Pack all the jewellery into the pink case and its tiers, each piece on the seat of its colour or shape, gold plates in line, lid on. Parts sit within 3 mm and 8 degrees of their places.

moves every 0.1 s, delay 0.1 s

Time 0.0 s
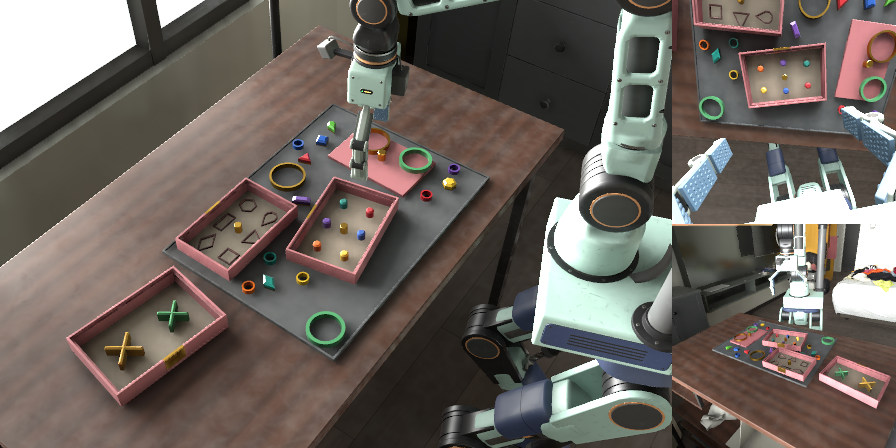C548 R516713488499600500528500596138e597618463

hold
B501502497
B505507488
B510514475
B515521463
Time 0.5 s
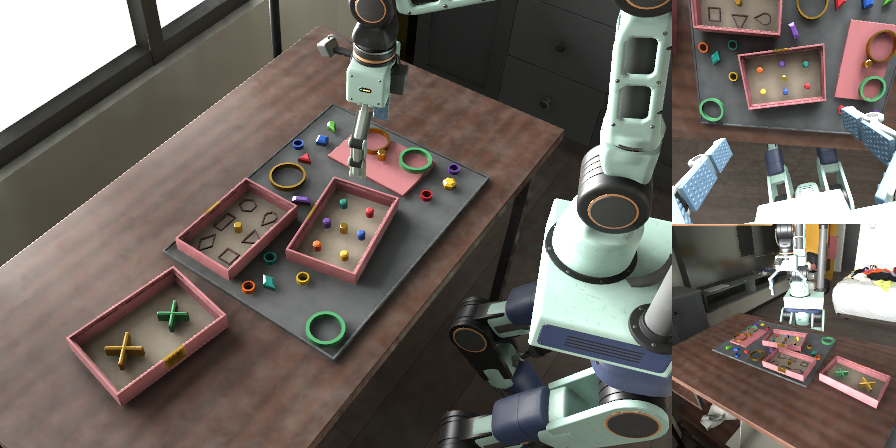C548 R515713489499600500530500595138e596618462

B519527455
B522530449
B523531445
B523531445
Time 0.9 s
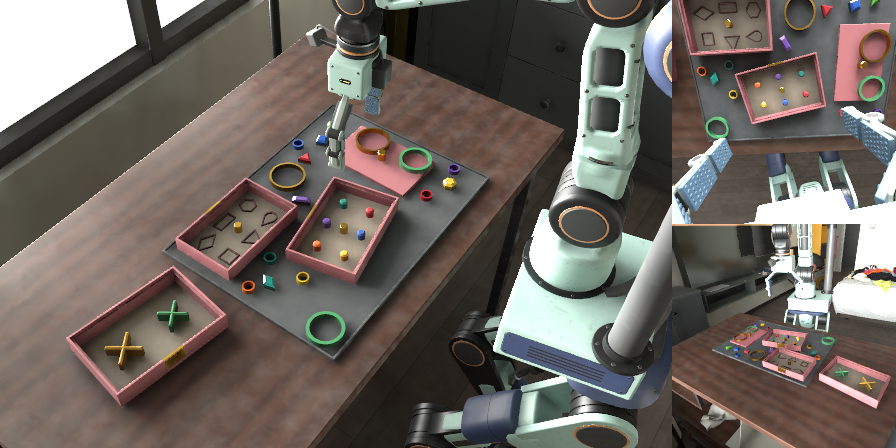C548 R509713494499600500543500590138e586618457

B522530448
B520527453
B516522461
B511516472
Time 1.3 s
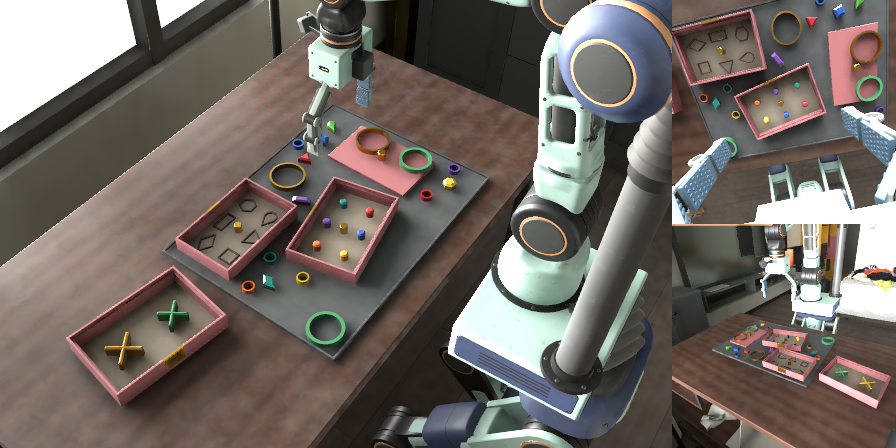C548 R503713501499600500556500583138e573618452

B506509484
hold
hold
hold
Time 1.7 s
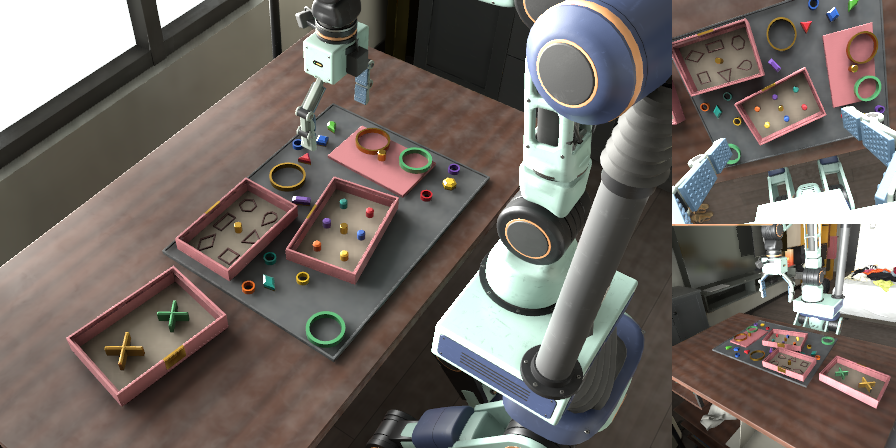C548 R502713503499600500560500580138e568618451

hold
hold
R500500500500500500460
R501502502500500500460
R503507508500498500460
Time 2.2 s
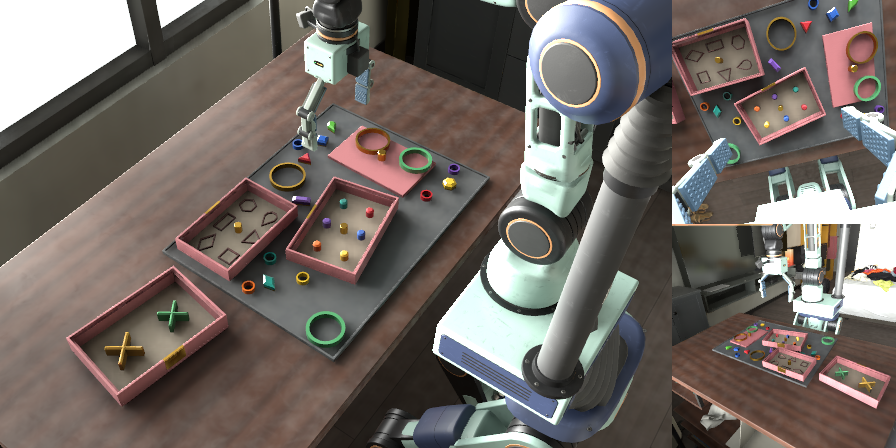C548 R502713503499600500560500580136e569618451

R506513516500497500460
R510521526500495500470
R513529534500493500500
R515533538500493500500
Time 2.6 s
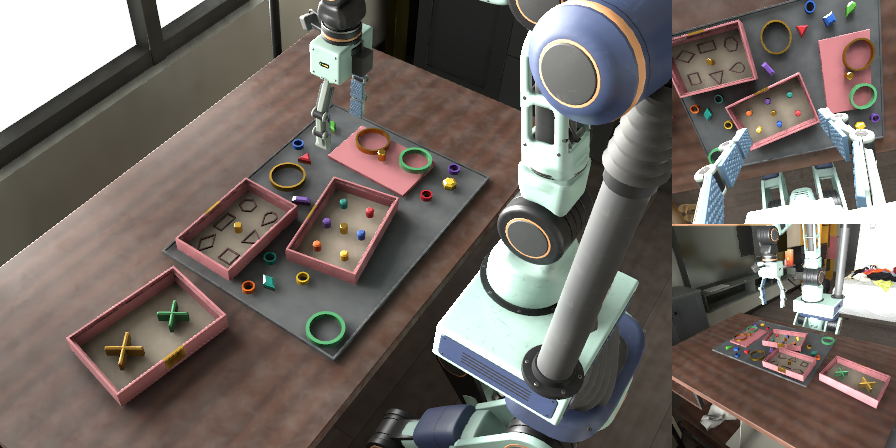C548 R505719510499600500556500583085e566618455

R515533540500493500500
R515533541500492500500
R515535541501492500500
R516534541501492500500
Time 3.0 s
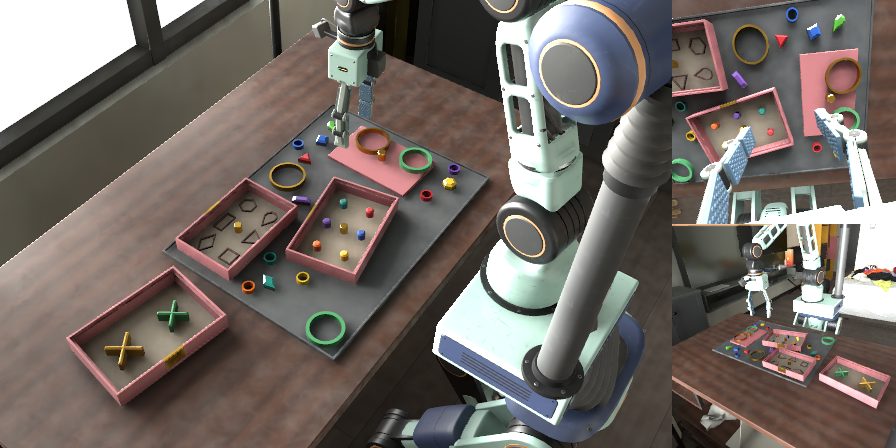C548 R511733528500600499546501589084e558622466

R516534540501492500500
R515534540501492500500
R513534538501493500500
R511529531501494500500
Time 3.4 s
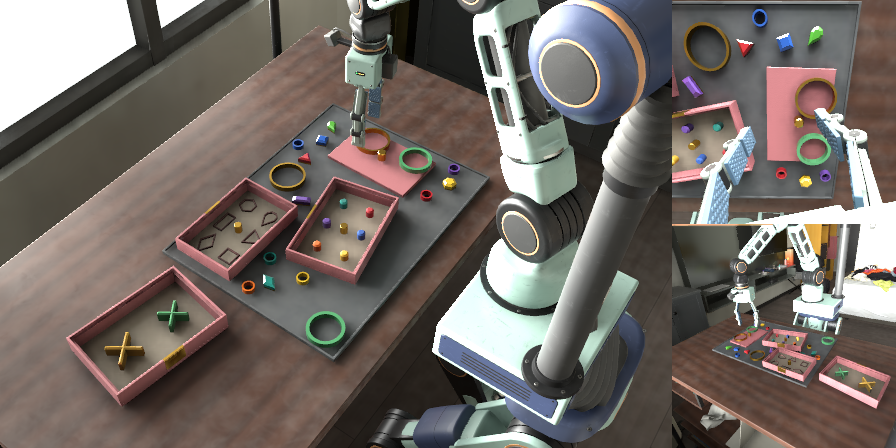C548 R518749545500600499535501594084e553630482

R509524524501495500500
R505515515501497500500
R503509508
R501504502
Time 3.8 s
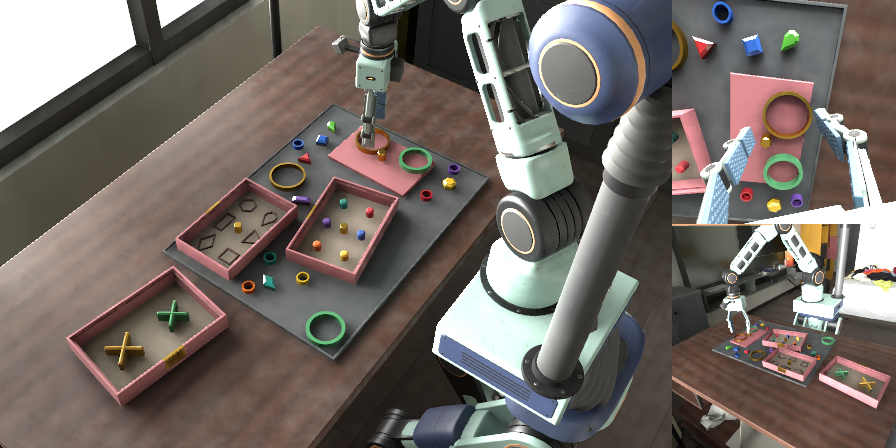C548 R522759556500600499528500596084e551637492

hold
hold
hold
R499505501
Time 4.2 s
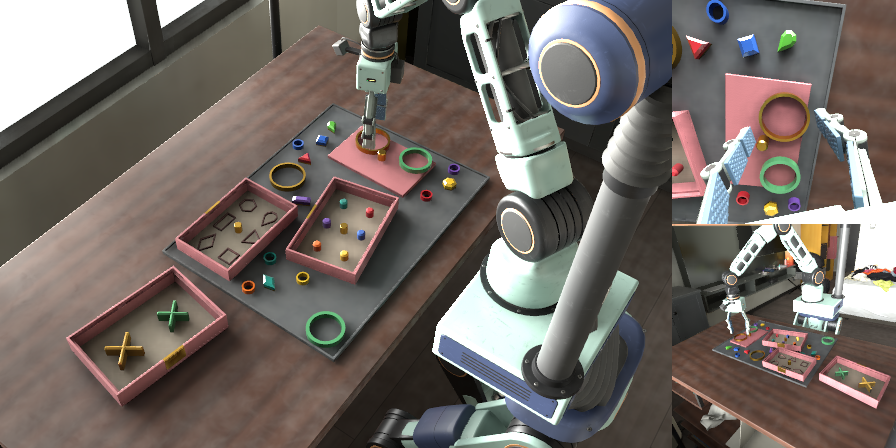C548 R522760557500600500527500596084e551637493

R498510502
R498514501
R499513500
R500509500
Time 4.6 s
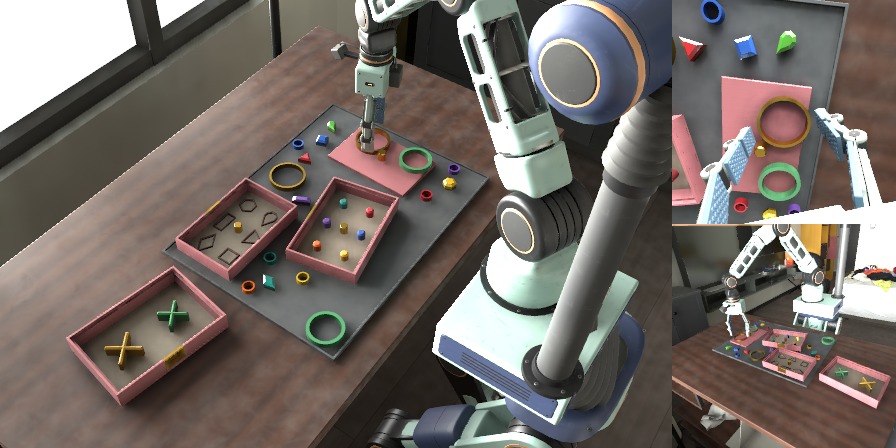C548 R522764558500600500528500596084e549639495

R500505500
hold
hold
hold
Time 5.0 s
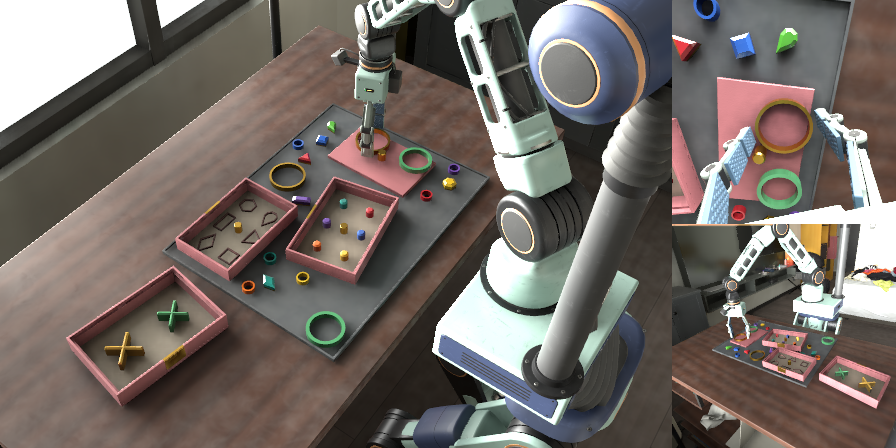C548 R522767557500600500528500596084e549640496

R500500500500499500488
hold
hold
hold
hold
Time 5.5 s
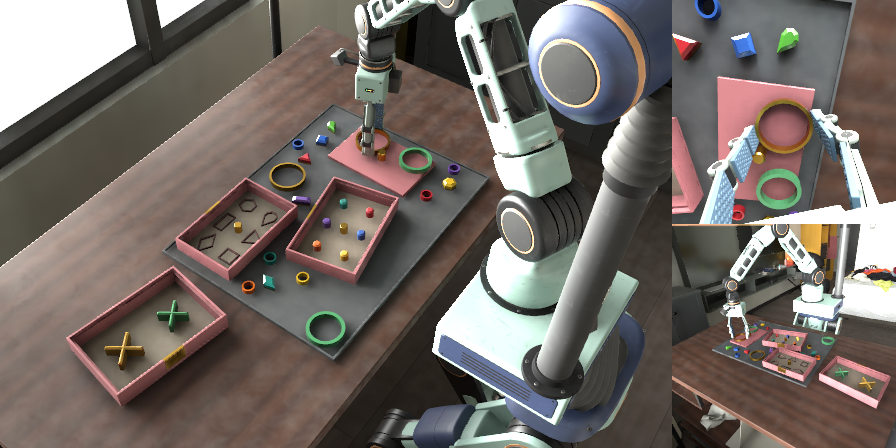C548 R522767558500600500527500596073e549640496

hold
R500498500
R500494500
R500489500
R500484499
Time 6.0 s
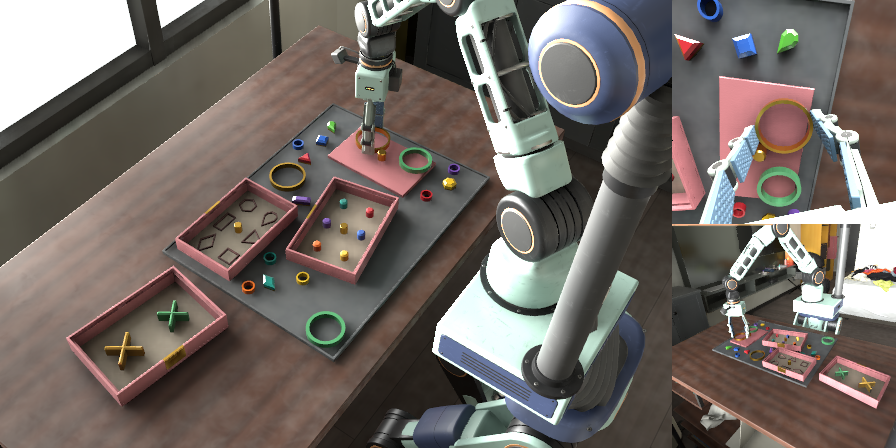C548 R522765557500600500527500596073e549640496

R496483496
R490486489
R482491479500499500500
R474496468500498500500
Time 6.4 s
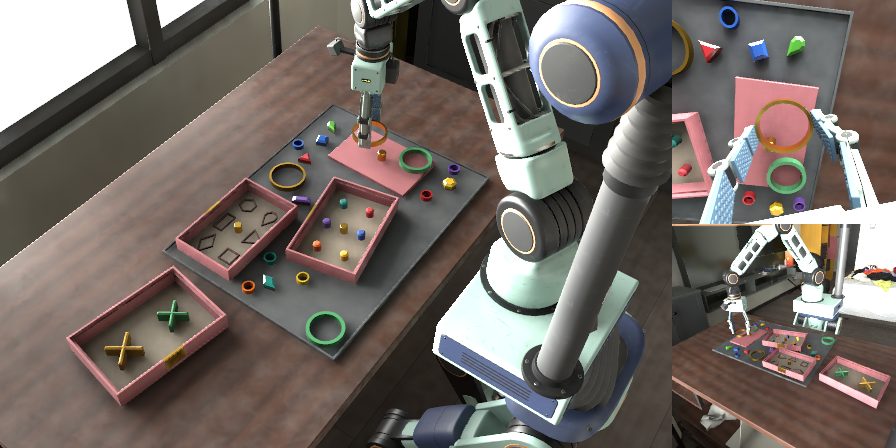C548 R519759554500600500527500596073e550637492

R468499461500497500500
R465500458
R465500458499498500500
R466500459499497500500
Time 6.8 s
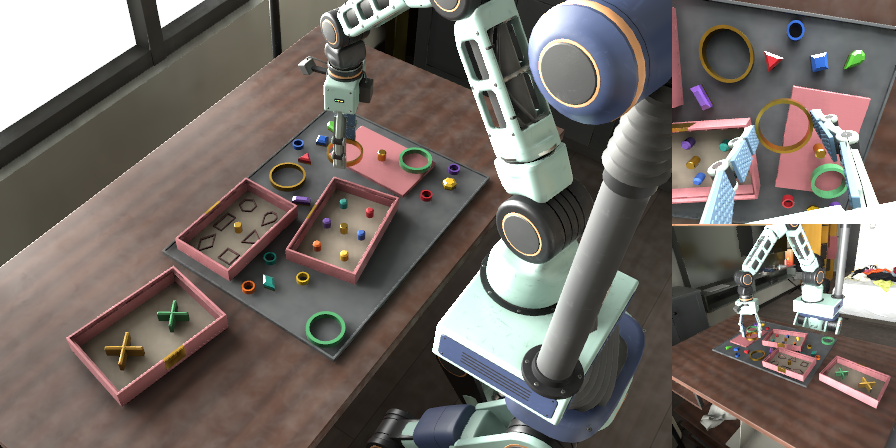C548 R505758537500600500523500597073e546633483

R465500459500497500500
R465499458500498500500
R465499457499498500500
R466500459499497501500
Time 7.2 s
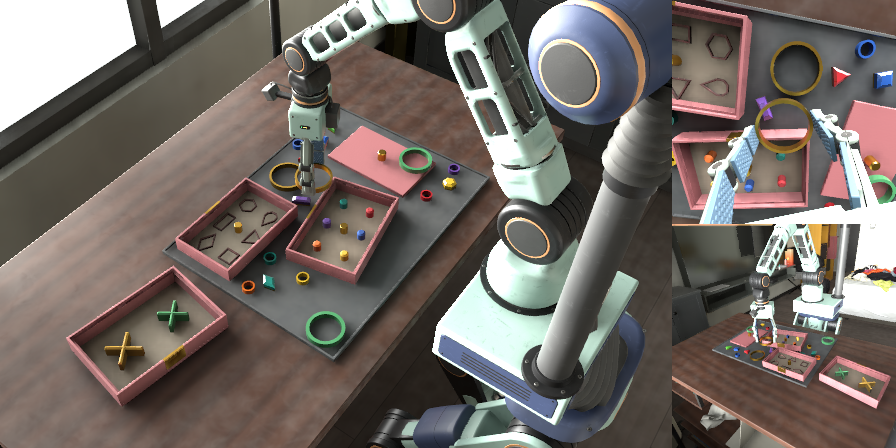C548 R489758518500600500520500598073e541632475

R464500458500497501500
R464500458500498500500
R465500458500498500500
R465500459500497501500
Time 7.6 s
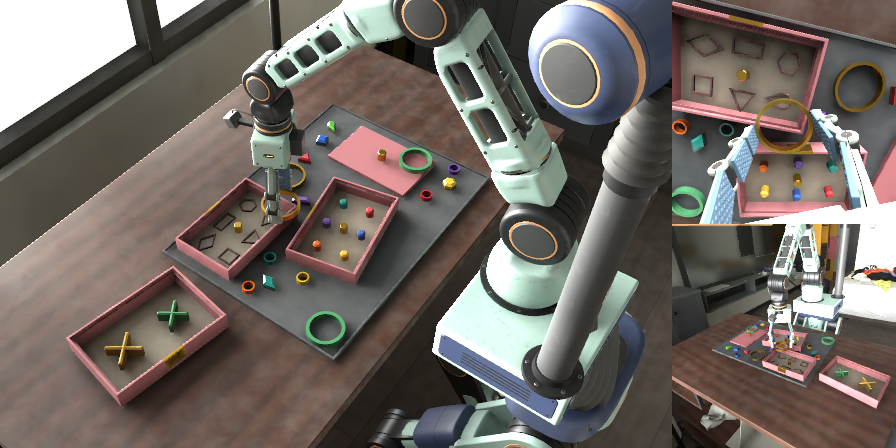C548 R474758500500600500516500599073e535633468

R466500459499497501500
R466500459499497500500
R465500459500498500500
R464500457500498501500
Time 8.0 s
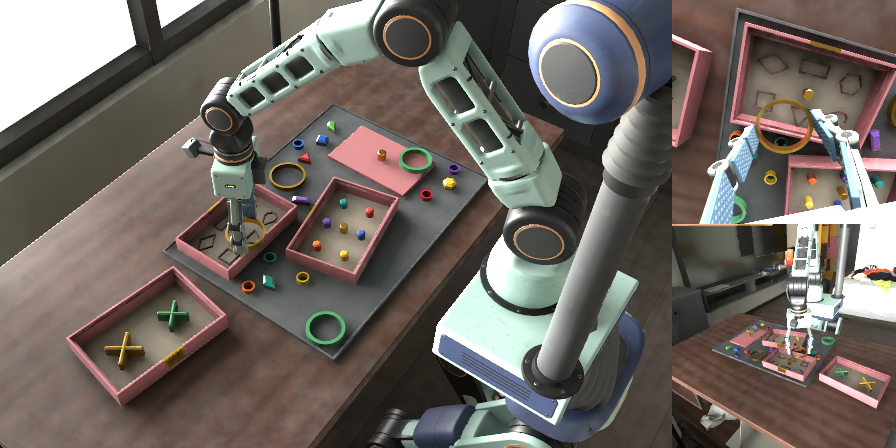C548 R458758482500600500512500599073e527636462

R465500457500497501500
R465500458500497500500
R464500458500498500500
R464500459500498501500
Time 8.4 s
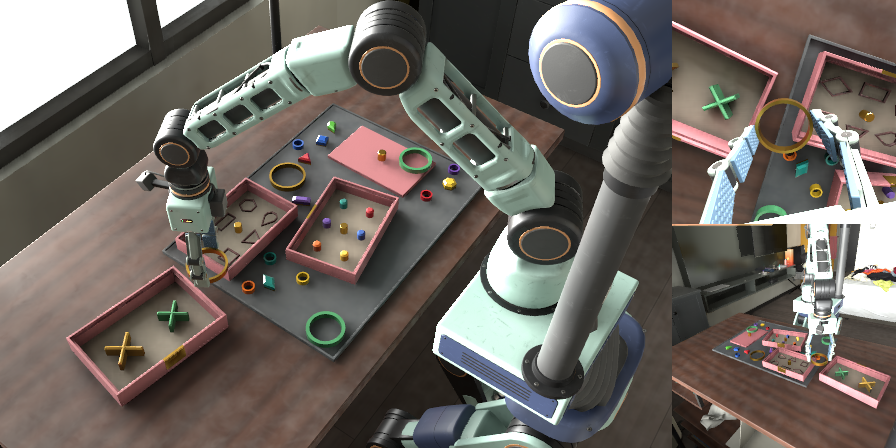C548 R443758463500600500508500600073e518641455

R465500459500497501500
R465500458499497501500
R466501459499498501500
R466501459500498501500
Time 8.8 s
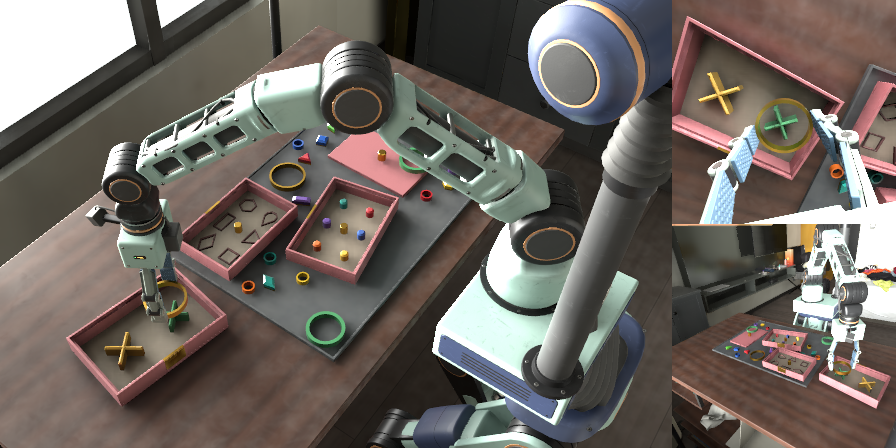C548 R427758445500600500505500600073e509651447

R469502463500498500500
R475504470500498500500
R483504481
R490503489
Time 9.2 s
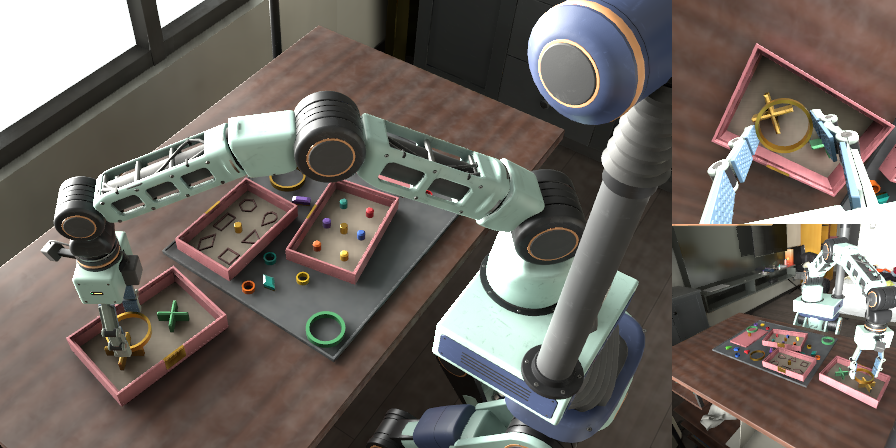C548 R415759430501600500502500600073e500664439

R495502495499499501500
hold
R500500501500500501500
hold
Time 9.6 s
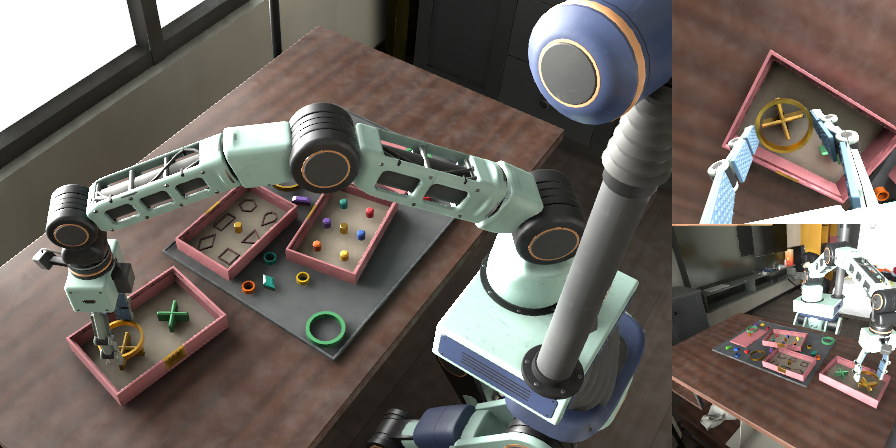C548 R413760428500600499501501600073e498668438

hold
R500504499
R500509498
R500514498
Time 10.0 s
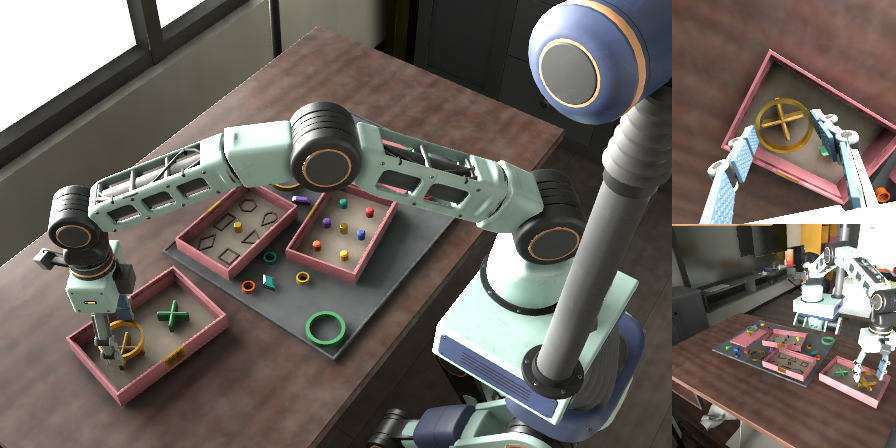C548 R413761428499600500501500600073e498668438

R500516499
R501515500
R500511500
R500506501
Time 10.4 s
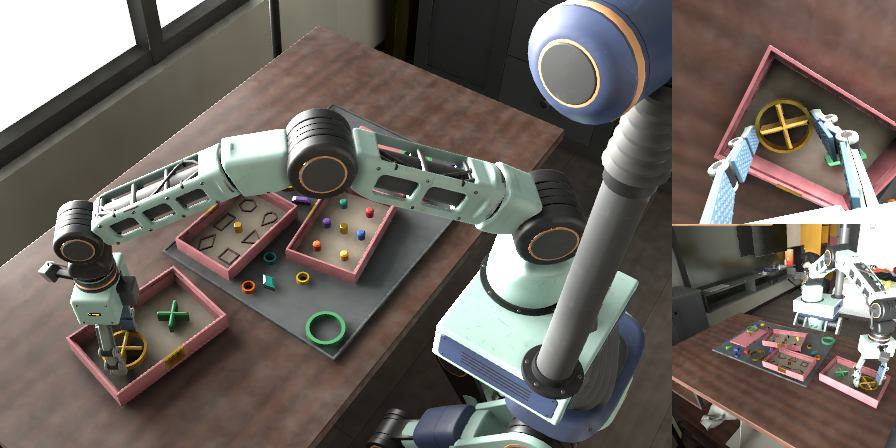C548 R414767427500600500501500600073e497670438

R500503500
R500501500
hold
hold
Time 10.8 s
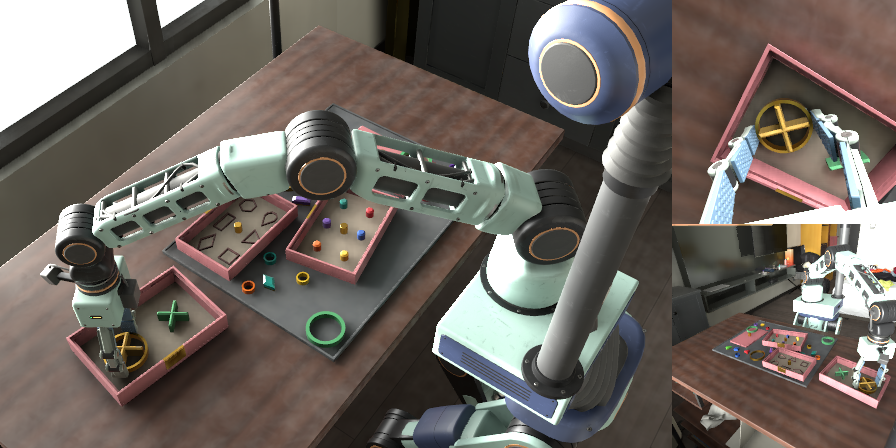C548 R414769427500600500501500600073e497671438

R500500500500500500511
hold
hold
hold
R500498500
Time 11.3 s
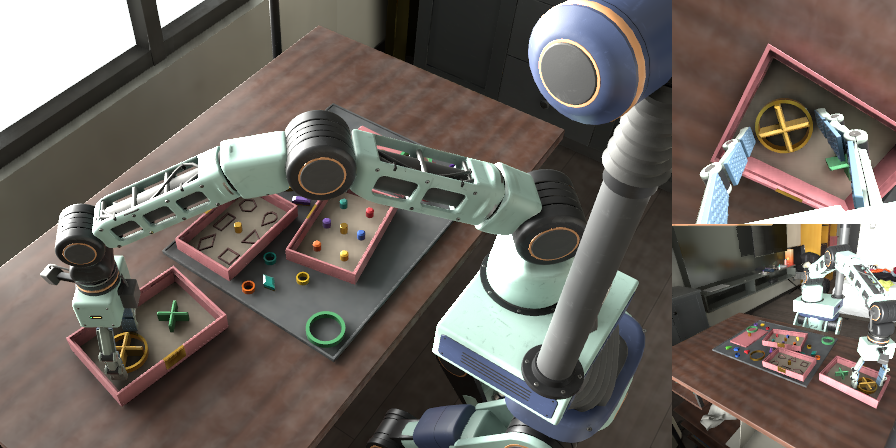C548 R414769427500600500501500600084e497671438

R500493500
R501488502
R502484505
R508483513
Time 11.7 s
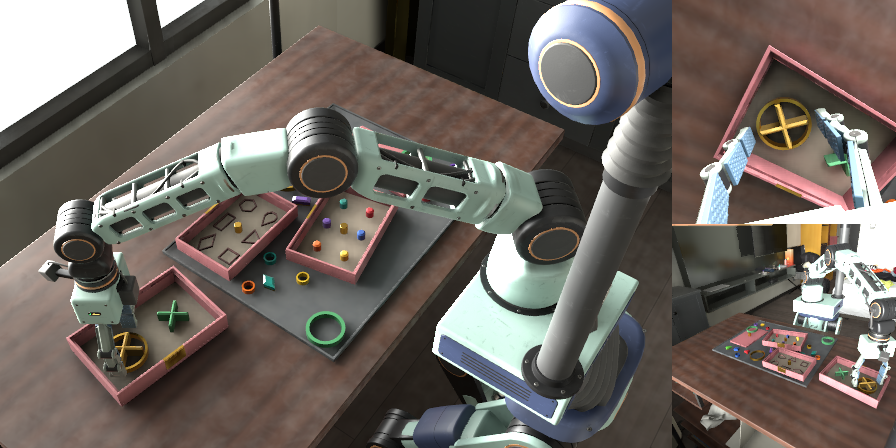C548 R414766428499600500501500600084e497669438

R515485523
R521489533
R525495541
R527498545
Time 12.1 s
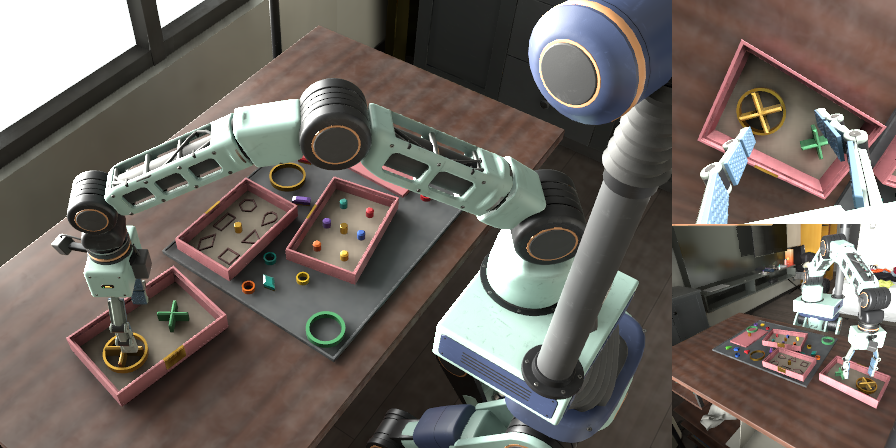C548 R419760437499600500501500600084e502659443

R527499546500500499500
R528500546
R528500546
R528500545
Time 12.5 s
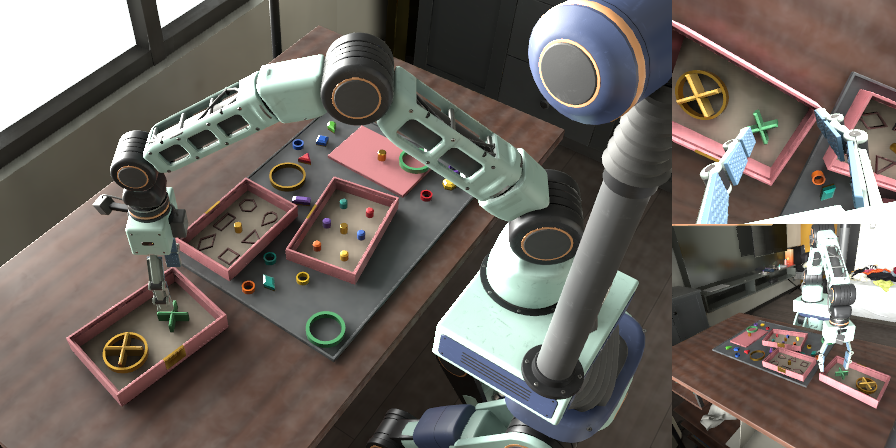C548 R431759457499600500501500600084e510650453

R528500545e515488516
R528500545e514489515
R527499545
R527500546
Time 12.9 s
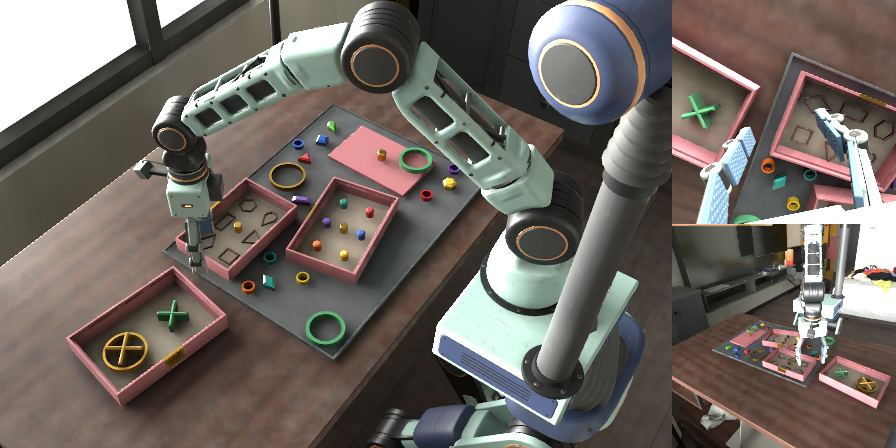C548 R444759477499600500501500600084e517644461

R527500545
R527500544
R527499545
R528500546
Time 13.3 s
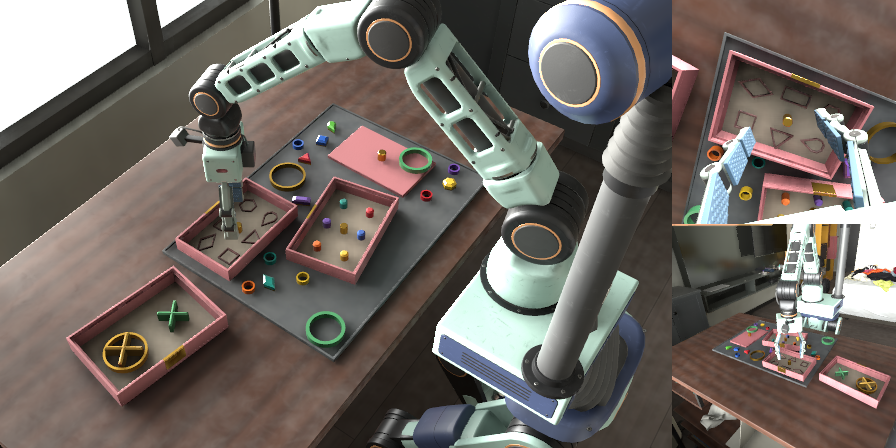C548 R456759497500600500501500600084e524641469

R528500546
R527501545
R527501544
R524503539
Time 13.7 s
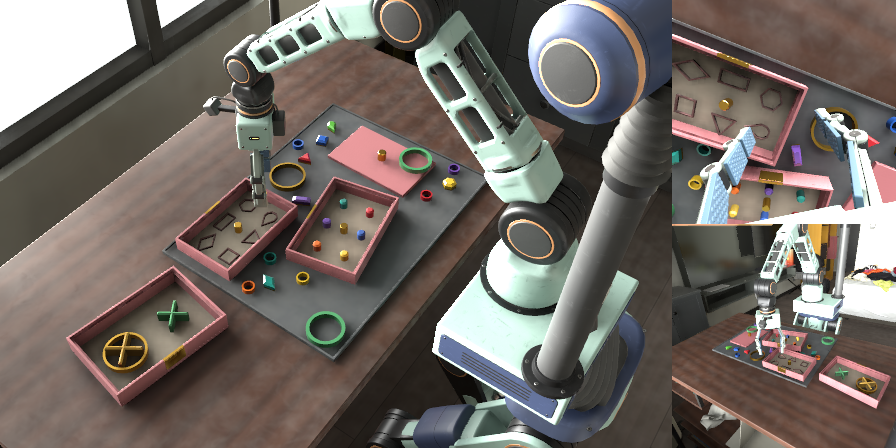C548 R468759517500600500501500600084e529640478

R519505532
R513505522
R507504513
R503503505
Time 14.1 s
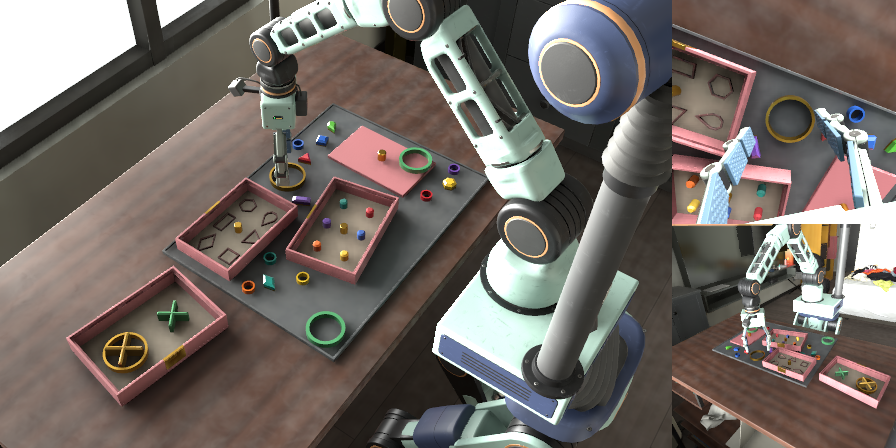C548 R477761531500600500501500600084e533642485

hold
hold
hold
R500506500
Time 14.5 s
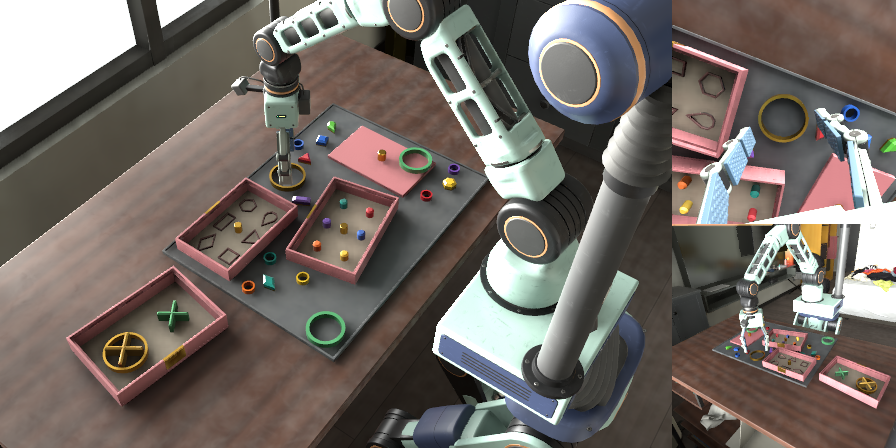C548 R477762533500600500501500600084e533642486

R500512499
R500515499
R499514500
R500511500
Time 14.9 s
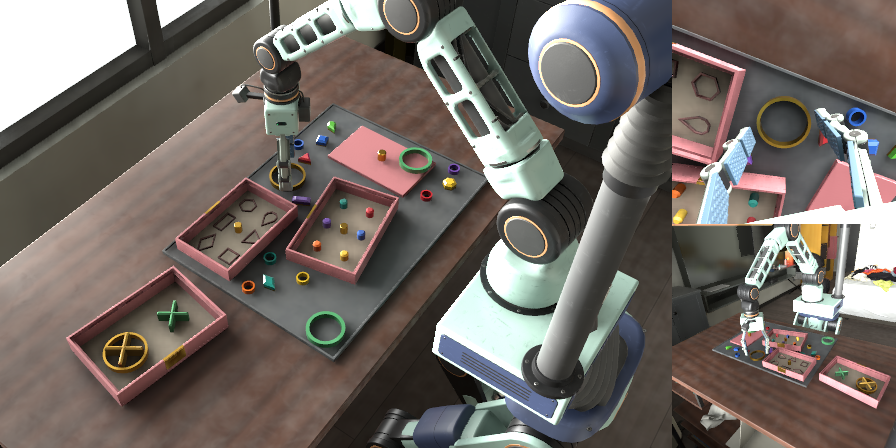C548 R477767533500600500501500600084e531644487

R500506500
hold
hold
R500500500500500500487
hold
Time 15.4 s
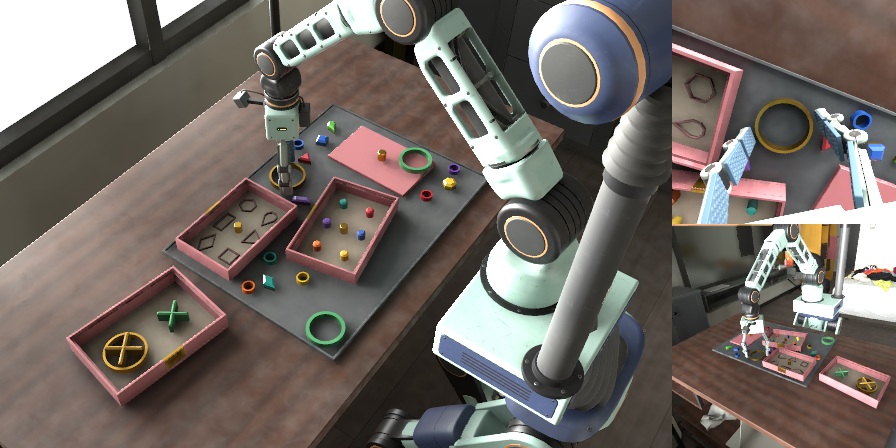C548 R477769533500600500501500600084e530645487

hold
hold
R500499500
R500495500
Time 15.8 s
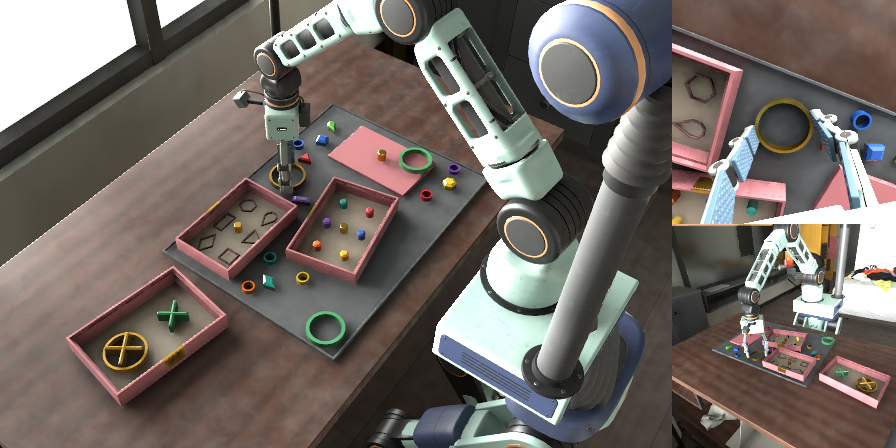C548 R477769533500600500501500600072e530645487

R499490499
R498484497
R495480493
R489480482
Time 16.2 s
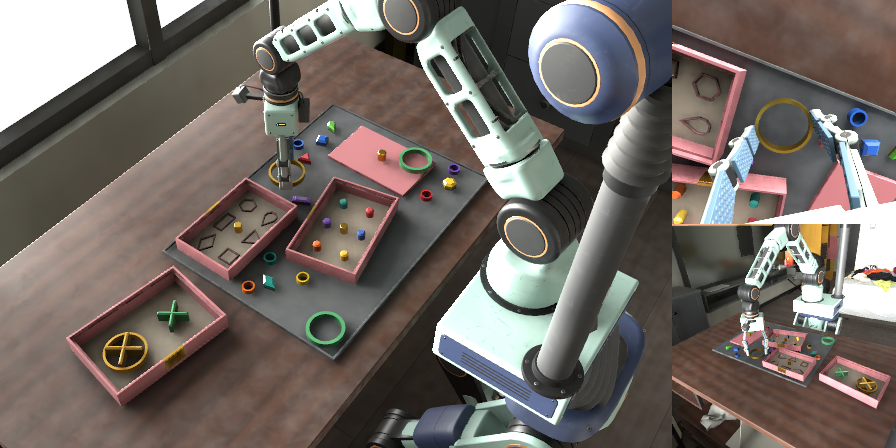C548 R477765532500600500501500600072e531643486

R482483471
R477490461
R474495457
R472499455
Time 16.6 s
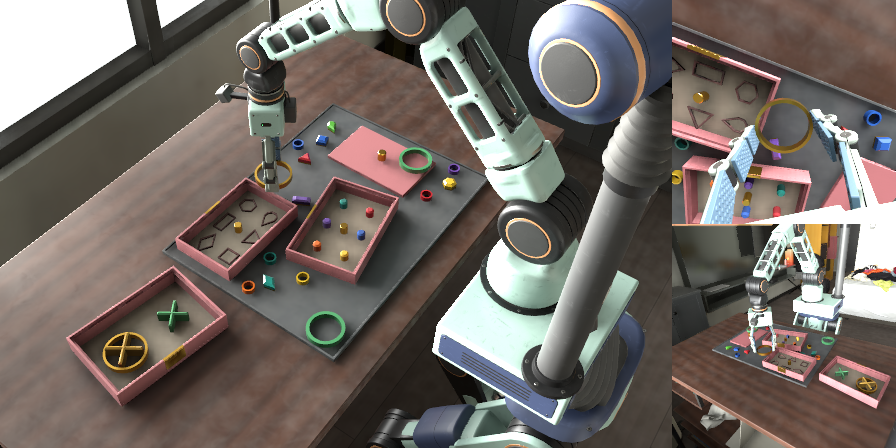C548 R470758520500600500501500600072e531640479

R472500454
R472500454
R473500455
R473500455
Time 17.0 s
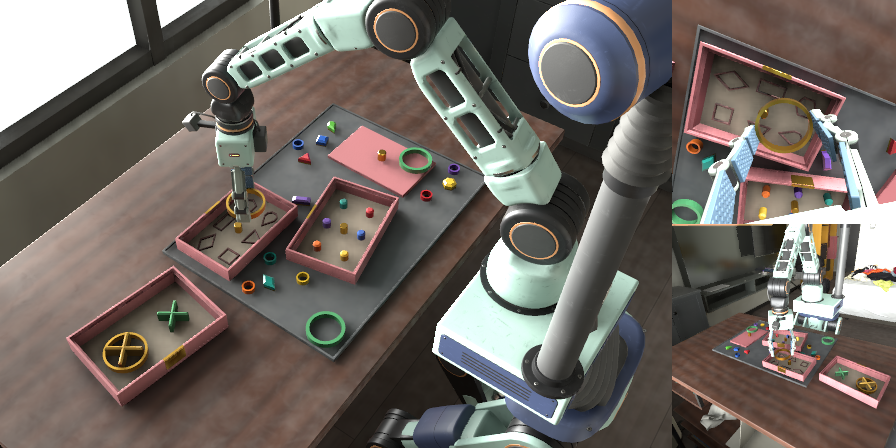C548 R458757500500600500501500600072e525640470

R473500455
R473500455
R472500455
R473500455
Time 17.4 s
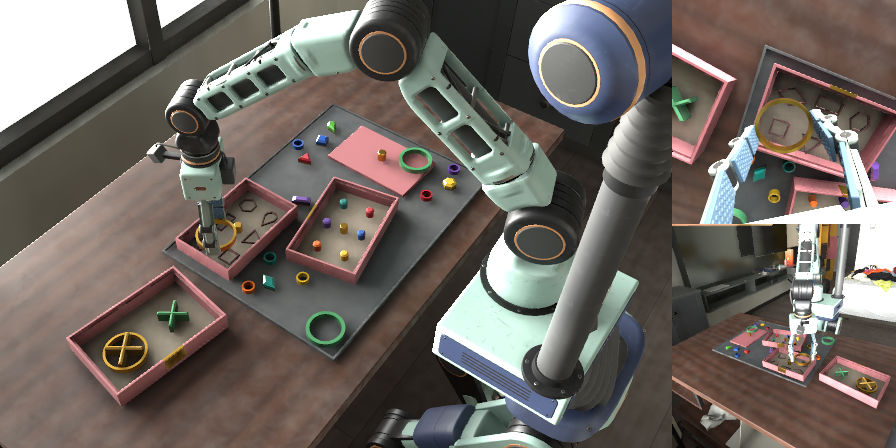C548 R446757480500600500501500600072e519643462

R473500455
R473501455
R472501455
R472500454
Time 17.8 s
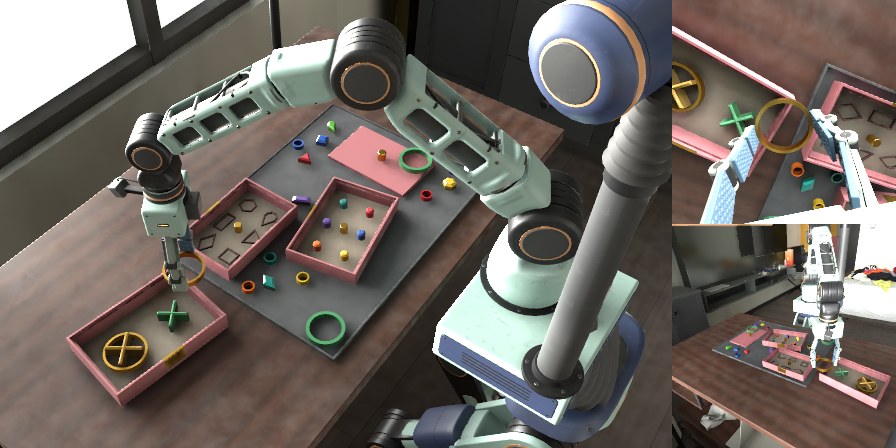C548 R434758460500600500501500600072e511648454

R472500455
R472501455
R474502457
R479503464
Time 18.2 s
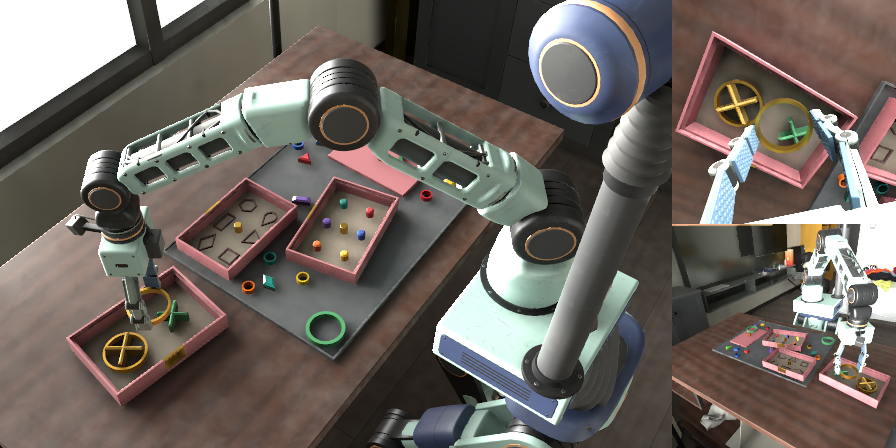C548 R421758440500600500501500600072e503658444

R483504473
R489504484
R495503492
hold
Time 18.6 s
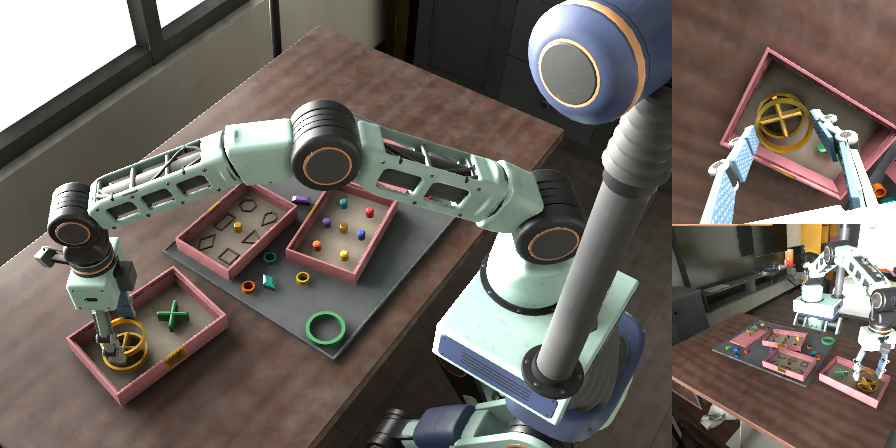C548 R414759428500600500501500600072e498667438

hold
hold
hold
R499505500
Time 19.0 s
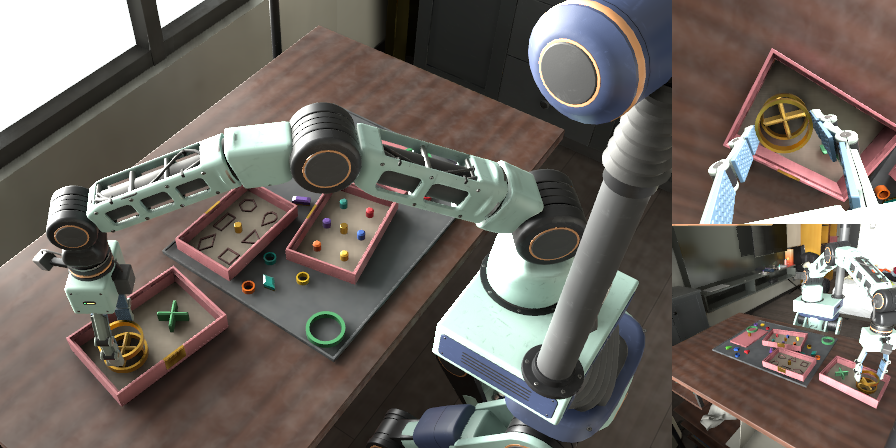C548 R414760427500600500501500600072e498668438

R499511500
R500514501
R500513501
R500509500
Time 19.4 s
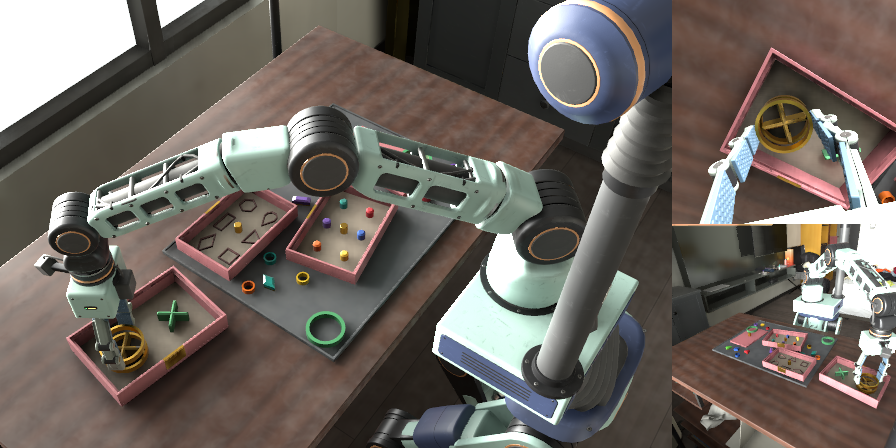C548 R413763427500600500501500600072e497669438

R500506500
hold
hold
R500500500500500500508
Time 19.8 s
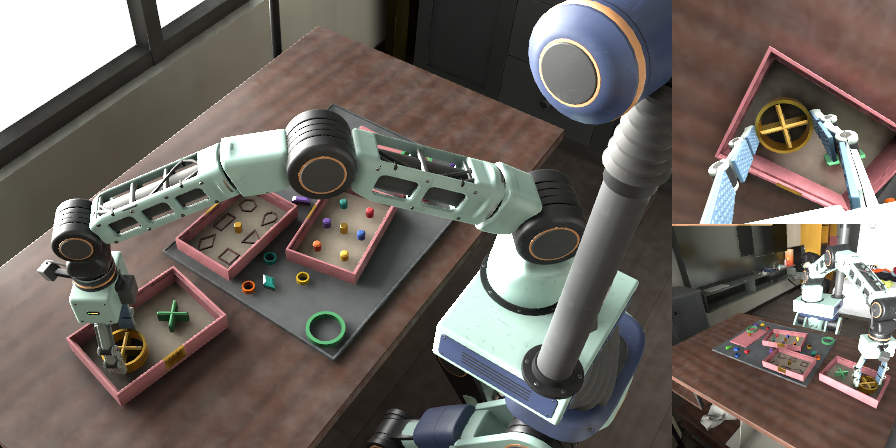C548 R413766427500600500501500600072e497670438

hold
hold
hold
hold
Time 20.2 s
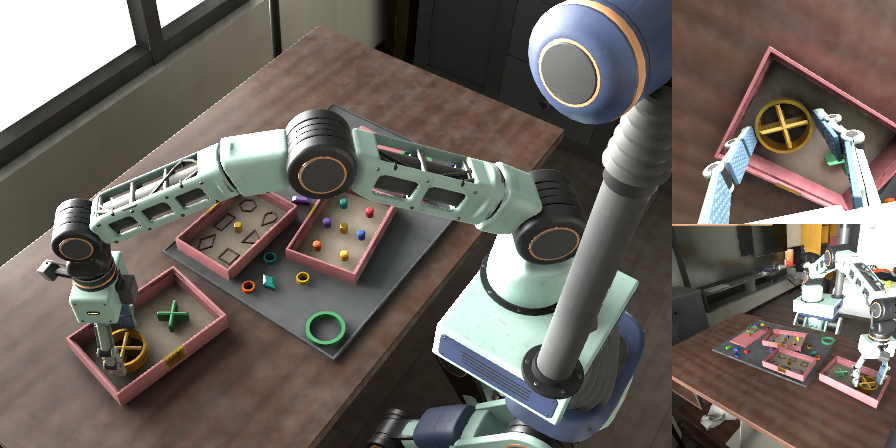C548 R413766427500600500501500600081e497670438

R500496500
R501492500
R503488500
R508487501
R520488503
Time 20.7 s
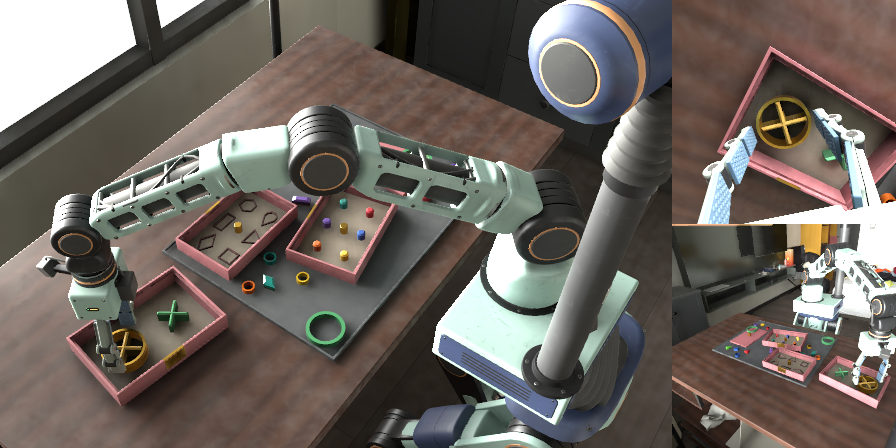C548 R414763427500600500501500600080e498668438

R533491505
R543494506
R548498507
R551500507
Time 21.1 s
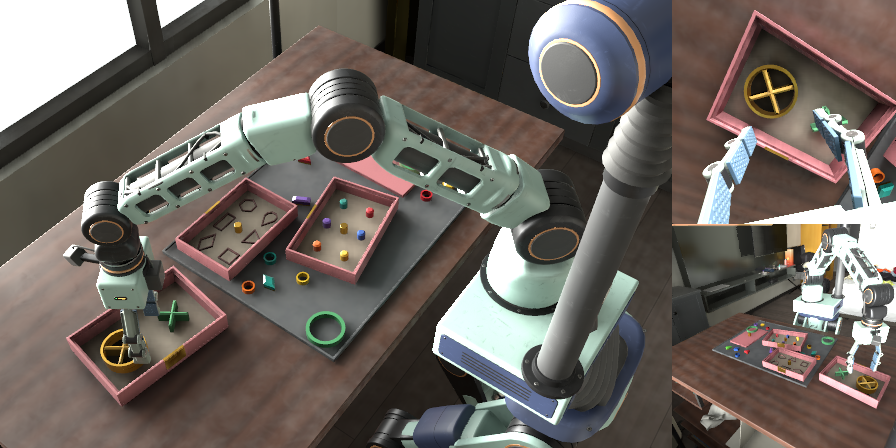C548 R427759429499600500501500600080e507653440

R552500508
R551499508
R552500507
R552500507
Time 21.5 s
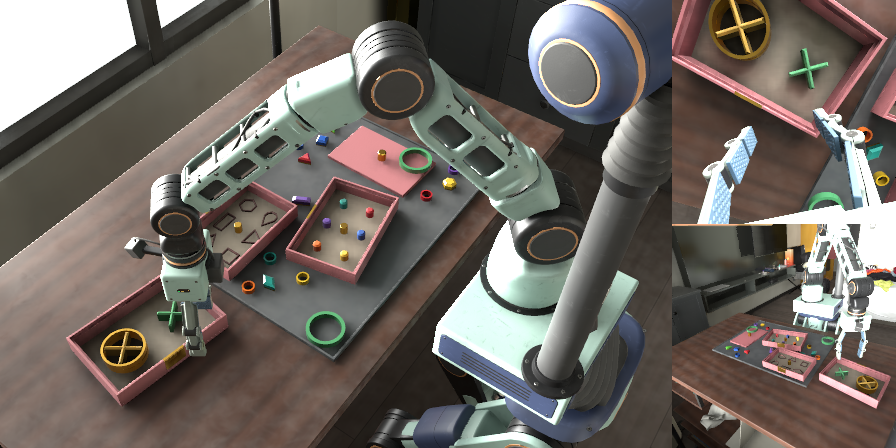C548 R449759433499600500501500600081e521638442

R551500507
R551500507
R551500507
R549500507
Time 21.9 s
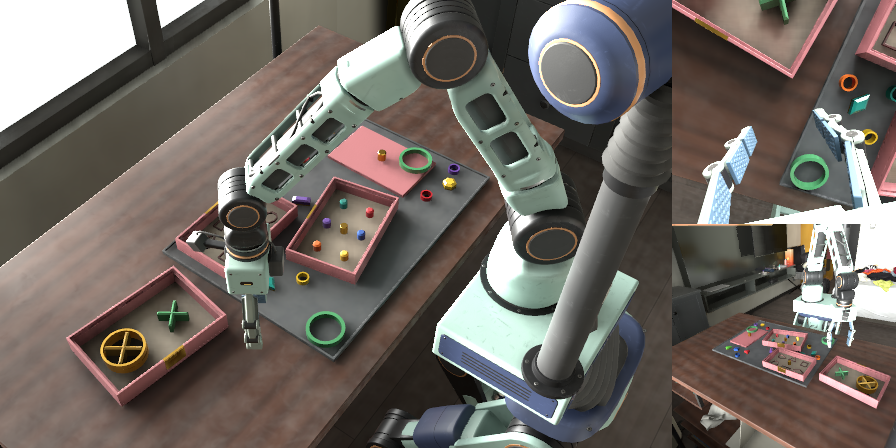C548 R472759436499600500501500600081e535628443

R547501507
R539503506
R530505504
R519505502
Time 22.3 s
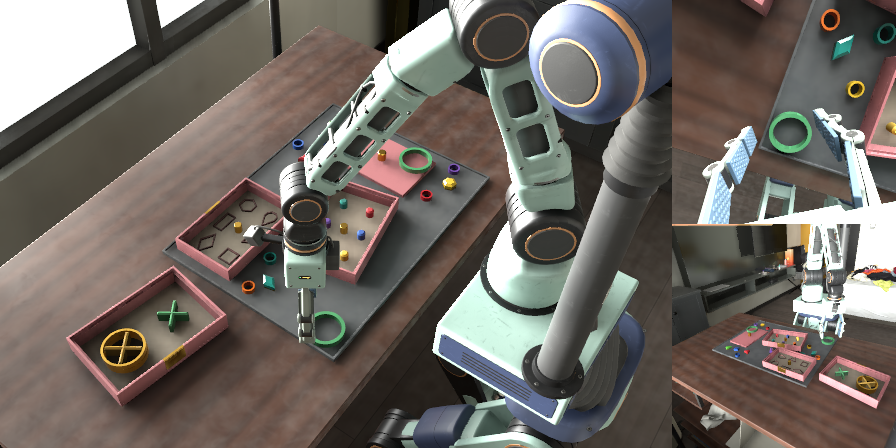C548 R492760439499600500501500600081e548622444

R509504501
R503502501
hold
R500500500
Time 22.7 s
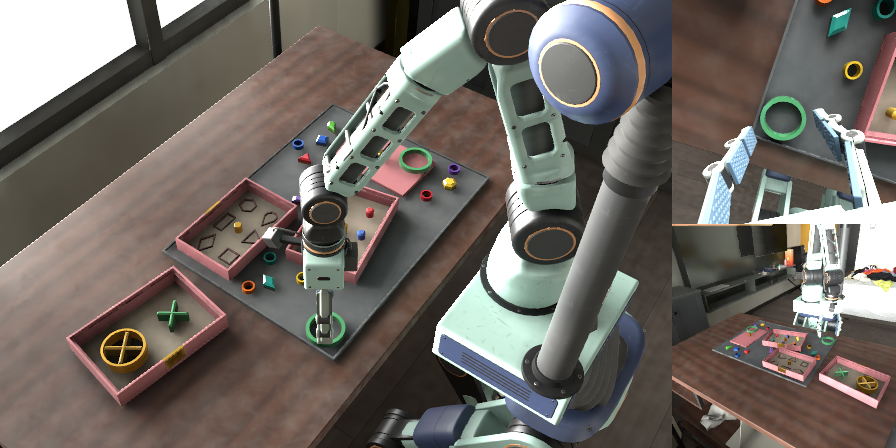C548 R497761439500600500501500600081e550621444

hold
R500501500500500500497
R500506499
R500511499
R500514499
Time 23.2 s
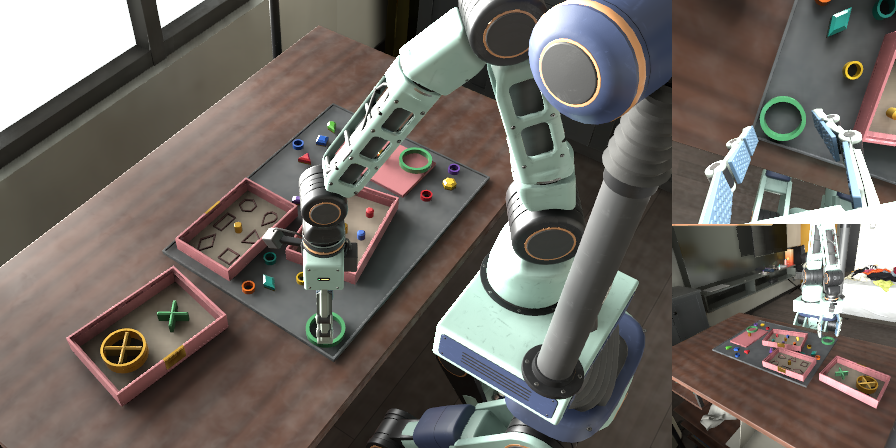C548 R497762439500600500501500600077e549622444

R500514499
R500510500
R500505500
R500502500
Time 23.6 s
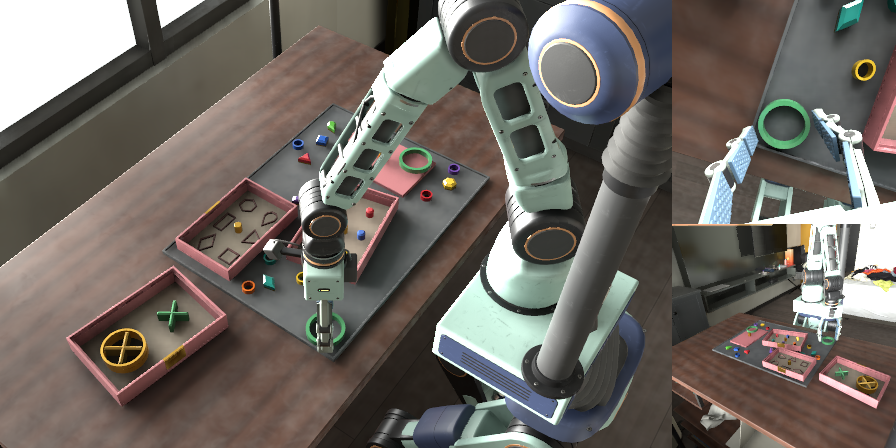C548 R497768439500600500501500600078e544624444

hold
hold
hold
R500500500500499500488
hold
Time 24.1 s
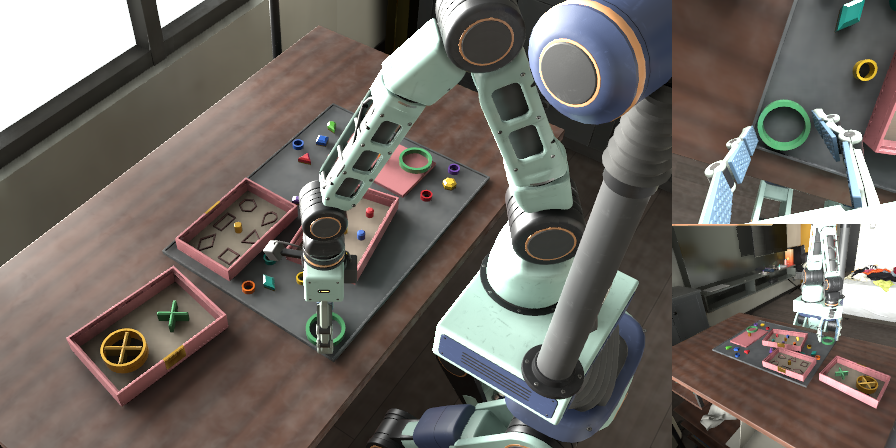C548 R497769439500600500501500600078e543624444

hold
hold
R500497500
R499493500
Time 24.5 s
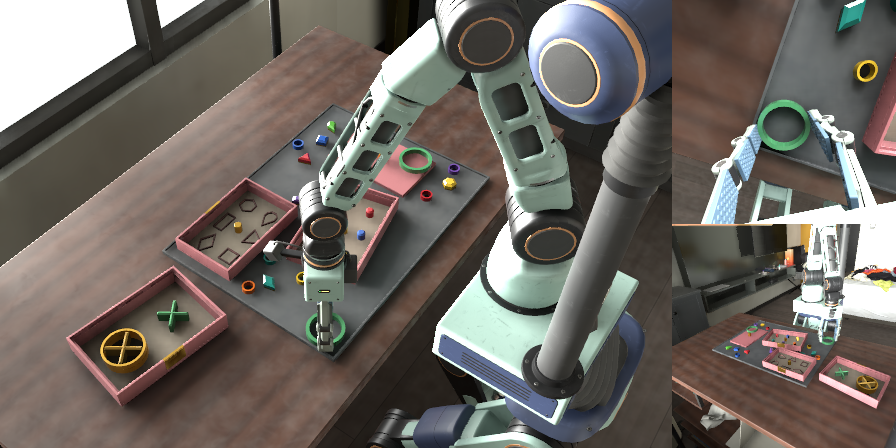C548 R497769439500600500500500600067e543624444

R494487501
R486482501
R475480502
R462482503
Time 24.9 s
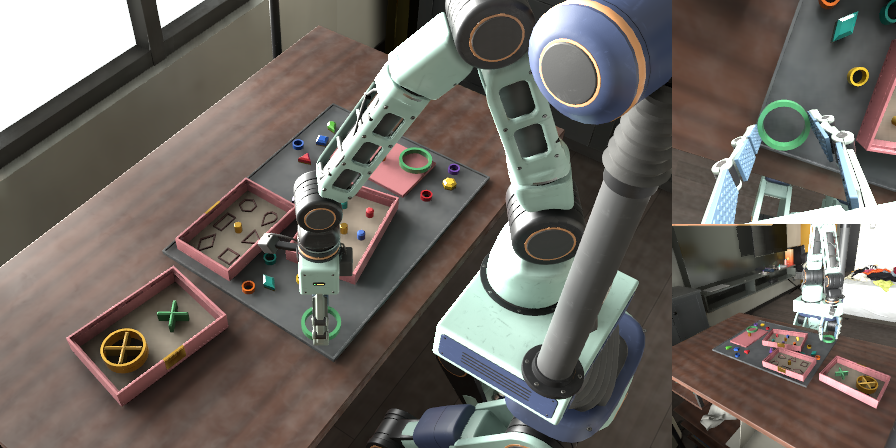C548 R494763439500600500500500600067e546623444

R454487504
R451494504e472514498
R450498504
R450500504
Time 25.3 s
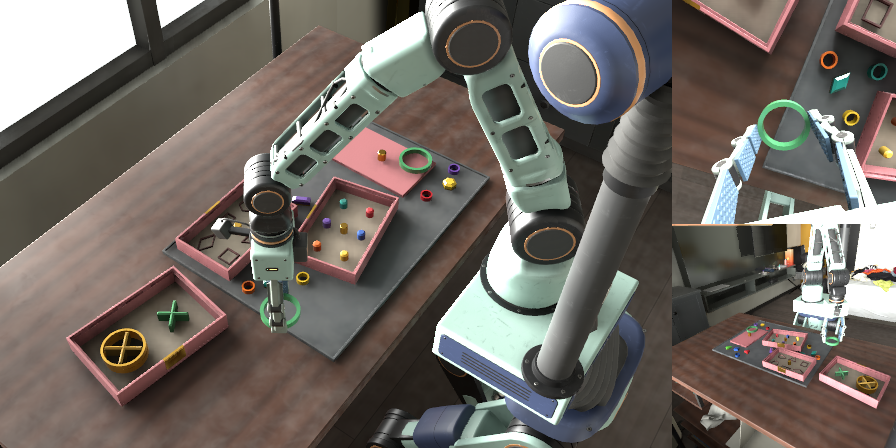C548 R476757441500600500500500600067e538626444

R450500505
R450501505
R451501504
R452501504
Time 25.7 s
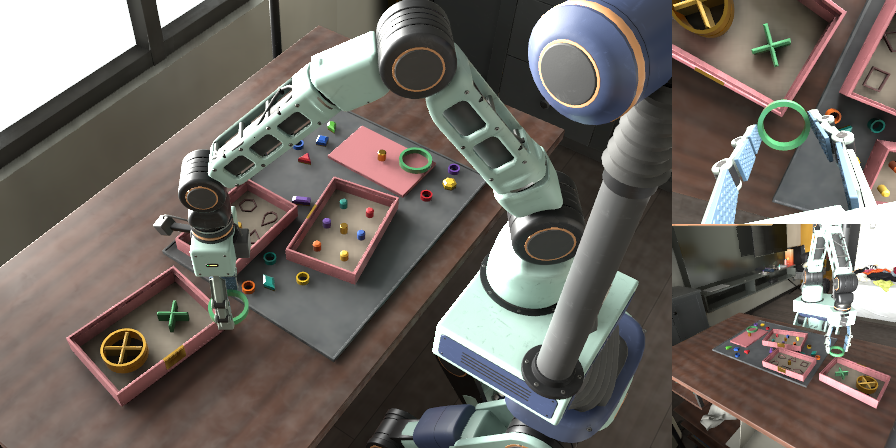C548 R454757443501600500500500600067e524636445

R457503504
R464504503
R475504502
R487503501
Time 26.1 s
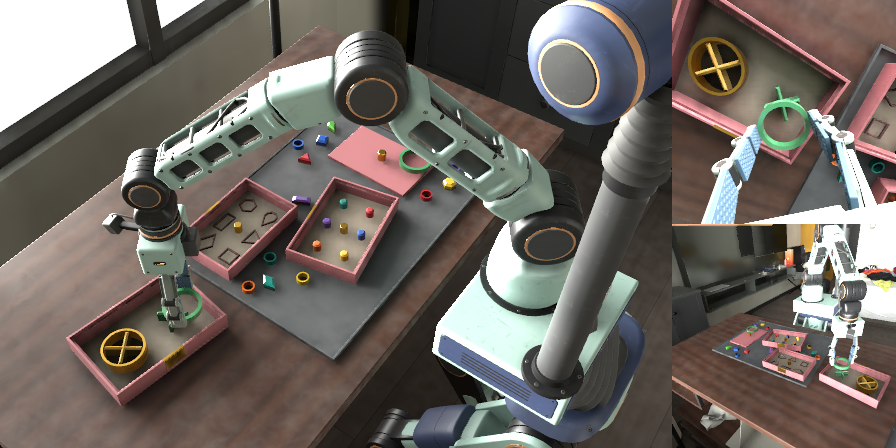C548 R435758444501600500500500600067e512647446

R495502501
hold
hold
hold
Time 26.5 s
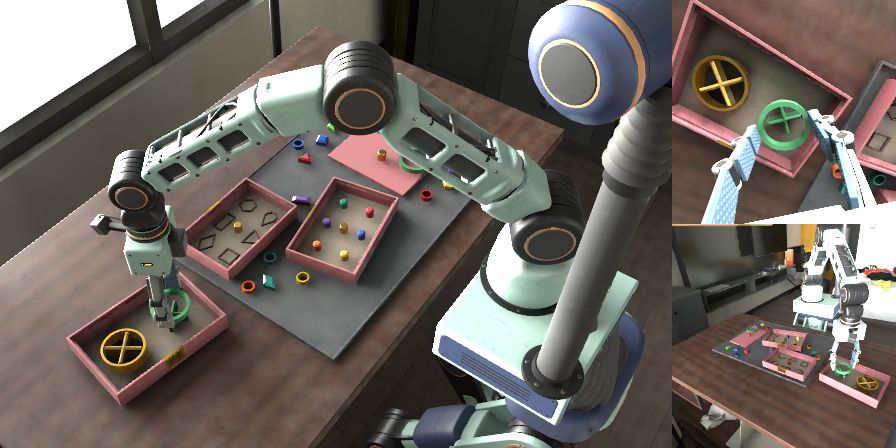C548 R431759445500600500500500600067e509650446

R500504500
R500509500
R500515500
R500517500
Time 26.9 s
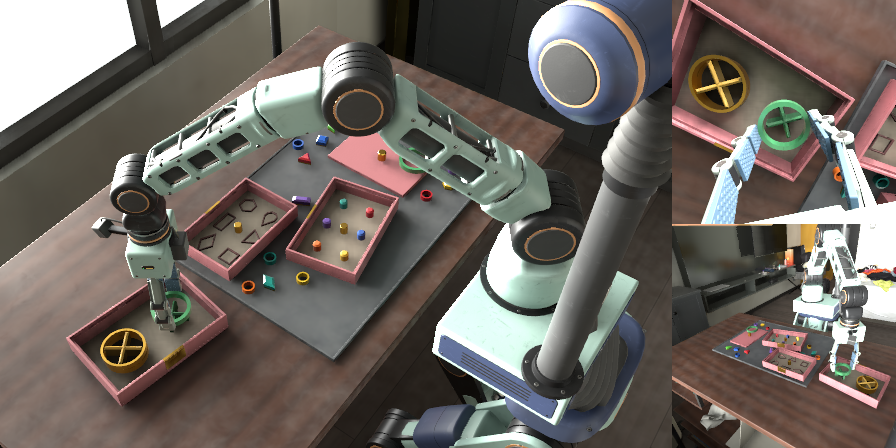C548 R431762445500600500500500600067e509650446

R500515500
R500511500
R500507500
hold
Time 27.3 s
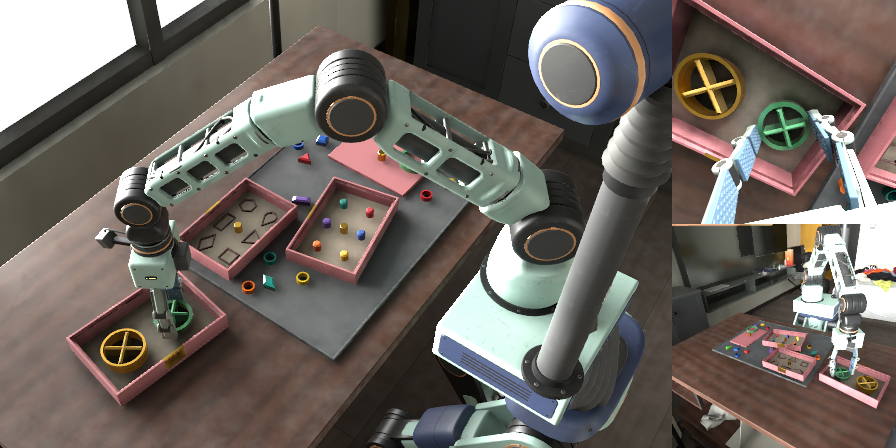C548 R431768445500600500500500600067e507653446

R500501500
hold
hold
R500501500500500499511
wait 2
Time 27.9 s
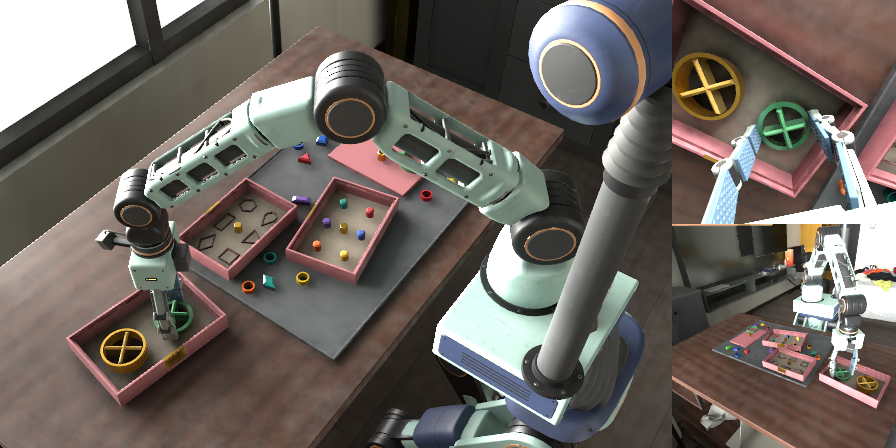C548 R431769445501600500500500600070e506654446

hold
R500497500
R500493500
R500487500
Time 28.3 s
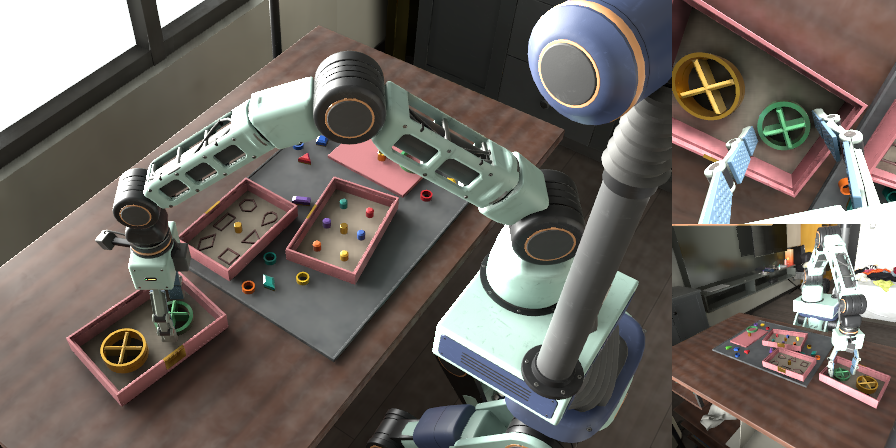C548 R431768445501600500500500600078e506654446

R499482500
R501480501
R504482504
R512487510
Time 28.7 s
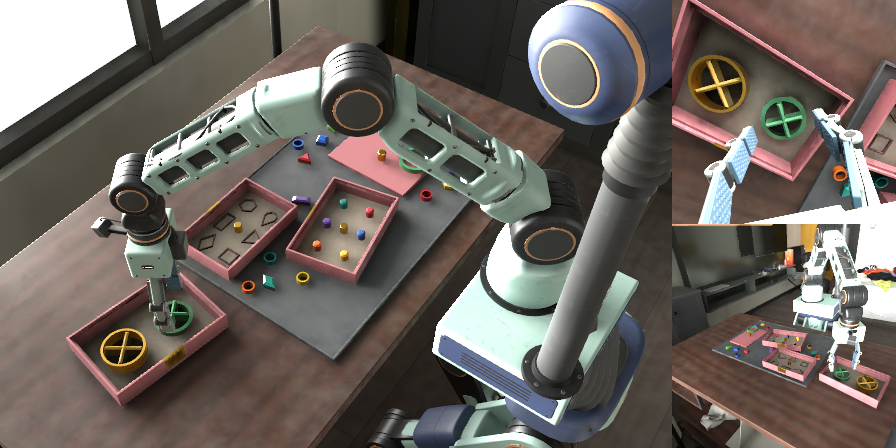C548 R432760445500600500500500600078e509651446

R521493518
R530497527
R536499532
R540500534
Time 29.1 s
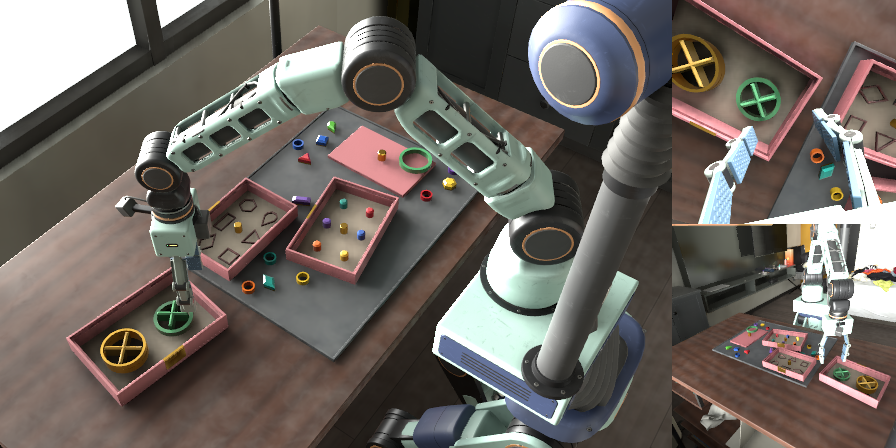C548 R442757454500600500500500600078e515643450

R541500535
R541499535
R541499535
R541499535
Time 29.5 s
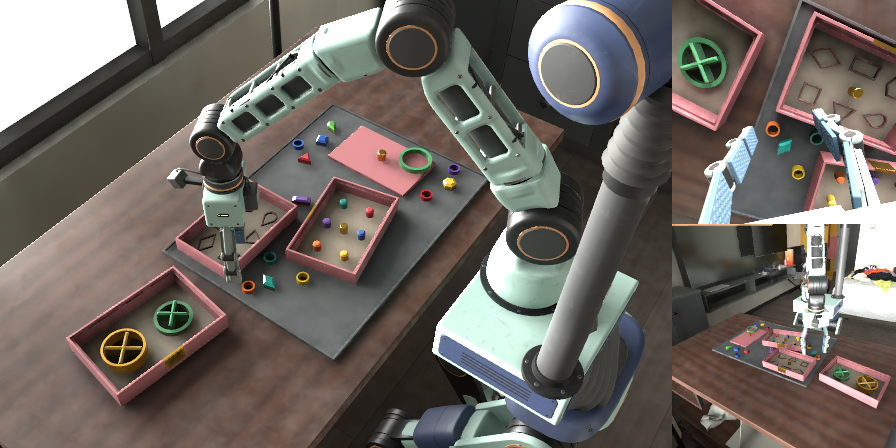C548 R460757470500600500500500600078e527635456

R540500535
R540500535
R541500535500501500500
R541499535
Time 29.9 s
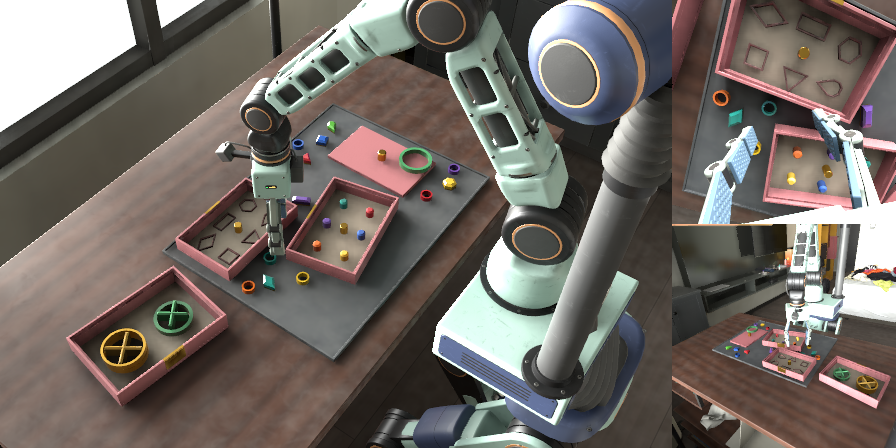C548 R478757485500600500500500600078e537629461

R540499535
R540500535
R541500536
R540500535
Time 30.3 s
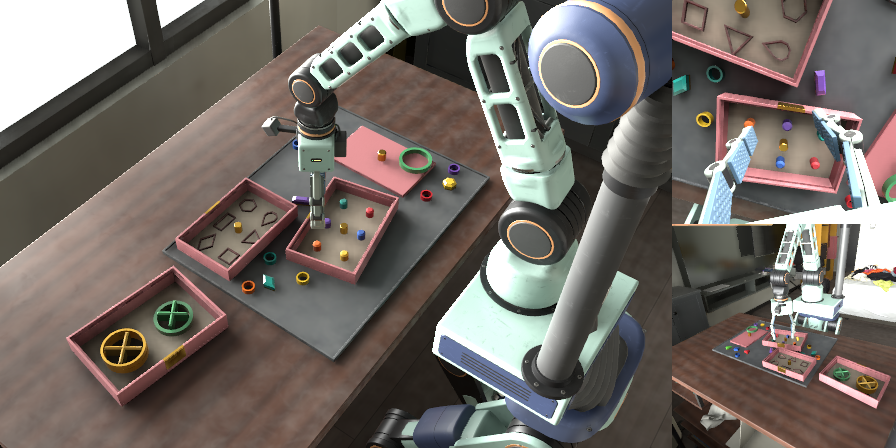C548 R496757501500600500501500600078e547626465

R541500535
R540500535
R540500535
R541499535
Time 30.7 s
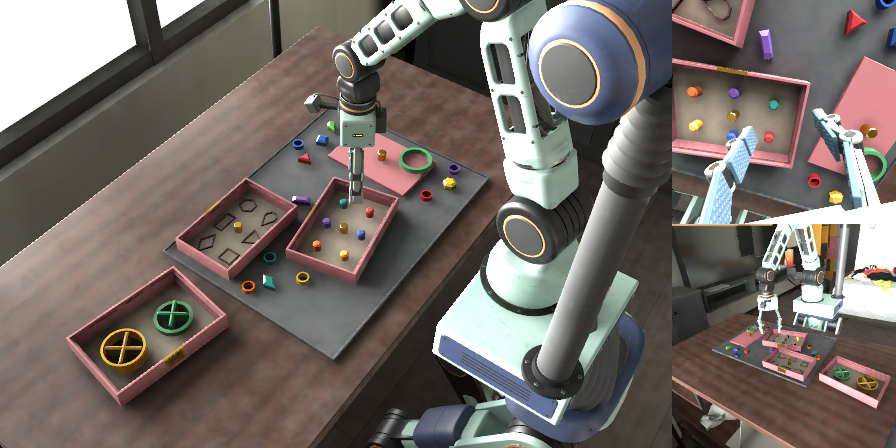C548 R514757516500600500501500600078e554625469

R540499535
R540500535
R539501534
R535502531
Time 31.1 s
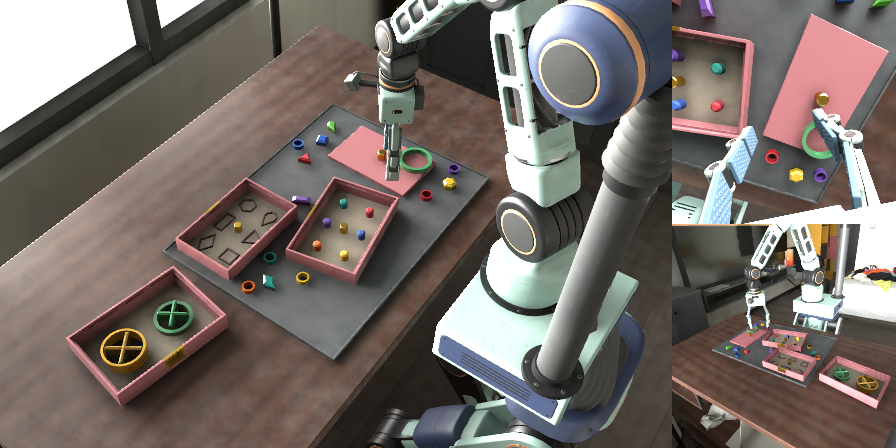C548 R532757532500600500501500600078e559625475

R529504525
R519504517
R510503510
R505502504
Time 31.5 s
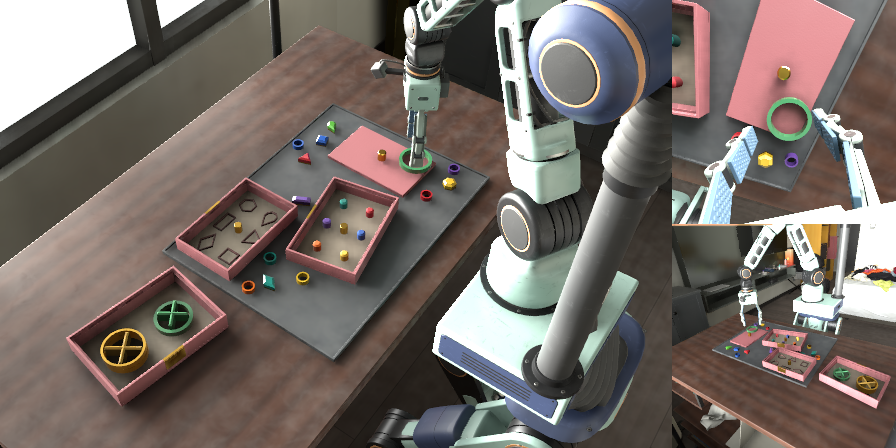C548 R543758541500600500501500600078e562627481

hold
R500500500
hold
hold
R500507501
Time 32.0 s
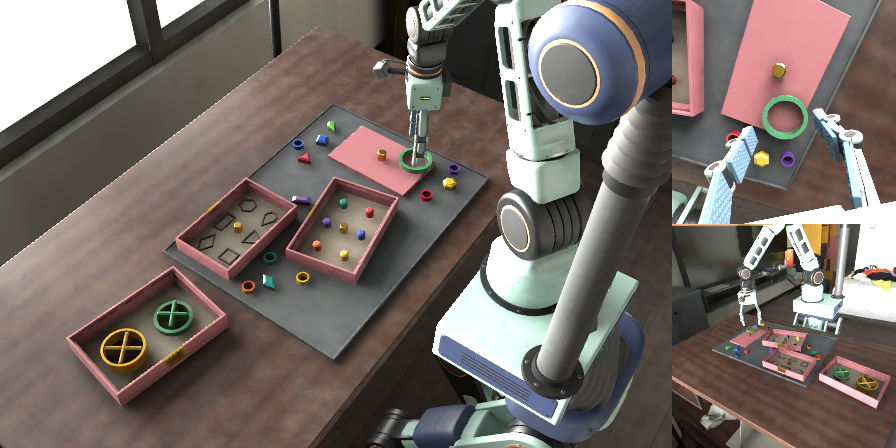C548 R544759542500600500501500600078e562627482

R500513502
R500516501
R500515500
R500511499
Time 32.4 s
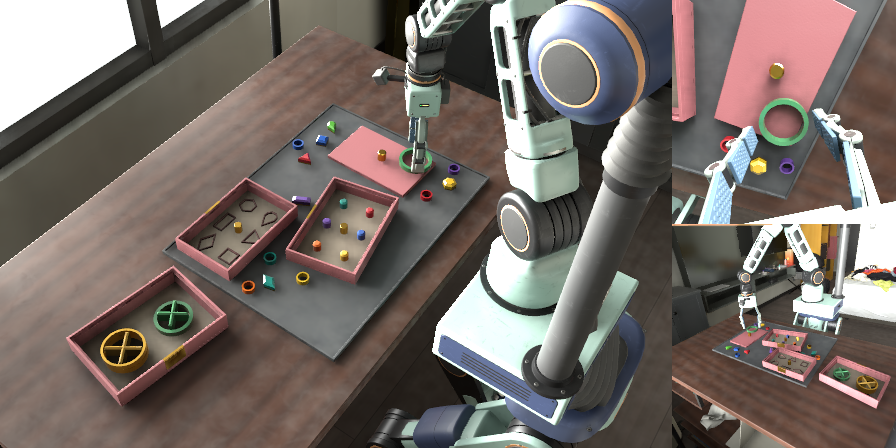C548 R544764543500600500501500600078e561629485

R500505500
R500502500
hold
hold
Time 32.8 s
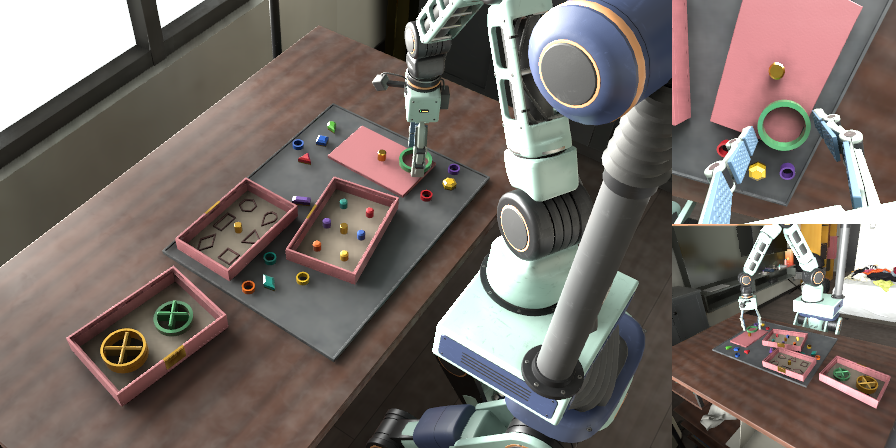C548 R544767542500600500501500600078e560631487

hold
R500499500500500500487
hold
hold
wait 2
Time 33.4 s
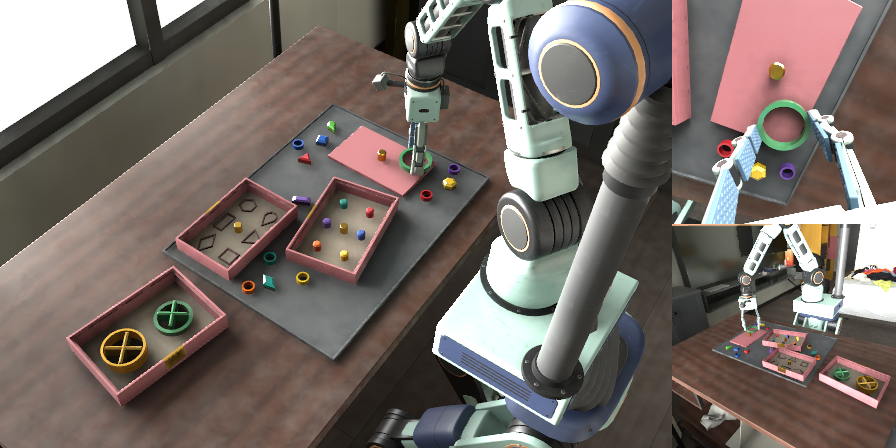C548 R544766542500600500501500600066e560630487

hold
R499498500
R499494500
R496489496
R489484491
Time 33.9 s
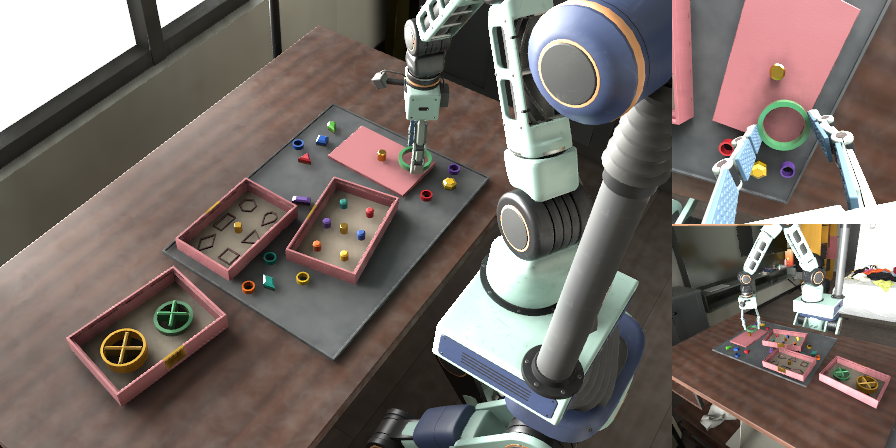C548 R543765542500600500501500600066e561630486

R480483483
R471485474
R464489468
R462495467
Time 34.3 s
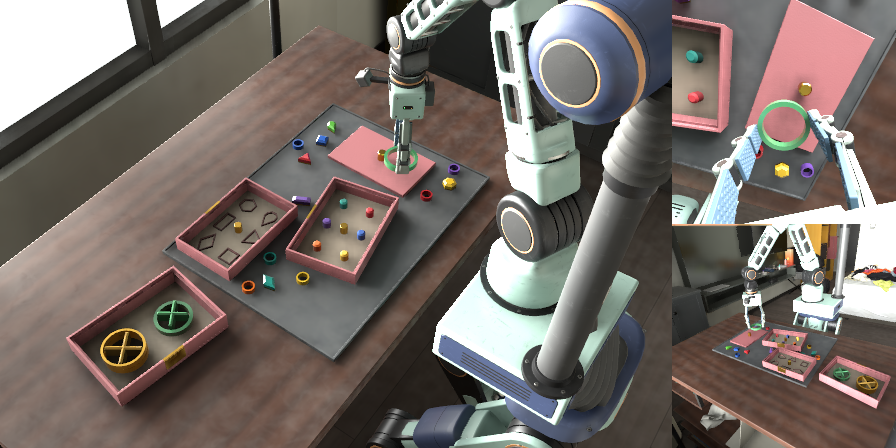C548 R533758533500600501501499600066e560626478

R462500467
R461500466
R460500465
R461500466
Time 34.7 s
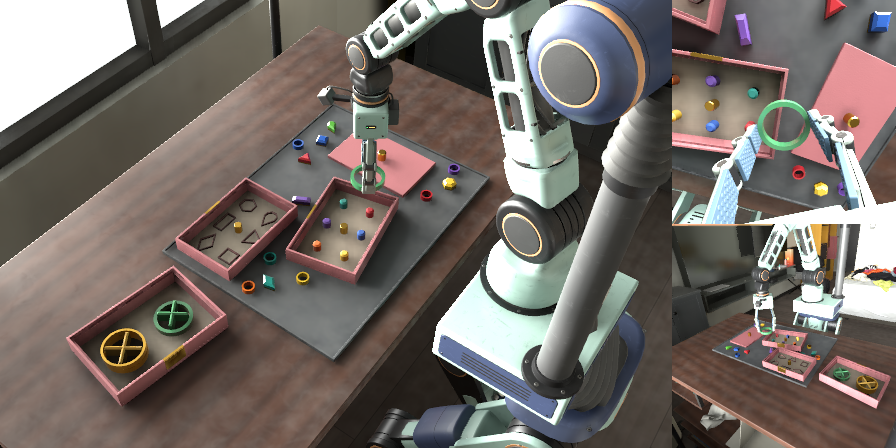C548 R516757518501600501501499600066e555625471

R461500466
R461500466
R461500467e482503489
R461500467
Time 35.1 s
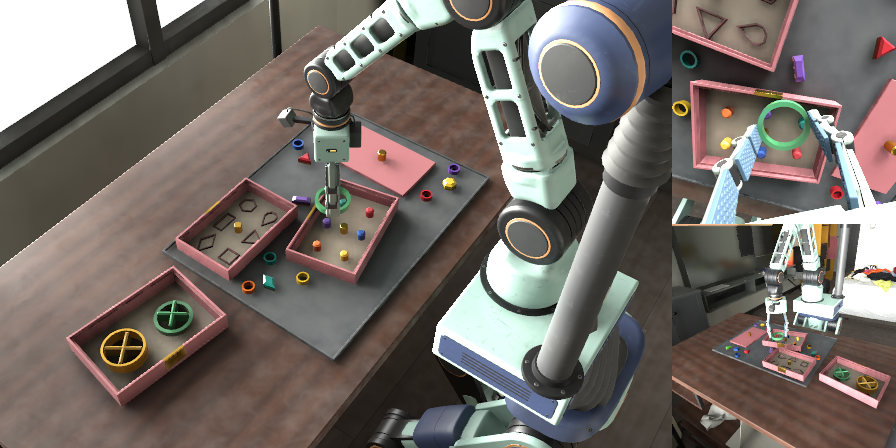C548 R498757503501600500501500600066e549625467

R461500466
R461501466
R461500467
R460500466
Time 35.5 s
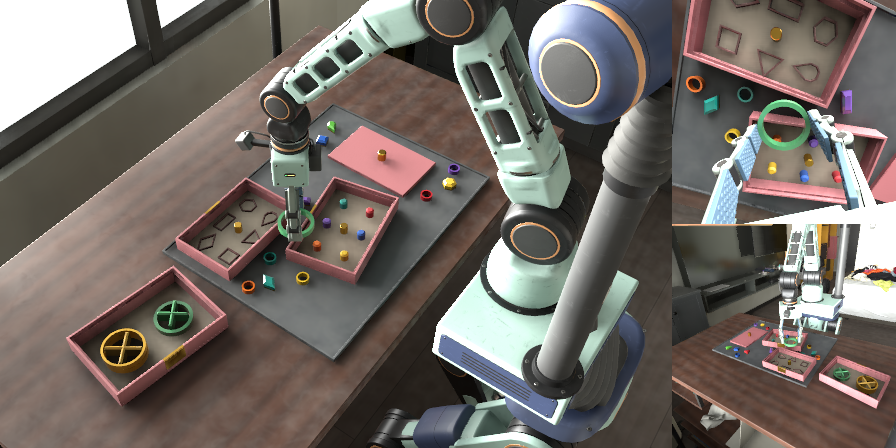C548 R481757488501600500501500600066e541628462

R461500466
R461500467
R461500466
R461500466
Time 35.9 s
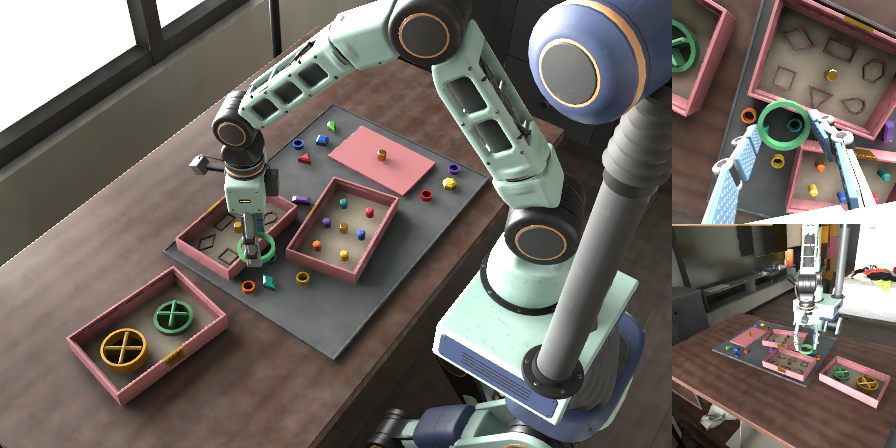C548 R464757474501600500501500600066e531632458

R461500466
R460500466
R461501467
R462502468
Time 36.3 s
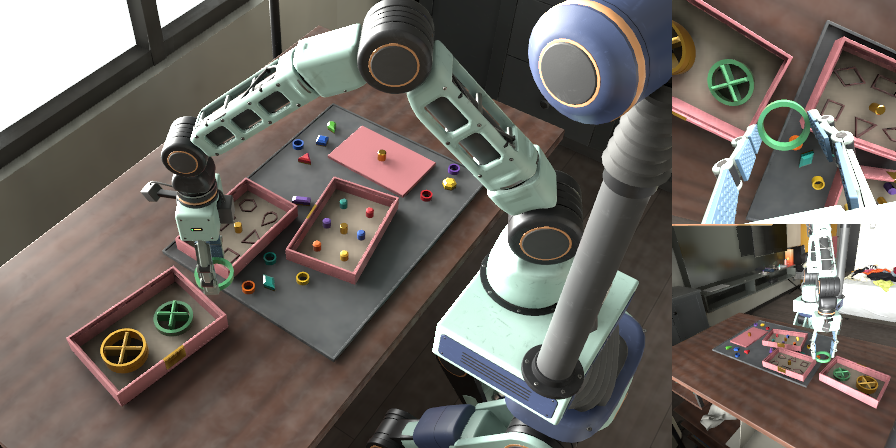C548 R446757458501600500501500600066e521639453

R466503471
R472504476
R481504484
R490503491500500501500
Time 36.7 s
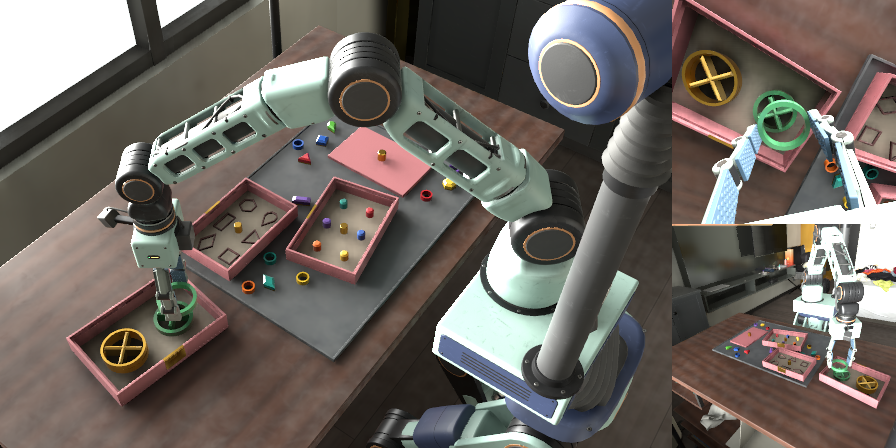C548 R433759447501600500501500600066e511648447

R495502497
hold
R500500500
hold
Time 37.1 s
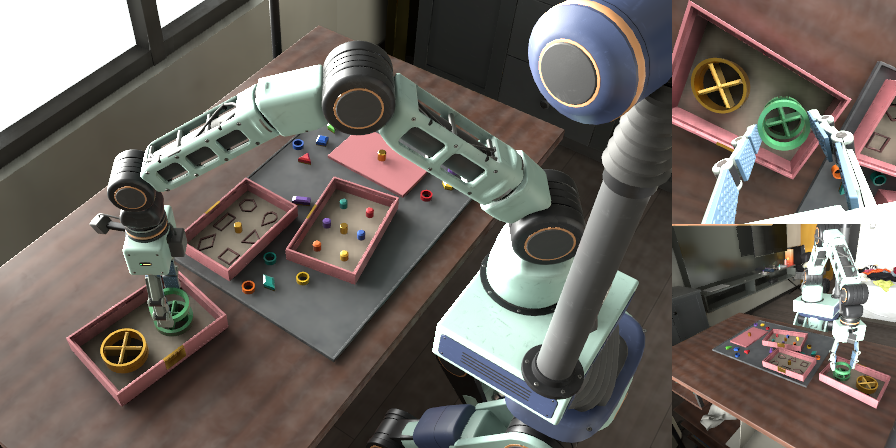C548 R431760445500600500501500600066e509650446

hold
R500505500
R501510500
R501513500
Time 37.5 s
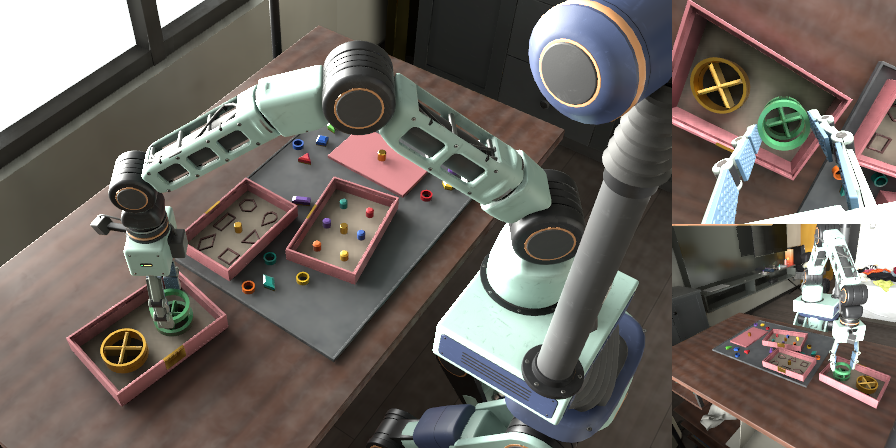C548 R431761445500600500501500600066e509650446

R500513500
R500509500
R500505500
hold
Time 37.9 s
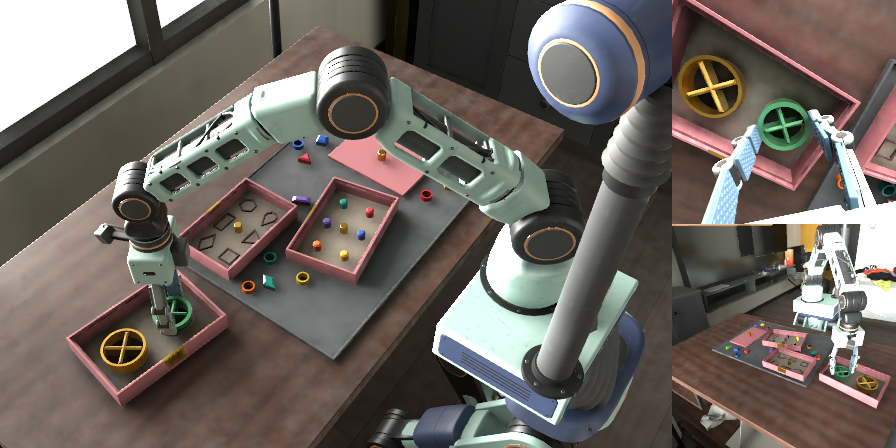C548 R431766445500600500501500600066e507652446

hold
R500500500500500500507
hold
hold
hold
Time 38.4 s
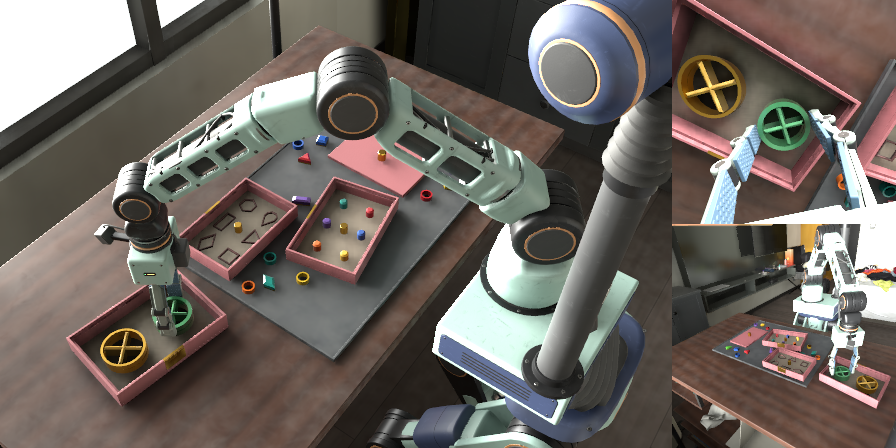C548 R431766445500600500501500600074e507652446

R500499500
R500496500
R500493500
R502489501500499500500
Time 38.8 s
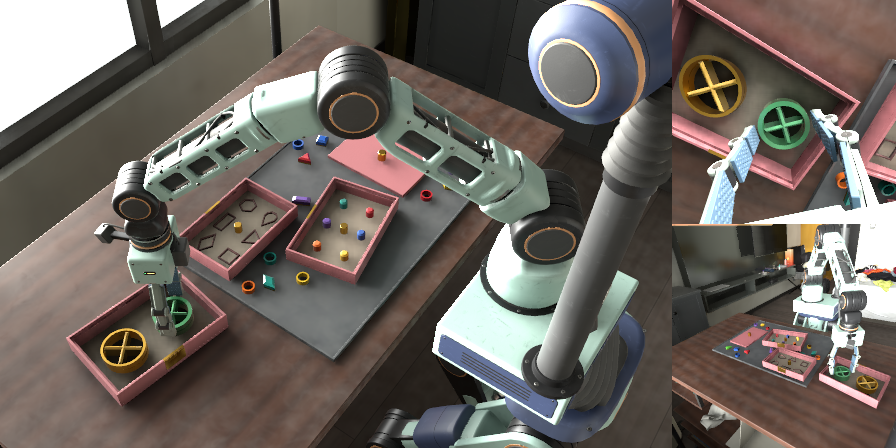C548 R431765445500600500501500600074e508652446

R507486503500496500500
R516487509500491500500
R526491514500485500500
R534496518500481500500
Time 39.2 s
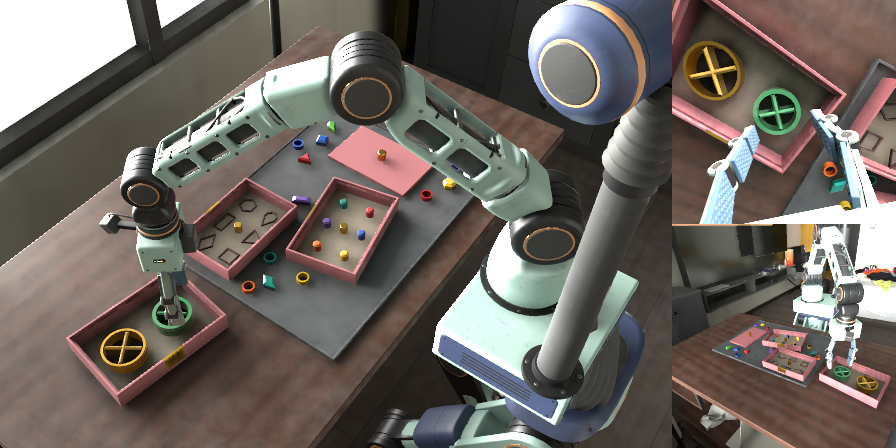C548 R436760448500600500491500600073e511647448

R539498521500478499500
R540500521500477499500
R538501520500478499500
R532502516500482499500
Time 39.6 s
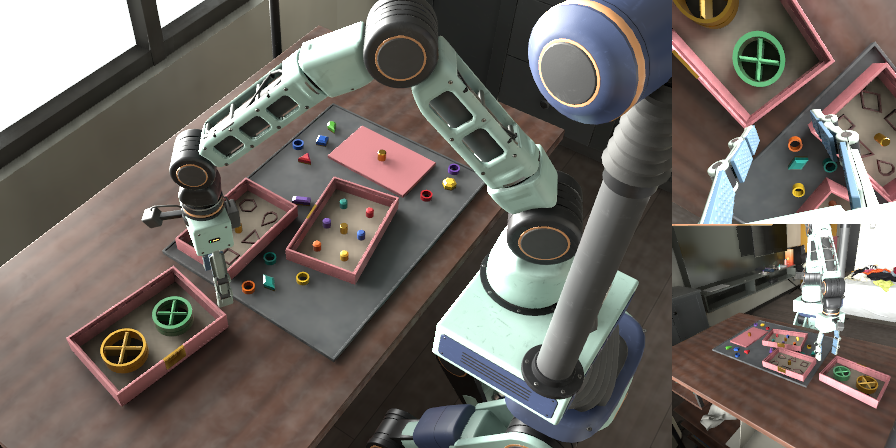C548 R453759457500600500459499591074e522638454

R524503513500487499500
R515503508500492499500
R507502504500496500500
R503501501500498500500
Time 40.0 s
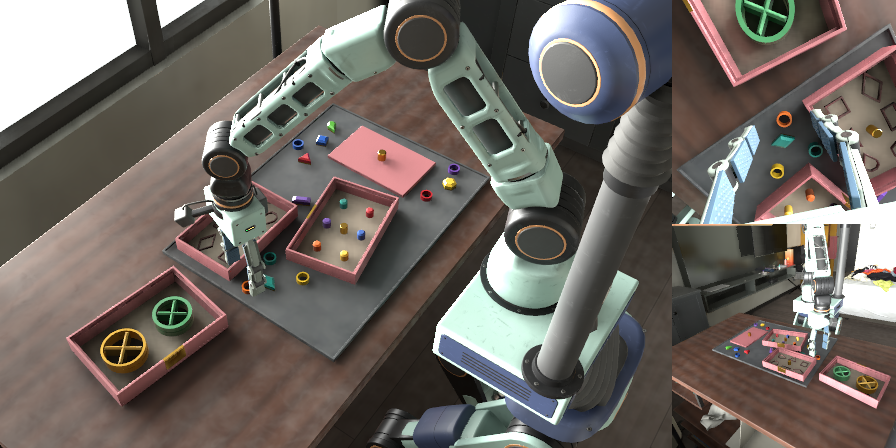C548 R462760461500600500444500583073e529633458

hold
hold
R499500500
R499500500500500500460
R500500500500500500460
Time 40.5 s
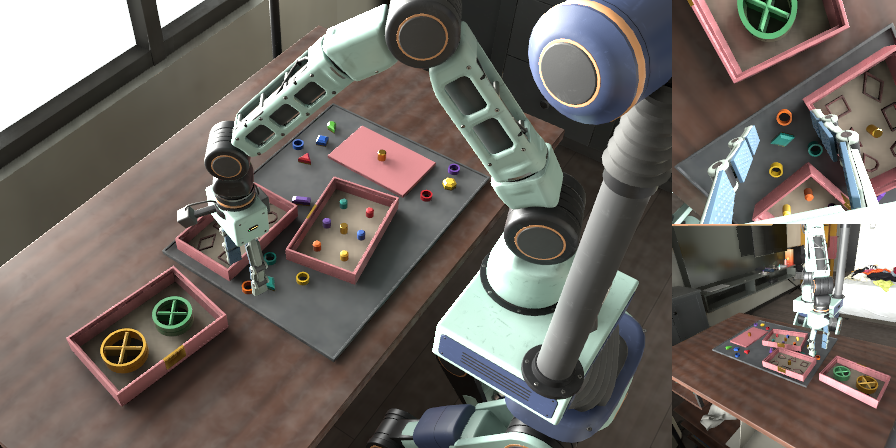C548 R462760462500600500443500582074e529633458

R500500500500500500460
R500500500500501500468
hold
hold
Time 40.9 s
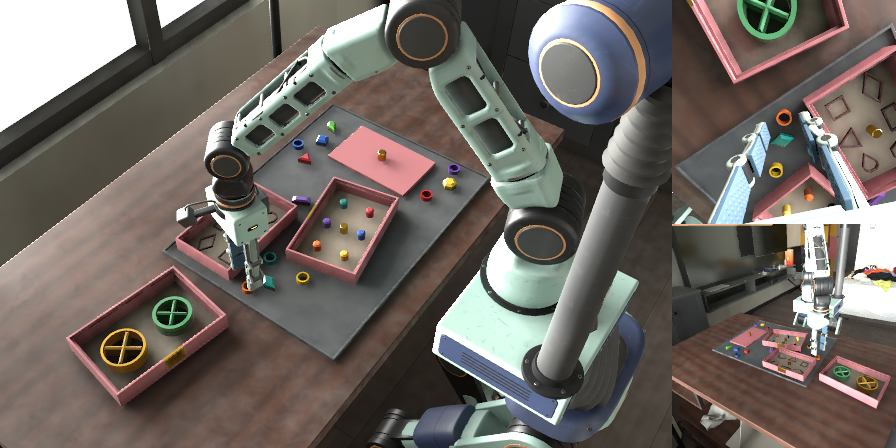C548 R462760462500600500443500582037e529633458

R500501500
R500507500
R500513500
R500517500
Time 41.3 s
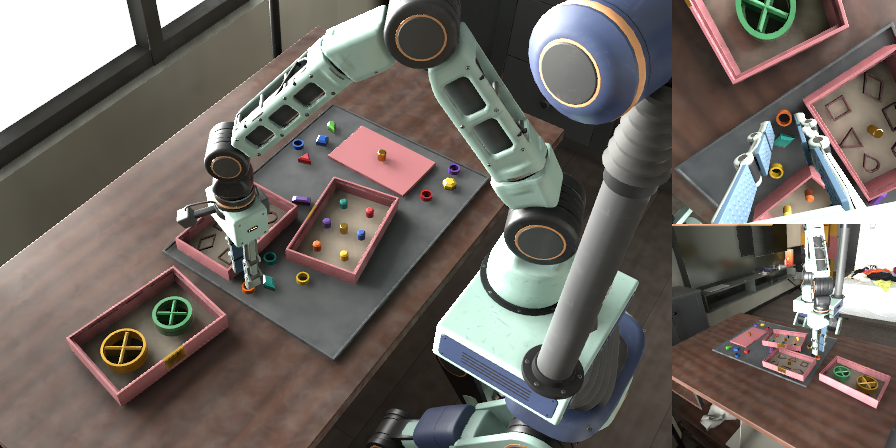C548 R462761462500600500443500582032e528634458

R500517500
R500513500
R500506501
R500502501
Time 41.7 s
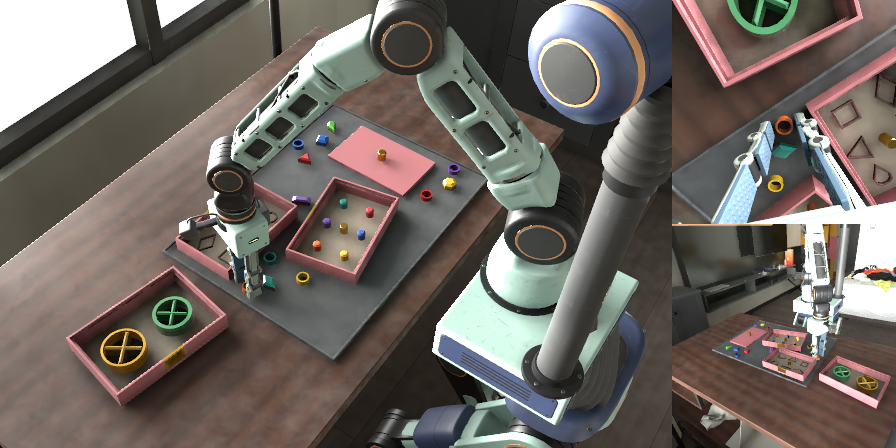C548 R462768462500600500443500582032e525637459

hold
hold
R500500500500500500490
hold
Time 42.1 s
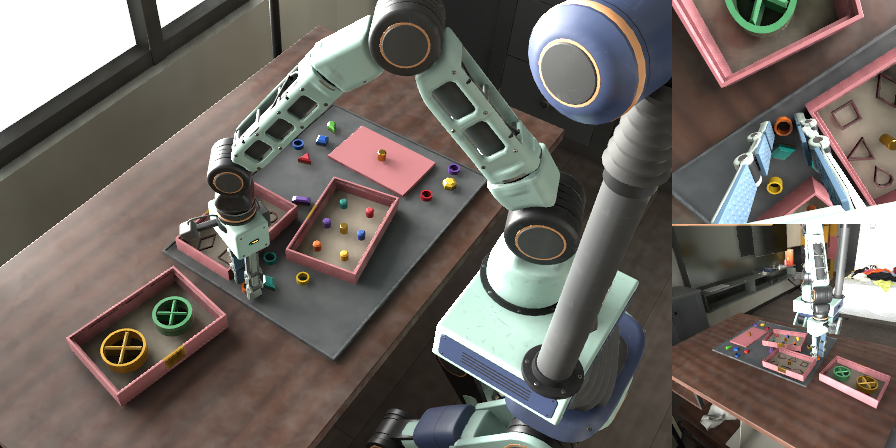C548 R462769462500600500443500582032e524637459

hold
hold
R500499500
R501495500
R502491501500501500500
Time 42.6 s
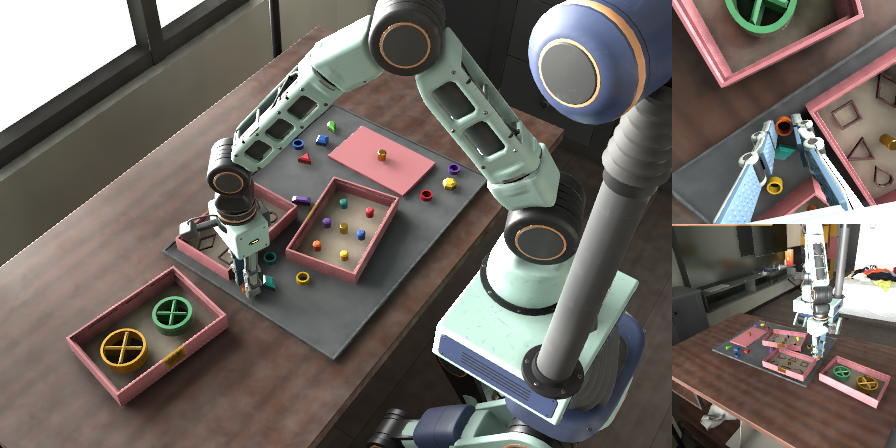C548 R462769462500600500443500582023e525637459

R509485506500506500500
R518481513500513500500
R530481522500522500500
R539484530500529499500
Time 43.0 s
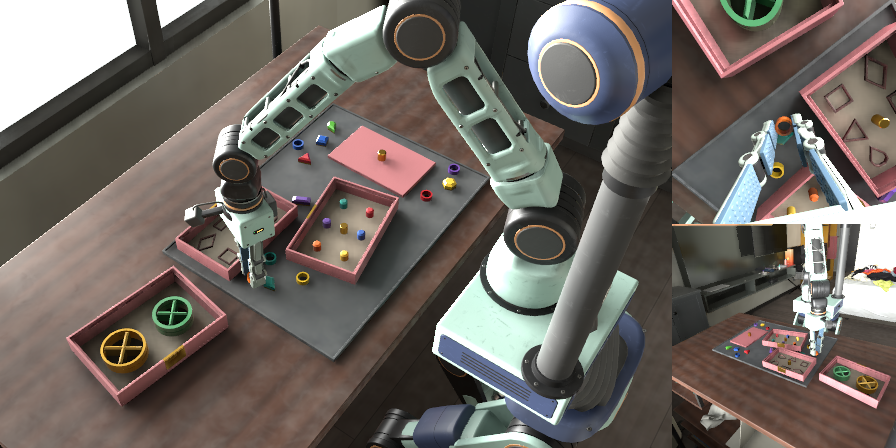C548 R466763465500600500452499588023e530633458

R543491533500532499500
R542497532500531499500
R536502527500527500500
R528504521500521500500
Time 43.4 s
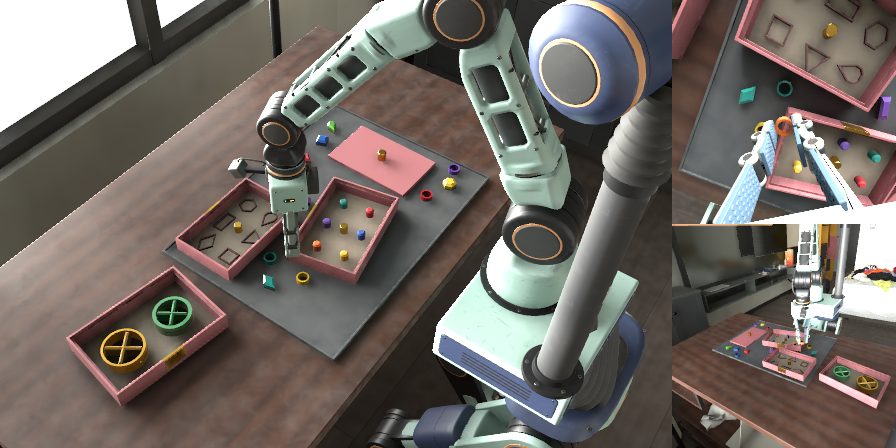C548 R484758478500600500495500600023e543626459

R517504513500513499500
R509502507500506499500
R503501502
hold
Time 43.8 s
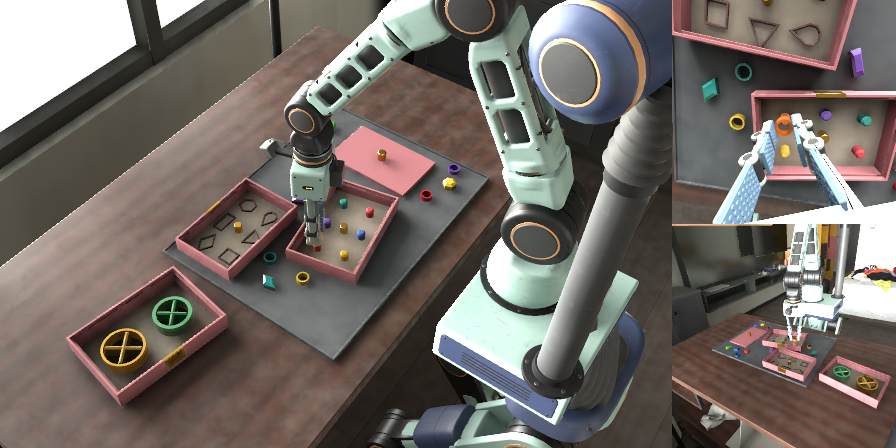C548 R493760485500600499517501598023e546625460

R500501500501500499500
hold
R500500500500500500500
hold
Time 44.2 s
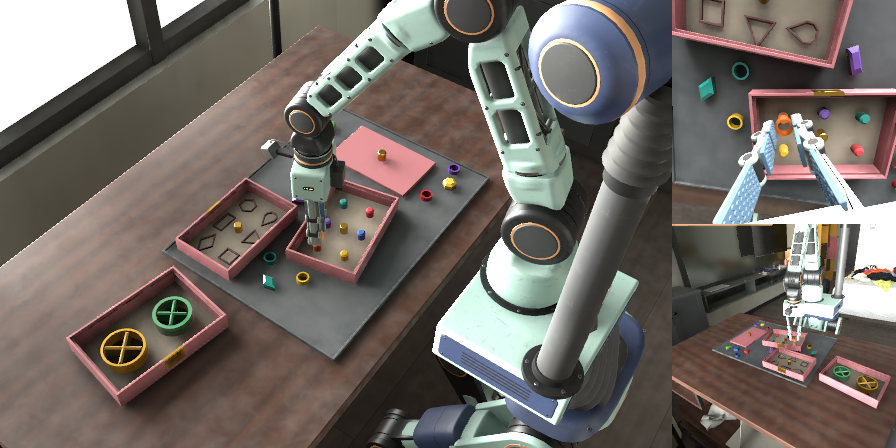C548 R493760485501600500518500598023e546625459

hold
R499506499
R499513499
R499517499
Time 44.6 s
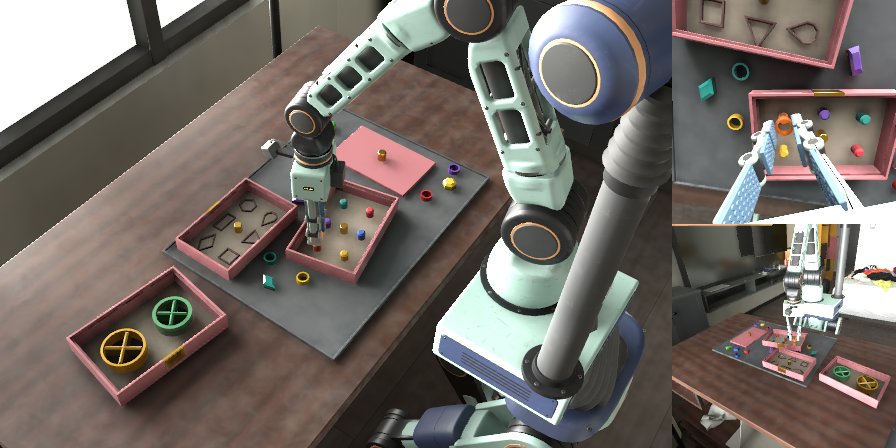C548 R493761485500600500518500598023e545625460

R500516500
R500511500
R500506500
hold
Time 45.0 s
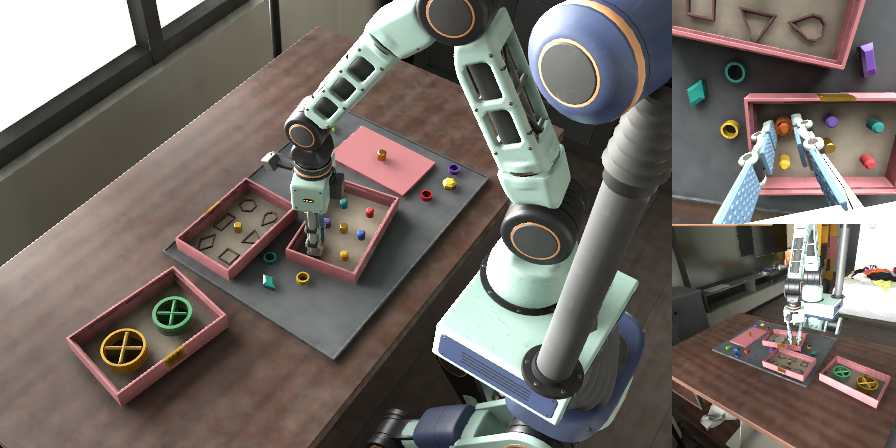C548 R493767485501600500518500598023e540627462

hold
R500500500500500500510
hold
hold
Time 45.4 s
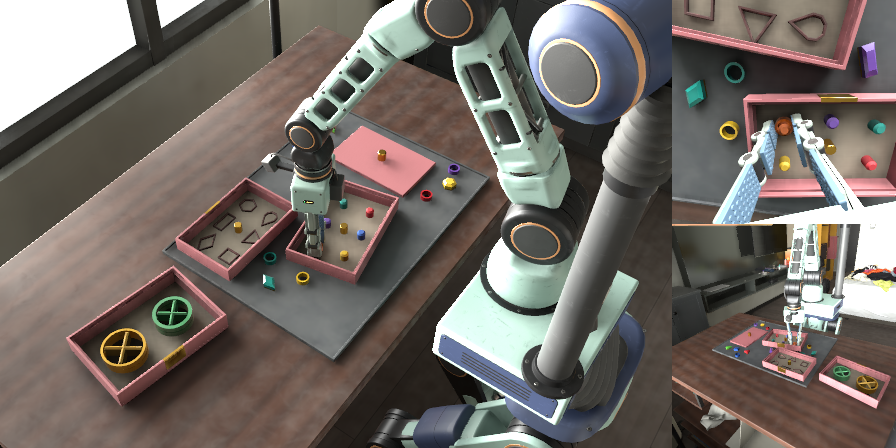C548 R493768484500600500518500598024e540628462

hold
hold
R500496500
R500491500
R500486500
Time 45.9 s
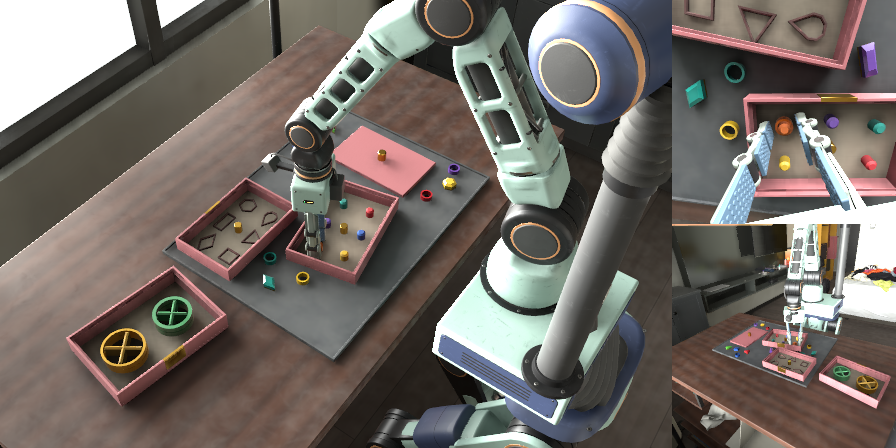C548 R493767484501600500518500598033e541627462

R499484500
R495485499500501500500
R489488497500504500500
R476494493500509500500
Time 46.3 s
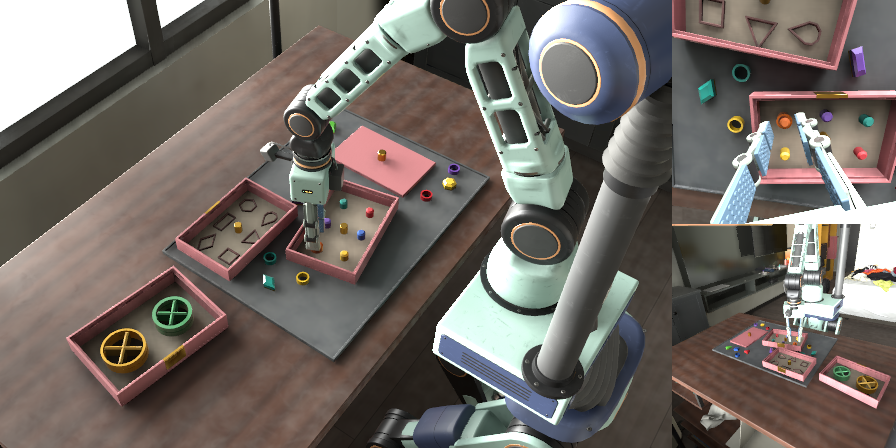C548 R492761484500600500518500598033e545625460

R464499490500513500500
R460503489500513500500
R464504490500512500500
R476503493500509501500
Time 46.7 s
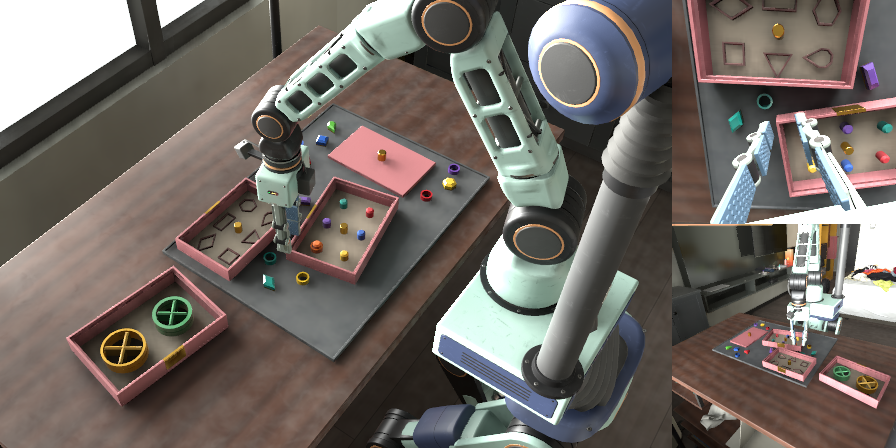C548 R478759480501600500534500594033e537628458

R487502496500504501500
hold
hold
R500500500
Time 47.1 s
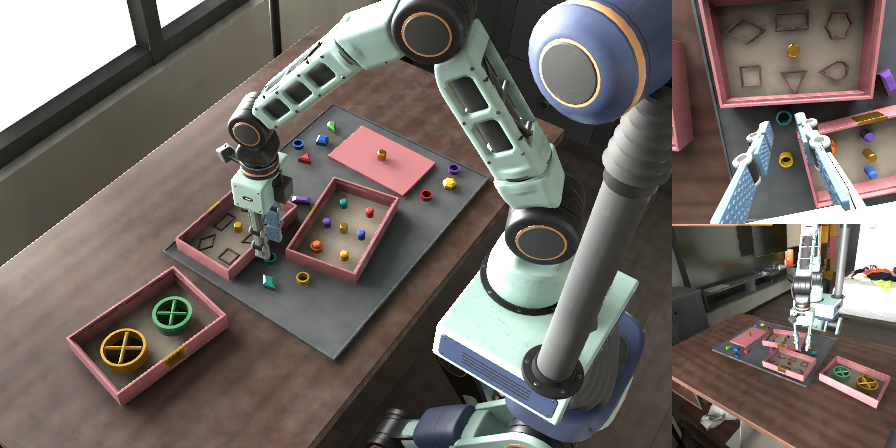C548 R471760478500600500542500591033e532631458

hold
R500501500500501500500
R500507500
R500514500
R500518500e489507499
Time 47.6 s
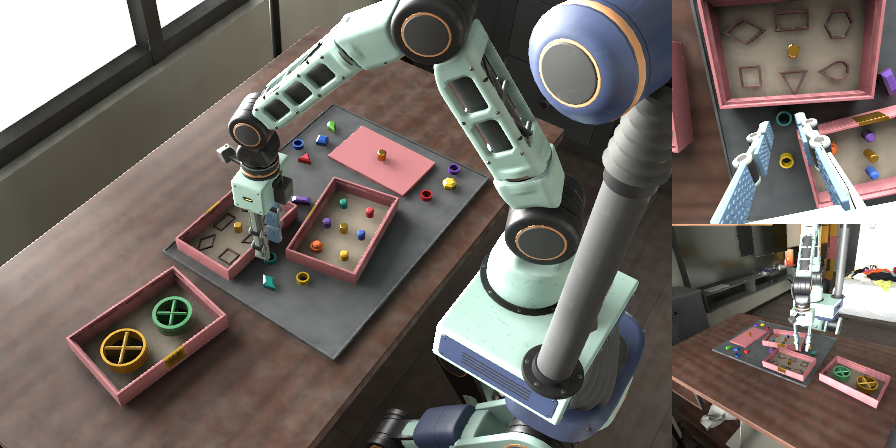C548 R471761478500600500543500590033e532632458

R500517500
R500512500
R500506500
hold
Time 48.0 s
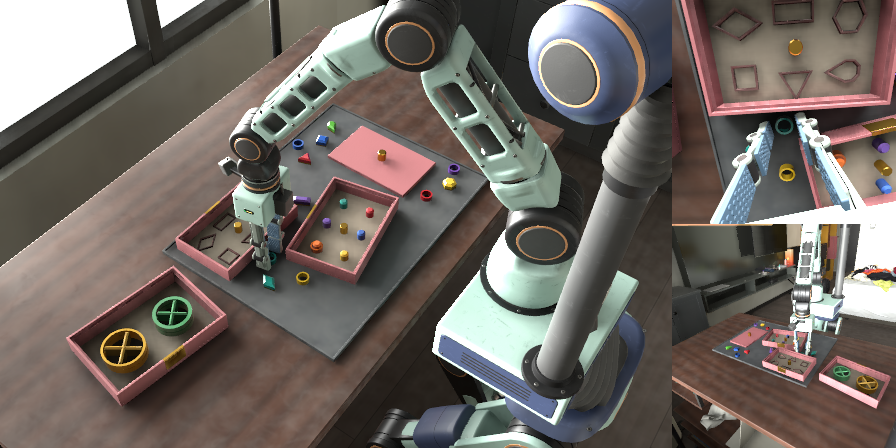C548 R471768478500600500543500590033e527634458

hold
hold
R500500500500500500488
hold
hold
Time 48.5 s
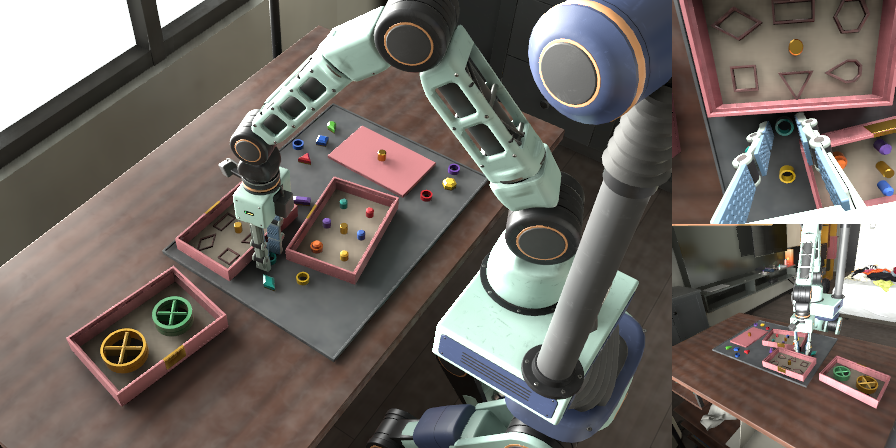C548 R471769478500600500543500590032e527635458

hold
R500498500
R500493500
R501488501
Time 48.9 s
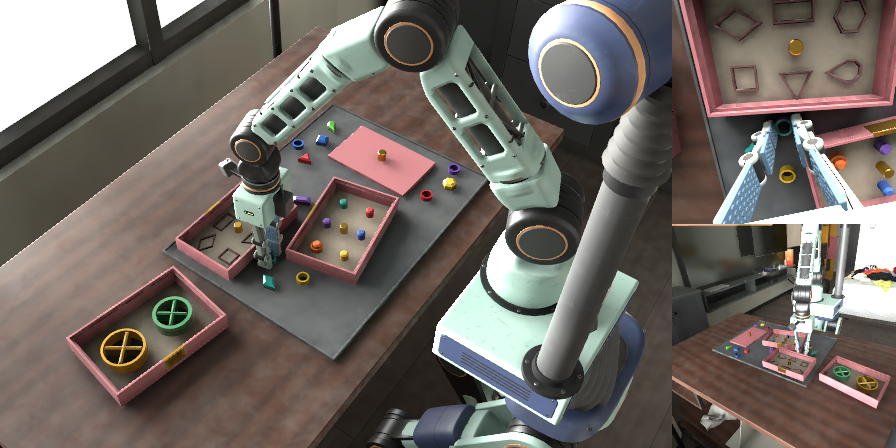C548 R471768478500600500543500590023e527634458

R503483504
R510481510500502500500
R519482518500504500500
R526487525500506500500
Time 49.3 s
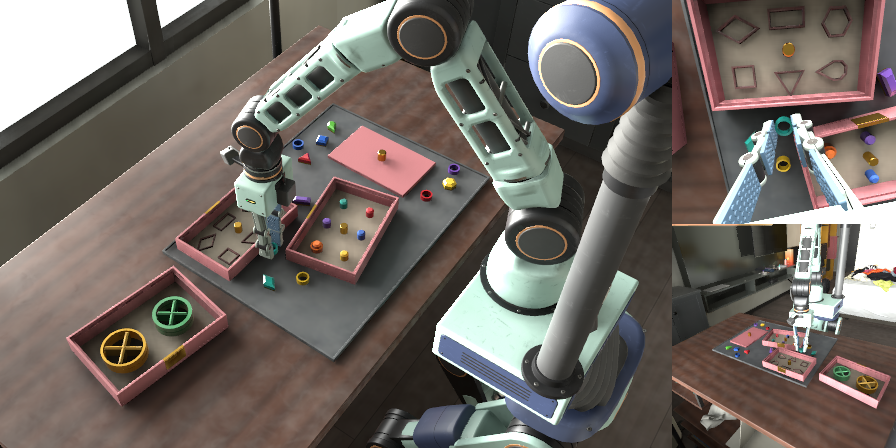C548 R473762480500600500544500590023e532631458

R531493530500507500500
R534498533500508500500
R534500533500507499500
R534501533500507499500
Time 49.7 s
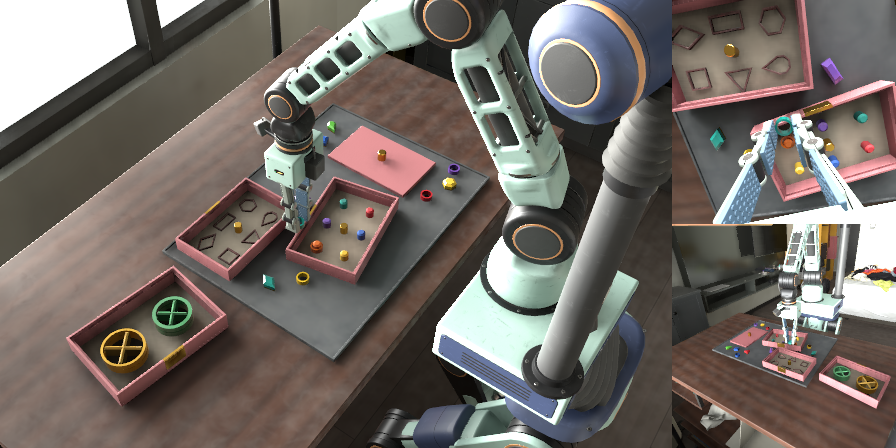C548 R486758493499600500553500585023e541627461

R534501533500508500500
R530502529500507500500
R525503523500505499500
R517504516500503499500
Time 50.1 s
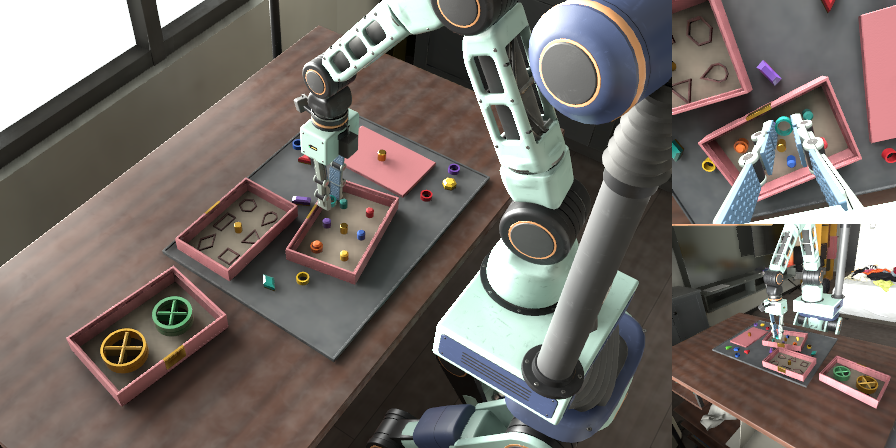C548 R501758507499600500562501579023e546626465

R509504509501502500500
R504503504
hold
hold
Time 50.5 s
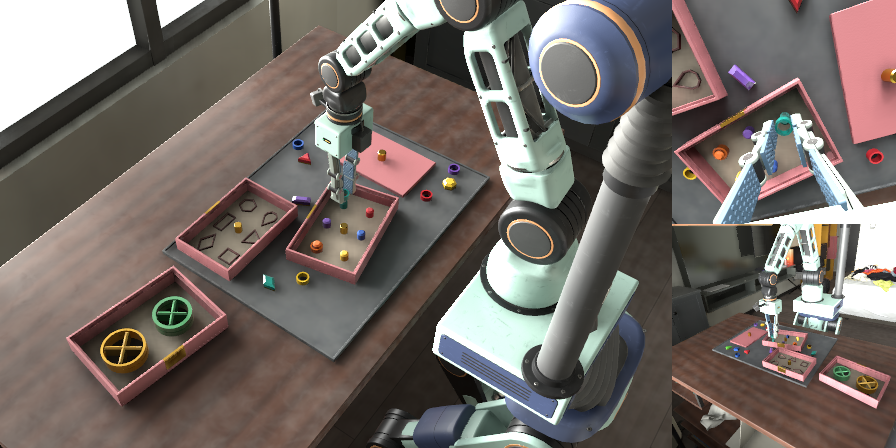C548 R506760512499600500564500577023e547626467

hold
R500506501
R500512501
R500516500
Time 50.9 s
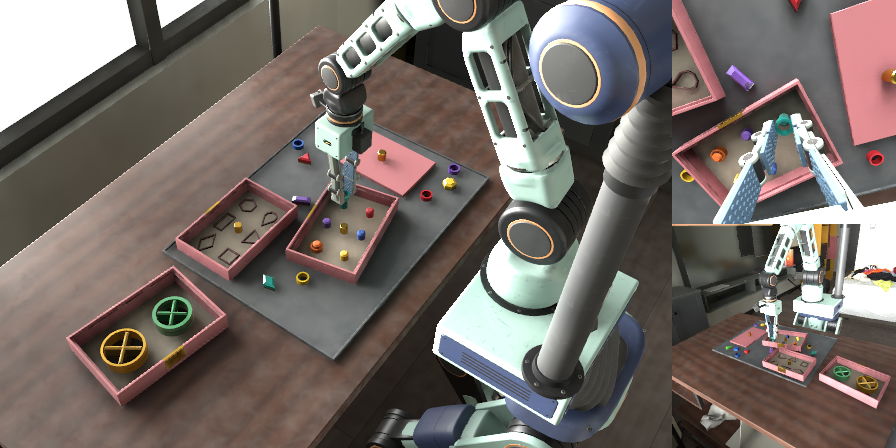C548 R506762512500600500564500577023e546627468

R500515500
R500511500
R500506500
hold
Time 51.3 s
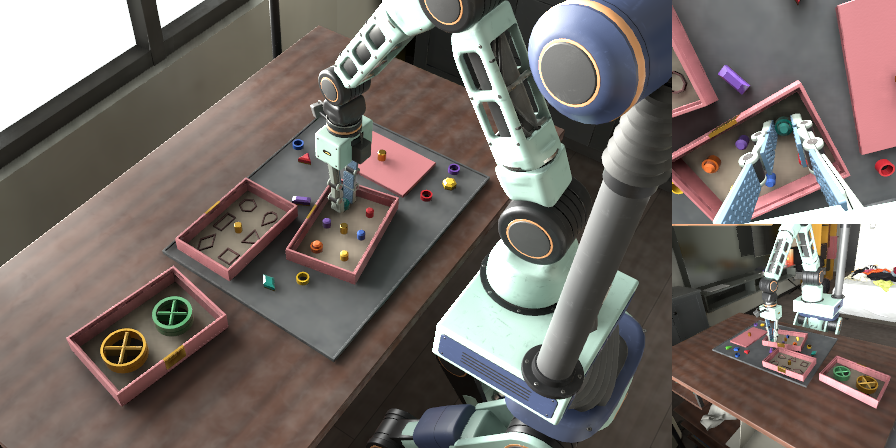C548 R506768512500600500564500577023e543629471

hold
R500501500500500500511
hold
hold
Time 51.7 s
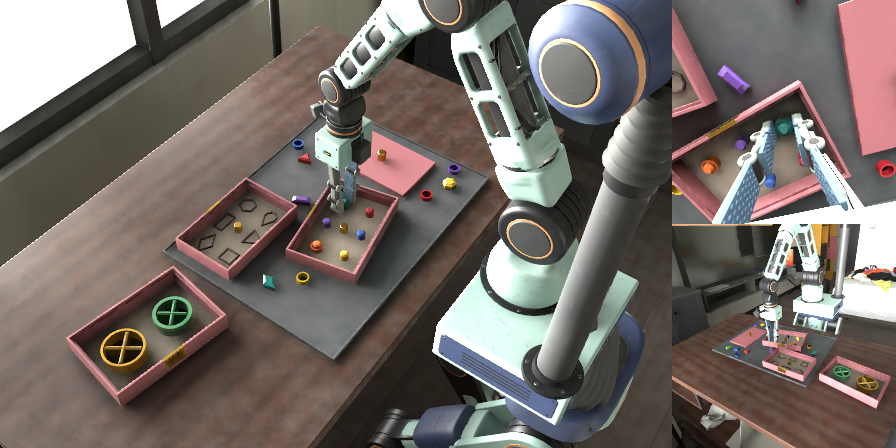C548 R506768512500600500564500577029e542629471

hold
R500497500
R500493500
R500489500
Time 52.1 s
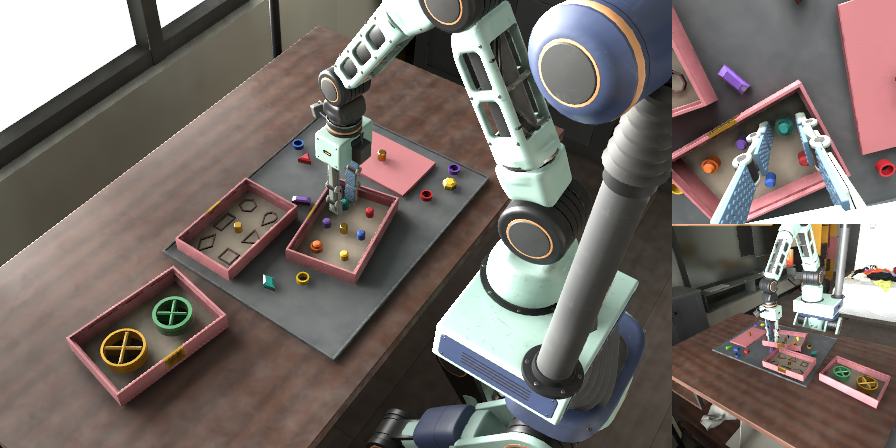C548 R506767512500600500564500577034e543629471

R500485500
R499484502
R497486505
R493491513
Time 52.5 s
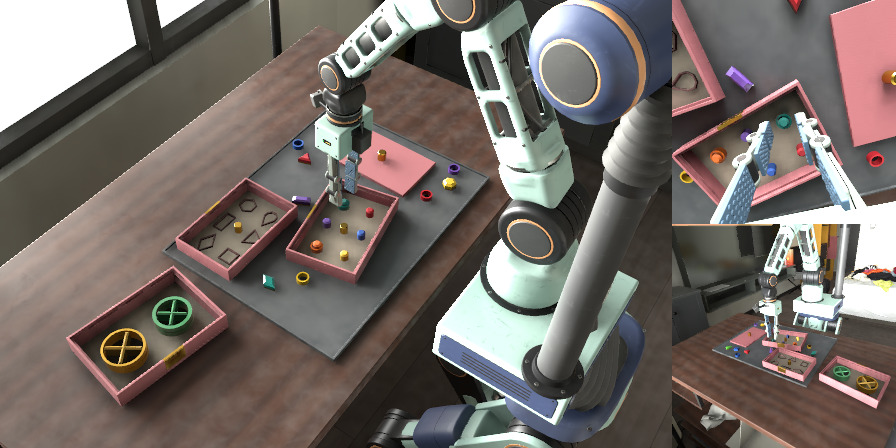C548 R505761513500600500564500577034e546627468

R488496524
R482500534
R478501541
R477501545
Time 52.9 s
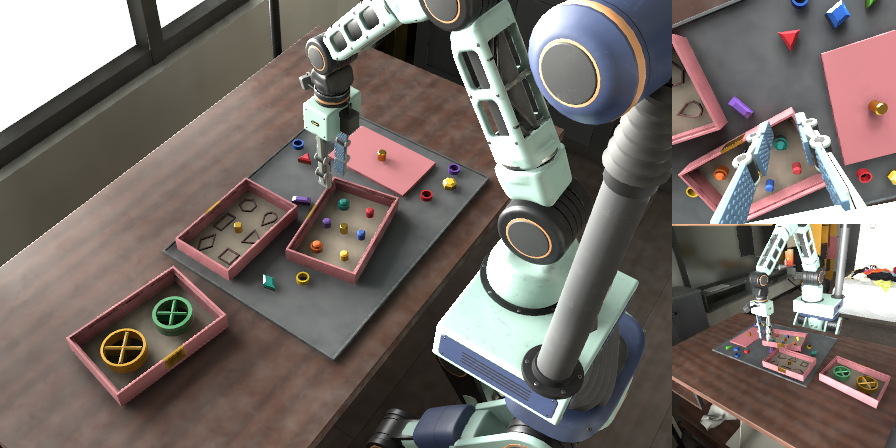C548 R499759524500600500564500577034e543630473

R477501547
R476501546
R476501544
R479502539500501500500
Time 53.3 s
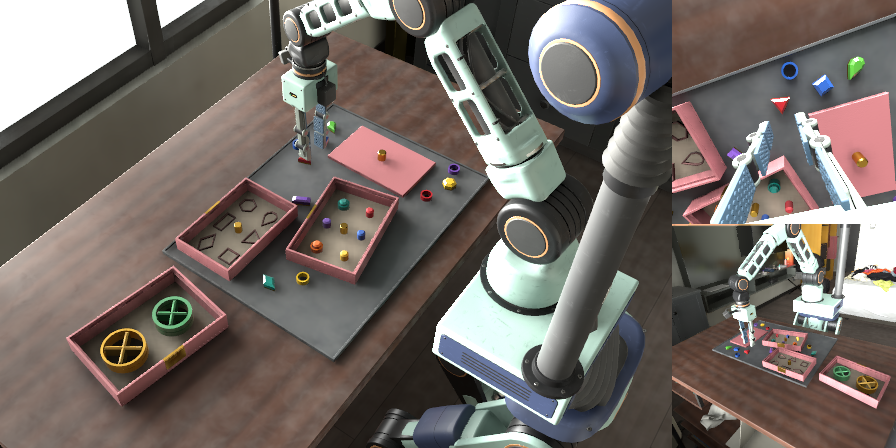C548 R489759544500600500564500577034e535640485

R483504532
R488505523501500501500
R493504512
R497502505
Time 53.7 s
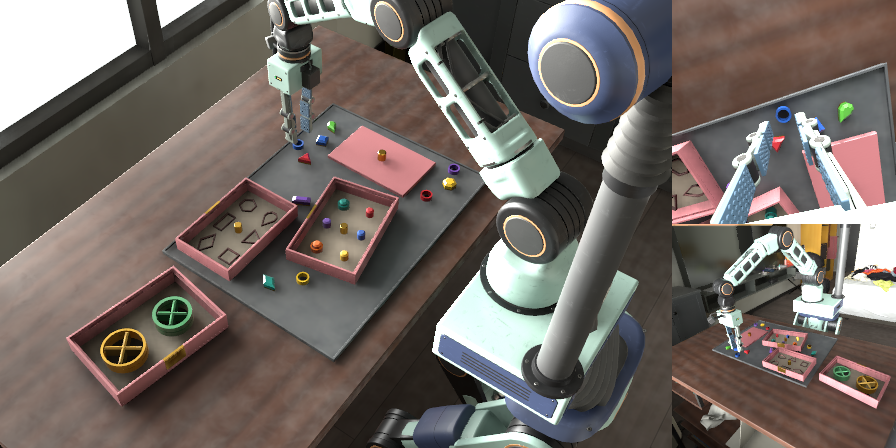C548 R483761557501600499565500576034e529651494

hold
hold
hold
R500506499
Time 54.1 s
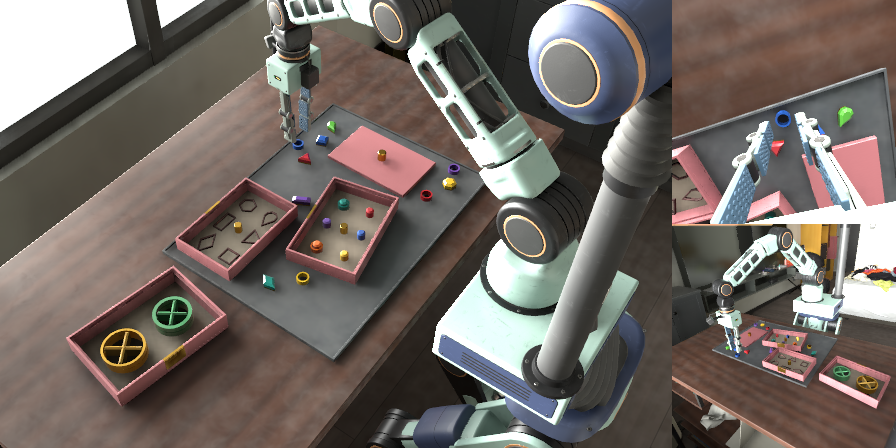C548 R482761557500600500565500576034e529652495

R500512499
R500516499
R500516499
R500511500
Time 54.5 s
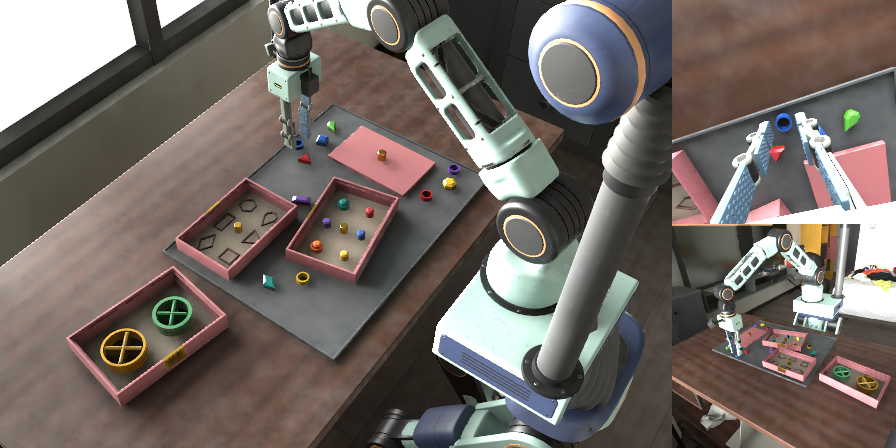C548 R482766557500600500565500576034e528654495

R500506500
hold
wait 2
R500500500500500500488
hold
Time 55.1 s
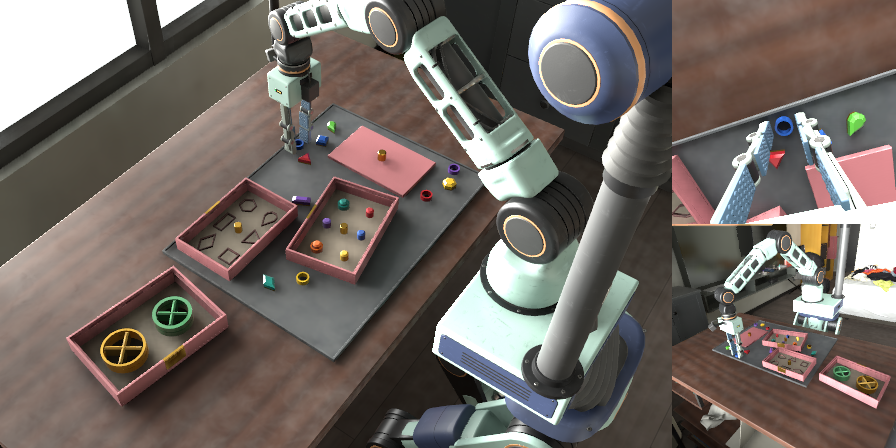C548 R482769557500600500565500576034e527655496

hold
hold
R500497500
R500493500
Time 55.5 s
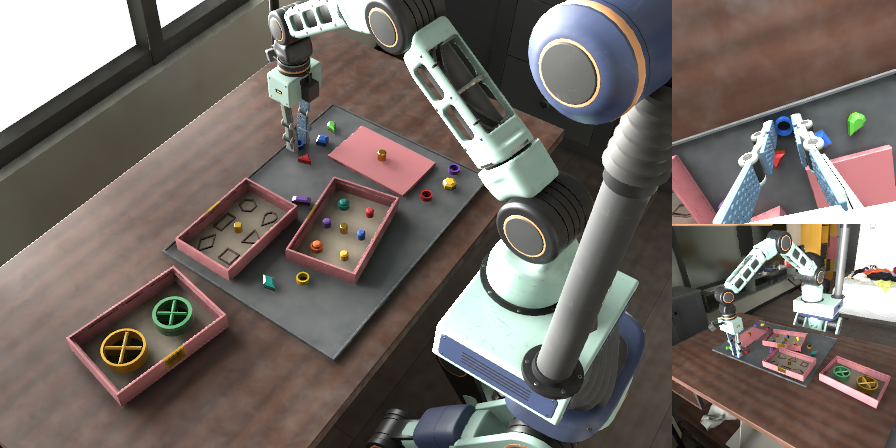C548 R482769557500600500565500576023e527655496

R503487495
R507482486
R512480474
R518482462
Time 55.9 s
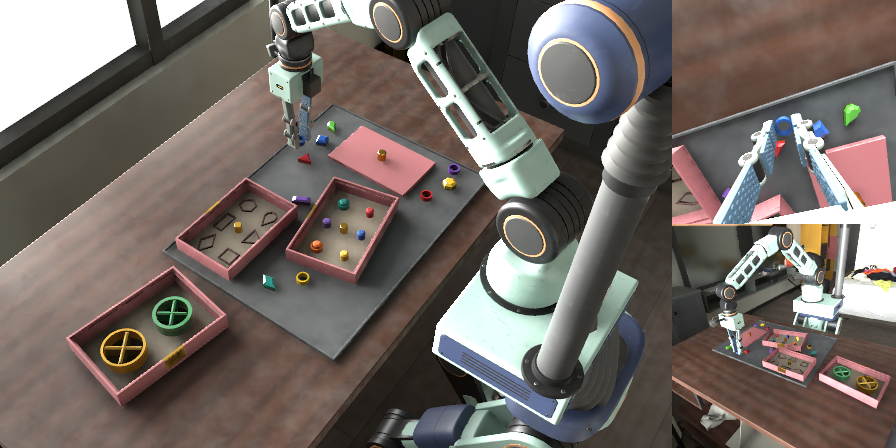C548 R484764554500600500565500576023e529651493

R522487455
R524493452
R524498451
R524500450
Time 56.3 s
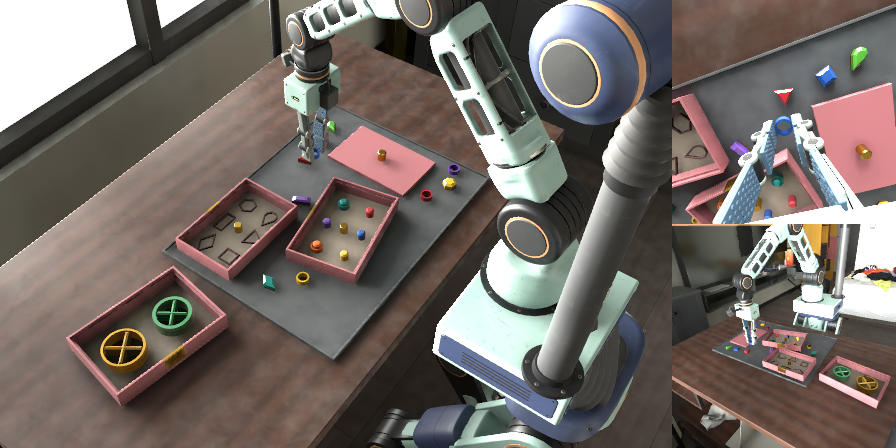C548 R492758536499600500565500576023e537636481

R524500450
R524500451
R524500451
R524501451
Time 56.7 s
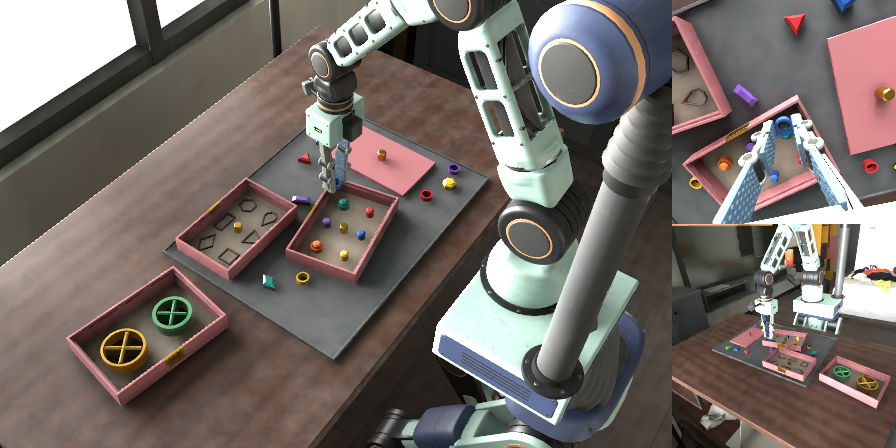C548 R503758514499600500565500576023e546627468

R521502456
R517503465
R512504476
R507504487
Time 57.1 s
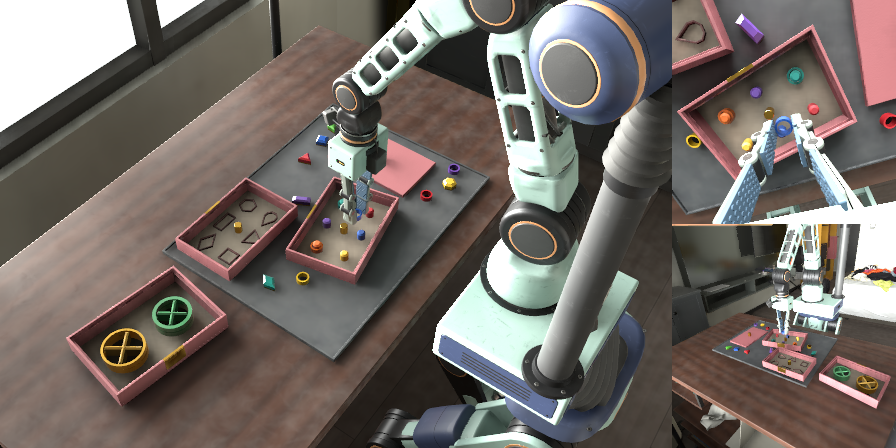C548 R512759495499600500565500576023e555621459

R502502495
hold
hold
hold
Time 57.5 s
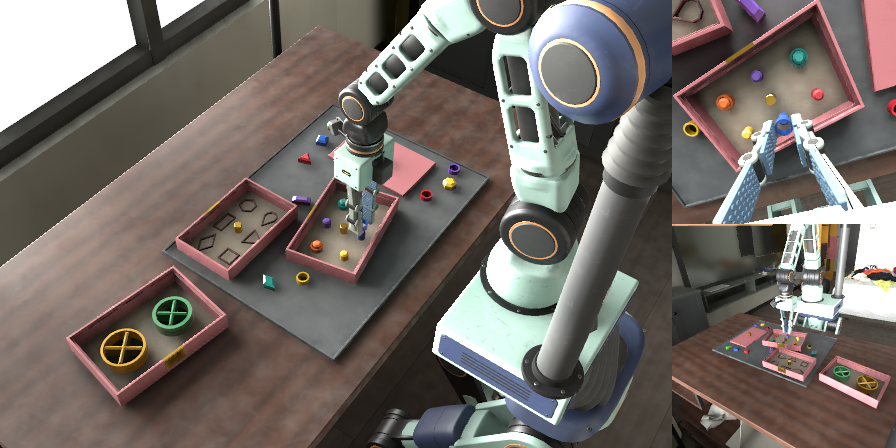C548 R514760491500600500565500576023e556621458

R500507500
R500513500
R500517500
R500516500
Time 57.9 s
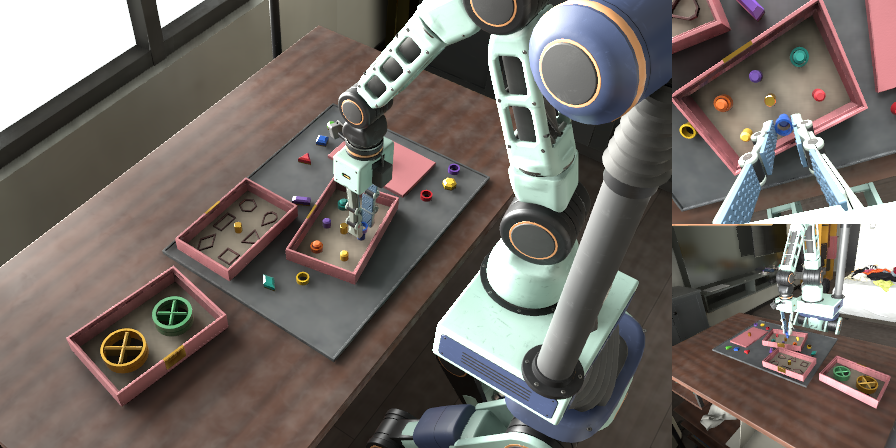C548 R514763491500600500565500576023e553622459

R500511500
R500505500
R500502500
hold
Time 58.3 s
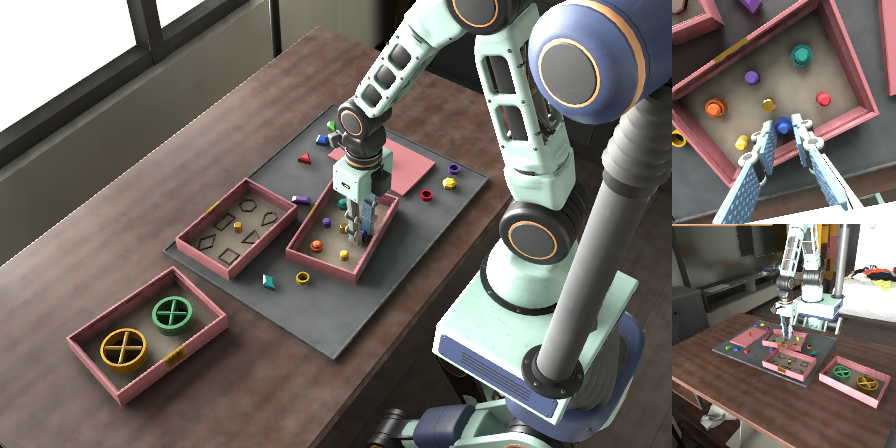C548 R514768492500600500565500576023e549624462

hold
R500501500500500500510
hold
hold
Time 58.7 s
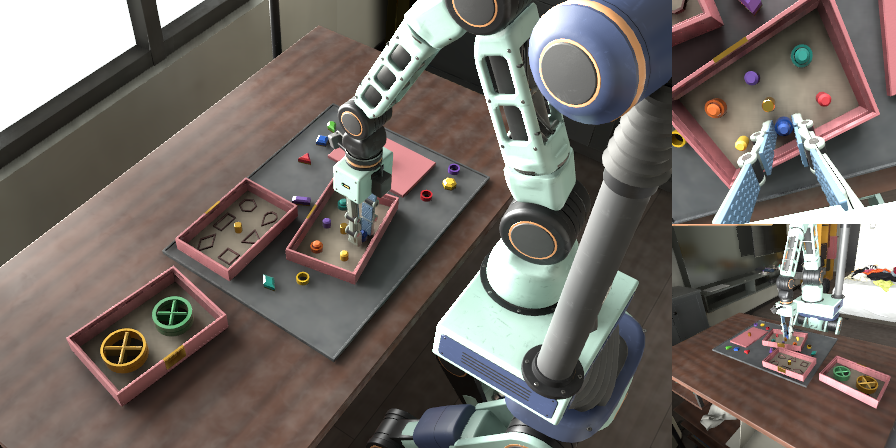C548 R514768492500600500565500576029e549624462

hold
R500497500
R500493500
R500489500
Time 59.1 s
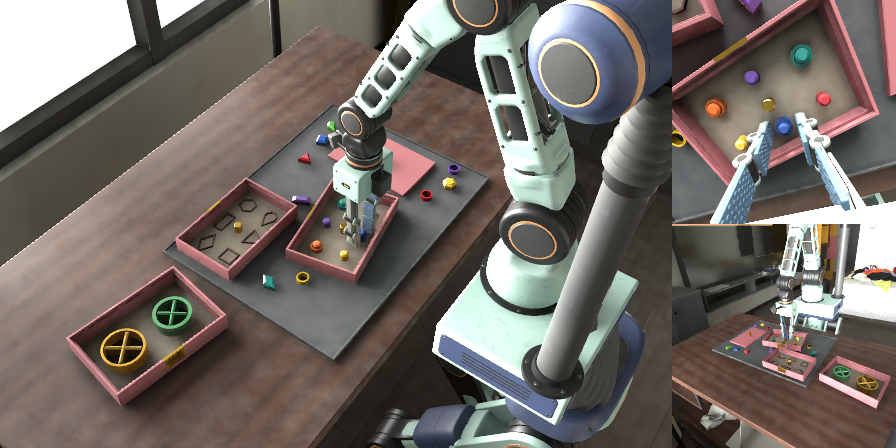C548 R514767491500600500565500576033e550624461

R500485501
R504483504500501500500
R510485509500502500500
R519490516500504500500
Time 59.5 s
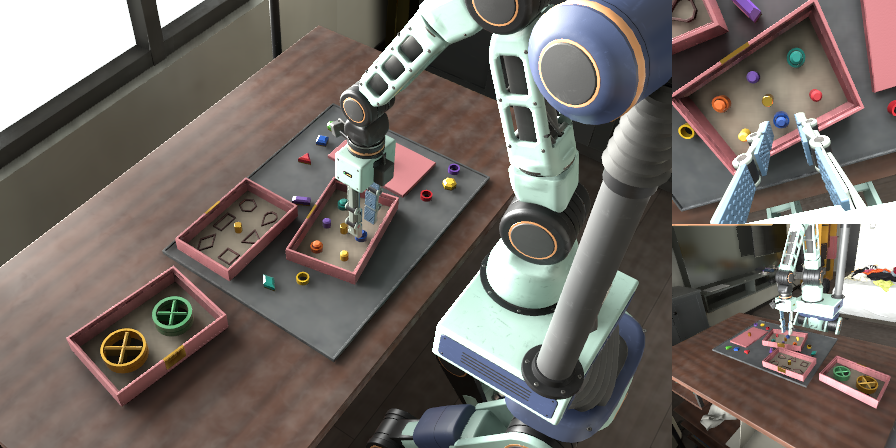C548 R515761493500600500565500576033e555621458

R528496523500507500500
R534499528500508500500
R537500531500508499500
R538500532501508499500
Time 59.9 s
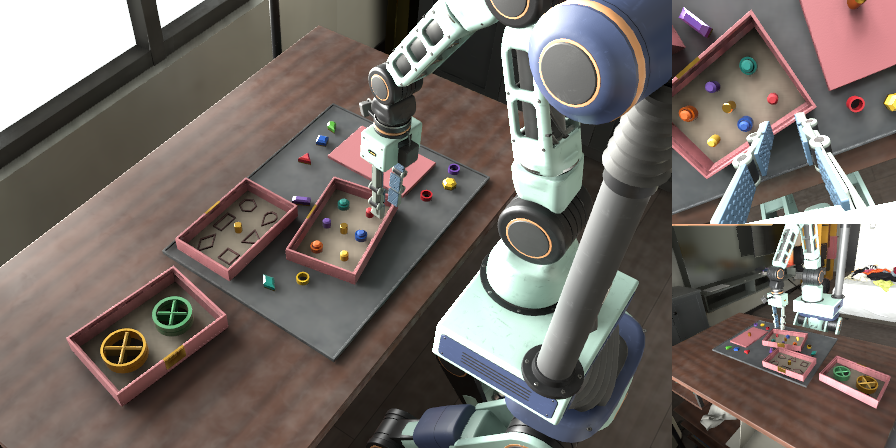C548 R528759503499600500573501569033e560620459

R536501530501508499500
R533502527500508499500
R527504523500506500500
R518505516501504500500
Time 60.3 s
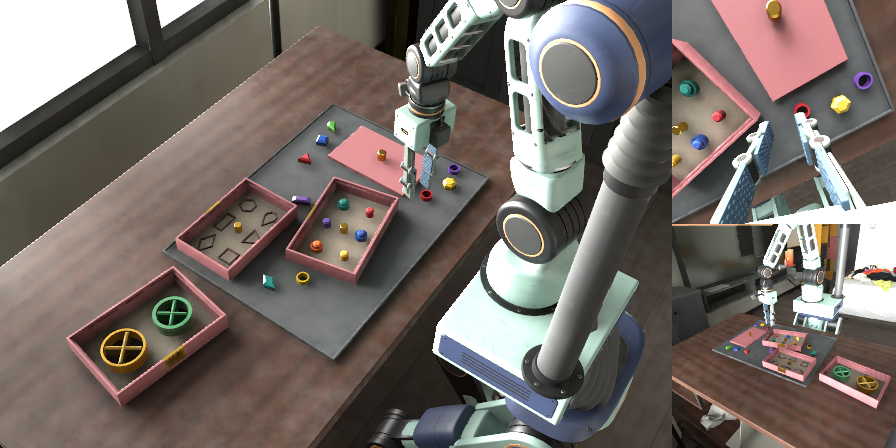C548 R543759516500600499580501560033e563621464

R510504508
R504502503500501499500
hold
hold
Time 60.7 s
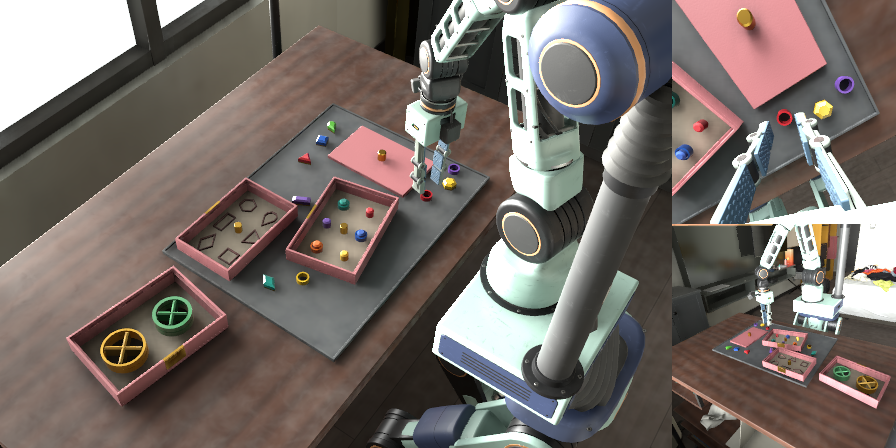C548 R547761519500600500582500557033e563622468

hold
R500507501
R500513501
R500516500
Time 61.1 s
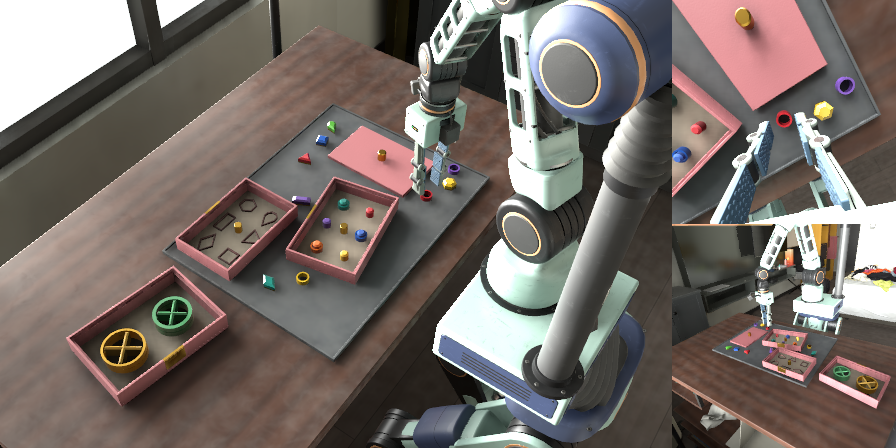C548 R547763520500600500582500557033e562622469

R500516499
R500512499
R500506500
hold
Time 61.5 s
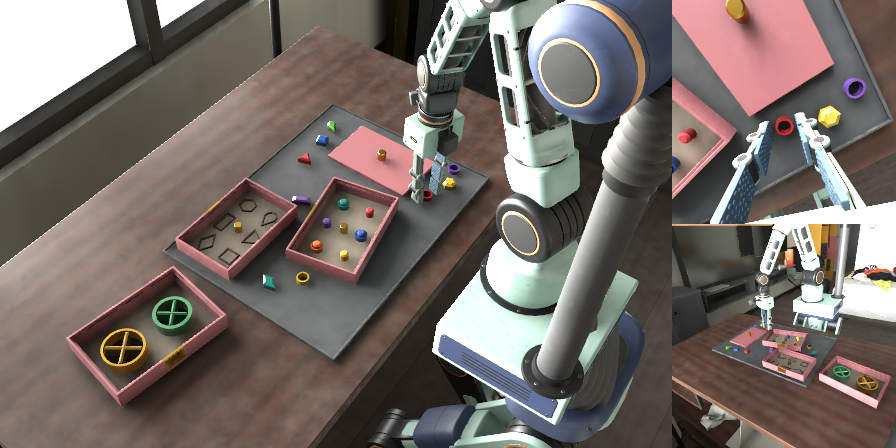C548 R547769519500600500582500557033e559625474

hold
R500500500
hold
R500500500500500500488
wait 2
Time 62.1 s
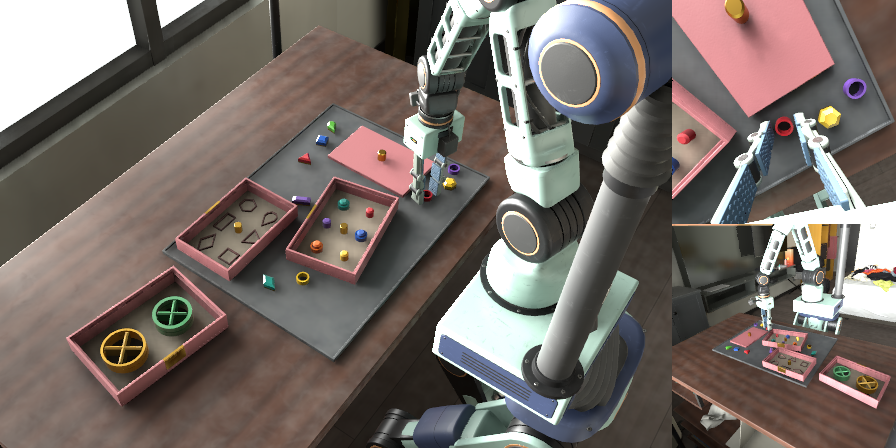C548 R547769520500600500582500557027e559625474

hold
R500499500
R500496500
R498491499
R492485496
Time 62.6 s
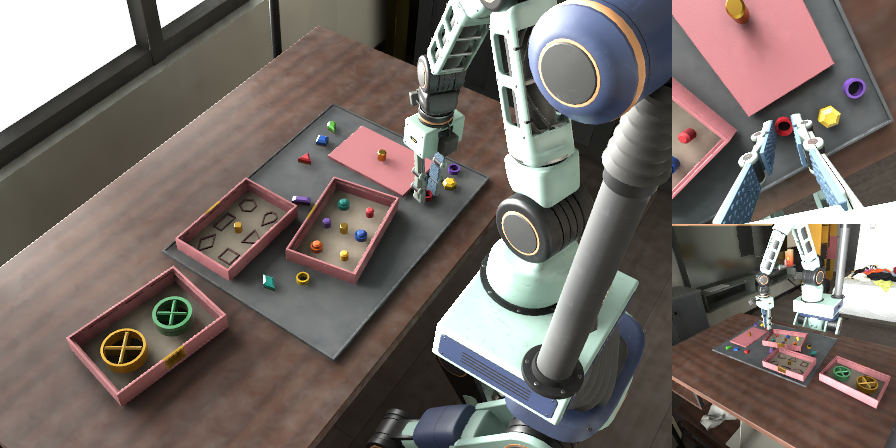C548 R547768519500600500582500557023e559624474

R484481492
R472482488
R463484484
R459491481
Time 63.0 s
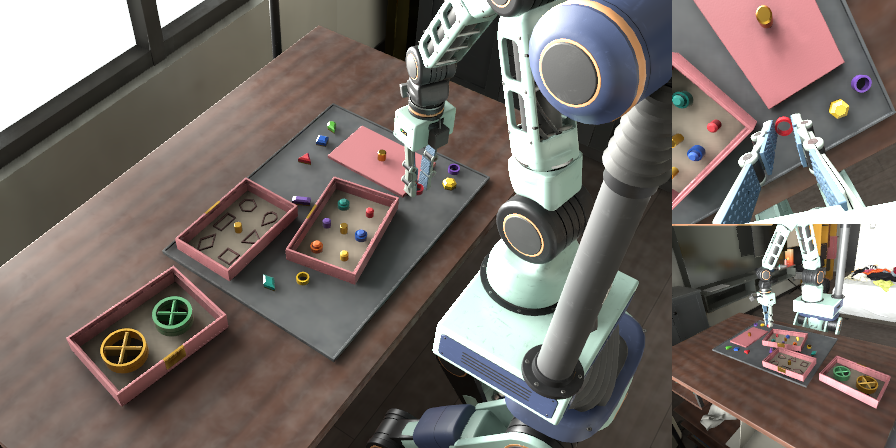C548 R540761516500600500582500557023e560622466

R459498481500500500500
R465503484
R473504488
R484503492500500501500
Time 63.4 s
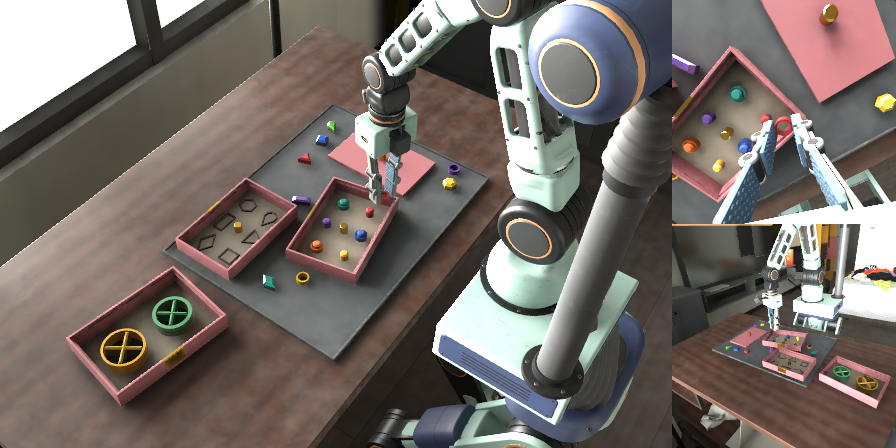C548 R523759508501600500582499557023e556622463

R492502496
R498501499
hold
hold
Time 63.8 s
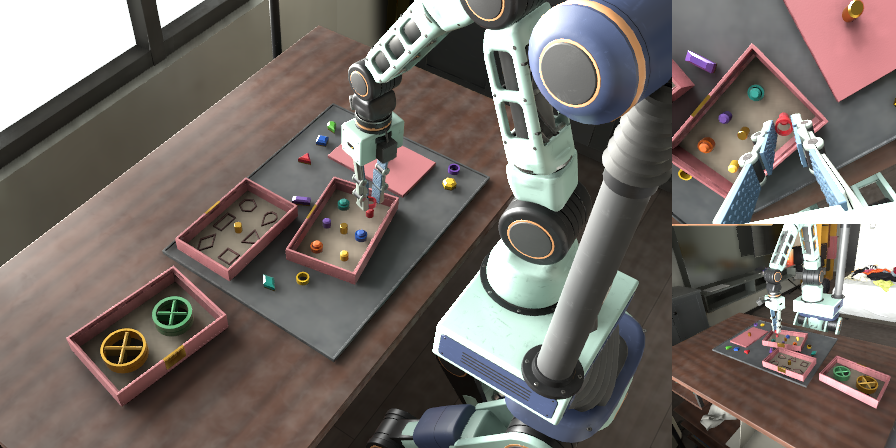C548 R518760506500600500582500557023e554622462

R500507500e493502500
R500513500
R500516500
R500516500
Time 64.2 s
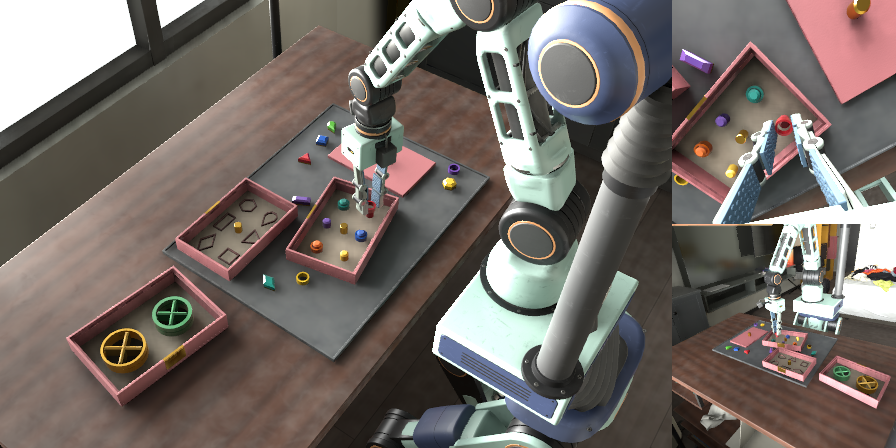C548 R518764506500600500582500557023e551624463

R500511500
R500506500
R500502500
hold
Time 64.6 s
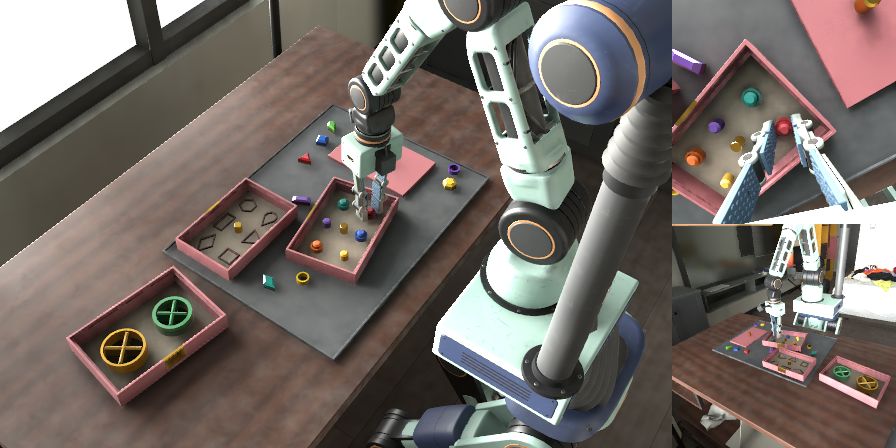C548 R518768506500600500582500557023e548625466

hold
R500500500
hold
hold
hold
R500500500500500500510
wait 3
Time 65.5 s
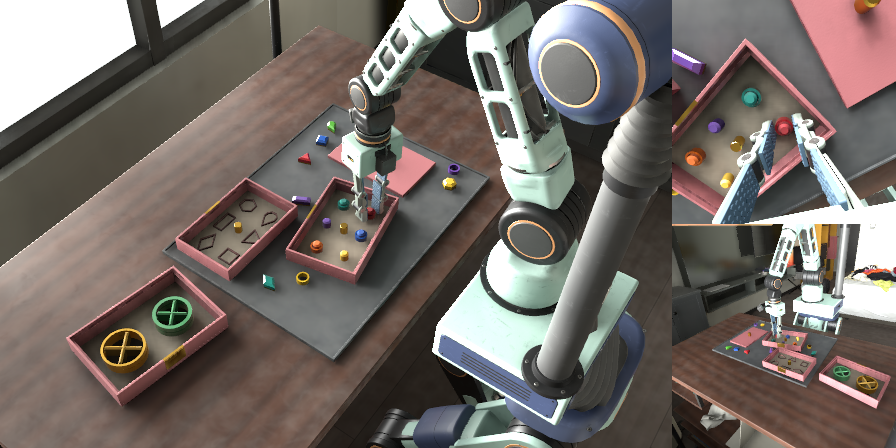C548 R518768506500600500582500557030e548625466

R500499500
R500495500
R500490500
R500486500
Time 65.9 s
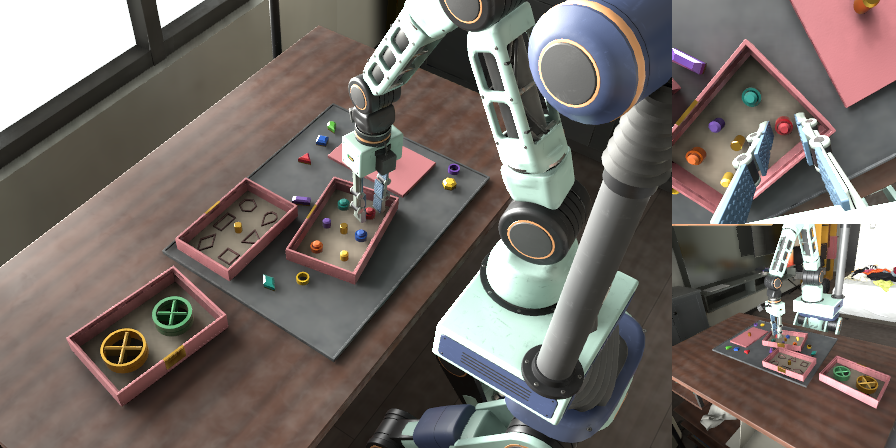C548 R518767506500600500582500557033e548625465

R502484501
R504485503500502500500
R510489507500507500500
R521495515500514500500
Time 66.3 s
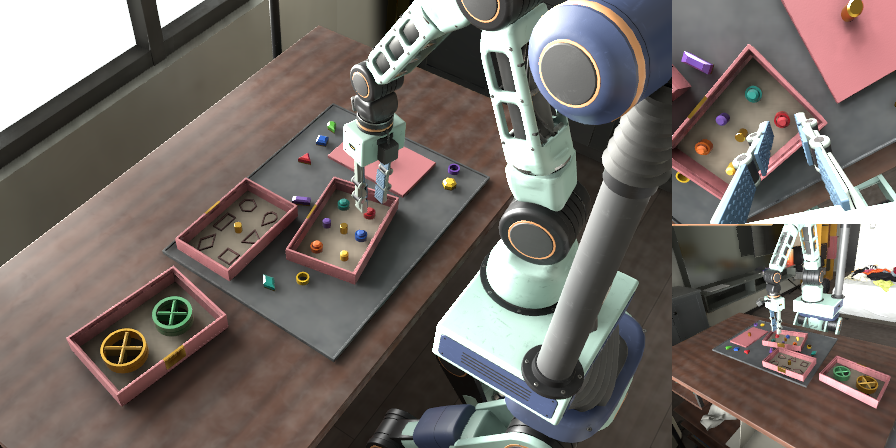C548 R519760507500600500583500556033e553623462

R532499523500521500500
R539500529500527500500
R543500531500530499500
R545500532500530499500
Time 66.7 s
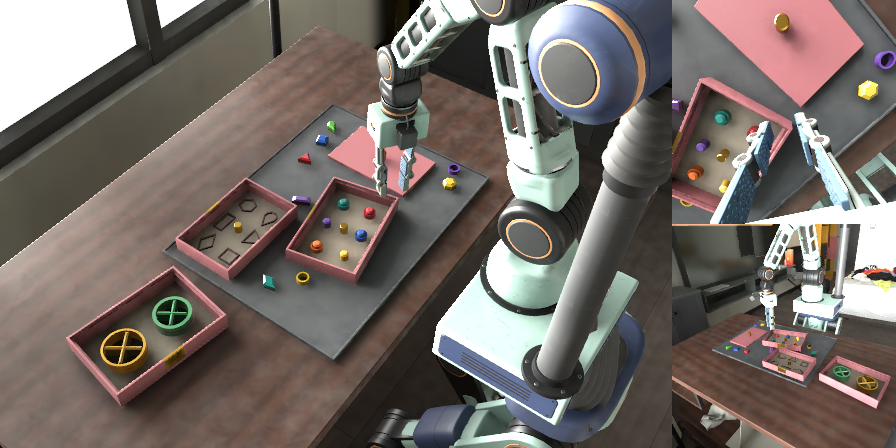C548 R532759516499600500596501529033e557622464

R545501532500530500500
R544501532501530500500
R541502530501527499500
R533503525500522499500
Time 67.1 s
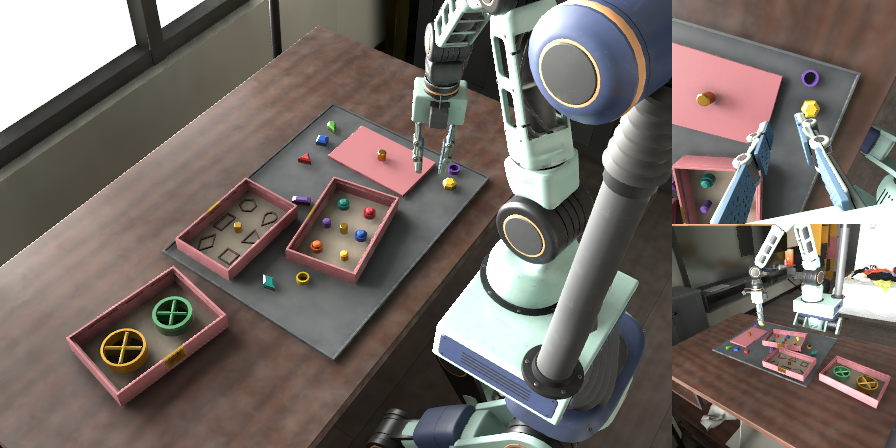C548 R552759530499600500599501483033e558624472

R524505518500517499500
R514504510501510499500
R506502504501504500500
R502501501
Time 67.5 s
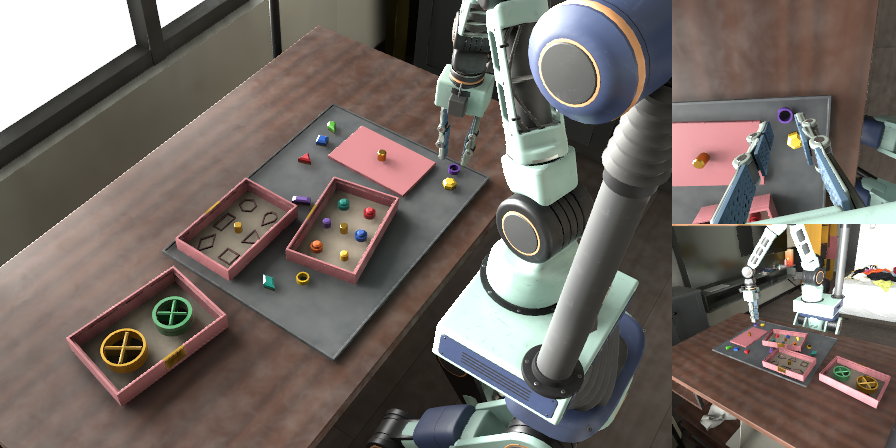C548 R563761538500600500591500458033e558627478

hold
hold
hold
R500507500
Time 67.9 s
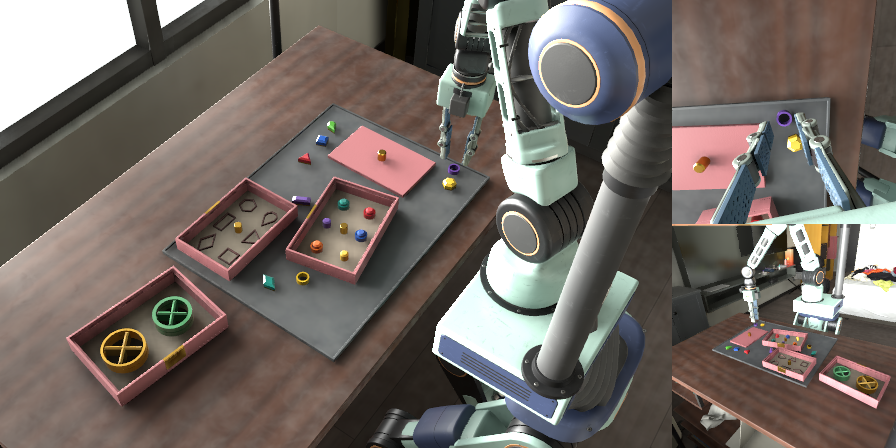C548 R563761538500600500591500458033e558627479

R500513500
R500517500
R500516500
R500511499
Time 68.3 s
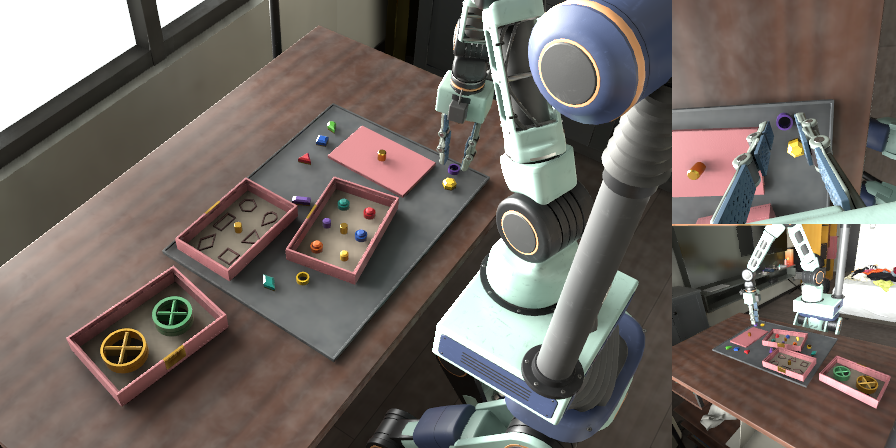C548 R563766539500600500591500458033e556629482

R500505500
R500502500
hold
hold
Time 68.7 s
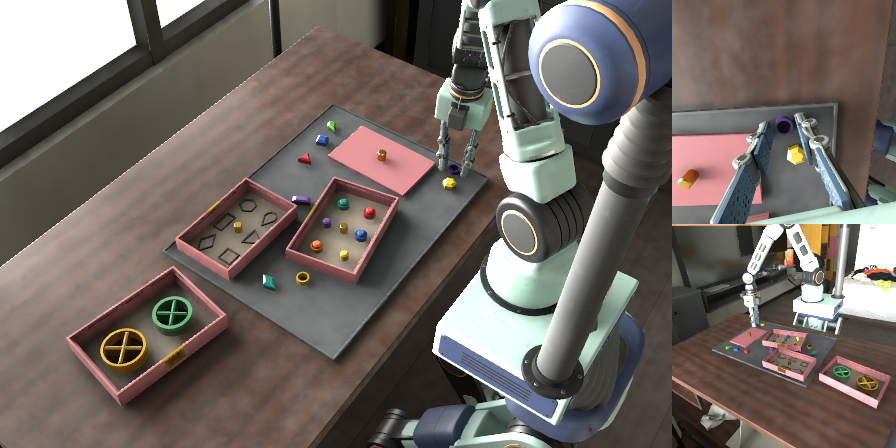C548 R563769538500600500591500458033e556630484

hold
R500500500500500500488
hold
hold
hold
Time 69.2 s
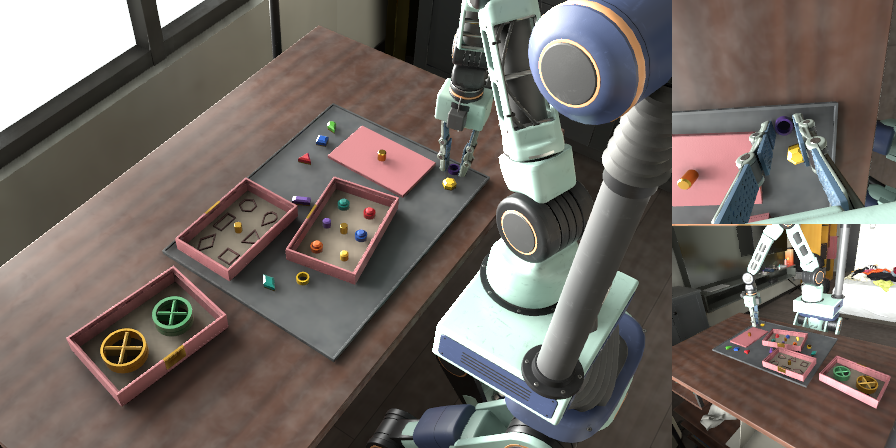C548 R563769538500600500591500458023e556630484

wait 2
R500497500
R500493500
R495488498500497500500
R488483493500493500500
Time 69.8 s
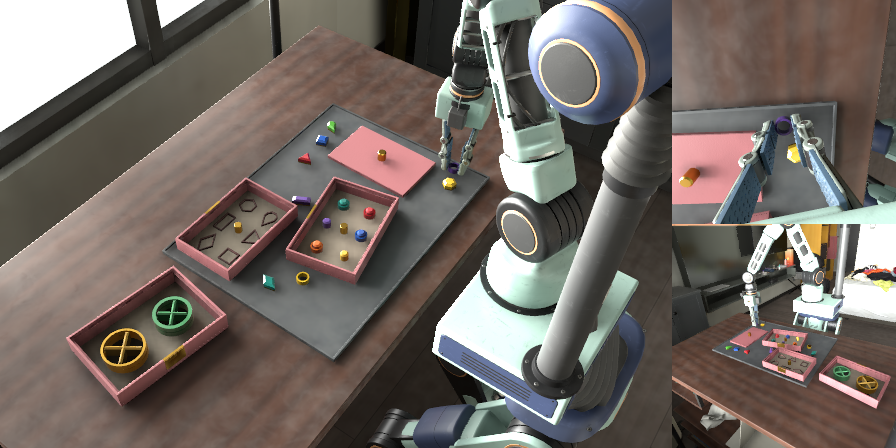C548 R563768538500600500591500458023e556630483

R478480487500488499500
R468482481500482499500
R461488476500478500500
R458494475499476500500
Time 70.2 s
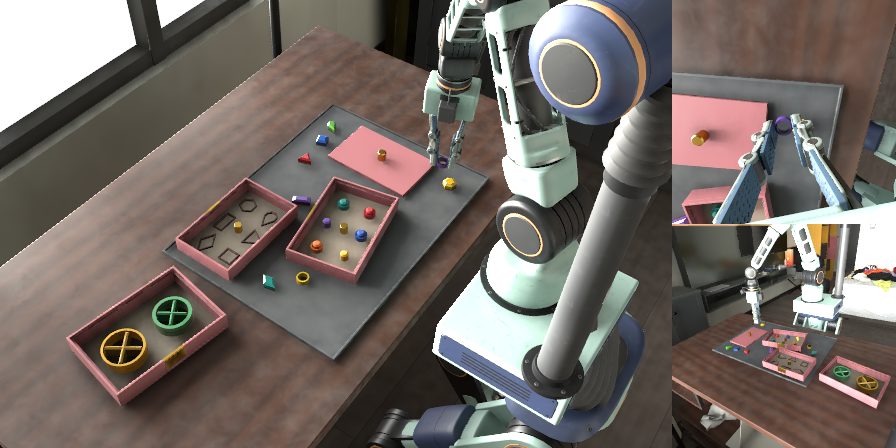C548 R554760533500600501597500475023e557625474

R458498475499475500500
R458500475499476500500
R458500475500476501500
R457500474500475501500
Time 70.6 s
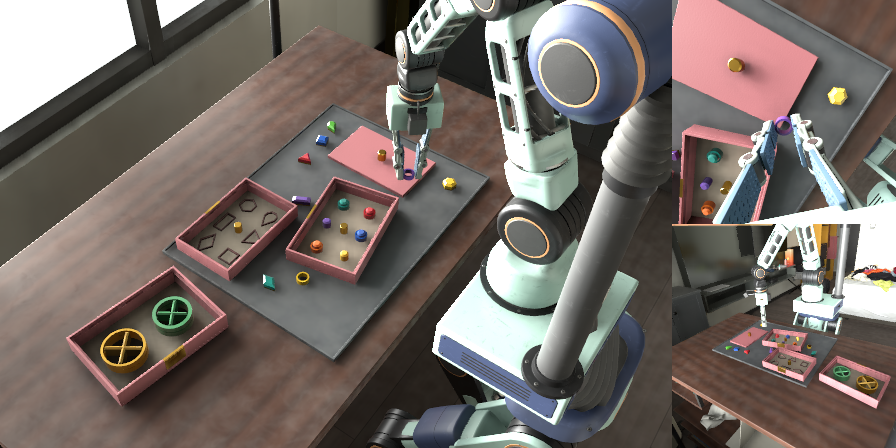C548 R536758522501600500599499511023e555623467

R458500474499475500500
R457500475499476500500
R458501476499477501500
R460501476499477501500
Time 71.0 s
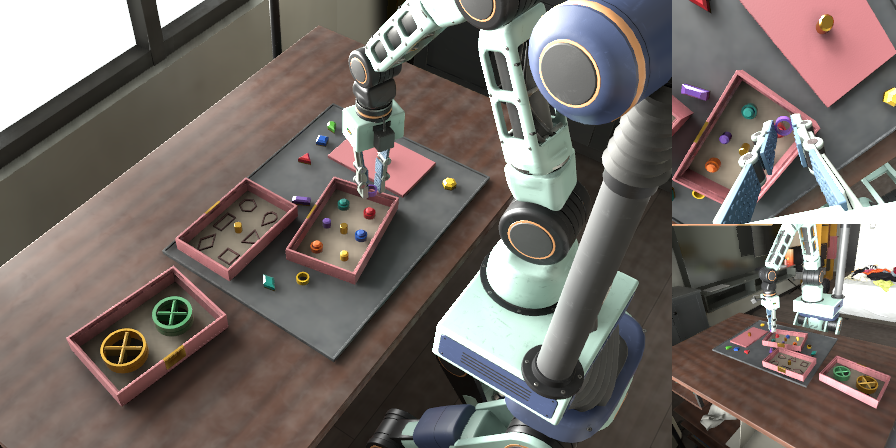C548 R517758511501600500588499547023e551623463

R464502478500479501500
R469504482500482501500
R479505487499488500500
R489503494499494500500
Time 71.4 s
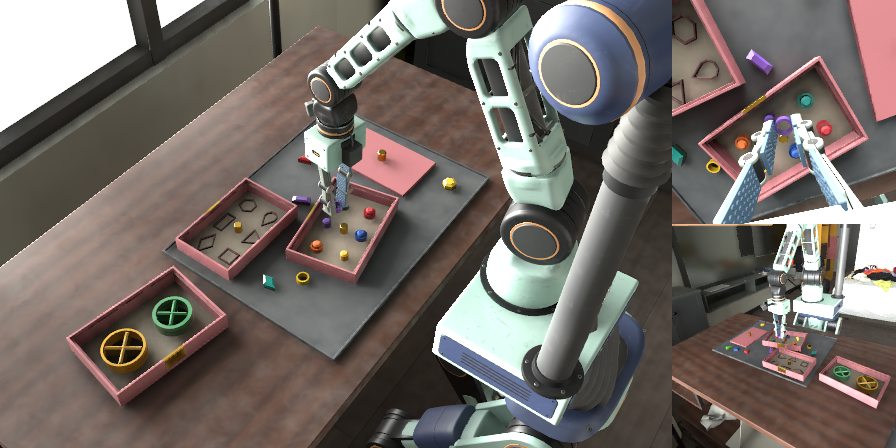C548 R501759501500600501569499573023e546625462

R495502497500497501500
hold
hold
hold
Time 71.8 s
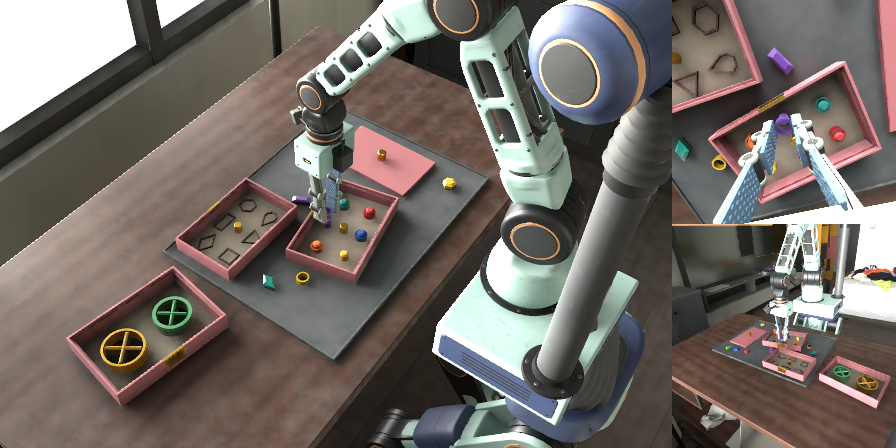C548 R497760499500600500564500577023e544626462

R501506500
R501512500
R501516500
R500516499
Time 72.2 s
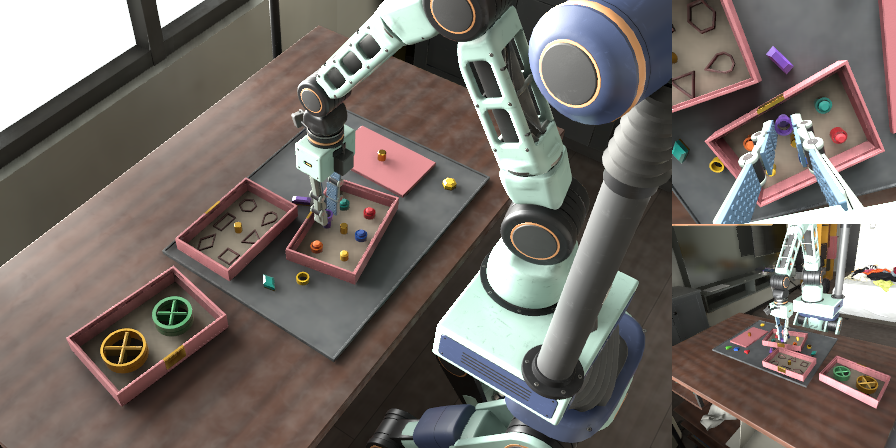C548 R498763499500600500564500577023e543627463

R500511499
R500505500
R500502501
hold
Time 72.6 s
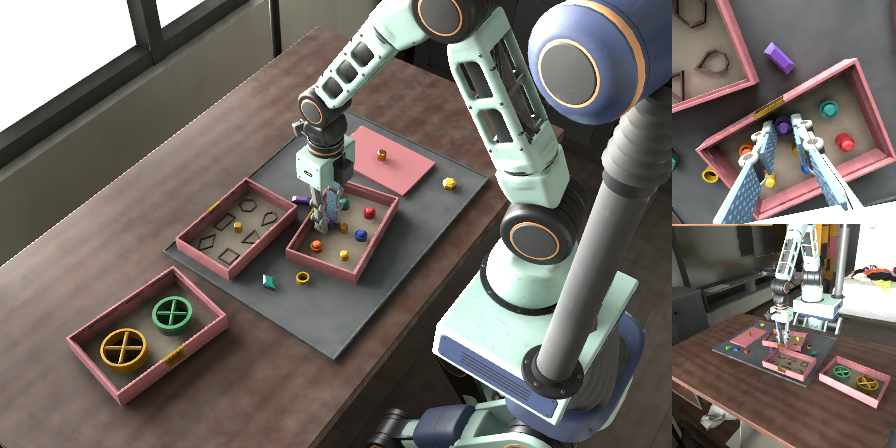C548 R498768499500600500564500576023e540629465

hold
R500501500500500500508
hold
hold
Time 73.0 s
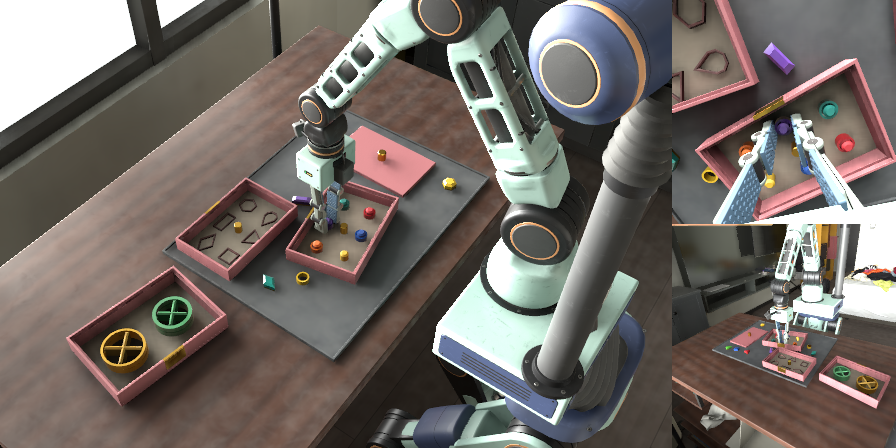C548 R498768499500600500564500576025e540629465

hold
R500499500
R500495500
R500491500
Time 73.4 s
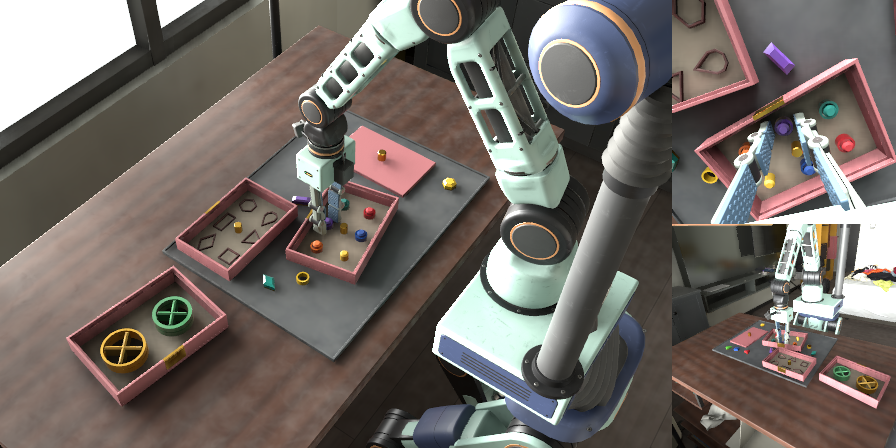C548 R498768499500600500564500576031e540629465

R499486500
R499483498500502500500
R497484490500507500500
R494488481500513500500
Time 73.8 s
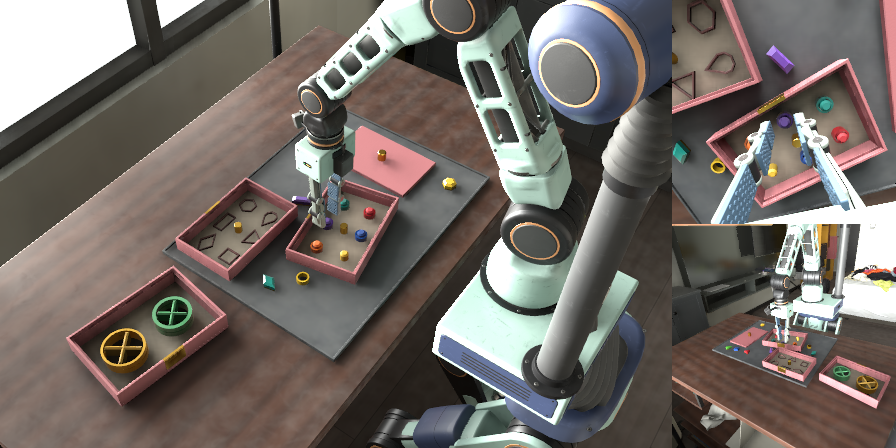C548 R497761498500600500566500575031e543627463

R489493469500521499500
R486497459500529499500
R485500455500532500500
R485502455500532500500
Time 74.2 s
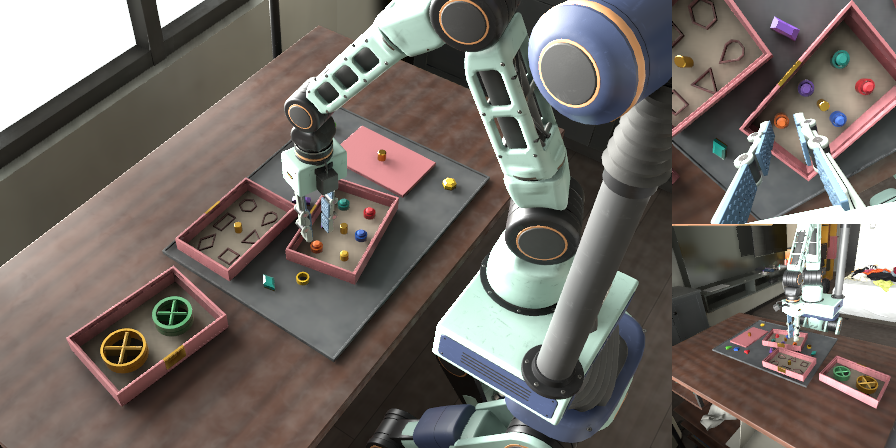C548 R492759484500600500588500547031e544625455

R487503461500528500500
R490503471500521500500
R494503482500513500500
R496502492500507501500
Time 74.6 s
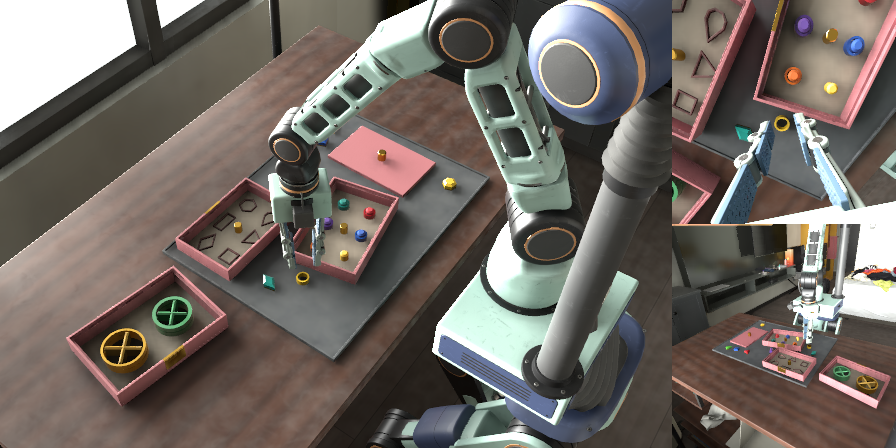C548 R487760468501600500599499512031e542625447

R498501497
R500500499
hold
hold
R500507500
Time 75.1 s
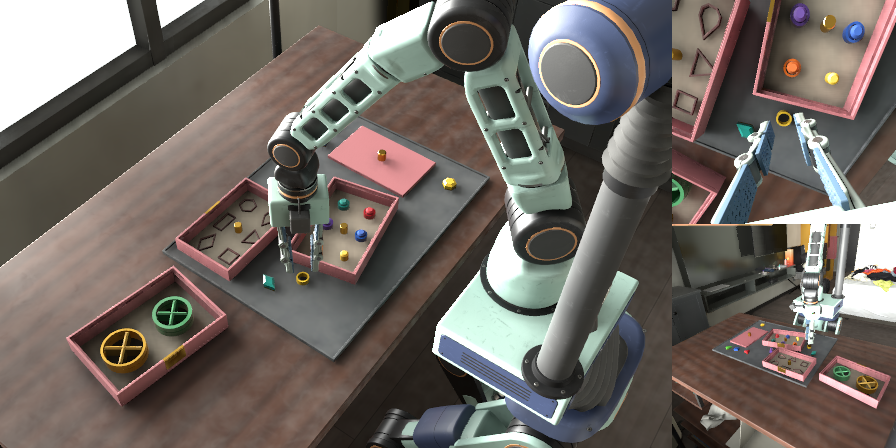C548 R487760467500600500600500508031e541625446

R500514499
R500517500
R500517500
R500512500
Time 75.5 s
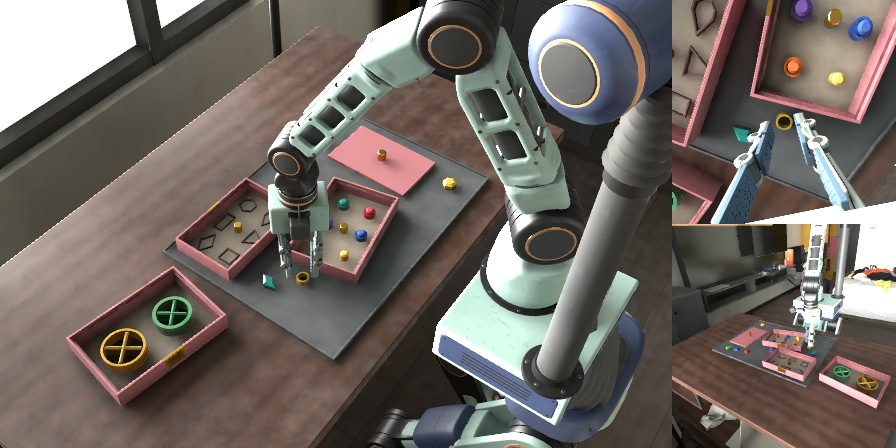C548 R487765467500600500600500508031e538627446

R501506500
R500502500
hold
hold
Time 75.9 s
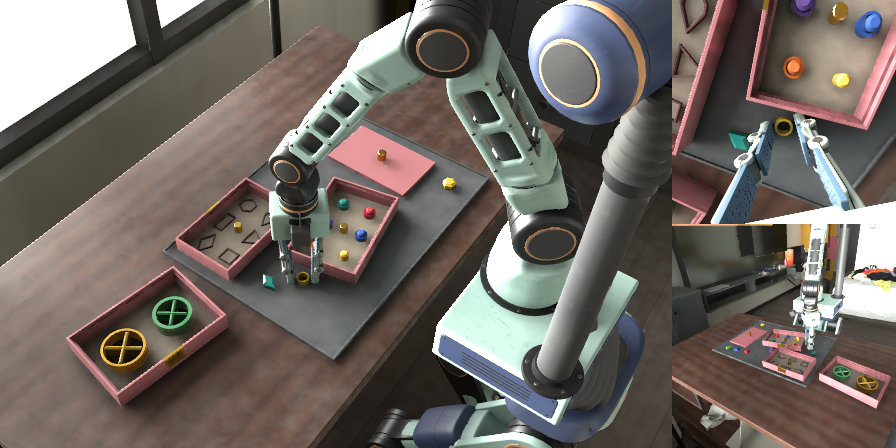C548 R487769467500600500600500508031e535628447

hold
R500500500500500500491
hold
hold
hold
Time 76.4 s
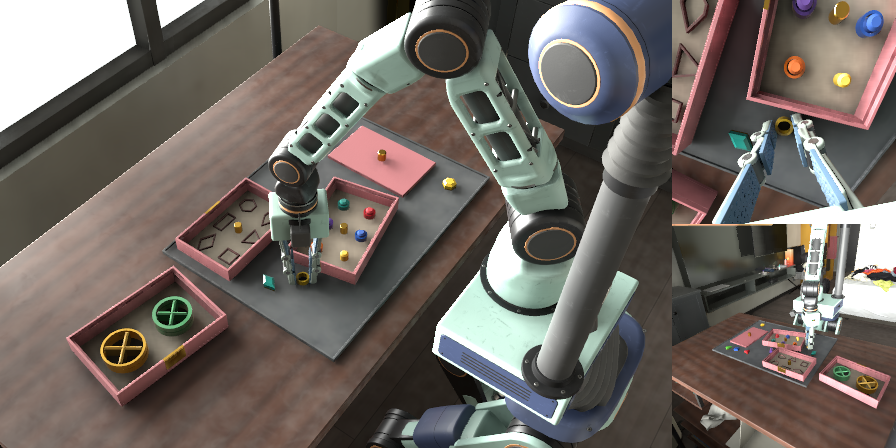C548 R487769467500600500600500508023e535628447

R500498500
R500493500
R500487500
R500483500
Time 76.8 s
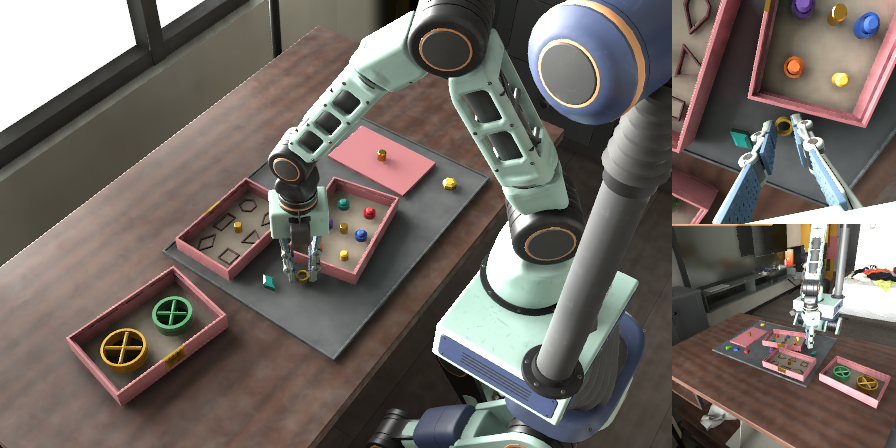C548 R487767467500600500600500508023e536628447

R502482501500501499500
R503483502500504499500
R509487506500511500500
R517493511500521500500
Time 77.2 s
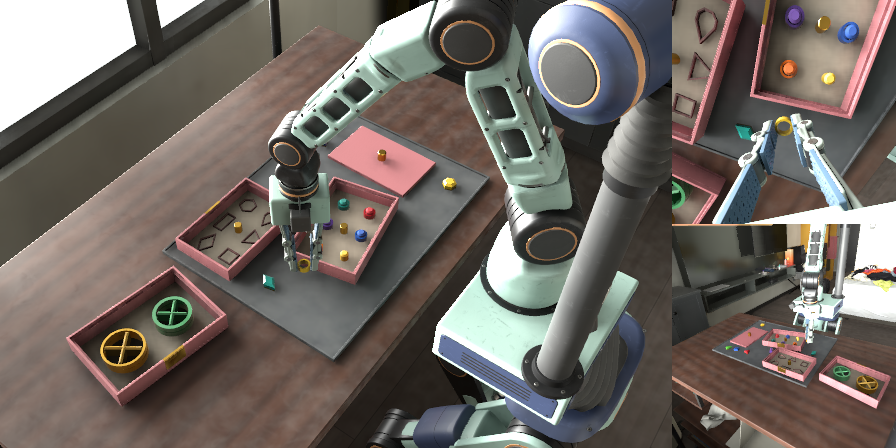C548 R488759467500600500600500503023e542625446

R526498516500530500500
R530501520500536500500
R529502519500535500500
R525503515500529499500
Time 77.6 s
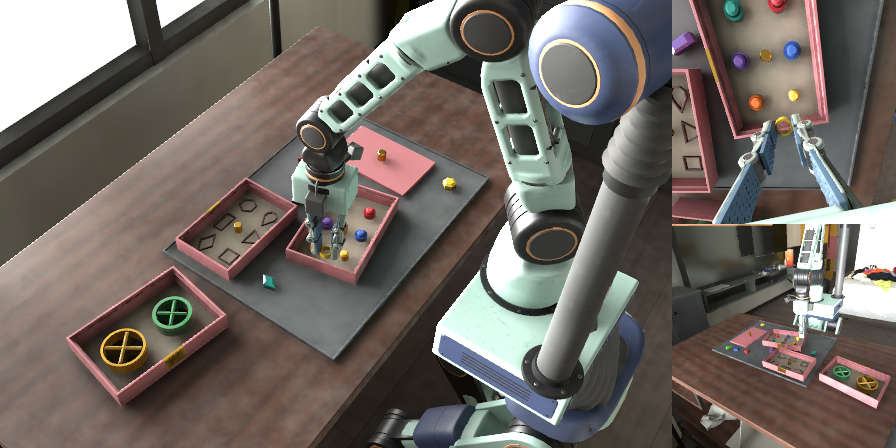C548 R499758475500600500591500458023e548622446

R517504510500520499500
R509504506501511500500
R504502503501504500500
R502501501500501499500
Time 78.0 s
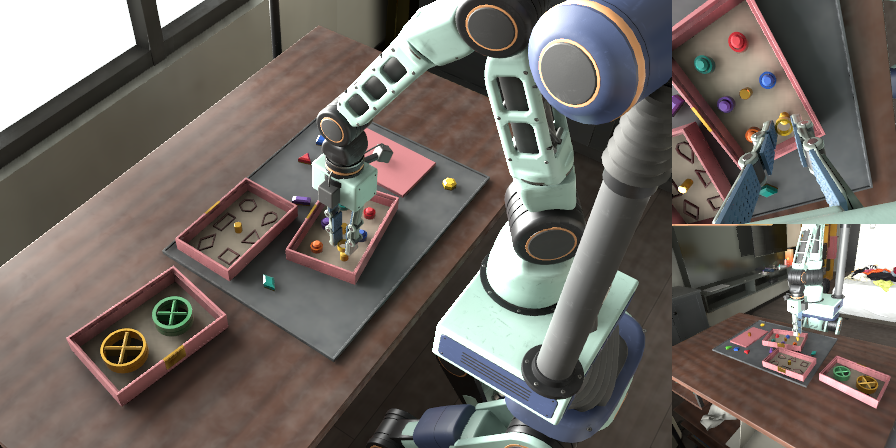C548 R506760479500600500577500436023e551621447

R500500500
hold
hold
R500506500
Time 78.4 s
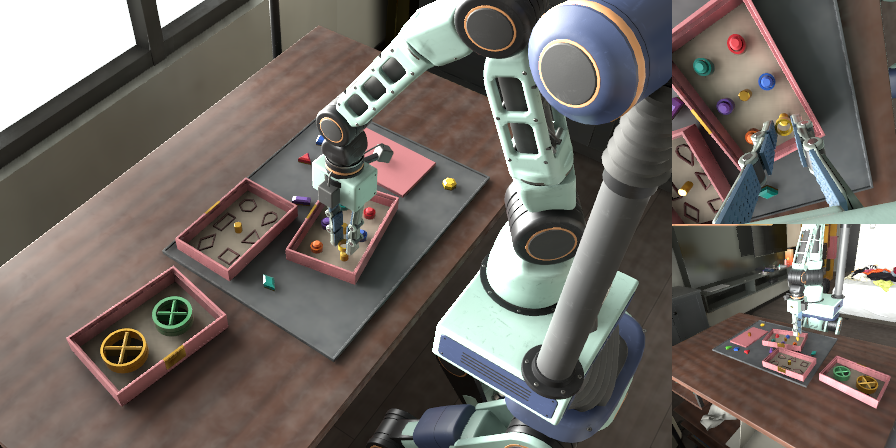C548 R506760479500600500576499435023e550622447

R499513500
R499516499e484506499
R500516499e485506499
R500511500e490504501
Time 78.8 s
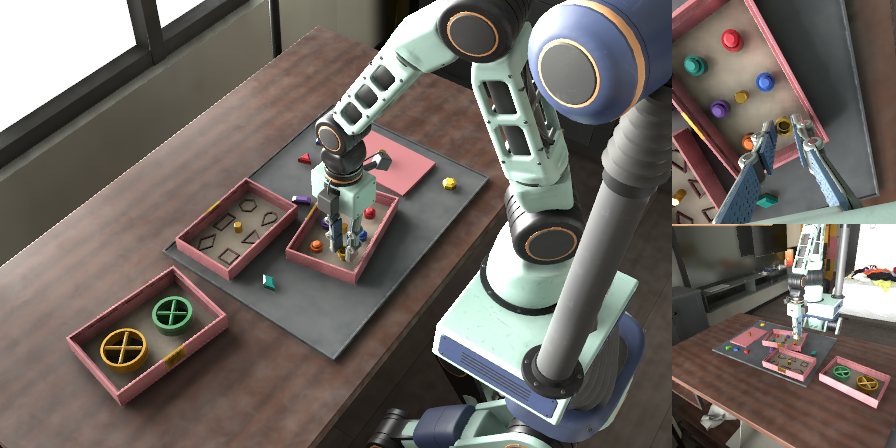C548 R505765479501600500576499435023e546623448

R500506500e495502502
R500502500e498500501
hold
hold
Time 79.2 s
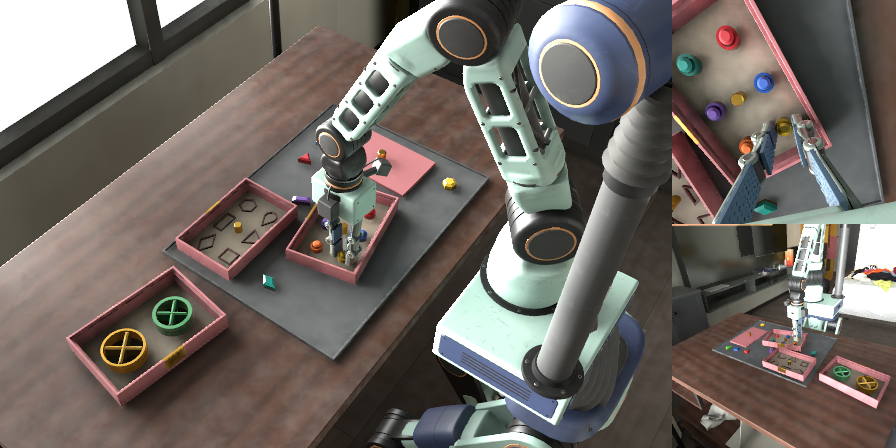C548 R505768479501600500576499436023e542625448

hold
R500500500500500500506
hold
hold
hold
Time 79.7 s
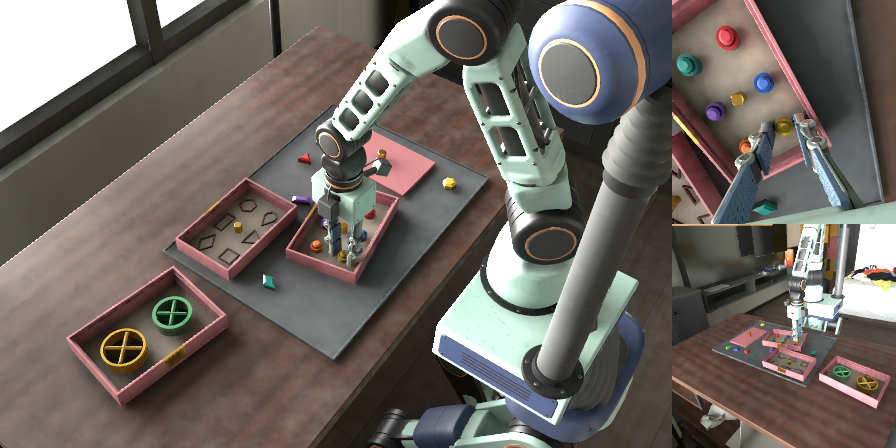C548 R505768479501600500576499436029e542625448

R500498500
R500494500
R500489501500501500500
R500484502500504500500
R500483506500511500500
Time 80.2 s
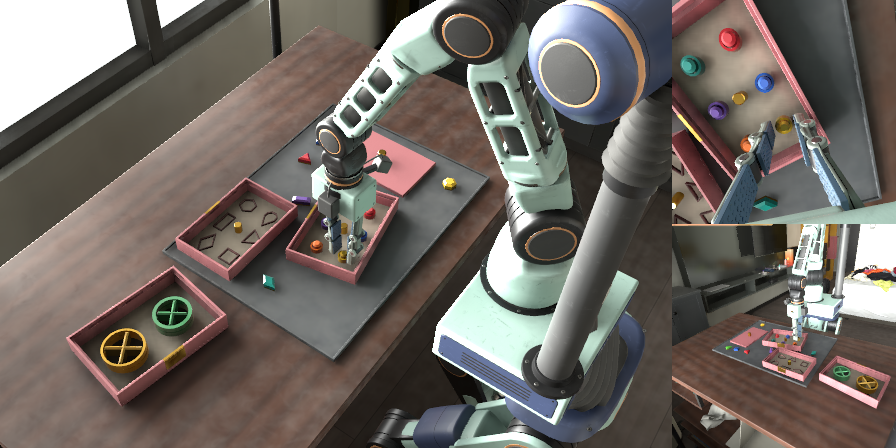C548 R506765479500600500576499435029e545624447

R500486511500520500500
R500491516501529500500
R500496519501535500500
R500500521500538500500
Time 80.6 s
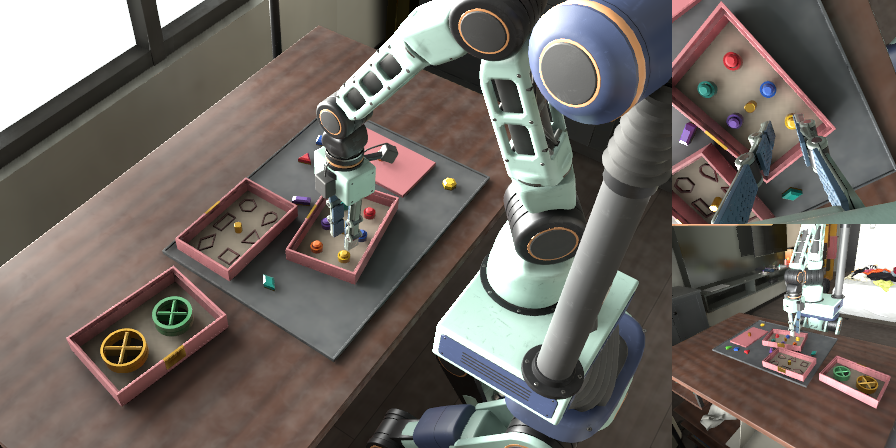C548 R506759483500600500555500416029e549622447

R500501522500538500500
R500502519501534500500
R500503515501528500500
R500503511501519500500
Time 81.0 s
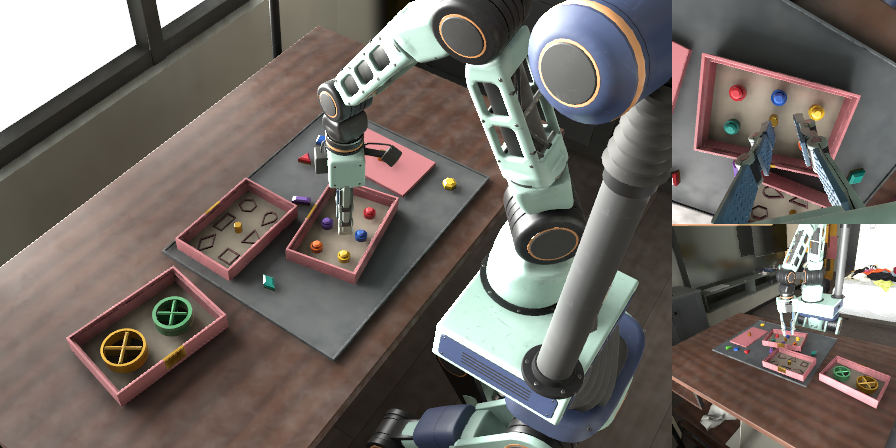C548 R506759492500600500502500400029e544624447

R500503506500510500500
R500502502500504500500
hold
hold
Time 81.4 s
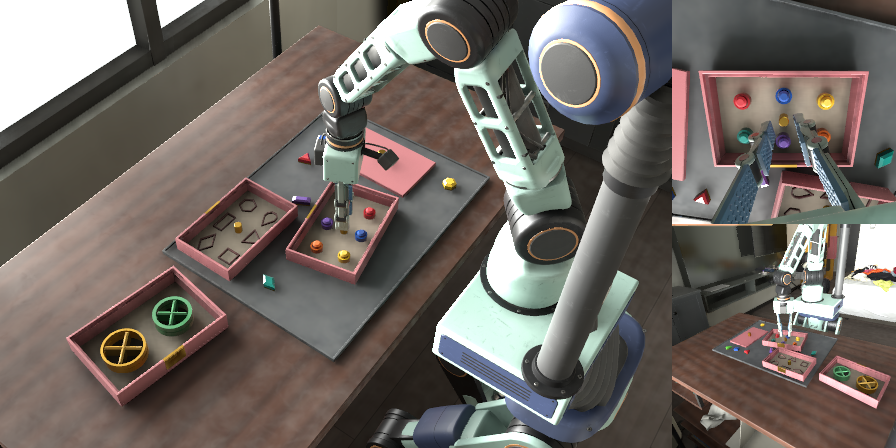C548 R506760495500600500483500402029e540625448

R500506500500500500496
R500512500
R500515500
R500514500
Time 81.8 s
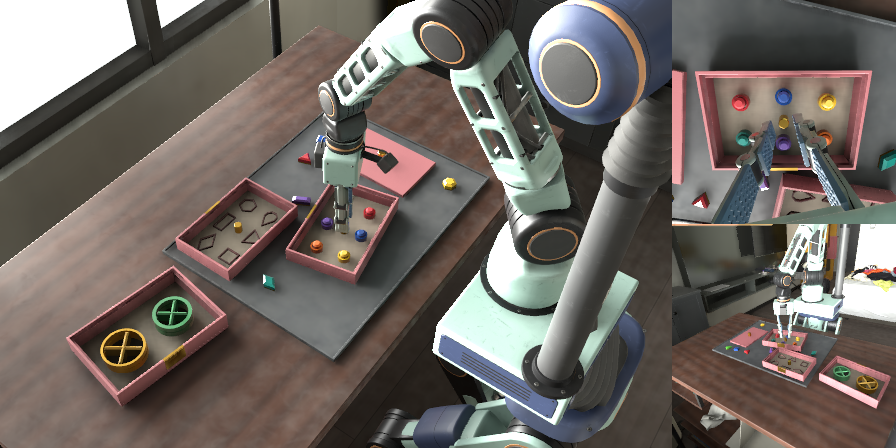C548 R506763495500600500483500402025e538627448

R500510500
R500505500
hold
R500500500
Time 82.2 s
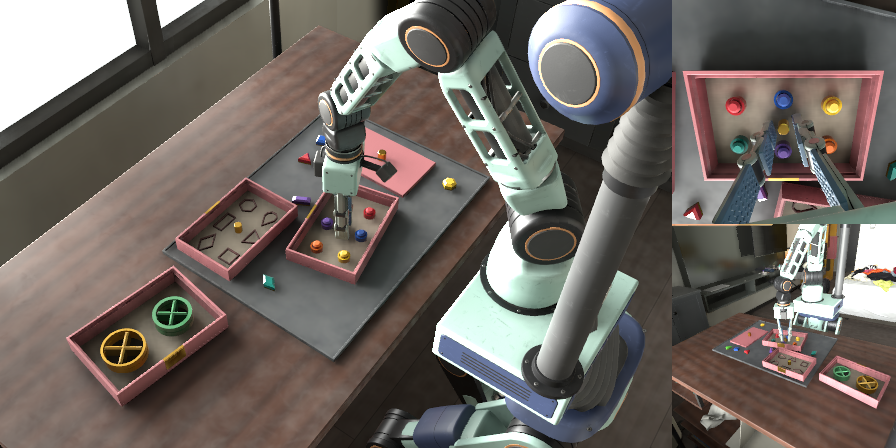C548 R505767495500600500483500402025e535629450

hold
hold
R500500500500500500484
hold
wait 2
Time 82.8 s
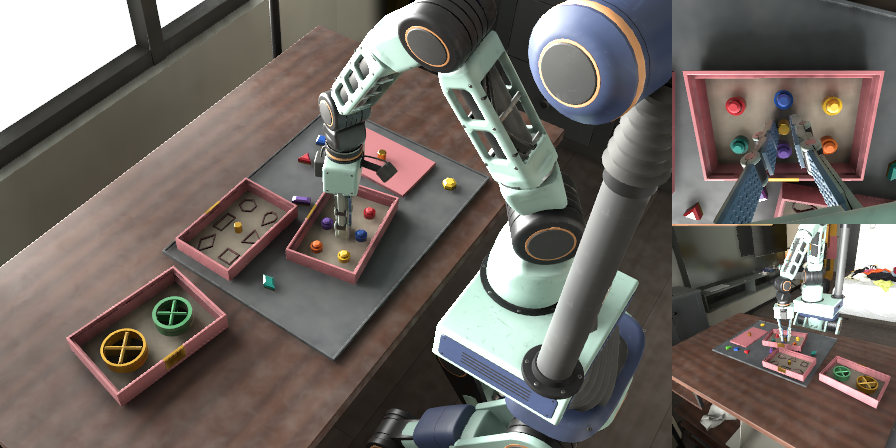C548 R506767495500600500483500402015e535629450

hold
R500500500500500500495
R500497500
R500493499
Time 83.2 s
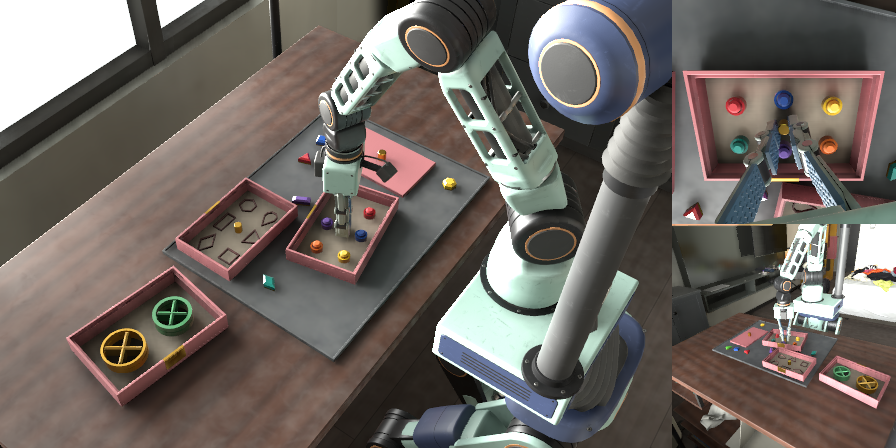C548 R506767495500600500483500401014e535629450

R496487497500496500500
R489481493500490500500
R480477487500482500500
R471478480500473500500
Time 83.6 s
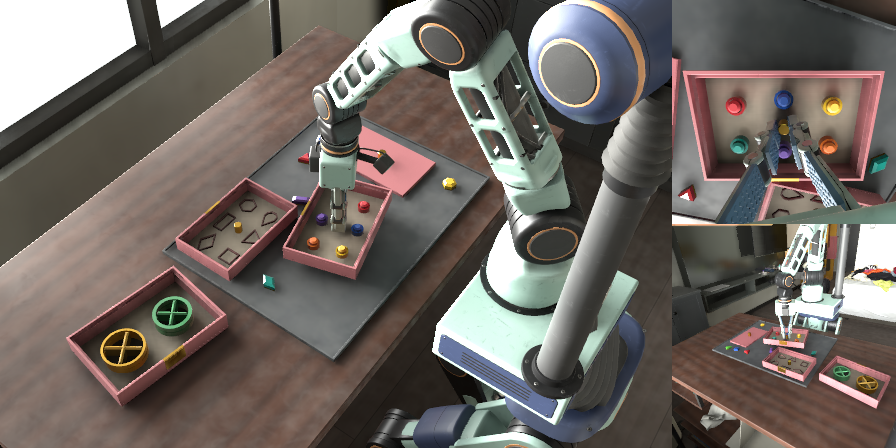C548 R502761493500600500493500400014e539626448

R465484476500467500500
R463492475500465500500
R462497474500464500500
R462499474500464500500
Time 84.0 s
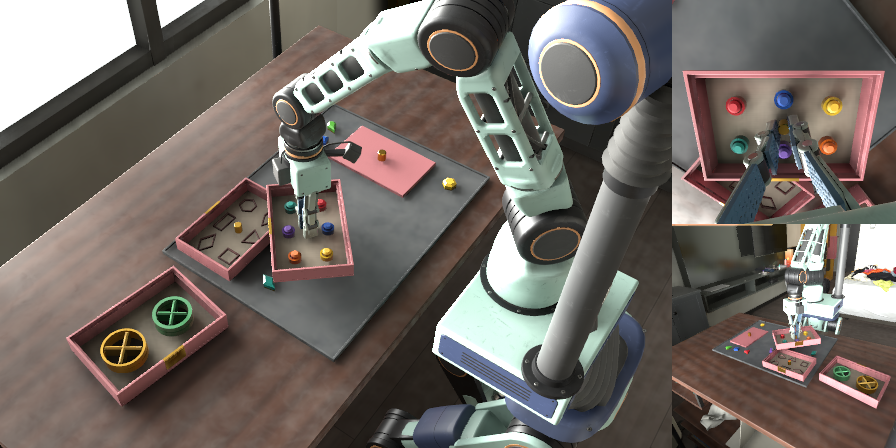C548 R487755482501600501543500410014e540626444

R462500473499464501500
R461500474499464501500
R462499475499465501500
R462499474499464500500
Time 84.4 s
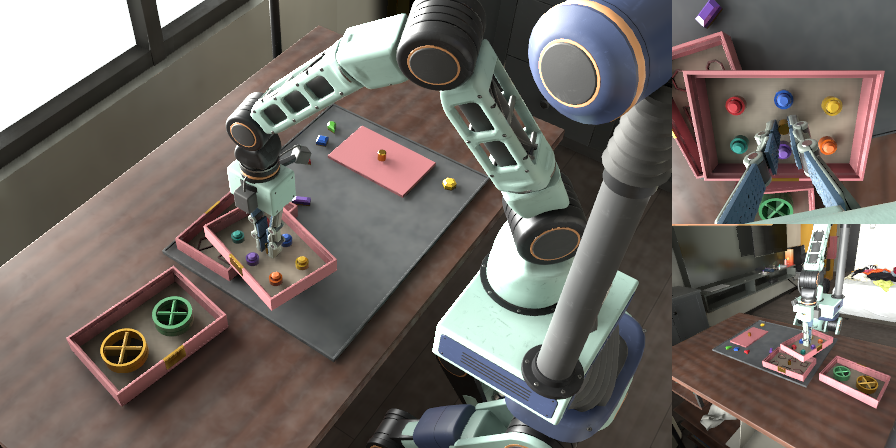C548 R470755471500600500584500446014e533629443

R462500474500464500500
R461500473500464501500
R461500473499464501500
R461500474499464501500
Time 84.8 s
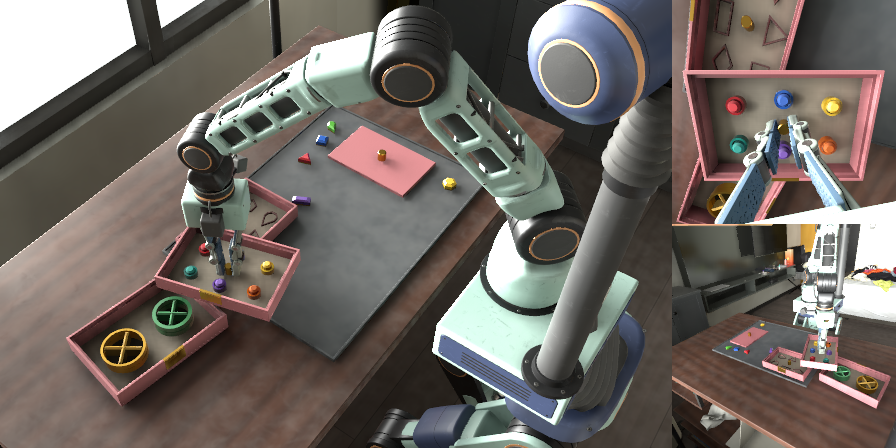C548 R453755459500600501600500498014e525635442

R461500474499464501500
R462499474500464500500
R463500474500464500500
R463501474499465501500
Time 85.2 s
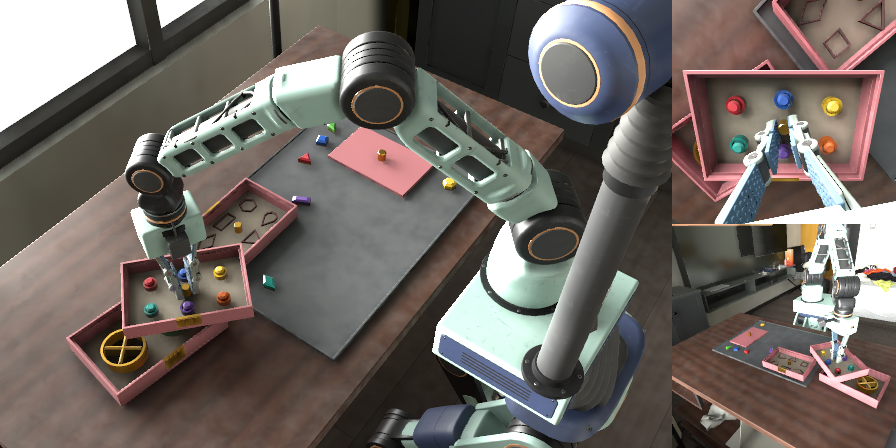C548 R436755448501600501586499551014e515644442

R467502478499469501500
R473503483500475501500
R481504488500483501500
R490503492499490501500
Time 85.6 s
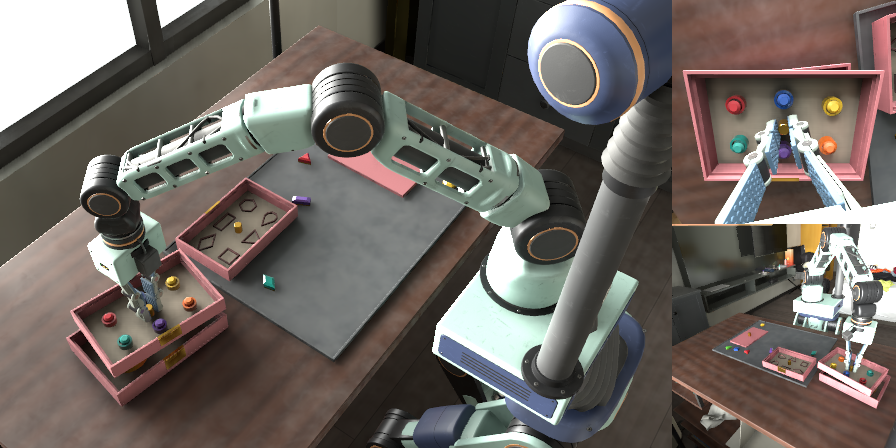C548 R423756439500600501556499583014e505655441

R496501497
R499500499500499500500
hold
hold
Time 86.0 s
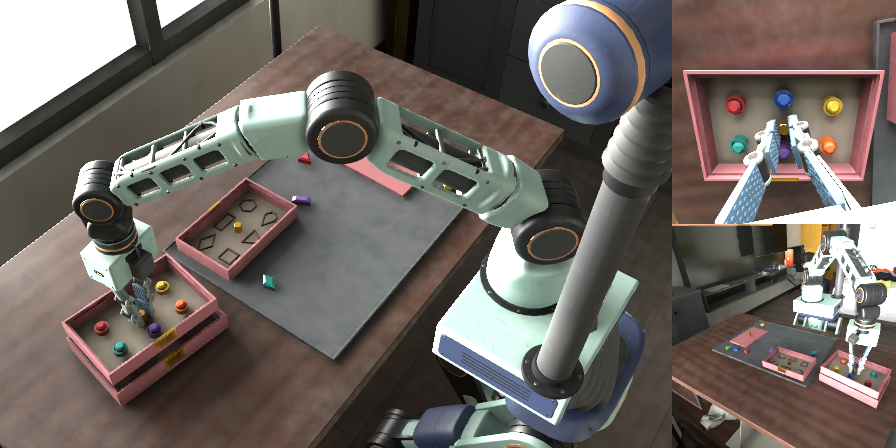C548 R421757437500600500551500586014e504658441

R500499501
hold
R500499500500500501500
R502500497501500503500
R505500495501499505500
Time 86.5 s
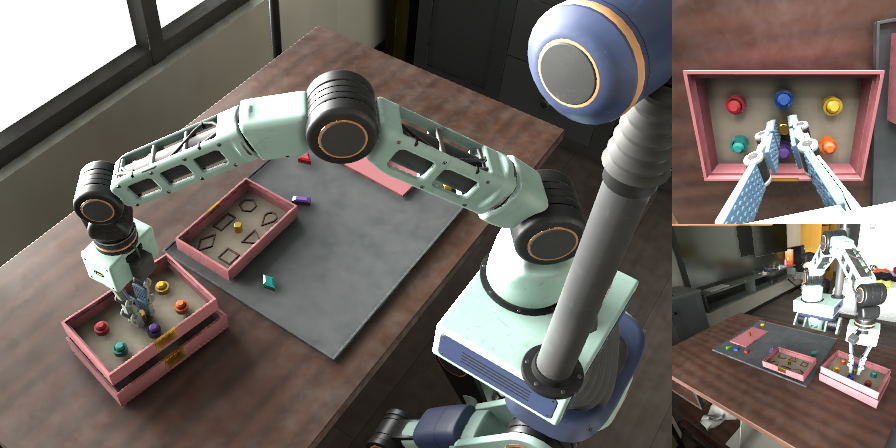C548 R421757437499600500551500586014e504657441

R504501497
R502502499500500501500
R501503500
R502502499
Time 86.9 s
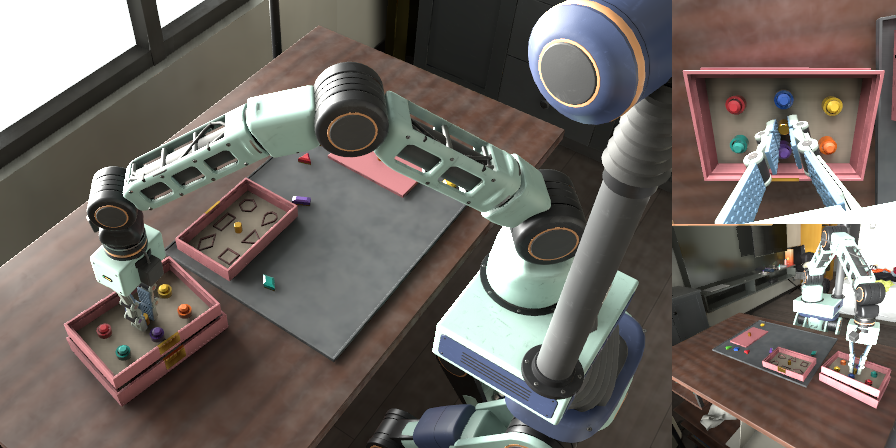C548 R422758436495600501551501586014e506654440

R501502500500500499500
R500503500500500498500
R499504500499500498500
R499504500499500498500
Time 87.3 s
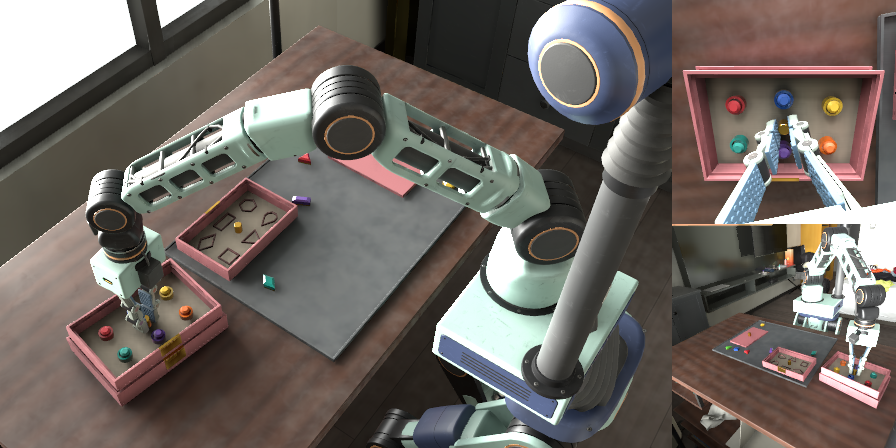C548 R423760436497600501551501586014e506655440

hold
hold
hold
R500501500500500500516
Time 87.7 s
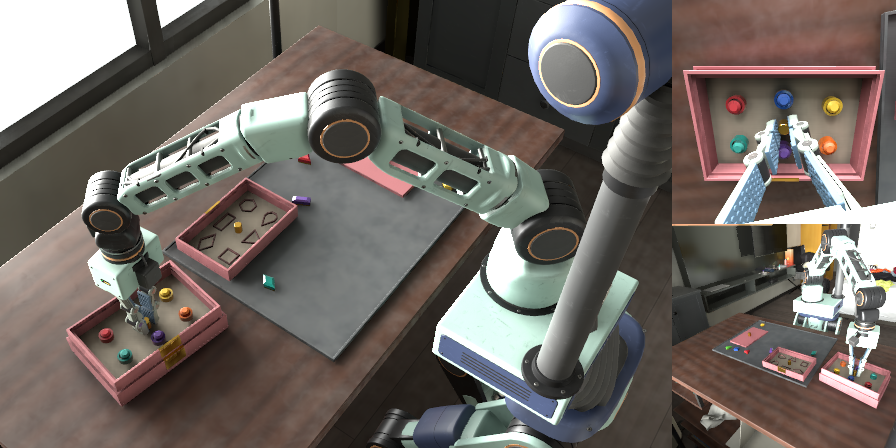C548 R422761436498600500551500586014e504657440

hold
hold
hold
R500499500
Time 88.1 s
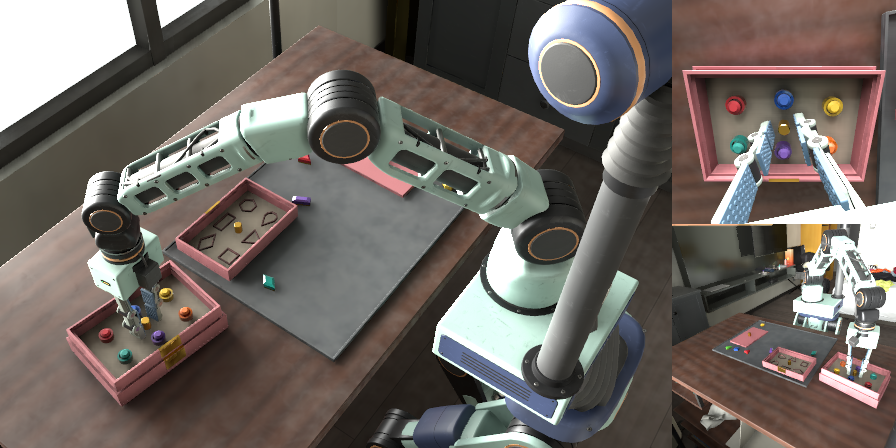C548 R422761436498600500551500586030e504657440

R500496500
R500491500
R501486501
R502483501
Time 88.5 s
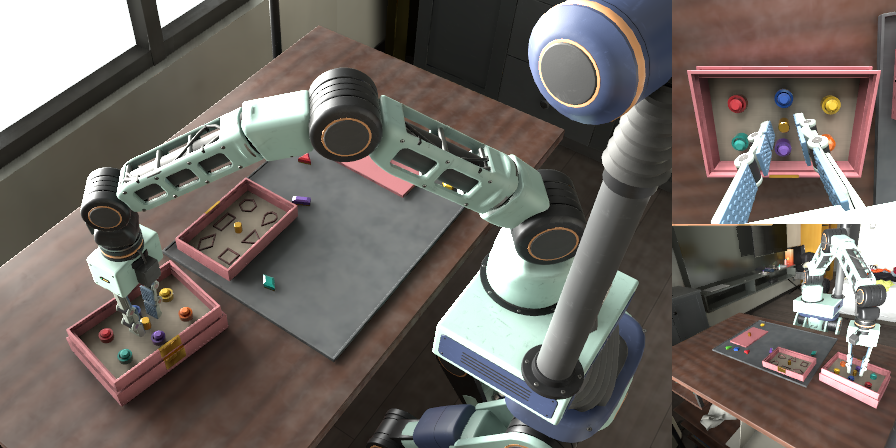C548 R422758436498600500551500586030e505656440

R509485505
R517489510500499499500
R529493517500498499500
R538497521500497500500
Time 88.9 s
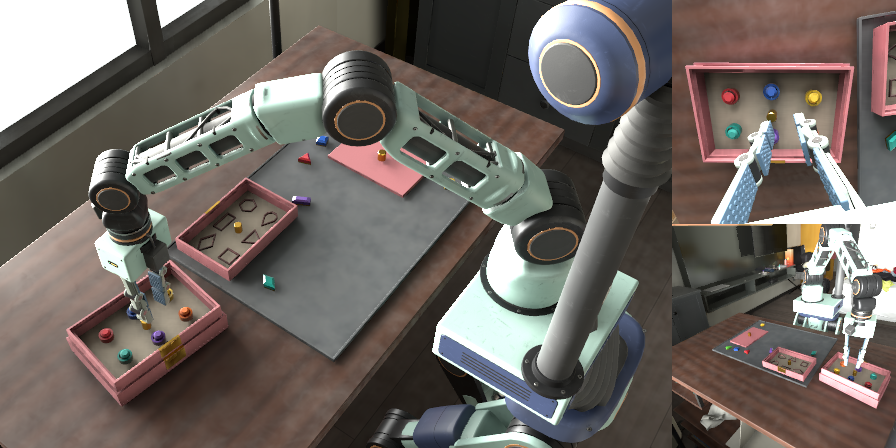C548 R428752439499600500550500587030e509650441

R544499523500497500500
R545500525500497499500
R546501526500497498500
R545501525500497498500
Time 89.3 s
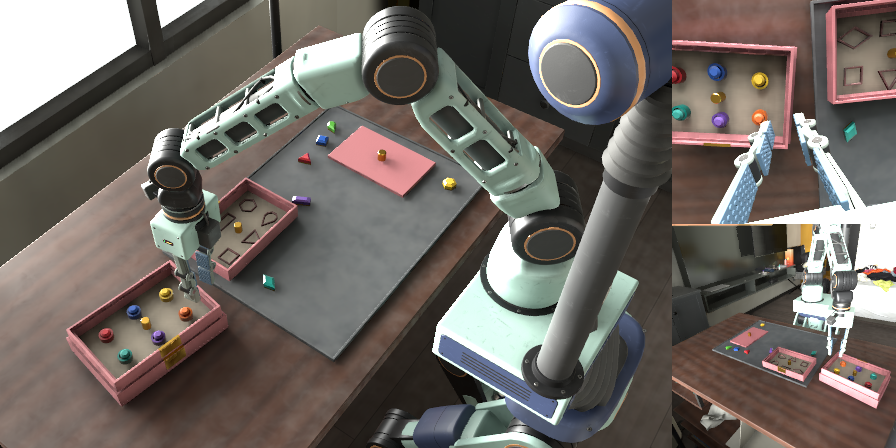C548 R447752450498600500546500589030e521638446

R545505524500497499500
R543511523500498499500
R535515520500498499500
R526515515500498499500
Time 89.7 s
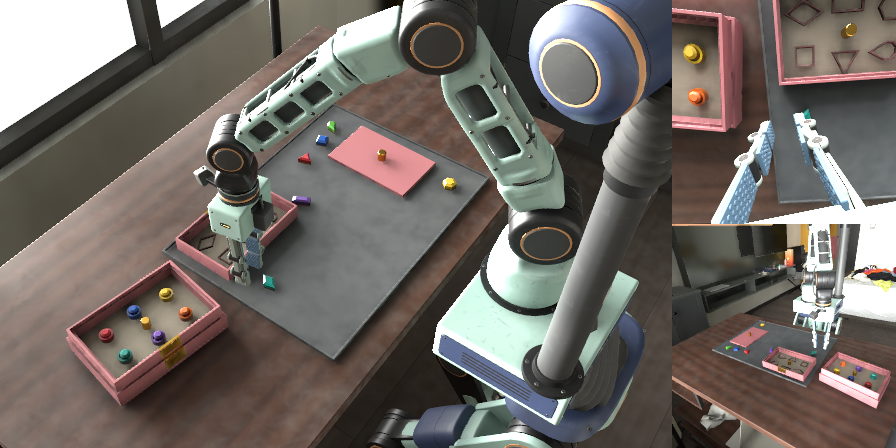C548 R466756460499600500542500591030e533630451

R517513509
R508509505
R503505502
hold
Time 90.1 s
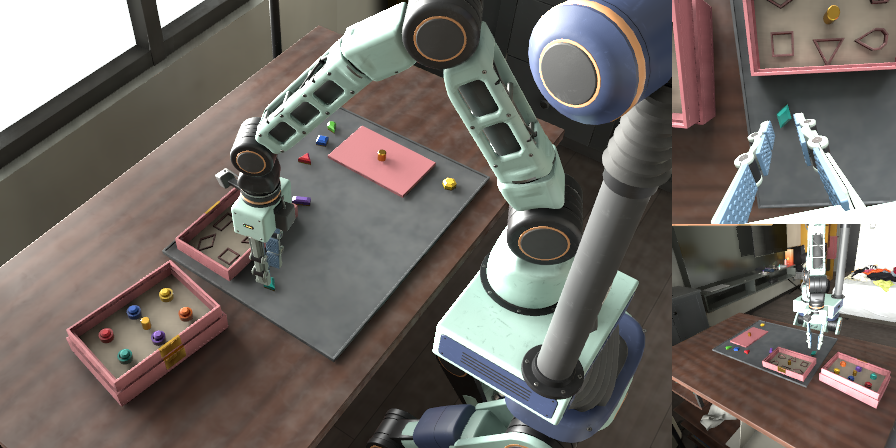C548 R472761464500600500541500591030e534629453

hold
hold
R500506500
R501512500
R501515500
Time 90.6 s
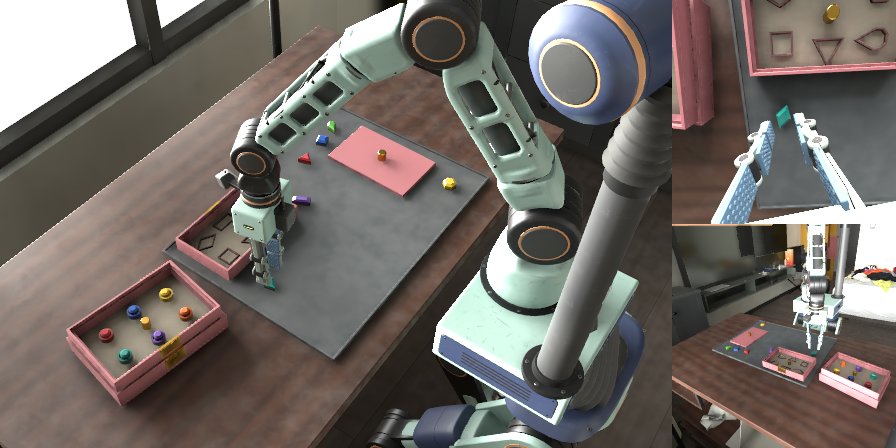C548 R472762464500600500541500591030e533630453

R500515500500501500500
R500511500
R500506500
hold
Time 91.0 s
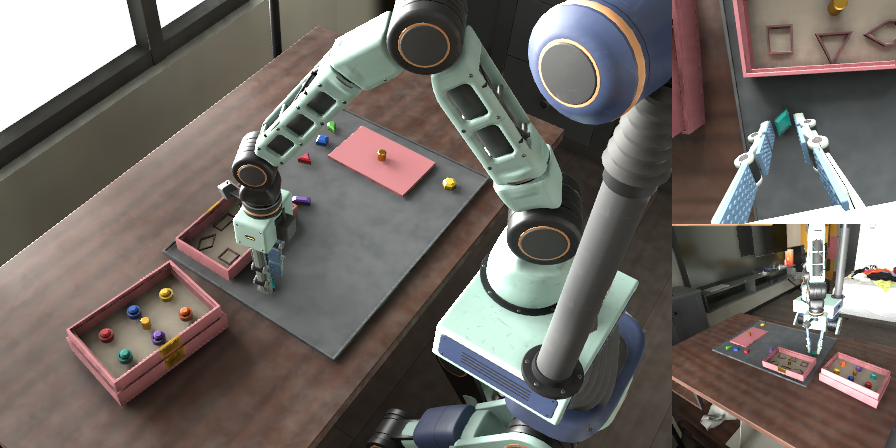C548 R472768464500600500542500591030e530632454

hold
hold
R500500500500500500488
hold
hold
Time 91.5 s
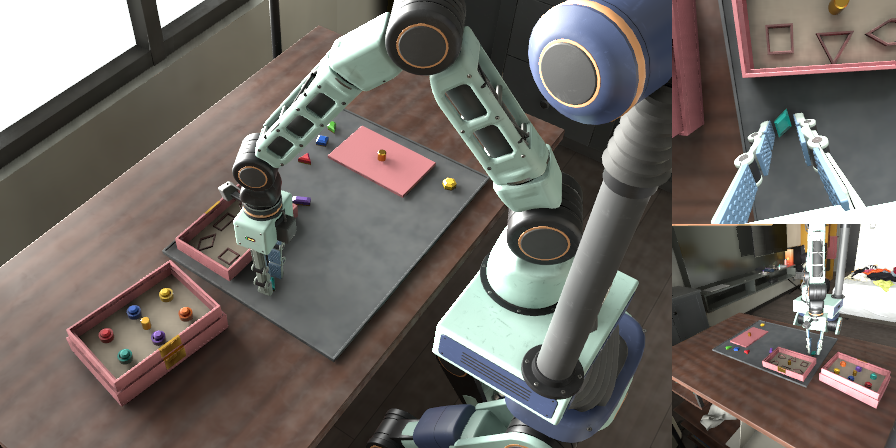C548 R472768464500600500542500591029e529632454

hold
R500497500
R499493500
R496487502500503500500
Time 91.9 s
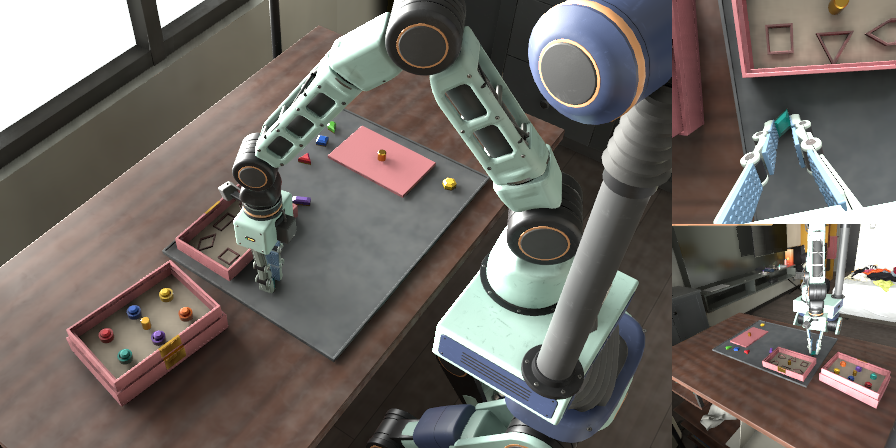C548 R473768464500600500542500591020e530632454

R492483506500509500500
R486481511500517500500
R478482516500525500500
R473488519500530500500
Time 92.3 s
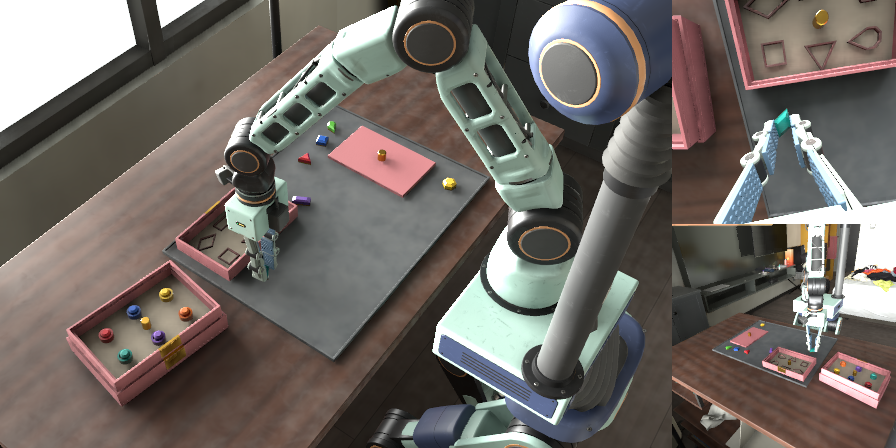C548 R469761466500600500554500584020e532631453

R471495520501532500500
R470498521501533500500
R470500521500533500500
R471501521500533500500
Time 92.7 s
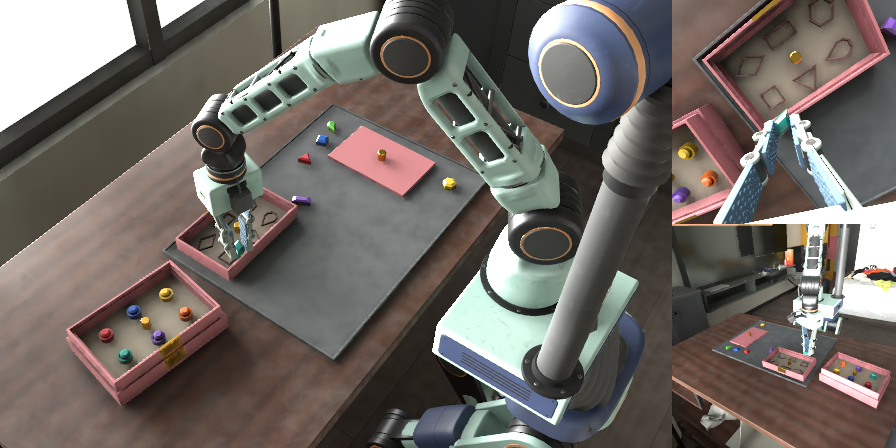C548 R457757475500600500587500550020e524636453

R472501520501532501500e478520498
R475502518501528501500e481519498
R480503514501523501500
R486504511500516500500
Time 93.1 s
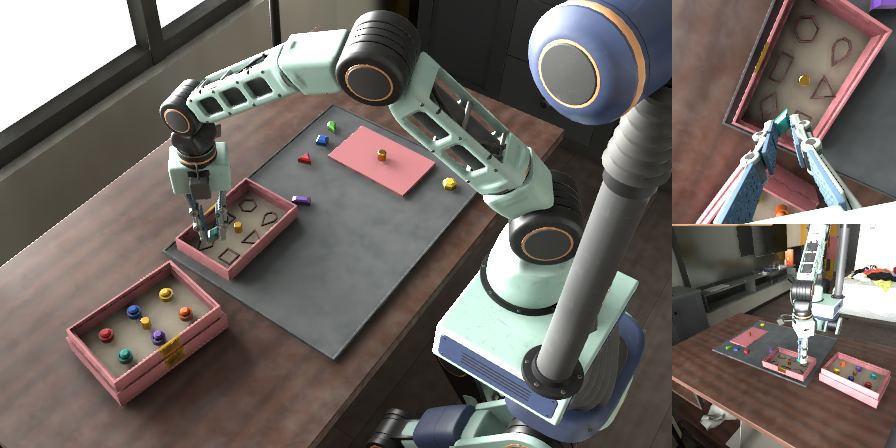C548 R445758484501600500600499505020e514645453

R492503506500509501500
R497502503501504501500
hold
hold
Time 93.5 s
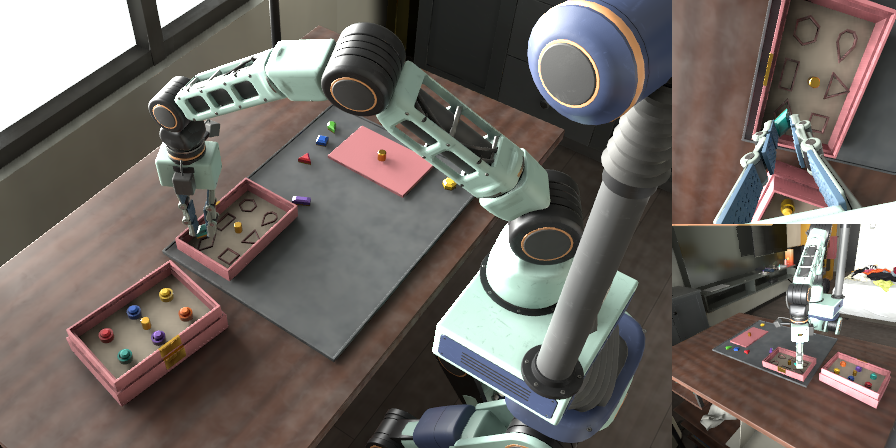C548 R441759487500600500599500488020e511649454

R500500500
hold
R500504499
R500510499500499500500
R500514499
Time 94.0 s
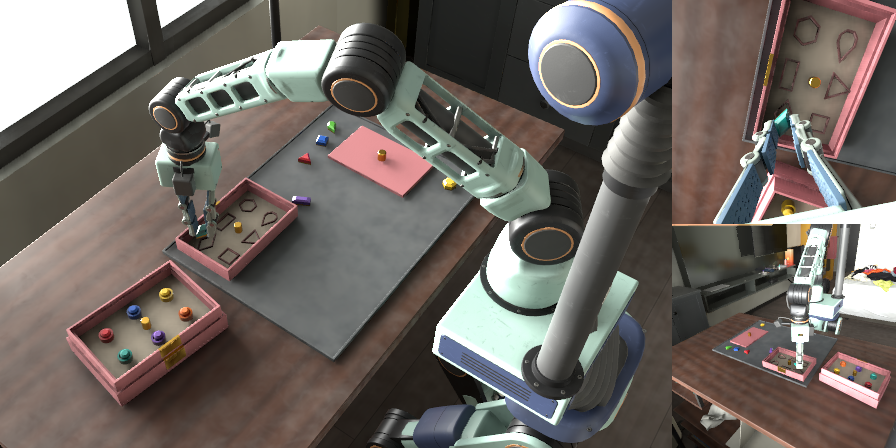C548 R440760487500600501599500488020e511649454

R500516500
R501514500
R501509500
R500504500
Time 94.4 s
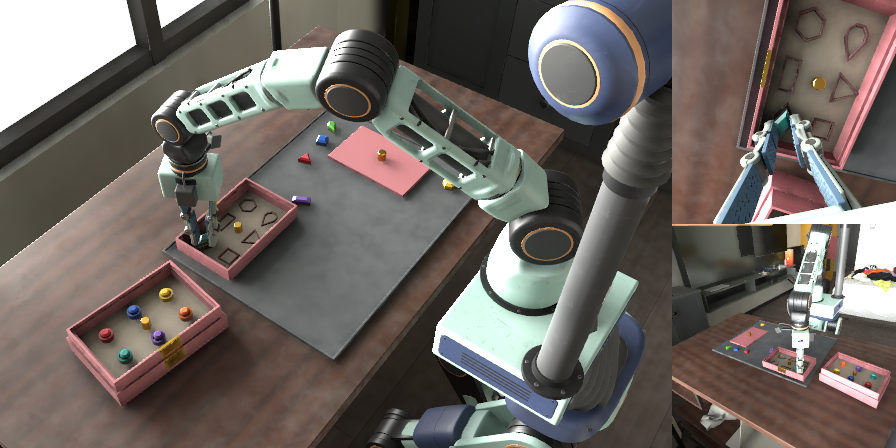C548 R441766487500600501599500489020e509652454

hold
hold
R500501500500500500507
hold
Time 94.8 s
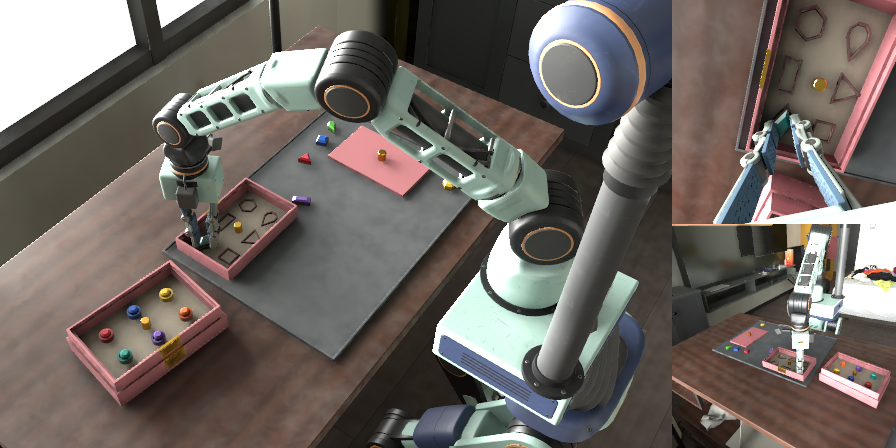C548 R441767487500600501599500489020e509652454

hold
hold
R500498500
R500494500
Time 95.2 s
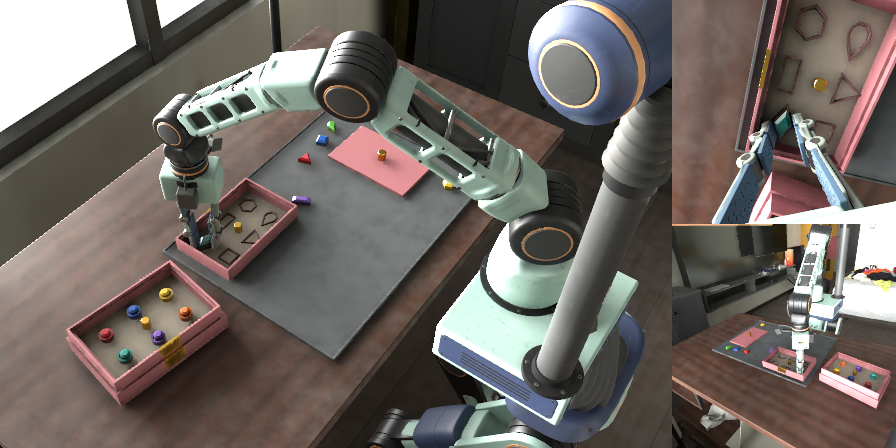C548 R441767487500600501599500489027e509652454

R500489500
R500485500
R503484504
R508486511499498500500
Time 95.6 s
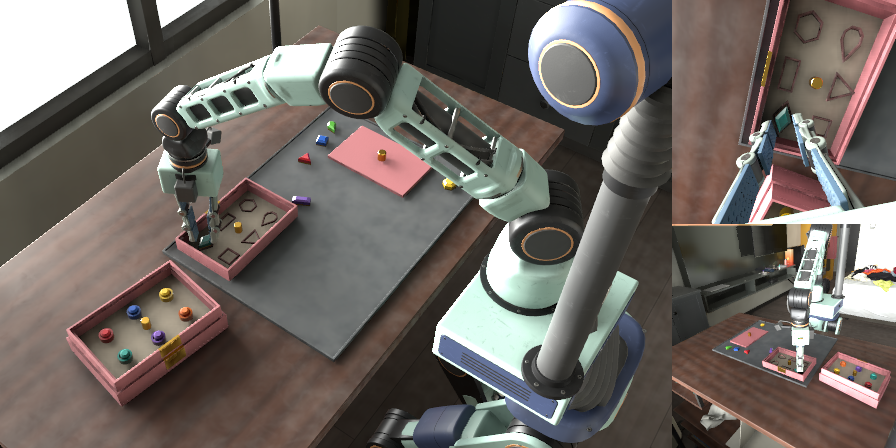C548 R441762487500600501599500489027e510650454

R515491521499497500500
R521497530500495500500
R526500535500494499500
R528500538500494499500
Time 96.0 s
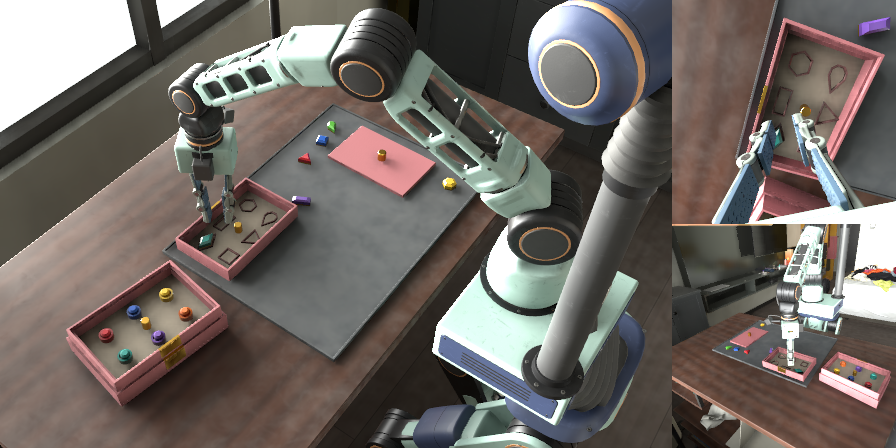C548 R448759497500600500600500495027e514646458

R528500538500494500500
R528499539500494500500
R529500539500494500500
R529501539500494500500
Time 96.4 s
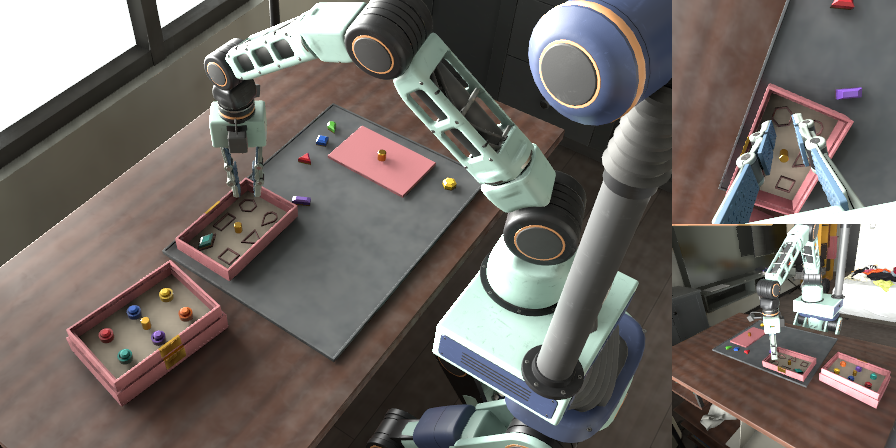C548 R461759514500600500600500504027e519644467

R529500539500494500500
R529499540500494500500
R528500539500494500500
R527501537500495499500
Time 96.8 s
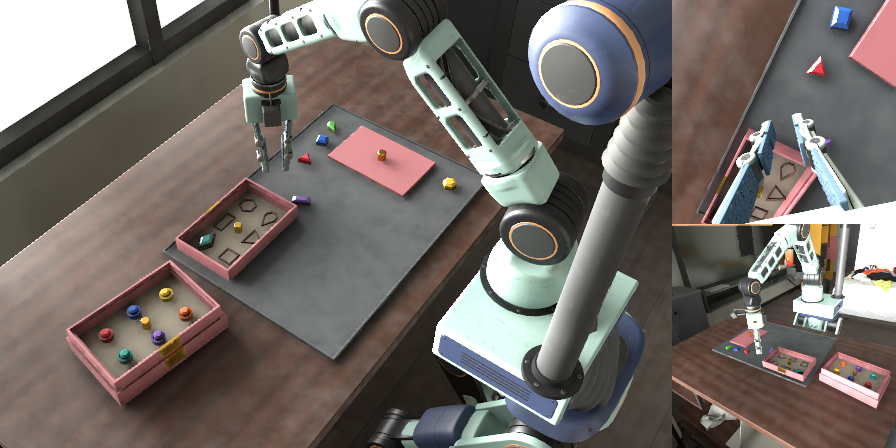C548 R474759532500600500599501513027e525643476

R524503533500495499500
R520504527500496500500
R515505519501497500500
R508504511
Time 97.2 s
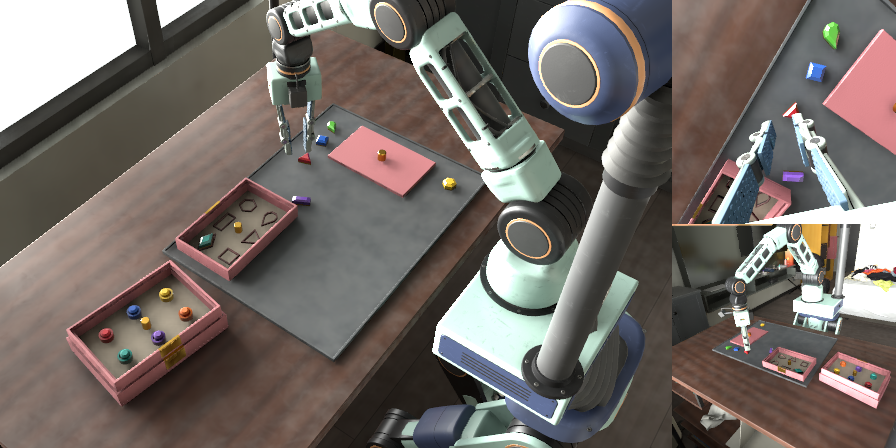C548 R483760545500600499598500520027e528645485

R503502504
R501501501500500500500
R500500500
hold
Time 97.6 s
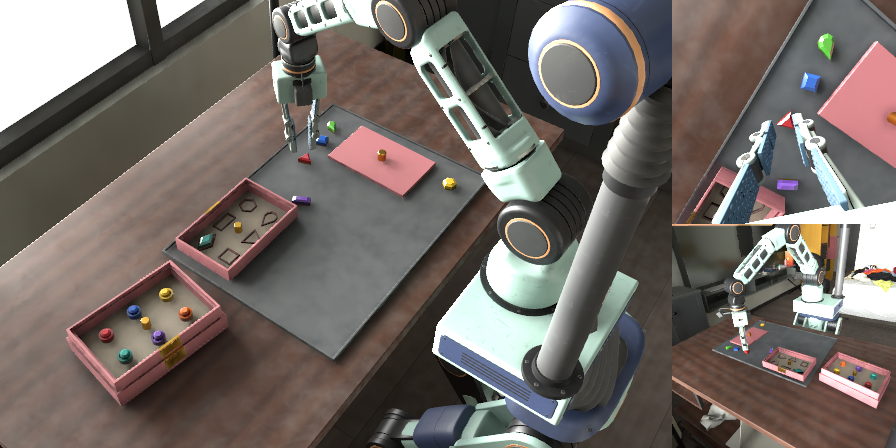C548 R485761547500600500598500521027e529646486

hold
R500500500500500500508
hold
hold
hold
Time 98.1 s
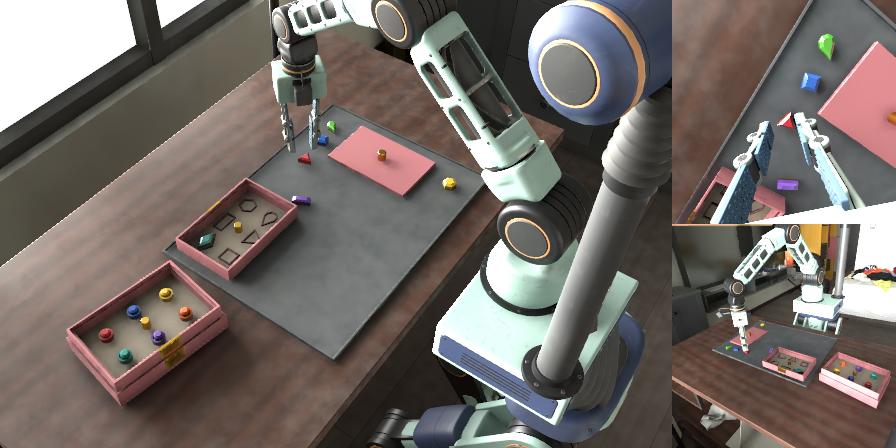C548 R485761547500600500598500521035e529646486

R500503500
R500509500
R500514500
R500515500
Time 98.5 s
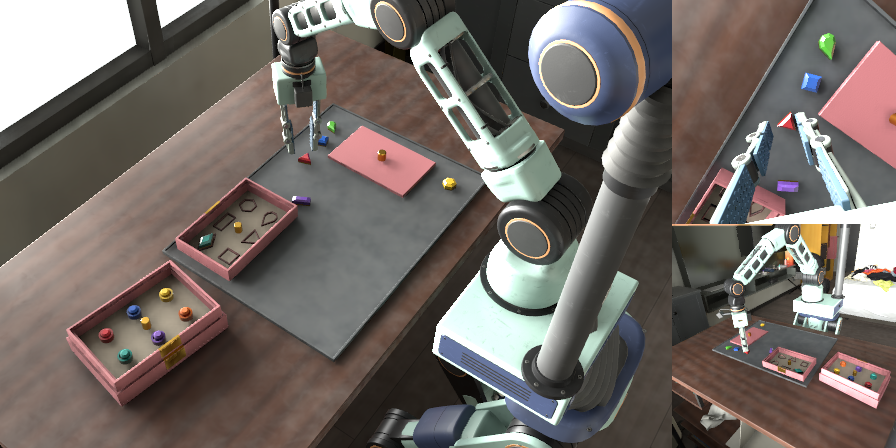C548 R485763547500600500598500521035e529646487

R500512500
R500508500
R500504500
hold
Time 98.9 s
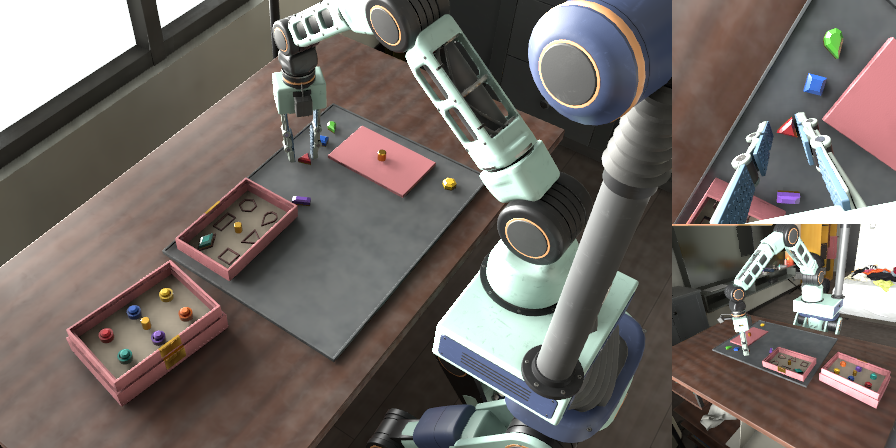C548 R485768547500600500598500521035e527649488

hold
R500500500500500500488
hold
hold
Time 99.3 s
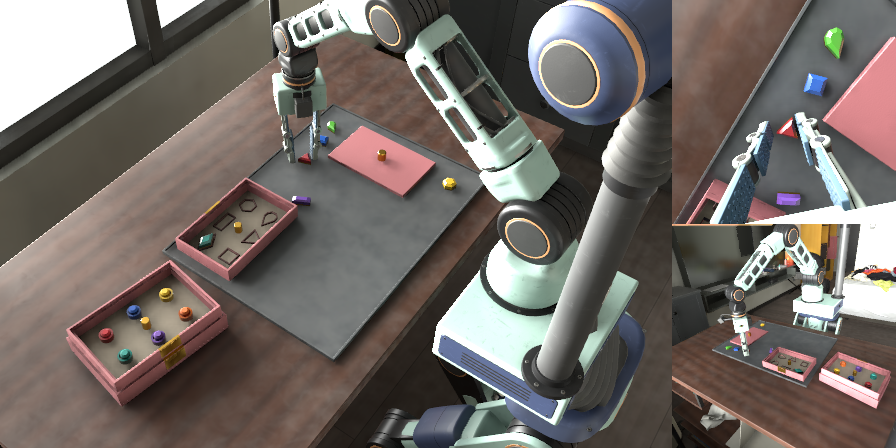C548 R485768547500600500598500521031e527649488

hold
R500499500
R500495500
R499490498
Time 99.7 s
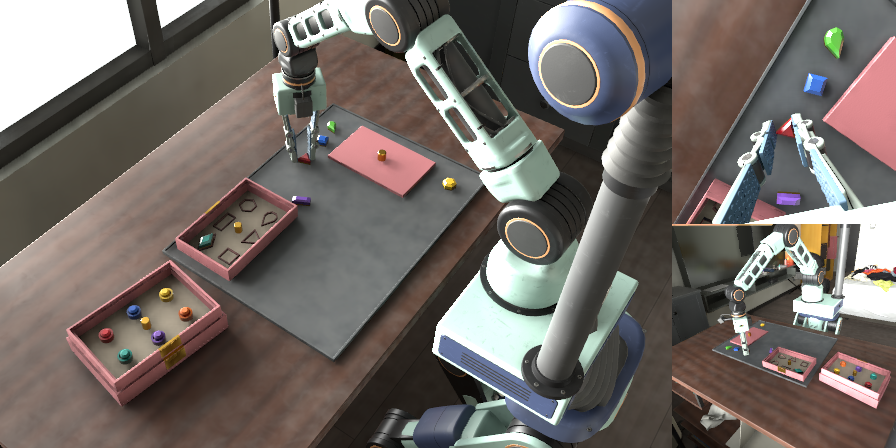C548 R485768547500600500598500521024e527649488

R496485490500499500500
R492482480500498500500
R486481468500497500500
R482483457500496500500
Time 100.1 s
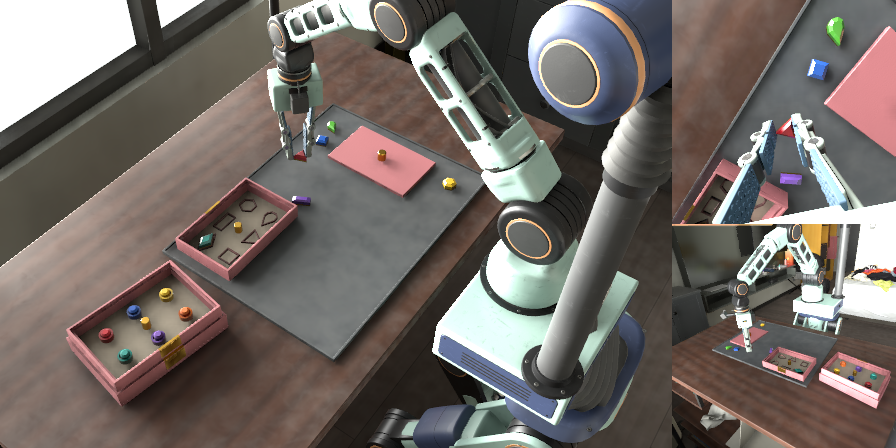C548 R482761541500600500597500523024e528645484

R479490452500495500500
R478496450500494499500
R478500449500494499500
R478500449499495500500
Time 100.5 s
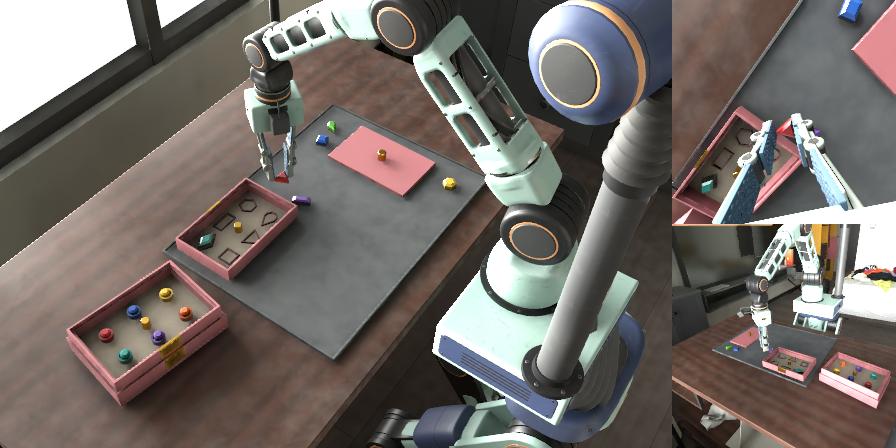C548 R473757520500600500595500531024e528639473

R479500451499495500500
R479501454500495500500
R483503460500496500500
R487504469499497500500
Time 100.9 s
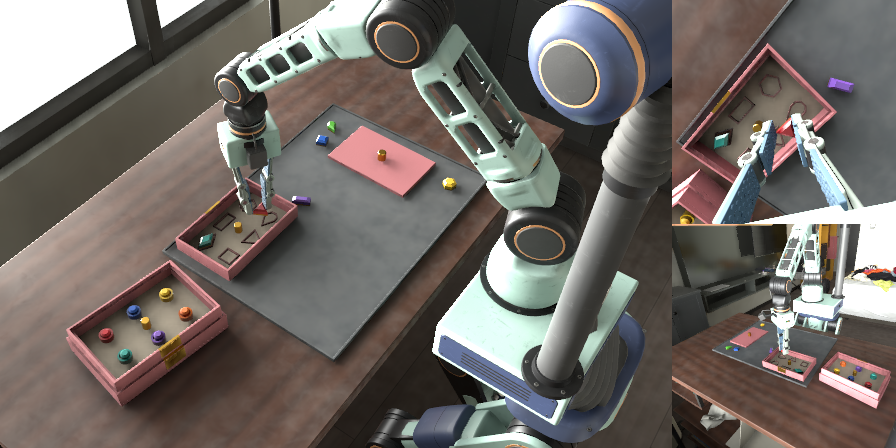C548 R464758498500600501593499538024e526637463

R492504481499498500500
R496503491
R499501497
hold
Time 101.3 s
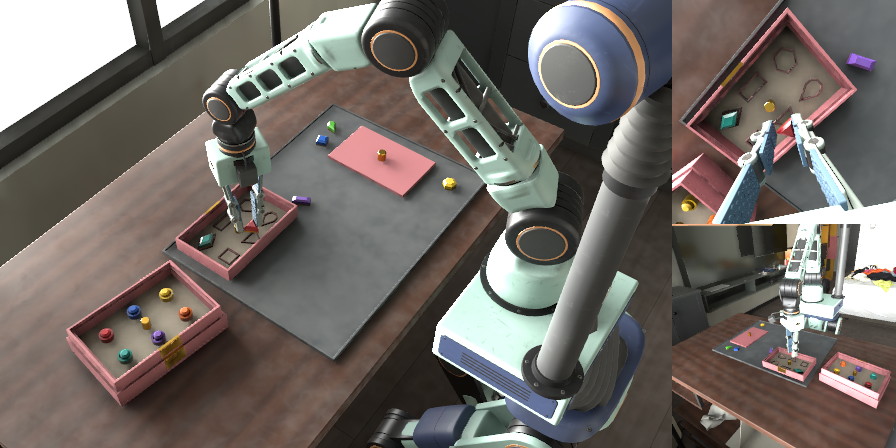C548 R461759491501600500592500540024e524638460

hold
hold
R499506501
R499512502
R500516501
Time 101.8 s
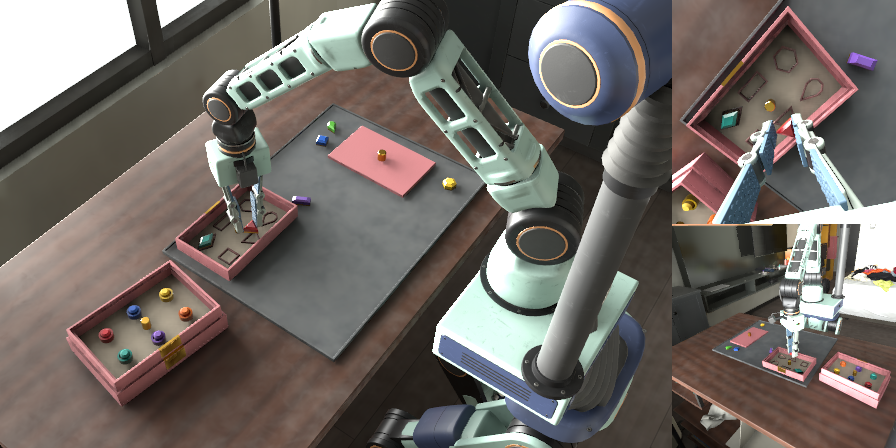C548 R461760491500600500592500540024e523638460

R500516500
R500511500
R500506500
hold
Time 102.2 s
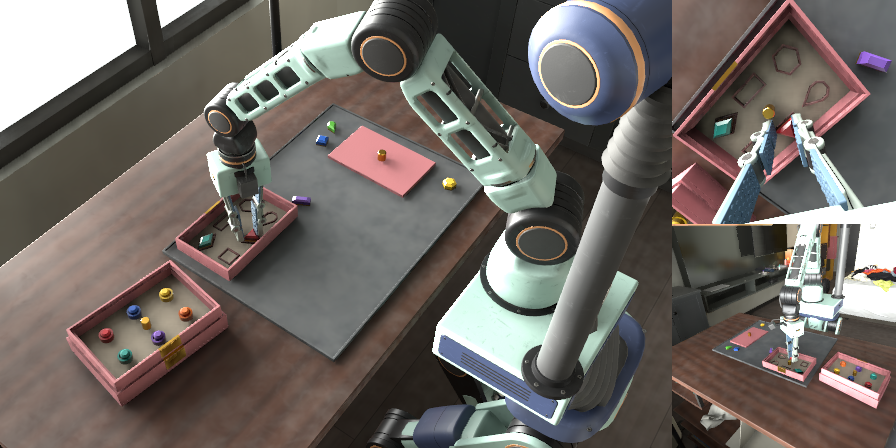C548 R461766492501600500592500540024e521641461

hold
R500500500
hold
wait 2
R500500500500500500510
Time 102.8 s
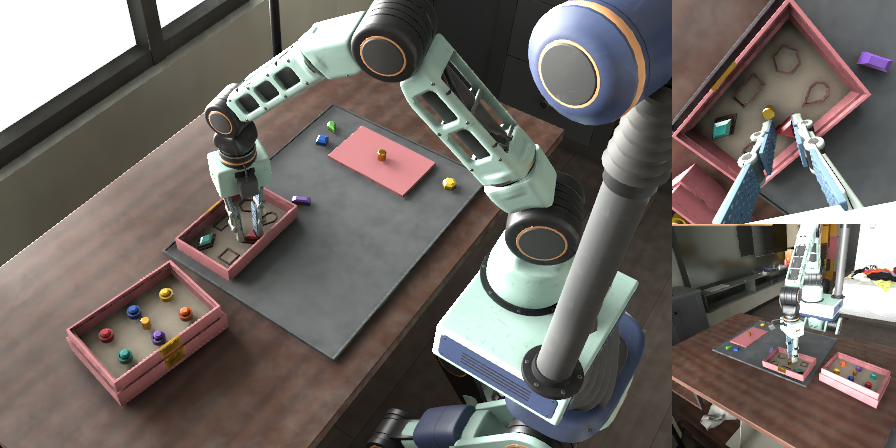C548 R461766492500600500592500540024e521641461

hold
hold
hold
R500499500
R500496500
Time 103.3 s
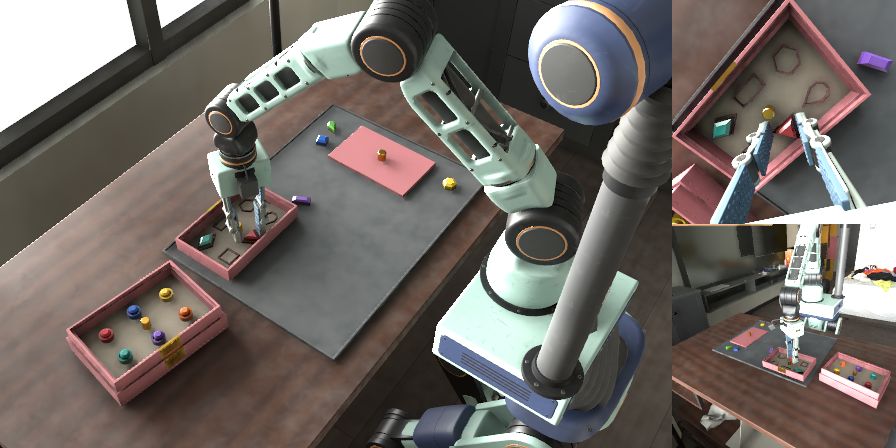C548 R461766492500600500592500540034e521641461

R500492500
R500487500
R504484502
R512486504
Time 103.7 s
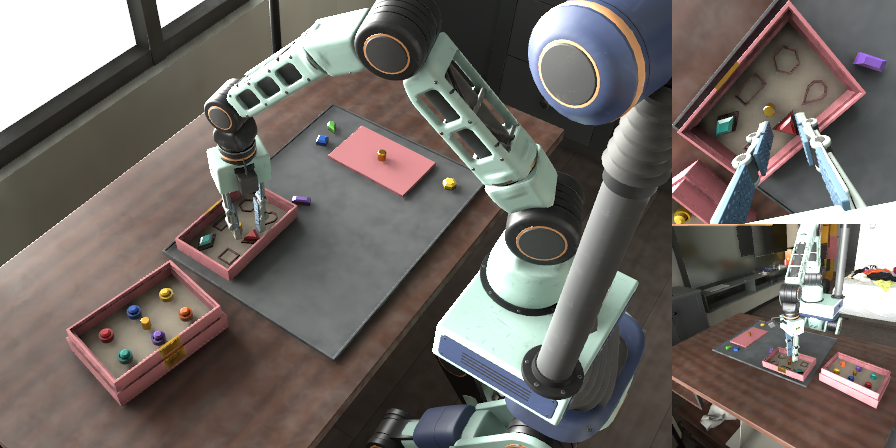C548 R461763492500600500592500540034e522639461

R523491508500501500500
R536495513500502500500
R545498516500503500500
R549500517500503500500
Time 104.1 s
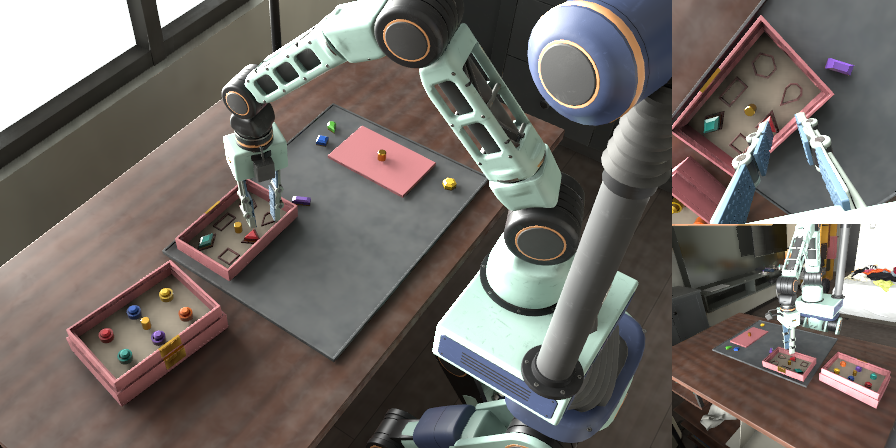C548 R470759495500600500592500538034e530634461

R549500517500503500500
R550500518500503499500
R550500517500503499500
R550500517
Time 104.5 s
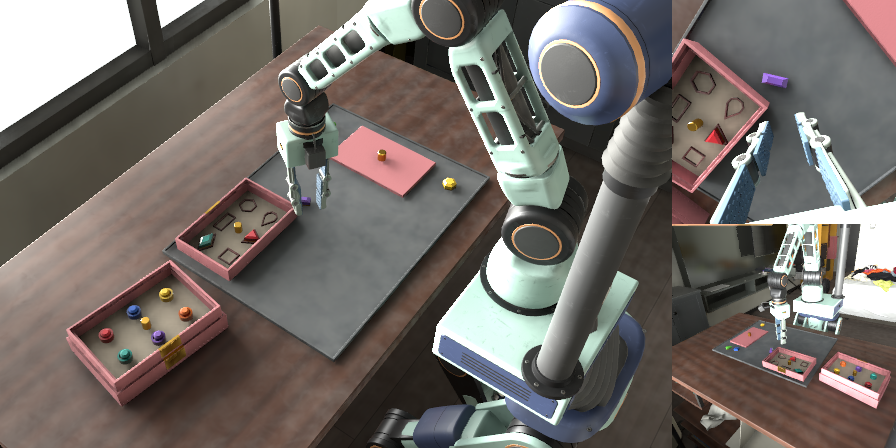C548 R492759503499600500594501534034e541628463

R550500517500502499500
R550500518500503499500
R550500518500503500500
R550500518500503500500
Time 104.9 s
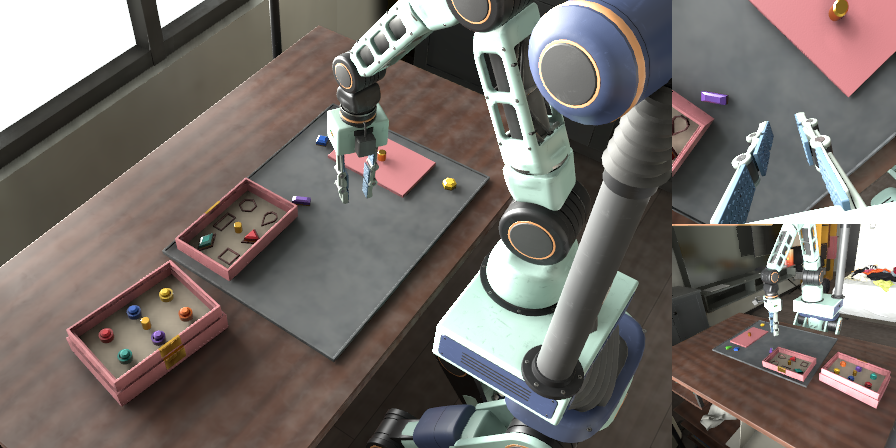C548 R514759510500600500595500531034e551624464

R550500518500503499500
R549500518500503499500
R550501517500503499500
R548501517500503499500
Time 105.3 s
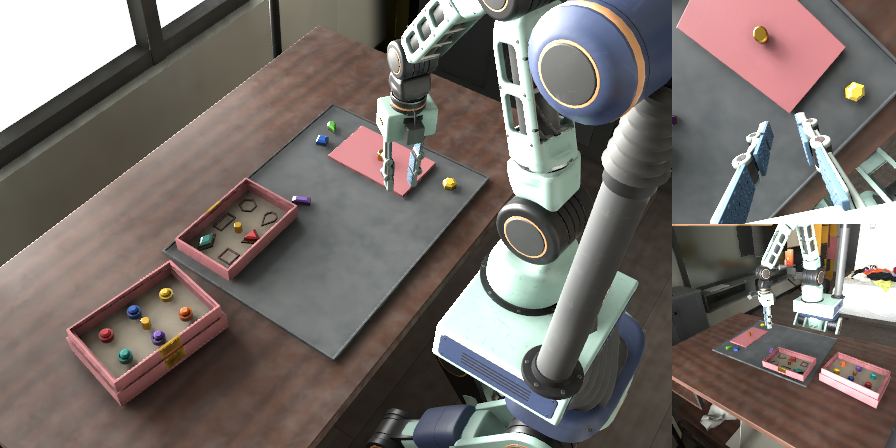C548 R536759518499600500597501526034e559622466

R544502516
R537504513500502499500
R526505509
R515504506
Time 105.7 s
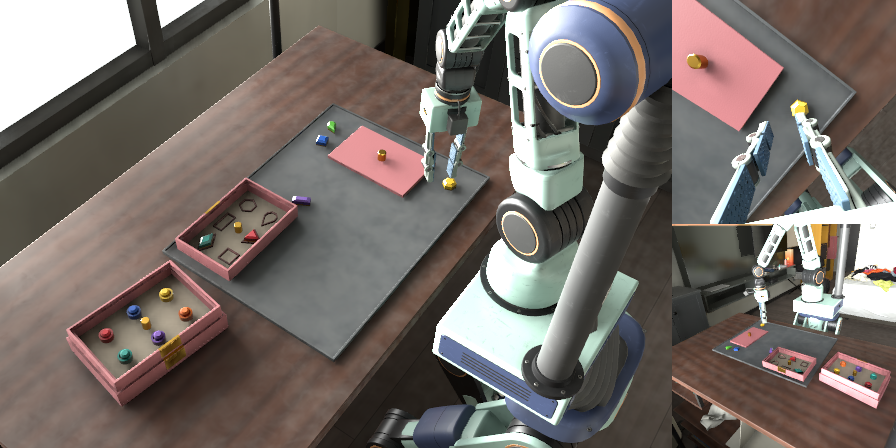C548 R556760525499600500597501523034e564622470

R507503503
hold
hold
hold
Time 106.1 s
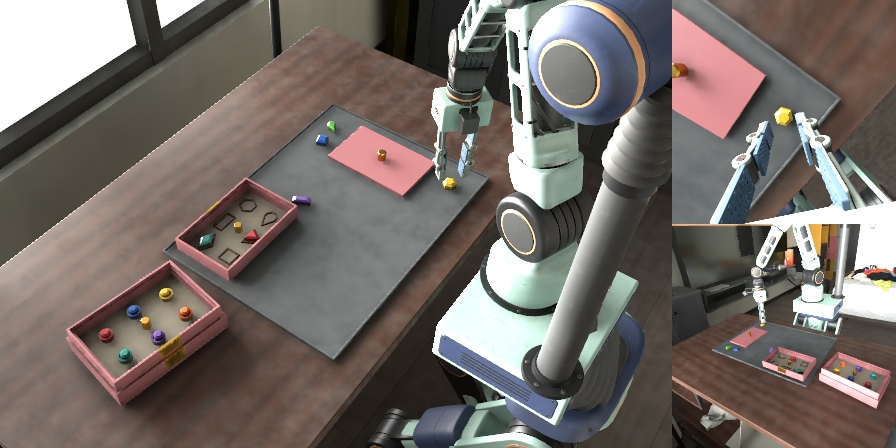C548 R560761527500600500597500522034e564623472

R500506500500501500500
R501512500
R500515500500501500500
R500514499
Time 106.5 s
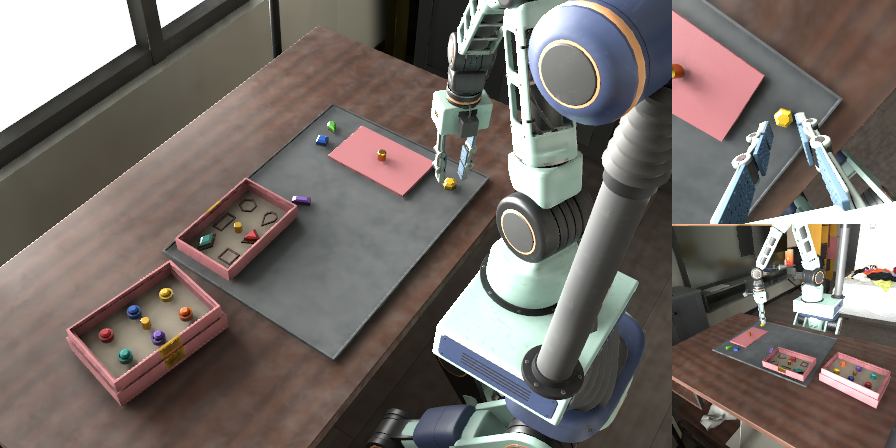C548 R560764527500600500598500521034e563624474

R500510500
R500505500
R500502500
hold
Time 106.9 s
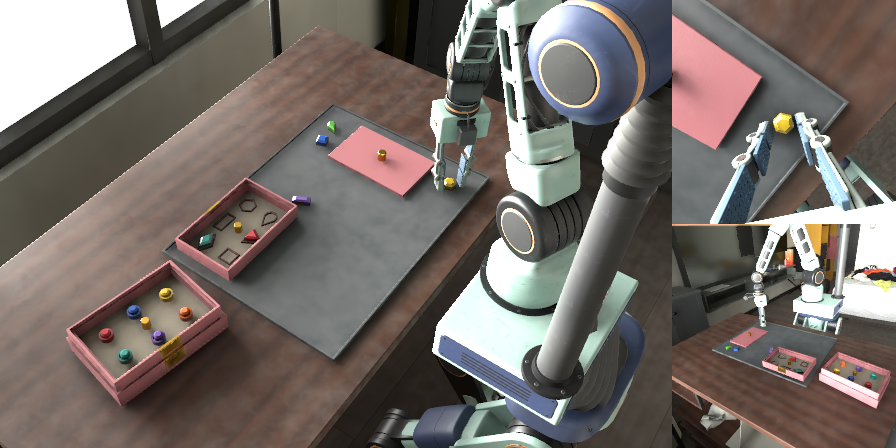C548 R560768527500600500598500521034e562626478

hold
hold
R500500500500500500488
hold
hold
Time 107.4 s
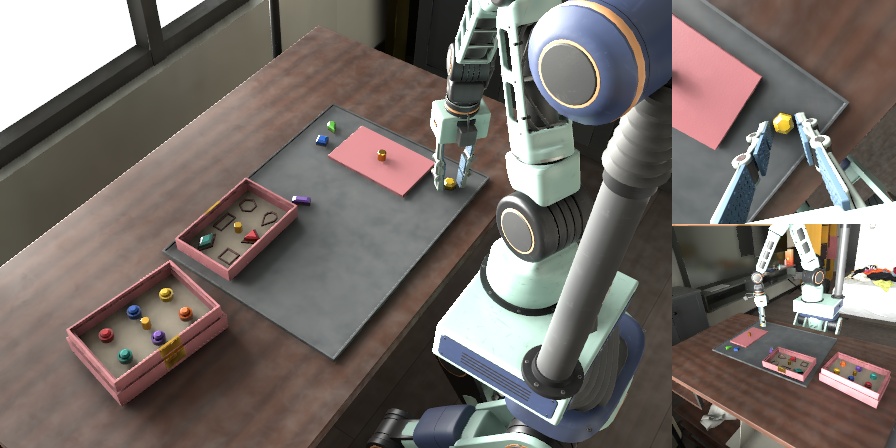C548 R560768527500600500598500521032e562626478

hold
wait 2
R500497500
R499493500
R494488499
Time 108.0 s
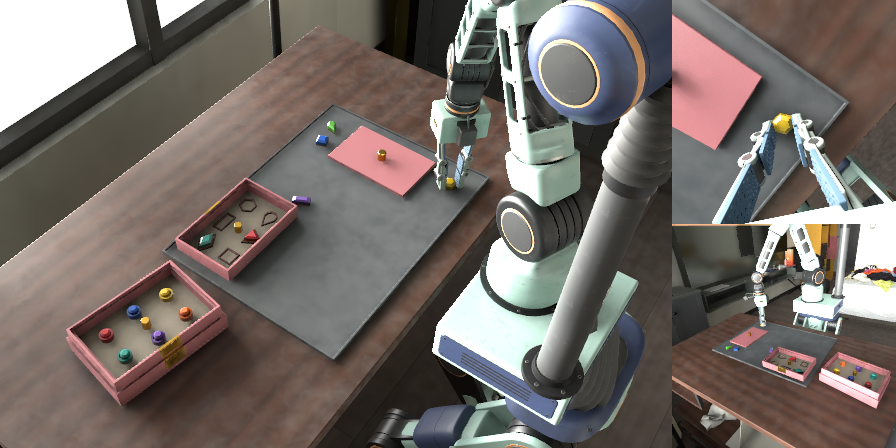C548 R560768527500600500598500521024e562625477

R486482498500499500500
R474480496500498500500
R462482495500498500500
R453487493500498500500
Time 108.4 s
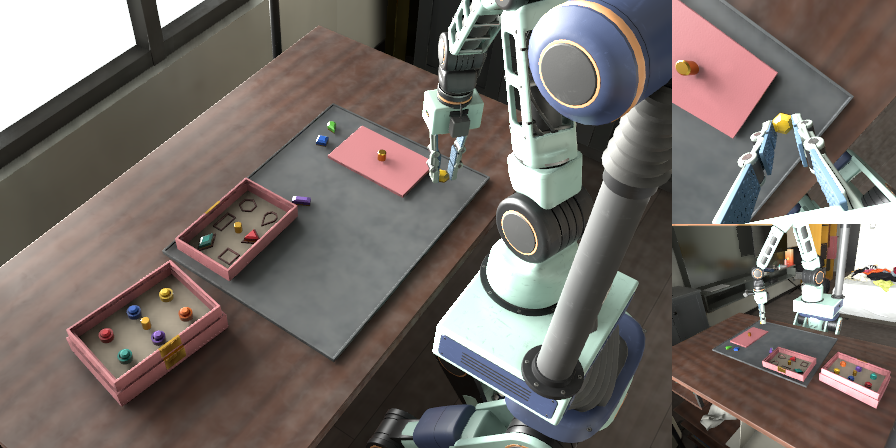C548 R554761526500600500597500522024e563623471

R450493492500497500500
R449497493500497500500
R449500493500497501500
R449500492500497501500
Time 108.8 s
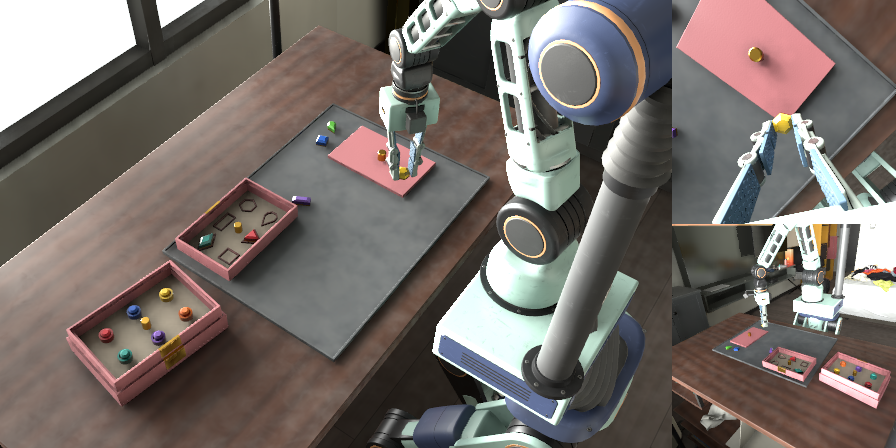C548 R532757522501600500597499526024e557623468

R449500492500497501500
R449500493500497501500
R449500492500497501500
R450500492500497500500
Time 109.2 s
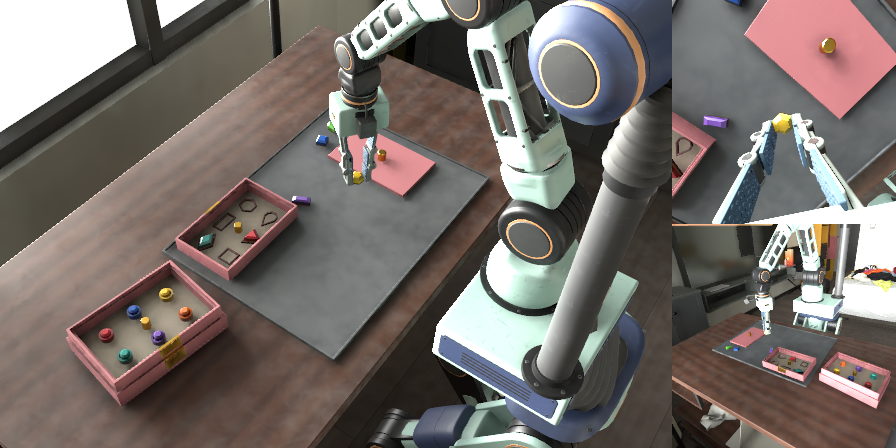C548 R510757519500600500595500531024e547626468

R449500492500497500500
R449501493500497501500
R450500493500498501500
R449500493500498501500
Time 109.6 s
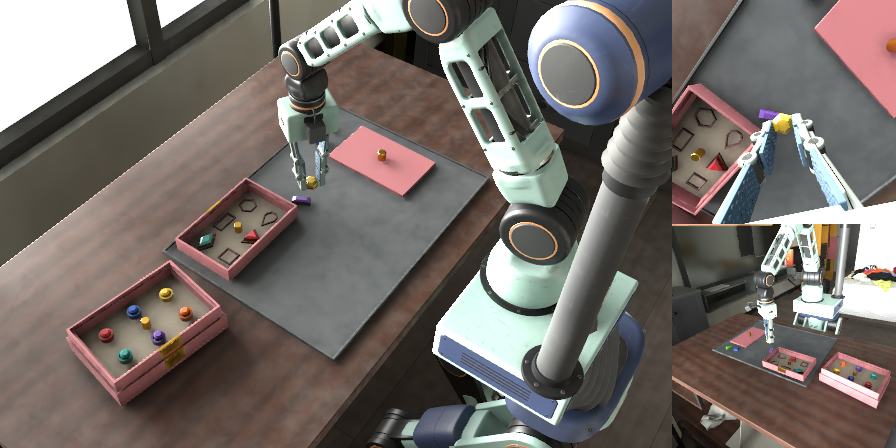C548 R487757516501600500594499535024e536632468

R451501493500497501500
R457503494500497501500
R464504494
R475504496501499501500
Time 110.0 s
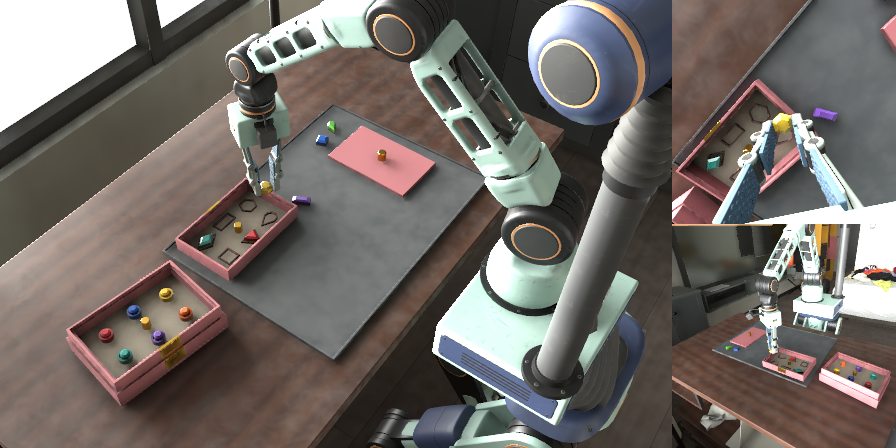C548 R466757513500600500592500538024e525640469

R486503498
R495502500500499501500
R498501500
hold
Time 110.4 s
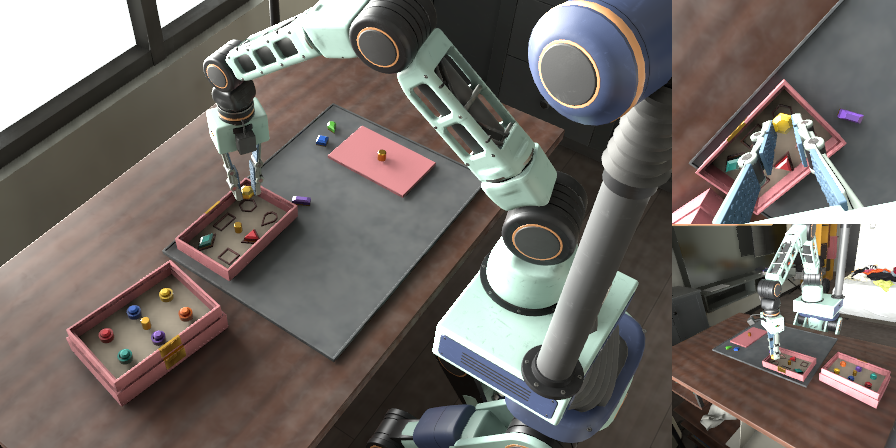C548 R459759511500600500592500540024e521643469

hold
hold
R501506500
R501513500
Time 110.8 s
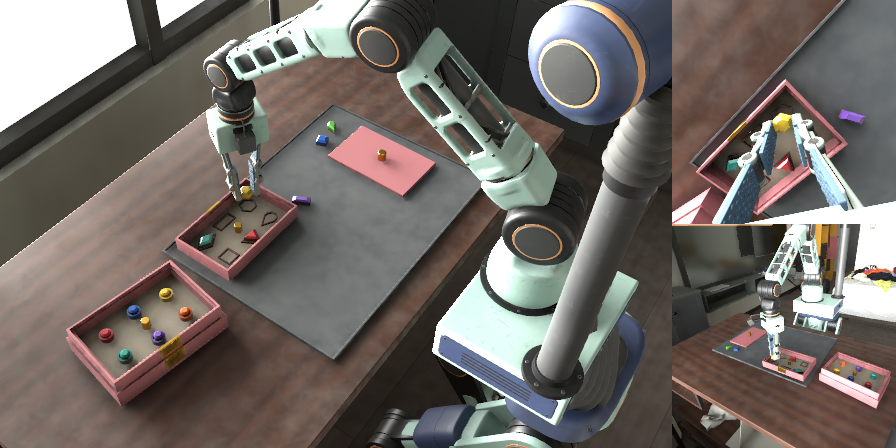C548 R459759511499600500592501540024e521643469

R501517499
R501516500
R500511500
R500506500
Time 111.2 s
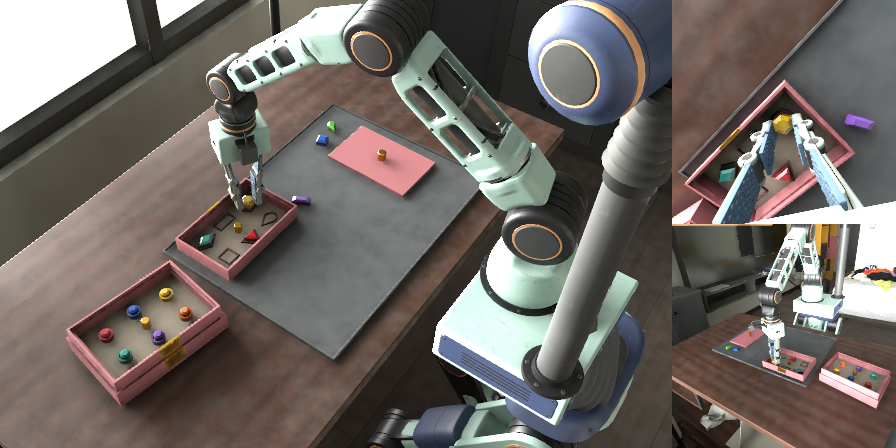C548 R459766511500600500592500540024e519646470

hold
hold
hold
R500500500500500500507
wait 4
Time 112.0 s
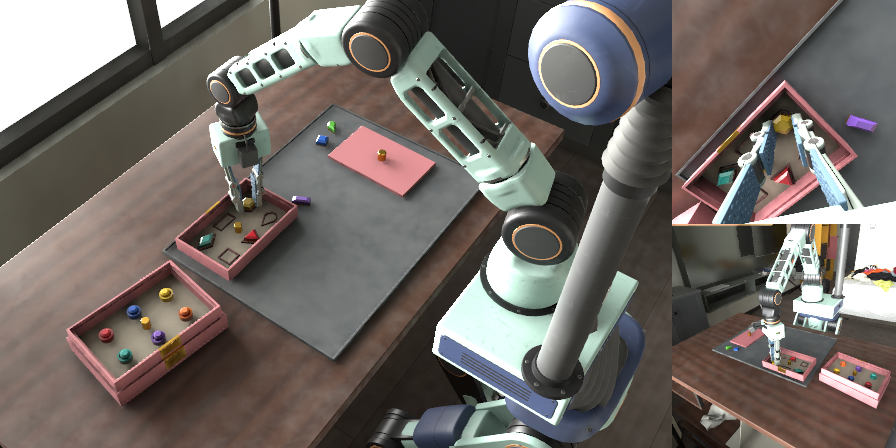C548 R459767511499600500592500540024e518646471

hold
hold
hold
R500498500
R500494500
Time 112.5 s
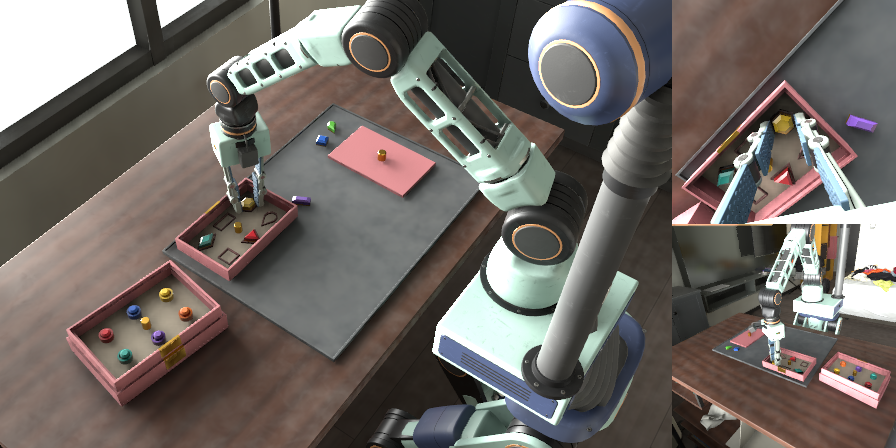C548 R459767511499600500592500540031e518646471

R500489501
R500485500
R501484501
R503487504500501500500
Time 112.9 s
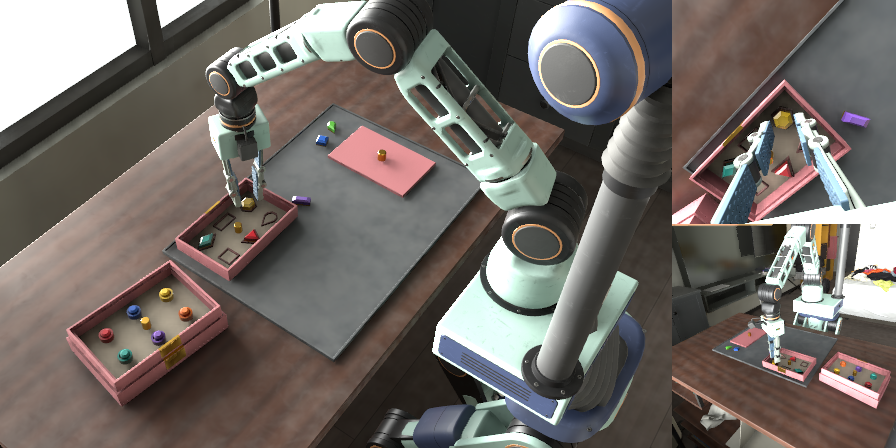C548 R459762511499600500592501540031e520644470

R508492512
R515496523500501500500
R521499532500502500500
R525500538500503500500
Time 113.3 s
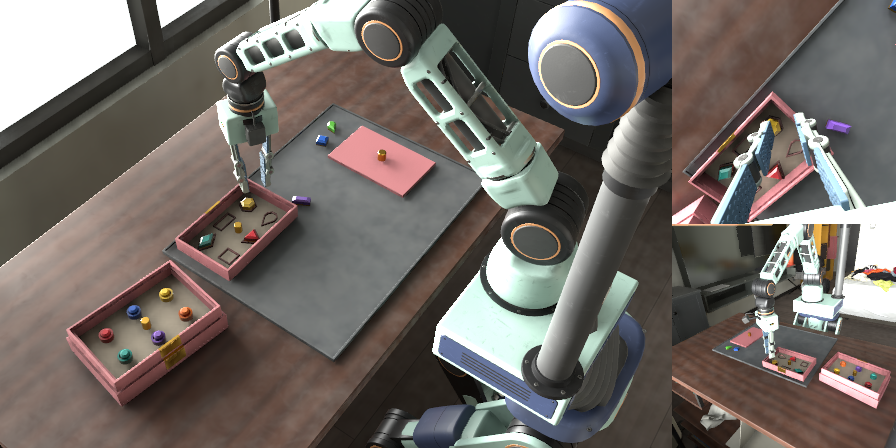C548 R464759518499600500592501538031e523643472

R528500542500503499500
R529500543500502499500
R529500543500502500500
R529500543500503500500
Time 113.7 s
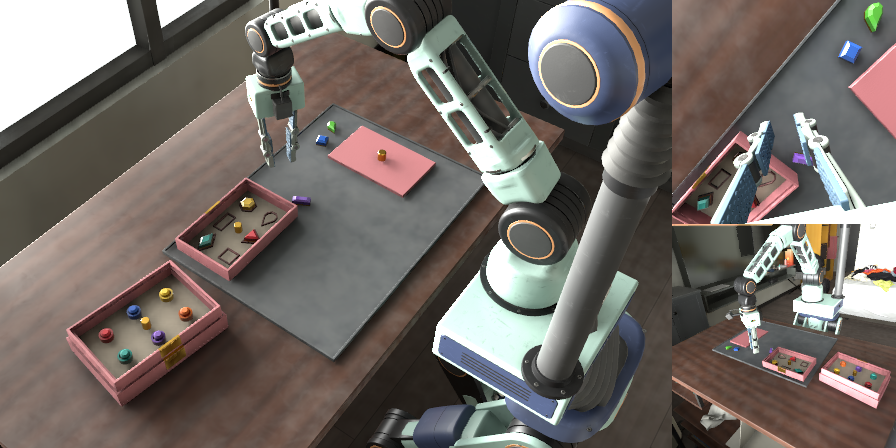C548 R476759537500600500594500535031e527644480

R529500543500503500500
R528501543500503500500
R529500542500503500500
R528501541501502500500
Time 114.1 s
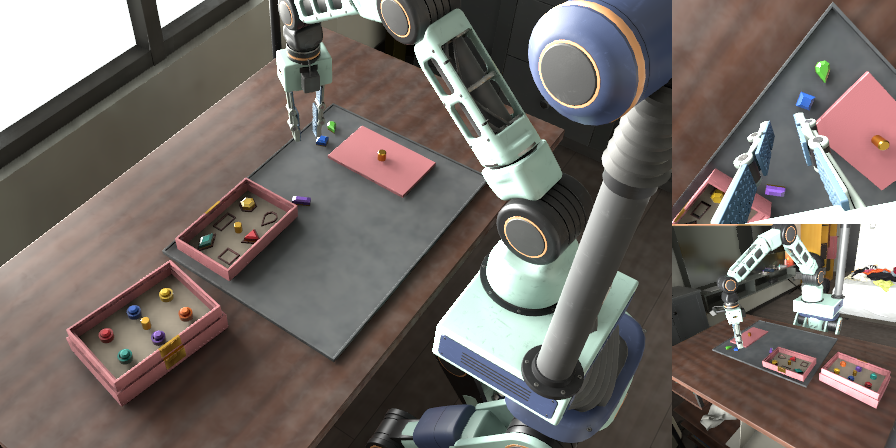C548 R489759555500600499595500531031e531647490

R525502537501502500500
R520505530500502500500
R513505521
R507504511
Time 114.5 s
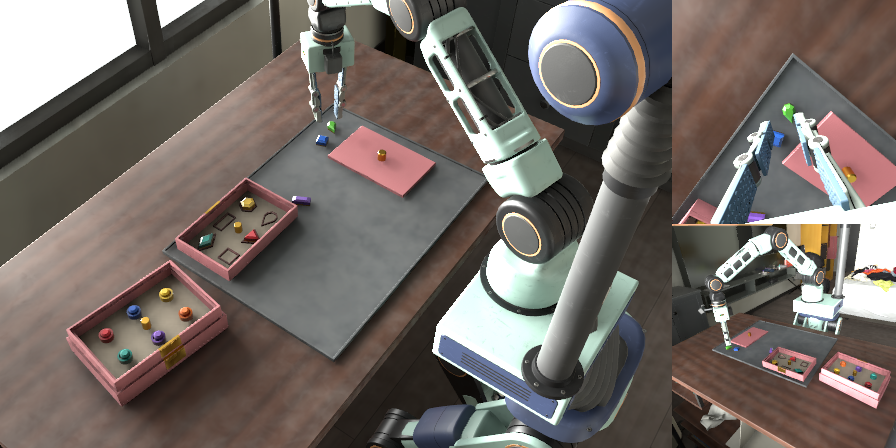C548 R499760570500600499596500528031e535652499

R503502504
R501501501501501500500
hold
hold
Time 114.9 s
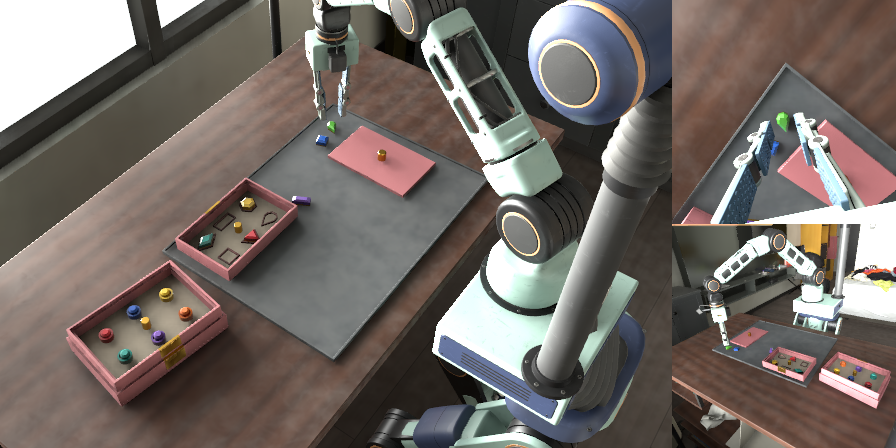C548 R500761572500600500596500527031e536654501

R499506500500499500497
R499512500
R499515500
R500515500
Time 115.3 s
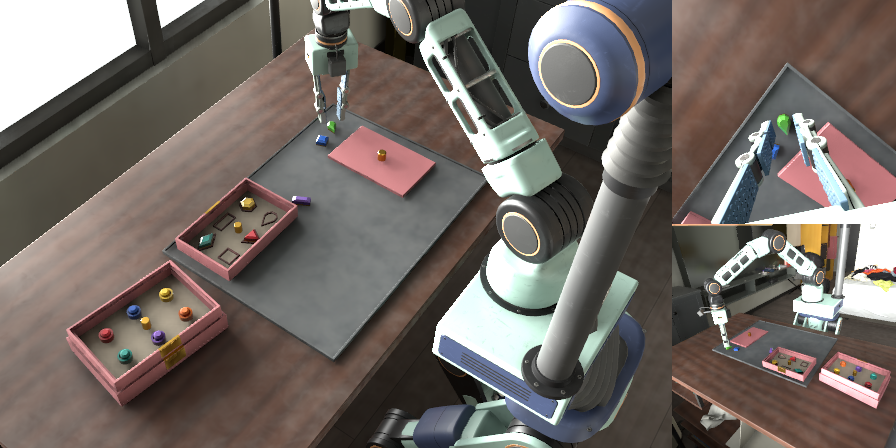C548 R500764572500600500596500528028e535655502

R500511499
R500506500
hold
hold
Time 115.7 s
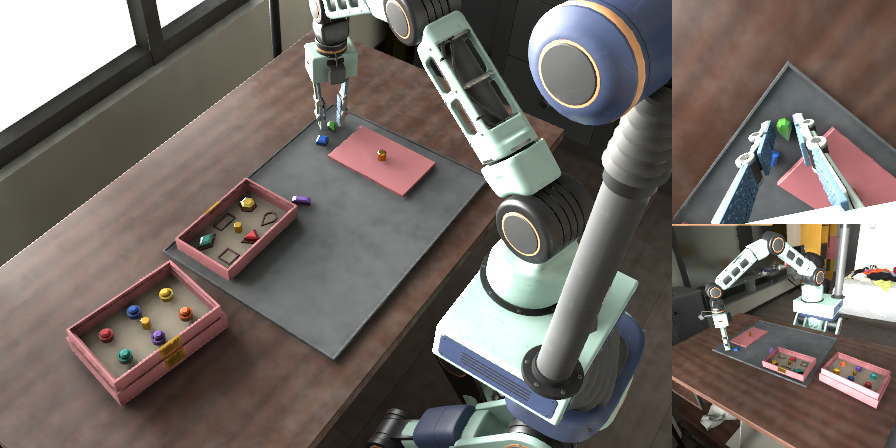C548 R500768572500600500596500528028e534657503

R500500500
hold
R500500500500500500488
hold
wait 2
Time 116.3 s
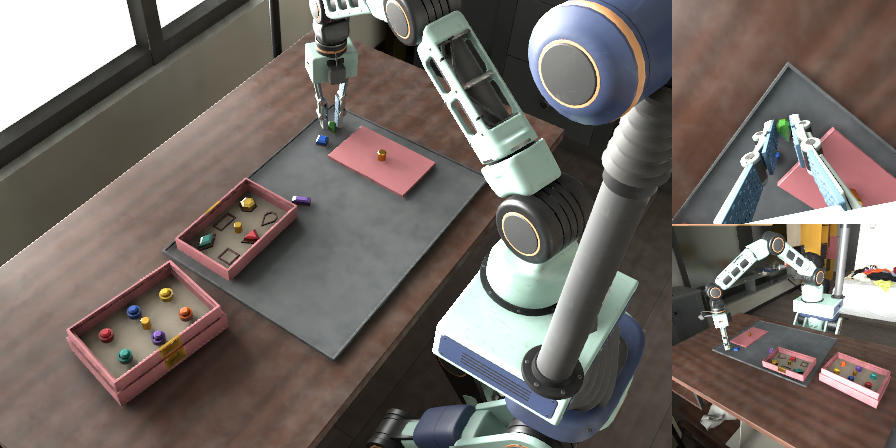C548 R500768572500600500596500528019e534657503

R500499500
R500495499
R499490498500501500500
R496484492500503500500
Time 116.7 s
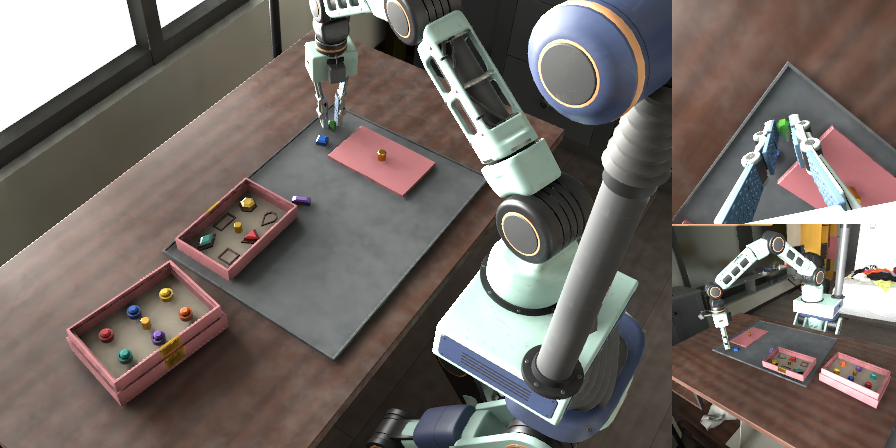C548 R500767572500600500596500528018e534656503

R492481483500506499500
R488481471500511499500
R484484462500515500500
R482489458500517500500
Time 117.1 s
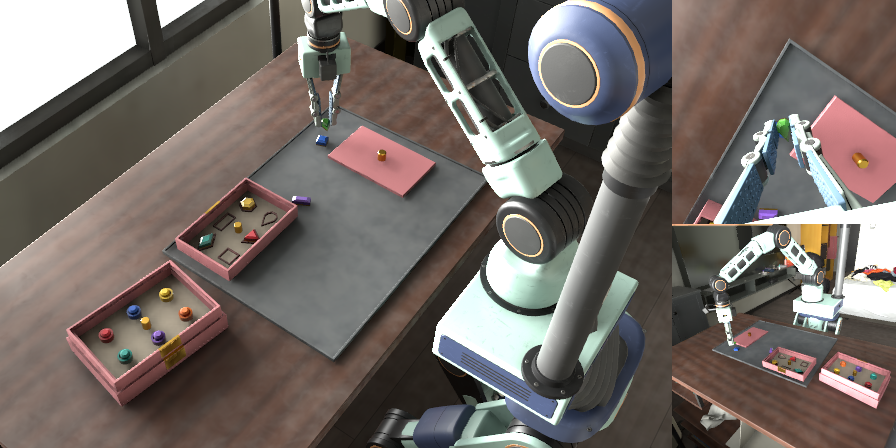C548 R496759563500600500599500515018e534650496

R481495456500517499500
R481499456500517499500
R481500456500517500500
R481500456499517500500
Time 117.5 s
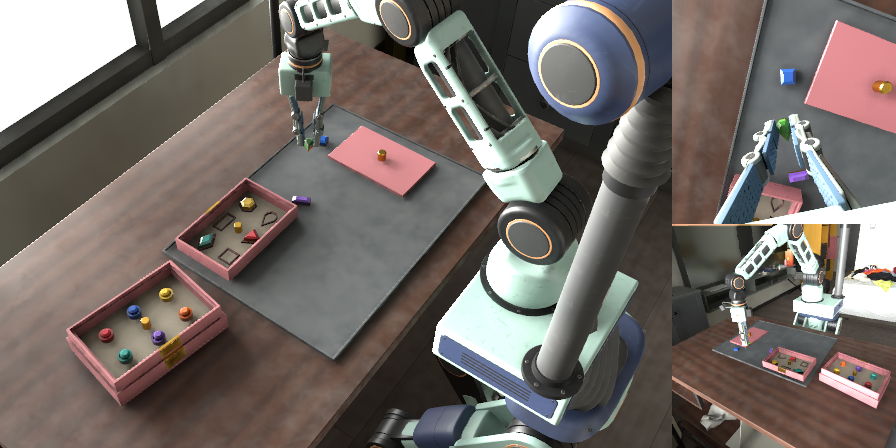C548 R487757544500600501599500489018e530642483

R481500456499517500500e490493471
R481500457500517500500e491494471
R481500455500517500500
R481501457500517500500
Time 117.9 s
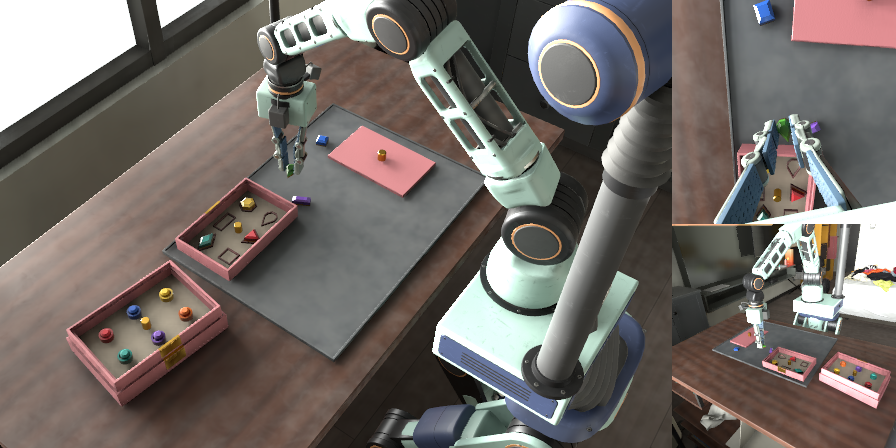C548 R479757524500600500593500464018e527639470

R482502460499516500500
R485503465499513499500
R489504473500510499500
R493504484500506500500
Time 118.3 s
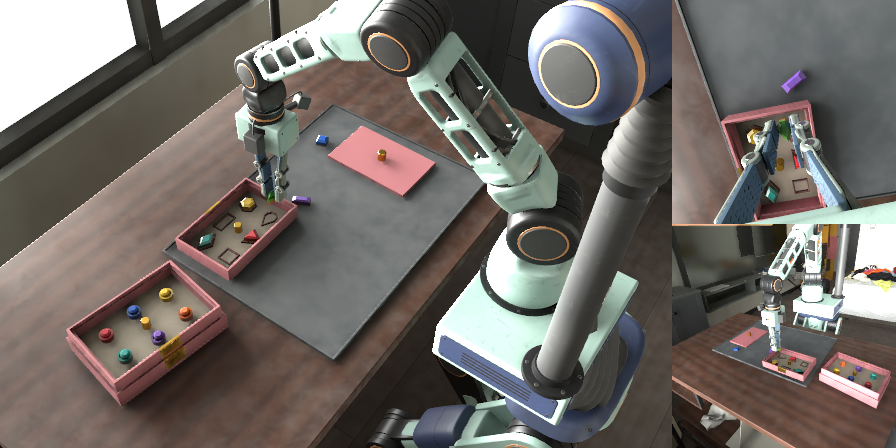C548 R472758508501600500583499445018e524637460

R497503492499503501500
hold
R499500499500501500500
R499500500
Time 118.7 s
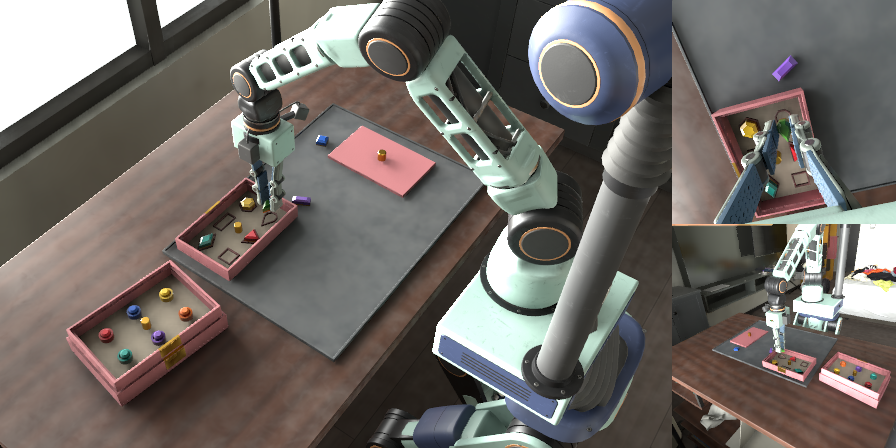C548 R470759504500600500580500441018e523638457

hold
hold
hold
R500506500500499500500
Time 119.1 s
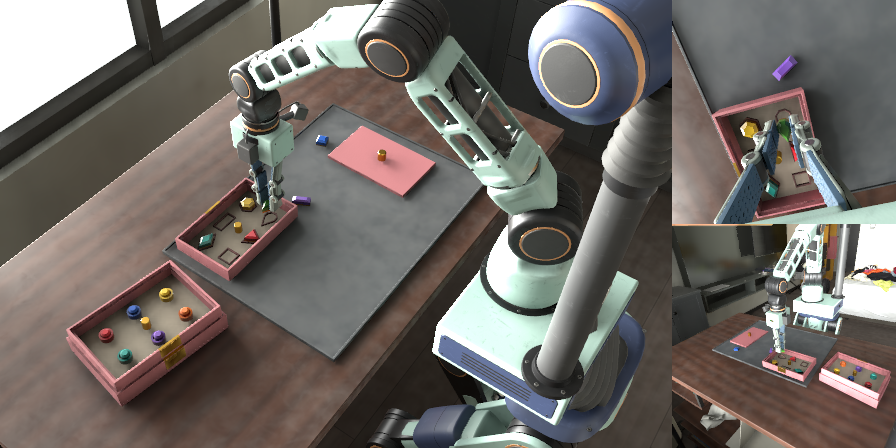C548 R470759504500600500580500440018e523638457

R500513500
R500517500
R500516500
R500511500
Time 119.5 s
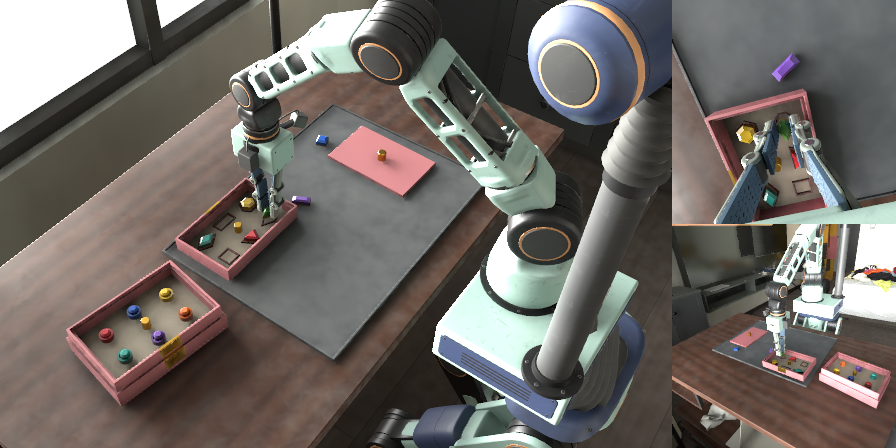C548 R470765504500600500581500441018e521640458

R500506500
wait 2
R500500500
hold
R500500500500500500510
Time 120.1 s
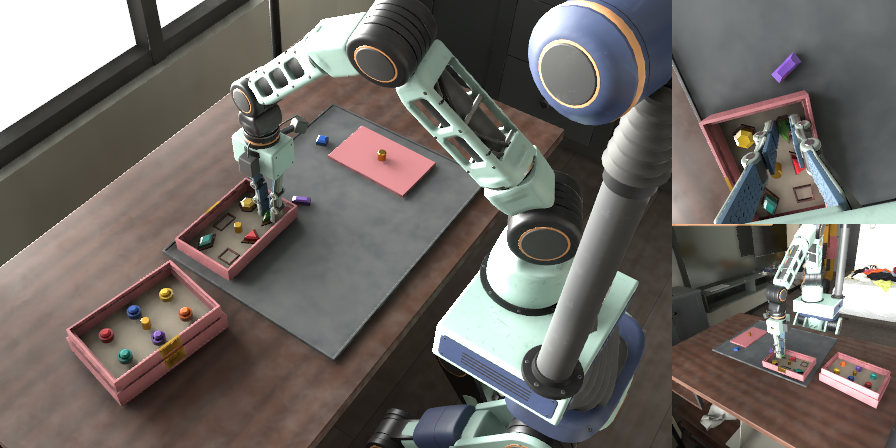C548 R470767504500600500581500441018e520641459

hold
hold
hold
R500499500
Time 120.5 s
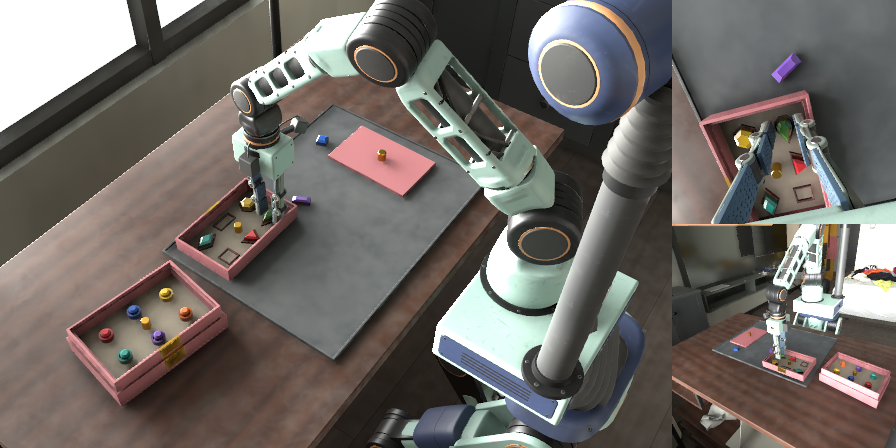C548 R470767504500600500581500441029e520641459

R500496500
R500492500
R500487500
R501484501500499500500
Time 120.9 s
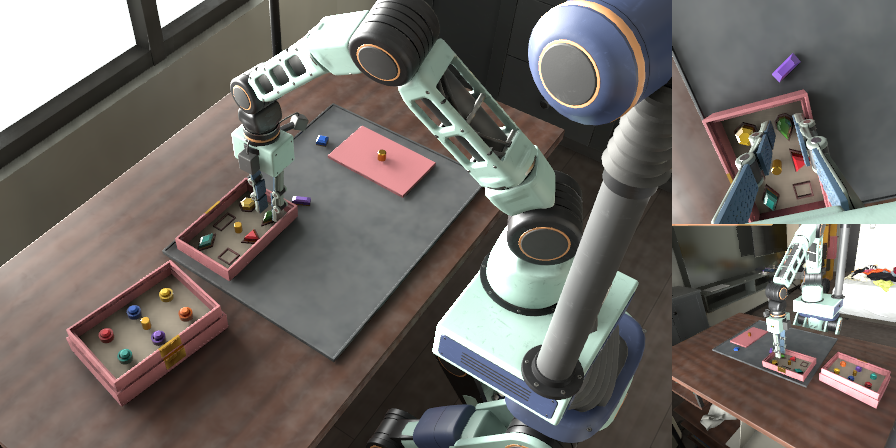C548 R470764504500600500581500441028e520640459

R507486505500494500500
R514490511500486500500
R526496519500475500500
R533501525500468500500
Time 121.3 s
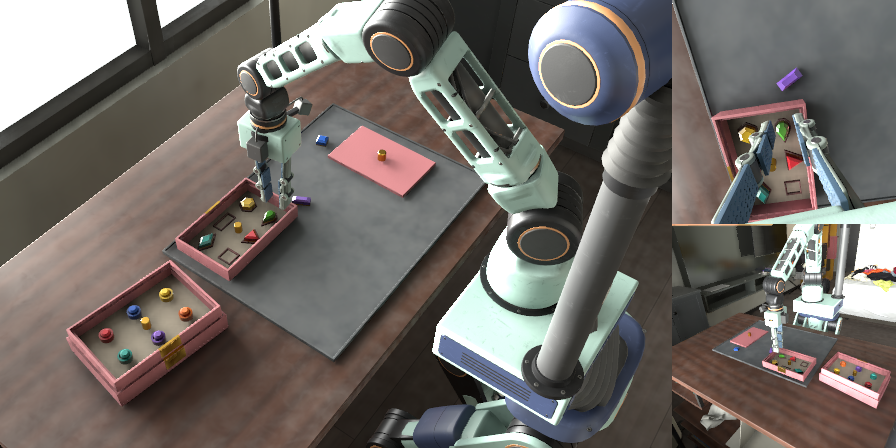C548 R475759508500600500589500454029e525637459

R528503520499474500500
R516503512499484500500
R507502506500493500500
hold
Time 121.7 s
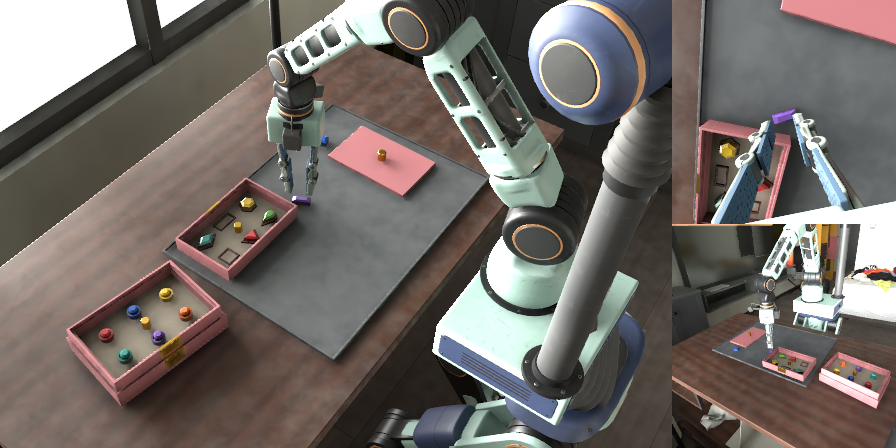C548 R485760515500600500599500486029e531634466

hold
hold
R500500500500500500518
hold
hold
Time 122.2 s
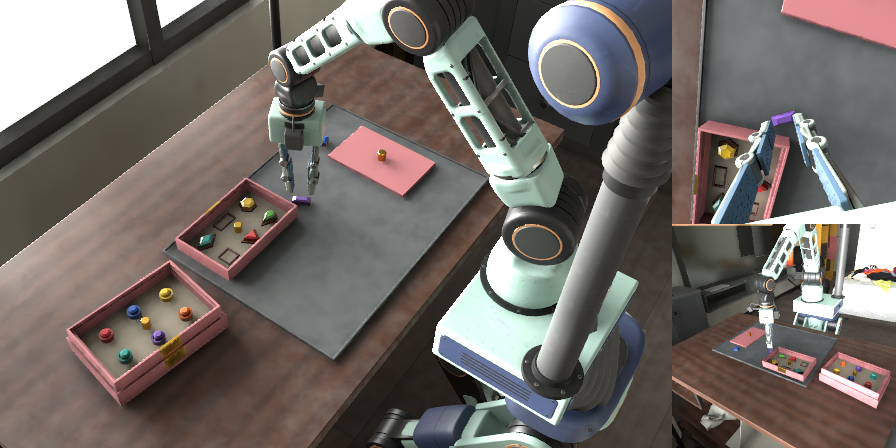C548 R485760515500600500599500486032e531634466

hold
hold
hold
R500503500
R500509499
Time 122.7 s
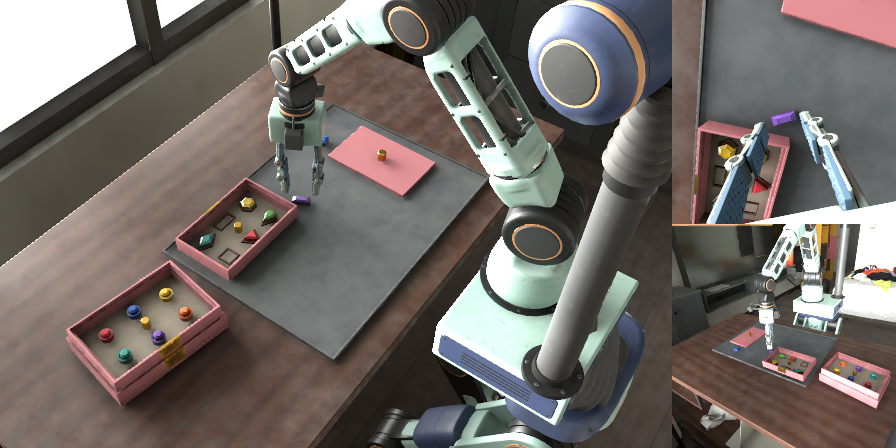C548 R485760515500600500599500486046e531634466

R500514499
R500517500
R500514500
R499508500
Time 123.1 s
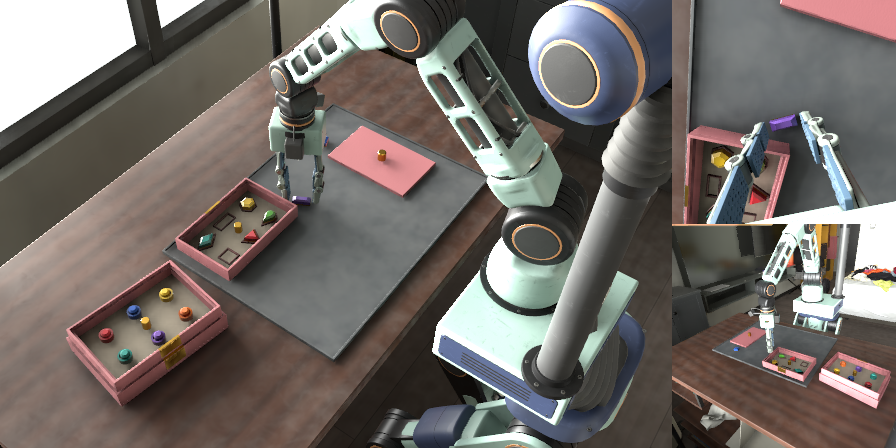C548 R485767515500600500599500486047e529636468

R499503500
R500501500
hold
hold
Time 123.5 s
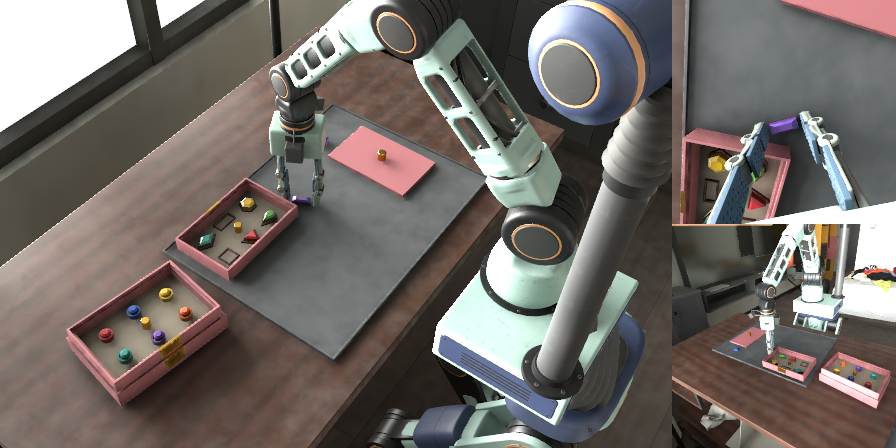C548 R485768515500600500599500486047e528637469

hold
R500500500500500500487
hold
hold
hold
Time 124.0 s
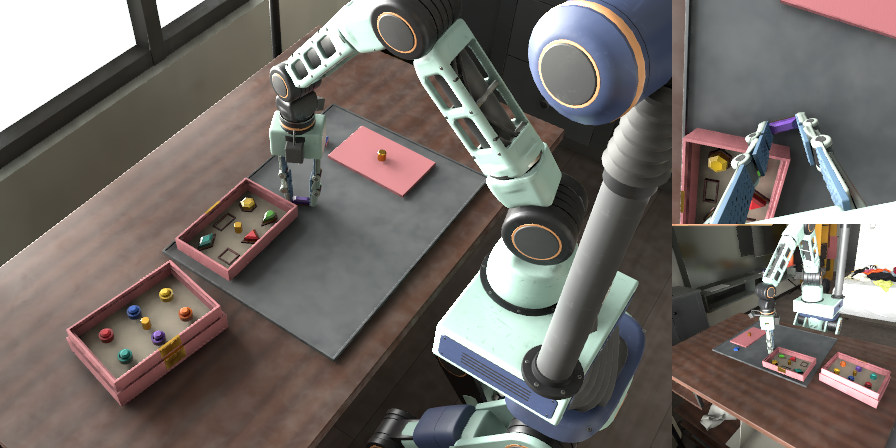C548 R485768515500600500599500486036e528637469

R500497500
R500493500
R500488500
R500483500
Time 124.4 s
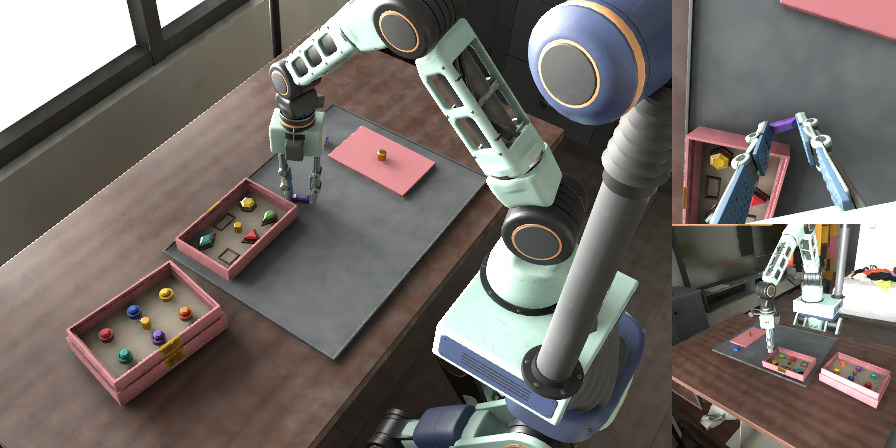C548 R485766515500600500599500486035e529637468

R498481500500499500500
R496481499500497500500
R490487496500491499500
R481494493500483499500
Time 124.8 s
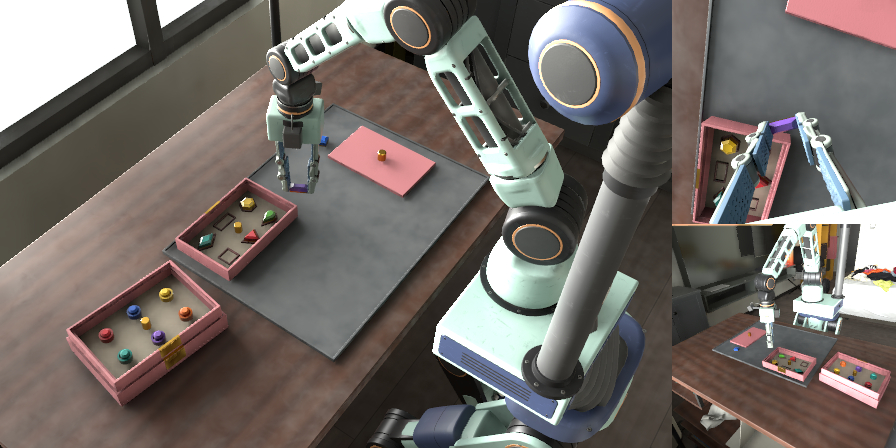C548 R484758515500600500599500490035e532634466

R472499489500477500500
R466500487500472500500
R463500485500469500500
R462501485500469500500
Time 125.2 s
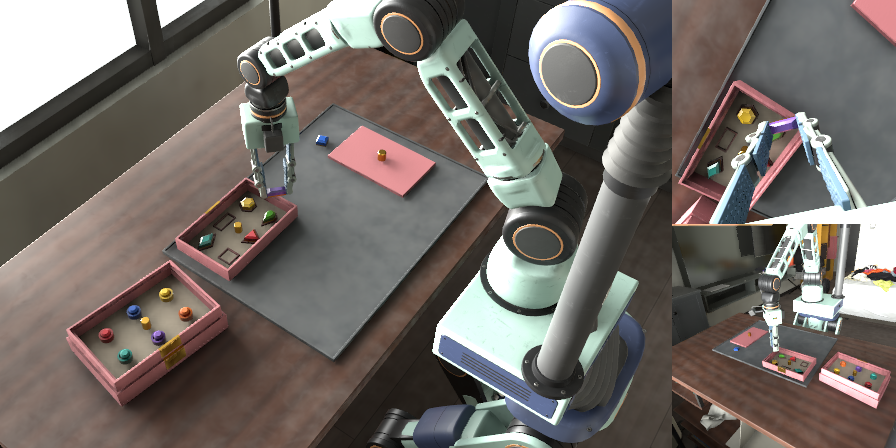C548 R471757510500600500596500527035e528636466

R463501486500469500500
R463501486499470501500
R468502488499473501500
R475503491500478500500
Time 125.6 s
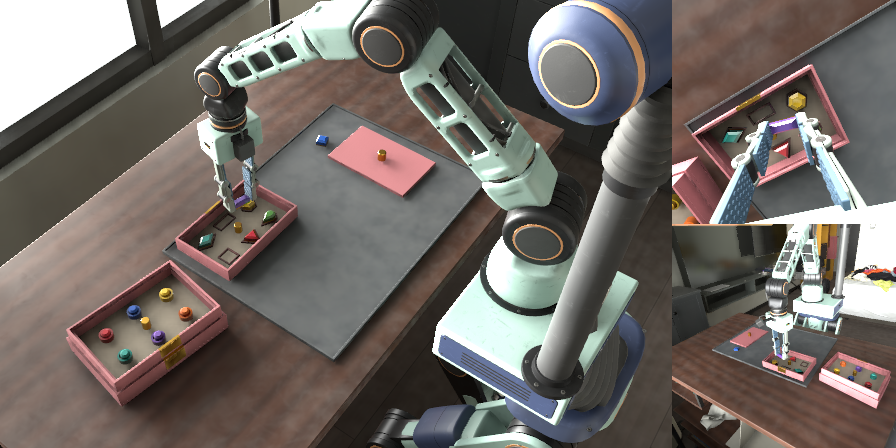C548 R455757504500600500575500567035e522642467

R481504493500485500500
R490504496500492501500
R496502498
R499500499500499501500
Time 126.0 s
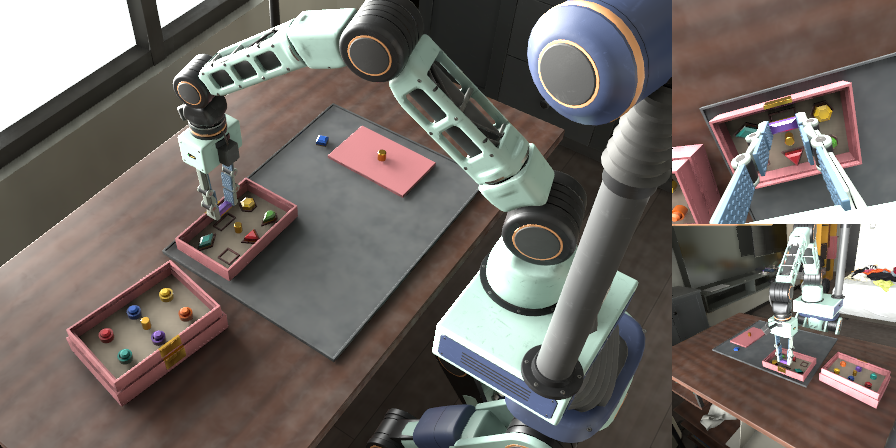C548 R448759501500600500560500580035e517646468

hold
hold
R501506500
R501513500
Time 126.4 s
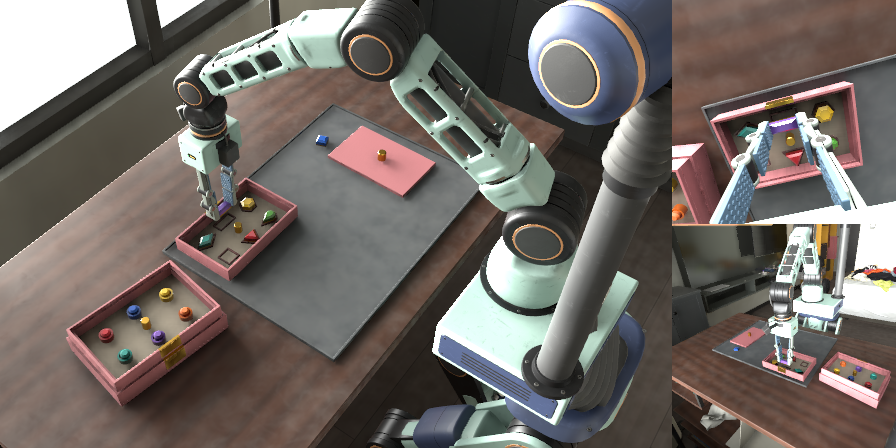C548 R448759501500600500559500581035e518646468

R501517500
R501516500
R500511500
R500506500
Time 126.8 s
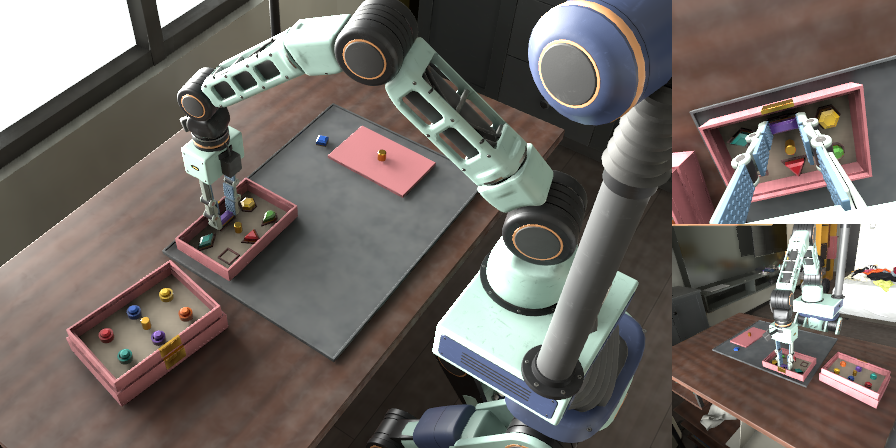C548 R448766501500600500559500580035e516649469

hold
hold
R500501500500500499507
hold
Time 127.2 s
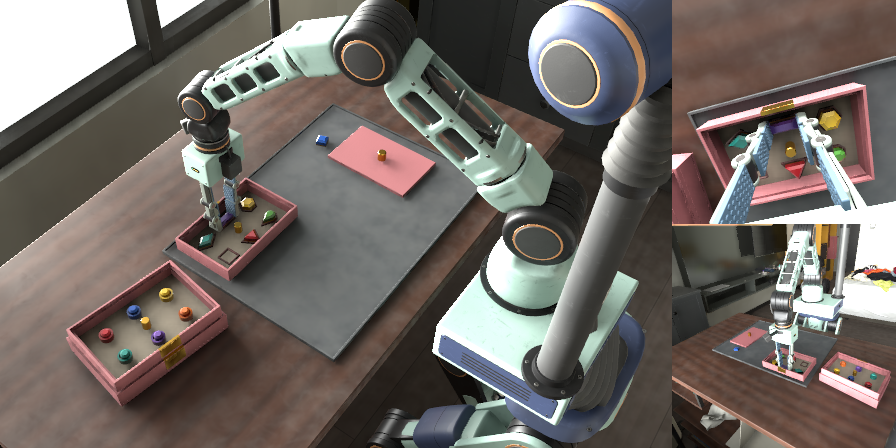C548 R448767501500600500559500580036e515649470

hold
hold
R500497500
R500494500
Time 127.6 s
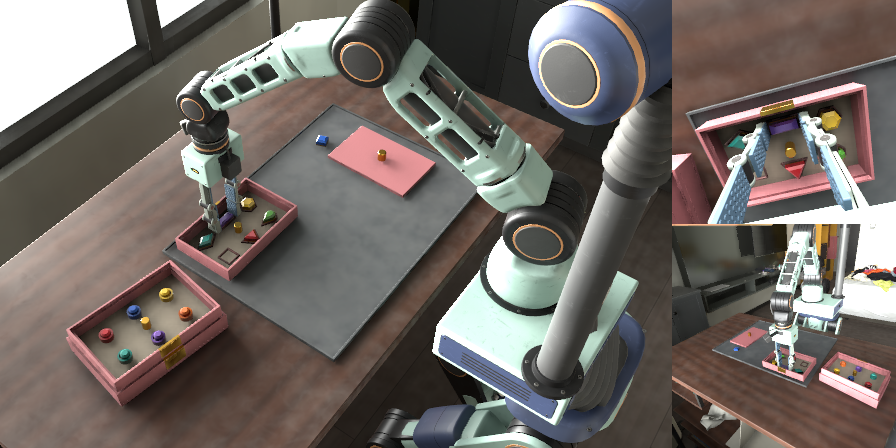C548 R448767501501600500559499580043e515650470

R500489500
R500485500
R503485504
R508488511500499500500
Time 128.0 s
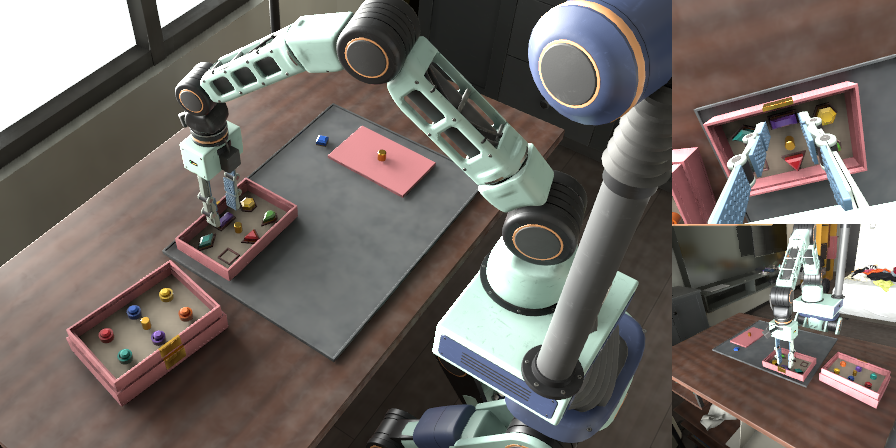C548 R448762501500600500559499581043e516648469

R516492520500497500500
R523497529499495500500
R528499535499494500500
R530500538500494500500
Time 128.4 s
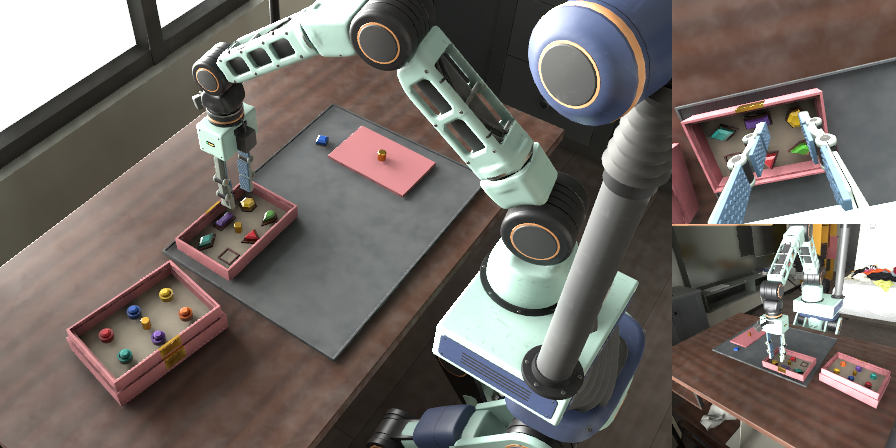C548 R456759511500600500555500584043e521645472

R530500538500494500500
R531500538500493500500
R530500538500493500500
R530500538500494500500
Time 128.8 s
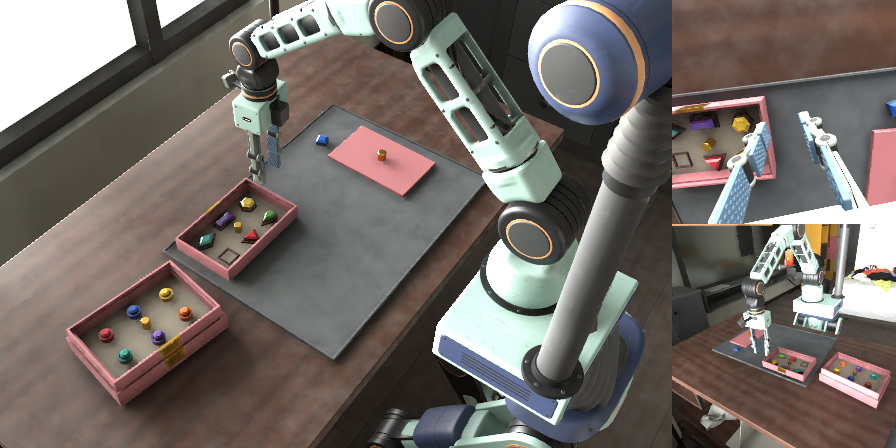C548 R470759528500600500546500589043e528643481

R530500538500494499500
R530500539501494499500
R530500538500494500500
R529501536500494500500
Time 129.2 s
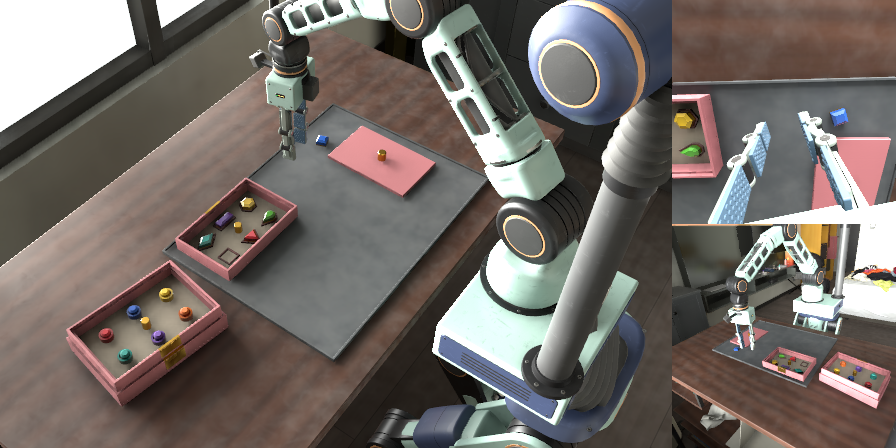C548 R483759545500600500538500593043e534644489

R526502533500494500500
R521504526500496500500
R515505518501497500500
R508504510
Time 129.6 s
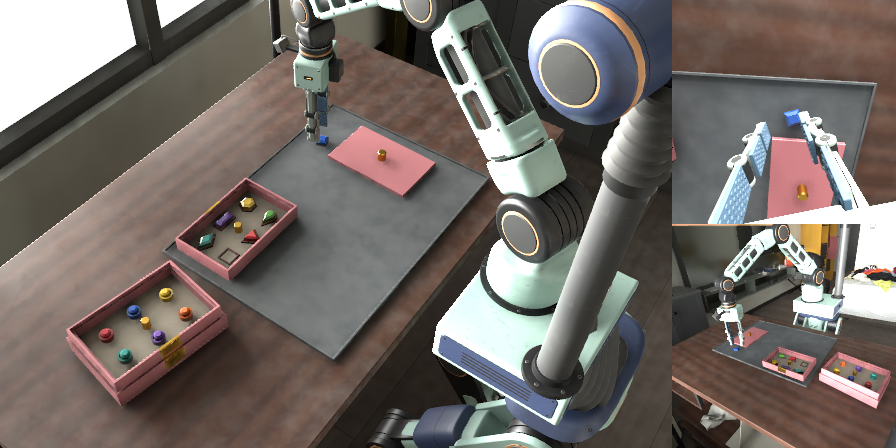C548 R494760558500600499531501595043e539647497

R503502504
hold
R500500500
hold
hold
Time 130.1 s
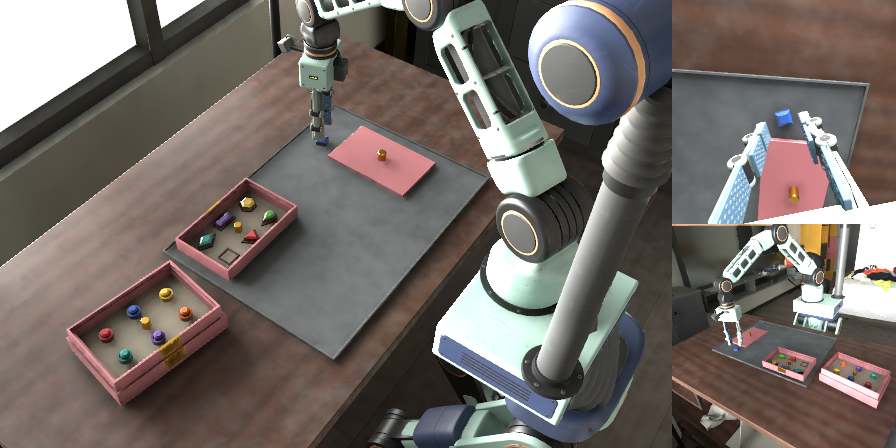C548 R495761560500600500530500596043e540647498

R499506500500500500490
R499512500
R500515500
R501514500
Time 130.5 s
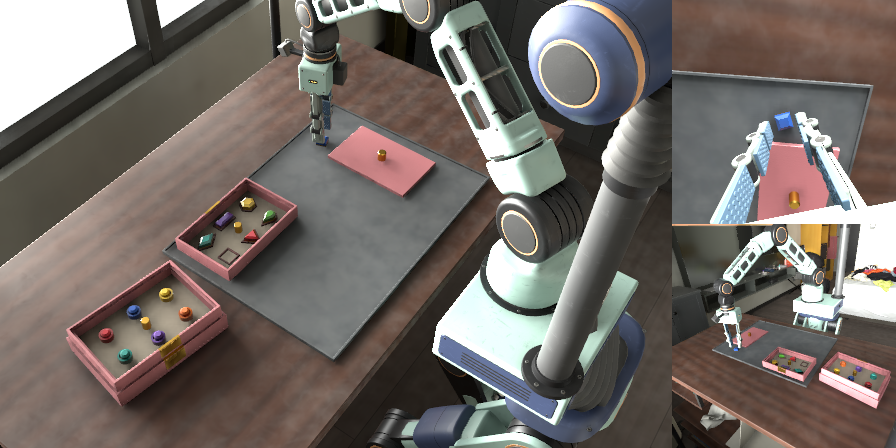C548 R495764560500600500530500596032e539648499

R500511500
R500506500
hold
hold
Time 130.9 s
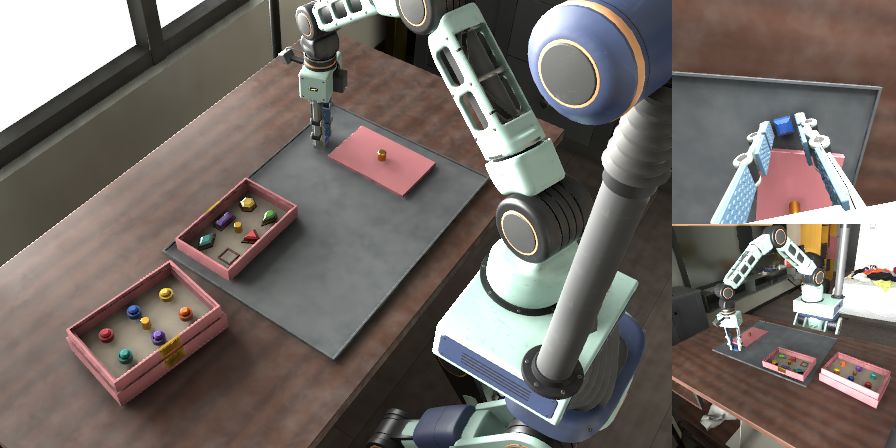C548 R495768560500600500530500596033e538650500

hold
R500500500500499500487
hold
hold
hold
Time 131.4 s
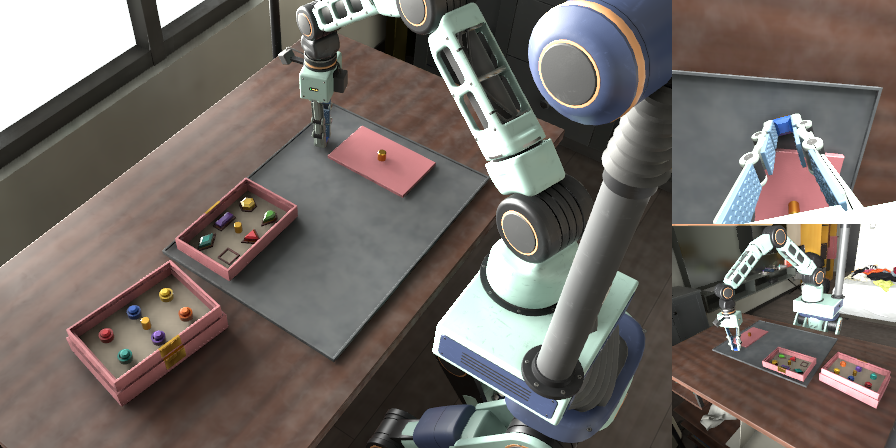C548 R495768560500600500529500596022e539650500

hold
R500496500
R499490498500501500500
R495484491
R490481482500502500500
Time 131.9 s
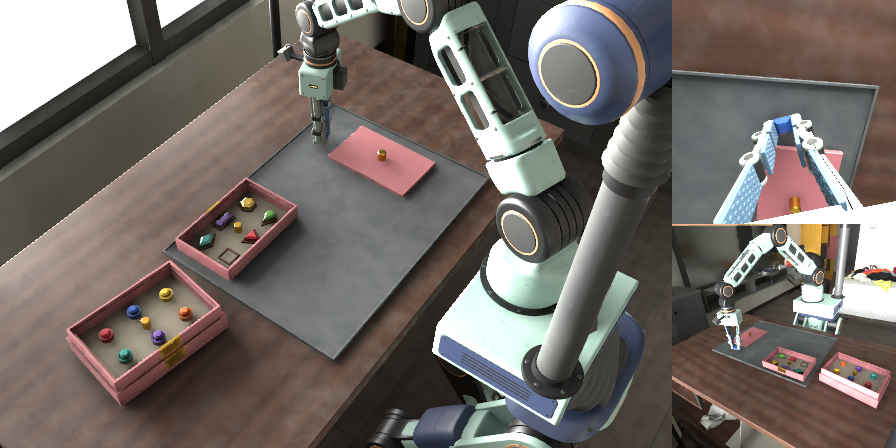C548 R495765559500600500530500595022e539649500

R484481471500504500500
R480484462500505500500
R477490457500505499500
R476495455500505499500
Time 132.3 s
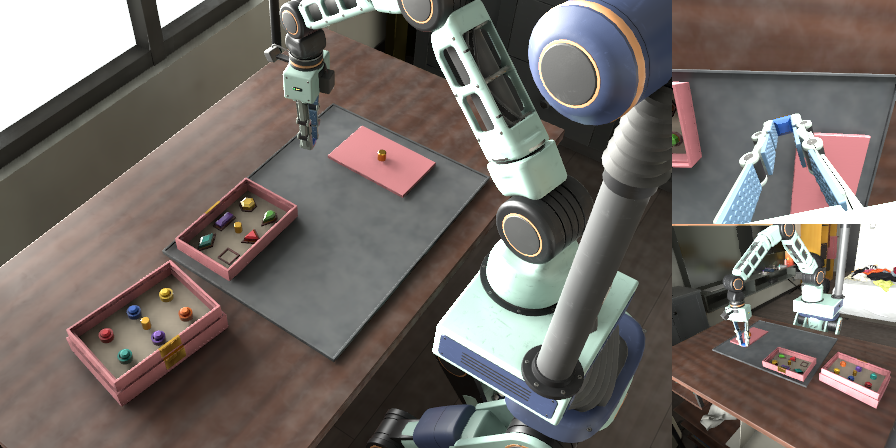C548 R487758545500600501535500594022e538643491

R475499454499506500500
R476500454499506500500
R476500455500505500500
R476500455500505500500
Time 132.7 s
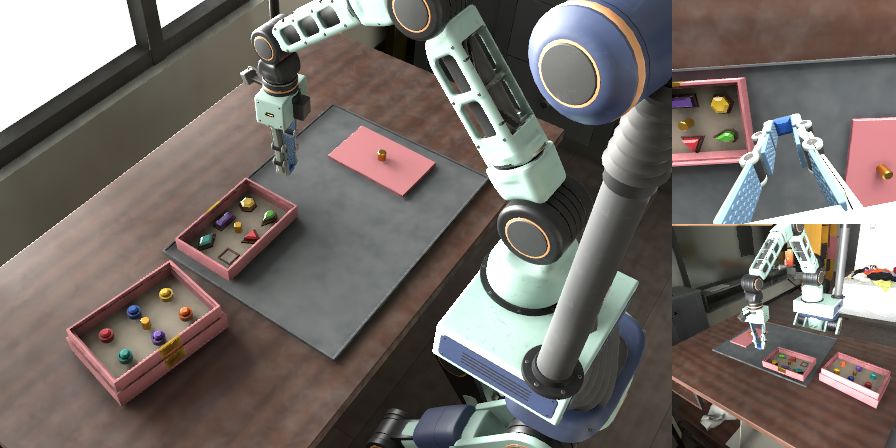C548 R476757525501600500543500590022e534639481

R476500455499506500500
R476500454499506500500
R476500454500505500500
R476500454500505500500
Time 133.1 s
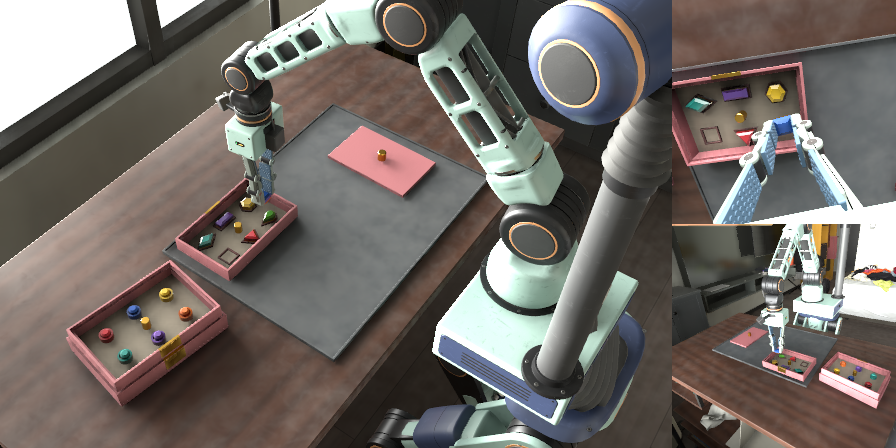C548 R466757505501600500551500586022e529637471

R476500456499505501500
R477501457499505501500
R481503464500505500500
R485505472500504500500
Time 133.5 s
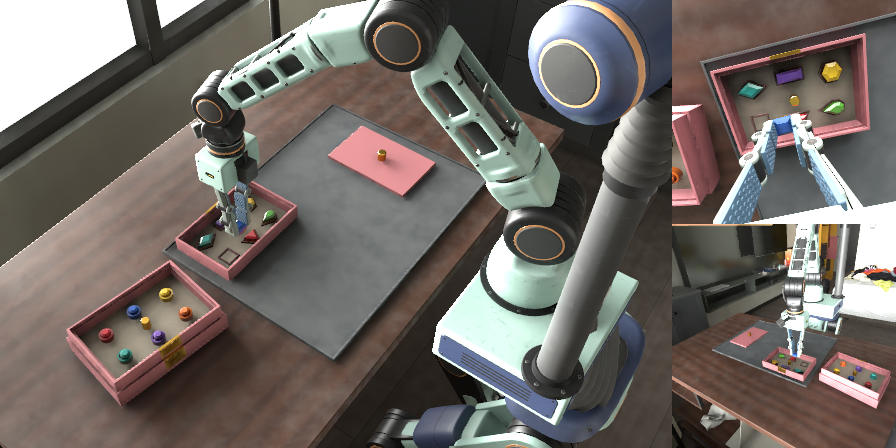C548 R456757486500600500557500582022e525638463

R491504483
R496502492
R498501497
hold
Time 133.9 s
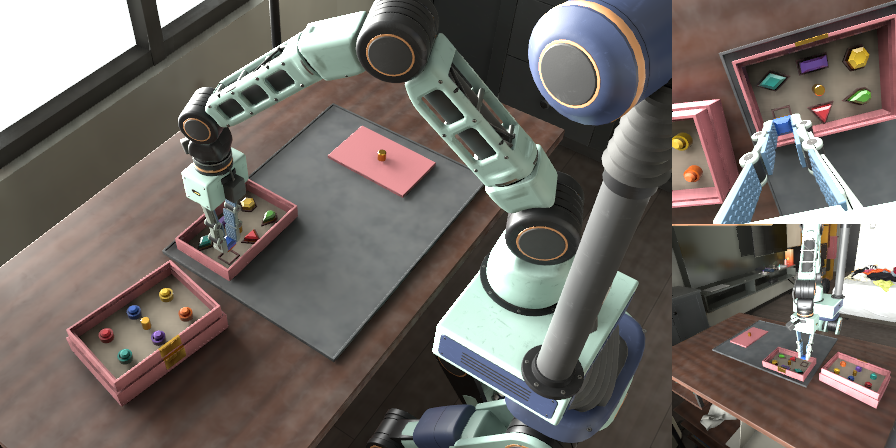C548 R452759479500600500559500581022e522639459

hold
hold
R501506501
R500513501500501500500
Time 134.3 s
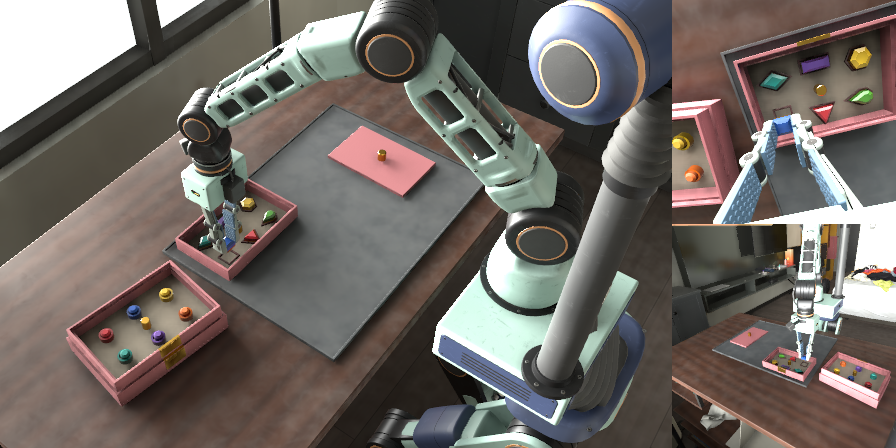C548 R452759479500600500559500581022e521640459

R500517500
R500516500
R500511500
R500506500
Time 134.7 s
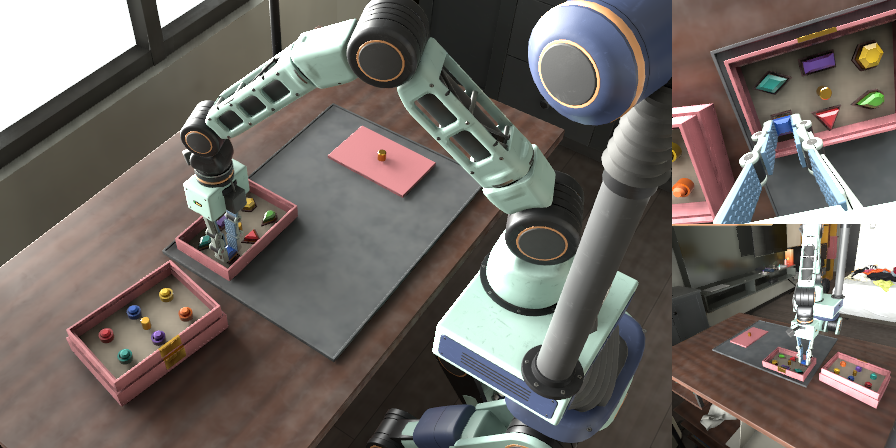C548 R452766479500600500560500580022e519642460

hold
hold
R500501500500500500506
hold
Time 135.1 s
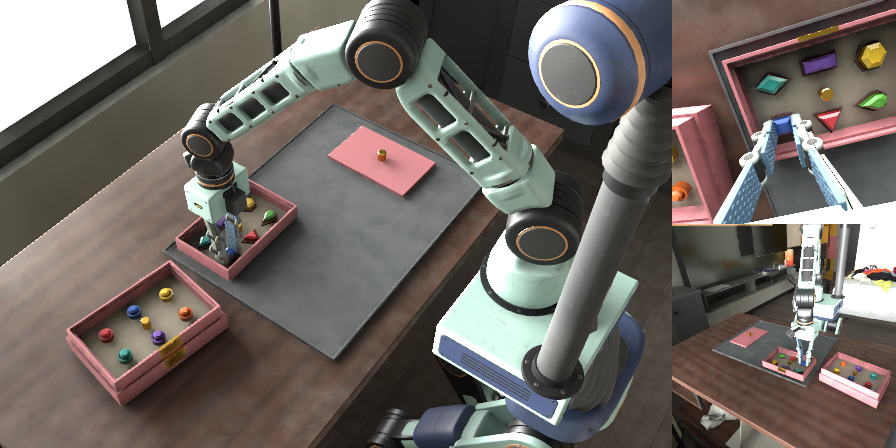C548 R452767479500600500560500580022e518643460

hold
hold
R500497500
R500494500
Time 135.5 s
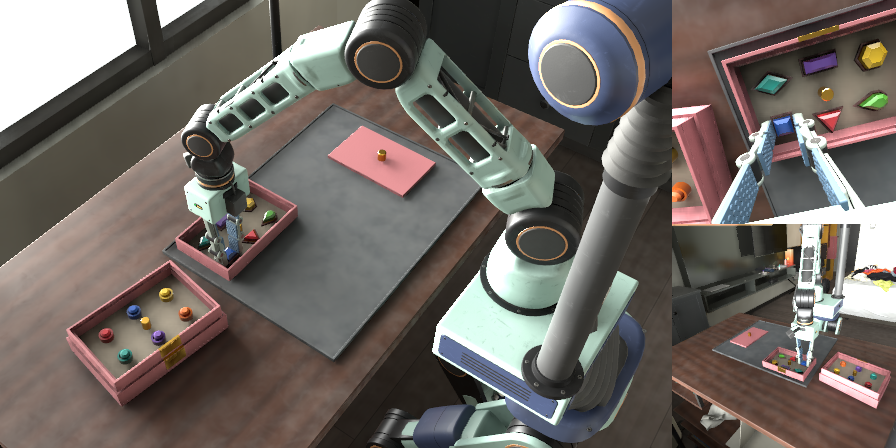C548 R452767479500600500560500580028e518643460

R500489501
R500485501
R501485508
R503488519
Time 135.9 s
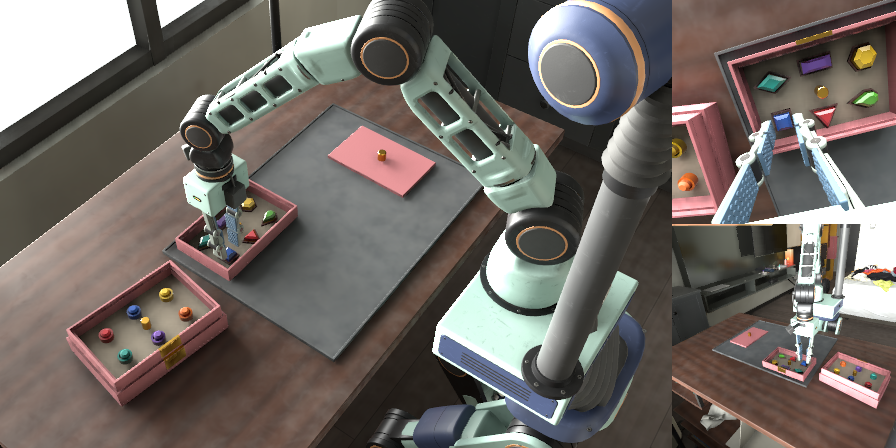C548 R452762480500600500560500580028e520641460

R505494529
R507499533
R506503529
R504503518
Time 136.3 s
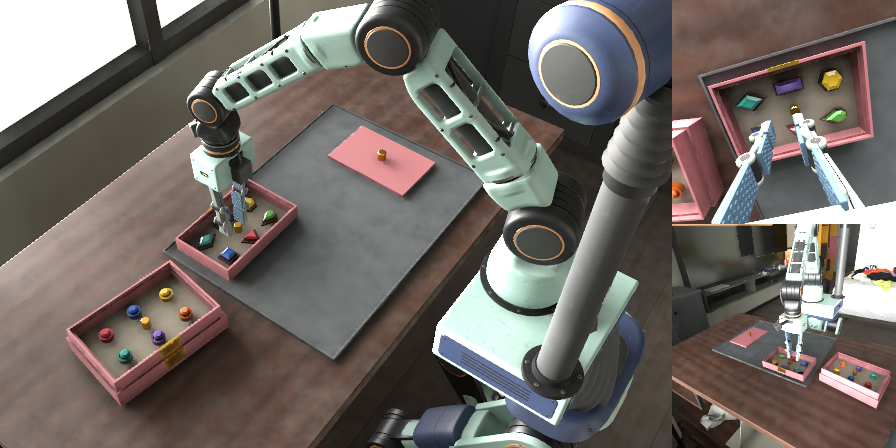C548 R455760492500600500560500580028e522640464

R502502508
R500501503501499500500
hold
R500500499
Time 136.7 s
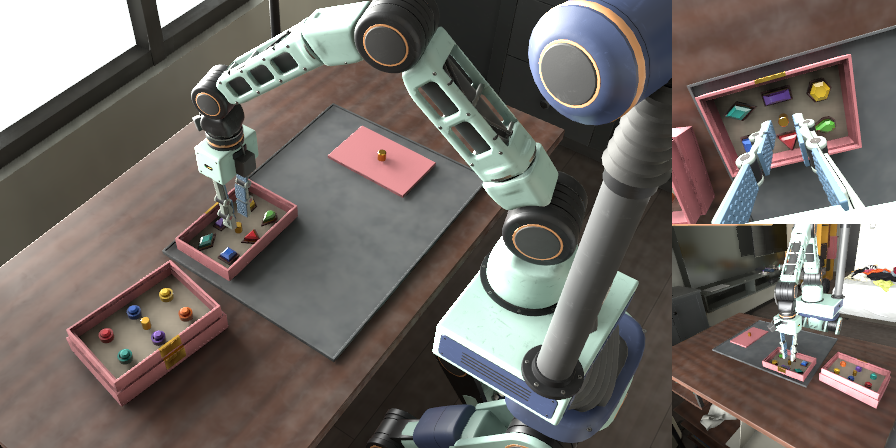C548 R455761496500600500559500581028e522641467

hold
R500503500500500500497
R500508500
R500512500
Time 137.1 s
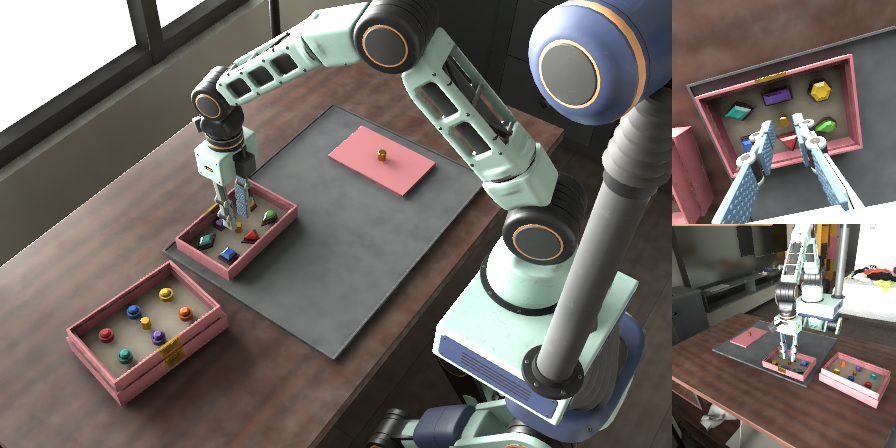C548 R455761496500600500559500581025e522642467

R500515499
R500513500
R500507500
R500503500
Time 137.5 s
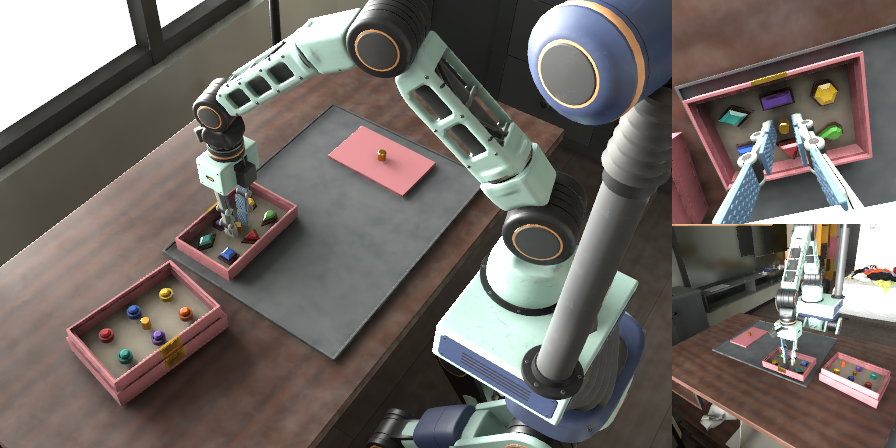C548 R455767496500600500559500581025e519644468

hold
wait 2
R500500500500501500485
hold
R500500500500500500500
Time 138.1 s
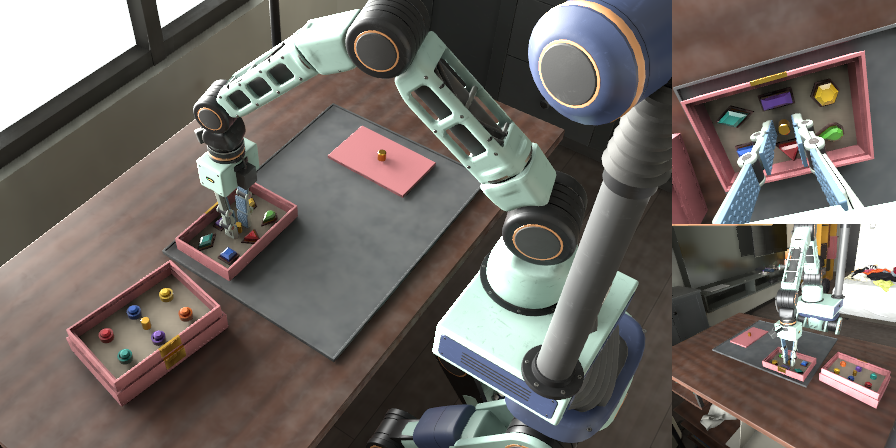C548 R455767496500600500560500580025e519644468

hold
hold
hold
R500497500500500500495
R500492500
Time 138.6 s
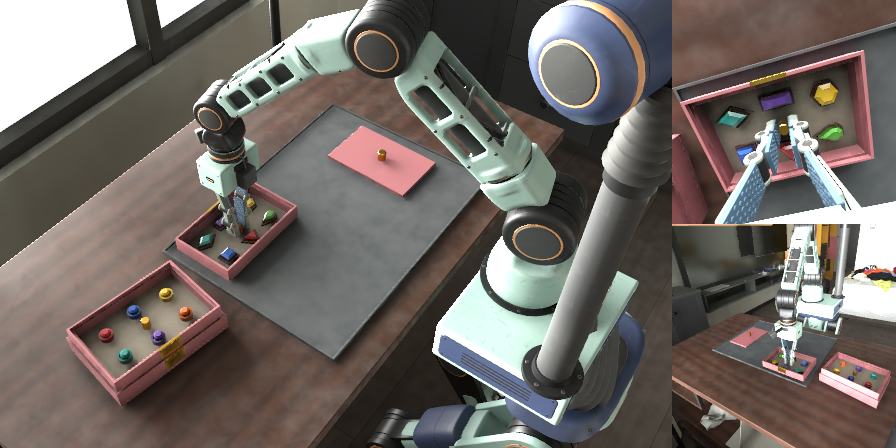C548 R455767496500600500560500580014e519644468

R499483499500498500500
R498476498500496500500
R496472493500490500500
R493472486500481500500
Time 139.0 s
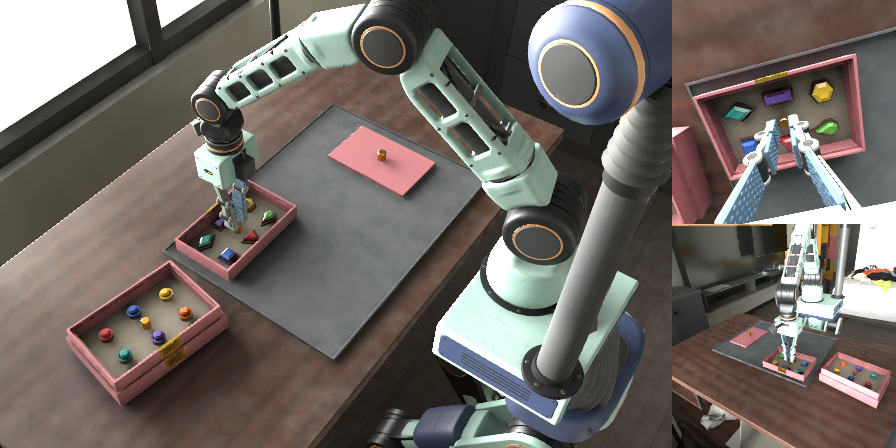C548 R455761495500600500557500582015e522642467

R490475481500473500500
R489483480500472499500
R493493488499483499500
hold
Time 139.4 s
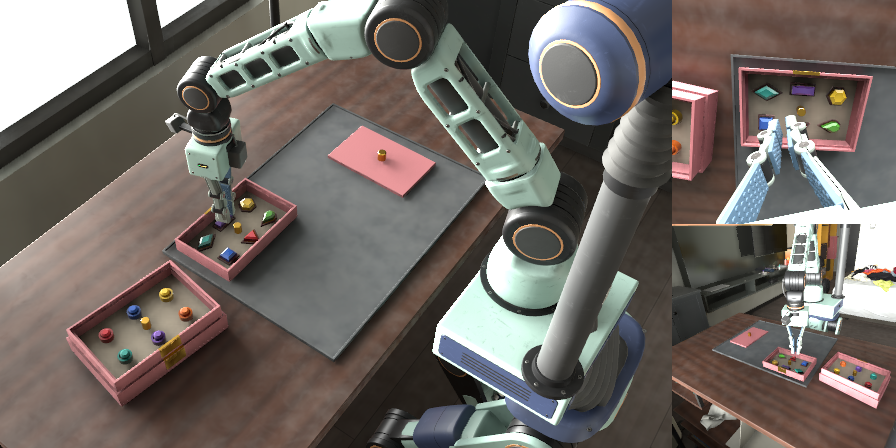C548 R451750488500600501525499597009e525638464

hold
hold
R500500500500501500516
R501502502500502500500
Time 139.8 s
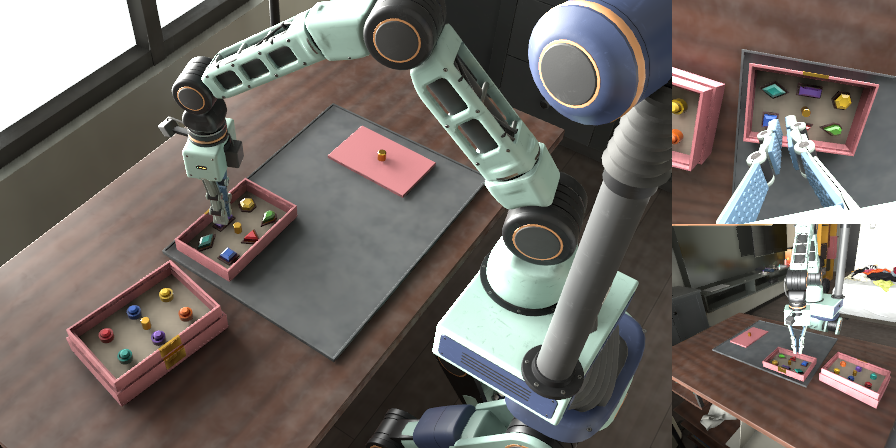C548 R451750487500600500521500598009e524639465

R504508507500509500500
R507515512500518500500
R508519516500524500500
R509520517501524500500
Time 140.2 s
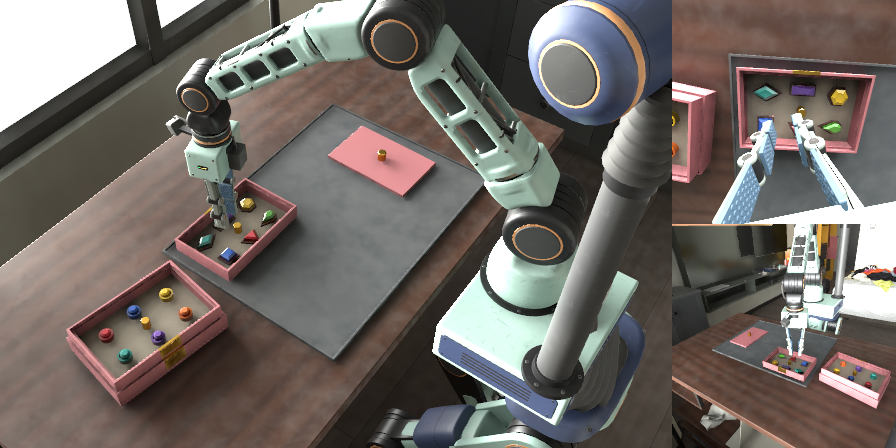C548 R452754490501600500534500594025e524640465

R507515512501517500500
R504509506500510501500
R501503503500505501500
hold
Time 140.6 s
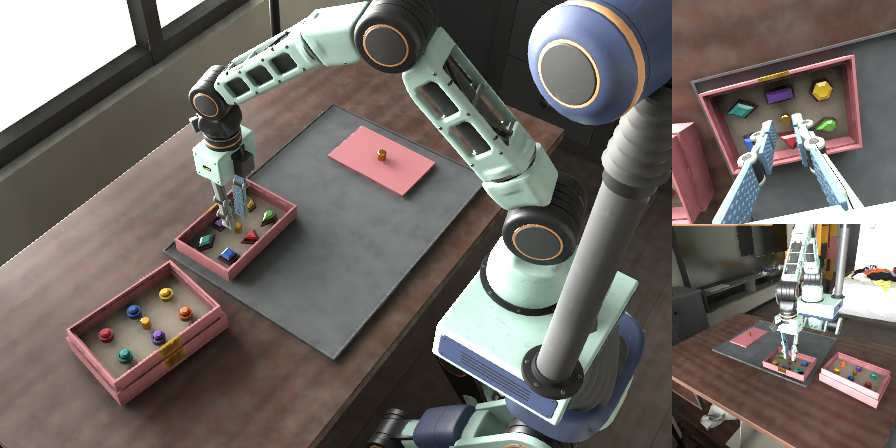C548 R455760495500600500558500581025e522641467

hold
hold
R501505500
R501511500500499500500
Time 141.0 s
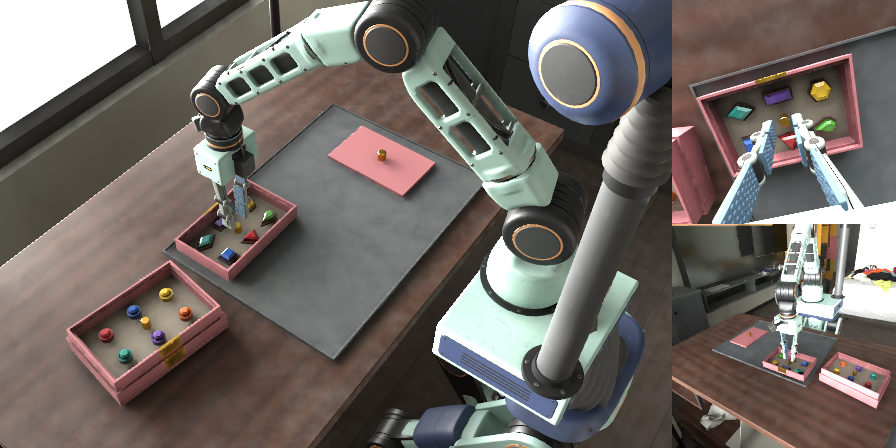C548 R455760495500600500559500580025e522641467

R500515500
R500515500
R500510500
R500505500
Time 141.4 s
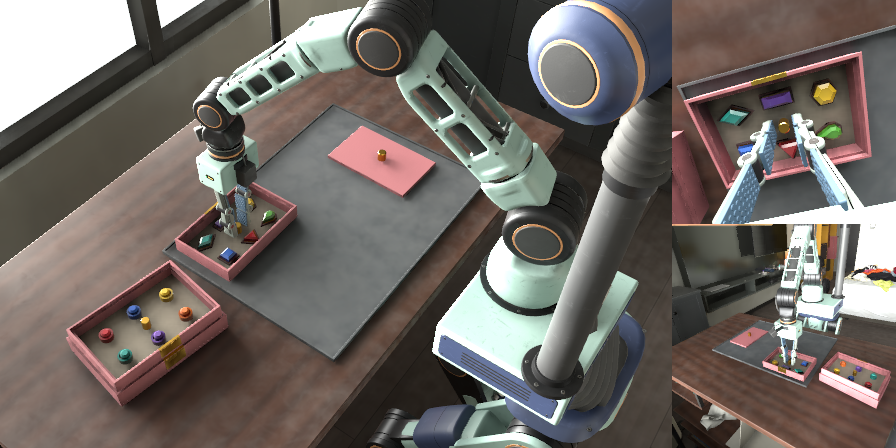C548 R455767495500600500559500581025e520644468

hold
hold
hold
R500500500500500500484
hold
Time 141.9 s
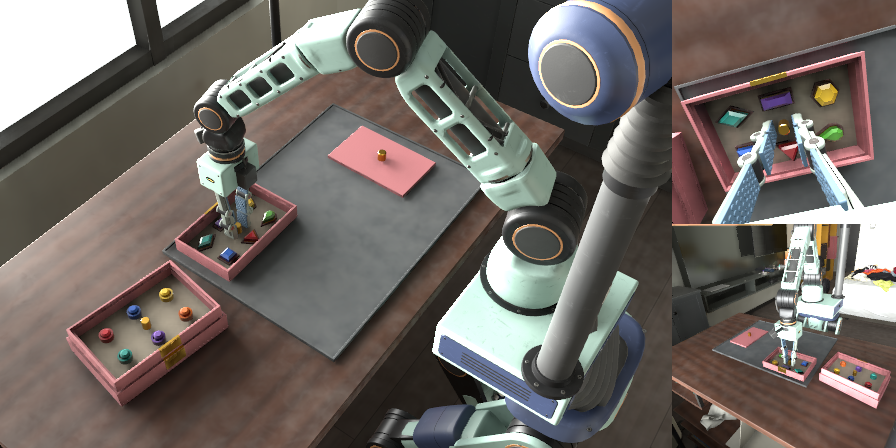C548 R455767495500600500559500581025e519644468

hold
hold
hold
hold
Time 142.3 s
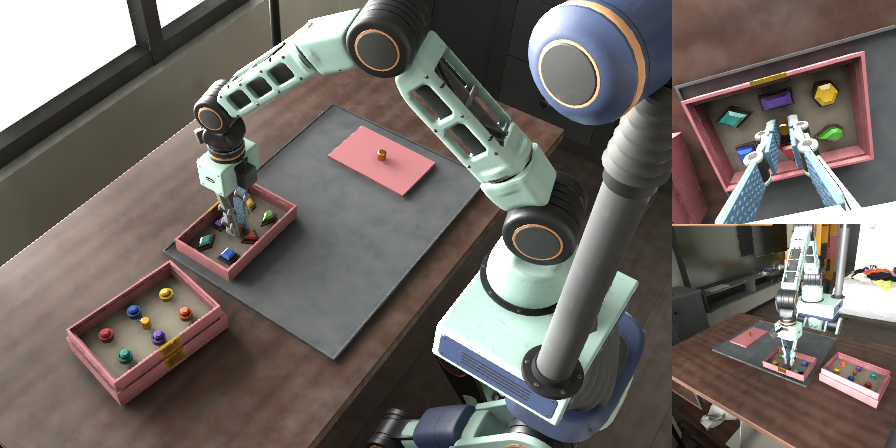C548 R455767495500600500559500581014e519644468

R500497500
R500492500
R499484499500499500500
R498476497500496500500
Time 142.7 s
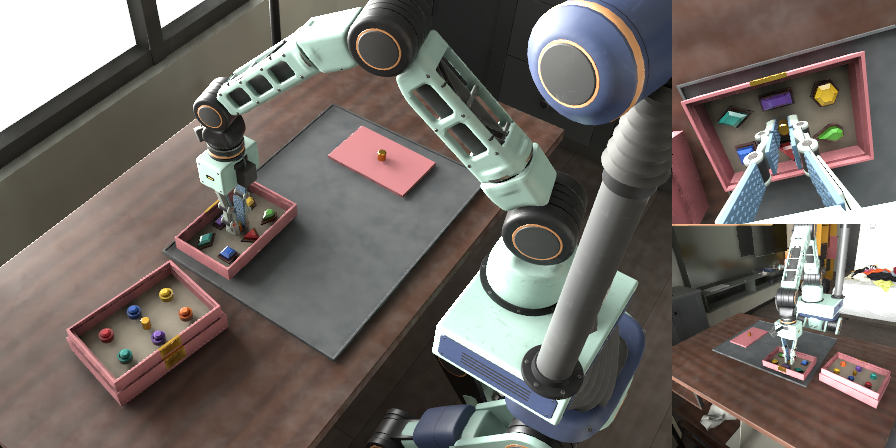C548 R455765495500600500559500581014e520644468

R496471493500490500500
R493470487500481500500
R489474481500473500500
R487480476500467500500
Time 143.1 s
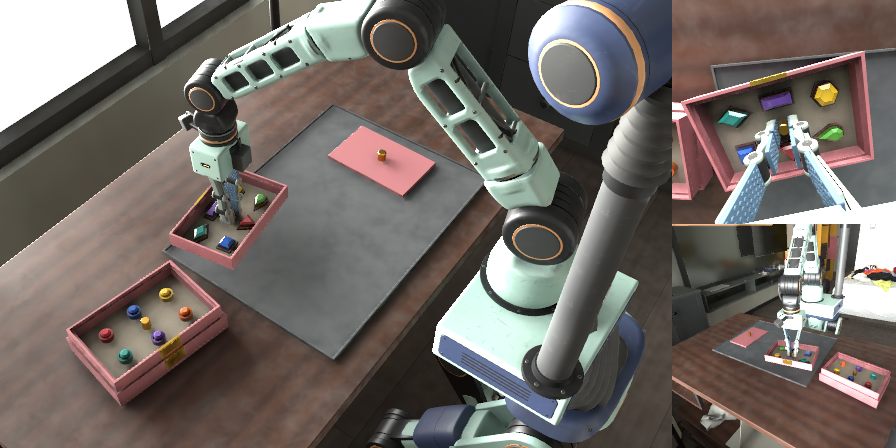C548 R453753491500600500540500592014e524639466

R486487474500464499500
R486494473500463500500
R486499473499463500500
R486500474499463500500
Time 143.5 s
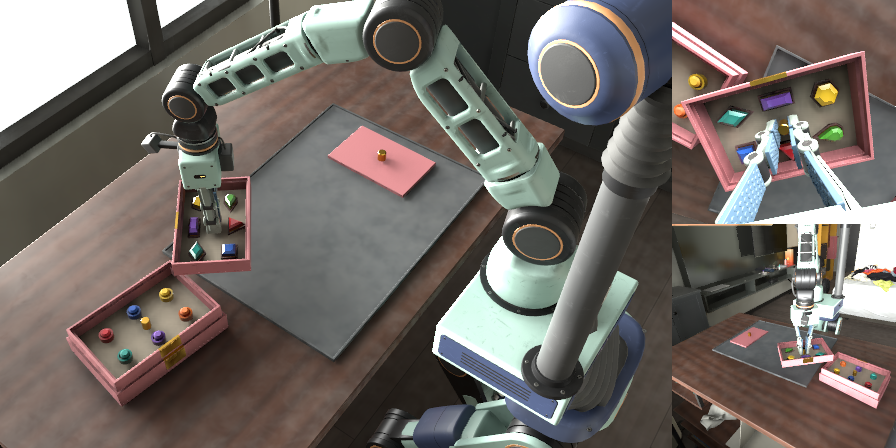C548 R447749480500600501486499599014e524639464

R486500474499463500500
R487500474499464500500
R486499474499464501500
R486499474500463501500
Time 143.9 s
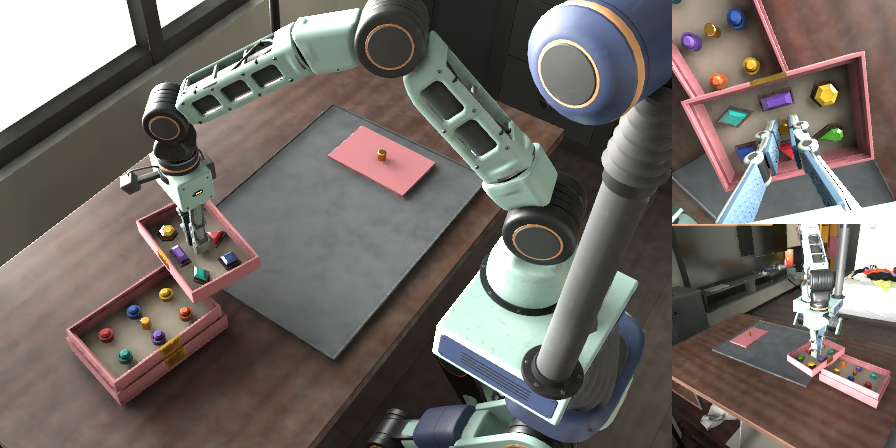C548 R441749468501600500435500576014e520642464

R486499474500464500500
R486499474500463500500
R486500474499463500500
R487499473499463500500
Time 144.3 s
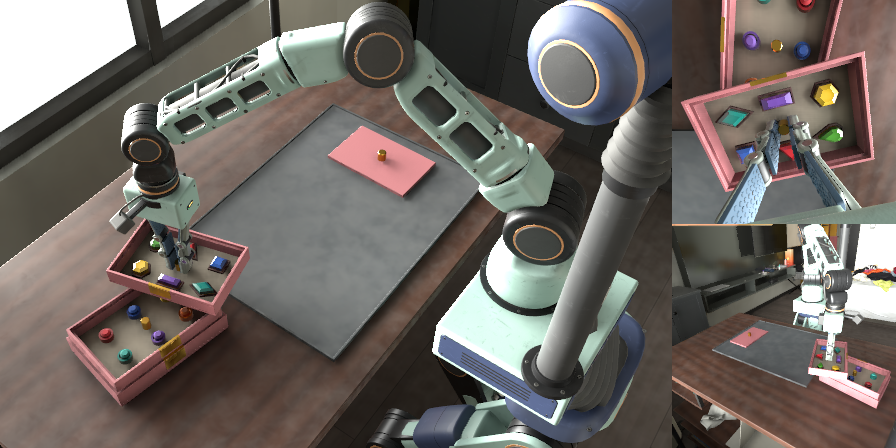C548 R434749457500600500404500529014e516646463

R486499474500464501500
R486500474500464501500
R486500474499464500500
R487501475499465500500
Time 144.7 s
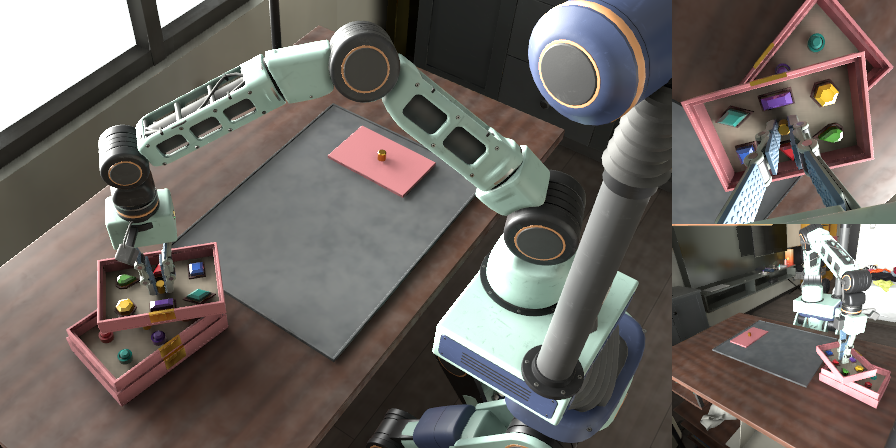C548 R428749445500600500404500474014e511651462

R488501478500468501500
R490502482500474501500
R494503487500482500500
R497503493500490500500
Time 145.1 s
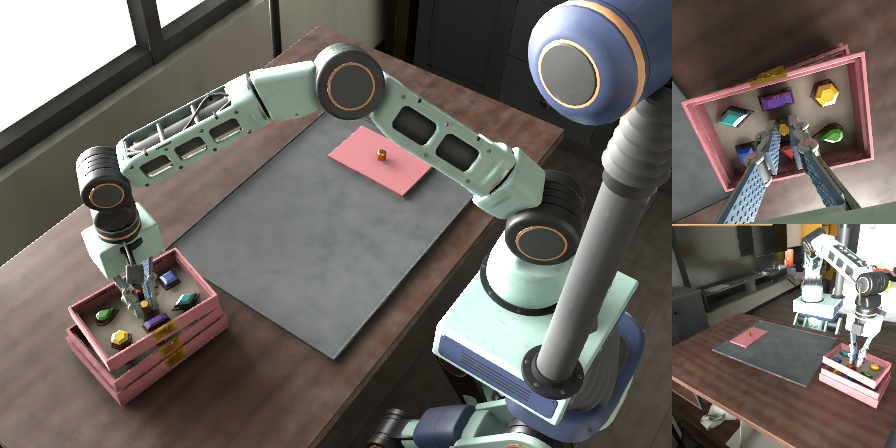C548 R424750436500600500424500435014e506657459

R498501497499496500500
R499500499499499500500
R500500500
hold
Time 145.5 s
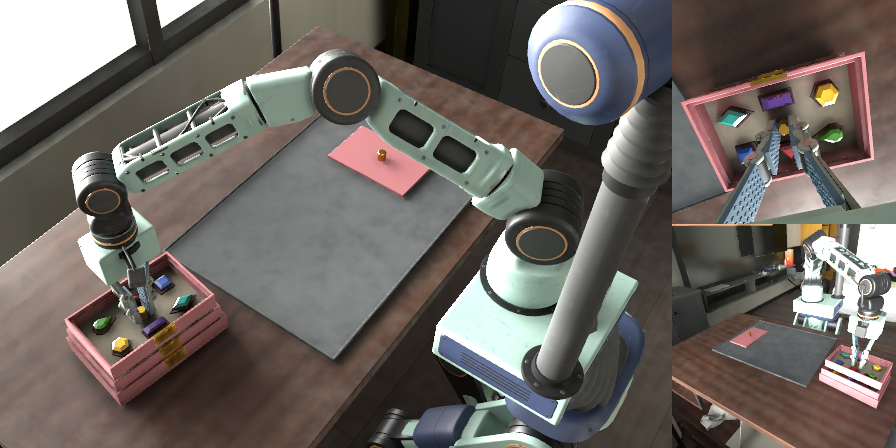C548 R423751435500600500429500430014e504659459

hold
R499500503498500500500
R498500505497500500500
R498501505
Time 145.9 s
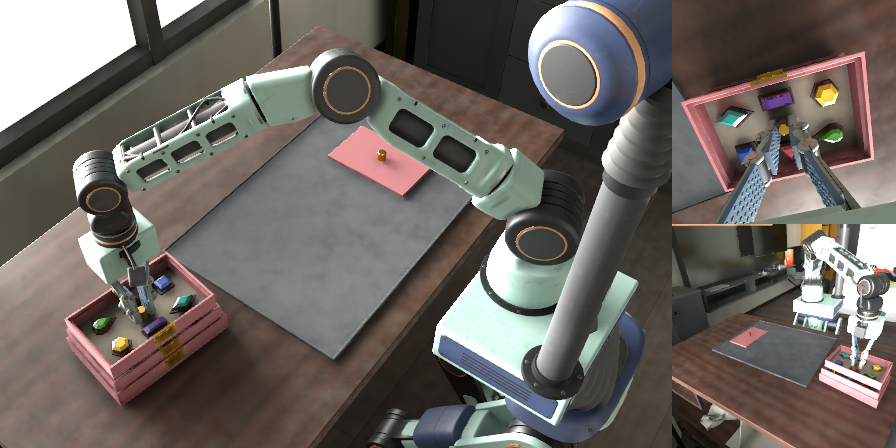C548 R423751435500600498429499430014e504659460

R500502502499499500500
R500503501
R500502502500500500500
R500503501501501500500
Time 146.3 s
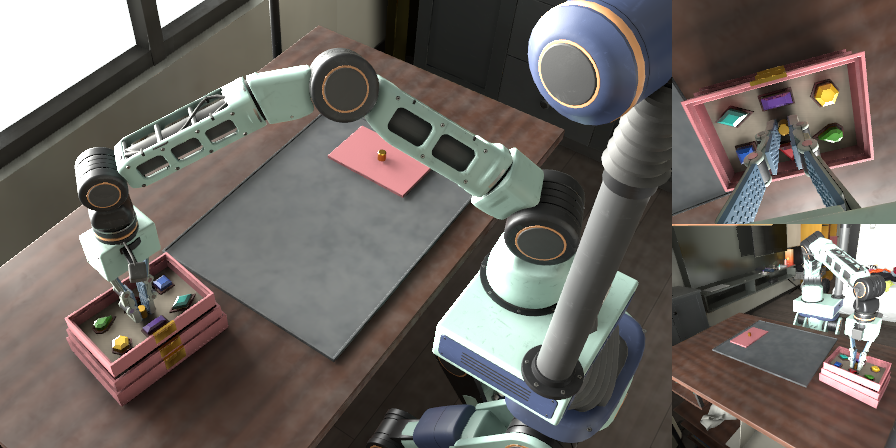C548 R422753436500600496429498429014e504660461

R501503500502500501500
R501504499503500501500
R500503498503500501500
hold
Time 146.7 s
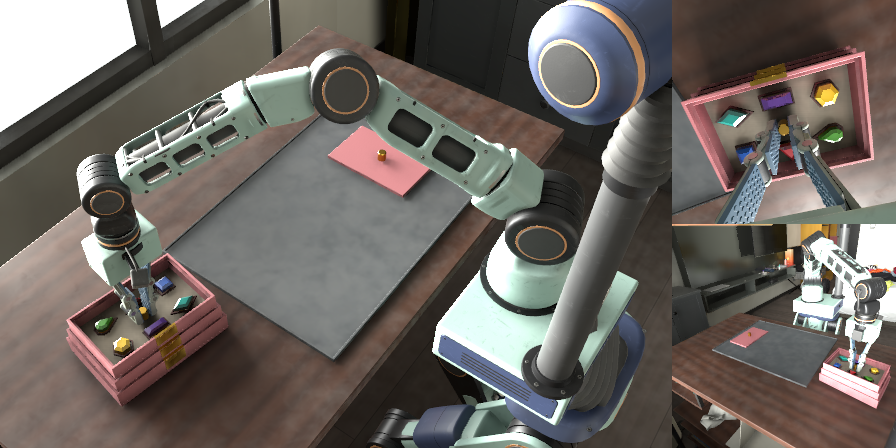C548 R422754436499600500429499430014e504660460

hold
hold
R500501500500500499514
hold
R500501500500500500500
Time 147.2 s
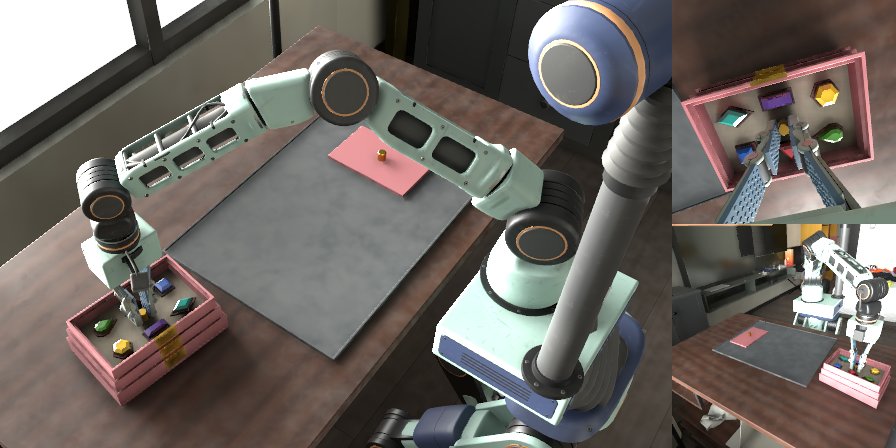C548 R422755436499600500429500430015e504660459

hold
R500497501
R500494501
R500489500
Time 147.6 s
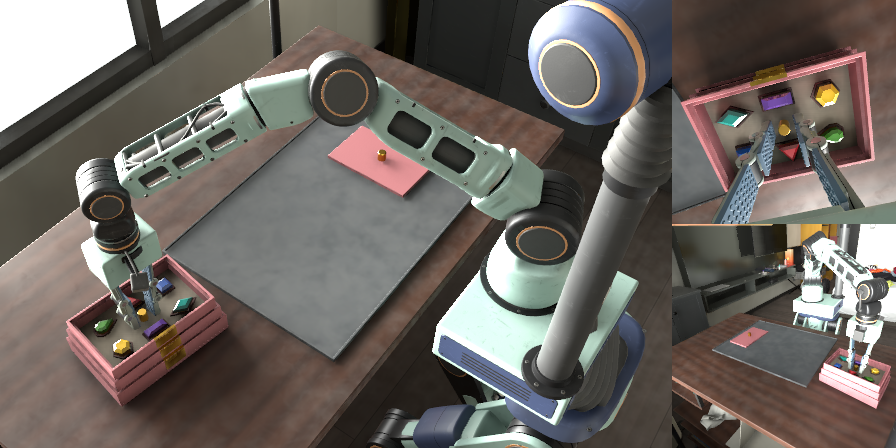C548 R422755436499600500429500430028e504660459

R501485500
R504483504500501500500
R510486511500503500500
R518490519500506500500
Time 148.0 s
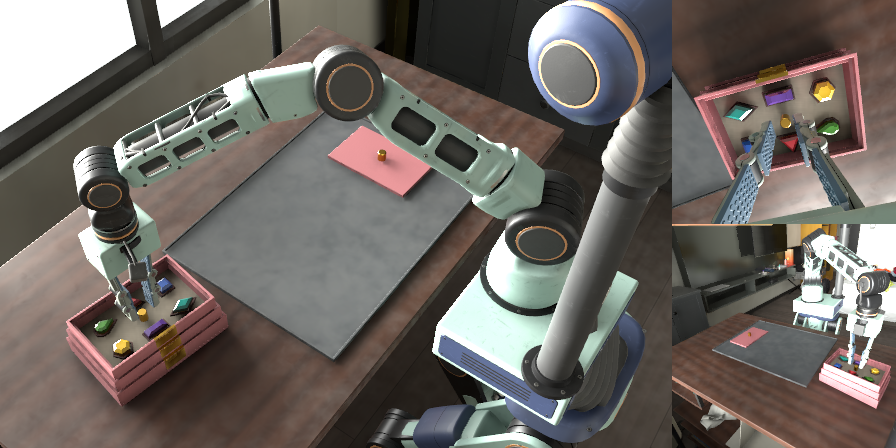C548 R423749437499600501429500430028e506657460

R527495528500509499500
R534498535500511499500
R536500538500512500500
R536500538500512500500
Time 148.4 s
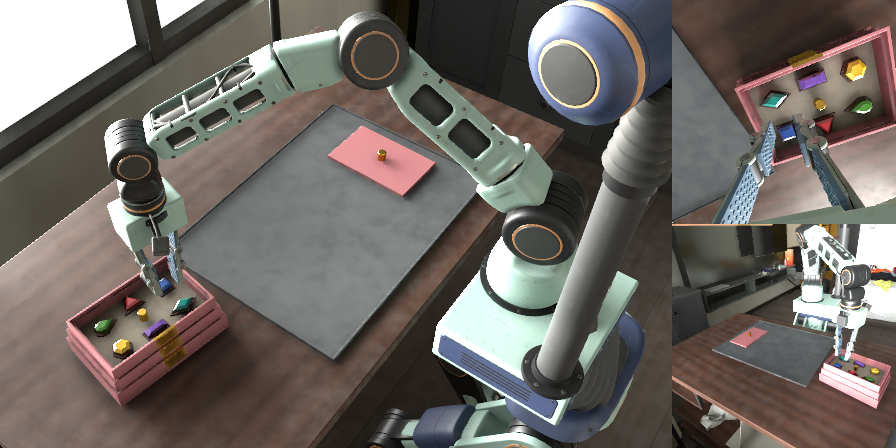C548 R434746448499600501420500440028e515647466

R537500538500512499500
R537499539500512499500
R536499538500512499500
R536499539500512499500
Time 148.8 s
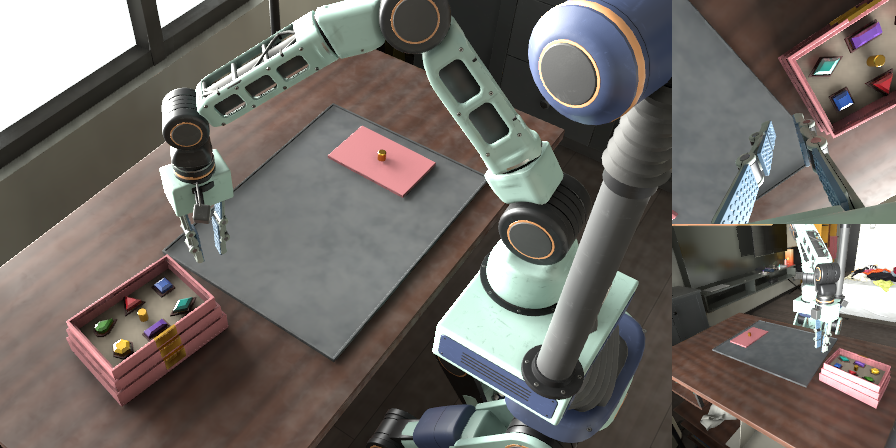C548 R450746465499600501411499455028e529638472

R536500538500511499500
R536500538500512499500
R536499538500512500500
R536499538500512500500
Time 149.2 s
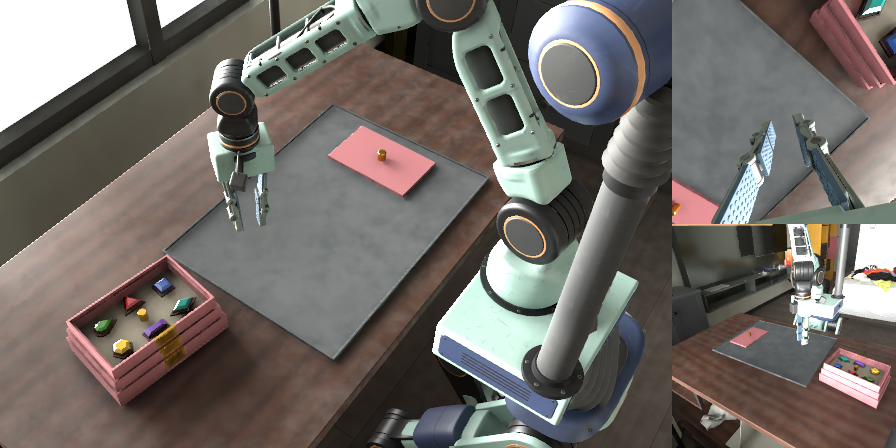C548 R466746482499600501404500472028e541631474

R537500538500512499500
R536500537500511499500
R537500539500512499500
R536499539500512499500
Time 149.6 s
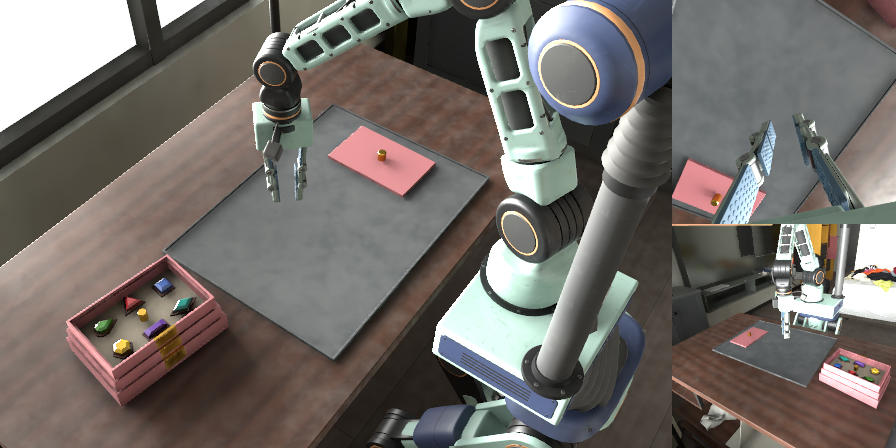C548 R482746499499600500401499490028e552627475

R535500538500512499500
R536500538500512500500
R537500538500512500500
R536502537501511499500
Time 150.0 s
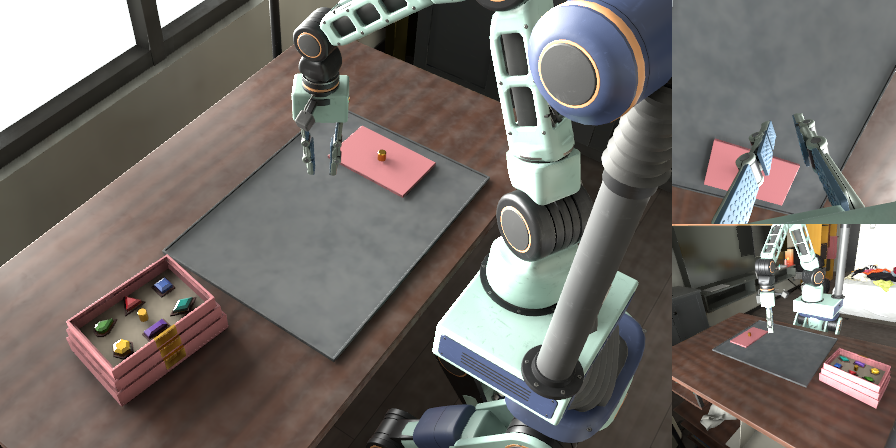C548 R498746516500600500400500508028e559626477

R536506538501512499500
R535511538500512499500
R535517537500511500500
R532522534501510500500
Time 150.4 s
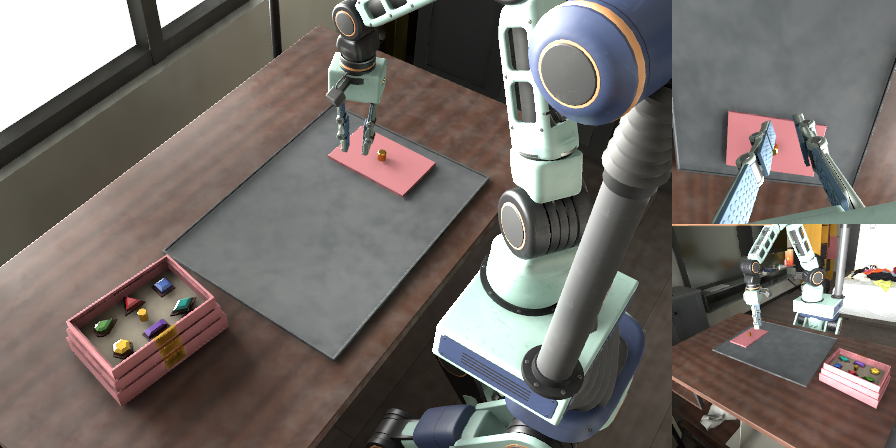C548 R514748532500600500403500526028e564627482

R525522526501508499500
R517520518501506499500
R510515510
R504508504500501500500
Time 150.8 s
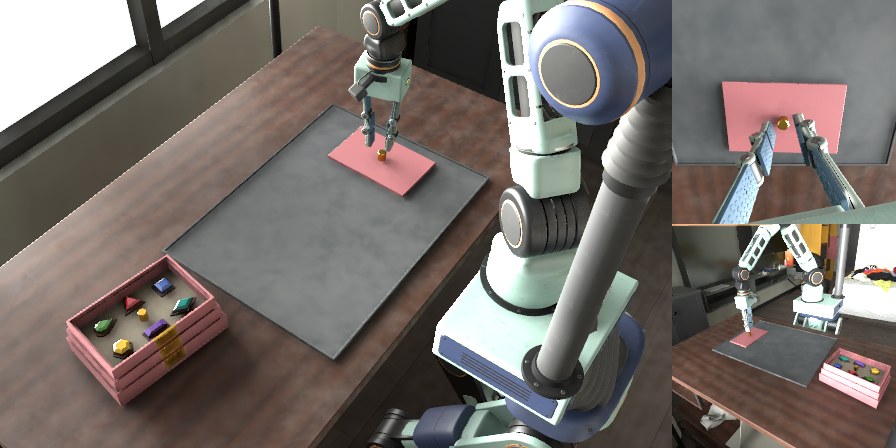C548 R525758544501600500408501538028e565631490

R501503501500501500500
hold
hold
R499505500
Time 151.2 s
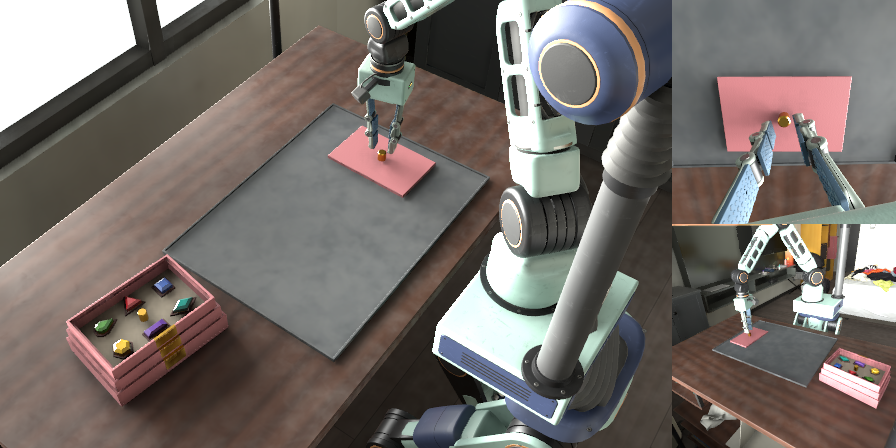C548 R526760545500600500408500539028e565632492

R500511500
R500514500
R500513500
R500509500
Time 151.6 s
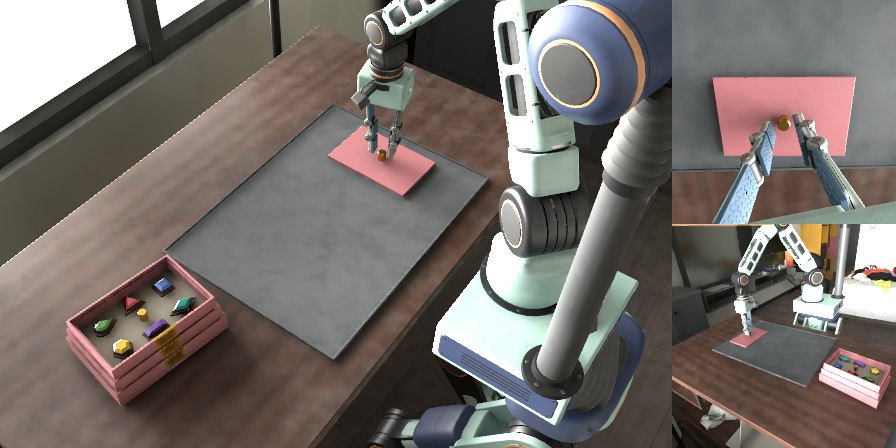C548 R526764545500600500408500539028e564634494

R500505499
hold
hold
hold
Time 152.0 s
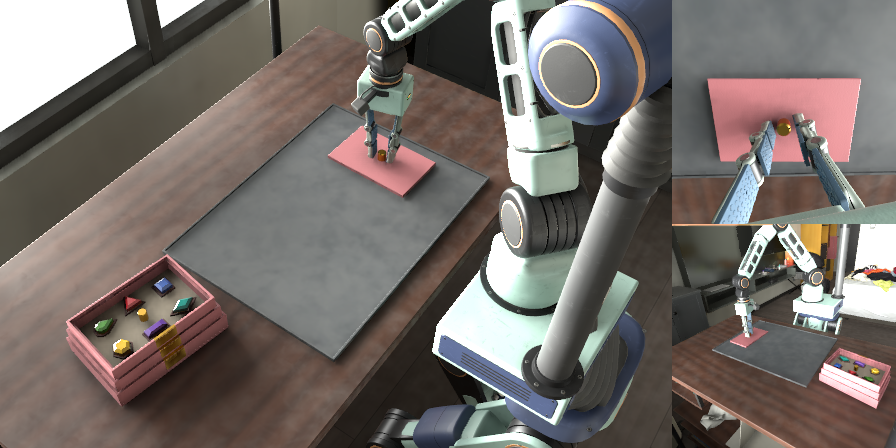C548 R526766545500600500408500539028e564635495

R500500500500500500484
hold
hold
hold
hold
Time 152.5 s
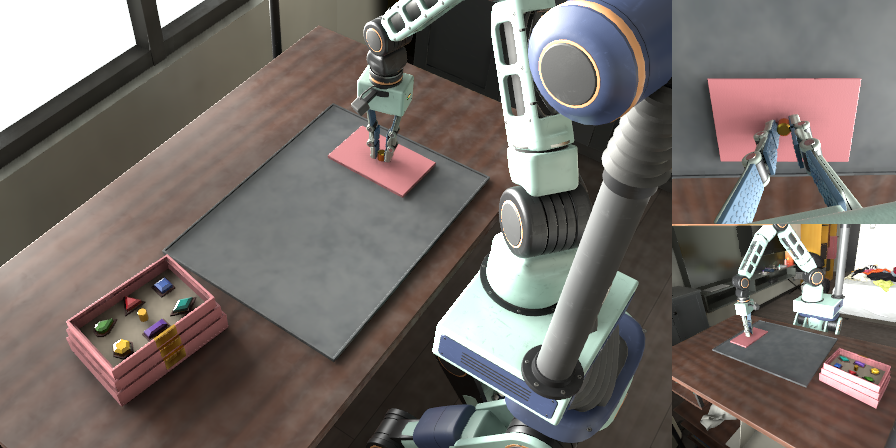C548 R526766545501600500408500539017e564635495

R500500501500500500494
R500497500
R499492500
R496483496500502500500
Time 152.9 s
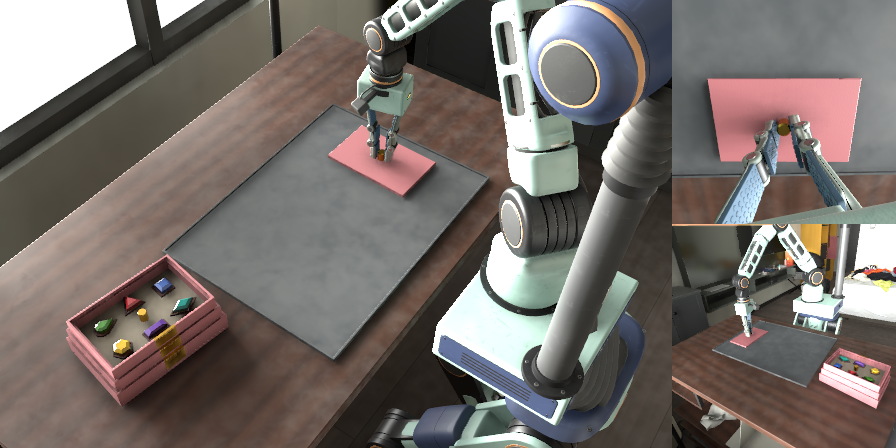C548 R526766545501600500408500539017e564635495

R491475491500504500500
R484469483500507500500
R477466475500511500500
R472467470500514500500
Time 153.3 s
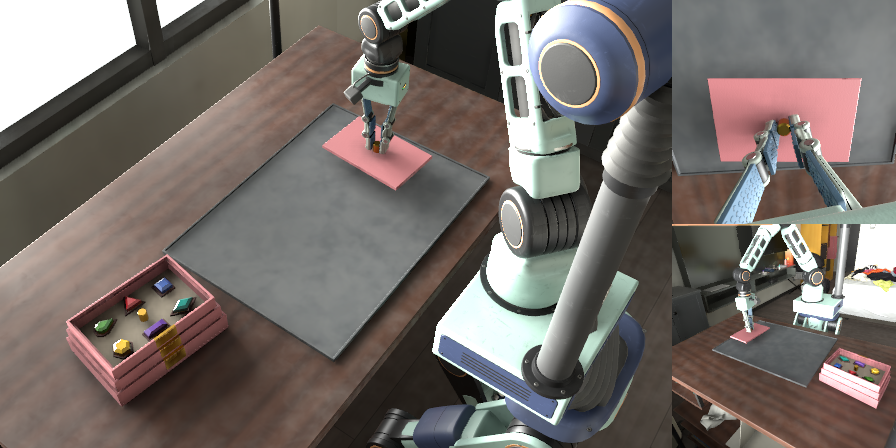C548 R522756541500600500411500545017e564630488

R469470468500514500500
R468477468500514500500
R467486468500515500500
R468493468500515500500
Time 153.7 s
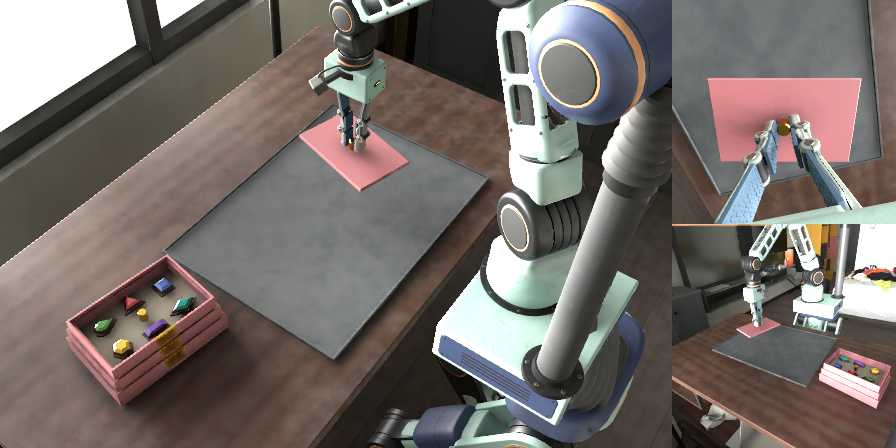C548 R509743527500600501422500563017e561625476

R468498467499515500500
R469500468499515500500
R468500468500515501500
R469500468500514501500
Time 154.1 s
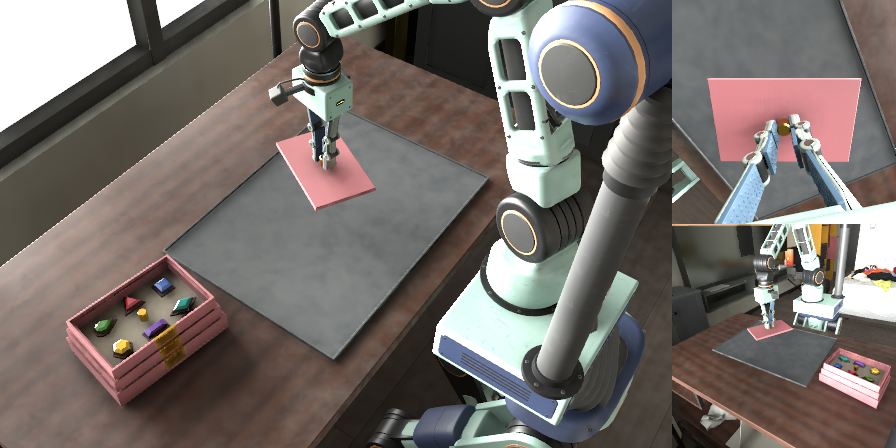C548 R495742513501600500439500579017e556625472

R469500467500515500500
R468500467500515500500
R467500467500515501500
R469500467500515501500
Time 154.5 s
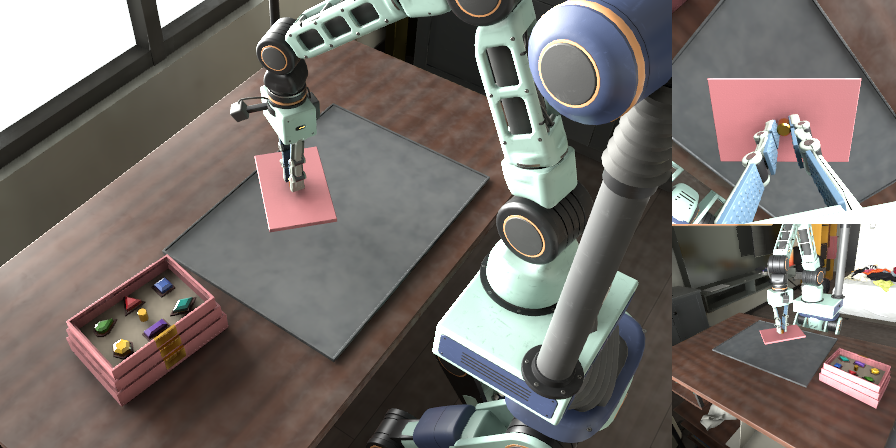C548 R481742499501600501458500591017e549626469

R469500467500515501500
R469500468500515500500
R468500468499514500500
R468500467500514501500
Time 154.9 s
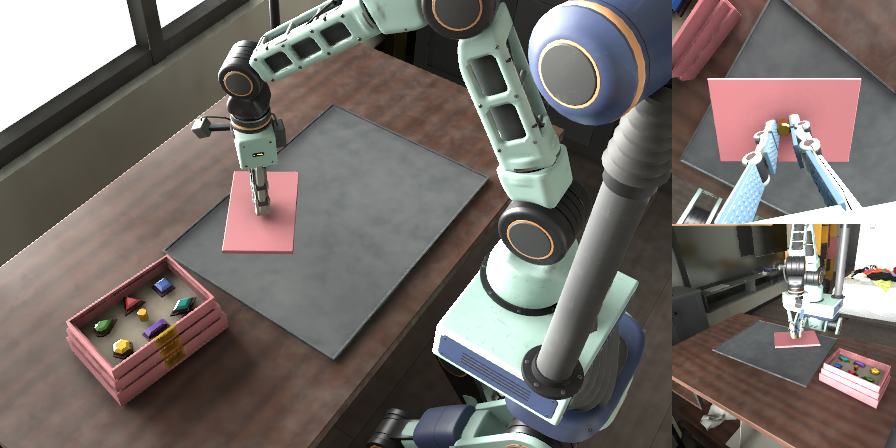C548 R467742484501600501480499598017e541629465

R468500467500515501500
R468499467500515501500
R469500468500515501500
R468500467500515501500
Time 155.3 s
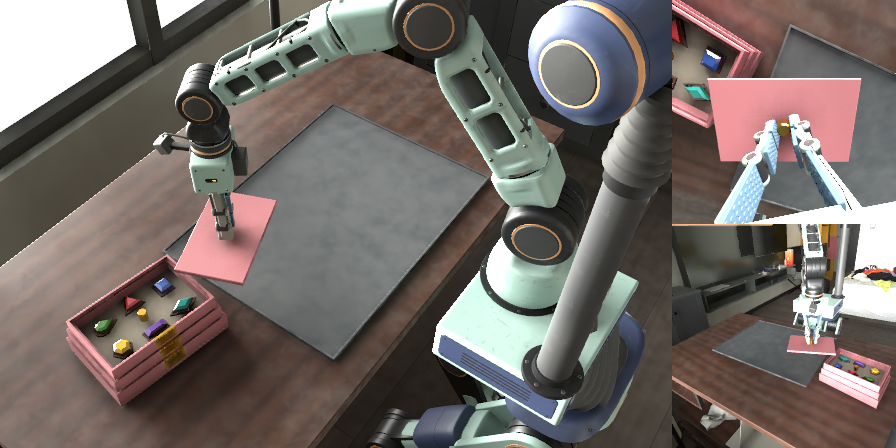C548 R453742470501600501502499600017e531633461

R468500468500515500500
R468500468500515500500
R468500467500514501500
R468500467500514501500
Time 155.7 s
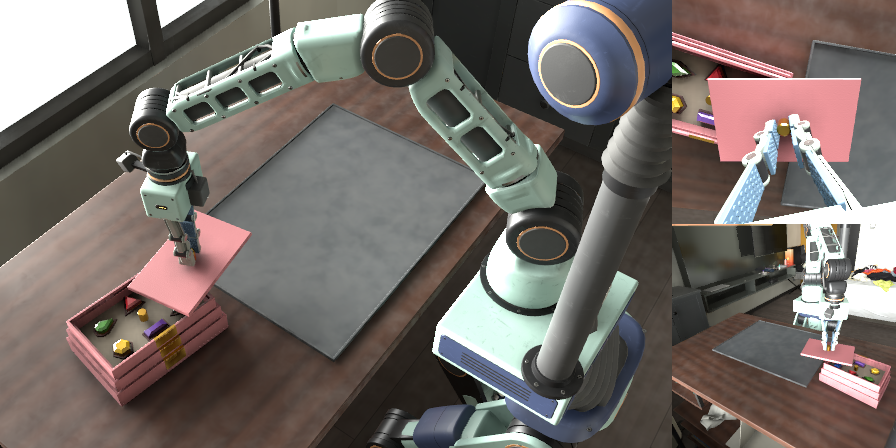C548 R439742456501600500524499597017e520640455

R469501468500514501500
R473503472500513501500
R478504477500511501500
R485503484500507501500
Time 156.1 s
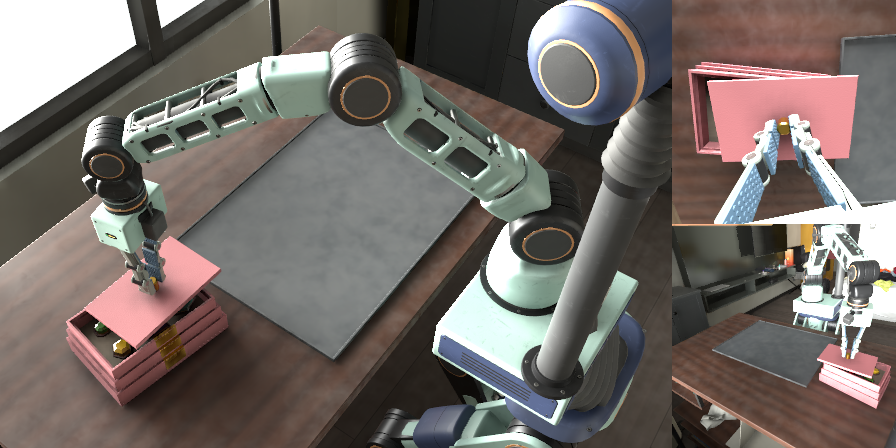C548 R426743442501600500544499590017e510650448

R491503491500504501500
R496502497
hold
hold
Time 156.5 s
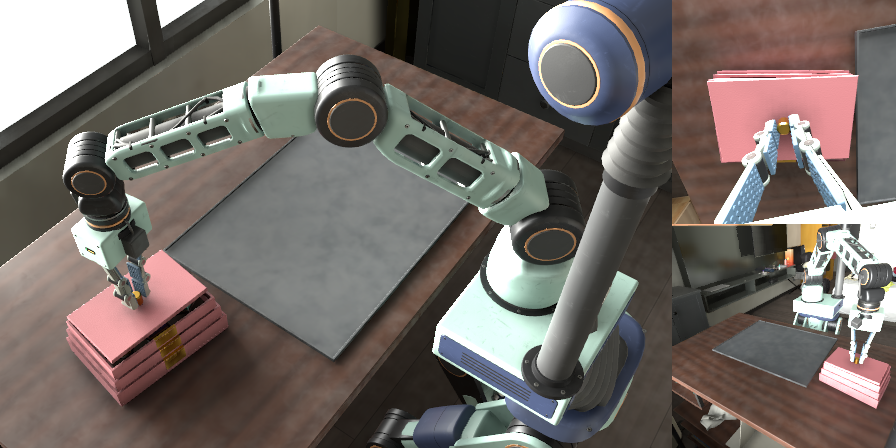C548 R421744437500600501551499586017e506654445

hold
R503498498502502501500
R505497496503503501500
R504498496503502501500
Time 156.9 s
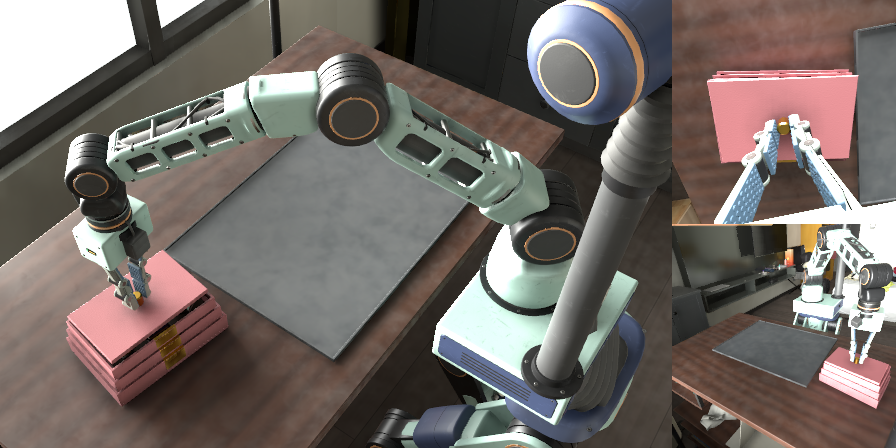C548 R422744437499600502552499585017e507653444

R501502498501501500500
R500503498
R500503498
R500503499499500500500
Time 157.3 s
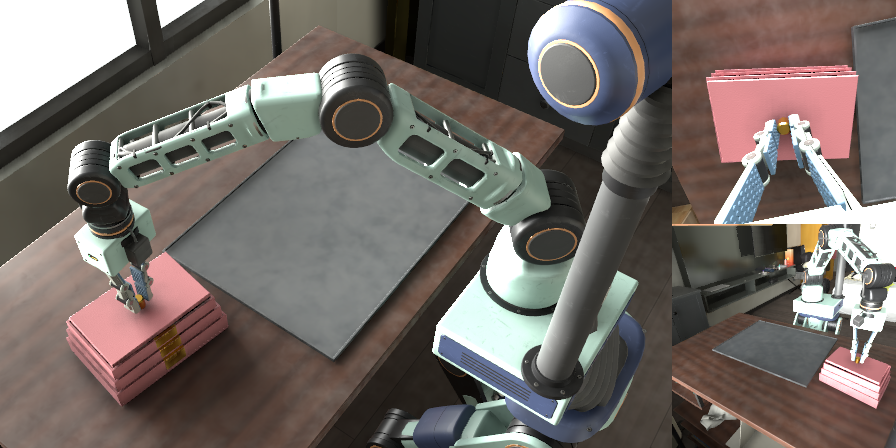C548 R423744436499600504554498584017e508652442

R500504500498500499500
R500504502497500499500
R499504502497500500500
R500503501
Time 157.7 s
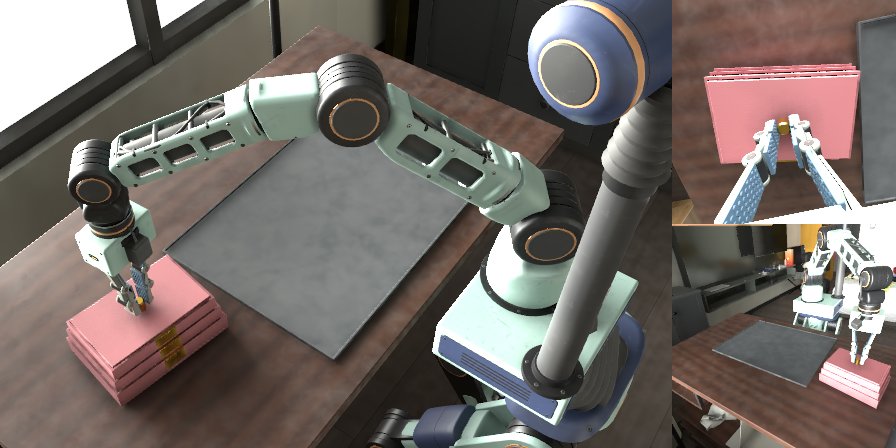C548 R422746436500600500554500584017e507653444

hold
R500501500500500499500
hold
hold
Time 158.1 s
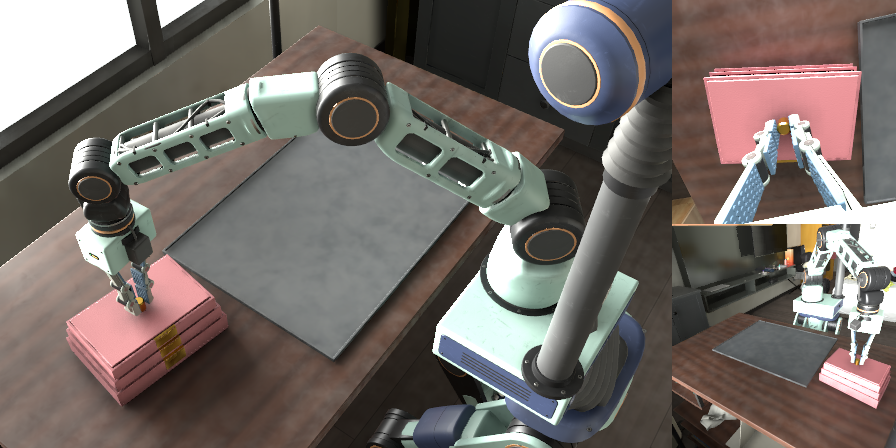C548 R422746436500600499554501584017e507653445

R500500500
hold
hold
hold
R500500500500500500531
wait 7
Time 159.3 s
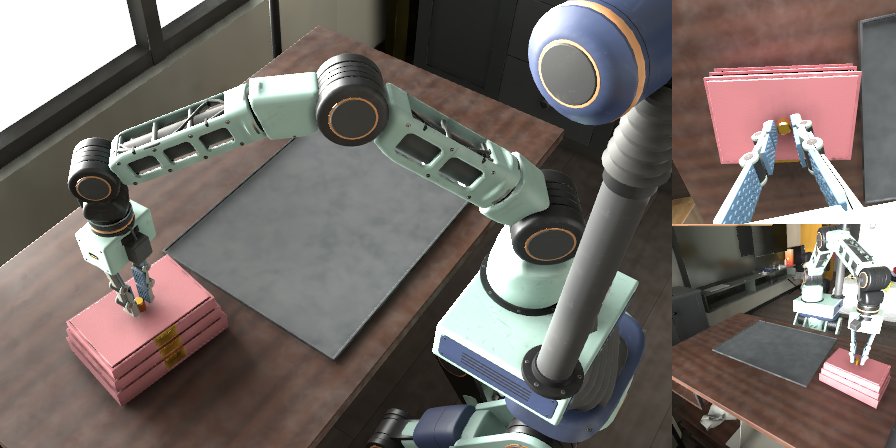C548 R422746436500600499554501584027e507653445

hold
hold
hold
R500496500
R500491500
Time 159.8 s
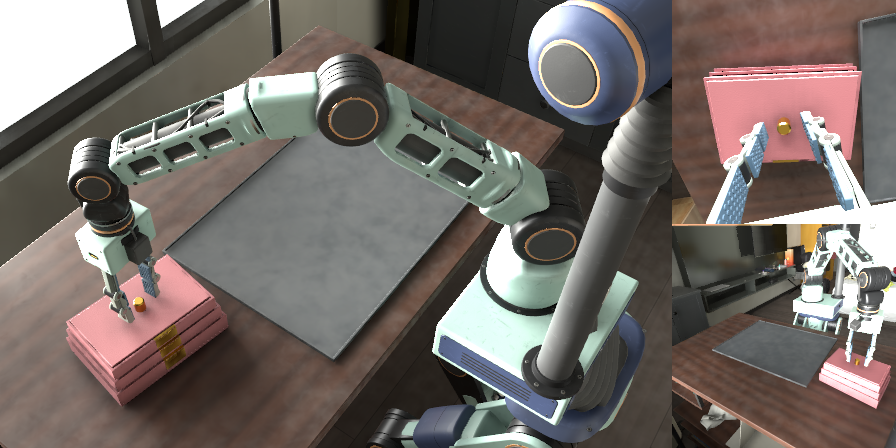C548 R422746436500600499554501584048e507653445

R501482500
R502474500
R510467501
R520465501
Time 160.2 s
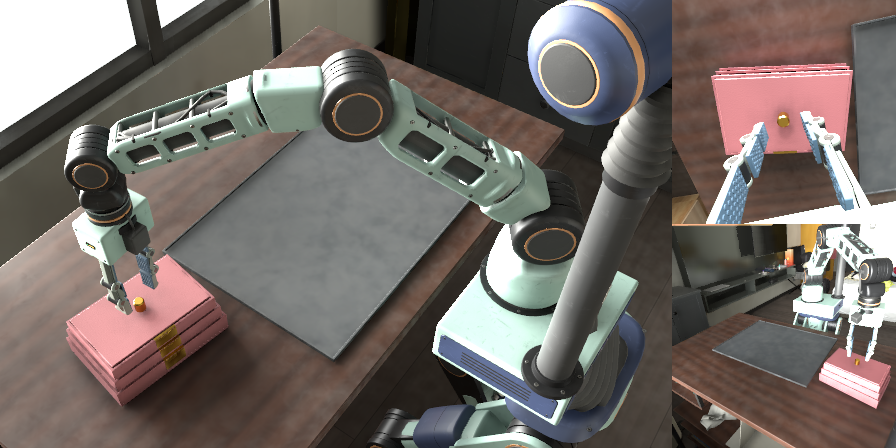C548 R423739436500600499554501584048e508651444

R528465501501500500500
R531467501
R524475501
R514483501
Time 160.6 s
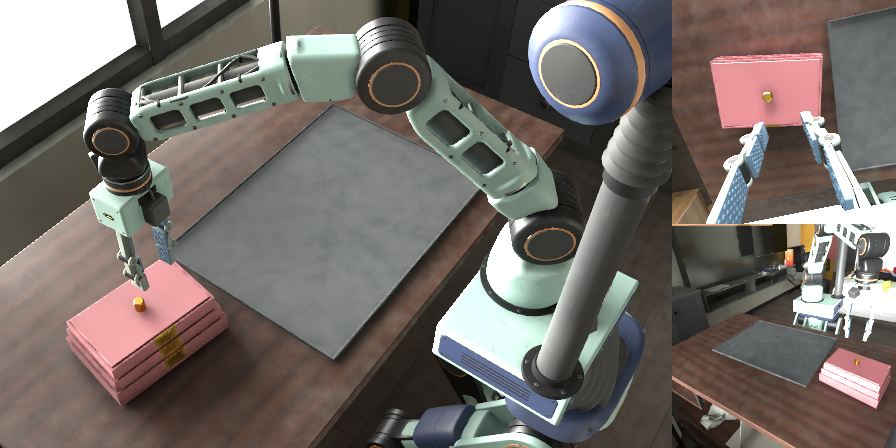C548 R434724436499600500554500584048e520639445

R505492500
hold
hold
hold
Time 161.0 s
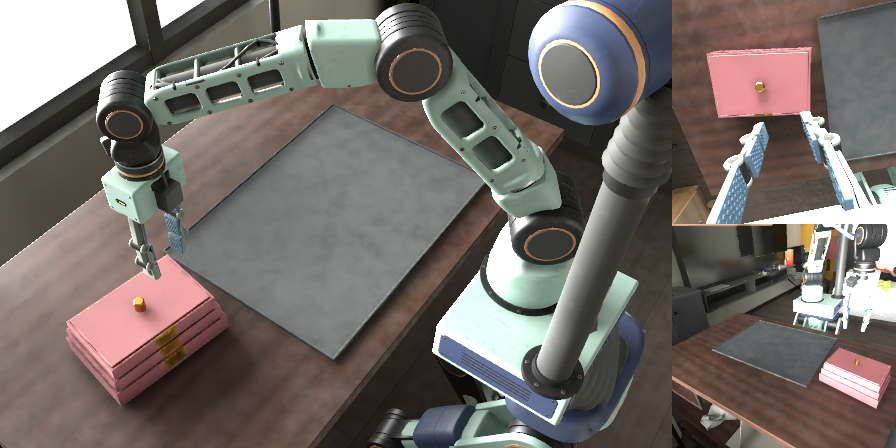C548 R437719437500600500554500584048e524636445

hold
hold
hold
hold
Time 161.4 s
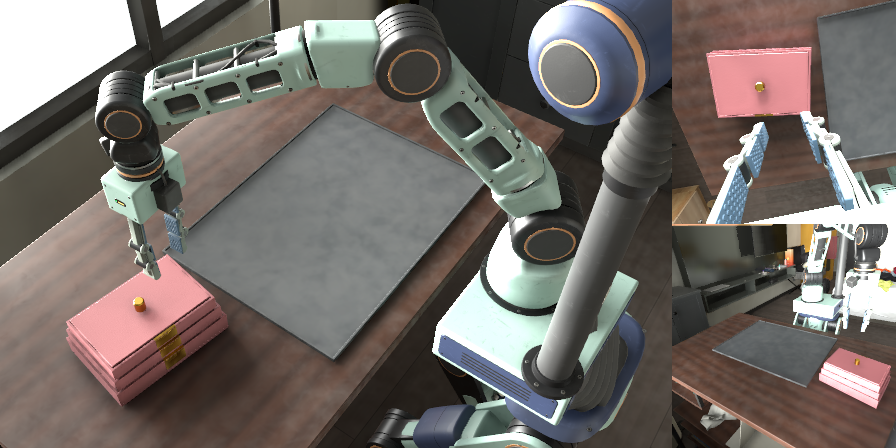C548 R437719437500600500554500584048e524636445

hold
hold
hold
hold
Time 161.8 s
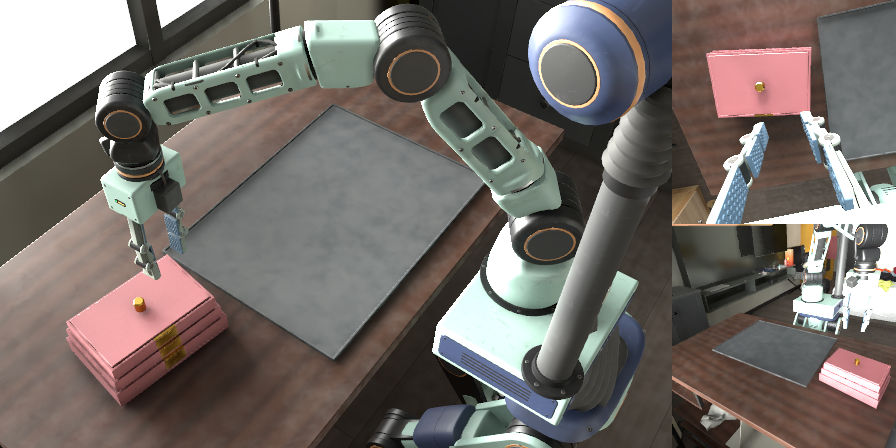C548 R437719437500600500554500584048e524636445

done
